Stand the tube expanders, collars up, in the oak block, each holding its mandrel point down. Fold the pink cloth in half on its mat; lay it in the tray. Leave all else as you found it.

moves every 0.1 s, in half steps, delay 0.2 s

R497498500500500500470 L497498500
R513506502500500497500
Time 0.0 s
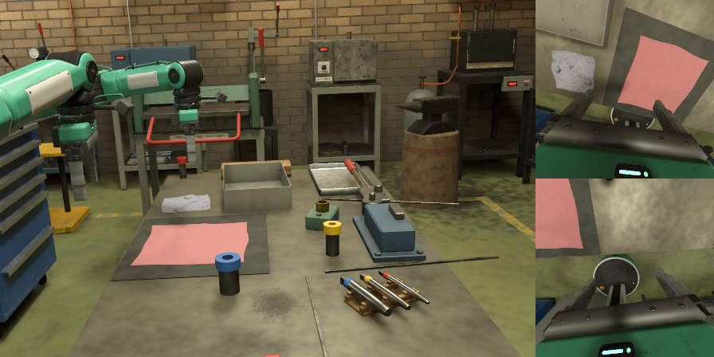C516 R412572492499600499515499401110e394530403 L446583603500600500515500401110e370540656

R539518506500502494500
R565532508501504492500
R583542511502504487500
R590546513503504485500e521522521
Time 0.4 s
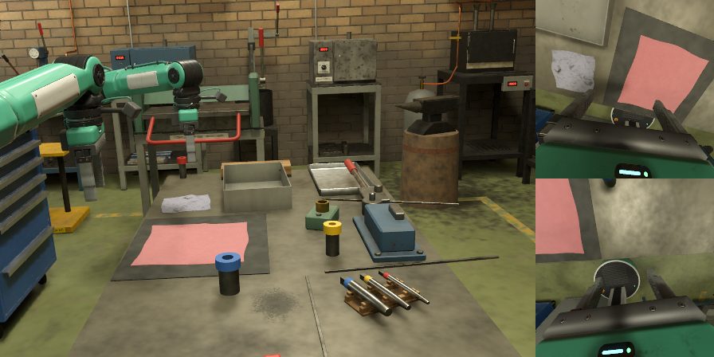C516 R418575493502600500514499401080e395532404 L446583603500600500515500401110e370540656

R595546513501506483500e523518527
R595546513500506484500e523518527
R594546514501504486500
R595546513503504485500
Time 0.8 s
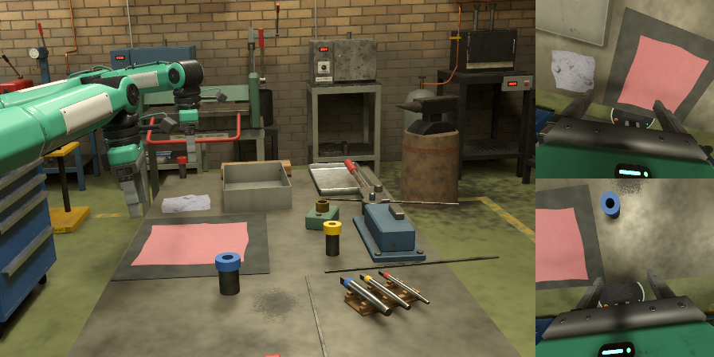C516 R438585496511599500510499401080e399536408 L446583603500600500515500401110e370540656

R594546511501506483500
R594546511501506483500
R593546513503504485500
R584540512501504486500
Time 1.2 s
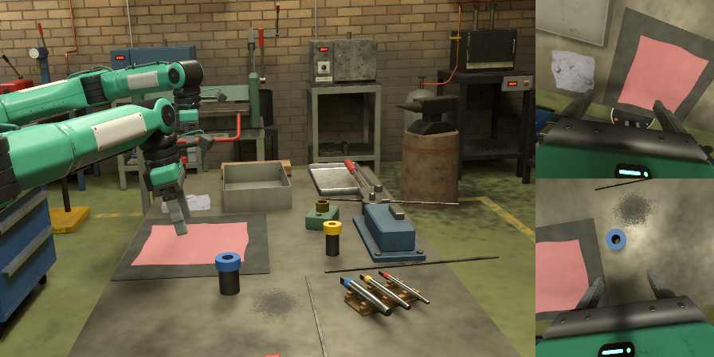C516 R458596499521598500507499400080e404541414 L446583603500600500515500401110e370540657

R570532508502504487500
R544518505502502490500
R517508501
hold
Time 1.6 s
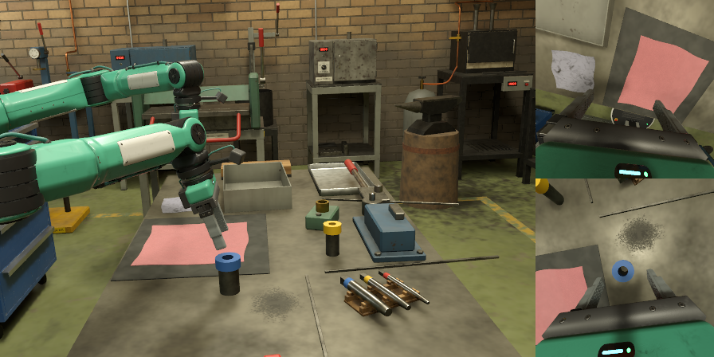C516 R475604501530596501504500400080e408546422 L446584603500600500515500401110e370540656

hold
hold
hold
hold
R497496500
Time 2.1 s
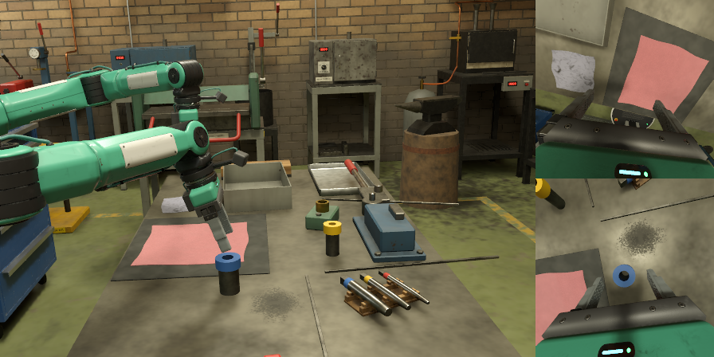C516 R476605502531595501504500400080e409547422 L446583603500600500515500401110e370540657

hold
R497496500
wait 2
R500520503
R503542503
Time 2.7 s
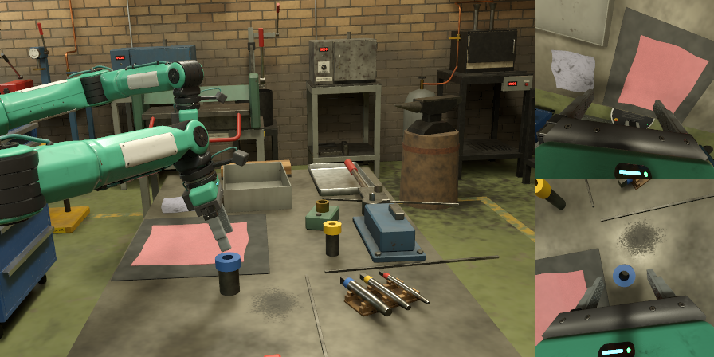C516 R476604502531595501504500400080e409547422 L446583603500600500515500401110e370540657

R505558503e509522516
R507560502
R507552502
R504542502
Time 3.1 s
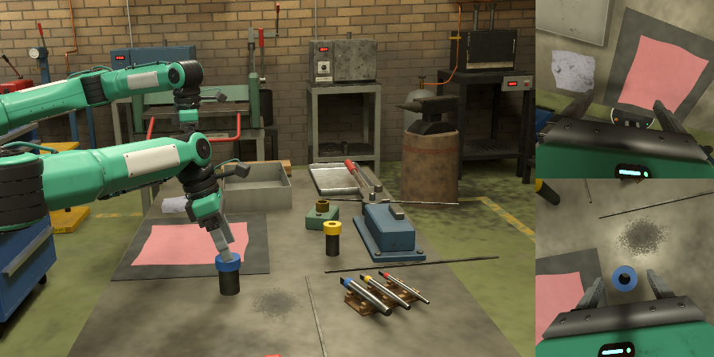C516 R477612502531595501504500400080e410550424 L446583603500600500515500401110e370540657

R500524500
hold
hold
hold
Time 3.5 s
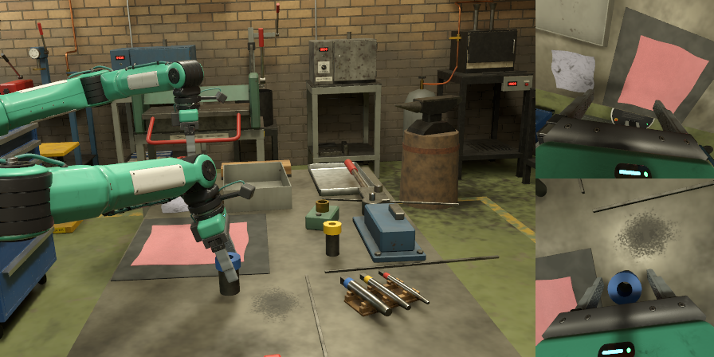C516 R478622503531595501504500400080e410554425 L446583603500600500515500401110e370540656

R500498500500500500460 L497498500500500500460
R500498500500500500460 L499498498500500500460
R497498500500500500460 L499498498500500500464
R496498498500500500490
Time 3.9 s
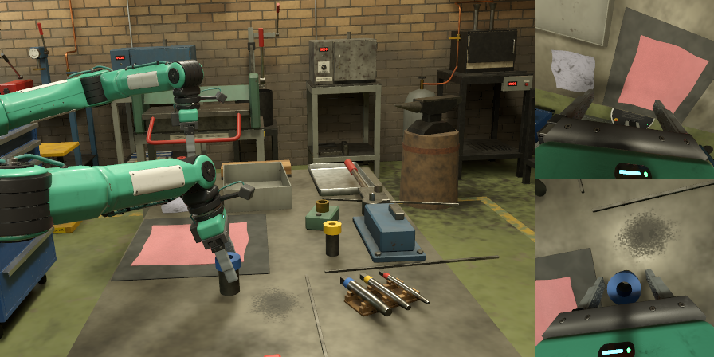C516 R478622503531595501504500400065e410554425 L446583603500600500515500401099e370540657

R496494498500500500490 L496500495
R497476500500500500490 L490510477500504494500
R497452500 L482522455501508489500
R497424500 L475534434500512484500
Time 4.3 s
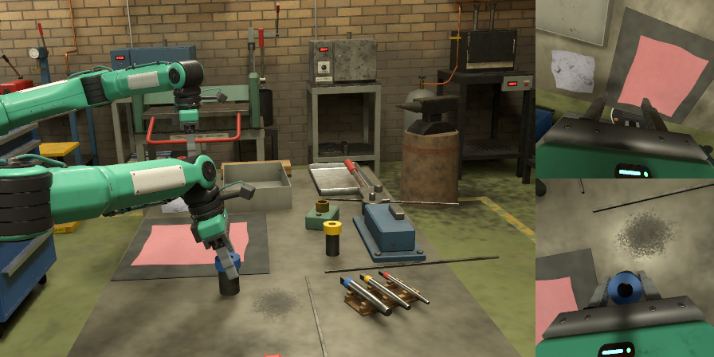C516 R478622503531595501504500400052e410554425 L446584603500600500515500401063e370540656

R497404500 L471540420500516482500
R501398502 L470544413500518479500e514518488
R508406503500500497500 L471546411500516479500e520516480
R519430507500498494500 L471546411499516480500e521522479
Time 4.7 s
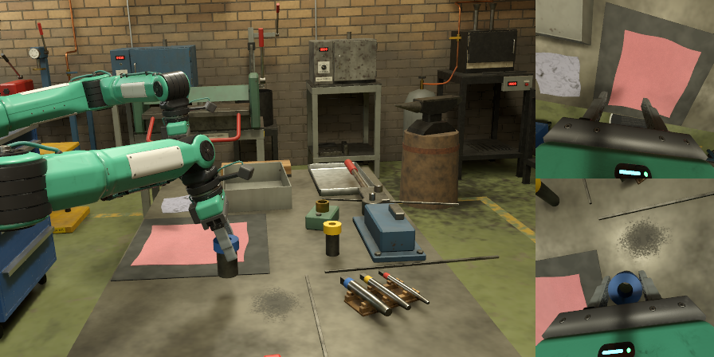C516 R478609503531595501504500400052e410548424 L443591590511599500506499400063e371544656

R528454508499496493500 L471544414497516481500e523520475
R520476504 L476536429498514483500e523518472
L480526443500510487500
R496492501502500499500 L487514469499506493500
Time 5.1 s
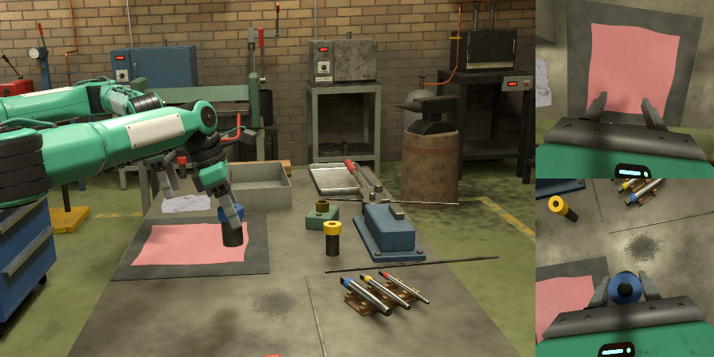C516 R483595504534594502505500400052e410542427 L437601571525597498494499400063e375547652

L492502491
hold
hold
R497494500
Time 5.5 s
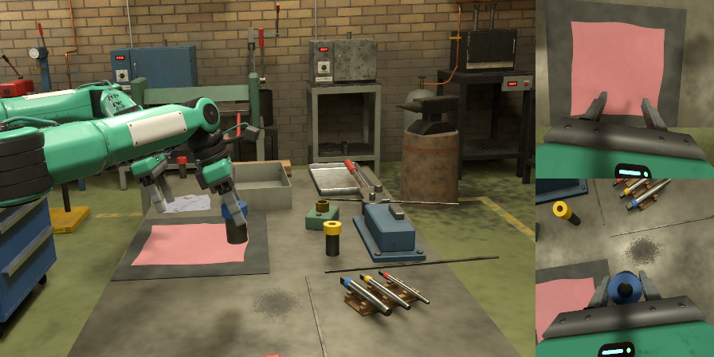C516 R484594504534594502506500400052e410542427 L435605563531595497489500401063e377549650

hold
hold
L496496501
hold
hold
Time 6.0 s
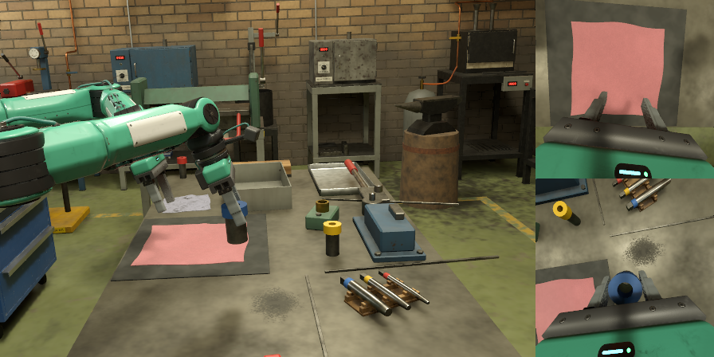C516 R484594504534594502506500400052e410542427 L435605564531595496489500401063e377549650

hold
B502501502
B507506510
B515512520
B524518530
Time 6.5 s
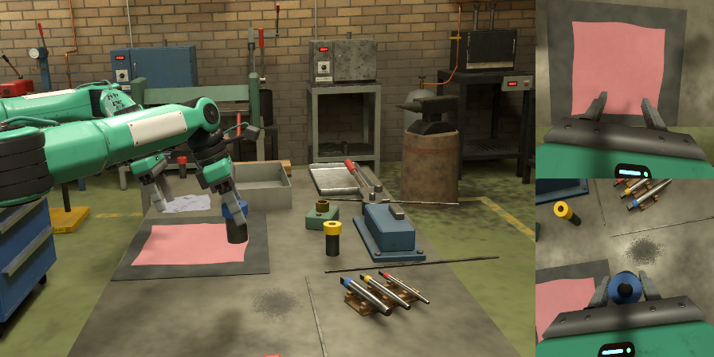C516 R484594505535594502506500400052e411542427 L435604564531595497489500401063e377549650

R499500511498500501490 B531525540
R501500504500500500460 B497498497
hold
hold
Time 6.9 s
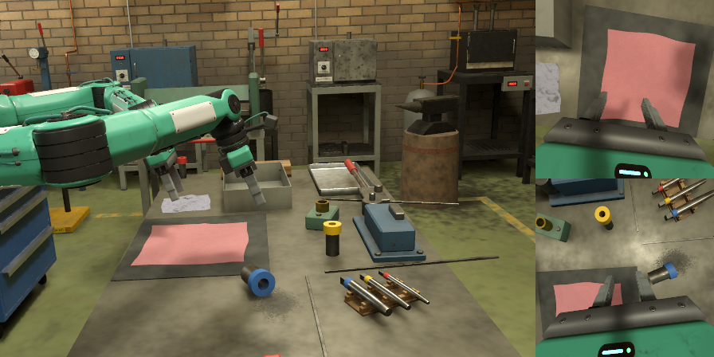C516 R494593534534594506516500401030e426541447 L440605588531595499499500400063e374549666

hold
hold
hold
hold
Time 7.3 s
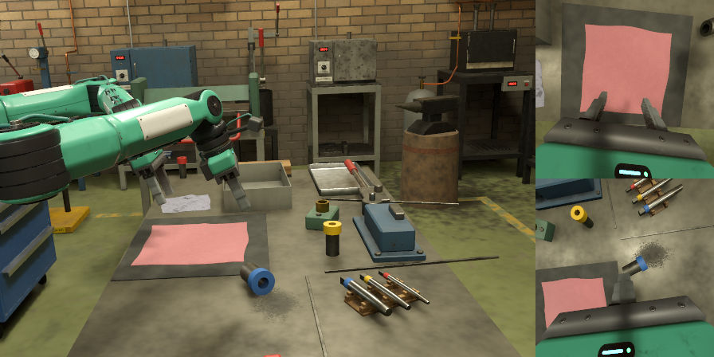C516 R485590509536593506509503400000e417541433 L433601568532595500492502400063e376548656

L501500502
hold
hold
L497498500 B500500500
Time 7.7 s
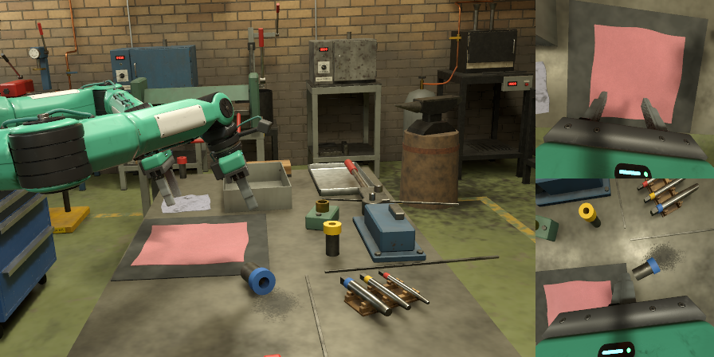C516 R489593519534594504511500401000e419541438 L437605576531595497494499400063e375549659

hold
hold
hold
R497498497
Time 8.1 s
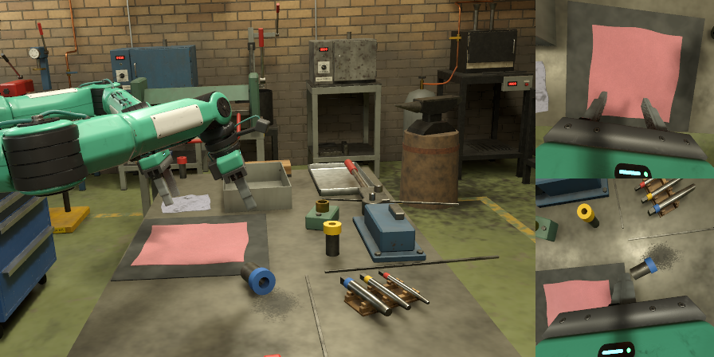C516 R489593519535594504511501401000e419541437 L437604576531595498494500400063e375549659

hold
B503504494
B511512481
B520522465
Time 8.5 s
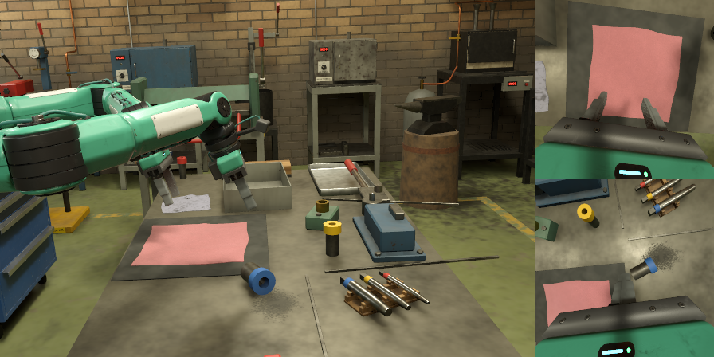C516 R489593518535594504511501401000e419541437 L437604575531595498494500400063e375549659

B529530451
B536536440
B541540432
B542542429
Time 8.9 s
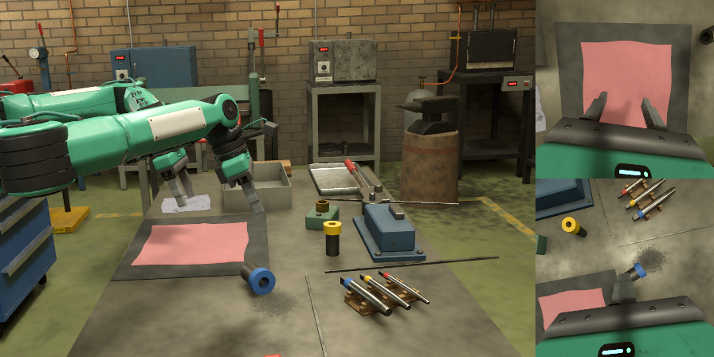C516 R494593508535594500499501400000e416542436 L449604570531595494482500402063e393549660

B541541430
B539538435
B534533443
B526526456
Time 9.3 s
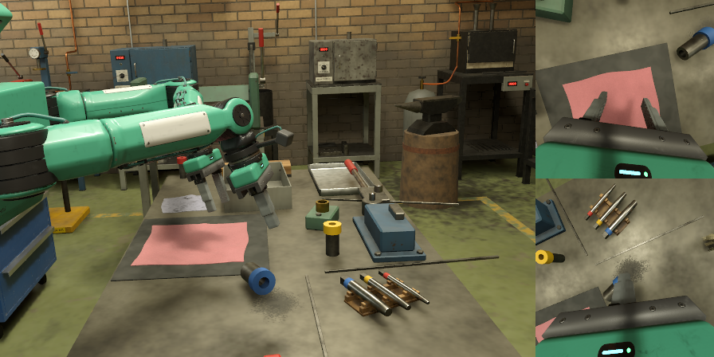C516 R501593488534594493478501402000e409541433 L469604558529595488462500407063e432549657

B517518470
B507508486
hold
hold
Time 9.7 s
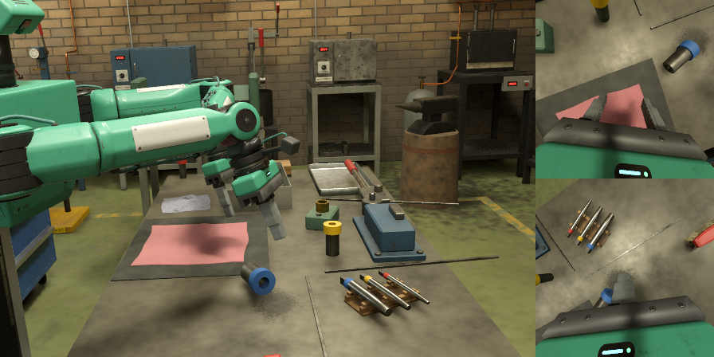C516 R503593475533594489467501406000e405541432 L480605549527595485452500412063e458549651

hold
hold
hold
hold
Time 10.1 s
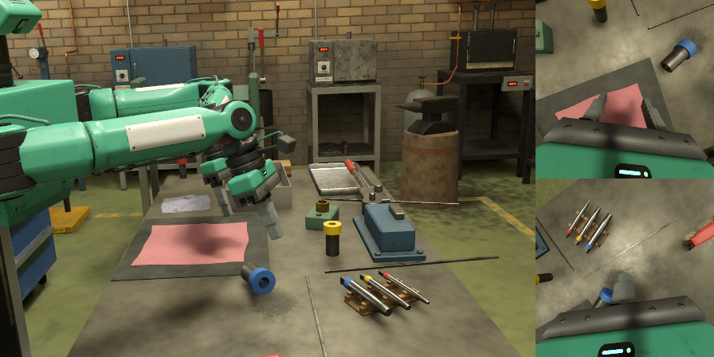C516 R502593475533594489467501406000e404541432 L479604549527595485452500413063e459549650

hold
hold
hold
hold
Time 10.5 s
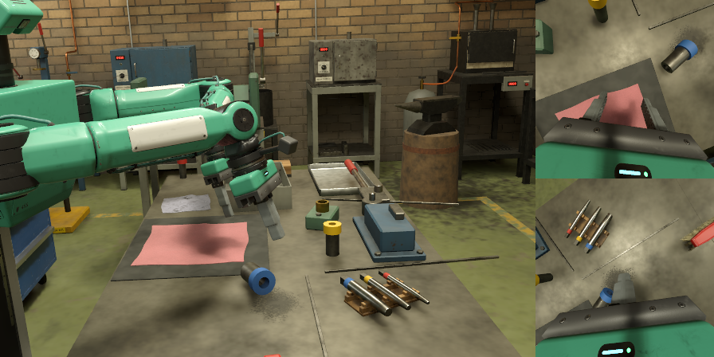C516 R502593475533594489467501406000e404541432 L479604549527595485452500412063e459549650

R495504507505506506540 L523498499500500500506
R492510512509512513540 L550498497
R492516515511516519540 L574500494
R492520518514520522540 L589500493
R489522520517522523524 L597500490500498500500
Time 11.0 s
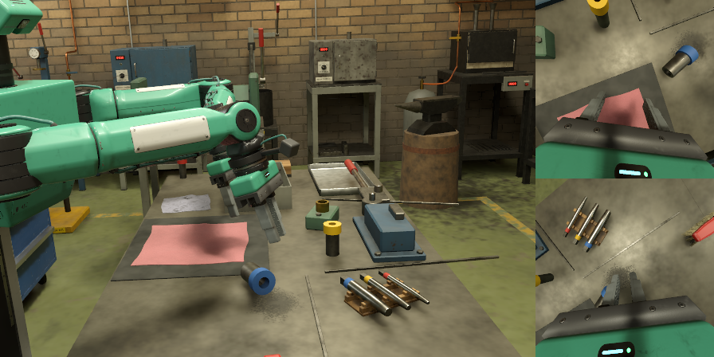C516 R501594476528595491463502407030e406542433 L485604549527595485452500412069e459549650

R489520520517522523500 L597500490
R489518520515522524500 L594498490e507500459
R487518522515522524500 L597498493e508496454
R490518522517522523500 L597496493
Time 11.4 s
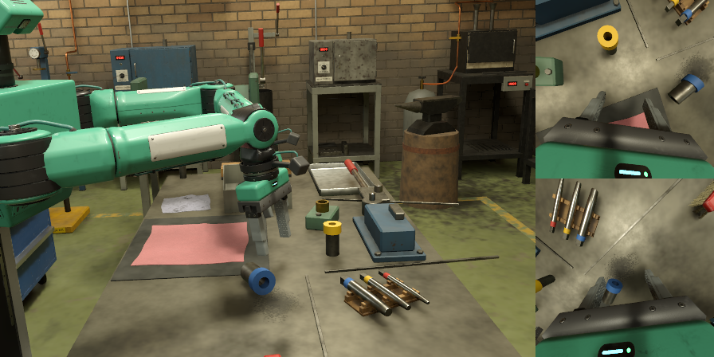C516 R500599480511599498449504414073e410545438 L505605547526595485452500412069e461551644

R490518519517522523500 L593498492
R490518522517522523500 L577498492499498498500
R490518522518522521500 L559500495
R490516522520522520500 L531496500
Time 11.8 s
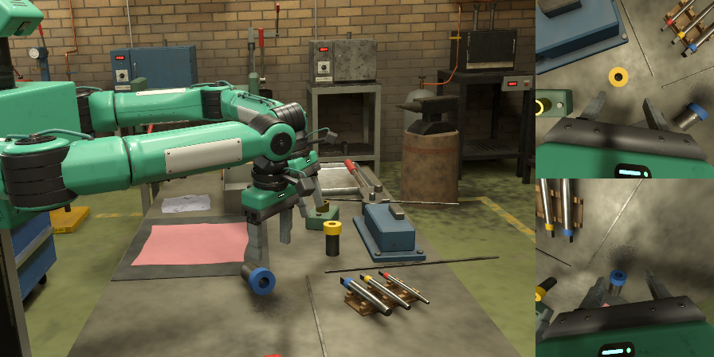C516 R498603484494599510434504425073e415549443 L526605545526595485452500412069e462551634

R490516522521522521500 L508496501
R491516523521522519500
R492518525523522517500
R494516524524522516500
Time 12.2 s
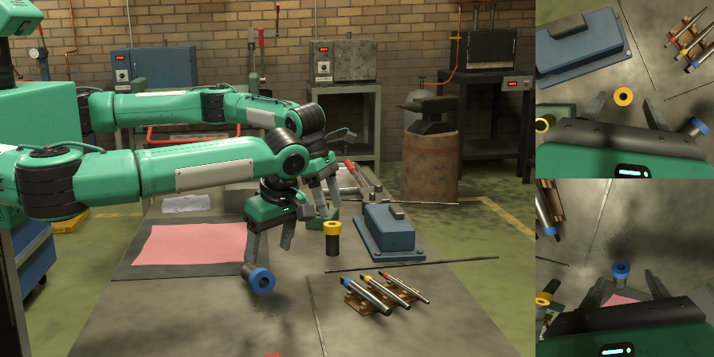C516 R496607489481595525422502437073e417554446 L534605545527595485453500412069e463553629

R495516522523522515500
R496512520520518511500
R495508515515514508500
hold
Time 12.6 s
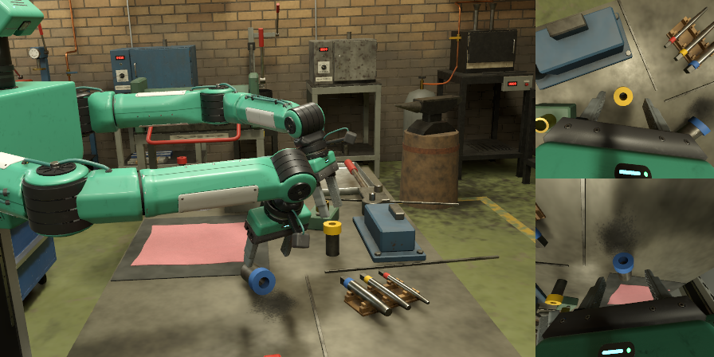C516 R496611494476586544413501451073e418561448 L534605545527595485453500412069e463553629

R497498503501502502500
hold
R497498503
R496502501 L500502500
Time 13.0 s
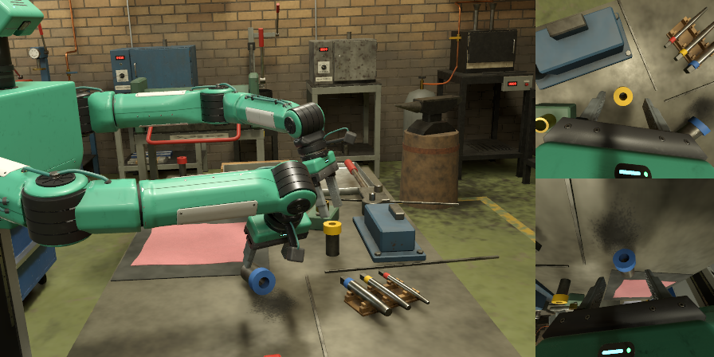C516 R495612495475582551410500457073e417564447 L534605545527595485453500412069e463553629

R491520508502500499500 L503518497
R486540515 L506536498
R486556520501502502500e501524507 L509550498e497522479
R486558520e501526510 L509552498502500499500
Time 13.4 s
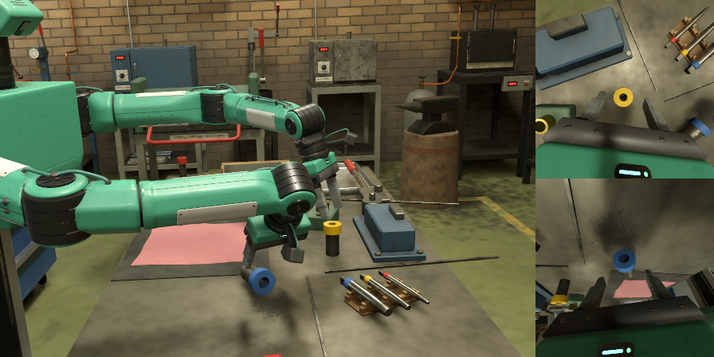C516 R495614496475582552410500457073e417565447 L534606545527595485453500412069e463553628

R487552519 L506546498
R490544513 L502540499
R495522510 L502520499
R497506505
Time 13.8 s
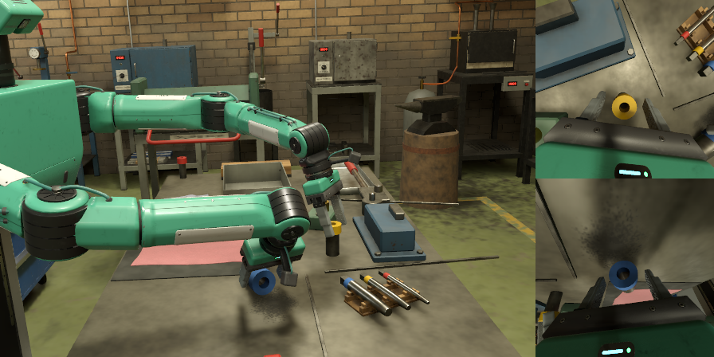C516 R492626500475582552410500457073e416571447 L537617544527595486453501412069e463558625

hold
R497498500 L496496501
R497498500499500498460 L496496501500500500460
R497498500500500500460 L497498500500500500460
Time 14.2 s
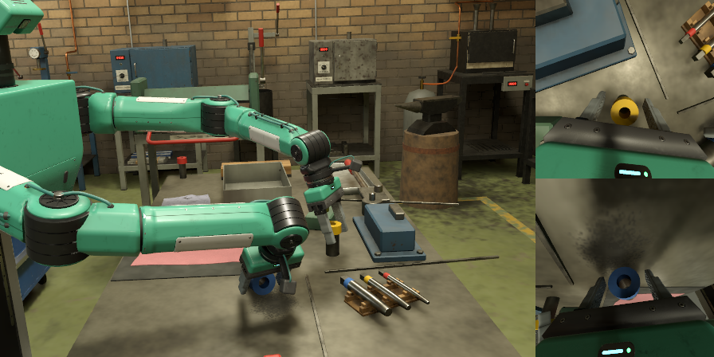C516 R492629501475582552410500457073e416572447 L537620544528595486453501412069e463560625

R497496500500500500460 L498498501500500500460
R498498501500500500460 L498498501500500500460
R498492501502500499490 L498494501500500500490
R498468501502500499490 L498470501500500500490
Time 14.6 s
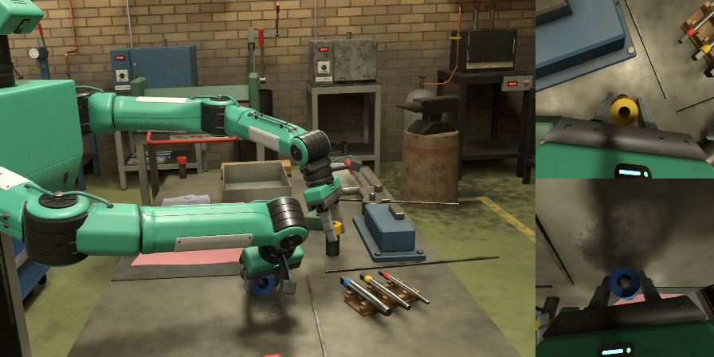C516 R492629501475582552410500457050e415572447 L537620544527595486453501412041e463560624

R497436500500500500490 L498438501500500500490
R496402501 L496406501
R494386500e504476502 L493390501e500452494
R497398500e508456503 L493402501e499456490
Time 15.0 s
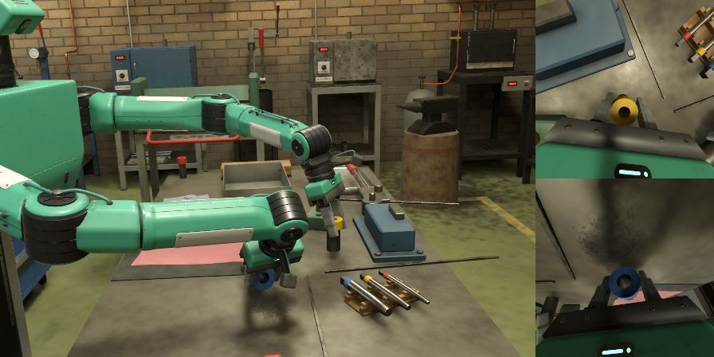C516 R492624501475582552410500457050e415570446 L538615544527595486453501412041e463557625

R496424501e510452505 L497426500e497468487
R498456501 L498462501e498484489
R498482501 L498482501
hold
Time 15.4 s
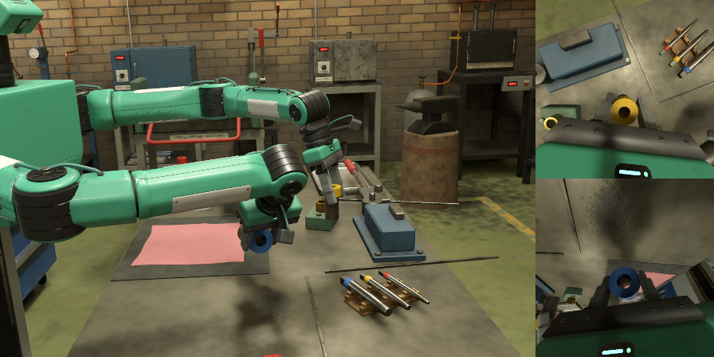C516 R491605501476582552410500457050e415560444 L537596544527595486453501412041e463548625

hold
hold
hold
R496494501
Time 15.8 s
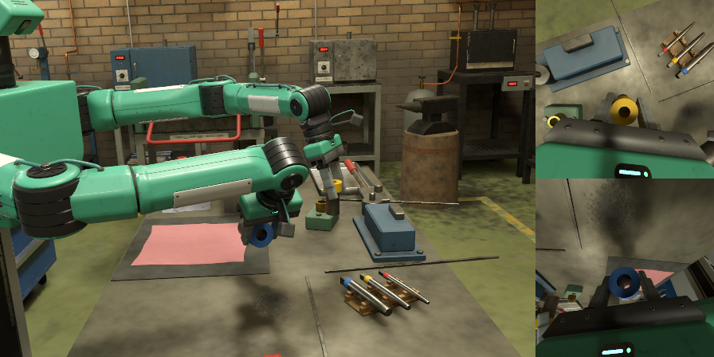C516 R492603501475582552410500457050e416560444 L537595544527595486453500412041e463547625

R496494501 L494496502
hold
hold
hold
B499503503
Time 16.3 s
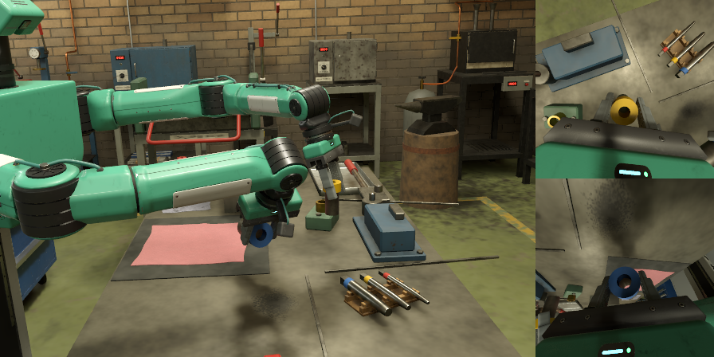C516 R492603501476582552410500457050e415560444 L537595544527595486453501412041e463547625

B497510511
L497494505 B493520522
L498494513497500500500 B488531533
R495490512500498500500 B484541544
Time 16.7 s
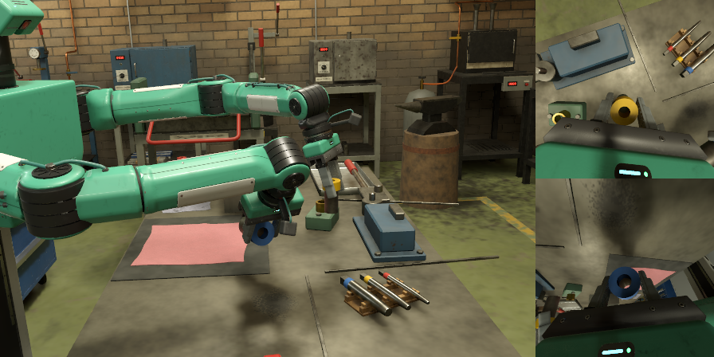C516 R493603506474582552410500456050e417560447 L537595550528595487455501411041e462547629

L495492510 B481550553
B479556560
B477560565
B475561568
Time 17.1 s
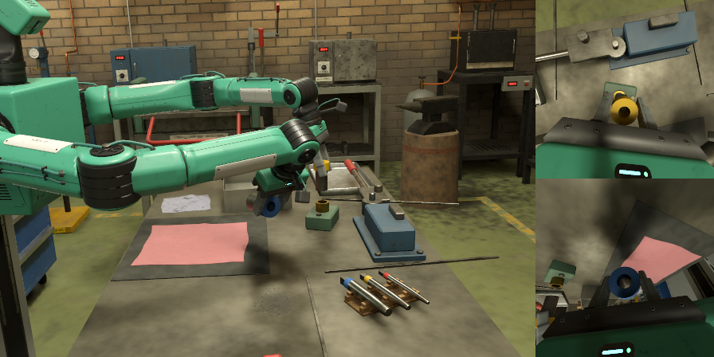C516 R496603550467582547418500443050e428560476 L534595599529595490468500405041e451547663

B475562569
B476560566
B477557562
B479552557
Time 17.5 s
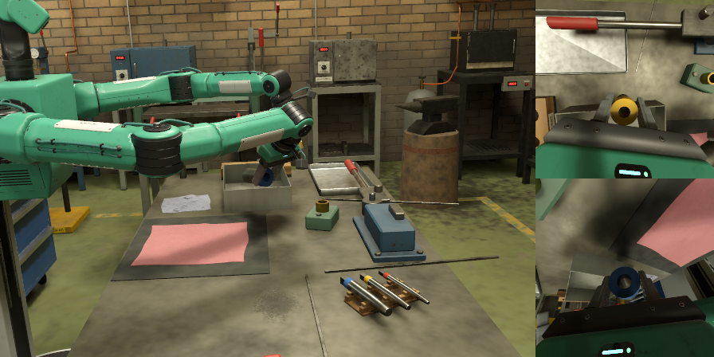C516 R491603611459582539431500428050e439560524 L519594667531595496487500401041e424547711

B483545549
B487536539
B491525527
R501496492 B495514516
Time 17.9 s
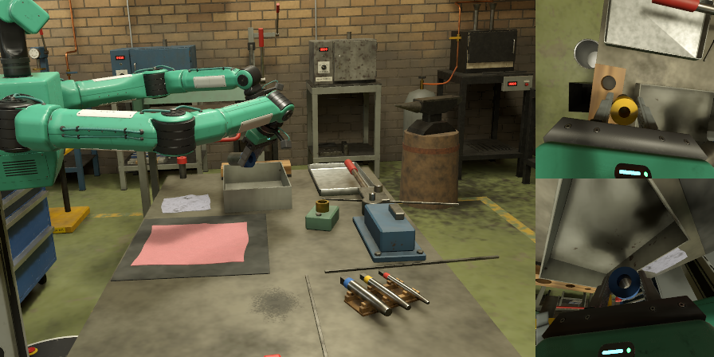C516 R478603659453582532443500418050e441560567 L496594718531595500503499400041e395547749

hold
hold
hold
hold
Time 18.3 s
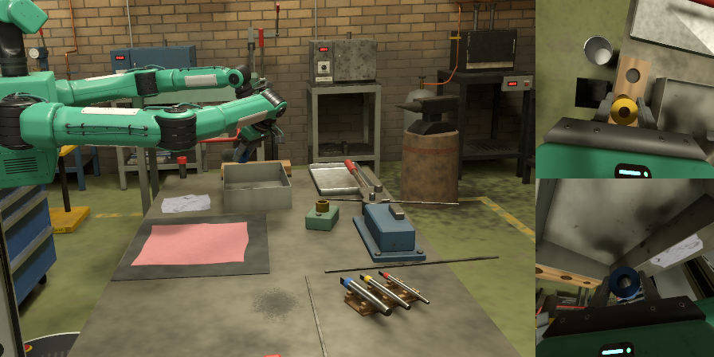C516 R474603669452582530447500415050e440560581 L490595730531595502507500400041e384547759

hold
R496494498 L487506498499502493500
L484520490501502486500
L477534488502502480500
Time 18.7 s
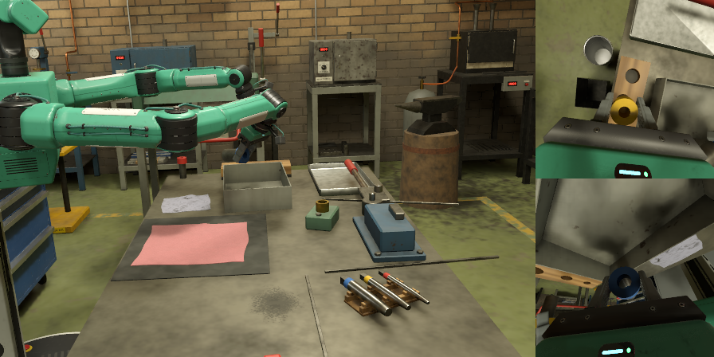C516 R474603669452582531447500415050e440560580 L489595729533595502507500400041e383547761

R497492500 L473538487500504476500
L472536489500504479500
L478524493500504484500
L486508493
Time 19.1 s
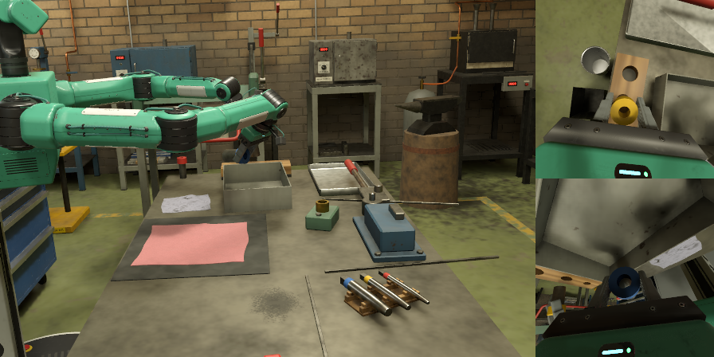C516 R474603669452582531446500416050e440560580 L486603727545589502504500400041e378552768

L493500495500500497500
hold
hold
hold
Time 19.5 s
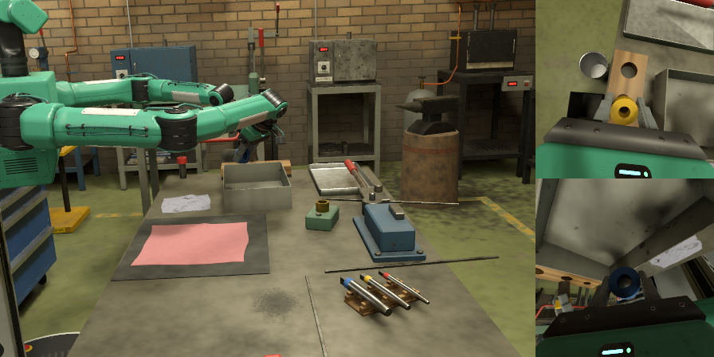C516 R474603669452582531446500416050e440560580 L484606726550587502503500400041e375554771

hold
L497494500
L498494501
hold
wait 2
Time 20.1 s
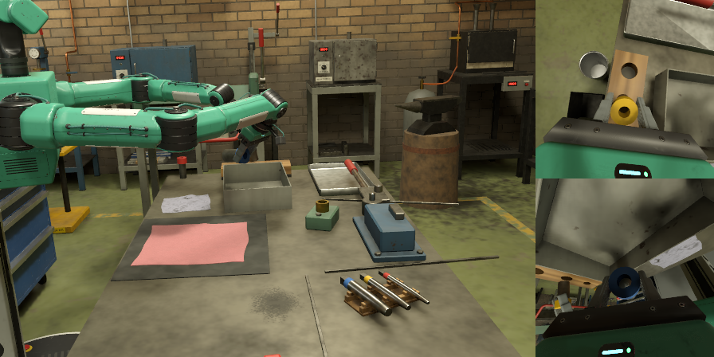C516 R474603669452582531447500416050e440560580 L484606726550587502503500400041e375554771

L495494494
L495494491502500499500
L495502491
L496510495
L496516498e506504495
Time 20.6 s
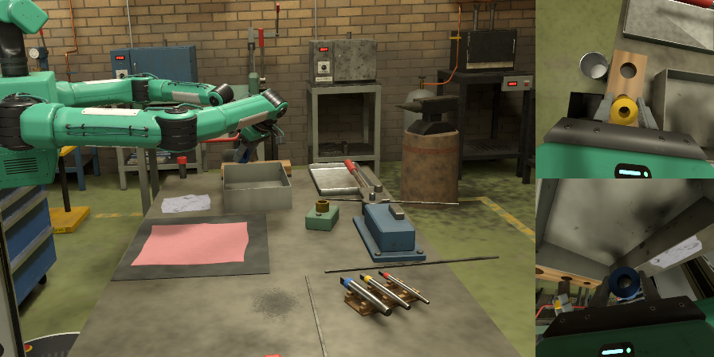C516 R474603669452582531446500416050e440560580 L484606725550586502503501400041e375554771

L494514500
L492508499
L492504499501500504500
L497508500500500516500
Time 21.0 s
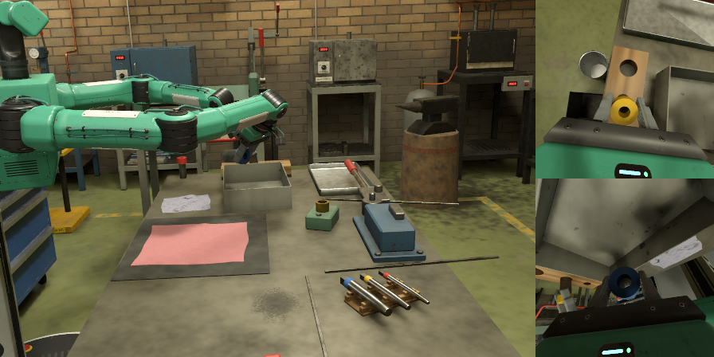C516 R474603669452582531446500416050e440561580 L484610725550586502504501400041e375555771

L507512499499500527500
L509524498498500528500
L509530498500500524500
L503520500
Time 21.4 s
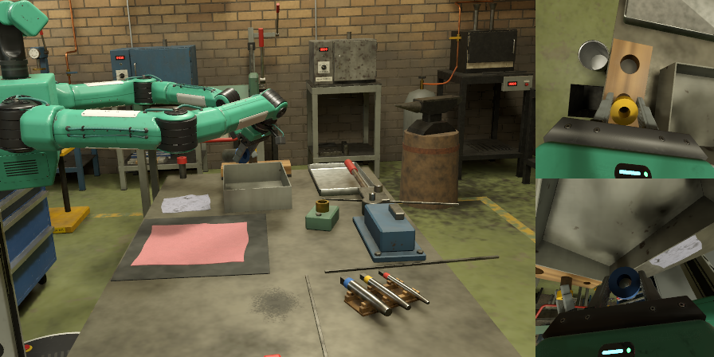C516 R474603669452582531446500416050e440561580 L485613725538592502503500400041e378556767

L499502498
hold
L497496500500500500500
L497496500
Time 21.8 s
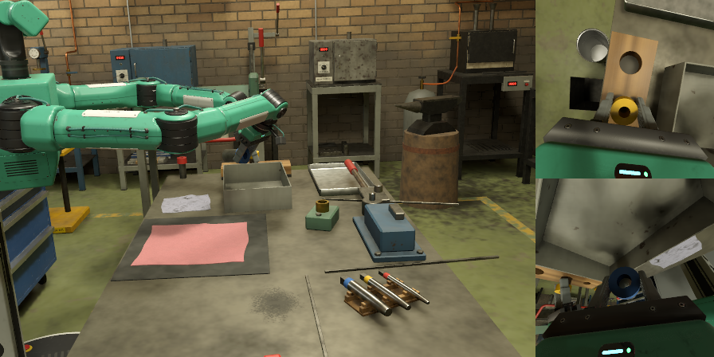C516 R474603669452582531447500416050e440561580 L486617725531595502503501400041e383558762

L497498500500500500517
hold
hold
hold
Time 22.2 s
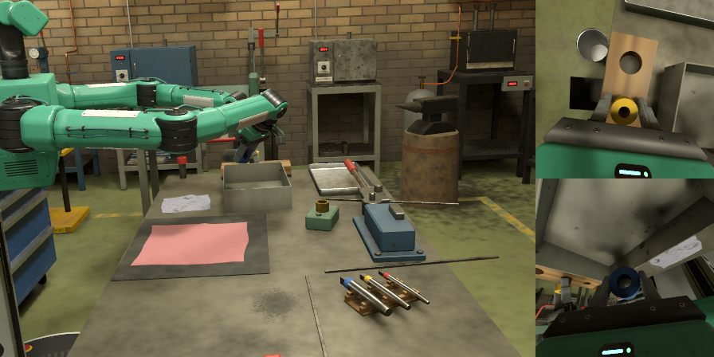C516 R474603669452582531446500416050e440561580 L486617725530595502503500400057e383558761

R498494501500500500500 L496494498
R505492512499496493500 L492470499
R511488525497490484500 L487444503500498500500
R517484538495486478500 L481438521498488501500
R521482546493482474500 L476450539497476503500
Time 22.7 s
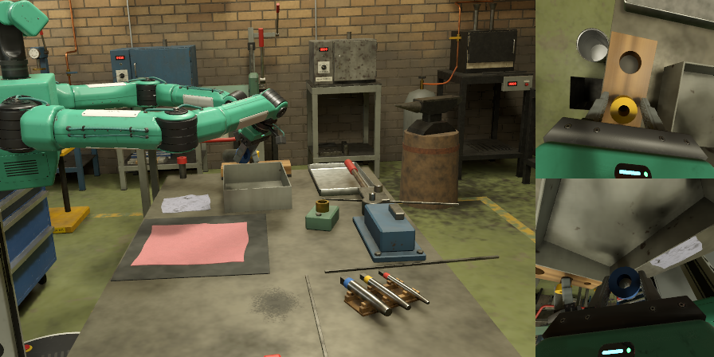C516 R475603670453583530447501415050e440560582 L485615725530595502503501400058e382557762

R525482547494480471500 L476472552497468503500
R526482549492480470500 L479488558498464501500e483492520
R528482548492482470500 L479496558498464501500e486492517
R528480548492482470500 L477496559497464503500
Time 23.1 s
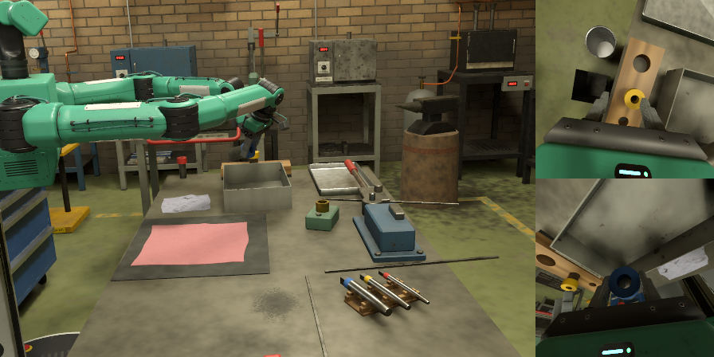C516 R480601679467592520459506409050e440554594 L481605732529596504519499402058e379552766

R526482546494482471500 L474498559498464504500
R525480547494482471500 L477498559500462503500
R526480546492480470500 L477498556498462501500
R526478546492480470500 L476498558498464501500
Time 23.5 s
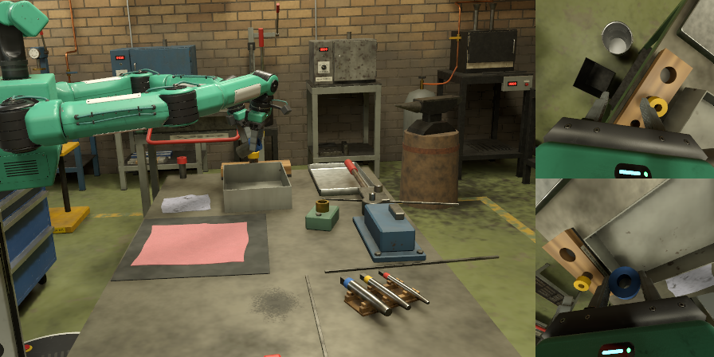C516 R486598689485598512474508404050e437548608 L477605745525596510544498410058e374551771

R528478548492482470500 L476496558498464504500e489496509
R526480546492482470500 L477496559498464504500
R526482546492480470500 L477496556498462501500
R528486545494480468500 L476498555498462501500
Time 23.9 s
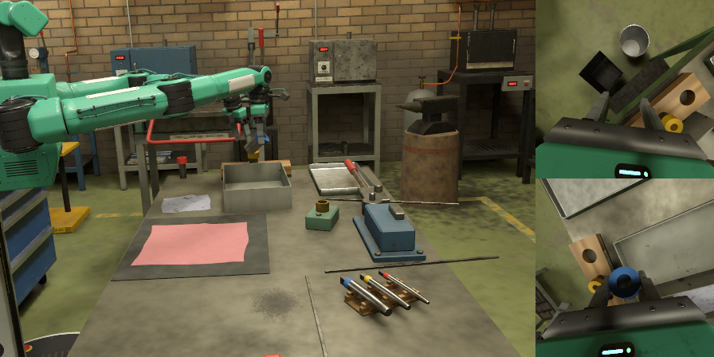C516 R493595700506600506489506401050e432544622 L472605758520597515567498426058e371551775

R525492544497482469500 L476498555498464501500
R525498542500482469500 L476498555498464504500
R524506540500480469500 L479496555498464504500
R524514540501480470500 L477496554500464503500e498496501
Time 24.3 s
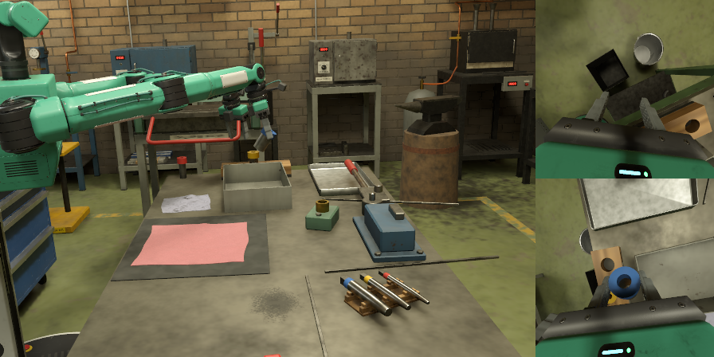C516 R499594711528596504505503400050e426544634 L467605770514597518585497447058e367551779

R524520540502480469500 L476496555498462501500
R520520538505480469500 L477496554498464501500
R513520531505482475500 L479498547500470503500
R510514521504488480500 L485496534500478503500
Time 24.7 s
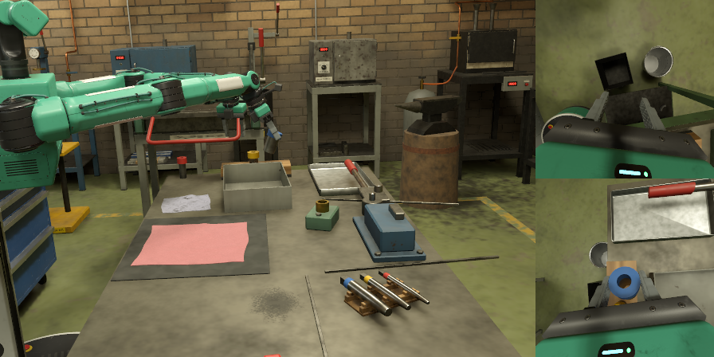C516 R505597721547587510519501402050e424547639 L463605783507598519596498472058e365550780

R505504509502494487500 L490496516500486500500
R499498498
hold
hold
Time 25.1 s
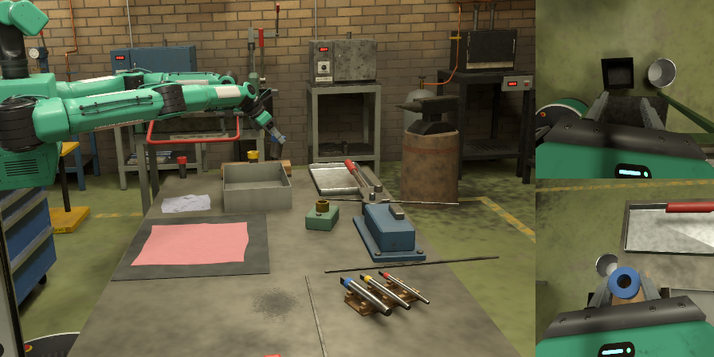C516 R508602728558579518529500404050e424550640 L460606791502598519599500489058e364551781

L497496497
hold
L496496495
R496492493
hold
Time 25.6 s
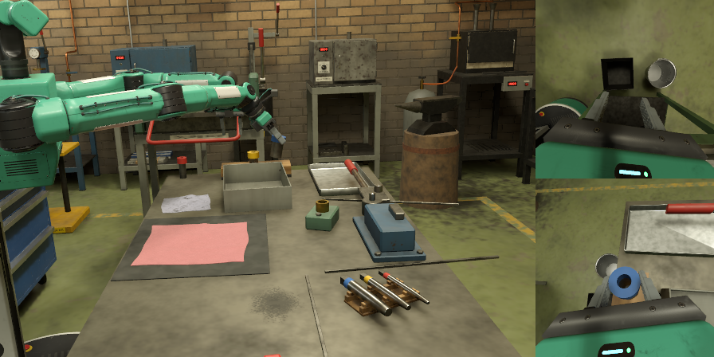C516 R508602727558579518529500404050e424550639 L460606791503598519599499490058e364551781

hold
hold
R493512492
R492528491
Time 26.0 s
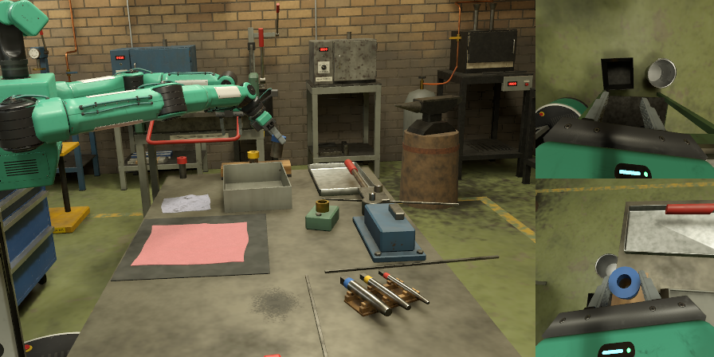C516 R508602727558579518529500404050e424550639 L460605790503598519599499490058e364551781

R495530491
R498516494
R499508496500500497500
R500504497500500494500
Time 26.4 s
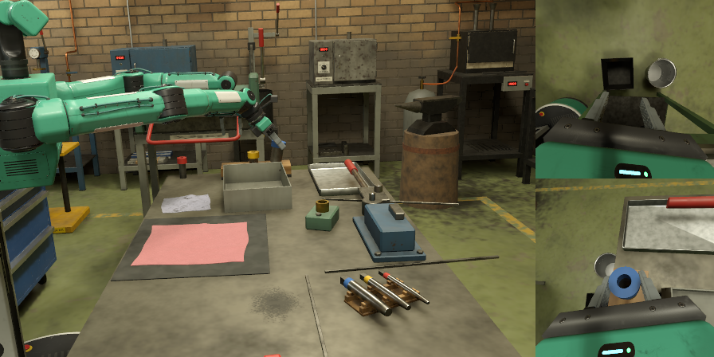C516 R508607726558579518529500404050e425552638 L460606790503598519599499490058e364551781

R495502497504500486500
R488504492507500478500
R485516489508500475500
R485526492506500479500
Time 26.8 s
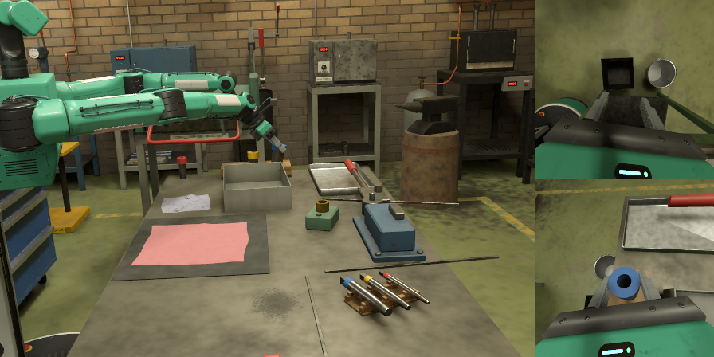C516 R508610727562576518529499404050e425553637 L460605791503598519599499490058e364551781

R489518496504500489500
hold
R495496497
hold
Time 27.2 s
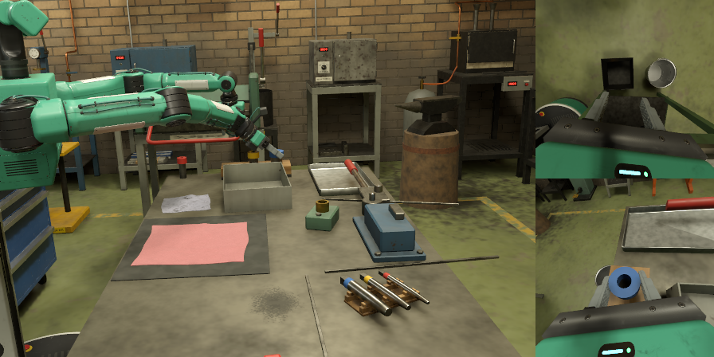C516 R506615726572566522529500404050e428552632 L460605790503598519599499490058e364551781

R496500495500498500518 L499496496500500500466
hold
hold
R497498497
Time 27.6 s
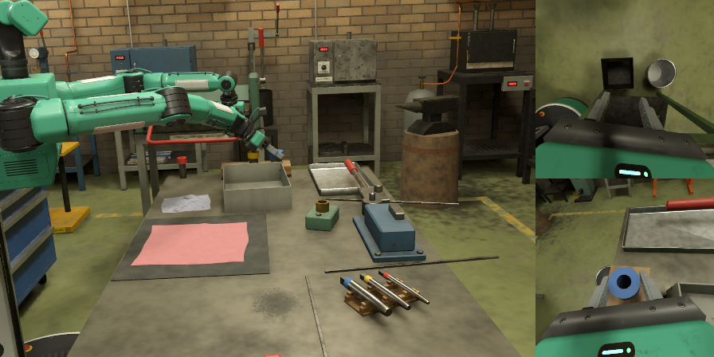C516 R505615726572565522530500405065e429552631 L460605790503598519599499490043e364551781

R496494498 L497498500
R488472495 L491498508497492500500
R471450491 L482496518495482497500
R445442492500504506500 L474496528492472497500
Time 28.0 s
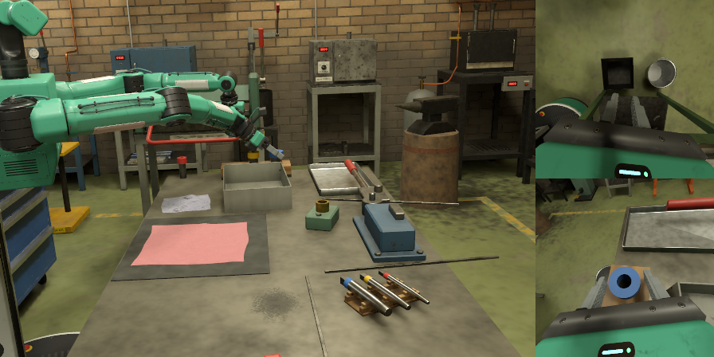C516 R505613726572566522530500405068e429551630 L459606791502598518600499492024e364551781

R420452492498506513500 L471496533490468495500
R402472497497508515500 L472498538488466495500e482504513
R394492499497508518500 L472500538488464495500e482502513
R389502503497508521500 L472498538489464493500
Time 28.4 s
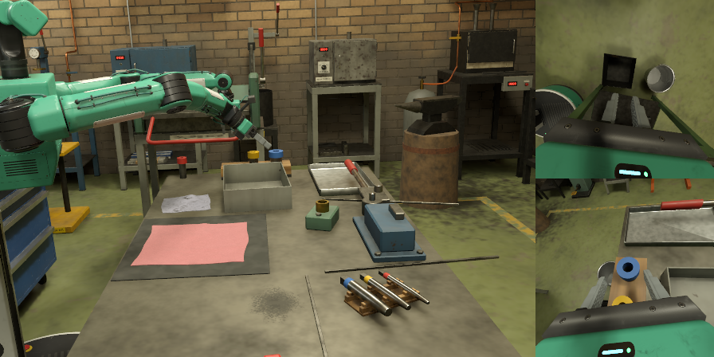C516 R492604724569570520527500404068e430542627 L454605797502599512599496511024e360552784

R388502501497510521500 L472498538490466495500
R388500501497510521500 L472496538489466496500
R388500501495510522500 L470498536489466496500
R388500501495510522500 L470498536490464495500
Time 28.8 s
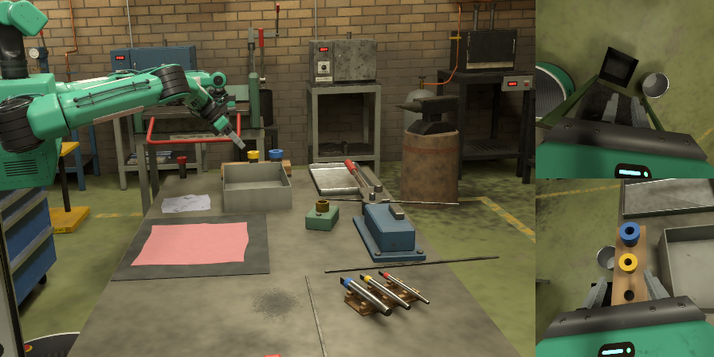C516 R469604725560579514520502402068e429537626 L449606806504600505593495537024e354552788

R388502501497510521500 L472496538489464493500
R388500501497510521500 L473496536489466493500
R388500501497510521500 L472498538489466496500
R386500503497510521500 L472498538489466496500
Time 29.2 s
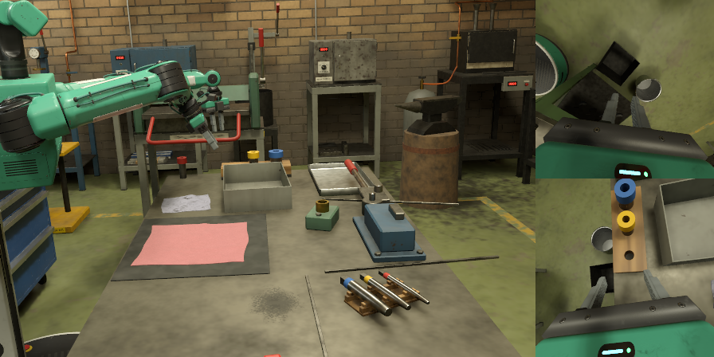C516 R446604725548587508513502401068e427535629 L443606814508600497580495560024e348554792

R391500502497510521500 L473498536490466495500
R406500501497508518500 L478496530490472495500
R429500500498506513500e492508515 L483496523493478495500e493498504
R462500498498504507500e492502515 L491496511496488498500
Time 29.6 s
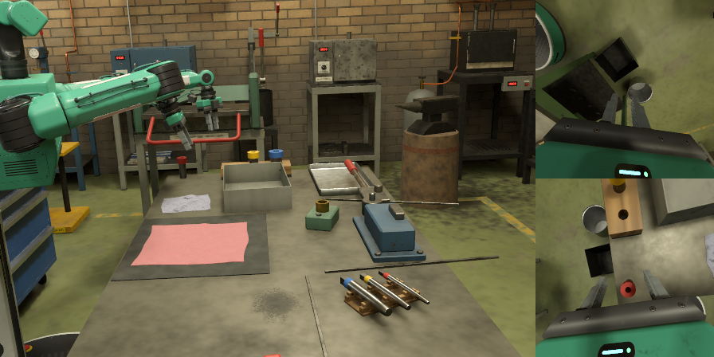C516 R423604725535593502506501400068e425535634 L437606823512599492562499578024e343556795

hold
R497498497
R497498497
hold
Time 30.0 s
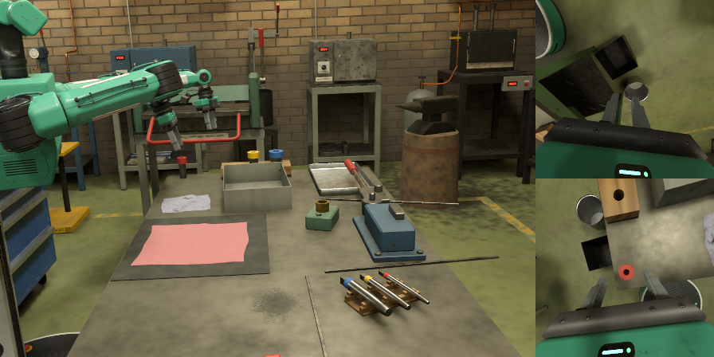C516 R416605726531595501503500400068e423535637 L436606825514598490556500583024e341555795

hold
R500498500
hold
hold
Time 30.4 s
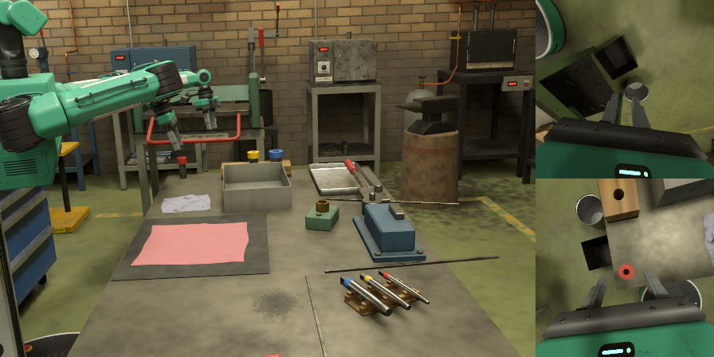C516 R416605726531595501503499400068e423535637 L436606825514598490556500583024e341555796

hold
R506518495501500502495
R515540493
R518554493
R516558494
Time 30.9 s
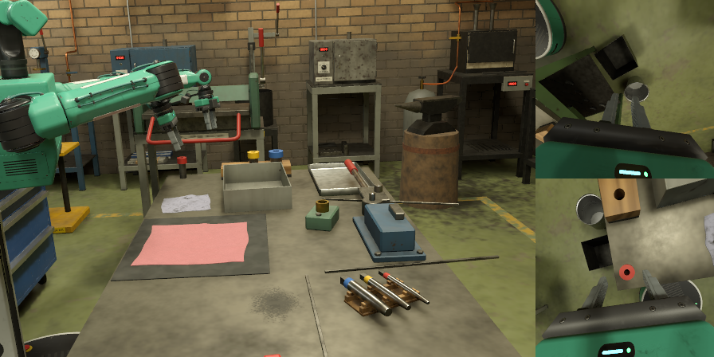C516 R417606726531595501504500400063e423536637 L436606825514598490556500583024e341555796

R509554495
R506544498
R503522497
R500506497
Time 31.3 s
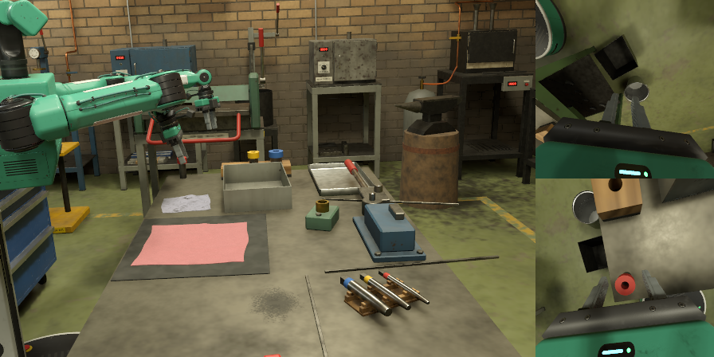C516 R420618725531595501503500400063e425543637 L436606825514598490556500583024e341555796

hold
hold
R497498497502500499460
R497498497502500499460
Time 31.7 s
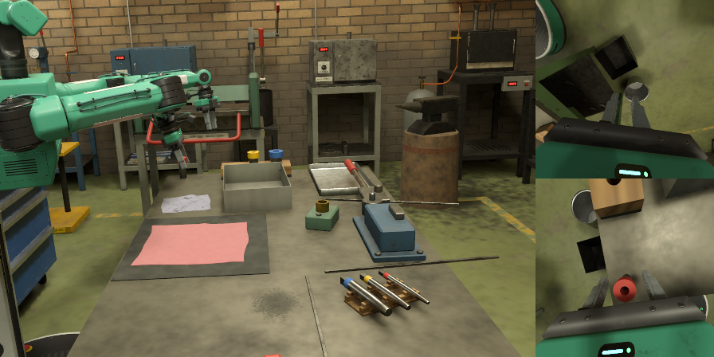C516 R421621725531595501503500400063e425544637 L436606825514598490556500583024e340555796

R500498497500500500460
R500498497500500500466
hold
hold
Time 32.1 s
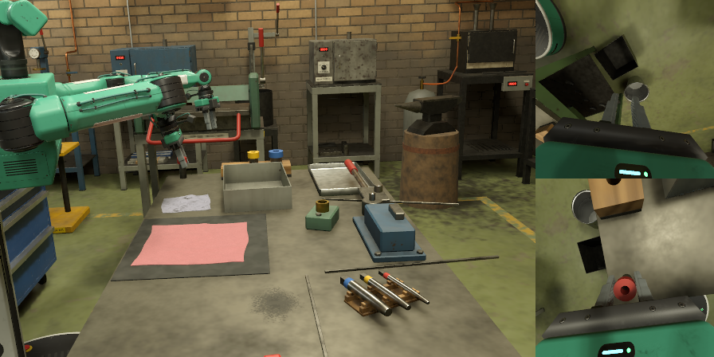C516 R421622725531595501503500400035e425544637 L436606825514598490556500583024e341555796

R499482498
R499456498
R497424497
R496400495
R507394496499500498500
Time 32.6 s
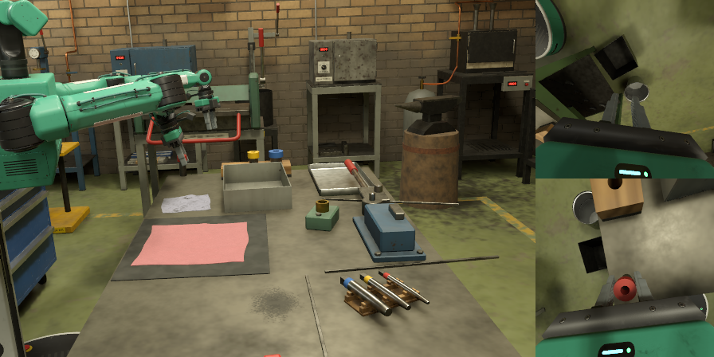C516 R421618725531595501504500400035e425542636 L436606825514598490556500583024e341555795

R526402496499500496500
R554428496499500490500
R587464494501500486500
R605494494500500484500
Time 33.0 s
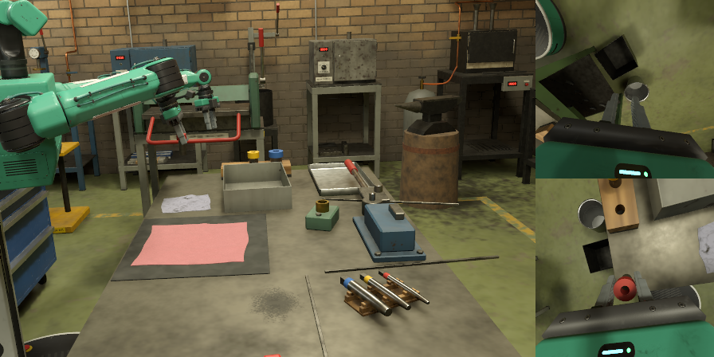C516 R423598725532595501504500400035e424532634 L436606825514598490556500583024e340555796

R610508493501500483500
R603520494501500483500
R600536493501500483500
R584544494500500484500
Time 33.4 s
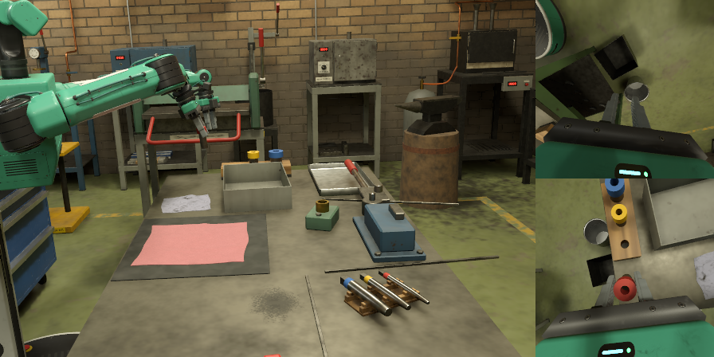C516 R444594725542591501504500400035e425531632 L436606825514598490556500583024e341555795

R567542495501500486500
R540528497502500490500
R516512497
hold
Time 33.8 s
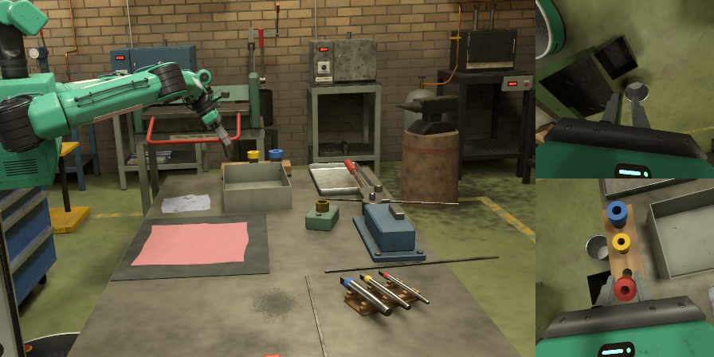C516 R462603724551586501503499400035e426537632 L436606825514598490556500583024e340555796

hold
hold
R500514494
R502528493
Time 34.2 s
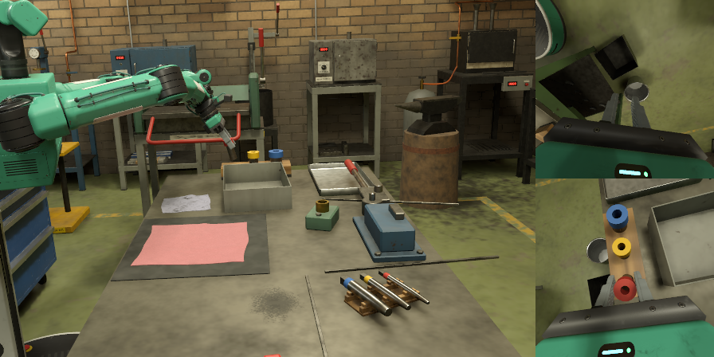C516 R465605724553585502503500400035e427538632 L436606825514598490556500583024e340555796

R500528494
R497516497
R493510498501500502500
R492506497500500506500
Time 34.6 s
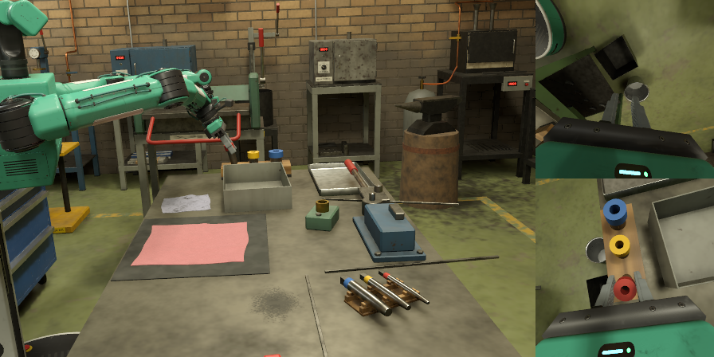C516 R465610724553585502503500400035e427540632 L436606825514598490556500583024e340555796

R500510497500498518500
R510514497501500528500
R513526497500500531500
R510532497499500527500
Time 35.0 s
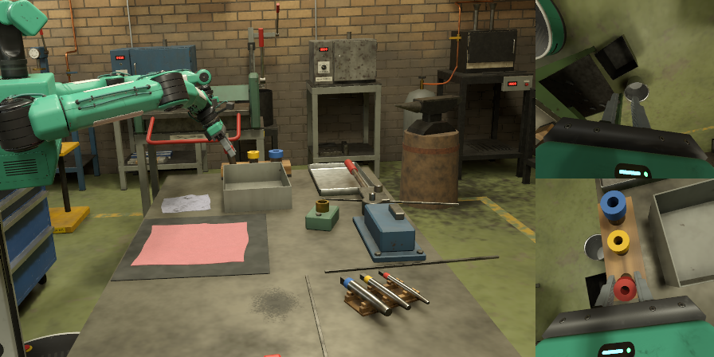C516 R465613724548588502504500400035e427543632 L436606825514598490556500583024e340555796

R506522498
R500504497
R497498497502500499500
hold
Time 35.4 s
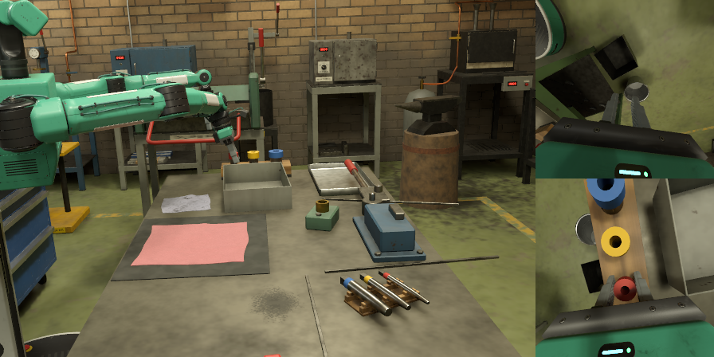C516 R467619724531595501503500400035e427550634 L436606825514598490556500583024e340555796

R500500497501500502517
hold
R497500497500500500500
hold
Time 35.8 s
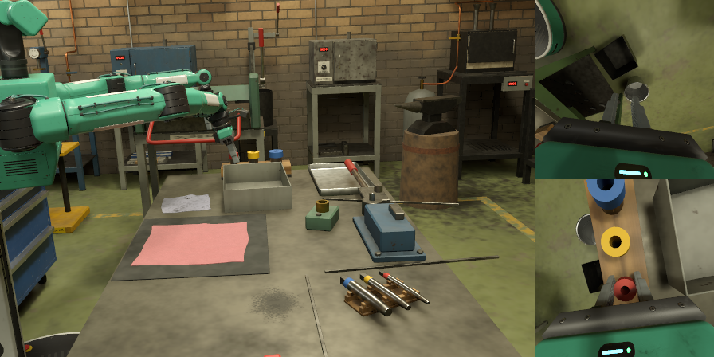C516 R467619724531595501503500400041e427550633 L436606825514598490556500583024e340555796

R497492497 L500496494502498499500
R495474497 L513488478500490497500
R492452497 L531476460498482494500
R490428498 L547466441496476493500
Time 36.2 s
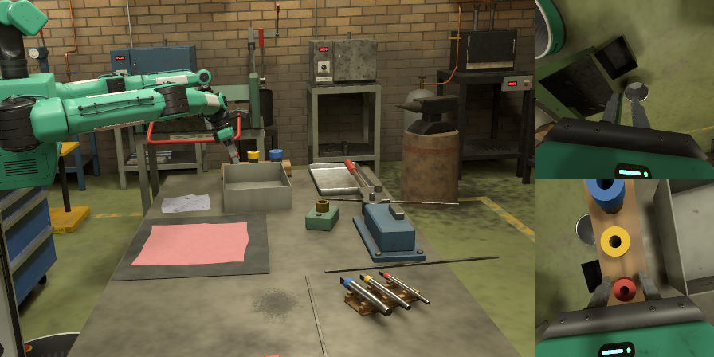C516 R467619724531595501503500400052e427550633 L436606825515598490556500583024e340555796

R489416496 L555462432495472491500
R492424497 L549466437496474493500
R495442497 L538474452498478494500
R497468497 L522484473499488496500
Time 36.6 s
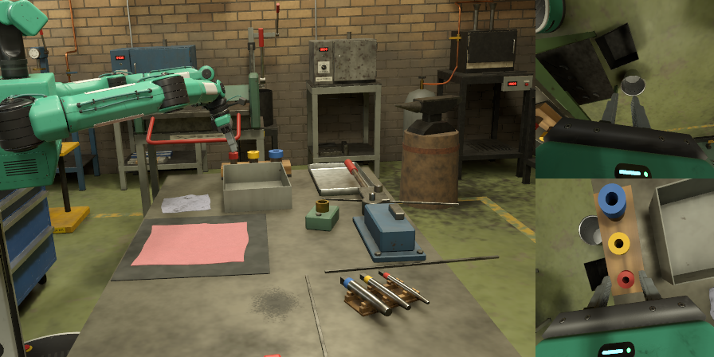C516 R466605724531595501503500400052e427542632 L445600815521597491541500591024e343554794

R499488498
R499496498499500498500
L497498497
R497498497
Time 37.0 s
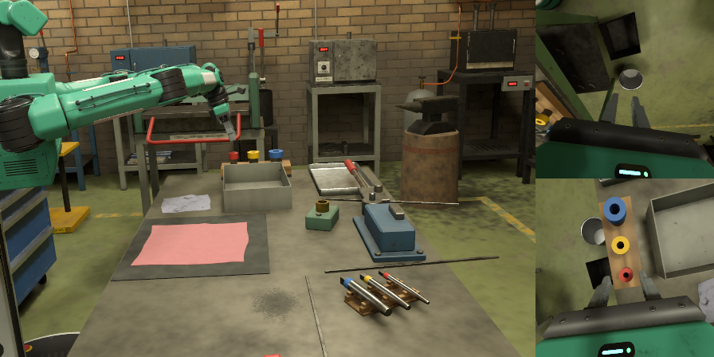C516 R465598724531595501503500400052e427538632 L451597809525597492532500595024e346553793

B500494496
B501483487
B502471478
B503461470
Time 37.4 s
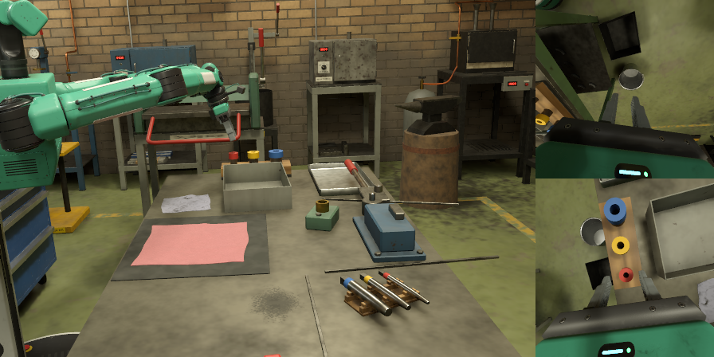C516 R466598723531595500503499400052e427538631 L451597808525596491532500595024e346553792

B503451462
B503443456
B503437452
B503434449
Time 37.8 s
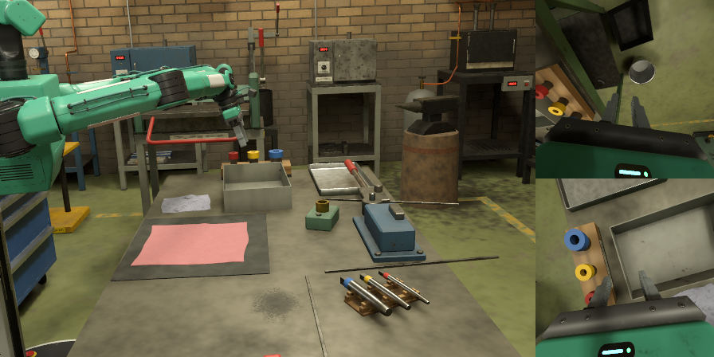C516 R478598693531595498494500400052e432538605 L472597779524596489540500591024e365553773

B502434448
B502434449
B503438452
B503444456
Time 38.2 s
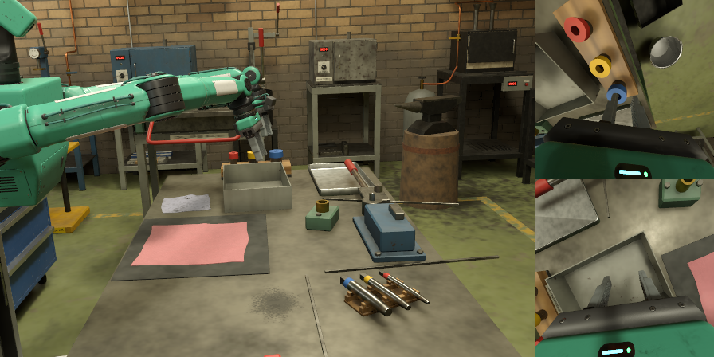C516 R493598641530595493480500402052e434538561 L499597727522597486553500585024e393553737

B502452462
B502462470
B502472478
B501484488
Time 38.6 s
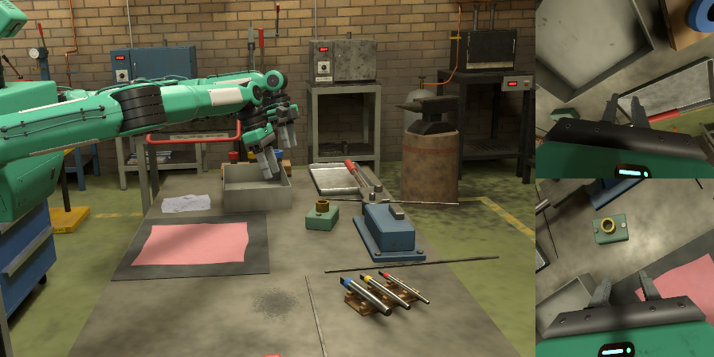C516 R500598593529595490467500405052e431538523 L517597678520597484564500577024e413553702

B501493494
B505491492
B510482485
B516471477
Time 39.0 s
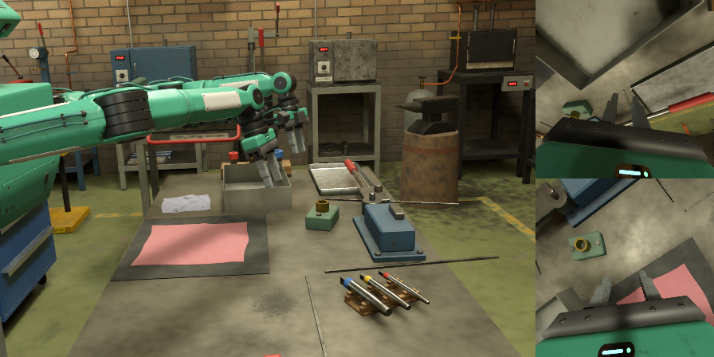C516 R501598577529595489463500407052e429538510 L521597661519597483567500574024e419553689

B520461468
B524453461
B526448456
B529443453
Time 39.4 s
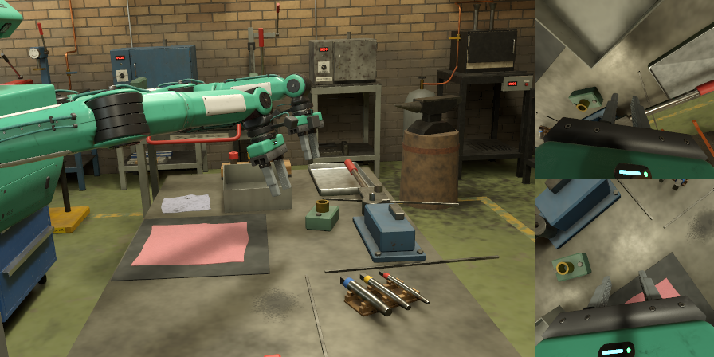C516 R506598554528595486457499410052e430538490 L532597636518596481572500569024e432553670

B530441451
B529441451
B528442451
B527447455
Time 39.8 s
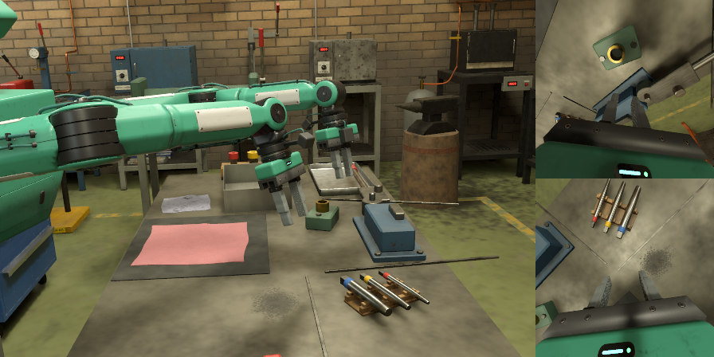C516 R512598503526595483445500416052e427538451 L549597581515597479581500559024e454553629

B524453460
B520460466
B516469474
R496496501500500500500 B511480483
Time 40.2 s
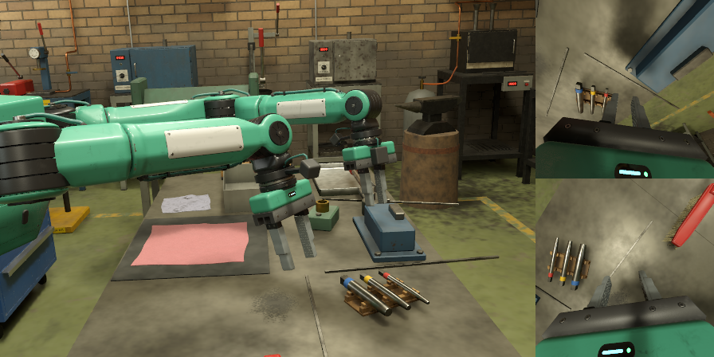C516 R511598454523595480434500424052e420538414 L558597526513597477588500548024e470553587

B505491492
hold
hold
L496518501 B500500500
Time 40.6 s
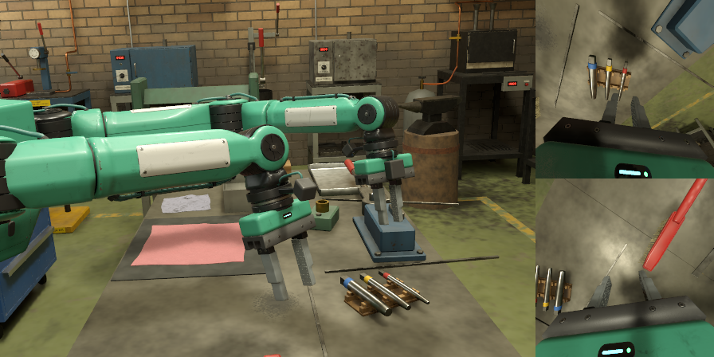C516 R508598433522595479430500428052e415538398 L559597502511597477590500543024e475553569

L493538492
L492558494
L492566499
L491562505500498500500
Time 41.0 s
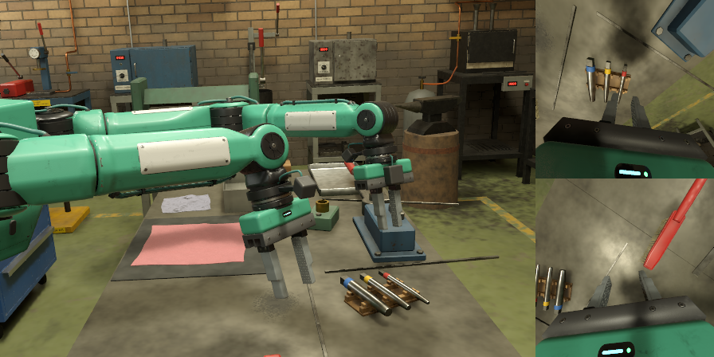C516 R508598434522595478430500428052e415538398 L559601503511596476591500543024e475555569

L493544504
L493522501
hold
hold
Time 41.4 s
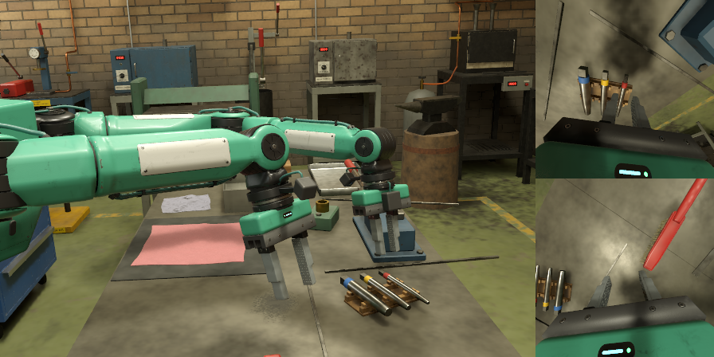C516 R508598434522595478430500428052e415538398 L558614503511597476590500543024e474561570

L497496500
L497500500
L497516500500502500500
L496532498
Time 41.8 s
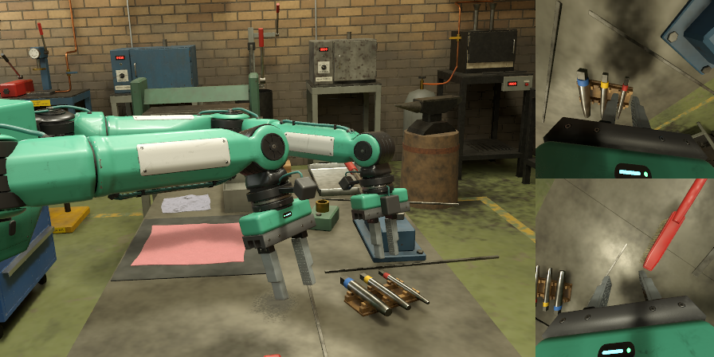C516 R508598433522595478430500428052e415538398 L558615503511597477590500543024e474561570

L496542498500502500500e504516486
L496544498e504516486
L496538498e504518486
L496532498e504518486
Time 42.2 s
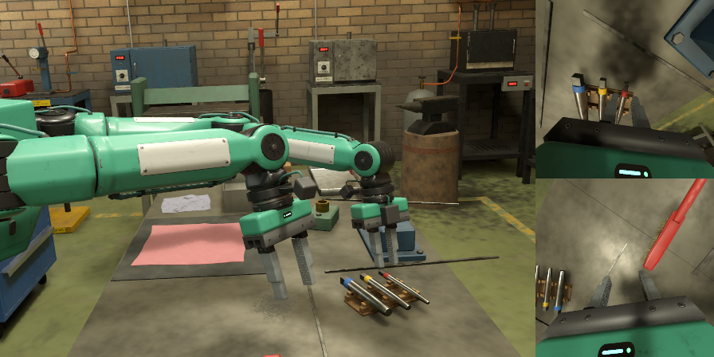C516 R508598434522595478430500428052e415538398 L557621503511597476591500542024e474564570

L497516500e504506489
Le504506489
hold
hold
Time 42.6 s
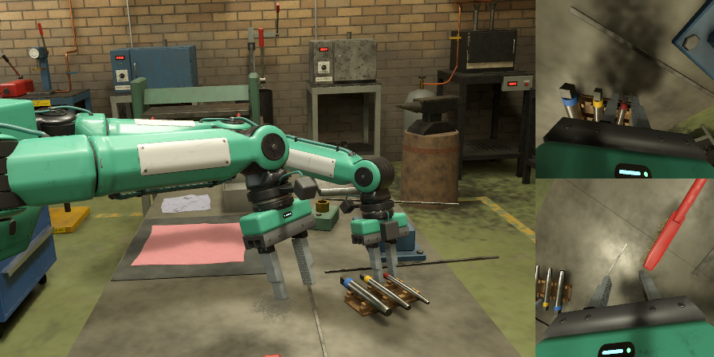C516 R508598434522595478430500428052e415538398 L557629503511597476591500542024e474566569

L496498498500500500476
hold
hold
hold
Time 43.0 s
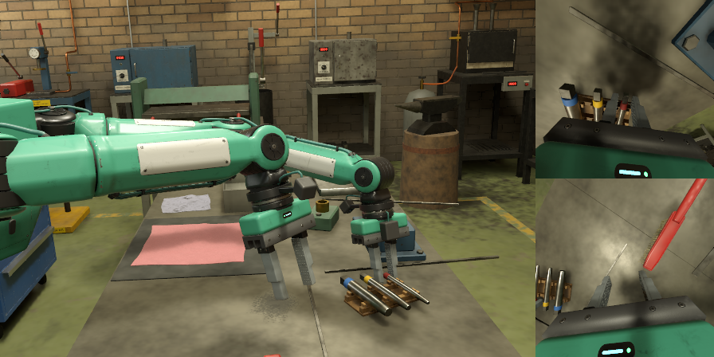C516 R508598434522595478430500428052e415538398 L557628503511597476591500542016e474566569

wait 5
L497498497
hold
hold
hold
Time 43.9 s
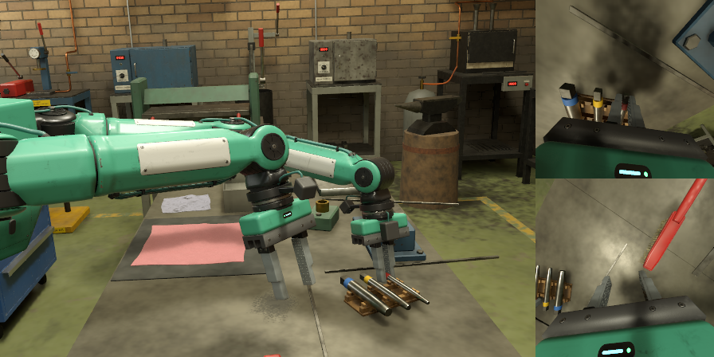C516 R508598434522595478430500428052e415538398 L557628503511597476591500542011e474566569

L499474496500500500509
L501452489
L506436479500500500509
L509430474
L511424470e512470458
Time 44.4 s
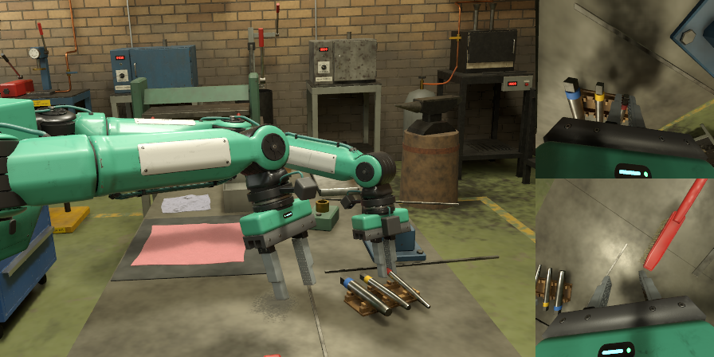C516 R508598434522595478430500428052e415538398 L558624502510597476591501542012e475565568

L511418470e512464456
Re502504509 L509408474500500497500e510460460
L505402478e507458465
L501392486e505454466
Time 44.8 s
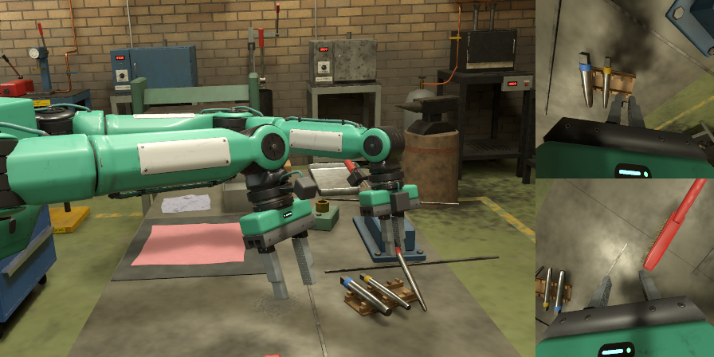C516 R508598433522595478430500428052e415538398 L561609496510597476591501542012e477558562

L501384492e503448466
L499384498
L496392498
L494436500
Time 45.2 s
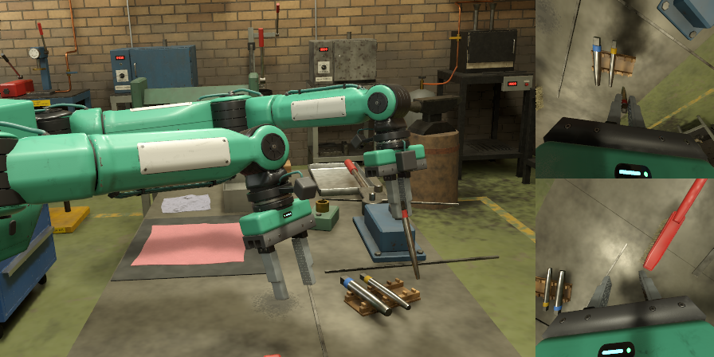C516 R508598434522595478430500428052e415538398 L562587493511597476591500542012e478548557

L496480498
hold
hold
hold
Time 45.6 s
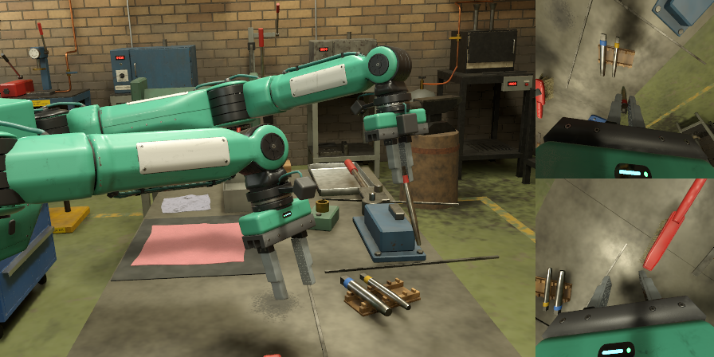C516 R508598433522595478430500428052e415538398 L562573493511597477591500542012e478542553

hold
hold
B500500501
B497505506
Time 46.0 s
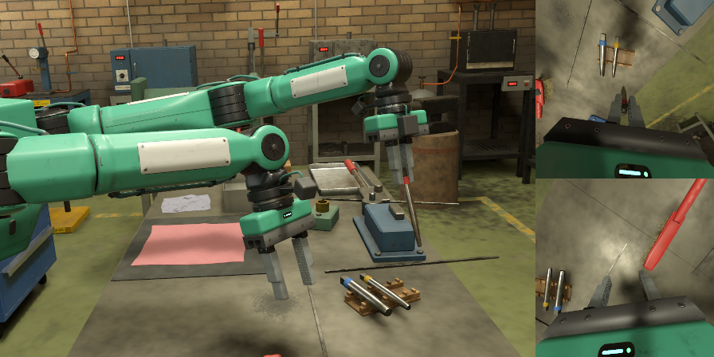C516 R508598434522595478430500428052e415537398 L562573493511597477591500542012e478542553

B491513515
B484523526
L495496512497500500500 B477531537
B471539546
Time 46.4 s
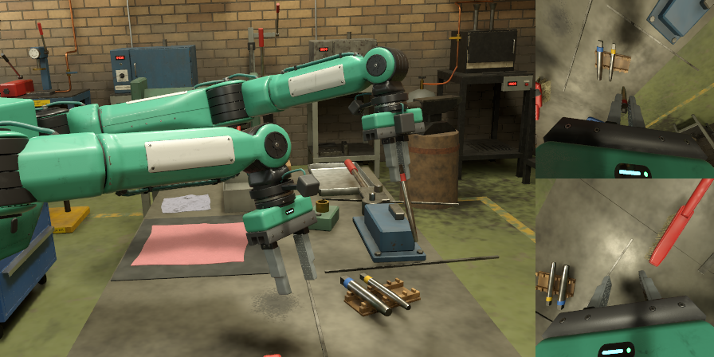C516 R509598442523595480432500426052e417537403 L562574502512597478590499544012e476542559

B467545553
B463550559
B461552562
B460554565
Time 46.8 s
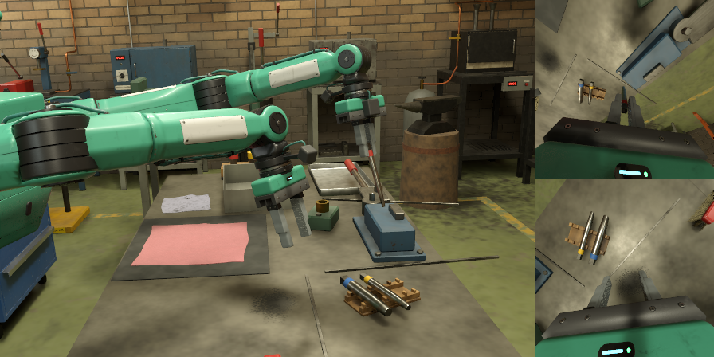C516 R511598490525595482444500417052e424537434 L554573557515596478582500557012e463542597

B460553564
L496494495 B461551562
B464547558
B468543552
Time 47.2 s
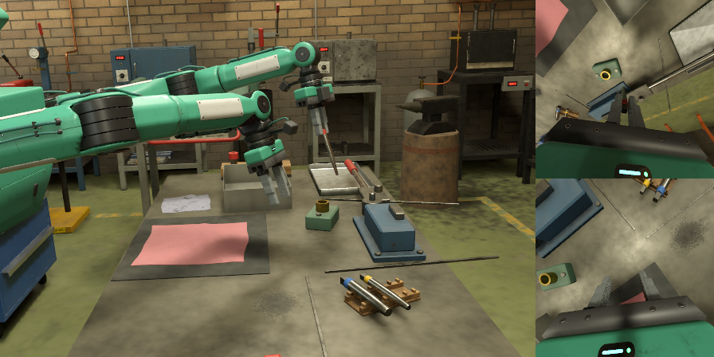C516 R502598551528595487460499408052e428537479 L532574625519596481570500571012e435542646

B474536543
B481528533
B487519523
B493509511
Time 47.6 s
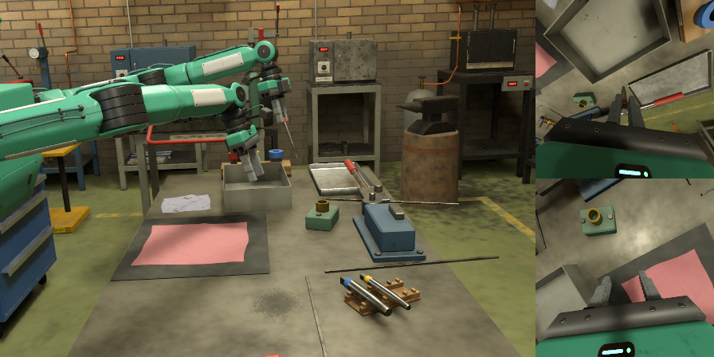C516 R488597595530595491474499403052e425537515 L507573673521596484559500581012e407542682

hold
hold
hold
hold
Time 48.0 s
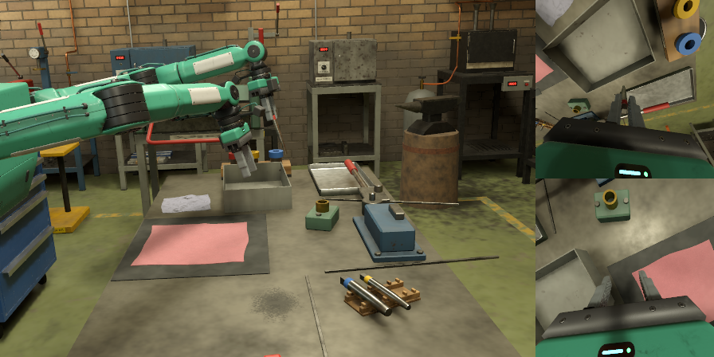C516 R485598603530595492477500403052e423538525 L501573681522596485557500582012e398542691

hold
hold
hold
L477498520504502505490
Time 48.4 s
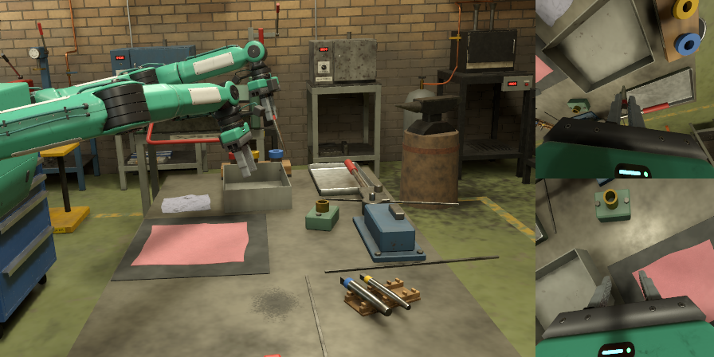C516 R485598604530595492477500403052e423537526 L501573682522596485557500582012e398542691

R496498498 L454498548509504511500
L435498572512508514500
L424498581514510517500
L421498586517508520500
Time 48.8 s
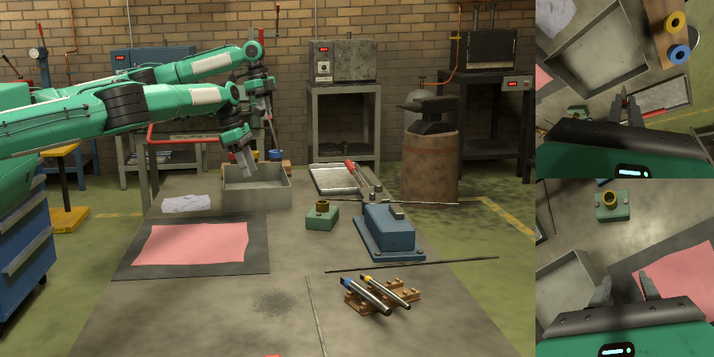C516 R485598603530595493477500403052e423537526 L495574688517598489559499581011e395542694

R499498496 L423498585517508520500e472490526
L424498584515510521500e470490523
L424498584514510520500
L435498572514508517500
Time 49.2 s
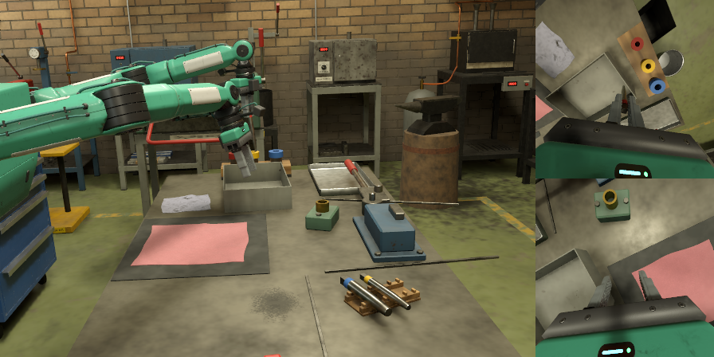C516 R485598603530595492477500403052e423537526 L479574707502600499564499577011e387541702

L448498556510506512500
L471496528507502508500
L488496508503500503500
hold
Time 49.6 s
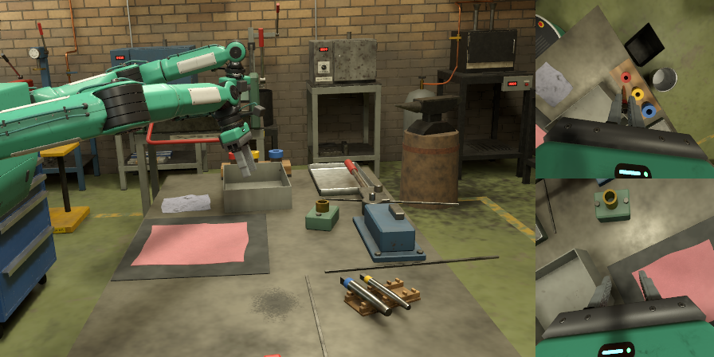C516 R485598603530595492477500403052e423537526 L467575721491599508568500573011e380540707

hold
hold
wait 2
L496496498
hold
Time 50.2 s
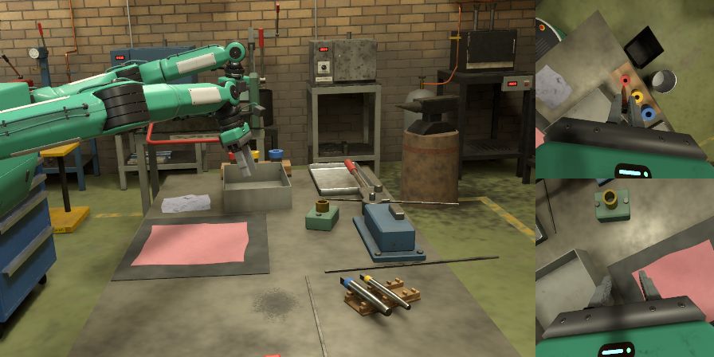C516 R485598603530595492477500403052e423537526 L466575722491599508568500573011e380540708

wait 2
L488506508
L480518520501500502500
L483526517
L492528507
L496534498
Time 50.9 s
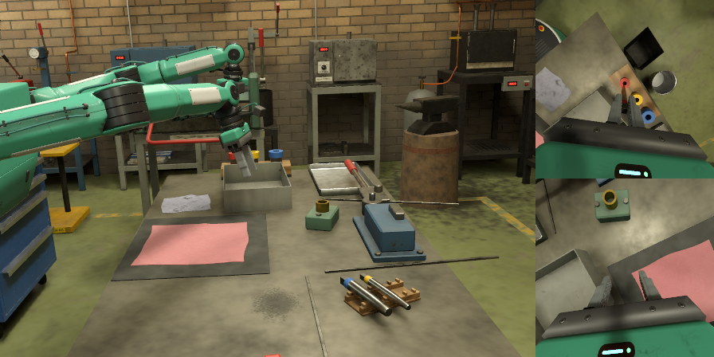C516 R485598603530595493477500403052e423537526 L464577724490599509568500573011e378541709

L497540497
L497550497e506516500
L497560497
L497558497
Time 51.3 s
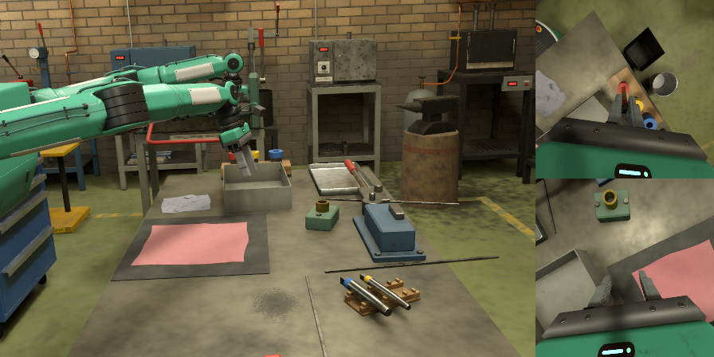C516 R485598603530595493477500403052e423537526 L464585725490599509568500573011e377545711

L496552498
L496528498
hold
L497500497
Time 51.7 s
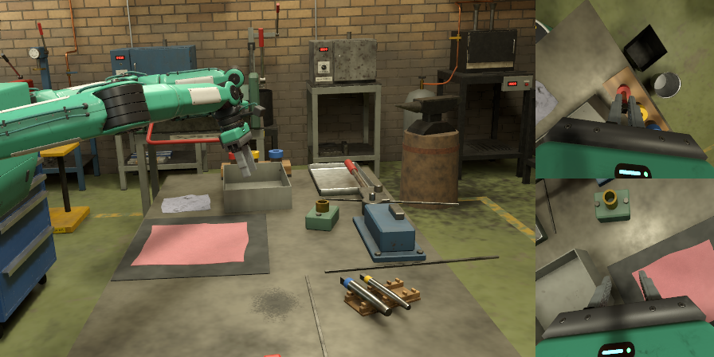C516 R485598603530595492477500403052e423537526 L464598725490599509568500573011e376549712

hold
L497502497498500501518
hold
hold
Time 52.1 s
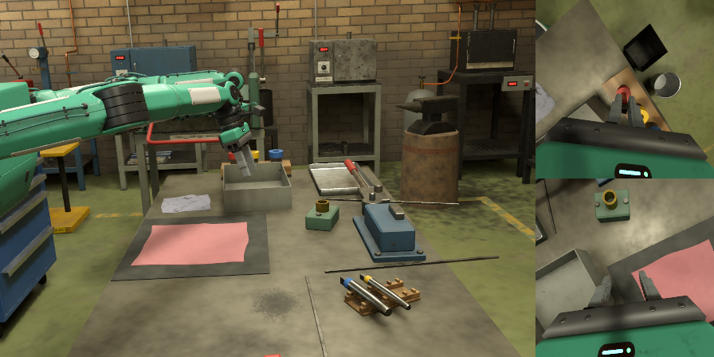C516 R485598603530595493477500403052e423537526 L464599725490599509568500573011e376550712

hold
L497490497
L499466496
L502442493502500499500
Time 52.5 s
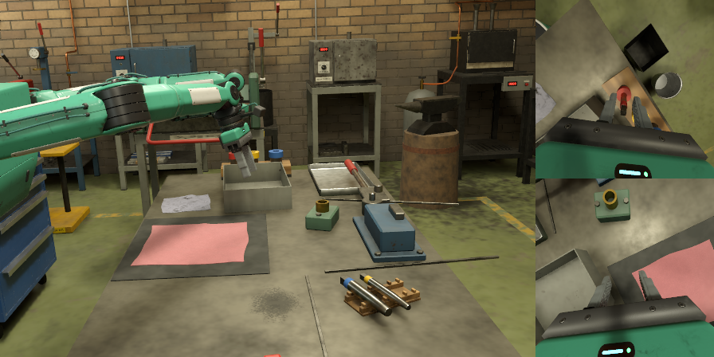C516 R485598603530595492477500403052e423537526 L464599725490599508568501573029e376550712

L512430477500498497500
L520438456
L534476432497496497500e538486470
L542518417496492495500
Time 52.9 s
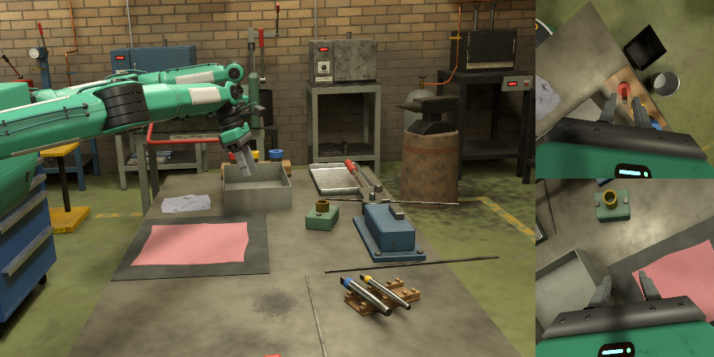C516 R485598603530595492477500403052e423537526 L465590724491599508568500574029e377547711

L545538411498492494500
L545542408496492493500
L543540408495492494500
L543540408495492494500e549518458
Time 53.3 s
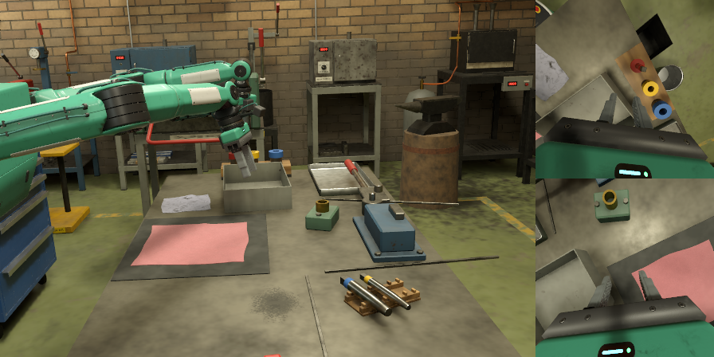C516 R485598603530595492477500403052e423538526 L474591708493600506564500577029e384547705

L545540408495492494500e548516454
L545540408495492494500
L539532422496492495500
L527524443499494496500
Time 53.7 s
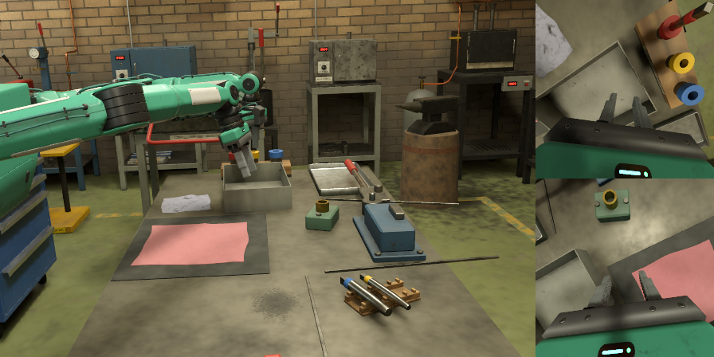C516 R485598603530595492477500403052e423538526 L484600689497600502559500580029e392551698

L514512467
hold
hold
hold
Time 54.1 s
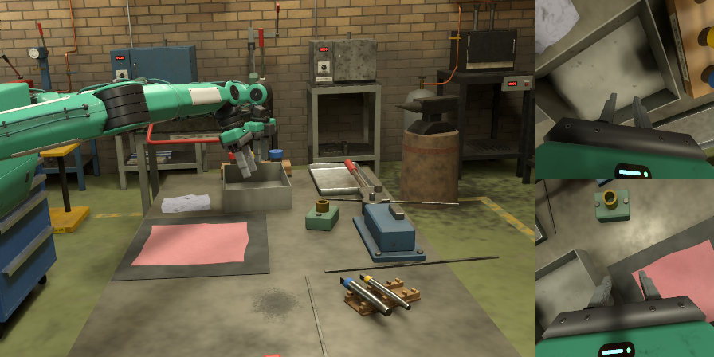C516 R485598603530595493477500403052e423538526 L491606676500600501556500583029e398554691

hold
B503495495
B508487485
L501498492500500500500 B515477474
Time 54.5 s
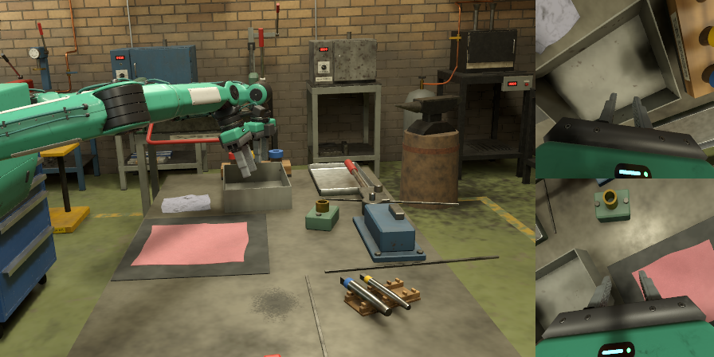C516 R485598603530595492477500403052e423538526 L491606676500600500556500583029e398554691

B520467463
L501498492 B525458454
B528451447
B531447442
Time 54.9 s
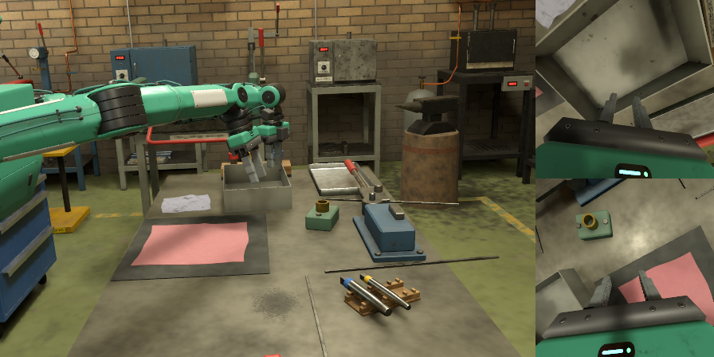C516 R493598582529595490470499405052e426538508 L505606654500600500562500579029e413554675

B532443437
B533442435
B532442436
B532445439
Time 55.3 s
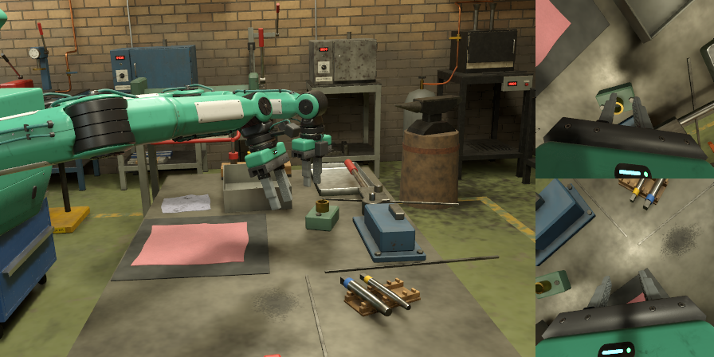C516 R506598528527595485454500411052e428537467 L530606597500600500574500567029e444554634

B530449443
B527454448
B522461457
B517471467
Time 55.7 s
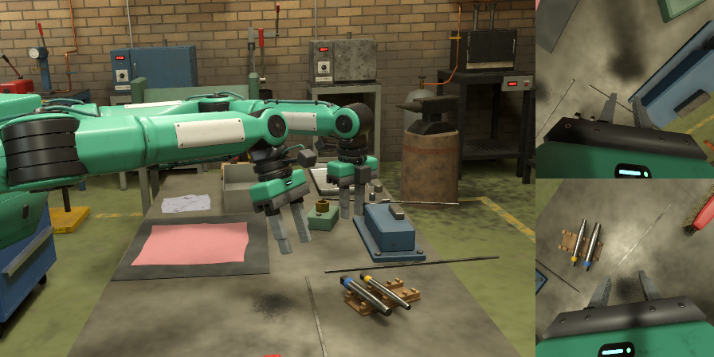C516 R510598469524595481439500421052e422537424 L546606532500600500585500553029e467554585

B512480477
B506490489
hold
hold
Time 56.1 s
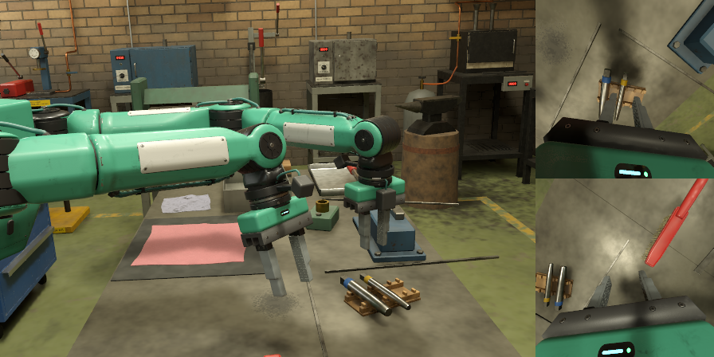C516 R507598435522595479431500428052e415537399 L549606494500600501590500543029e477554555

hold
hold
hold
hold
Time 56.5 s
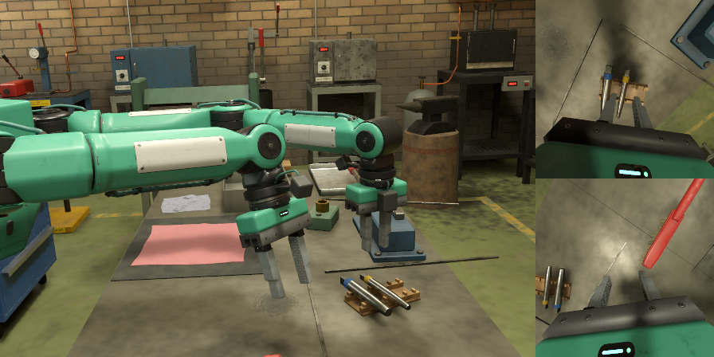C516 R507597434522595478431500428052e414538398 L549606494500600500590500543029e477554554

hold
L492516509
L489540518
L487560525500502500500
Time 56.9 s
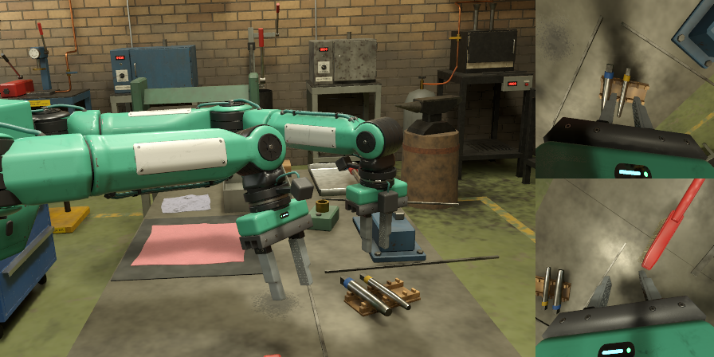C516 R507598434522595478430500428052e414538398 L549606493500600500590500543029e477554554

L488566526
L489562518
R496498498 L492550509
L496542501
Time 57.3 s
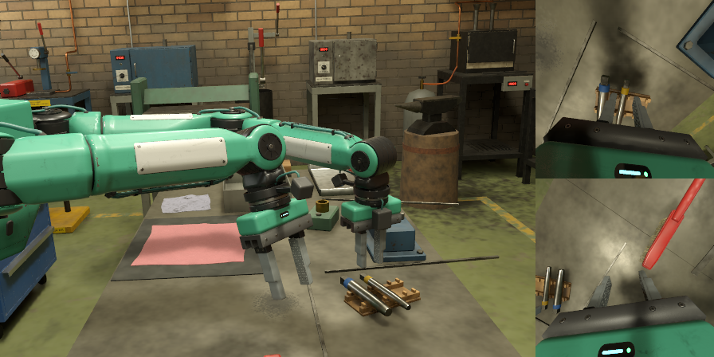C516 R507598434522595478431500428052e414538398 L547618498500600500591500542029e476560559

L497534500e501512489
L496520498
hold
hold
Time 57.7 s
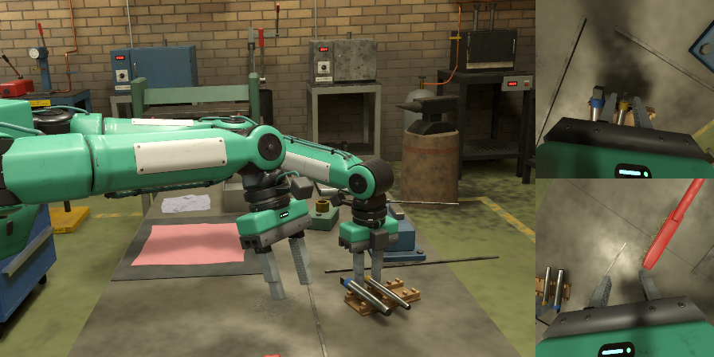C516 R507598434522595478431500428052e414538398 L547628499500600500591500542029e476564560

L497496500
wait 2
L499496498
L499496496
hold
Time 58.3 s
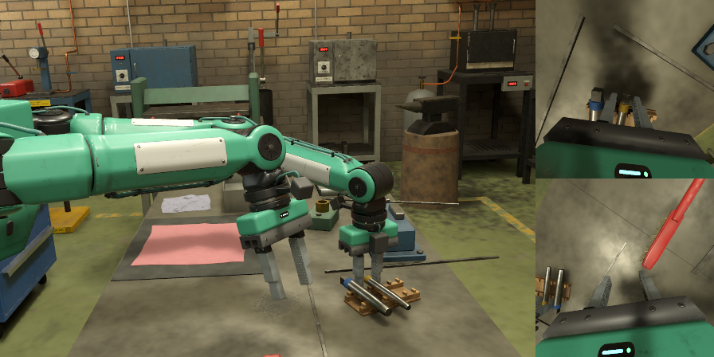C516 R507598434522595478431500428052e414538398 L547629499500600500591500542029e476564560

hold
hold
L497498500500500500470
hold
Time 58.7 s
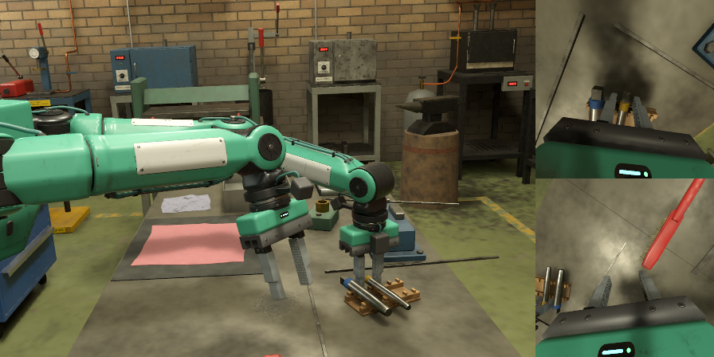C516 R507598434522595478431500428052e414538398 L547629498500600500591500542029e476564559

hold
hold
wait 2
L498474494500500500508
L501452489
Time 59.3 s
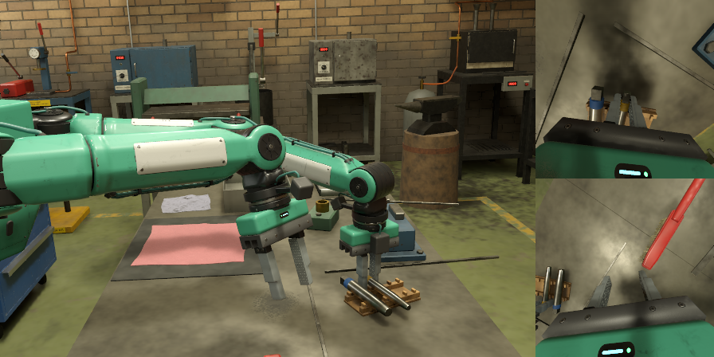C516 R507598434522595478431500428052e414538398 L547629498500600500591500542015e476564559

L506432479
L509428474499500498508
L510422468
L510418468
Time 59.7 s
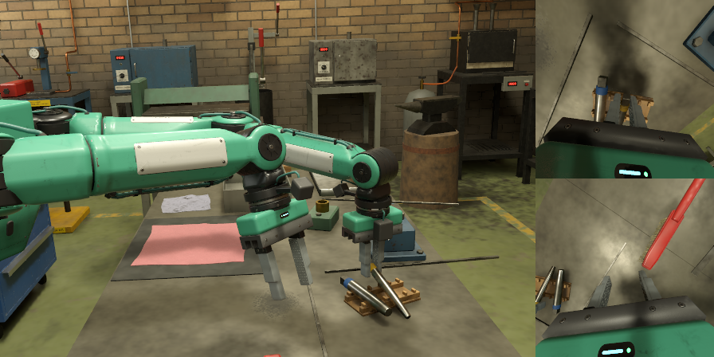C516 R507598434522595478431500428052e414538398 L548619496499600500591501542016e476561557

Re504504507 L508408472e507456449
L507398478e503450455
L502388487502502499500e502448459
L499386498503502500500e499450462
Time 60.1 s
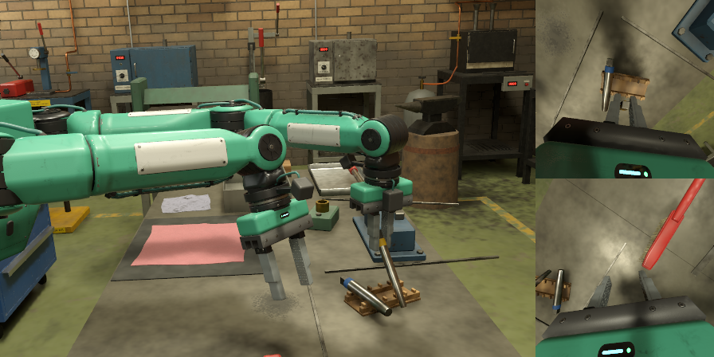C516 R507598434522595478431500428052e414538398 L551602489500600500591500542016e478553550

L497382508503502500500e498446464
L496382514504504502500e491444465
L496382517504506502500e489442459
R496498498 L494394521504506502500
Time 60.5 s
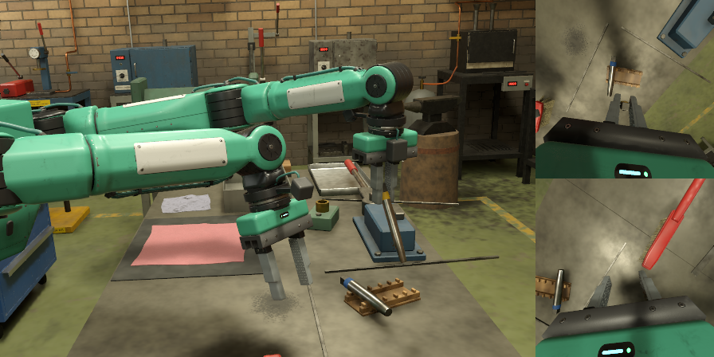C516 R507598434522595478431500428052e414537398 L552578490499600501591500541016e477542544

L493452535506506500500
L493516548506504500500
L495556544504504502500
L497558527
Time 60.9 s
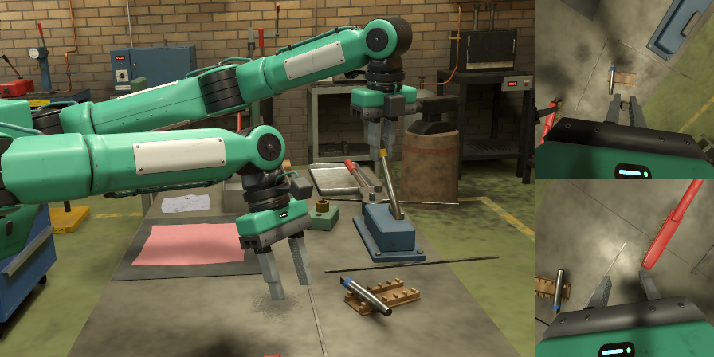C516 R507598433522595478431500428052e414537398 L551563496499600505593499537016e476532541

L495534510501502502500
L493508501
hold
hold
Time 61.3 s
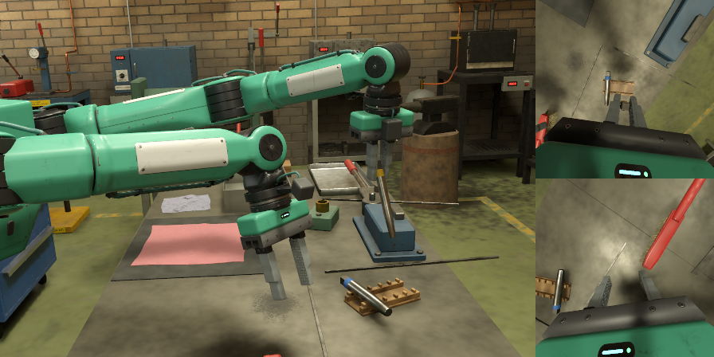C516 R507598434522595478431500428052e414537398 L551573501497600507594500535016e477538549

hold
hold
hold
L494496500
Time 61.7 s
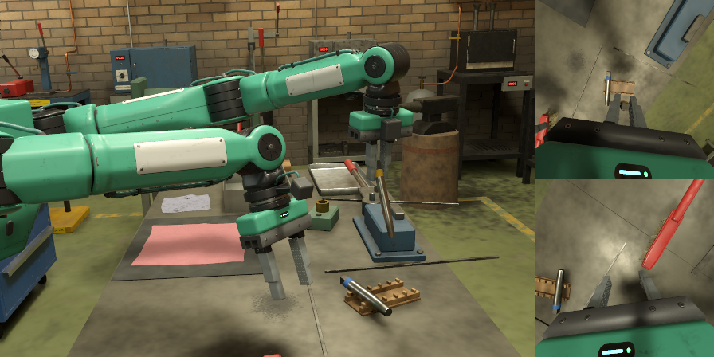C516 R507598434522595478431500428052e414537398 L551573501497600507594500535016e477538549

hold
hold
L497496500
hold
B498503503
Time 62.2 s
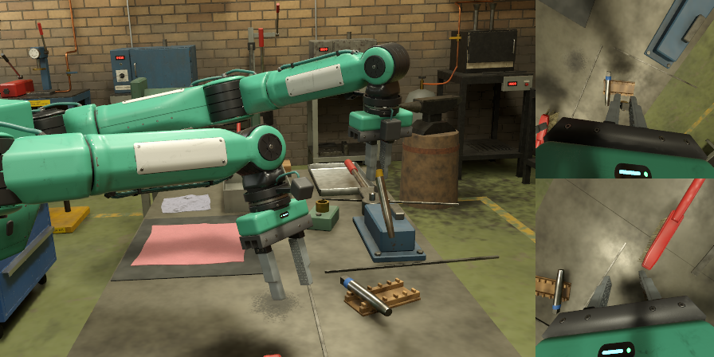C516 R507598434522595478431500428052e414537398 L551573501497600507594500535016e476538549

B493513514
L495496504 B485526529
B477538542
B472546550
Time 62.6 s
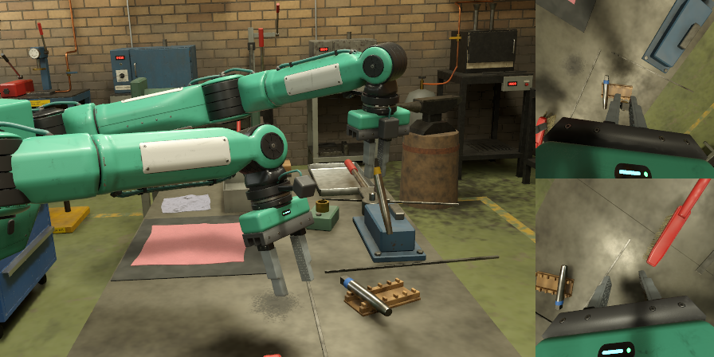C516 R508598441523595480433500426052e416537402 L551573509497600508593500537016e475538554

B471548553
B472546551
B477538543
B483529532
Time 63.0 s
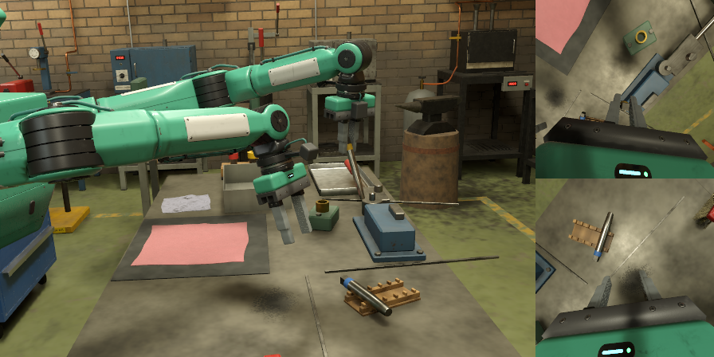C516 R511597492525595482444499417052e425537436 L543573567496600506586501551016e463538595

B492515517
B497509511
B496517518
B491532530
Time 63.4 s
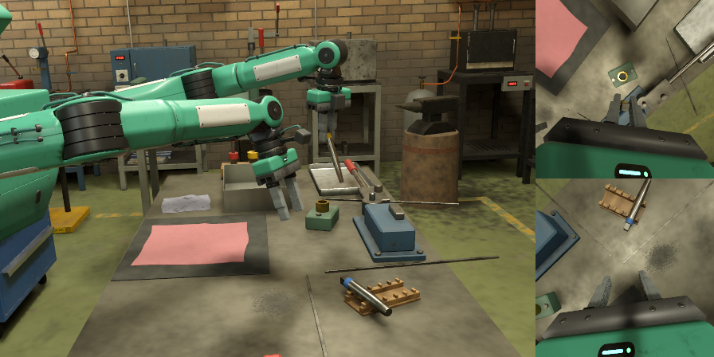C516 R510597518527595484451499413052e429537458 L536573594496600505582500557016e452538620

B487545542
B485552550
B484554553
B485550549
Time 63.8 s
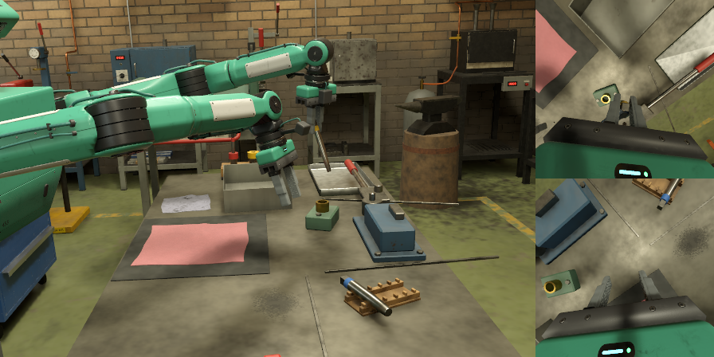C516 R510598550528595488460500408052e434537480 L528573629495600506576500565016e443538643

B488542541
B492530529
B496515515
hold
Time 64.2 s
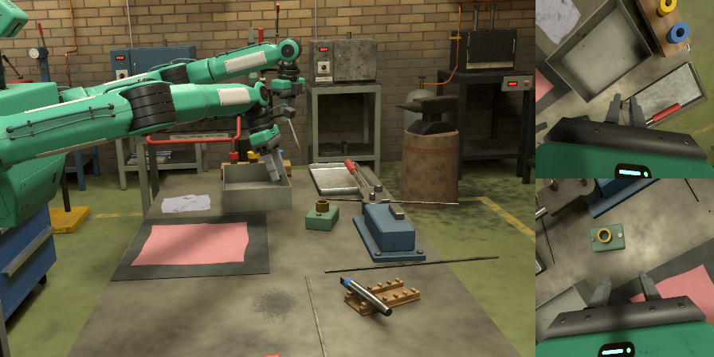C516 R504598596530595491472499404052e438537517 L511573676494600504566500575016e424538680

hold
hold
hold
hold
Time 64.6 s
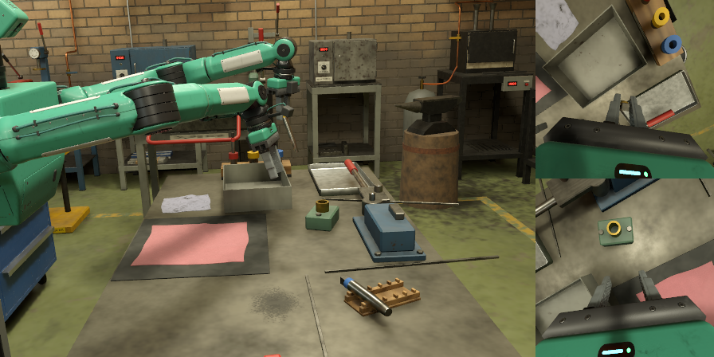C516 R503598599530595492474500404052e439537523 L509573679494600505565500576016e421538686

hold
hold
hold
hold
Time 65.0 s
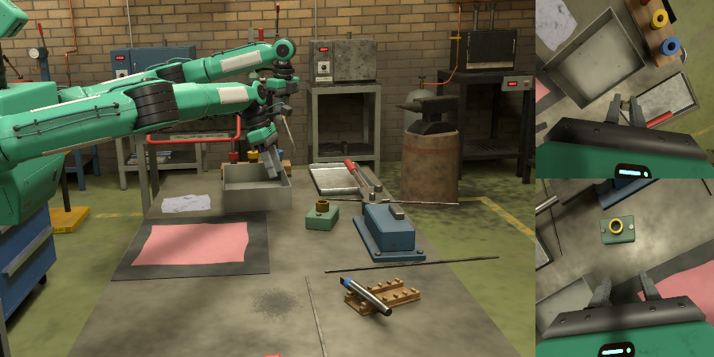C516 R503598601530595492474500403052e439537524 L509573681494600505565500576016e420538686

hold
L481498524505504503490
L465498551511510509500
L452498576516514513500
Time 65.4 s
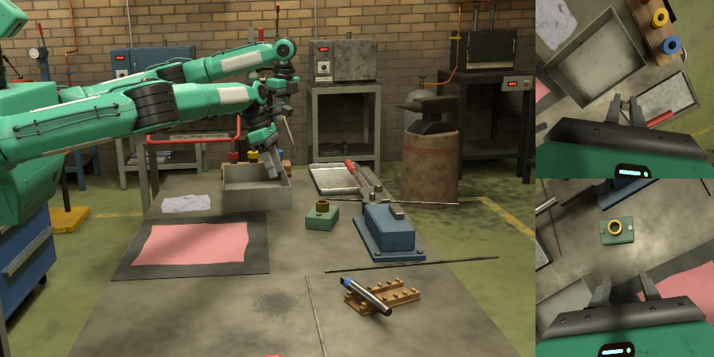C516 R503598600530595492474500403052e439537524 L509573681494600505566500575016e420538686

L445498587520518517500
L442500595521520519500
L440498593521520519500e474494531
L440498596523518517500e466494534
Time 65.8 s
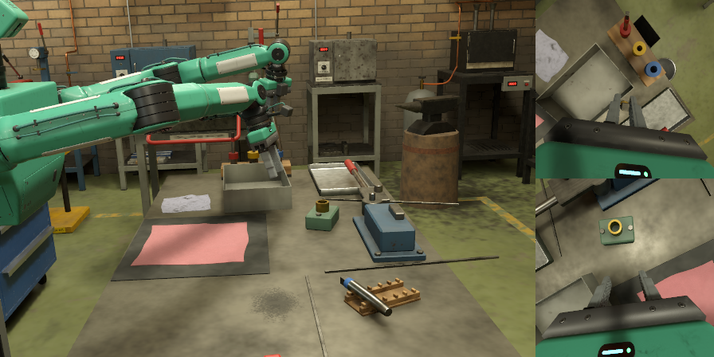C516 R503598600530595492474500403052e439537524 L498574698484597519574499568015e415539693

L442496592521518516500e471500533
L452498576517516514500e477502525
L464496557513512512500e483500514
L481496530508506506500e495500504
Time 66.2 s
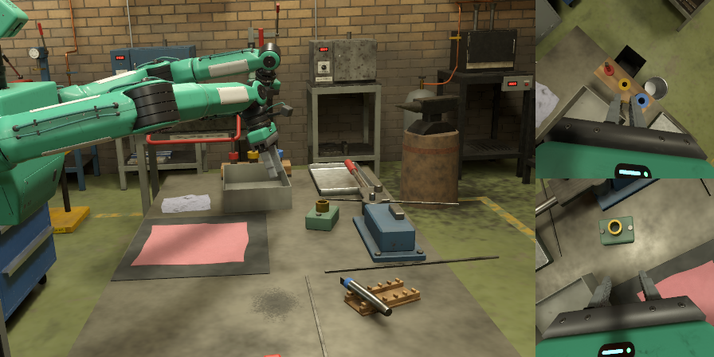C516 R503598600530595492474500403052e439537524 L486575718476590536582499557015e407538701

L491496508
hold
hold
hold
hold
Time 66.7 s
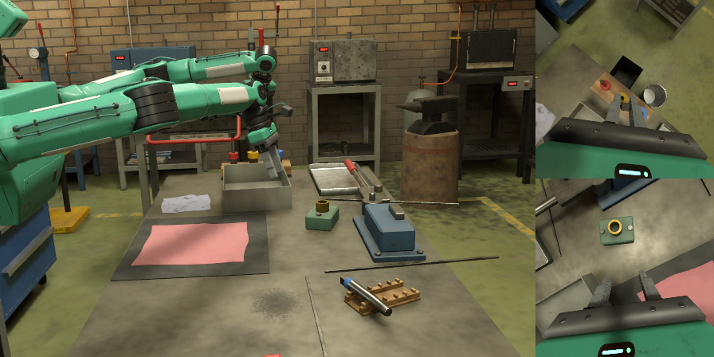C516 R503598600530595492474500403052e439538524 L483575724474587542585500553015e404538704

L494508508501500502500
L489520518503500503500
R497498497 L489526515
L493526504
L496532498
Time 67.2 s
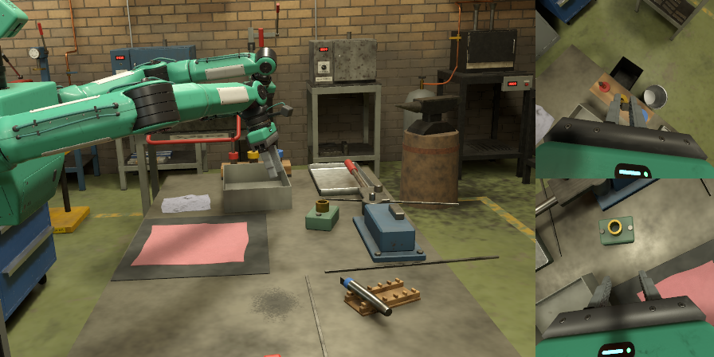C516 R503598600530595492474500403052e439537524 L482577726473587542585501553015e403539705

L497540497
L497552497
L497558497e506522498
L497558497e507522496
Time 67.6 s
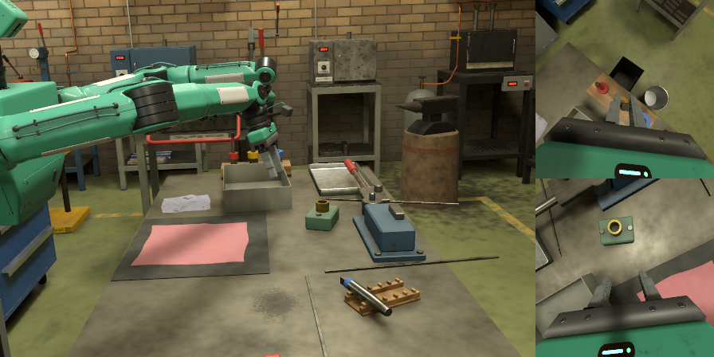C516 R503598600530595492474500403052e439537524 L482585727473586542585501553015e403542706

L497548497e509520495
L497528497
hold
hold
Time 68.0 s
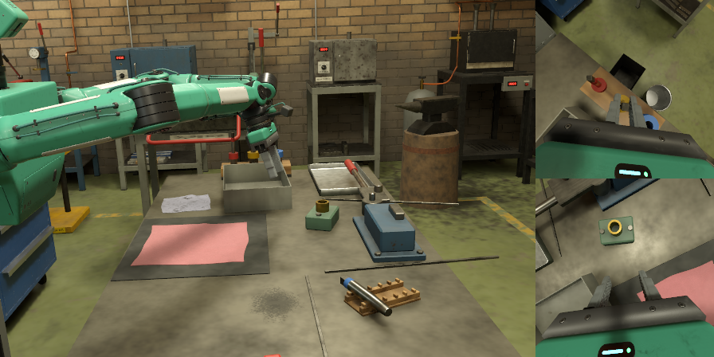C516 R503598600530595492474500403052e439537524 L482598727473586542585501553015e403547707

L496496498
hold
L497498497500500500518
hold
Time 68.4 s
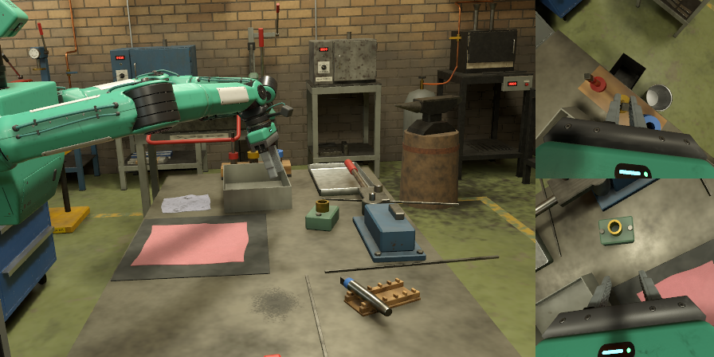C516 R503598600530595492474500403052e439537524 L482599727473586542585501553015e402547707

hold
hold
L499482496
L504456489
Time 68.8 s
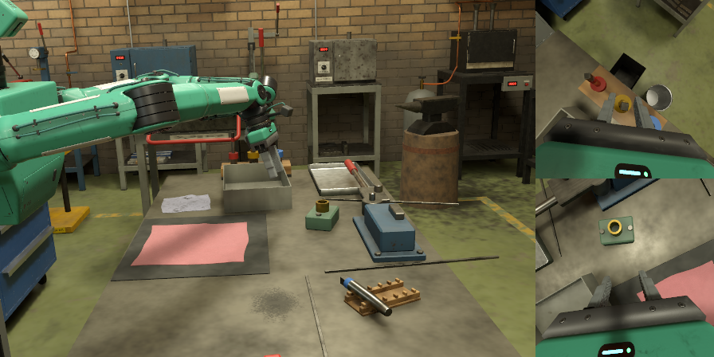C516 R503598600530595492474500403052e439537524 L482599727473586542585501553033e403547707

L510436475500500497500
L516428457497500497500
L523448435492498494500
L531488413488496492500e531498468
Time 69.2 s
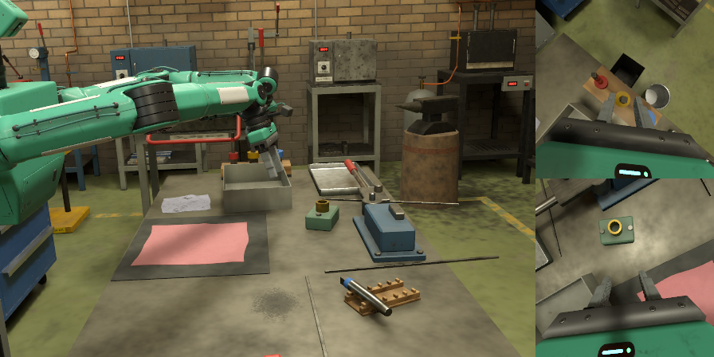C516 R503598600530595492474500403052e439537524 L484590724474587542585500553033e404545706

L534520402485494489500e534508469
L536530398484494487500e534514469
L535528399484496487500e534518469
L535528399482496489500e534518466
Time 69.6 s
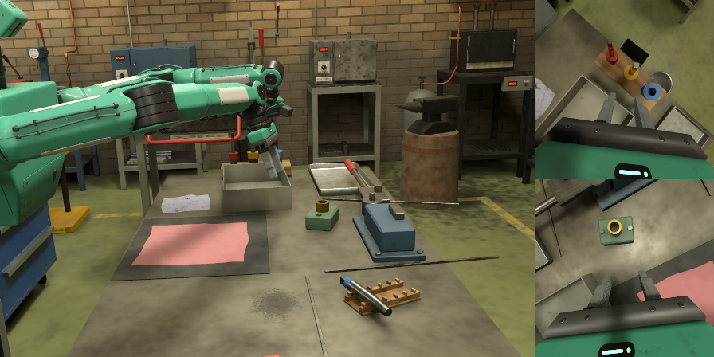C516 R503598600530595492474500403052e439538524 L491589706479592533583499556033e409543701

L535528399482496489500
L535528396482494489500
L536528398484494487500
L536528401483496486500
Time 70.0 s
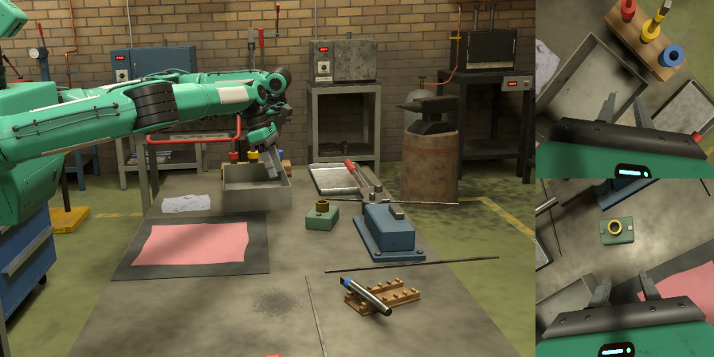C516 R503598600530595492474500403052e439537524 L499596684486597521581499559033e415547695

L535526399483496486500e528522462
L535526399482494489500e529520457
L531524407485496489500e530520458
L526520423487496490500e523518465
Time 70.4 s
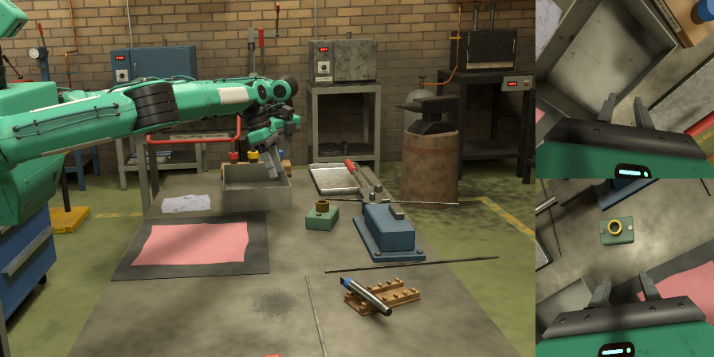C516 R503598600530595492474500403052e439537524 L508602663495600508579499562033e421551688

L517512449492498494500e516512473
hold
L500496494499500498500
hold
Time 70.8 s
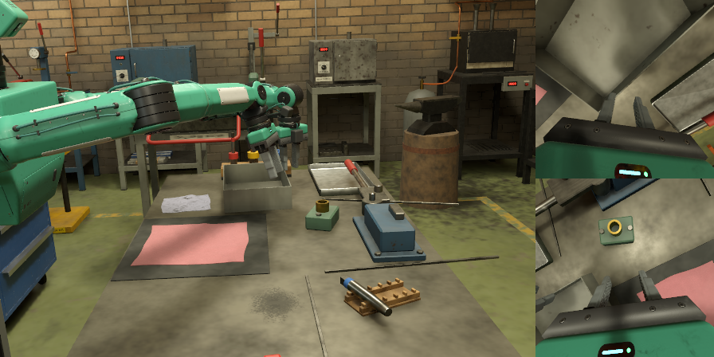C516 R503598600530595492474500403052e439537524 L513606649499600501577500563033e425554681

hold
B500498499
B502492497
B504483495
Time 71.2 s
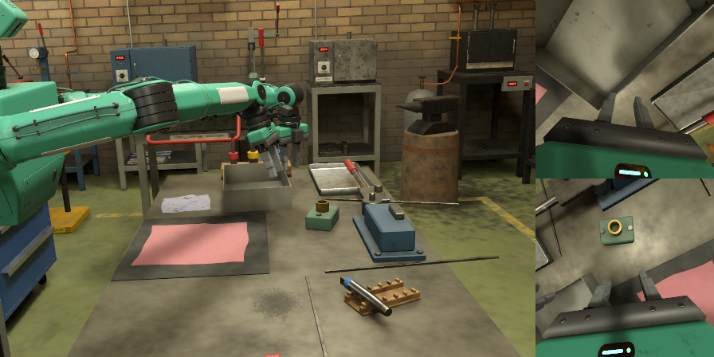C516 R503598600530595492474500403052e439537524 L514606649500600500577500563033e425555681

B505474492
B506466489
L496496495 B508457487
B510450485
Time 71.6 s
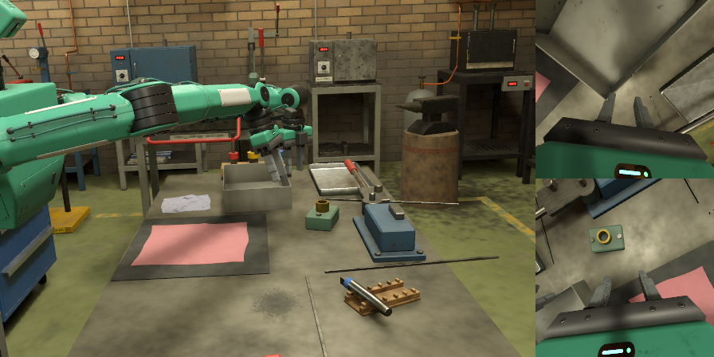C516 R505598588530595491472500404052e439537515 L517606638500600500578500562033e428555673

B511444482
B512439480
B512435479
B513433478
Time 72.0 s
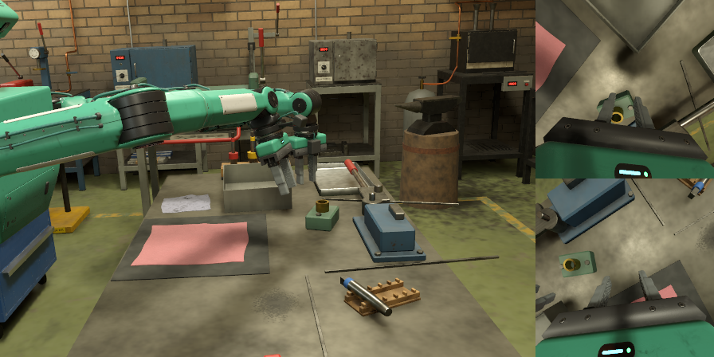C516 R510598557529595489467500405052e441537490 L524606606500600500581500558033e437555648

B513430477
B513430477
B513431478
B513432479
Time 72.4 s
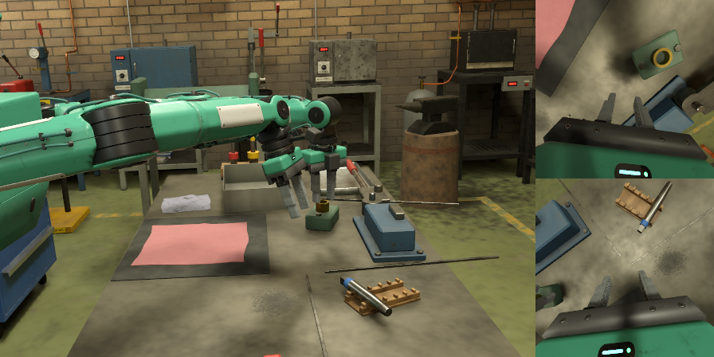C516 R515598516528595488461500408052e442537454 L532606564500600500585500553033e448555612

B512435479
B511440480
B510446482
B509452485
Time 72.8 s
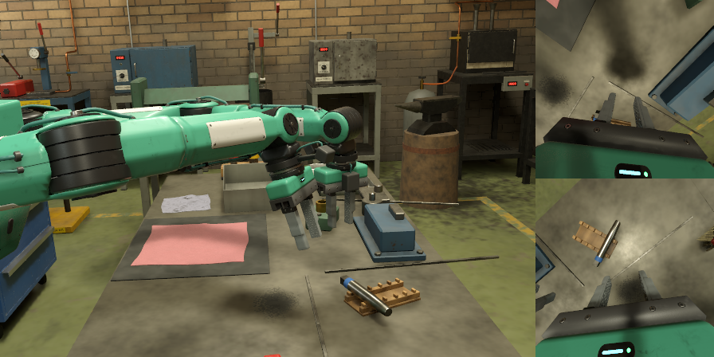C516 R517598476528595486456500410052e440537418 L537606522500600500588500547033e456555575

B508459487
B507467489
B505476492
B503485495
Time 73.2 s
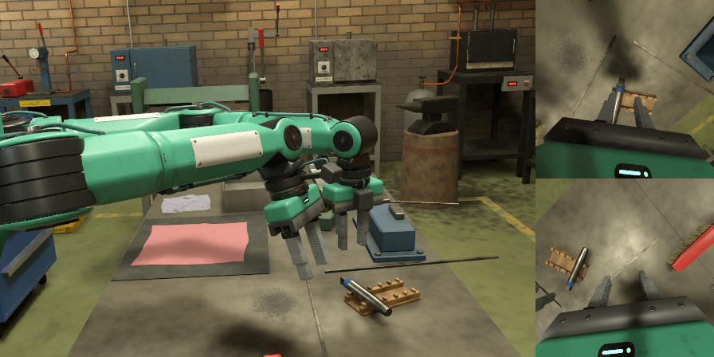C516 R517598448527595485452500412052e437537392 L539606493500600500590500543033e460555548

hold
hold
hold
hold
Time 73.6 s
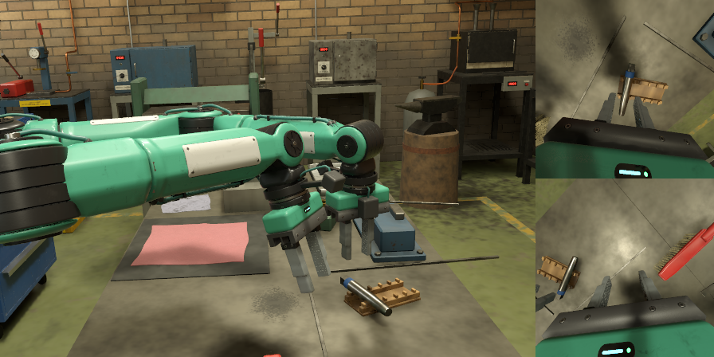C516 R516598440527595485451500413052e435537383 L539606485500600500591500542033e462555539

hold
hold
hold
hold
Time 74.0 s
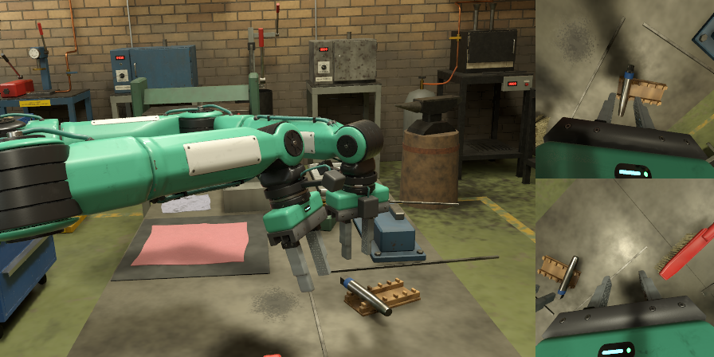C516 R516598440527595484451500413052e435537383 L539606486500600500591500542033e462555539

L493516511
L490538525
R497498497 L487558534
L487566537
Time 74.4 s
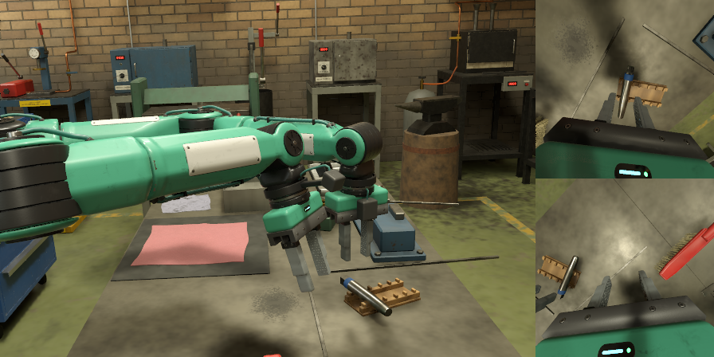C516 R516598440527595485451500413052e435537383 L539609487500600500591500542033e461555540

L491560526
L495548510
L496542498
L496536498e502514490
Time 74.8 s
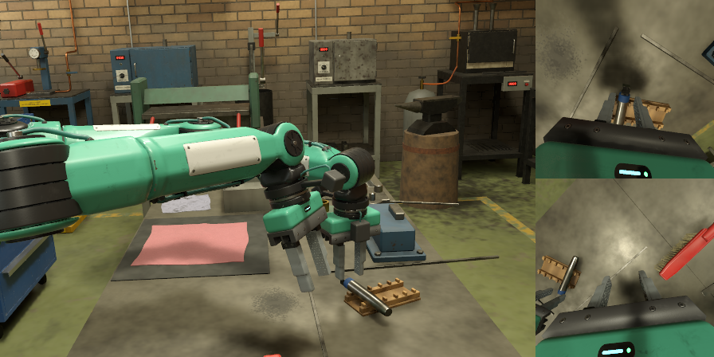C516 R516598440527595484451500413052e435537383 L537622494500600500591500542033e459562546

L497520500
hold
hold
hold
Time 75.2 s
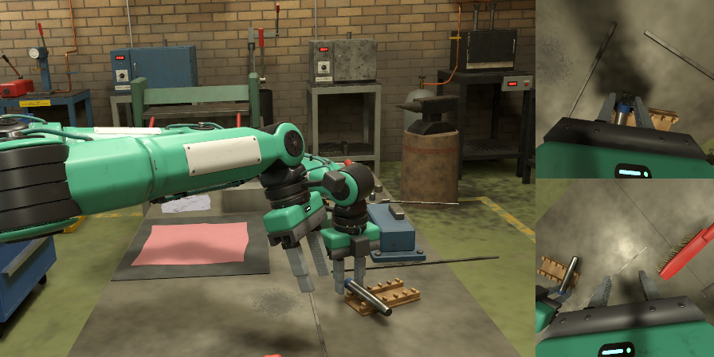C516 R516598440527595484451500413052e435537383 L537628494500600500591500542033e459565546

hold
hold
L497498500500500500466
hold
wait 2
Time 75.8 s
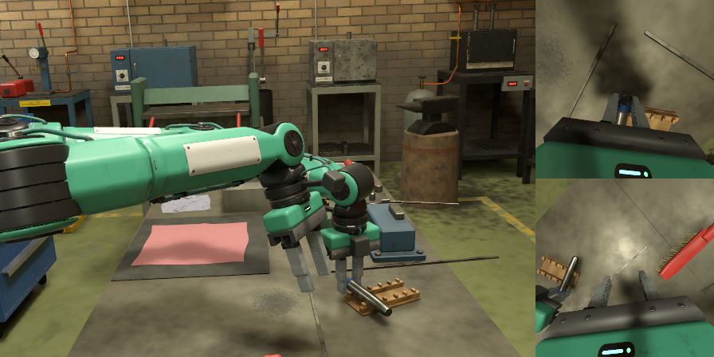C516 R516598440527595484451500413052e435537383 L537628494500600500591500542021e459565545

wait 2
L499478496500500500507
L501458489
L504440480
L506434476
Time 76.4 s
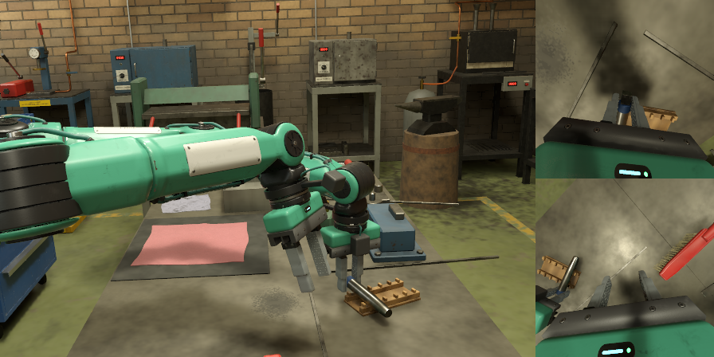C516 R517598440527595484451500413052e435537383 L537626494499600500591501542021e459564545

L508430472
L509430471
L511424472e513464463
L509416474e508460464
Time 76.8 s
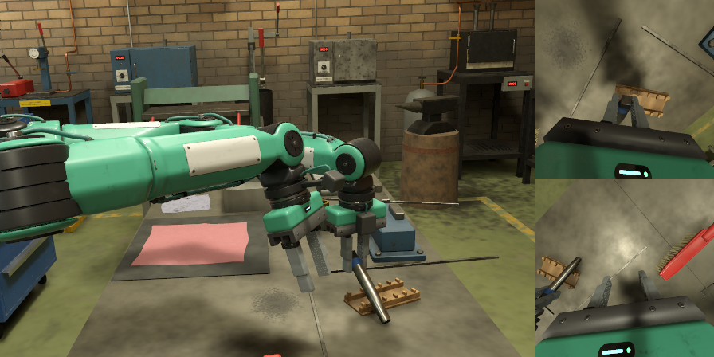C516 R516598440527595484451500413052e435537383 L539613489499600500591501542022e461559541

L504406480e507456465
L501402486e502456472
L499394493499500498500e502456475
L499394496e504452470
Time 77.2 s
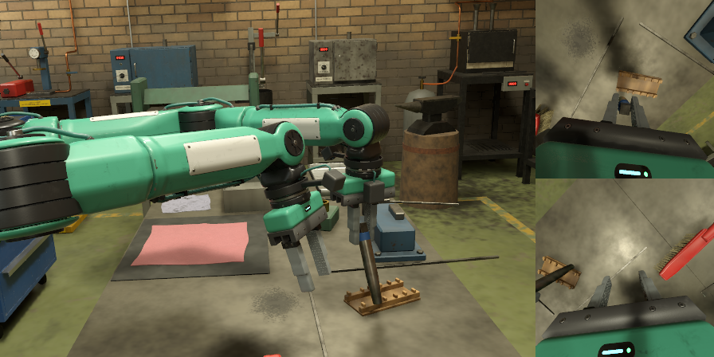C516 R516598440527595484451500413052e435537383 L541596484499600500591500542022e463551535

L496414498e502464472
L496434498e500472479
L496462498e503484482
Le501494489
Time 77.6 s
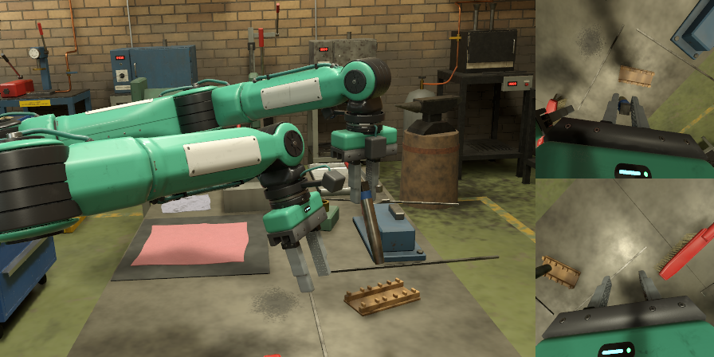C516 R516598440527595484451500413052e435538383 L542577484500600500591500542022e463541532

hold
hold
hold
B499504500
B497511501
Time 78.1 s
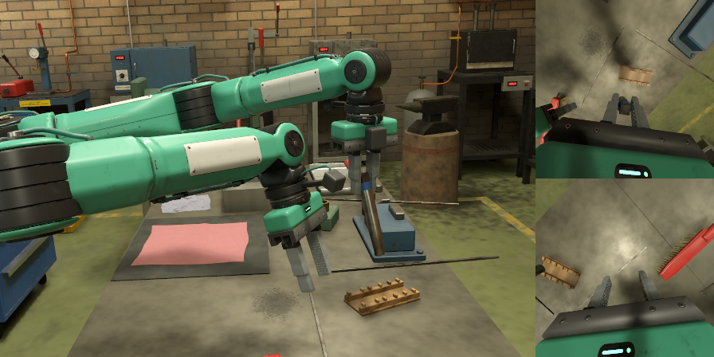C516 R517598440527595484451500413052e435537383 L542574484500600500591500542022e462539531

B495520501
B493528502
B491536502
B489544503
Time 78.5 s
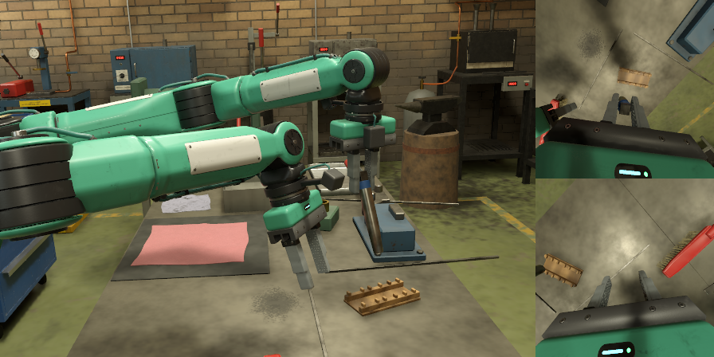C516 R516598444527595485451500413052e435537388 L541574488500600500591500542022e462539536

B488550503
B486555504
B485560504
B484564504
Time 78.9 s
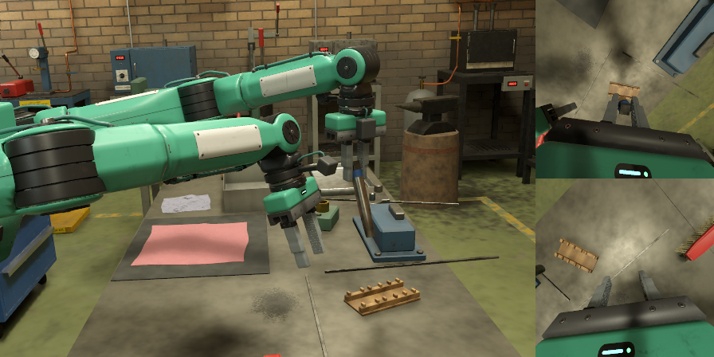C516 R516598465527595485452500413052e436537407 L541574509500600500590500543022e461539555

B483567505
B482569505
L496494498 B483570505
B483570505
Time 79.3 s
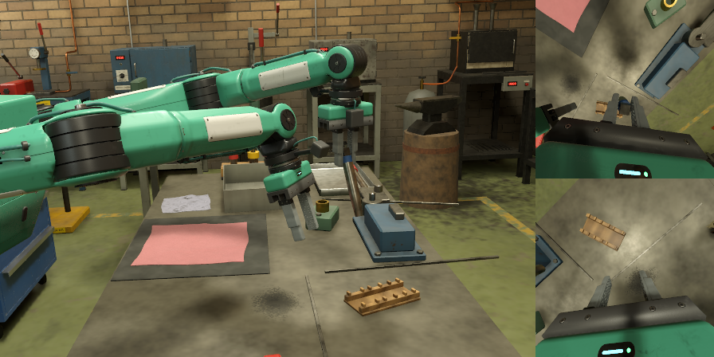C516 R516598495527595485453500412052e436537436 L540574539500600500590500544022e460539585

B483569504
B483566504
B484563505
B485558504
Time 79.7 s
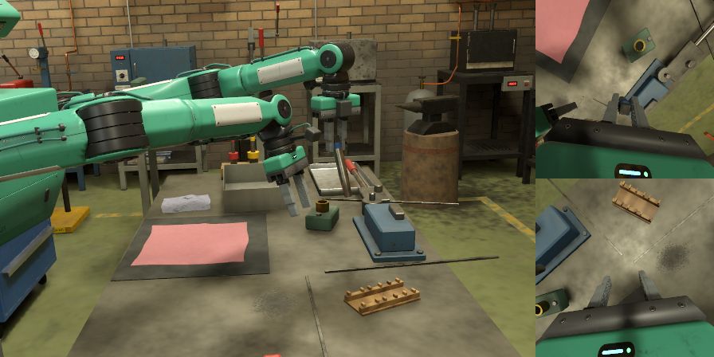C516 R515598528527595485454500411052e436537468 L539574572500600500589500545022e458539616

B487553503
B488548503
B490540503
B492533503
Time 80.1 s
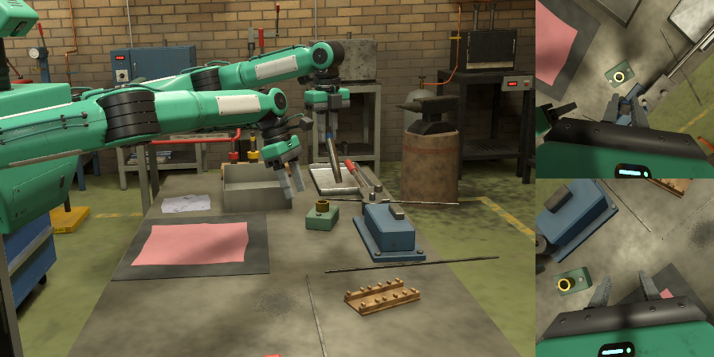C516 R513598556527595486455500411052e435537495 L537574601500600500589500547022e455539644

B494526502
B495518501
B497509500
hold
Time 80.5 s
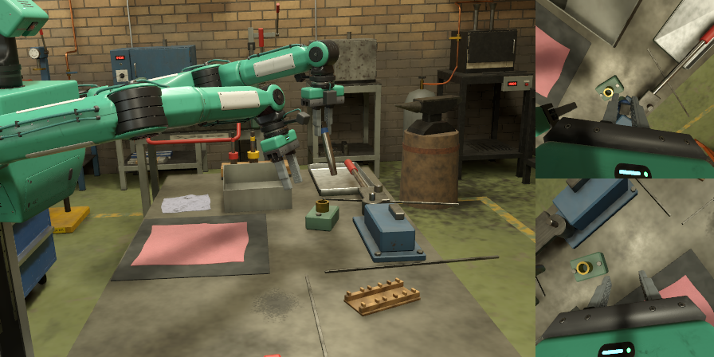C516 R513598573528595486456500410052e435537511 L535574618500600500588500547022e454539660

hold
hold
hold
hold
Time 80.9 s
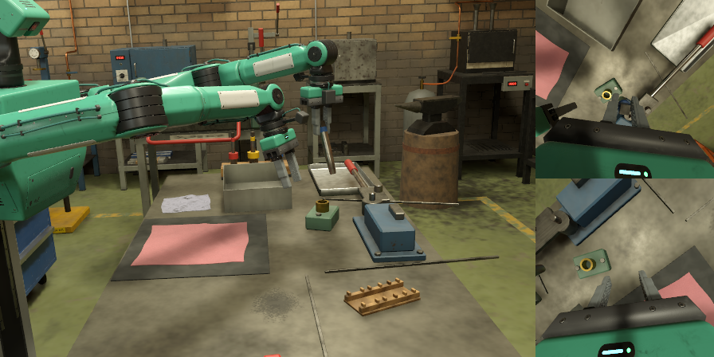C516 R512598575528595486456500410052e435537513 L535574620500600500588500547022e454539662

hold
hold
R493498495500502500500 L494494502500502500490
R471500488503510500500 L487494527503508500500
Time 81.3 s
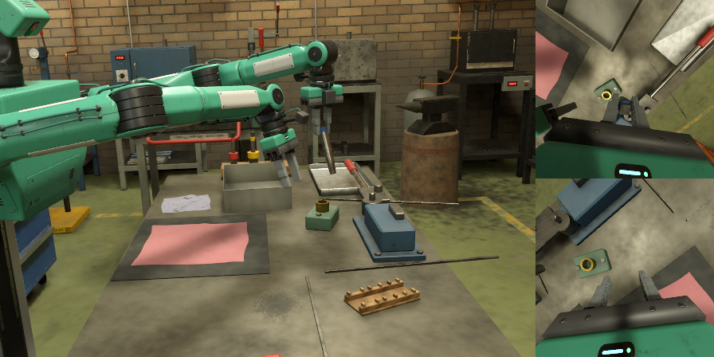C516 R512598576528595486456500410052e435537514 L535574620500600500588500547022e453539663

R445502479504520502500 L479494558506518498500
R420502468508528503500 L471494583509526498500
R405504463510534505500 L464494599511532498500
R401504458510538505500 L464494605511534498500e464498578
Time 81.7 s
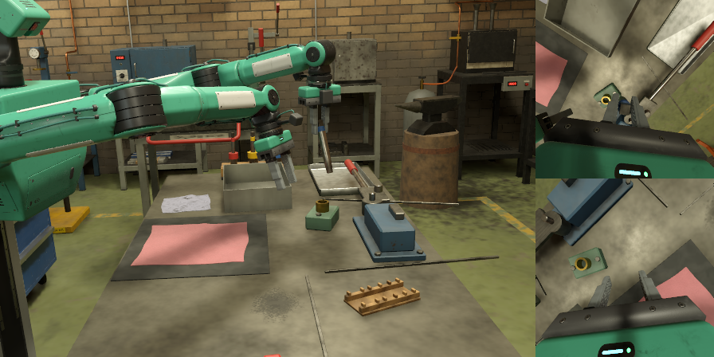C516 R507598573526595485449501414052e434536508 L533574626500600502591499541021e452539668

R402506460510538505500 L465494604511534498500
R401508458510538505500 L465494607511534498500
R401508458508538506500 L465496604514534498500
R401506458508538506500 L465494607514534498500
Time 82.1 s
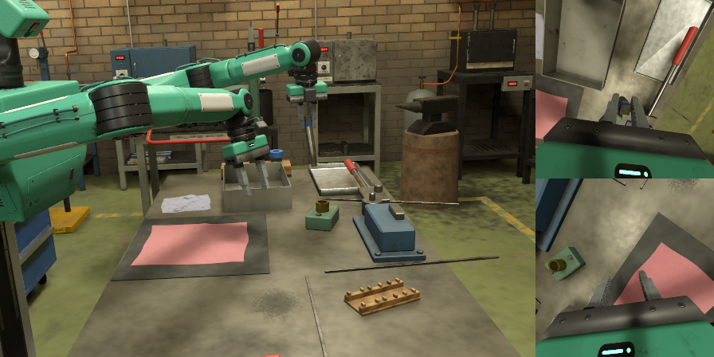C516 R487600565520597486429505430052e431533492 L526574648503599511598495518021e444540686

R400506460510538505500e476496439 L465494604511534498500e451502566
R400506460510538505500e474496438 L465494604511532498500e447502564
R402506460511536507500e472500440 L465494604511532498500e449506557
R402508460509538508500 L465496604513534500500e446510554
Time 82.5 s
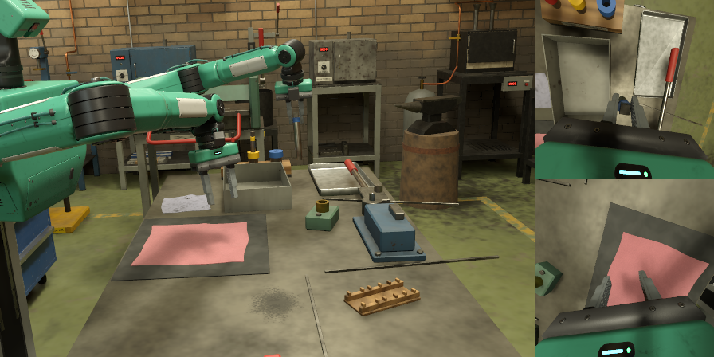C516 R467602557513598488412506453052e427532477 L519574671508598519599493492021e432541702

R402508460508538506500 L468494601513534500500e447508548
R402508460510538505500 L468494604513534497500
R400508460510538505500 L465494604513534497500
R401508461508536506500 L465494601513534500500
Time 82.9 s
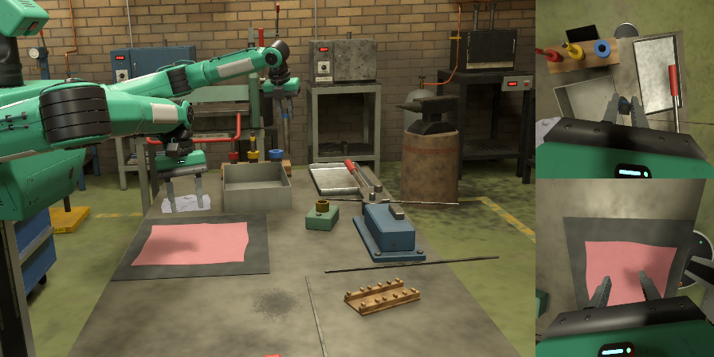C516 R444604547506600493402505482052e418532460 L511574697516595527593495463021e415543717

R405508463508536506500 L468494598513532500500
R419508467510532505500 L472494584510528499500
R435504474507524505500e467504462 L477494565509522498500
R463502484503514503500 L486494533504512499500
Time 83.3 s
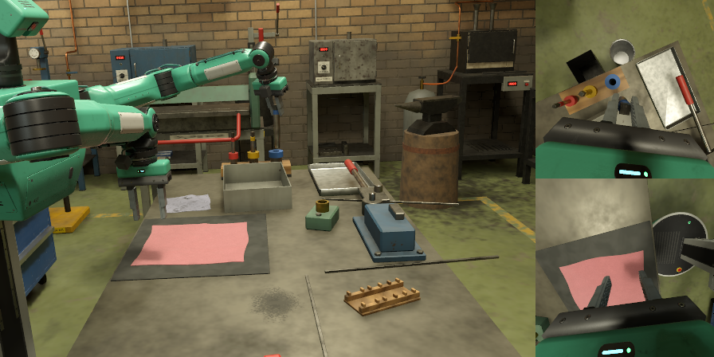C516 R426605540502600497400502506052e412534451 L505574716523593530583498444021e405546724

hold
L499496498
hold
hold
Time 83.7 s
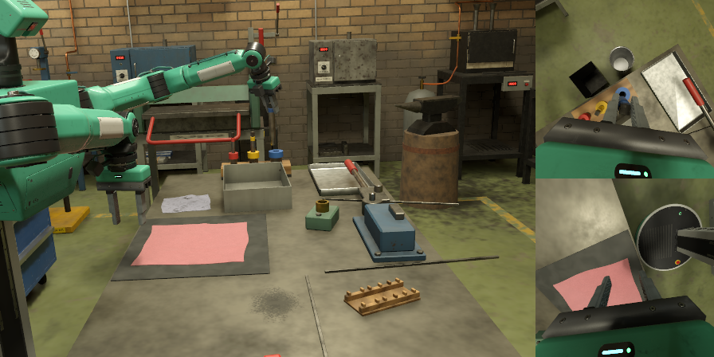C516 R418606537500600500402500518052e407534446 L502574725527591531576500435021e399548727

hold
L494492500
R497500497 L494492500
L496492498
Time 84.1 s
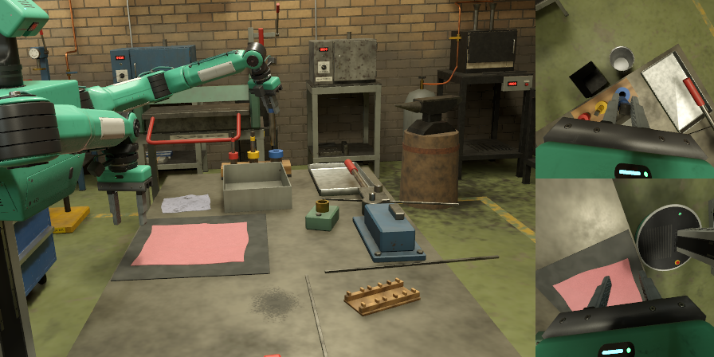C516 R418606537500600500402500518052e407534446 L502574725526591531577500436021e399548727

hold
hold
hold
L507506505501500502500
L516518510
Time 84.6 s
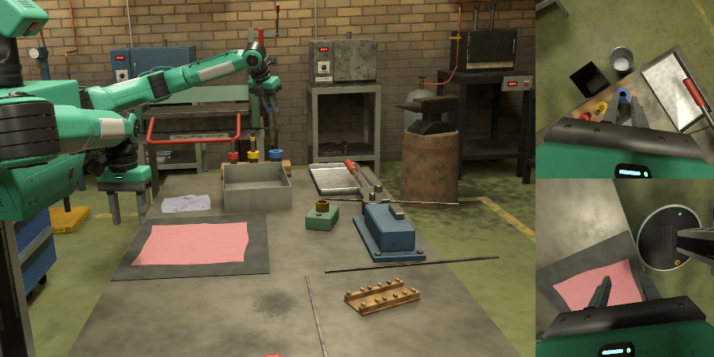C516 R418606537500600500402500518052e407534446 L502574725526591531577500436021e399548727

L514526507
L504526502
L497530500
L496538498e500500500
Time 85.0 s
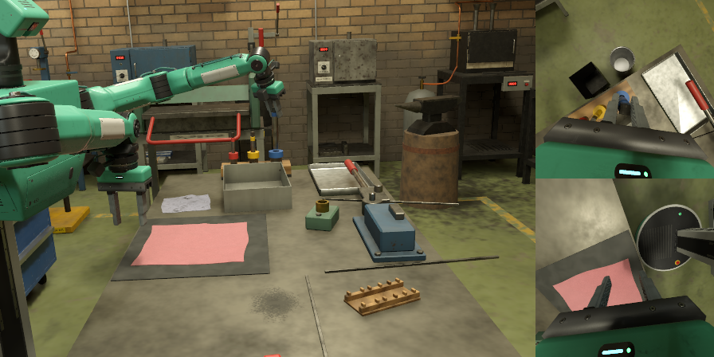C516 R418606537500600500402500518052e407534446 L505579727525591531577501436021e401548726

L497550497
L497556497
L496558498
L496550498
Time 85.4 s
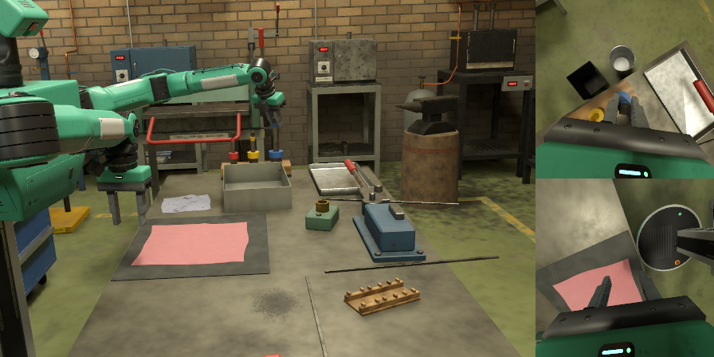C516 R418606537500600500402500518052e407534446 L505589727526591531577501436021e400549727

L496526498
hold
R497498497
hold
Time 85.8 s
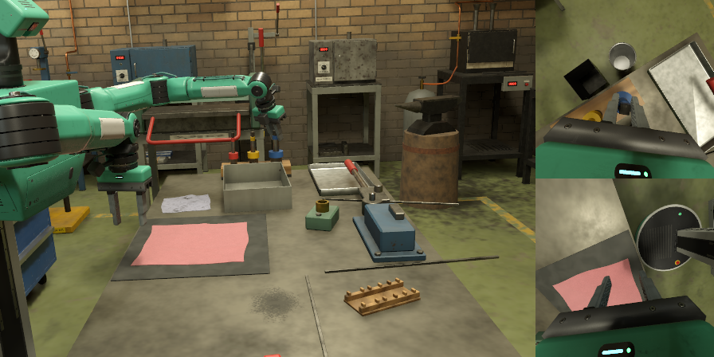C516 R418606537500600500402500518052e407534446 L505599727526591531577501436021e399552727

L497494497
hold
L500496497
hold
hold
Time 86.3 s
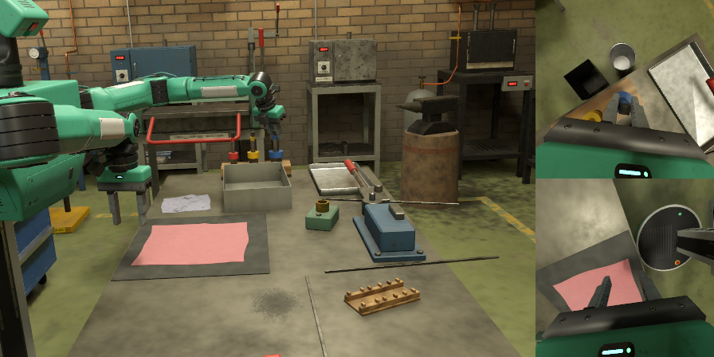C516 R418606536500600500402500518052e407534446 L505599727526591531577501436021e399552727

hold
L499496498500500500518
hold
hold
hold
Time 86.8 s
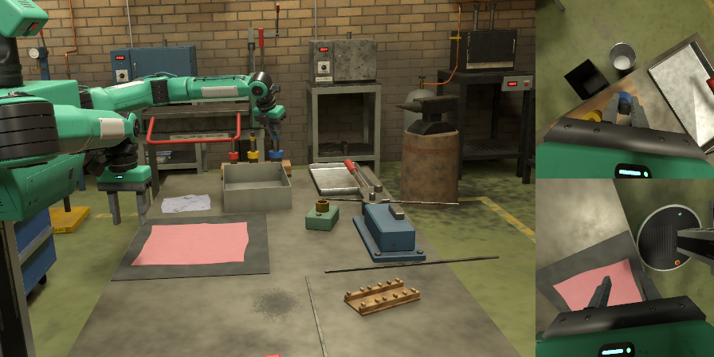C516 R418606536500600500402500518052e407534446 L505599727525592531577501436025e399552727

L495484497
L492458494
L496438483499504498500
L504434470497510500500
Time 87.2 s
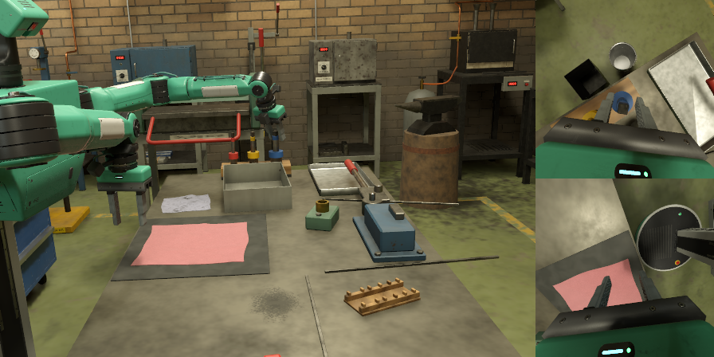C516 R418606536500600500402500518052e407534446 L505598727525592531577501436039e399552727

L521460461498520501500
L543506455500528503500
L557540453500534503500
L559548452498538501500e546498474
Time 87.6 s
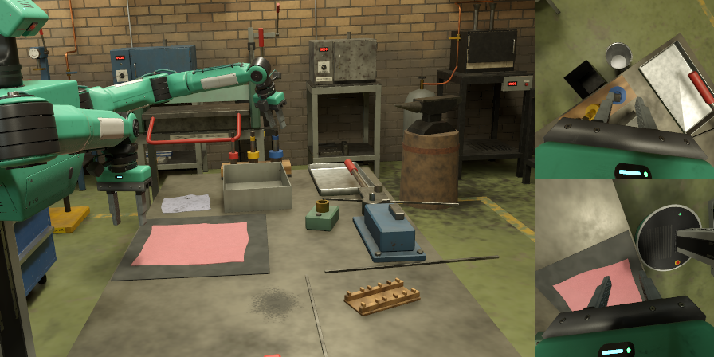C516 R418606536500600500402500518052e407534446 L507587722528592528571500430039e401550726

L556548452498538501500
L556546452498538501500
L556550452498536501500
L556550452498536501500
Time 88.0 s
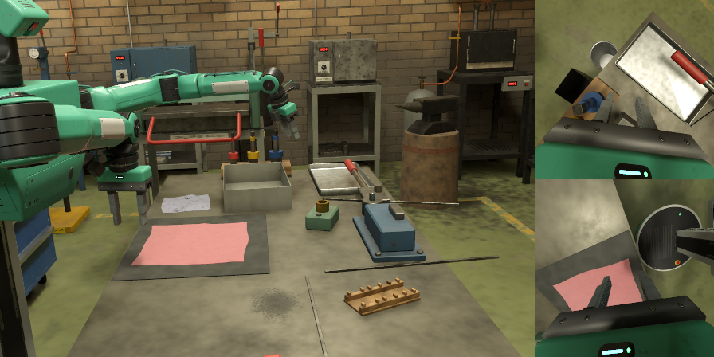C516 R418606537500600500402500518052e407534446 L520597712532593520550501414039e411550721

L553550452498536501500
L552550453498538501500
L547546460498534501500
L538538465498526501500
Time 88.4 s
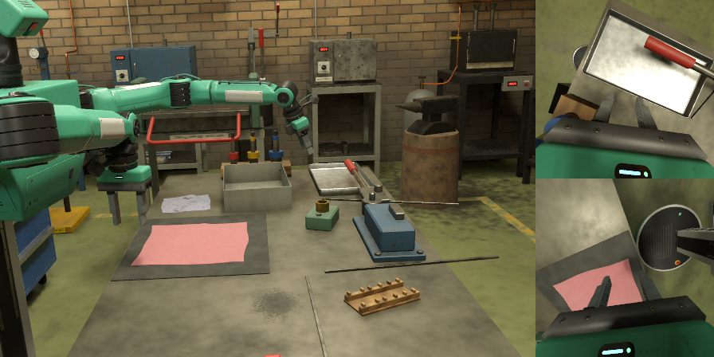C516 R418606536500600500402500518052e407534446 L533608702534594510525501403039e421553714

L525524476500518500500
L509508489
hold
hold
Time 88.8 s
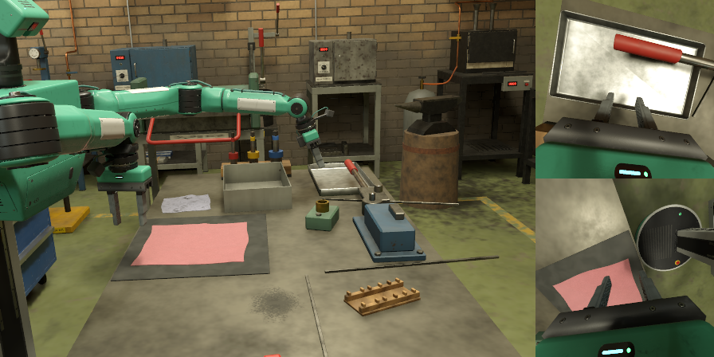C516 R418606536500600500402500518052e407534446 L542617695534594502505500400039e430557706

hold
hold
L496520498498500504500
L495544497499500508500e520512477
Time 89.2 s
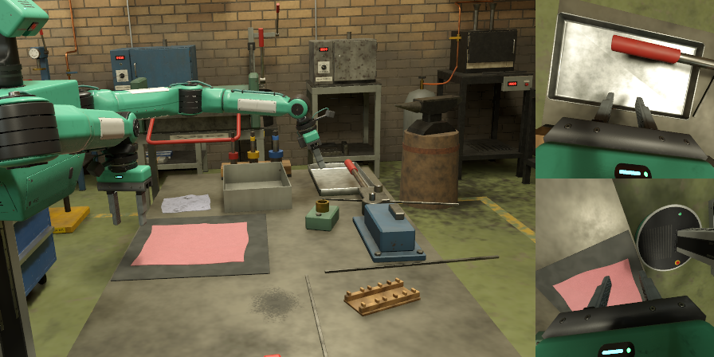C516 R418606536500600500402500518052e407534446 L542617695534594502505500400039e430557706

L490554498501500510500
L483546499501500507500
L475526498501500504500
L473506499
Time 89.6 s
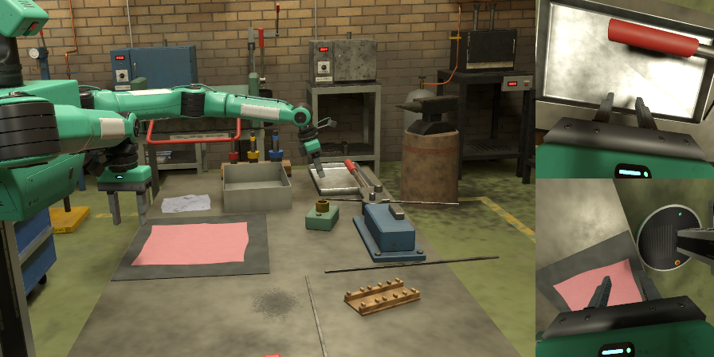C516 R418606536500600500402500518052e407534446 L541626695529596501505500400039e432559703

L480496498
hold
hold
hold
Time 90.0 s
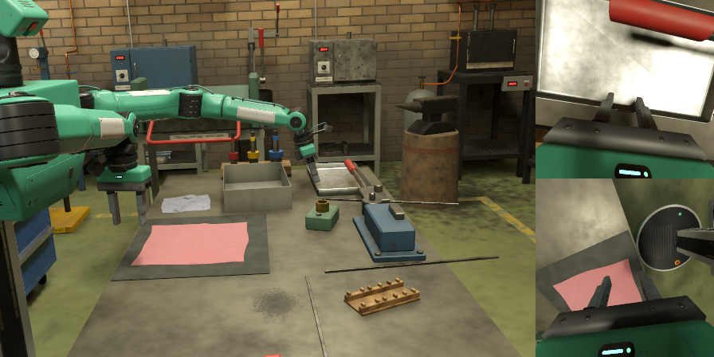C516 R418606536500600500402500518052e407534446 L537629695528596502505501400039e430560706

L479496497
L461496497
L451496498
L455496497
L472496498
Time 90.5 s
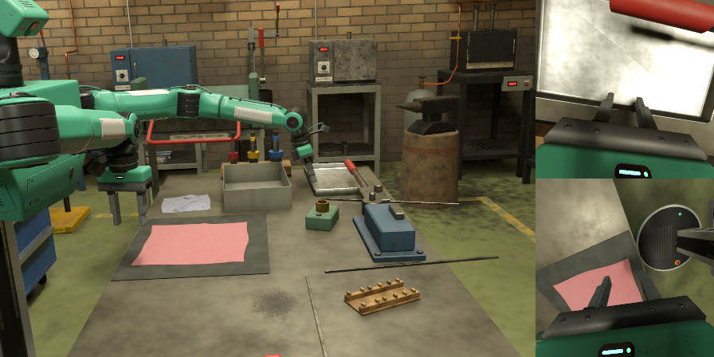C516 R418606536500600500402500518052e407534446 L533629695528596502505501400039e426560709

hold
L497498497
hold
R497498500500500500480 L499492498500500500491
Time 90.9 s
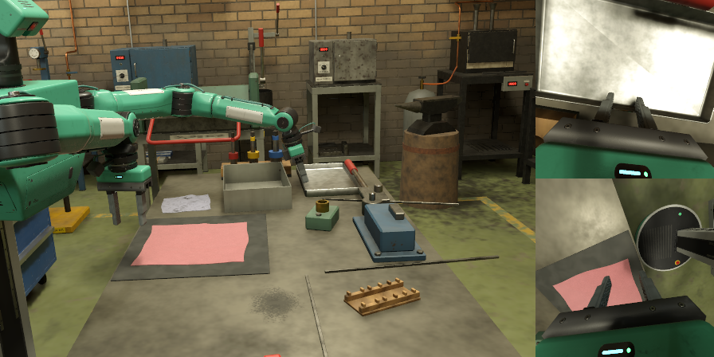C516 R418606536500600500402500518052e407534446 L527629695528596502505500400039e422560713

L502466499
L502438493500504500500e503480497
L484422475500514503500e494472505
L460420453501526504500e486474515
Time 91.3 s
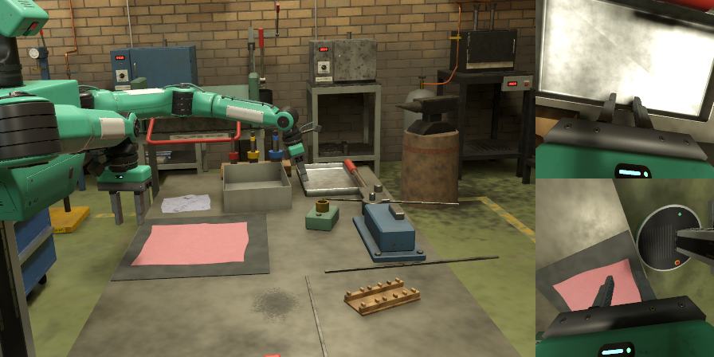C516 R418606537500600500402500518032e407534446 L528627695528596502505500400030e422559713

L442426439501534504500e477476517
L432440430501538504500
L425460422502540506500
L423478419504540507500
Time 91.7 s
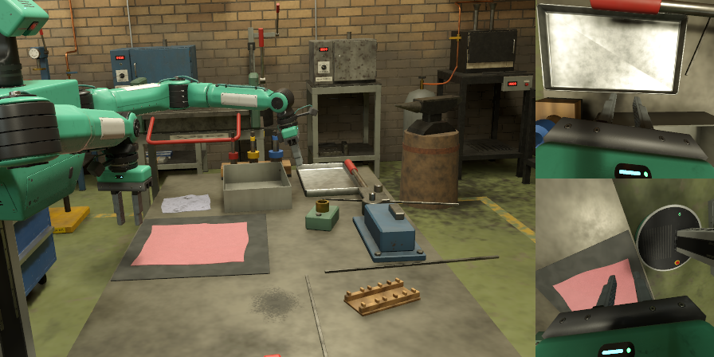C516 R418606537500600500402500518032e407534446 L521611686526597498488501401030e418553716

L419492414505540506500
L416498414505540506500
L414498415505538506500
L417498416504538505500e502496499
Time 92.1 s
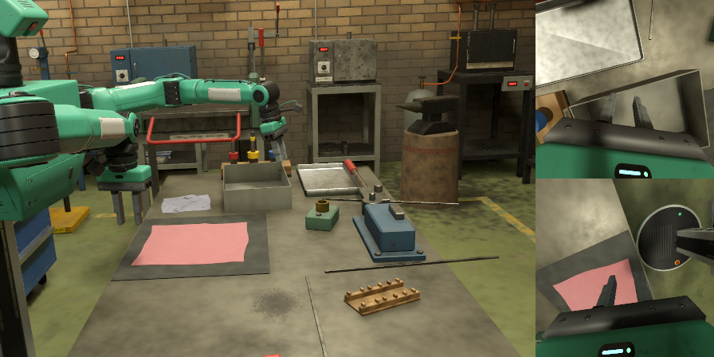C516 R418606537500600500402500518032e407534446 L506605669521598494460503408030e413552720

L416500414505538503500e509490492
L417500413505540503500
L417500413505540506500
L417498416505538506500
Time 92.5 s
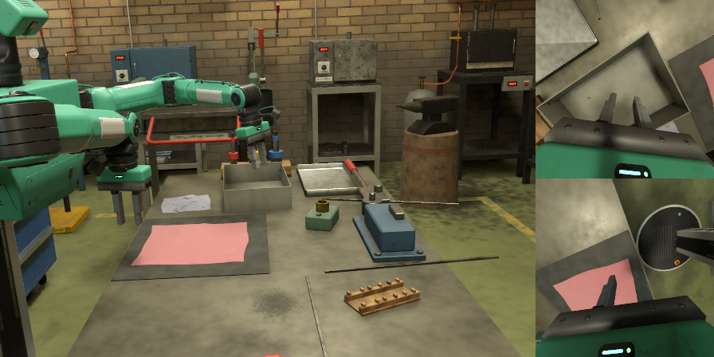C516 R418606537500600500402500518032e407534446 L488605651516598493436505423030e412551720

L414500415504538505500
L416500414504540505500
L417498416505540506500e545488464
L417498416507538505500
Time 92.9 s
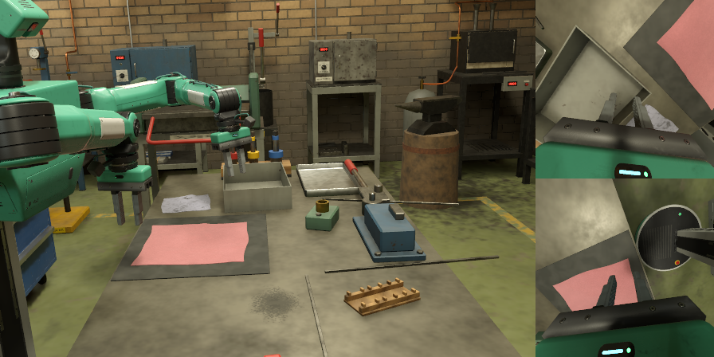C516 R418606537500600500402500518032e407534446 L471606633511599493417506445030e417551717

L417498416505538503500
L417500416504538505500
L418498417504538505500
L418498417505538506500
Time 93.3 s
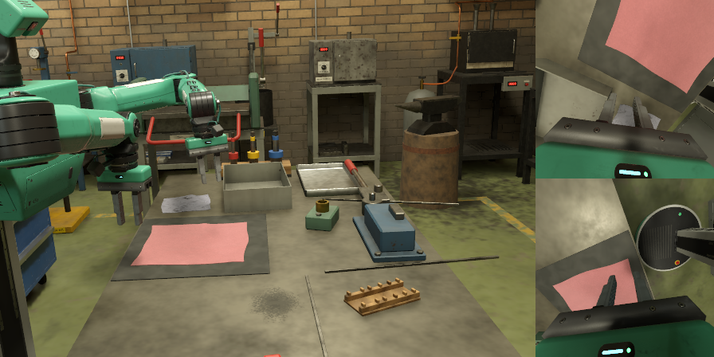C516 R418606536500600500402500518032e408534446 L454606615507600495404505471030e427549708

L418498417507538505500e567484406
L420500419505538503500
L430498431503532503500
L446498446503526503500
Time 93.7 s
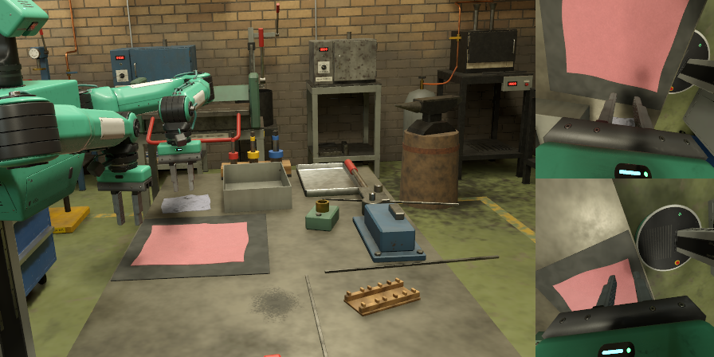C516 R418606536500600500402500518032e407534446 L437606597502600498400502499030e442547691

L471498472
L488500492
L497500503498500501500
L498498501
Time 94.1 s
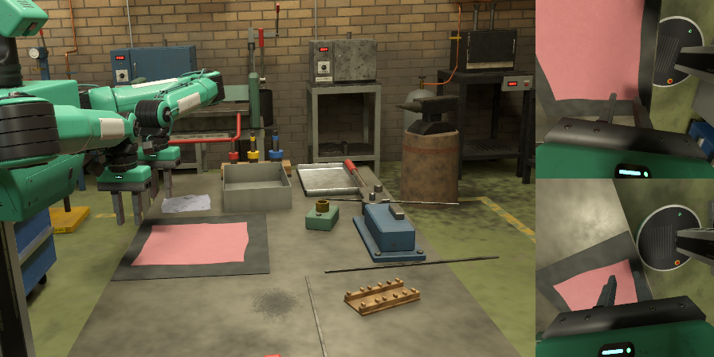C516 R418606536500600500402500518032e408534446 L426606585501600501402500518030e450545675

hold
hold
hold
L498500501
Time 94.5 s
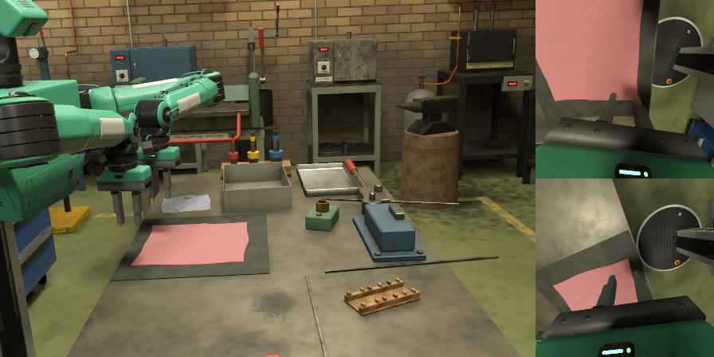C516 R418606536500600500402500518032e407534446 L426606586500600500402500518030e450546675

R498500501 L500500503
hold
hold
hold
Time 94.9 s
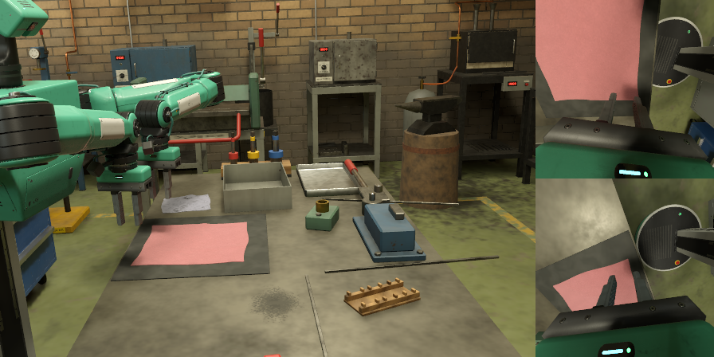C516 R418606536500600500402500518032e407534446 L426606586500600500402500518030e450546675

B499498505
B497492519
B495484537
B494477550
R497498497 B494476554
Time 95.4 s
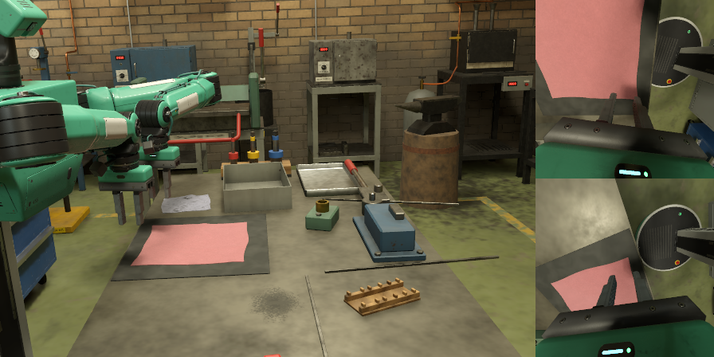C516 R419606538500600500401500514032e410534447 L425606588500600500401500514030e447546677

B494478548
B496485533
B498494516
hold
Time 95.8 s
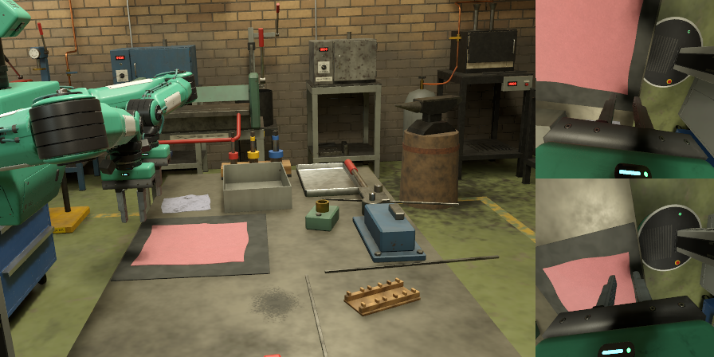C516 R419606542500600500400500500032e424534451 L418606592500600500400500500030e427546684

hold
hold
hold
hold
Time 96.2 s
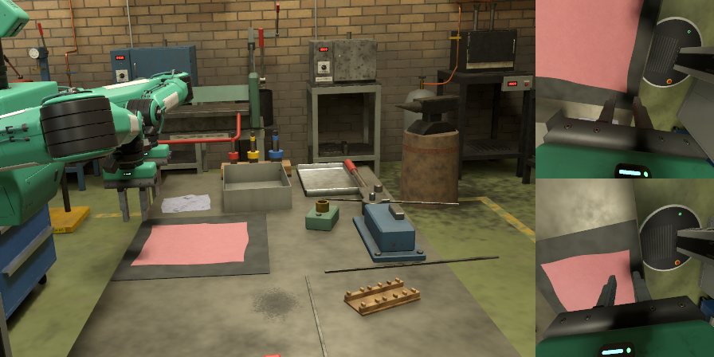C516 R420606543500600500400500498032e427534452 L418606593500600500400500498030e423546685

hold
hold
R497520500500502500500 L500520500500502500500
R496544501 L500544500
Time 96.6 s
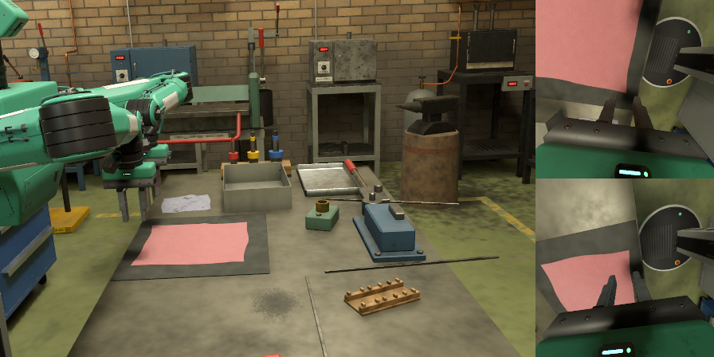C516 R419606543500600500400500498032e427534452 L418606593500600500400500498030e423546685

R496568501500504500500 L502568499500504500500
R496578501500506500500 L504580499500506500500
R496578501e512548508 L502580499
R496570501500502500500e511540509 L500572500499504498500
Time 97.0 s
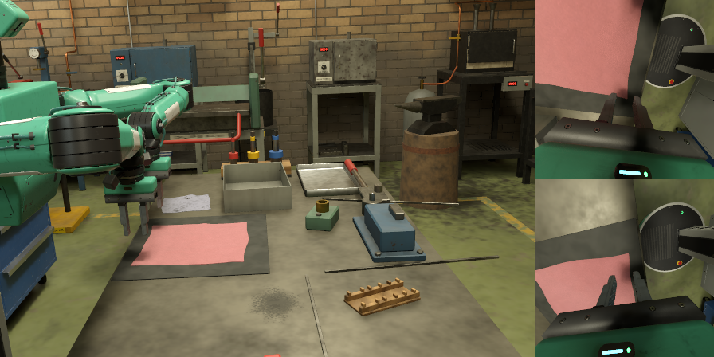C516 R419617543500600500400500501032e429540453 L419617593500600500400500500030e424551685

R496556501 L500556500
R497540500 L498540501
R497522500 L497522500
hold
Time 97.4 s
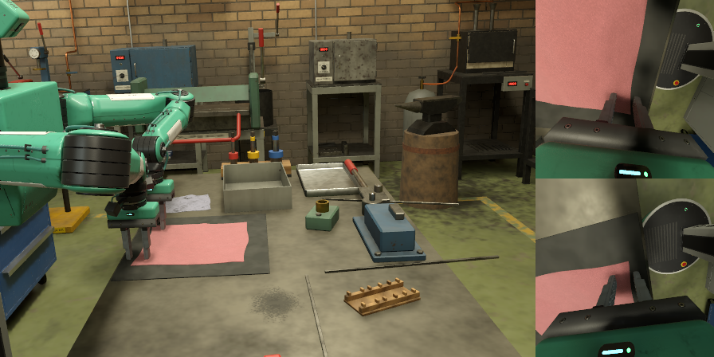C516 R418631543499600500400499502032e431548455 L419631593500600500400500503030e424561684

hold
R500508500501502502494 L497514500501500504494
L497510500
R497506500500500503494 L493508501501500504494
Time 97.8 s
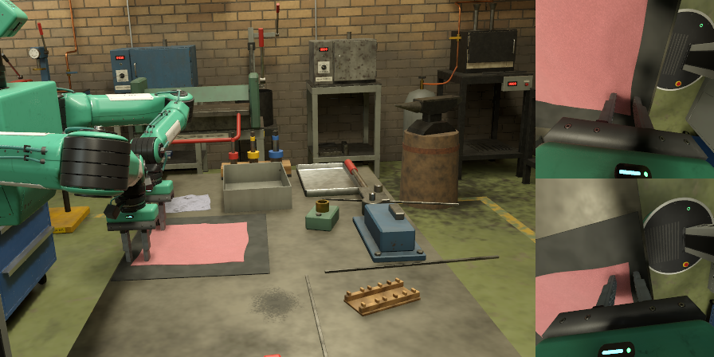C516 R418631543501600500400501502032e431550455 L419631593502600500400502503029e424562684

R494506500500500503494
R492506499500500503494 L490508501500500503494
hold
R492506499501500504494 L491506502501500504494
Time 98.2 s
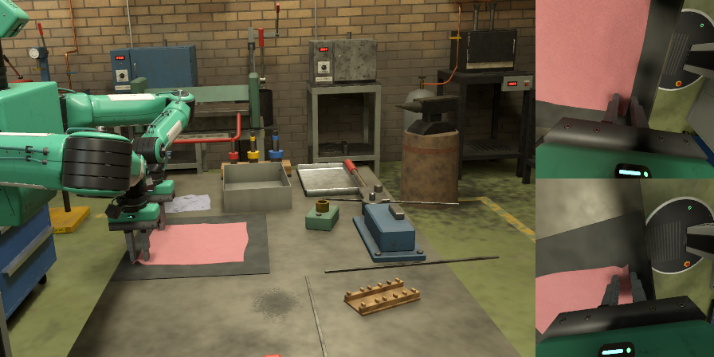C516 R420631543502600500400502503018e431550455 L420631593502600500400502503018e424561684

L493506501
R492506499500500503496 L496506501500500503495
hold
R492506499500500503497 L496506501500500503496
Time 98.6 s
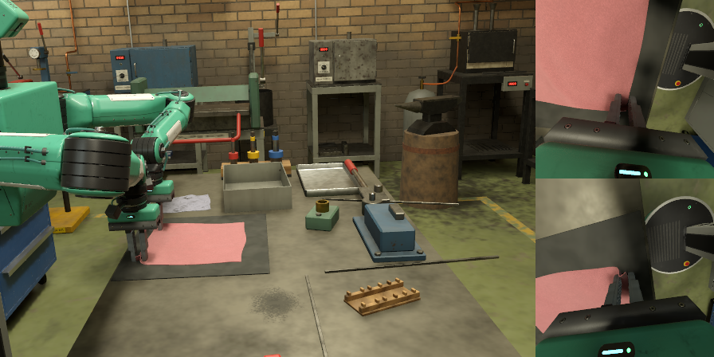C516 R419631543501600500400501503010e431550455 L420631592501600500400501503012e424561684

hold
R493506498500500503497
R496502498 L498504501
R510480499500500506500 L514484501500500503497e500480503
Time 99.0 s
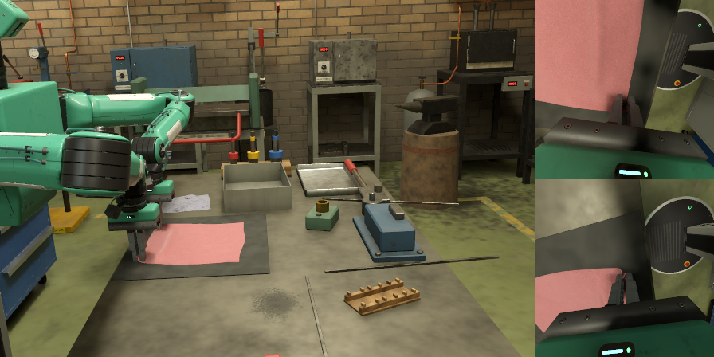C516 R419631543502600500400502502003e431550455 L419630592501600500400501503009e424561684

R528454499 L535458501501500504500e500468506
R553434497499500508500 L558438500501500510497e500462503
R568426497502500514504 L571430497500500516500
R558442497502500514500 L561444498499500514500
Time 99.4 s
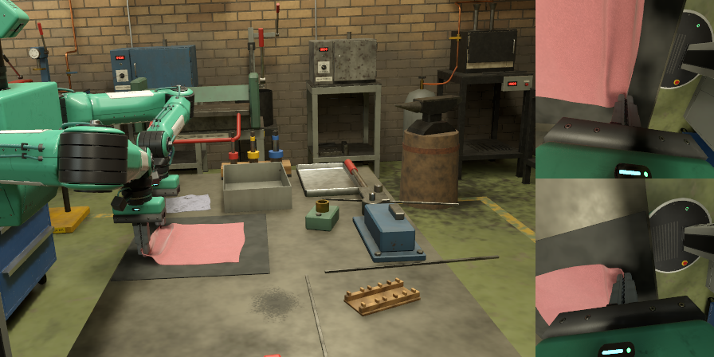C516 R423625543499600500400499502003e430547454 L425625593498600500400498503000e424558684

R528474499 L528474499501500507500
L506494500
R496500501500500500500
hold
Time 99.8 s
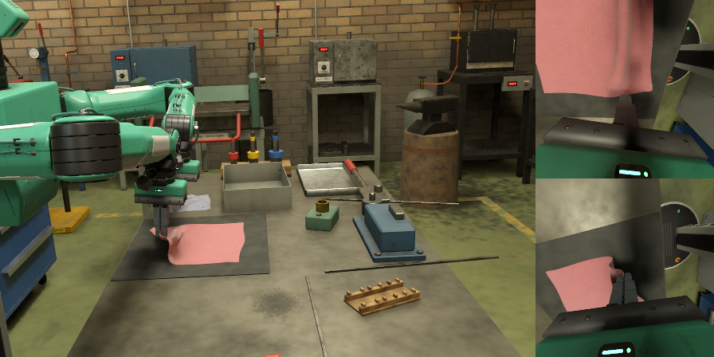C516 R434616543491600500400491502003e429542452 L435616592490599500401490503000e425553684

hold
hold
R477514501499500496500 L482502500500500497533
R456532501499500490500 L463506500499500493500
R443546501500500487500 L446510502499500490500
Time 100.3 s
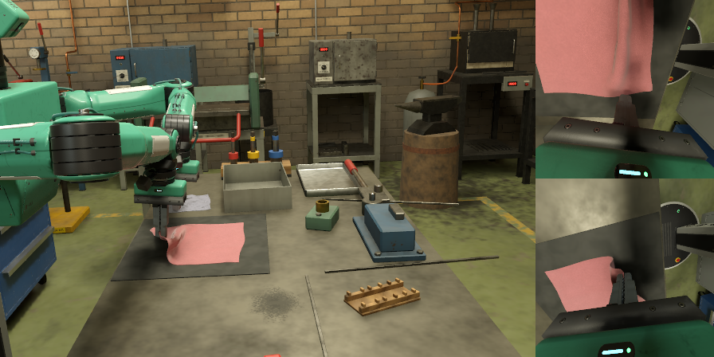C516 R433616543491600500400491502003e429542452 L435616592490600501401490503000e425553684

R443548501501500489500 L442512503499500490500
R452546502499500493500 L448512500499500490500
R464542502 L459510498499498493500
R482524500 L476504500
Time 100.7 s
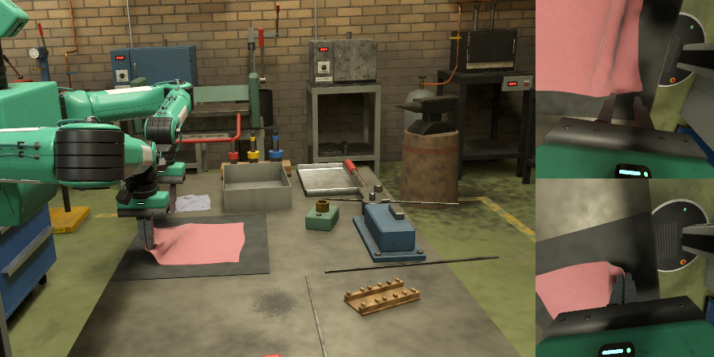C516 R423625543499600500400499502003e430546453 L425618593497600500400496503033e424554685

hold
R497500500
hold
hold
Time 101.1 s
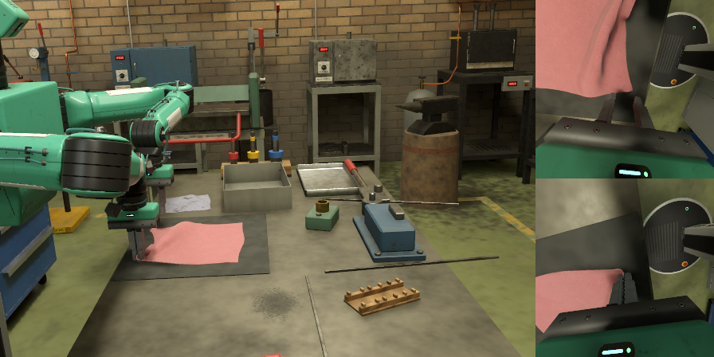C516 R419631543500600500400500502003e431550455 L420620593500600500400500502033e424554685

L499504493500492500500
L500510487502482499500
R497500500 L503514482502472499500
L503516479500468500500e513508478
L502526480499470498500
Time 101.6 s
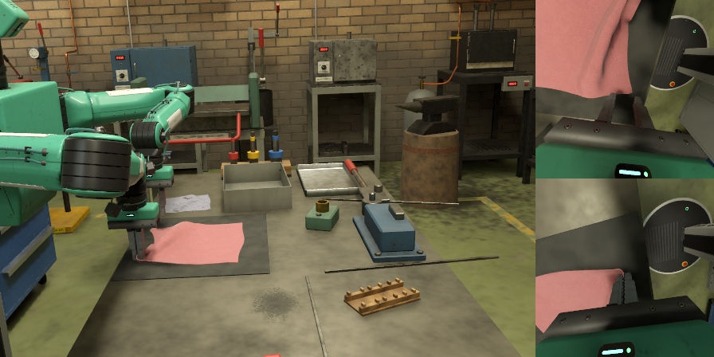C516 R419631543500600500400500502003e431550455 L420621591500600500400500496033e425555683

L500534484499476498500
L498540491
L497540497500496500500
L497524500
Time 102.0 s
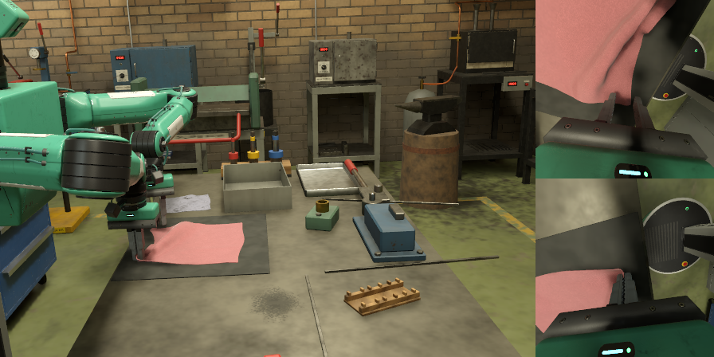C516 R419631543500600500400500502003e431550455 L421626587500600500403500475033e428559679

hold
hold
L498508501500500503494
L498506501
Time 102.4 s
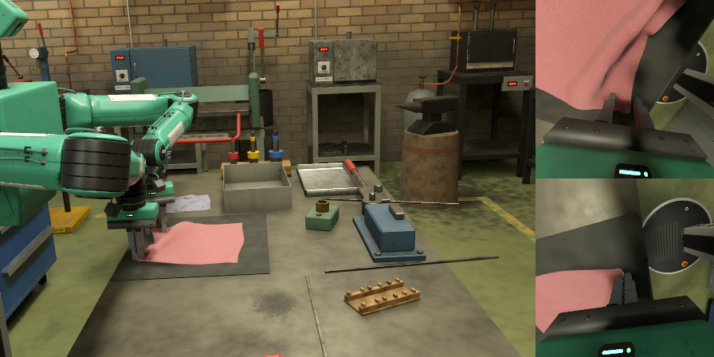C516 R418631543500600500400500502003e431550455 L421631587501600500404501473033e428562678

hold
L494506500498500501494
hold
L493506501500502503494
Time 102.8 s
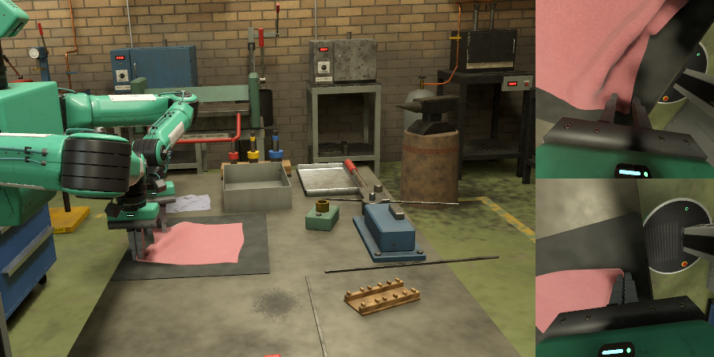C516 R419631543500600500400500502003e431550455 L422631587501600500404501473022e428561678

hold
L492506499500500503494
hold
L492506499500500503496
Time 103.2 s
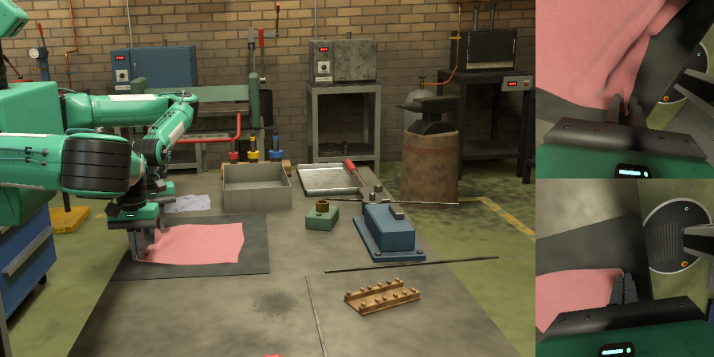C516 R419631543500600500400500502003e431550455 L422631587501600500404501473012e428561678

hold
L492506499500502503497
hold
hold
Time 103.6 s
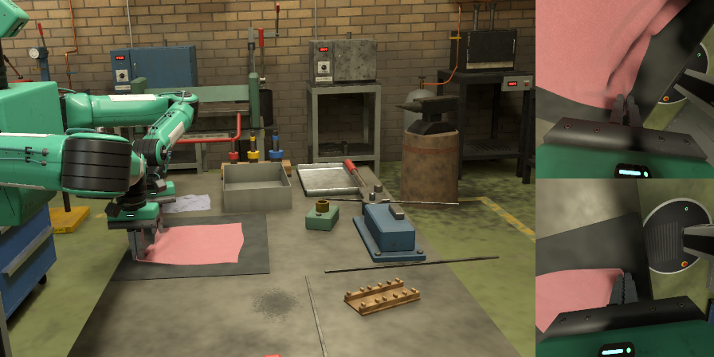C516 R419631543500600500400500502003e431550455 L422631587501600500404501473002e428561678

R510480499500498500500 L497494505500510503500
R524460498501496502500e491472489 L499480511500520503497
R540444497500498506500e490462485 L509462516498526501500
R550440497499498511500e490464488 L517452517498528504500
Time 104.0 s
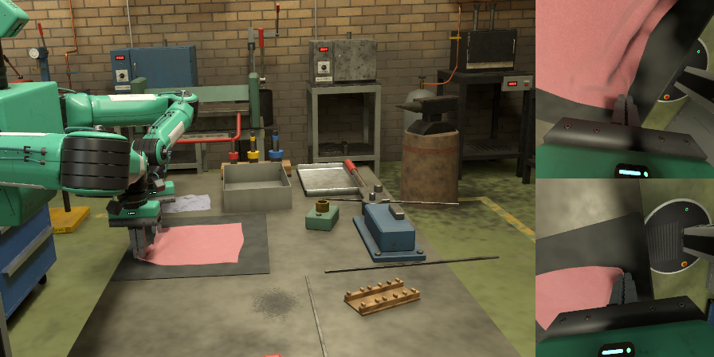C516 R420628543500600500400500501003e431549455 L421630588500600501402500478002e428561678

R564440498500498516500 L539442514499526511504
R570446498501498520500 L560438512499520517500
R577458497501500523500 L576438506500512521500
R581472499500500524500 L585448504501504526500
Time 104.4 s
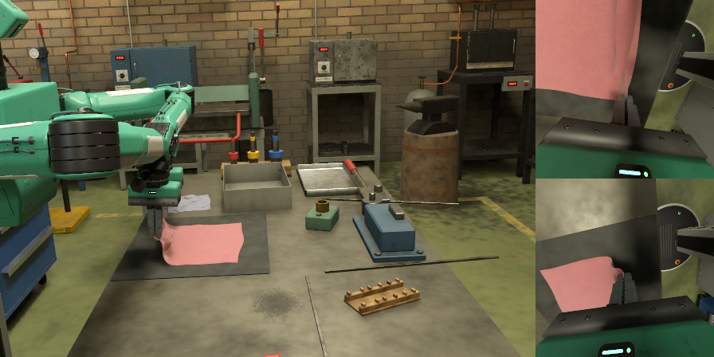C516 R432616543490600500400490500003e428542452 L428619591495600500400495496002e425555683

R580496498499500527500 L588472501501502528500e518492469
R578520499499500527500 L591498501501500528500
R572540498500500524500 L588528501502500527500
R565548499500500521500 L579548500501500526500
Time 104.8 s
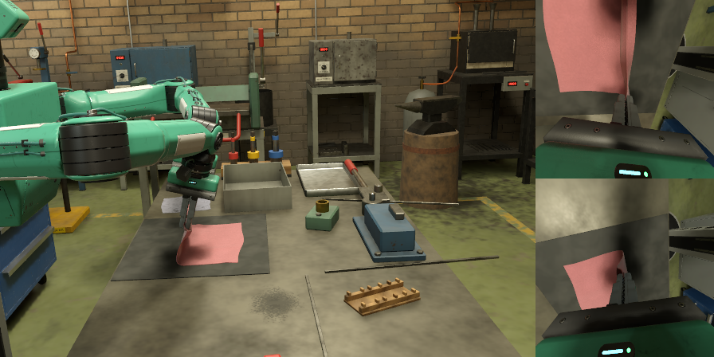C516 R450612543471596500404471500003e431543456 L446611592475597500403475500002e427551680

R557550499500500518500 L567556501501500523500
R548548498500500516500 L559556502501500520500
R538542499500500513500 L548550501500500516500
R530534498499500511500 L537542500500500513500
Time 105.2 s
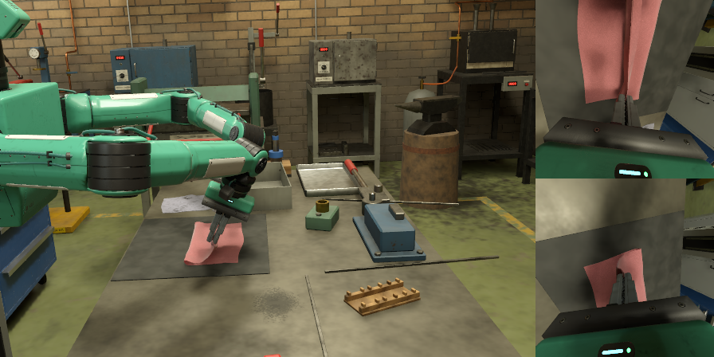C516 R464622543456590500410456500003e436552466 L463620592457590500410457500002e432559670

R516520500 L520524502
Re504500517 L504508502501500502500e504500486
hold
R497498500500500500500
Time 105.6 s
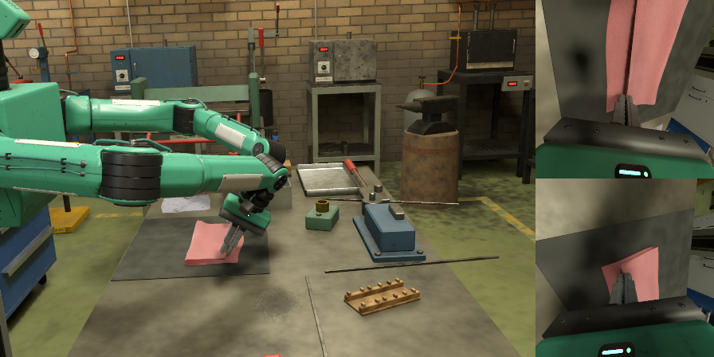C516 R470629543450587500413450500003e439559473 L470628592450587500413450500002e435565661

R499500498
hold
hold
R497498500500500500532 L496498501500500500531
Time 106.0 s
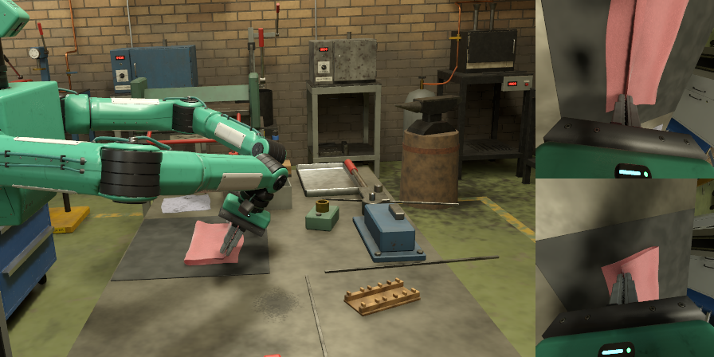C516 R470629543450586500414450500003e439558473 L470628592450587500413450500002e435564661

hold
R497498500
hold
R503498500499500498500 L503500500502500499500
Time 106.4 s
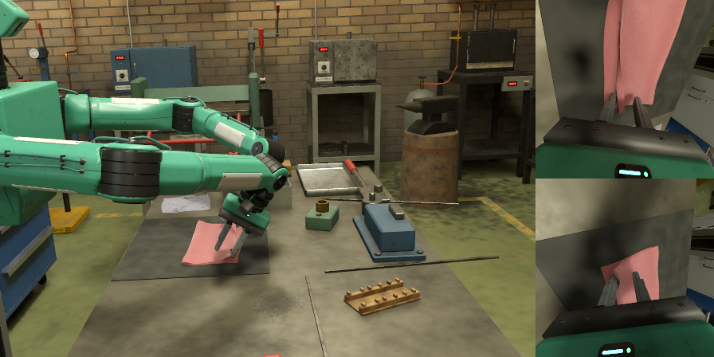C516 R469628543450586500414450500034e439558473 L470627592450587500413450500033e435564661

R507480499499500493500 L507480499501500492500
R508458501500500484500 L510460499500500484500
R489448499500500476500 L490450501499500474500
R463456500500500469500 L463456500500500469500
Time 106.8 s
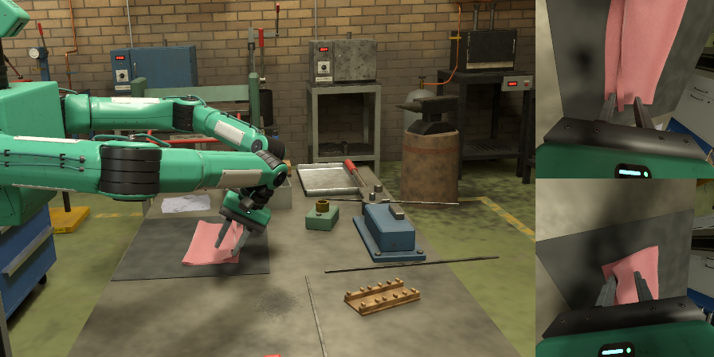C516 R471626543453588500412453500035e439556473 L471625592453588500412453500033e435563661

R448466500498500464500 L446466502500500466500
R440478501498500464500 L442478500500500466500e478472551
R436492502500500466500 L438492501500500466500e477474546
R433500502501500467500e479478466 L435500501498500467500
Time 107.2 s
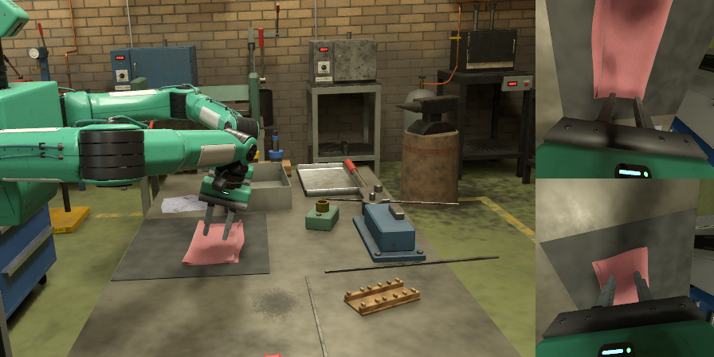C516 R463617543475597500403475500035e435547463 L464617592474597500403474500033e432556671

R440504501501500473500 L440504501498500473500
R453500501500500479500 L453500501500500479500
R473504499501500489500 L472504501501500489500
R492500499
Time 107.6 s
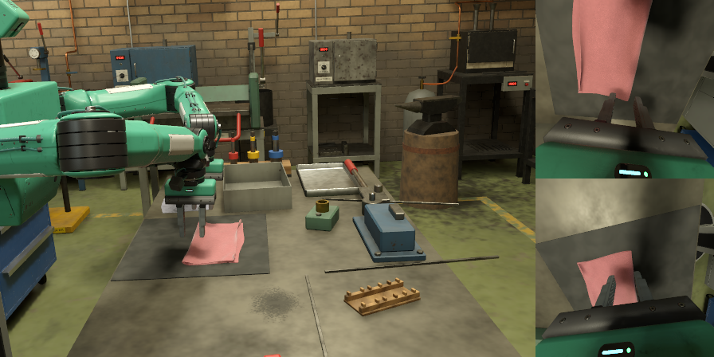C516 R450618543497600500400497500035e430542455 L451617592497600500400497500033e427551681

hold
hold
R498516494500504500500 L503516497500504500500
R497534487499506498500 L506534495500506500500
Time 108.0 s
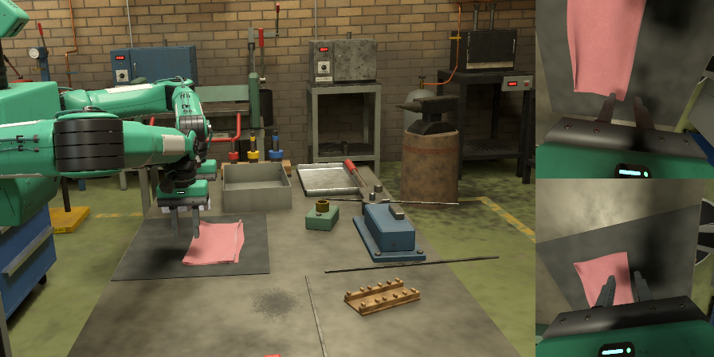C516 R448618543500600501400500500035e429541454 L449617592500600500400500500033e426551682

R498548486498508501500 L508548493500506500500
R499550490500506500500 L506550495500506500500
R499544496 L503544497
R497534500 L499534498
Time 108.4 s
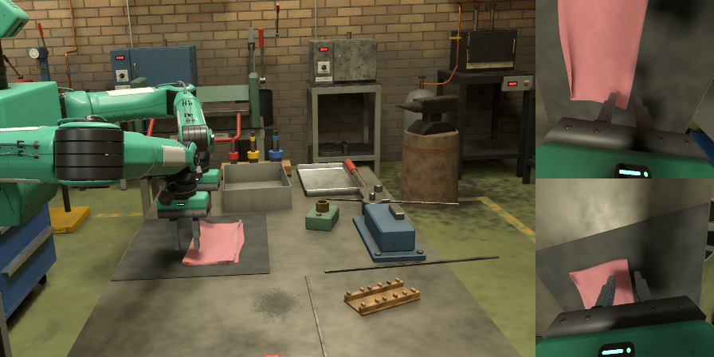C516 R448626540500600500400500504035e429545453 L451625591500600500400500504033e427554681

R497518500 L497518500
R497506500
hold
hold
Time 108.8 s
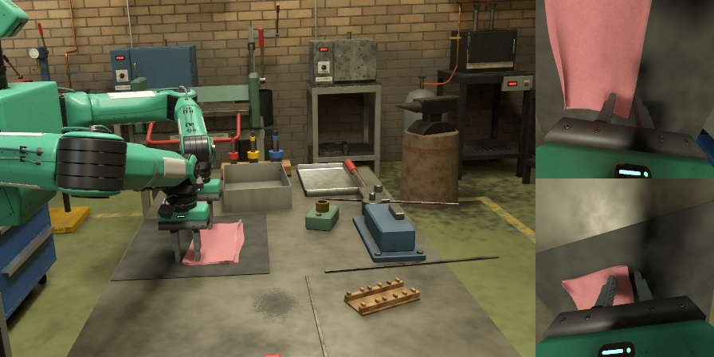C516 R448631540501600500400501505035e430549453 L451630591501600500400501505033e427558680

R497504500500500503494 L498506501498500501494
hold
L496506501501500502494
R497504500501500502494
L494506502500500503494
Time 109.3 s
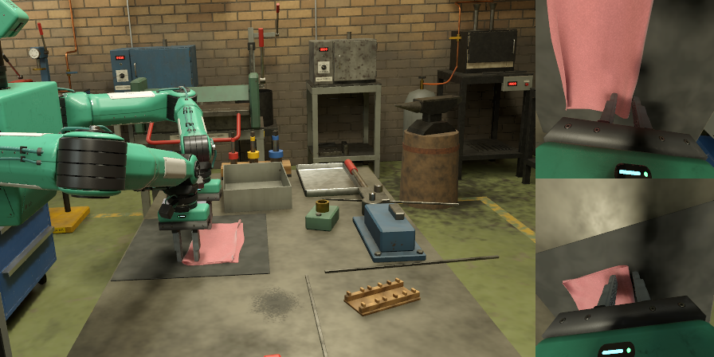C516 R449631540501600500400501505029e430549453 L452630591501600500400501505023e427558680

R494504500498500501494
L496506501500500503494
R496504501500500503494
L496506501501500502496
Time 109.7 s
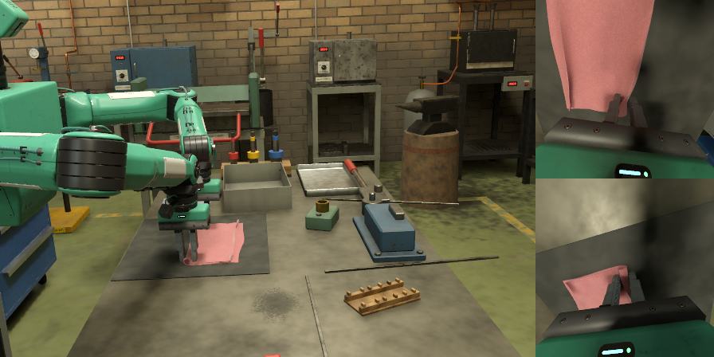C516 R449631540501600500400501505018e430549453 L451630591501600500400501505013e427558680

R494504500501500502496
L498506501500500500497
hold
L496506501
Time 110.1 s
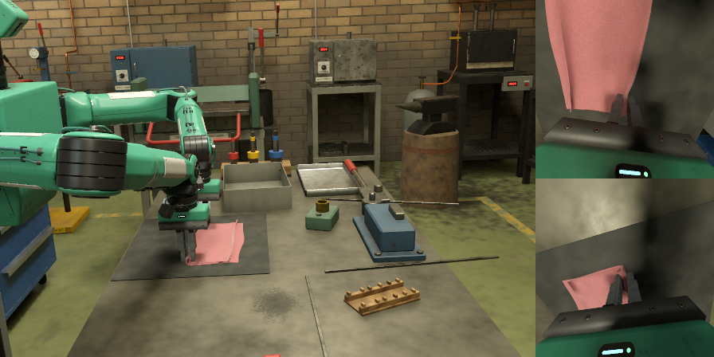C516 R449631540501600500400501505010e430549453 L451630591501600500400501505008e427558680

R497504500500500503497
L496506501501500502497
R497504500501500502497 L496506501501500502504
R496504498500500500504 L496506501501500502504
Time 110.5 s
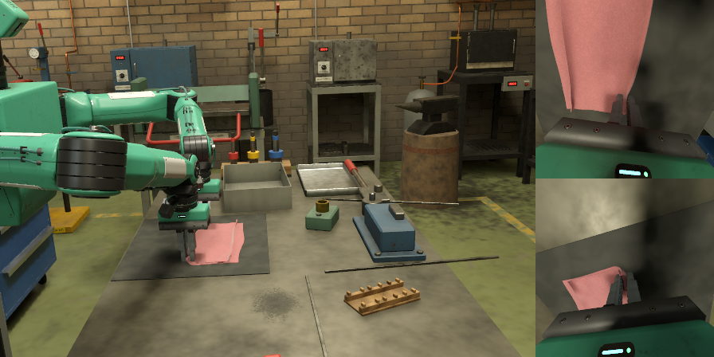C516 R449631540500600500400500505009e430549453 L451630591501600500400501505007e427558680

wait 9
L496504501
hold
R497502500
hold
hold
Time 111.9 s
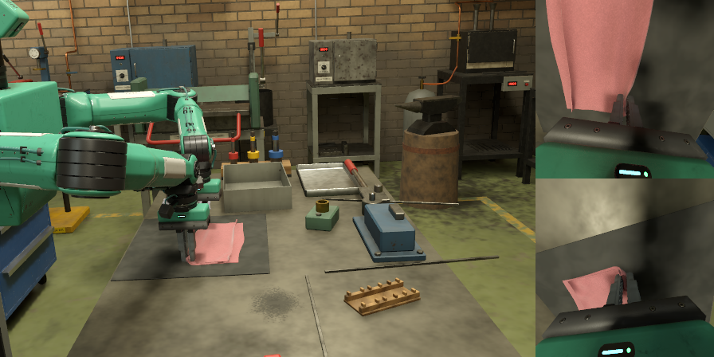C516 R449631540501600500400501505009e430549453 L451630591501600500400501505007e427558680

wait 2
R511480498e501484504 L511482501
R529454497500500500500 L530458498500500500500
R547430497499500493500 L548438498499500493504
R557420496500500487500 L557426496498500486500
R566414497499500480500 L564418498499500480500e502454493
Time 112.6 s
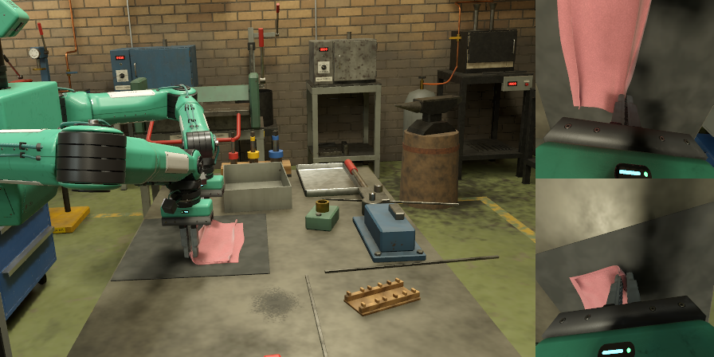C516 R453625540501600500400501505009e429544453 L456625591501600500400501505002e428555679

R569412494498500476500 L568414497499500474500e502450490
R569408494498500473500 L567412495499500474500
R564406495499500474504 L564410495499500477500
R558406497499500480500e494456508 L558410497499500480500
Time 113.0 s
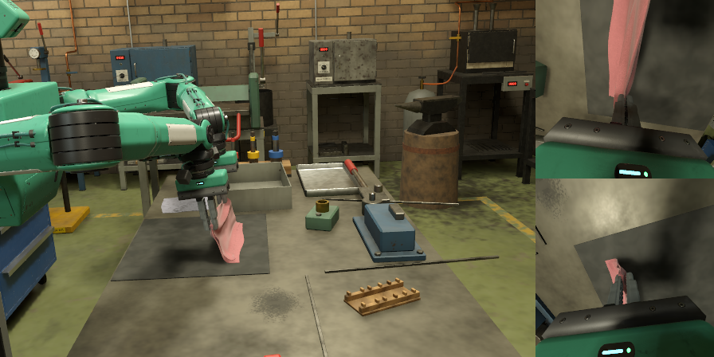C516 R466610539514599499401514505008e428537453 L468610590514599499401514505002e428547678

R556404497498500483500e495456512 L554408498498500483500
R564410498498500483500e499464517 L560410499498498483500
R575424499498500486500 L571422500500498484500
R591448501498498486500 L586446502500498484500
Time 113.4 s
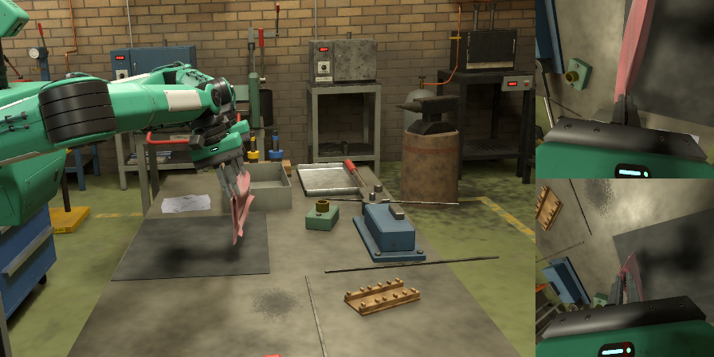C516 R479590539529596499404529505007e426527454 L481591590528596498404528505002e428538676

R603472504500498484500 L598468503500498484500e514492467
R610488506500498484500 L603486506500496484500e517500462
R609494507498496486500 L606492507500496484500e520508456
R607498505498496486504 L606496507500496484500e522514452
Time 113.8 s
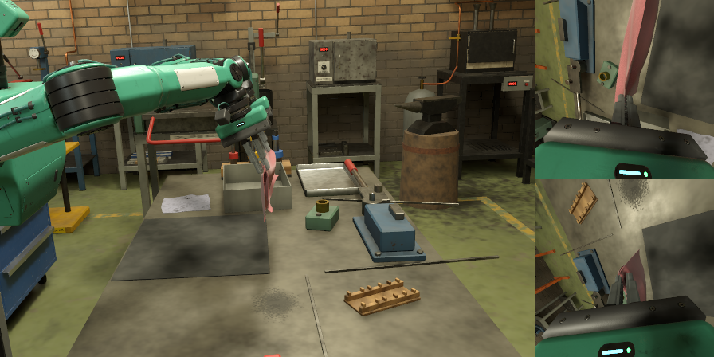C516 R499578539539592499408539504007e429525460 L499578590538593498408538504002e430534671

R609496507501496486500 L606496507500496484500e523512446
R610496506501496486500 L606498507498496486500
R610496506500496484500 L606496507500496484500
R609498507500496484500 L606498507500498484500
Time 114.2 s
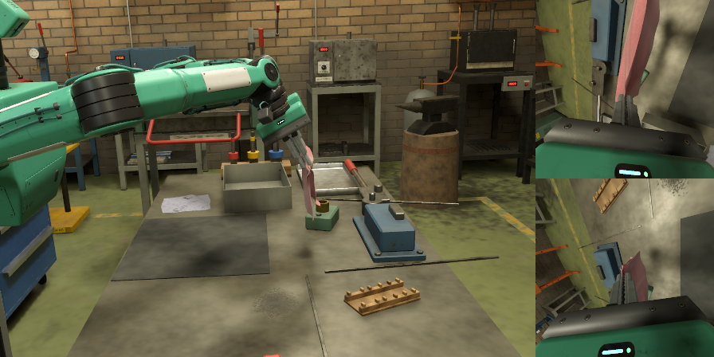C516 R522577541547588500412547501003e434528471 L522577592547588500412547501002e434535661

R606496507500498484500 L603496506500498484500
R589496505500498487500 L586496505500496487500
R566496504499498490500 L564498503499496490500
R535498501 L534498503
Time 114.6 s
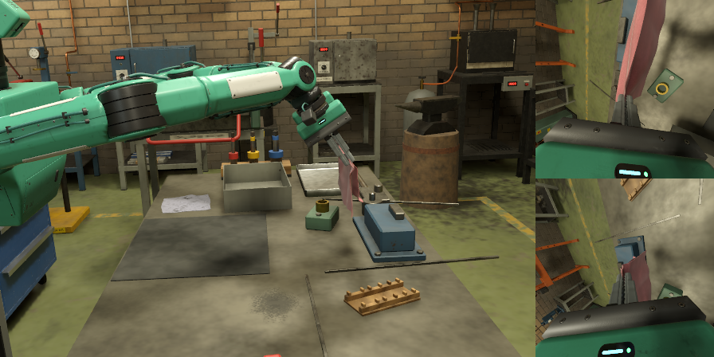C516 R546576542555584501416555499003e440533487 L546576594555584500416555499002e438539647

R510498499499500496500
hold
hold
L497500500502500499500
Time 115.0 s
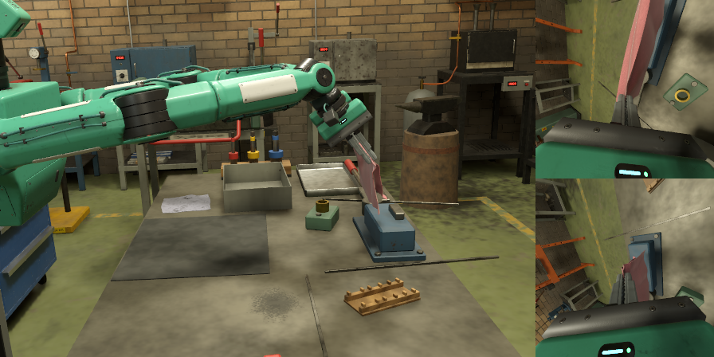C516 R556576543558581501419558498003e442536497 L555576594558581501419558498002e440541638

hold
R496500501
R494500500
hold
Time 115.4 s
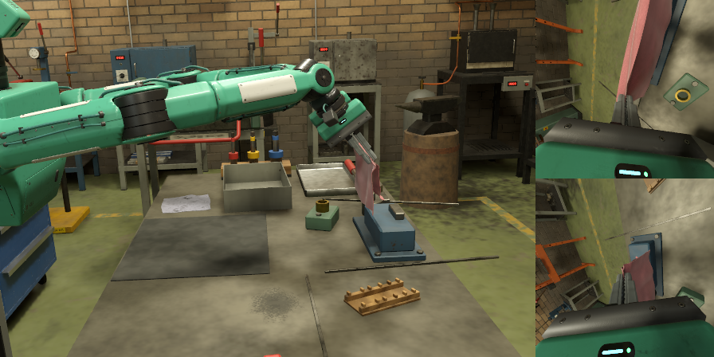C516 R556576543559581501419559498003e442537497 L555576594559581502419559498002e440541638

hold
hold
hold
hold
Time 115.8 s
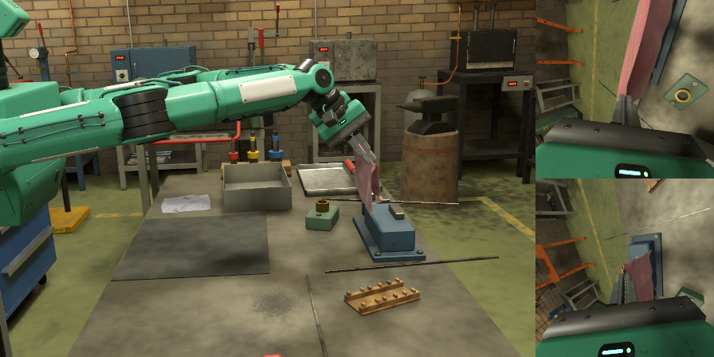C516 R556576543559581501419559498003e442537496 L555576594559581502419559498002e440541638

hold
hold
hold
hold
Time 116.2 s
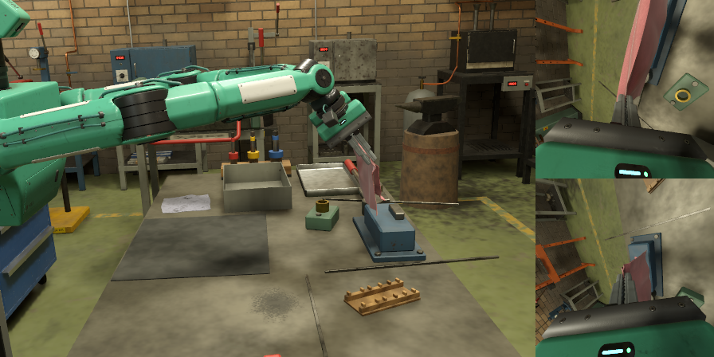C516 R556576543559581501419559498003e442537496 L555576594559581502419559498002e440541638

hold
hold
hold
hold
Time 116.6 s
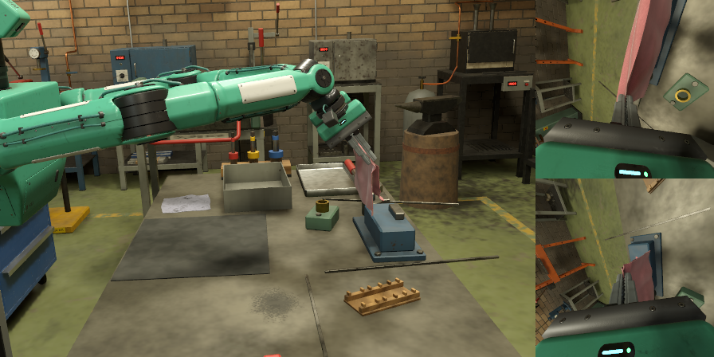C516 R556576543559581501419559498003e442537496 L555576594559581502419559498002e440541638

hold
hold
hold
hold
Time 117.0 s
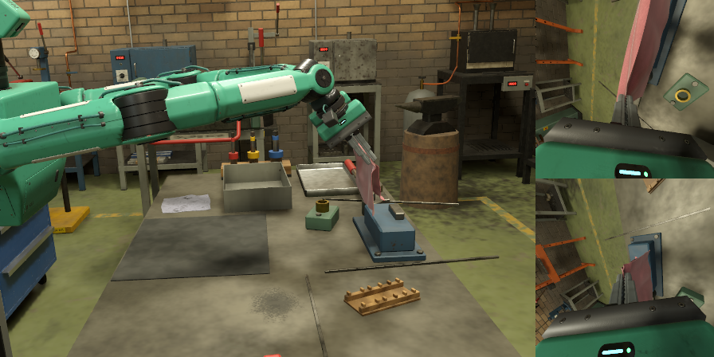C516 R556576543559581501419559498003e442537496 L555576594559581502419559498002e440541638

hold
hold
hold
hold
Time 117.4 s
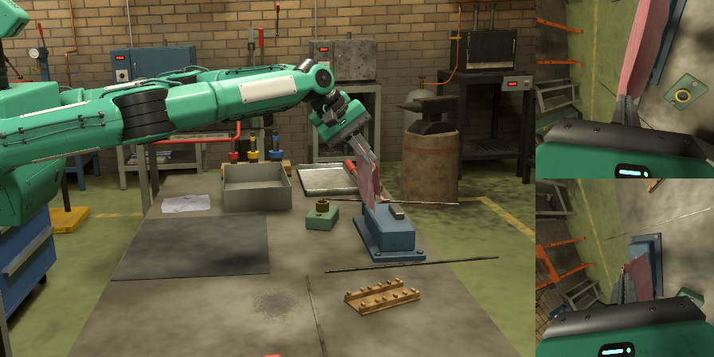C516 R556576543559581501419559498003e442537496 L555576594559581502419559498002e440541638

hold
hold
hold
hold
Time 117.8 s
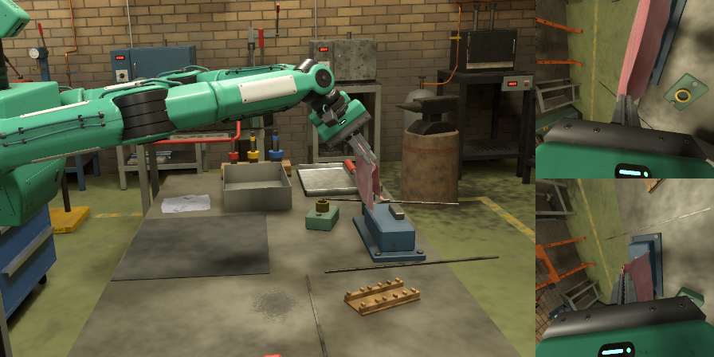C516 R556576543559581501419559498003e442537496 L555576594559581502419559498002e440541638

hold
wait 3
B500502500
B500508500
B501516500
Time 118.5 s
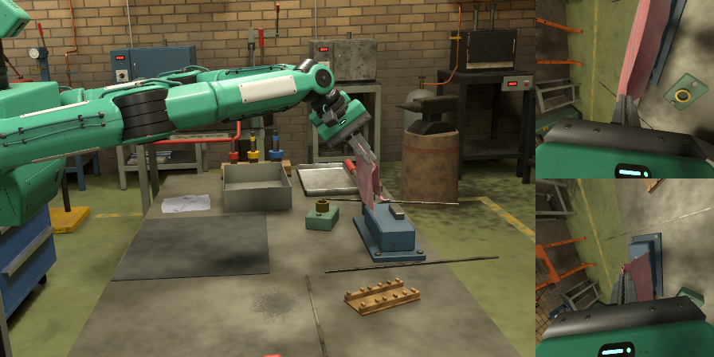C516 R556576543559581501419559498003e442537496 L555576594559581502419559498002e440541638

B501525501
L497498508 B501534501
B501543501
B502549502
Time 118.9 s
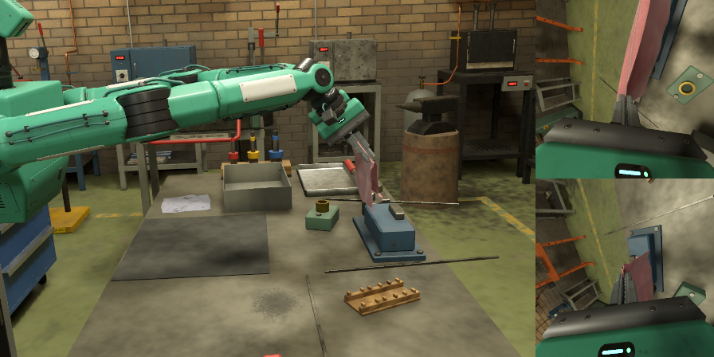C516 R556576551559581502419559498003e442537503 L555576602559581502419559498002e440541644

B502555502
B502560502
B503565502
B503568502
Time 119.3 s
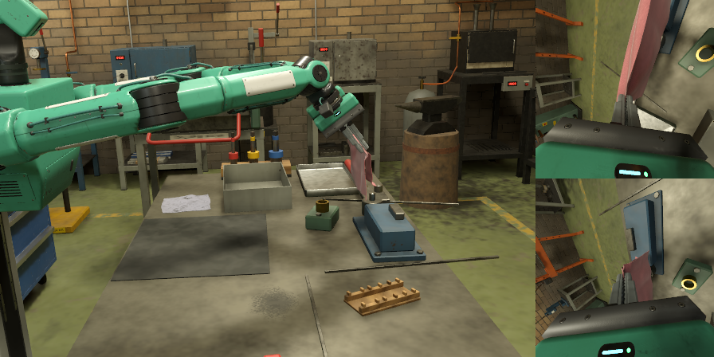C516 R556576574559581502419559498003e443537524 L555576625559581502419559498002e440541665

B503571502
B502572503
B502572503
B503569502
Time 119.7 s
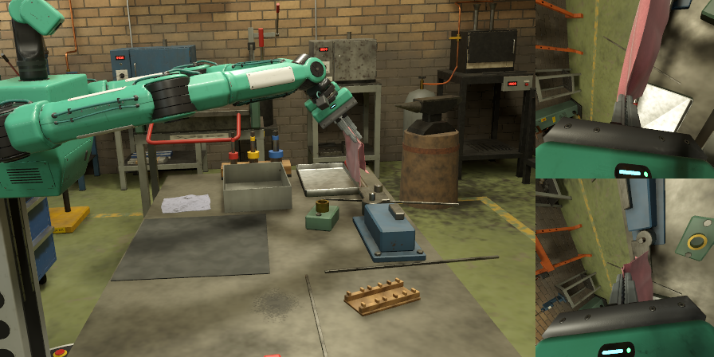C516 R557576605559581502419559497003e443537553 L555576656559581503419559497002e440541694

B503568502
B502565502
B502559502
B502554502
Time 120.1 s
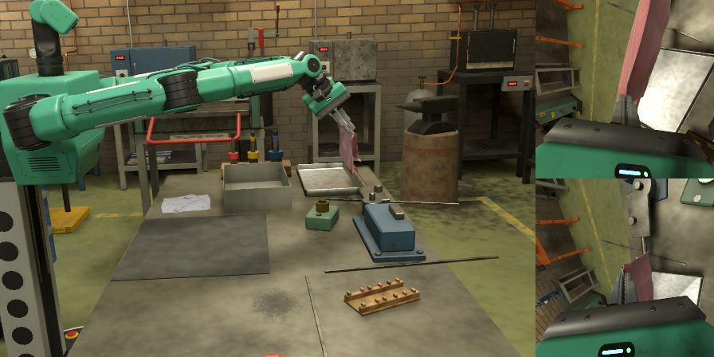C516 R557576636559581502419559497003e444537584 L555576688559581503419559497002e440541726

B502548502
B501541501
B501533501
B501525501
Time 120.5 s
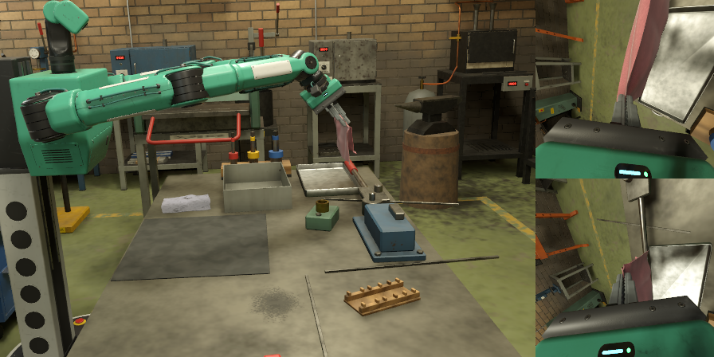C516 R557576660559581502419559496003e444537608 L555576712559581503419559496002e439541750

B501516501
hold
hold
hold
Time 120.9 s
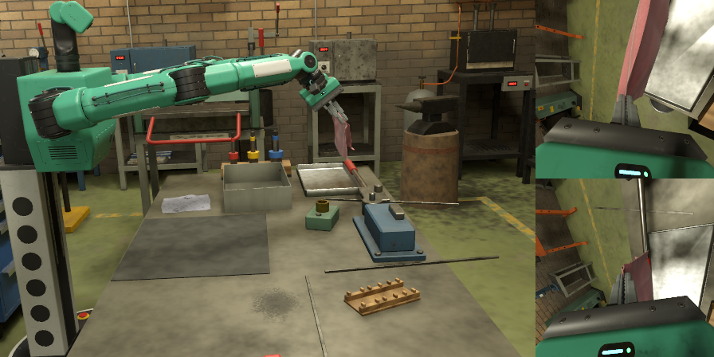C516 R557576670559581503419559496003e444537620 L555576722559581503419559496002e439541761

hold
hold
hold
hold
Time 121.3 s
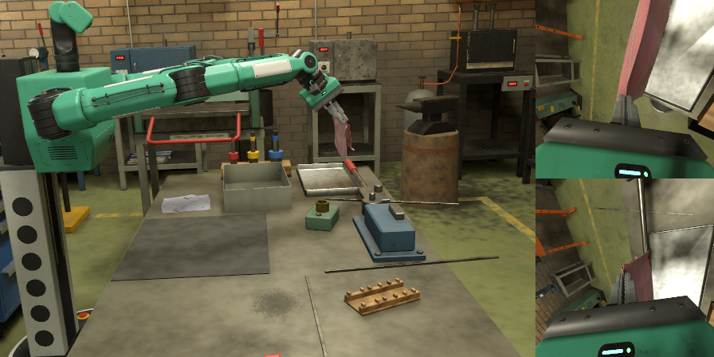C516 R557576669559581503419559496003e444537620 L555576721559581503419559496002e439541761

hold
hold
hold
hold
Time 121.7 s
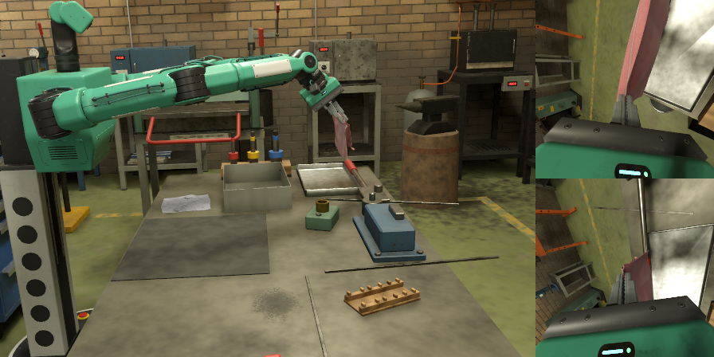C516 R557576670559581503419559496003e444537620 L555576721559581503419559496002e439541761

hold
R494500500 L494500500
R488514492 L486516493498502501500
R479532484500502503500 L478536487500502503500
R477550488501502507500 L477554488500502506500
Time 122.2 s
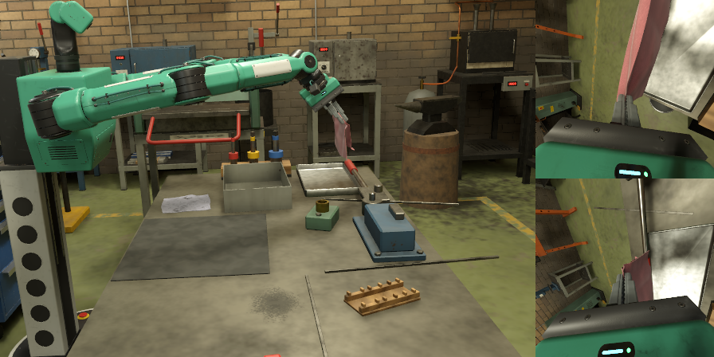C516 R557576670559581503419559496003e444537620 L555576721559581503419559496002e439541761

R479562494499502508500 L478564495499500508500
R484566500500500506500 L483566502
R490560501 L489560502
R496542501502500499500 L496542501502500499500
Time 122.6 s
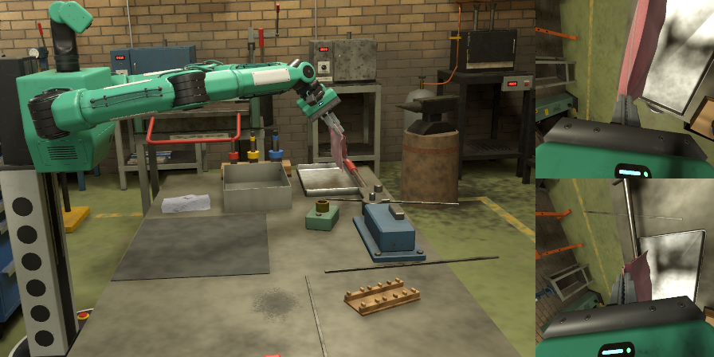C516 R553587667555583502417555497003e445540614 L551587719555583502417555497002e439546765

R503524500500500494500 L503524500502500496500
R517512498499500490500 L517514501501500492500
R526508499501500489500 L527512501500500487500e507510471
R523512502501500492500 L523512502e505512472
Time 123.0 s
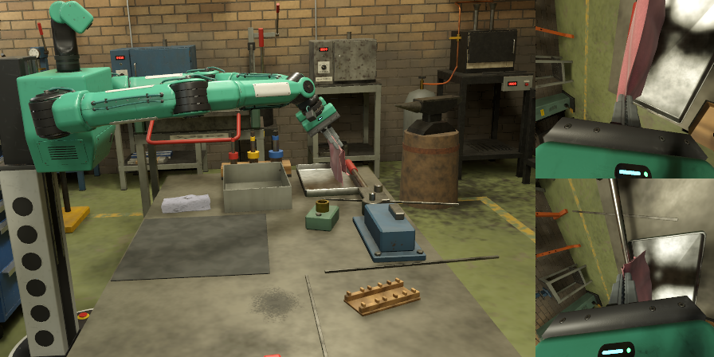C516 R553597668556583502417556497003e445545613 L551597719556583503417556497002e439551766

R508516501500500497500 L508512501500500497500e502512477
R490520501498500507500 L490520501500500506500
R475524498499500514500 L474524501499500514500
R462528498500500521500 L460526500500500521500
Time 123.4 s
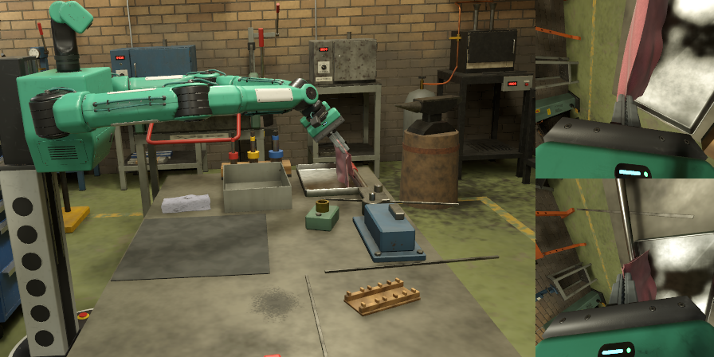C516 R558600668560580503420560497003e446548616 L555600719560580502420560497002e440553763

R453532498499500527500 L455530499499500527500
R451536498499500530500 L452534499499500530500
R449542499499500530500 L449540499501500528500
R449548499499500527500 L446546499501500526500
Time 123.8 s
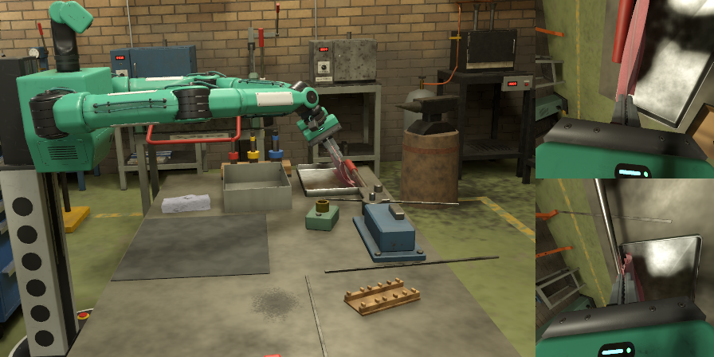C516 R551606667548588502412548497003e446550617 L549606719548588502412548496002e440555762

R451552498500500524500 L449550499500500524500
R453554498500500521500 L452550499498500523500
R457550500498500520500 L457546500500500521500
R463544500499500517500 L463542500500500518500
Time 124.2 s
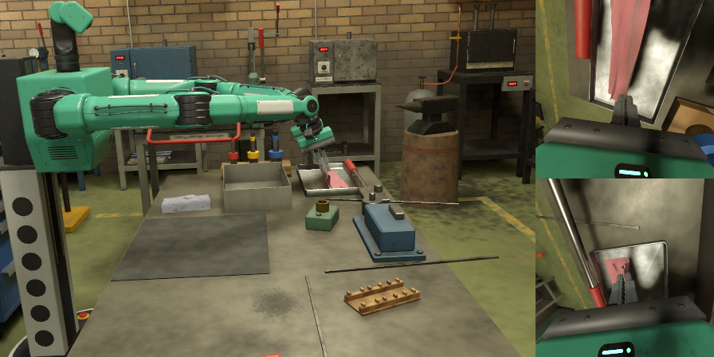C516 R541617667529596501404529497003e446554617 L539617718530595501405530496002e440559763

R470534499499500514500 L472534501499500514500
R483518499 L482518500499500508500
R492506499500500503500
hold
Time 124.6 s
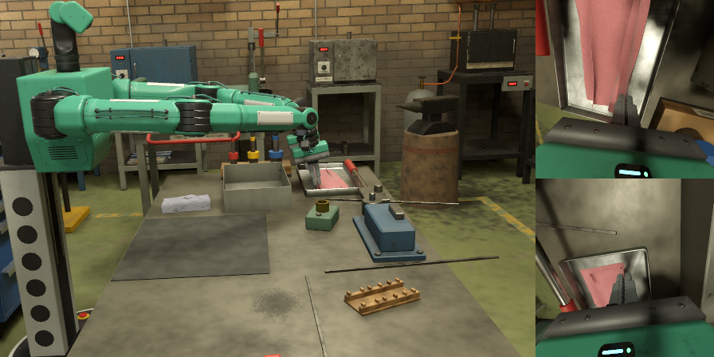C516 R534627667517598501402517496003e446559617 L532626718517599501402517496002e439564762

hold
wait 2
R497496500
R498494501 L496496501
hold
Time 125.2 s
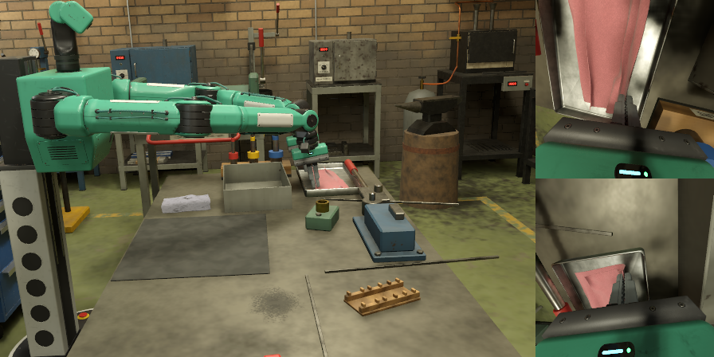C516 R533628667516599500401516496003e446559617 L531627718516599501401516496002e439565762

hold
L496498501
hold
R500490500500500497500 L501490502500500497500
R510474499501500492500 L511474501501500492500e502486490
R523454499501500486500 L523454502501500483500e505478496
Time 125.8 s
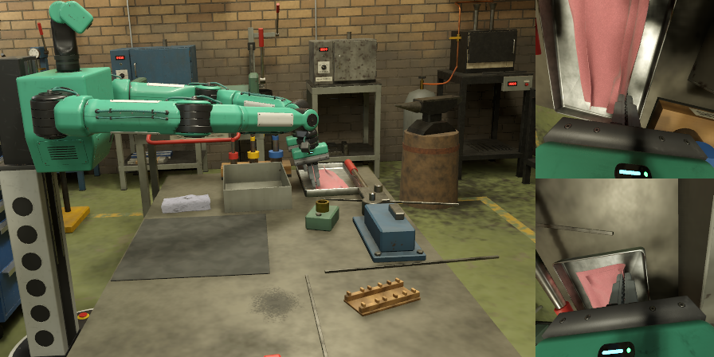C516 R534627667516599500401516496003e446559618 L531627718516599501401516496002e439564762

R534438500502500477500 L533440501500500476500e501472504
R541428502501500473500 L541430502501500473500
R543422500499500472500 L544422502499500472500
R540420500501500470500 L541420502499500472500
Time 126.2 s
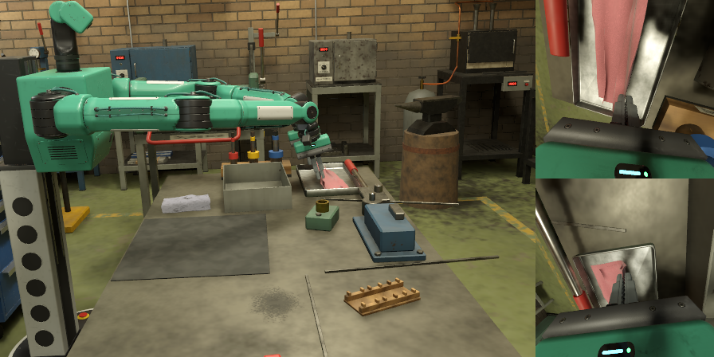C516 R539619667526597501404526496003e446555616 L536619718526596501404527496002e439560764

R537420500501500470500 L538420502501500470500
R531424500501500473500 L533424501502500475500
R524430500500500479500 L525432502502500480500
R518444500501500486500 L520444502501500486500e501478486
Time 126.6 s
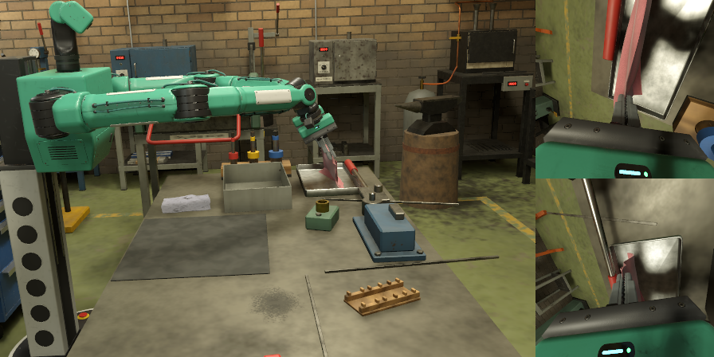C516 R548603667546589502411546497003e445547614 L545602719546589502411546497002e439553766

R511460501501500492500 L511462501499500490500e502480487
R504478499 L504476502e501492492
R500490500 L498490501500500497500
R497496500499500498500
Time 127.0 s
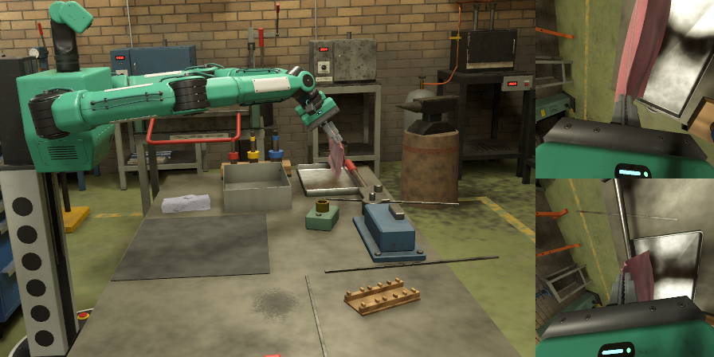C516 R553591668555583503417555497003e445543613 L550591719555583502417555497002e439547766

hold
hold
hold
hold
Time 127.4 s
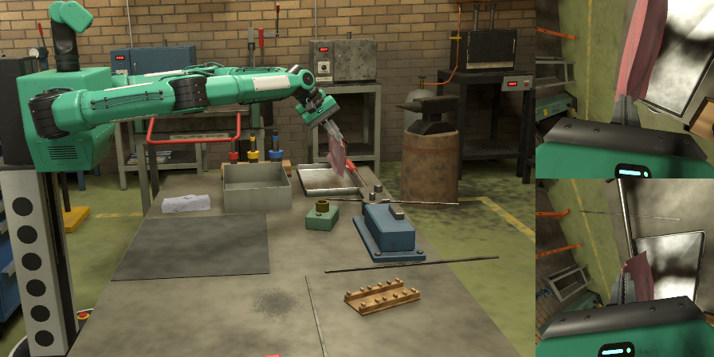C516 R553590668556583502417556497003e445542614 L550590719556583502417556497002e439547766

hold
hold
hold
hold
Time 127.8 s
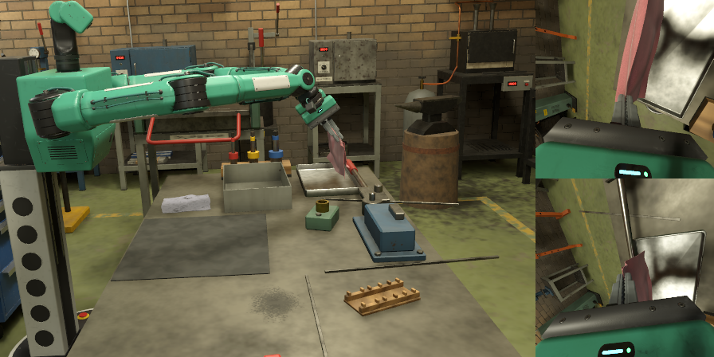C516 R553590668556583502417556497003e445542613 L550590719556583502417556497002e439547766

hold
hold
hold
hold
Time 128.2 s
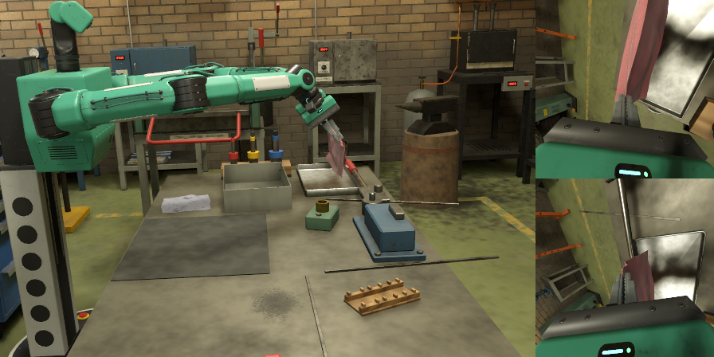C516 R553590668556583502417556497003e445542613 L550590719556583502417556497002e439547766

hold
hold
hold
hold
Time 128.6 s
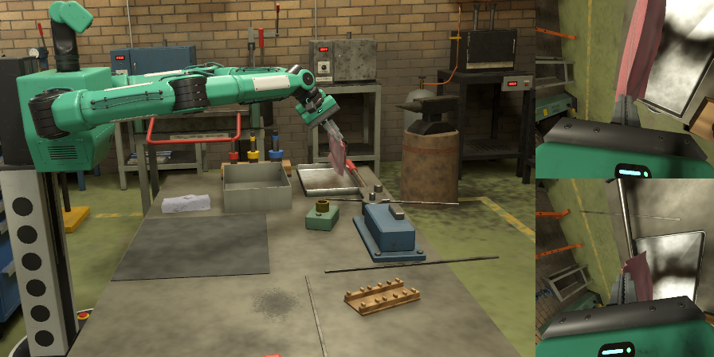C516 R553590668556583502417556497003e445542613 L550590719556583502417556497002e439547766

hold
hold
hold
hold
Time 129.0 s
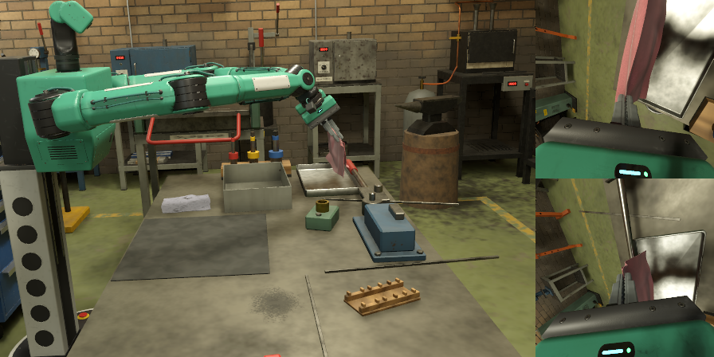C516 R553590668556583502417556497003e445542613 L550590719556583502417556497002e439547766

hold
hold
hold
hold
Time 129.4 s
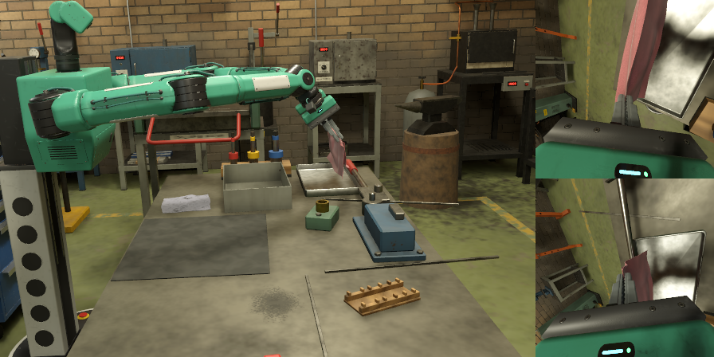C516 R553590668556583502417556497003e445542613 L550590719556583502417556497002e439547766

hold
hold
R524496500501500489500 L524496500501500489500
R545502501502500480500 L547502502500500482500
R534536500 L533534501500498487500
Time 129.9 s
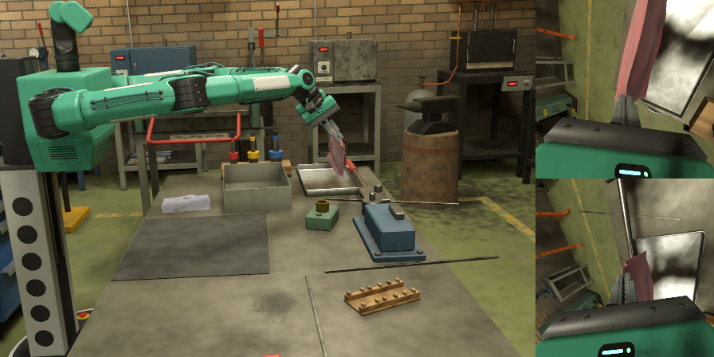C516 R553590668556583502417556497003e445542613 L550590719556583502417556497002e439547766

R503566500499500498500 L501562502502498499500
R457564500499500514500 L457562500500500516500
R425546498499500530500 L425546498499500530500
R421530497499500535500 L421532500499500535500e499506511
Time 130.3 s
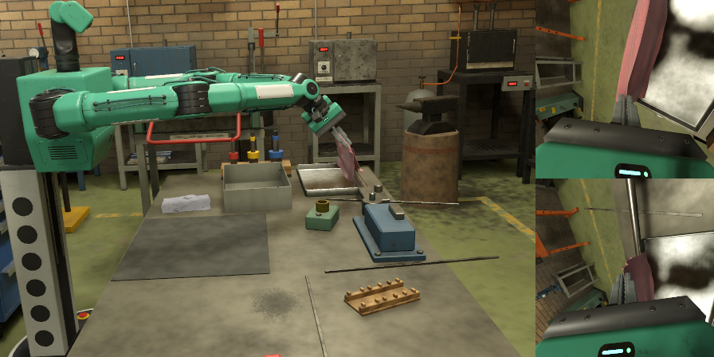C516 R559598668562579503421562497003e446547617 L557596719562579503421562497002e440552762

R438530498499500535500 L438530498499500535500e502506487
R463534500499500530500 L462536498499500530500e504514468
R479542500500500521500 L479542500500500521500
R479548500500500518500 L477550501500500518500
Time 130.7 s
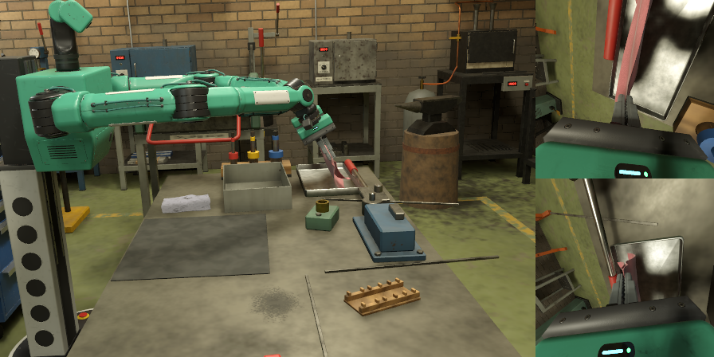C516 R545606667543590502410543496003e445548613 L543605719543590502410543496002e439554767

R469552500500500518500 L467554499499500517500
R460552500500500518500 L460552500500500518500
R459550498499500517500 L460548500500500518500
R465544499499500517500 L465542499499500517500
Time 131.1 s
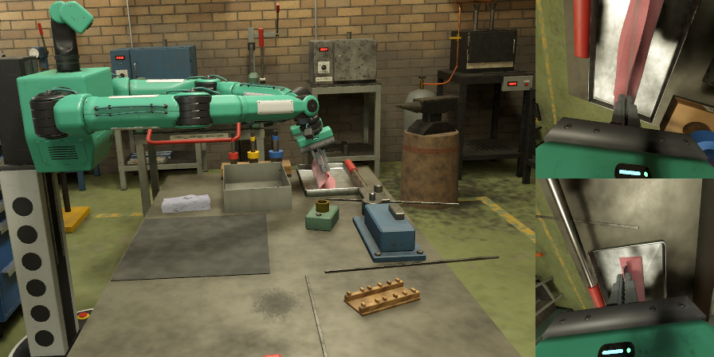C516 R541617667529596502404529496003e446554617 L538616718529596501404529496002e440559763

R473534499500500516500 L472536501499500514500
R483518502 L483518502
R492504499500500503500 L492504499
hold
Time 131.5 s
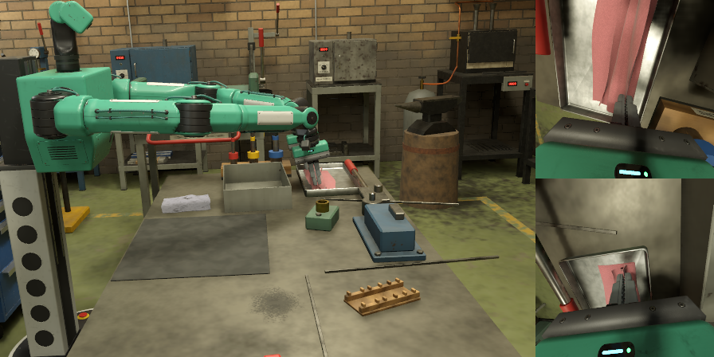C516 R534626667517599501402517496003e446559617 L531626718517599501402517496002e439564763

hold
R508478501500500494500 L508478501500500494500
R521454500500500487500 L521454500501500489500
R531434500500500482500 L531434502500500482500e507466489
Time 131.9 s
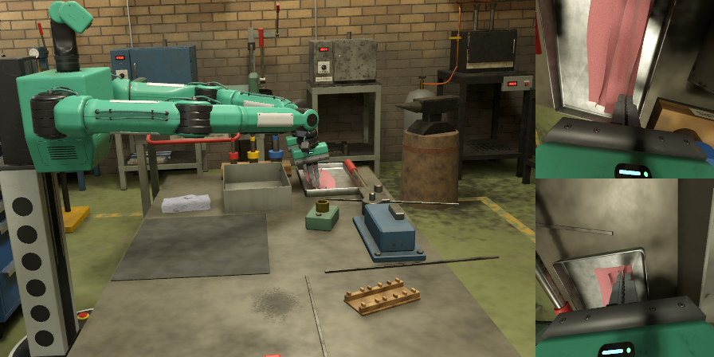C516 R533627667516599501401516496003e446559617 L531627718516599501401516496002e439564763

R537428500500500476500 L538428502500500476500
R548428501501500467500 L549428502501500470500
R552438500501500465500 L554438501501500465500
R548450501501500467500 L549450502503500466500
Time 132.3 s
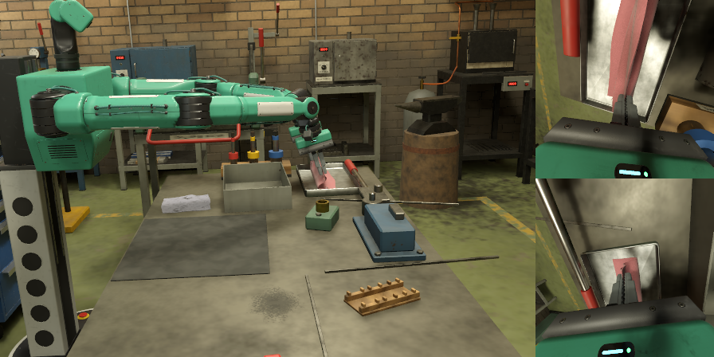C516 R540615667528596501404528496003e446553617 L538615719528596501404528496002e440558763

R535464501501500473500 L534466503501500473500
R517480501500500484500 L517480501500500484500
R503490500
hold
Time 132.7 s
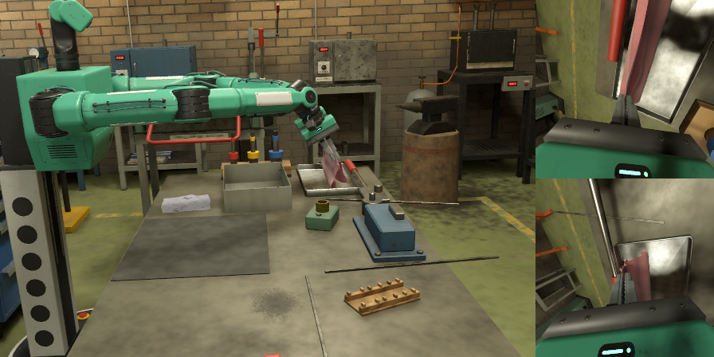C516 R551605668549587502413549496003e446549615 L548604719549587502413549497002e439554765

hold
hold
hold
hold
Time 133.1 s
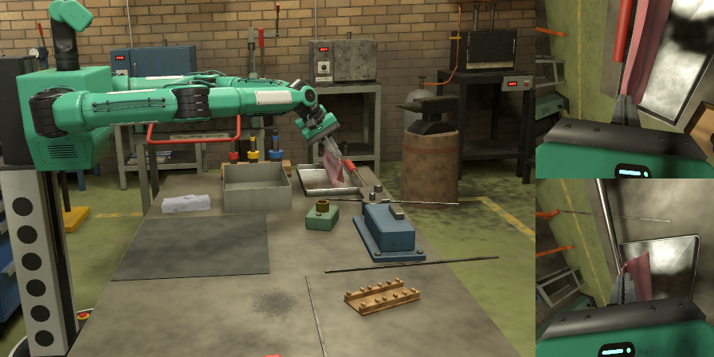C516 R552604668551586502414551496003e446548615 L549604719551586502414551497002e439554765

hold
hold
R497498500
hold
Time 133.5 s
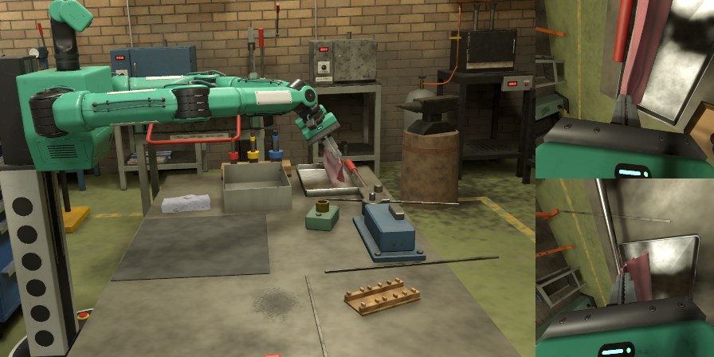C516 R552604668551586502414551496003e446549615 L549604719551586502414551497002e439554765

hold
hold
hold
hold
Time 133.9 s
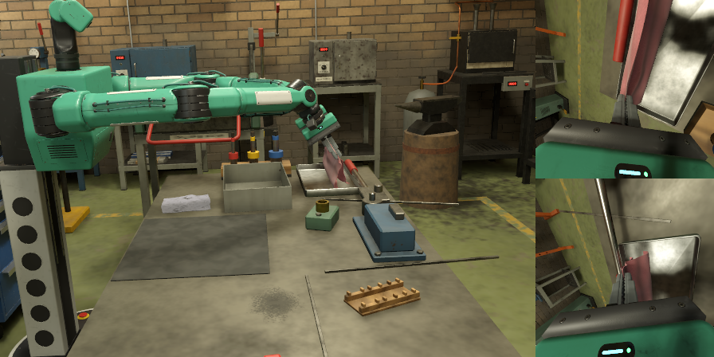C516 R552604668551586502414551496003e446549615 L549604719551586502414551497002e439554765

hold
hold
hold
hold
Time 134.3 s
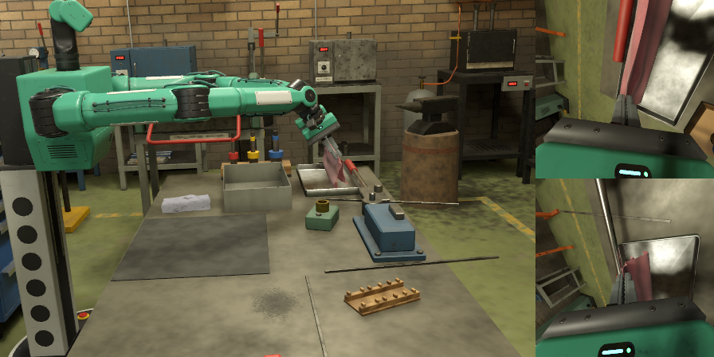C516 R552604668551586502414551496003e446549615 L549604719551586502414551497002e439554765

hold
hold
hold
hold
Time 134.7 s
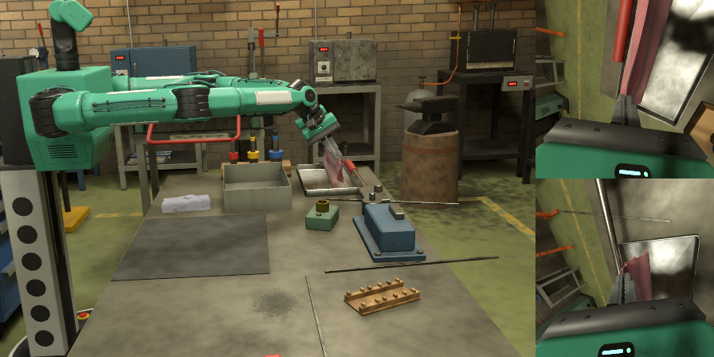C516 R552604668551586502414551496003e446549615 L549604719551586502414551497002e439554765

hold
hold
hold
hold
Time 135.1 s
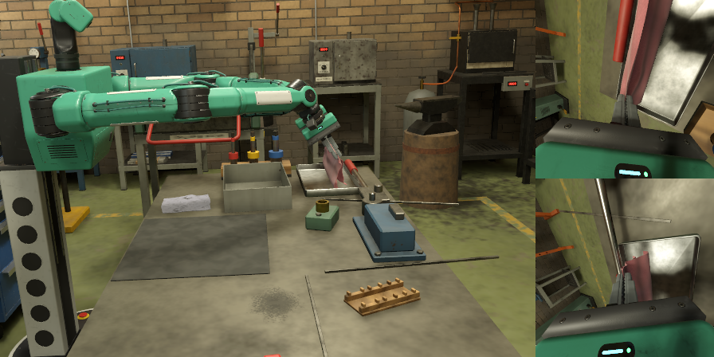C516 R552604668551586502414551496003e446549615 L549604719551586502414551497002e439554765

hold
hold
hold
hold
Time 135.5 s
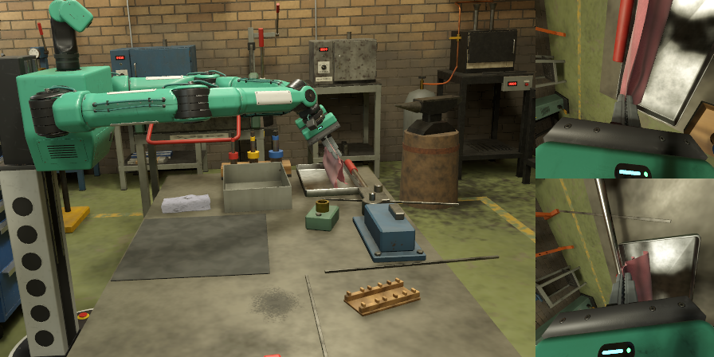C516 R552604668551586502414551496003e446549615 L549604719551586502414551497002e439554765

hold
hold
R513500500501500492500 L514500501501500492500
R527504501500500484500 L527504501500500484500
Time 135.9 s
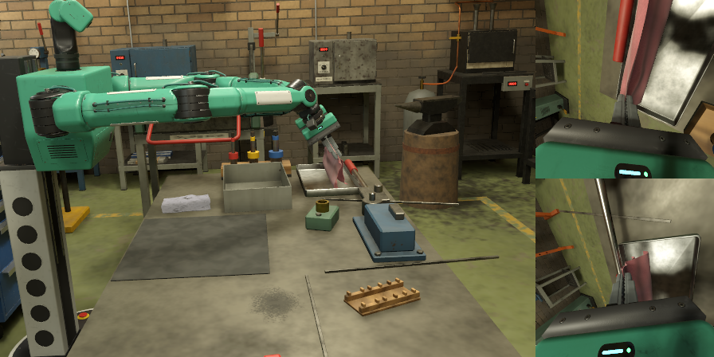C516 R552604668551586502414551496003e446549615 L549604719551586502414551497002e439554765

R520520502 L520520502
R503532500 L501532502
R482540497501500504500 L482542500500500506500
R466542497500500513500 L466542500500500513500e500516497
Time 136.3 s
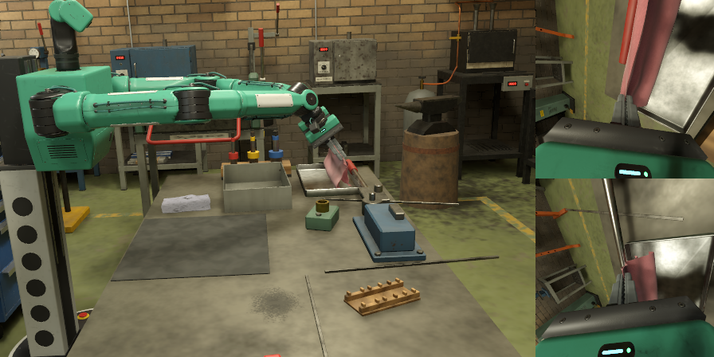C516 R556606668556583502417556496003e446551617 L553606719556583502417556497002e440556763

R453540498500500524500 L452538499500500524500e502510490
R445536500500500534500 L445534500500500534500
R442530500500500537500 L441530498498500538500
R439528500499500535500 L441528498499500535500
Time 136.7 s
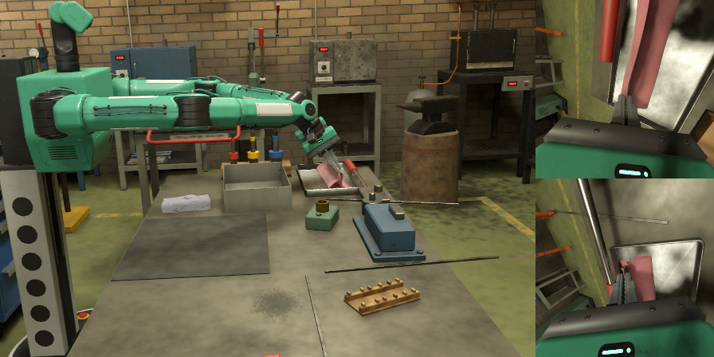C516 R550616667548588502413548496003e446555615 L547615719549587502413549497002e439559765

R443526498498500531500 L443526498499500530500
R449524499499500527500 L448526500499500527500
R457526500500500524500 L457526500500500524500
R469524498498500520500 L469522500500500518500
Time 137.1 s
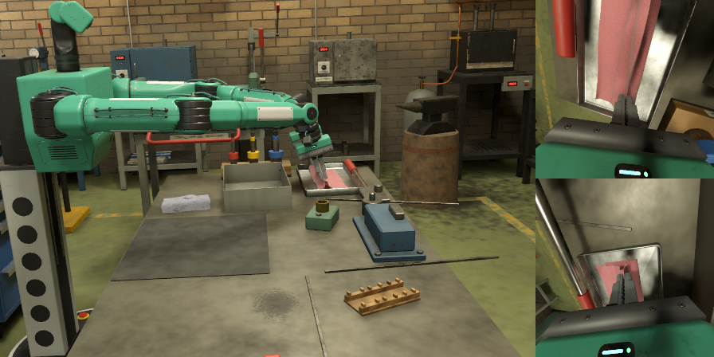C516 R539622667525597501403525496003e446557617 L536622718525597501403525496002e439561763

R480516498499500511500 L482514500499500511500
hold
hold
hold
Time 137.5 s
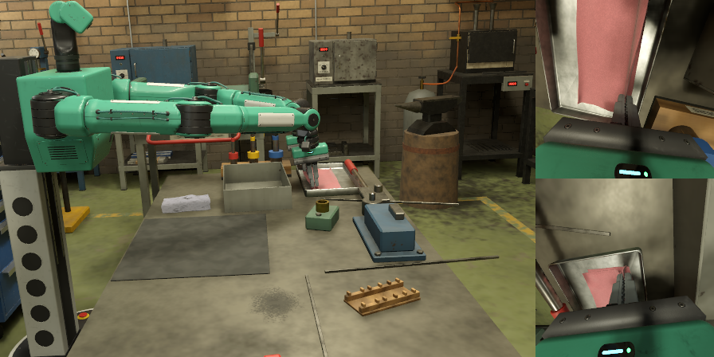C516 R532627667512599501401512496003e446560619 L530627718512599500401512496002e439564761

L497498500
hold
L496498501501500502500
R492500499 L490500501501500504500
R487502500 L484500500500500506500
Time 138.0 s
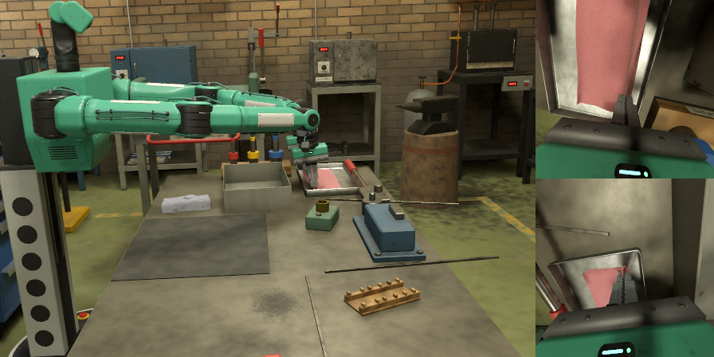C516 R532627667512599501401512496003e446560619 L530627718512599500401511496002e439564761

R489500499
L494498502500500503500
hold
hold
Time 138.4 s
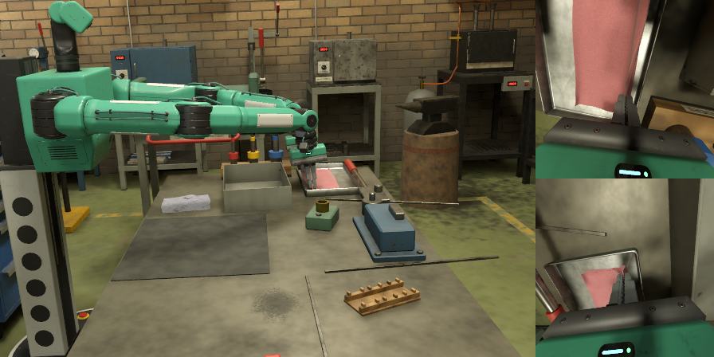C516 R531628667512599501401512496003e446560617 L528627718509600500400509496002e439564761

R497498500499500498512 L496498498502500499513
hold
L496496501500500500500
hold
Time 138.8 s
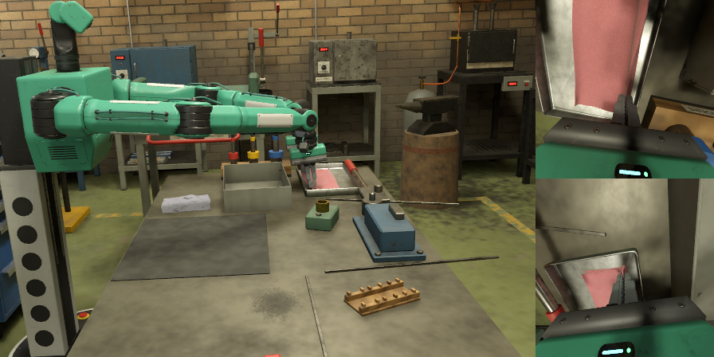C516 R531628667512599500401512496009e446560617 L528627718508600500400508496006e440565760

hold
hold
R497494500 L497494500
R499472498 L500472500500500494500
R502442499502500499500 L503442500501500489500e502470514
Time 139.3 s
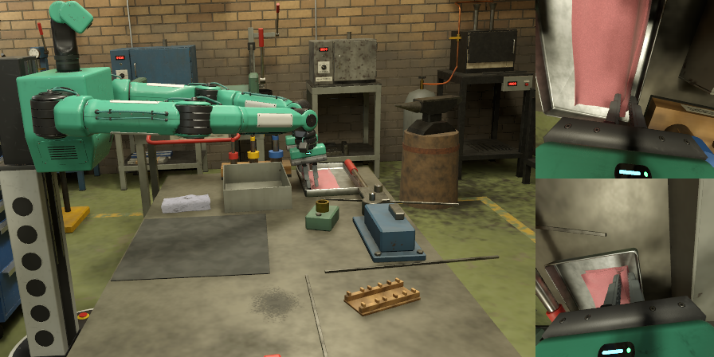C516 R531628667512599500401512496015e446559617 L528627718508600500400508496015e440564760

R500414500500500494500 L503414503500500487500e503454519
R497396500501500492500 L498396501499500490500e500450516
R487390500501500492500e494440481 L487390500501500492500e497448521
R473394499500500494500 L472394498500500494500e495448525
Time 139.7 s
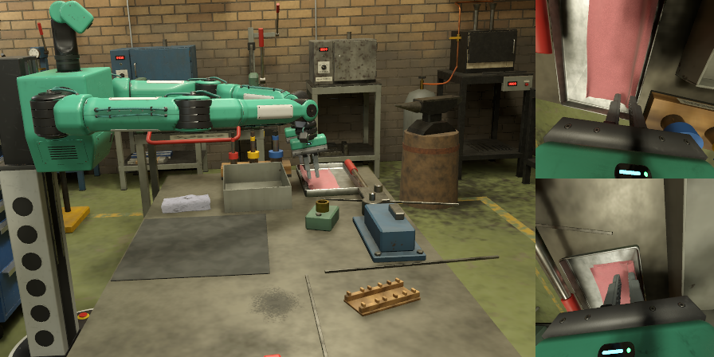C516 R532617667514599501401514496015e446554615 L529617718514599501401514496015e439558764

R455398499 L455400499
R441408498 L442408500
R442424497 L443424498
R453442498500500503500 L453442498
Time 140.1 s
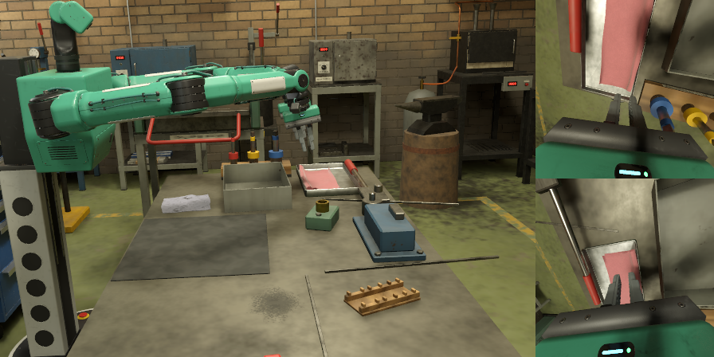C516 R527595667518598501402519496015e444541607 L524594718518598501402518496015e437547772

R473470499 L473470499
R490490501 L490490501500500503500
hold
hold
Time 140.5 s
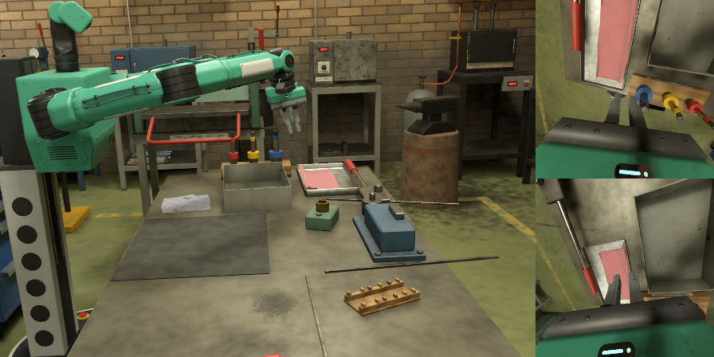C516 R517582666518598501402518496015e441534600 L514582718519598501402519496015e435541779

hold
hold
L497498500
hold
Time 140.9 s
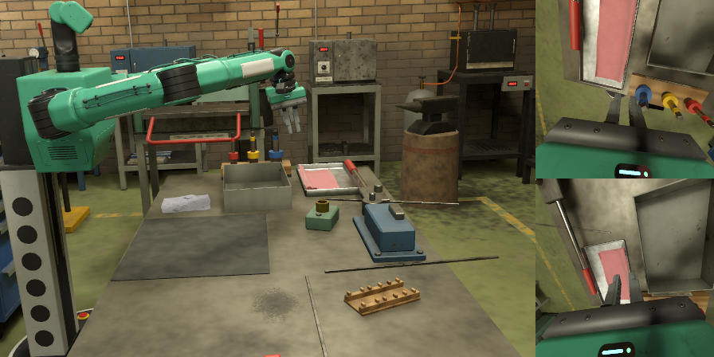C516 R517583666517598501402517496015e441534600 L515582718517598501402517496015e435541779

hold
hold
hold
hold
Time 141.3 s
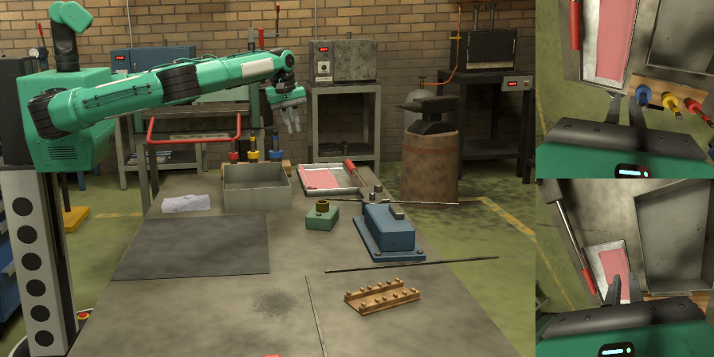C516 R517583666517598501402517496015e441534600 L515582718517598501402517496015e435541779

hold
hold
hold
hold
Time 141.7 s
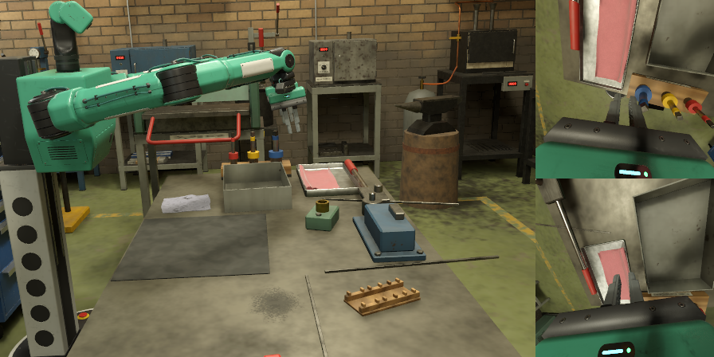C516 R517583666517598501402517496015e441534600 L515582718517598501402517496015e435541779

done
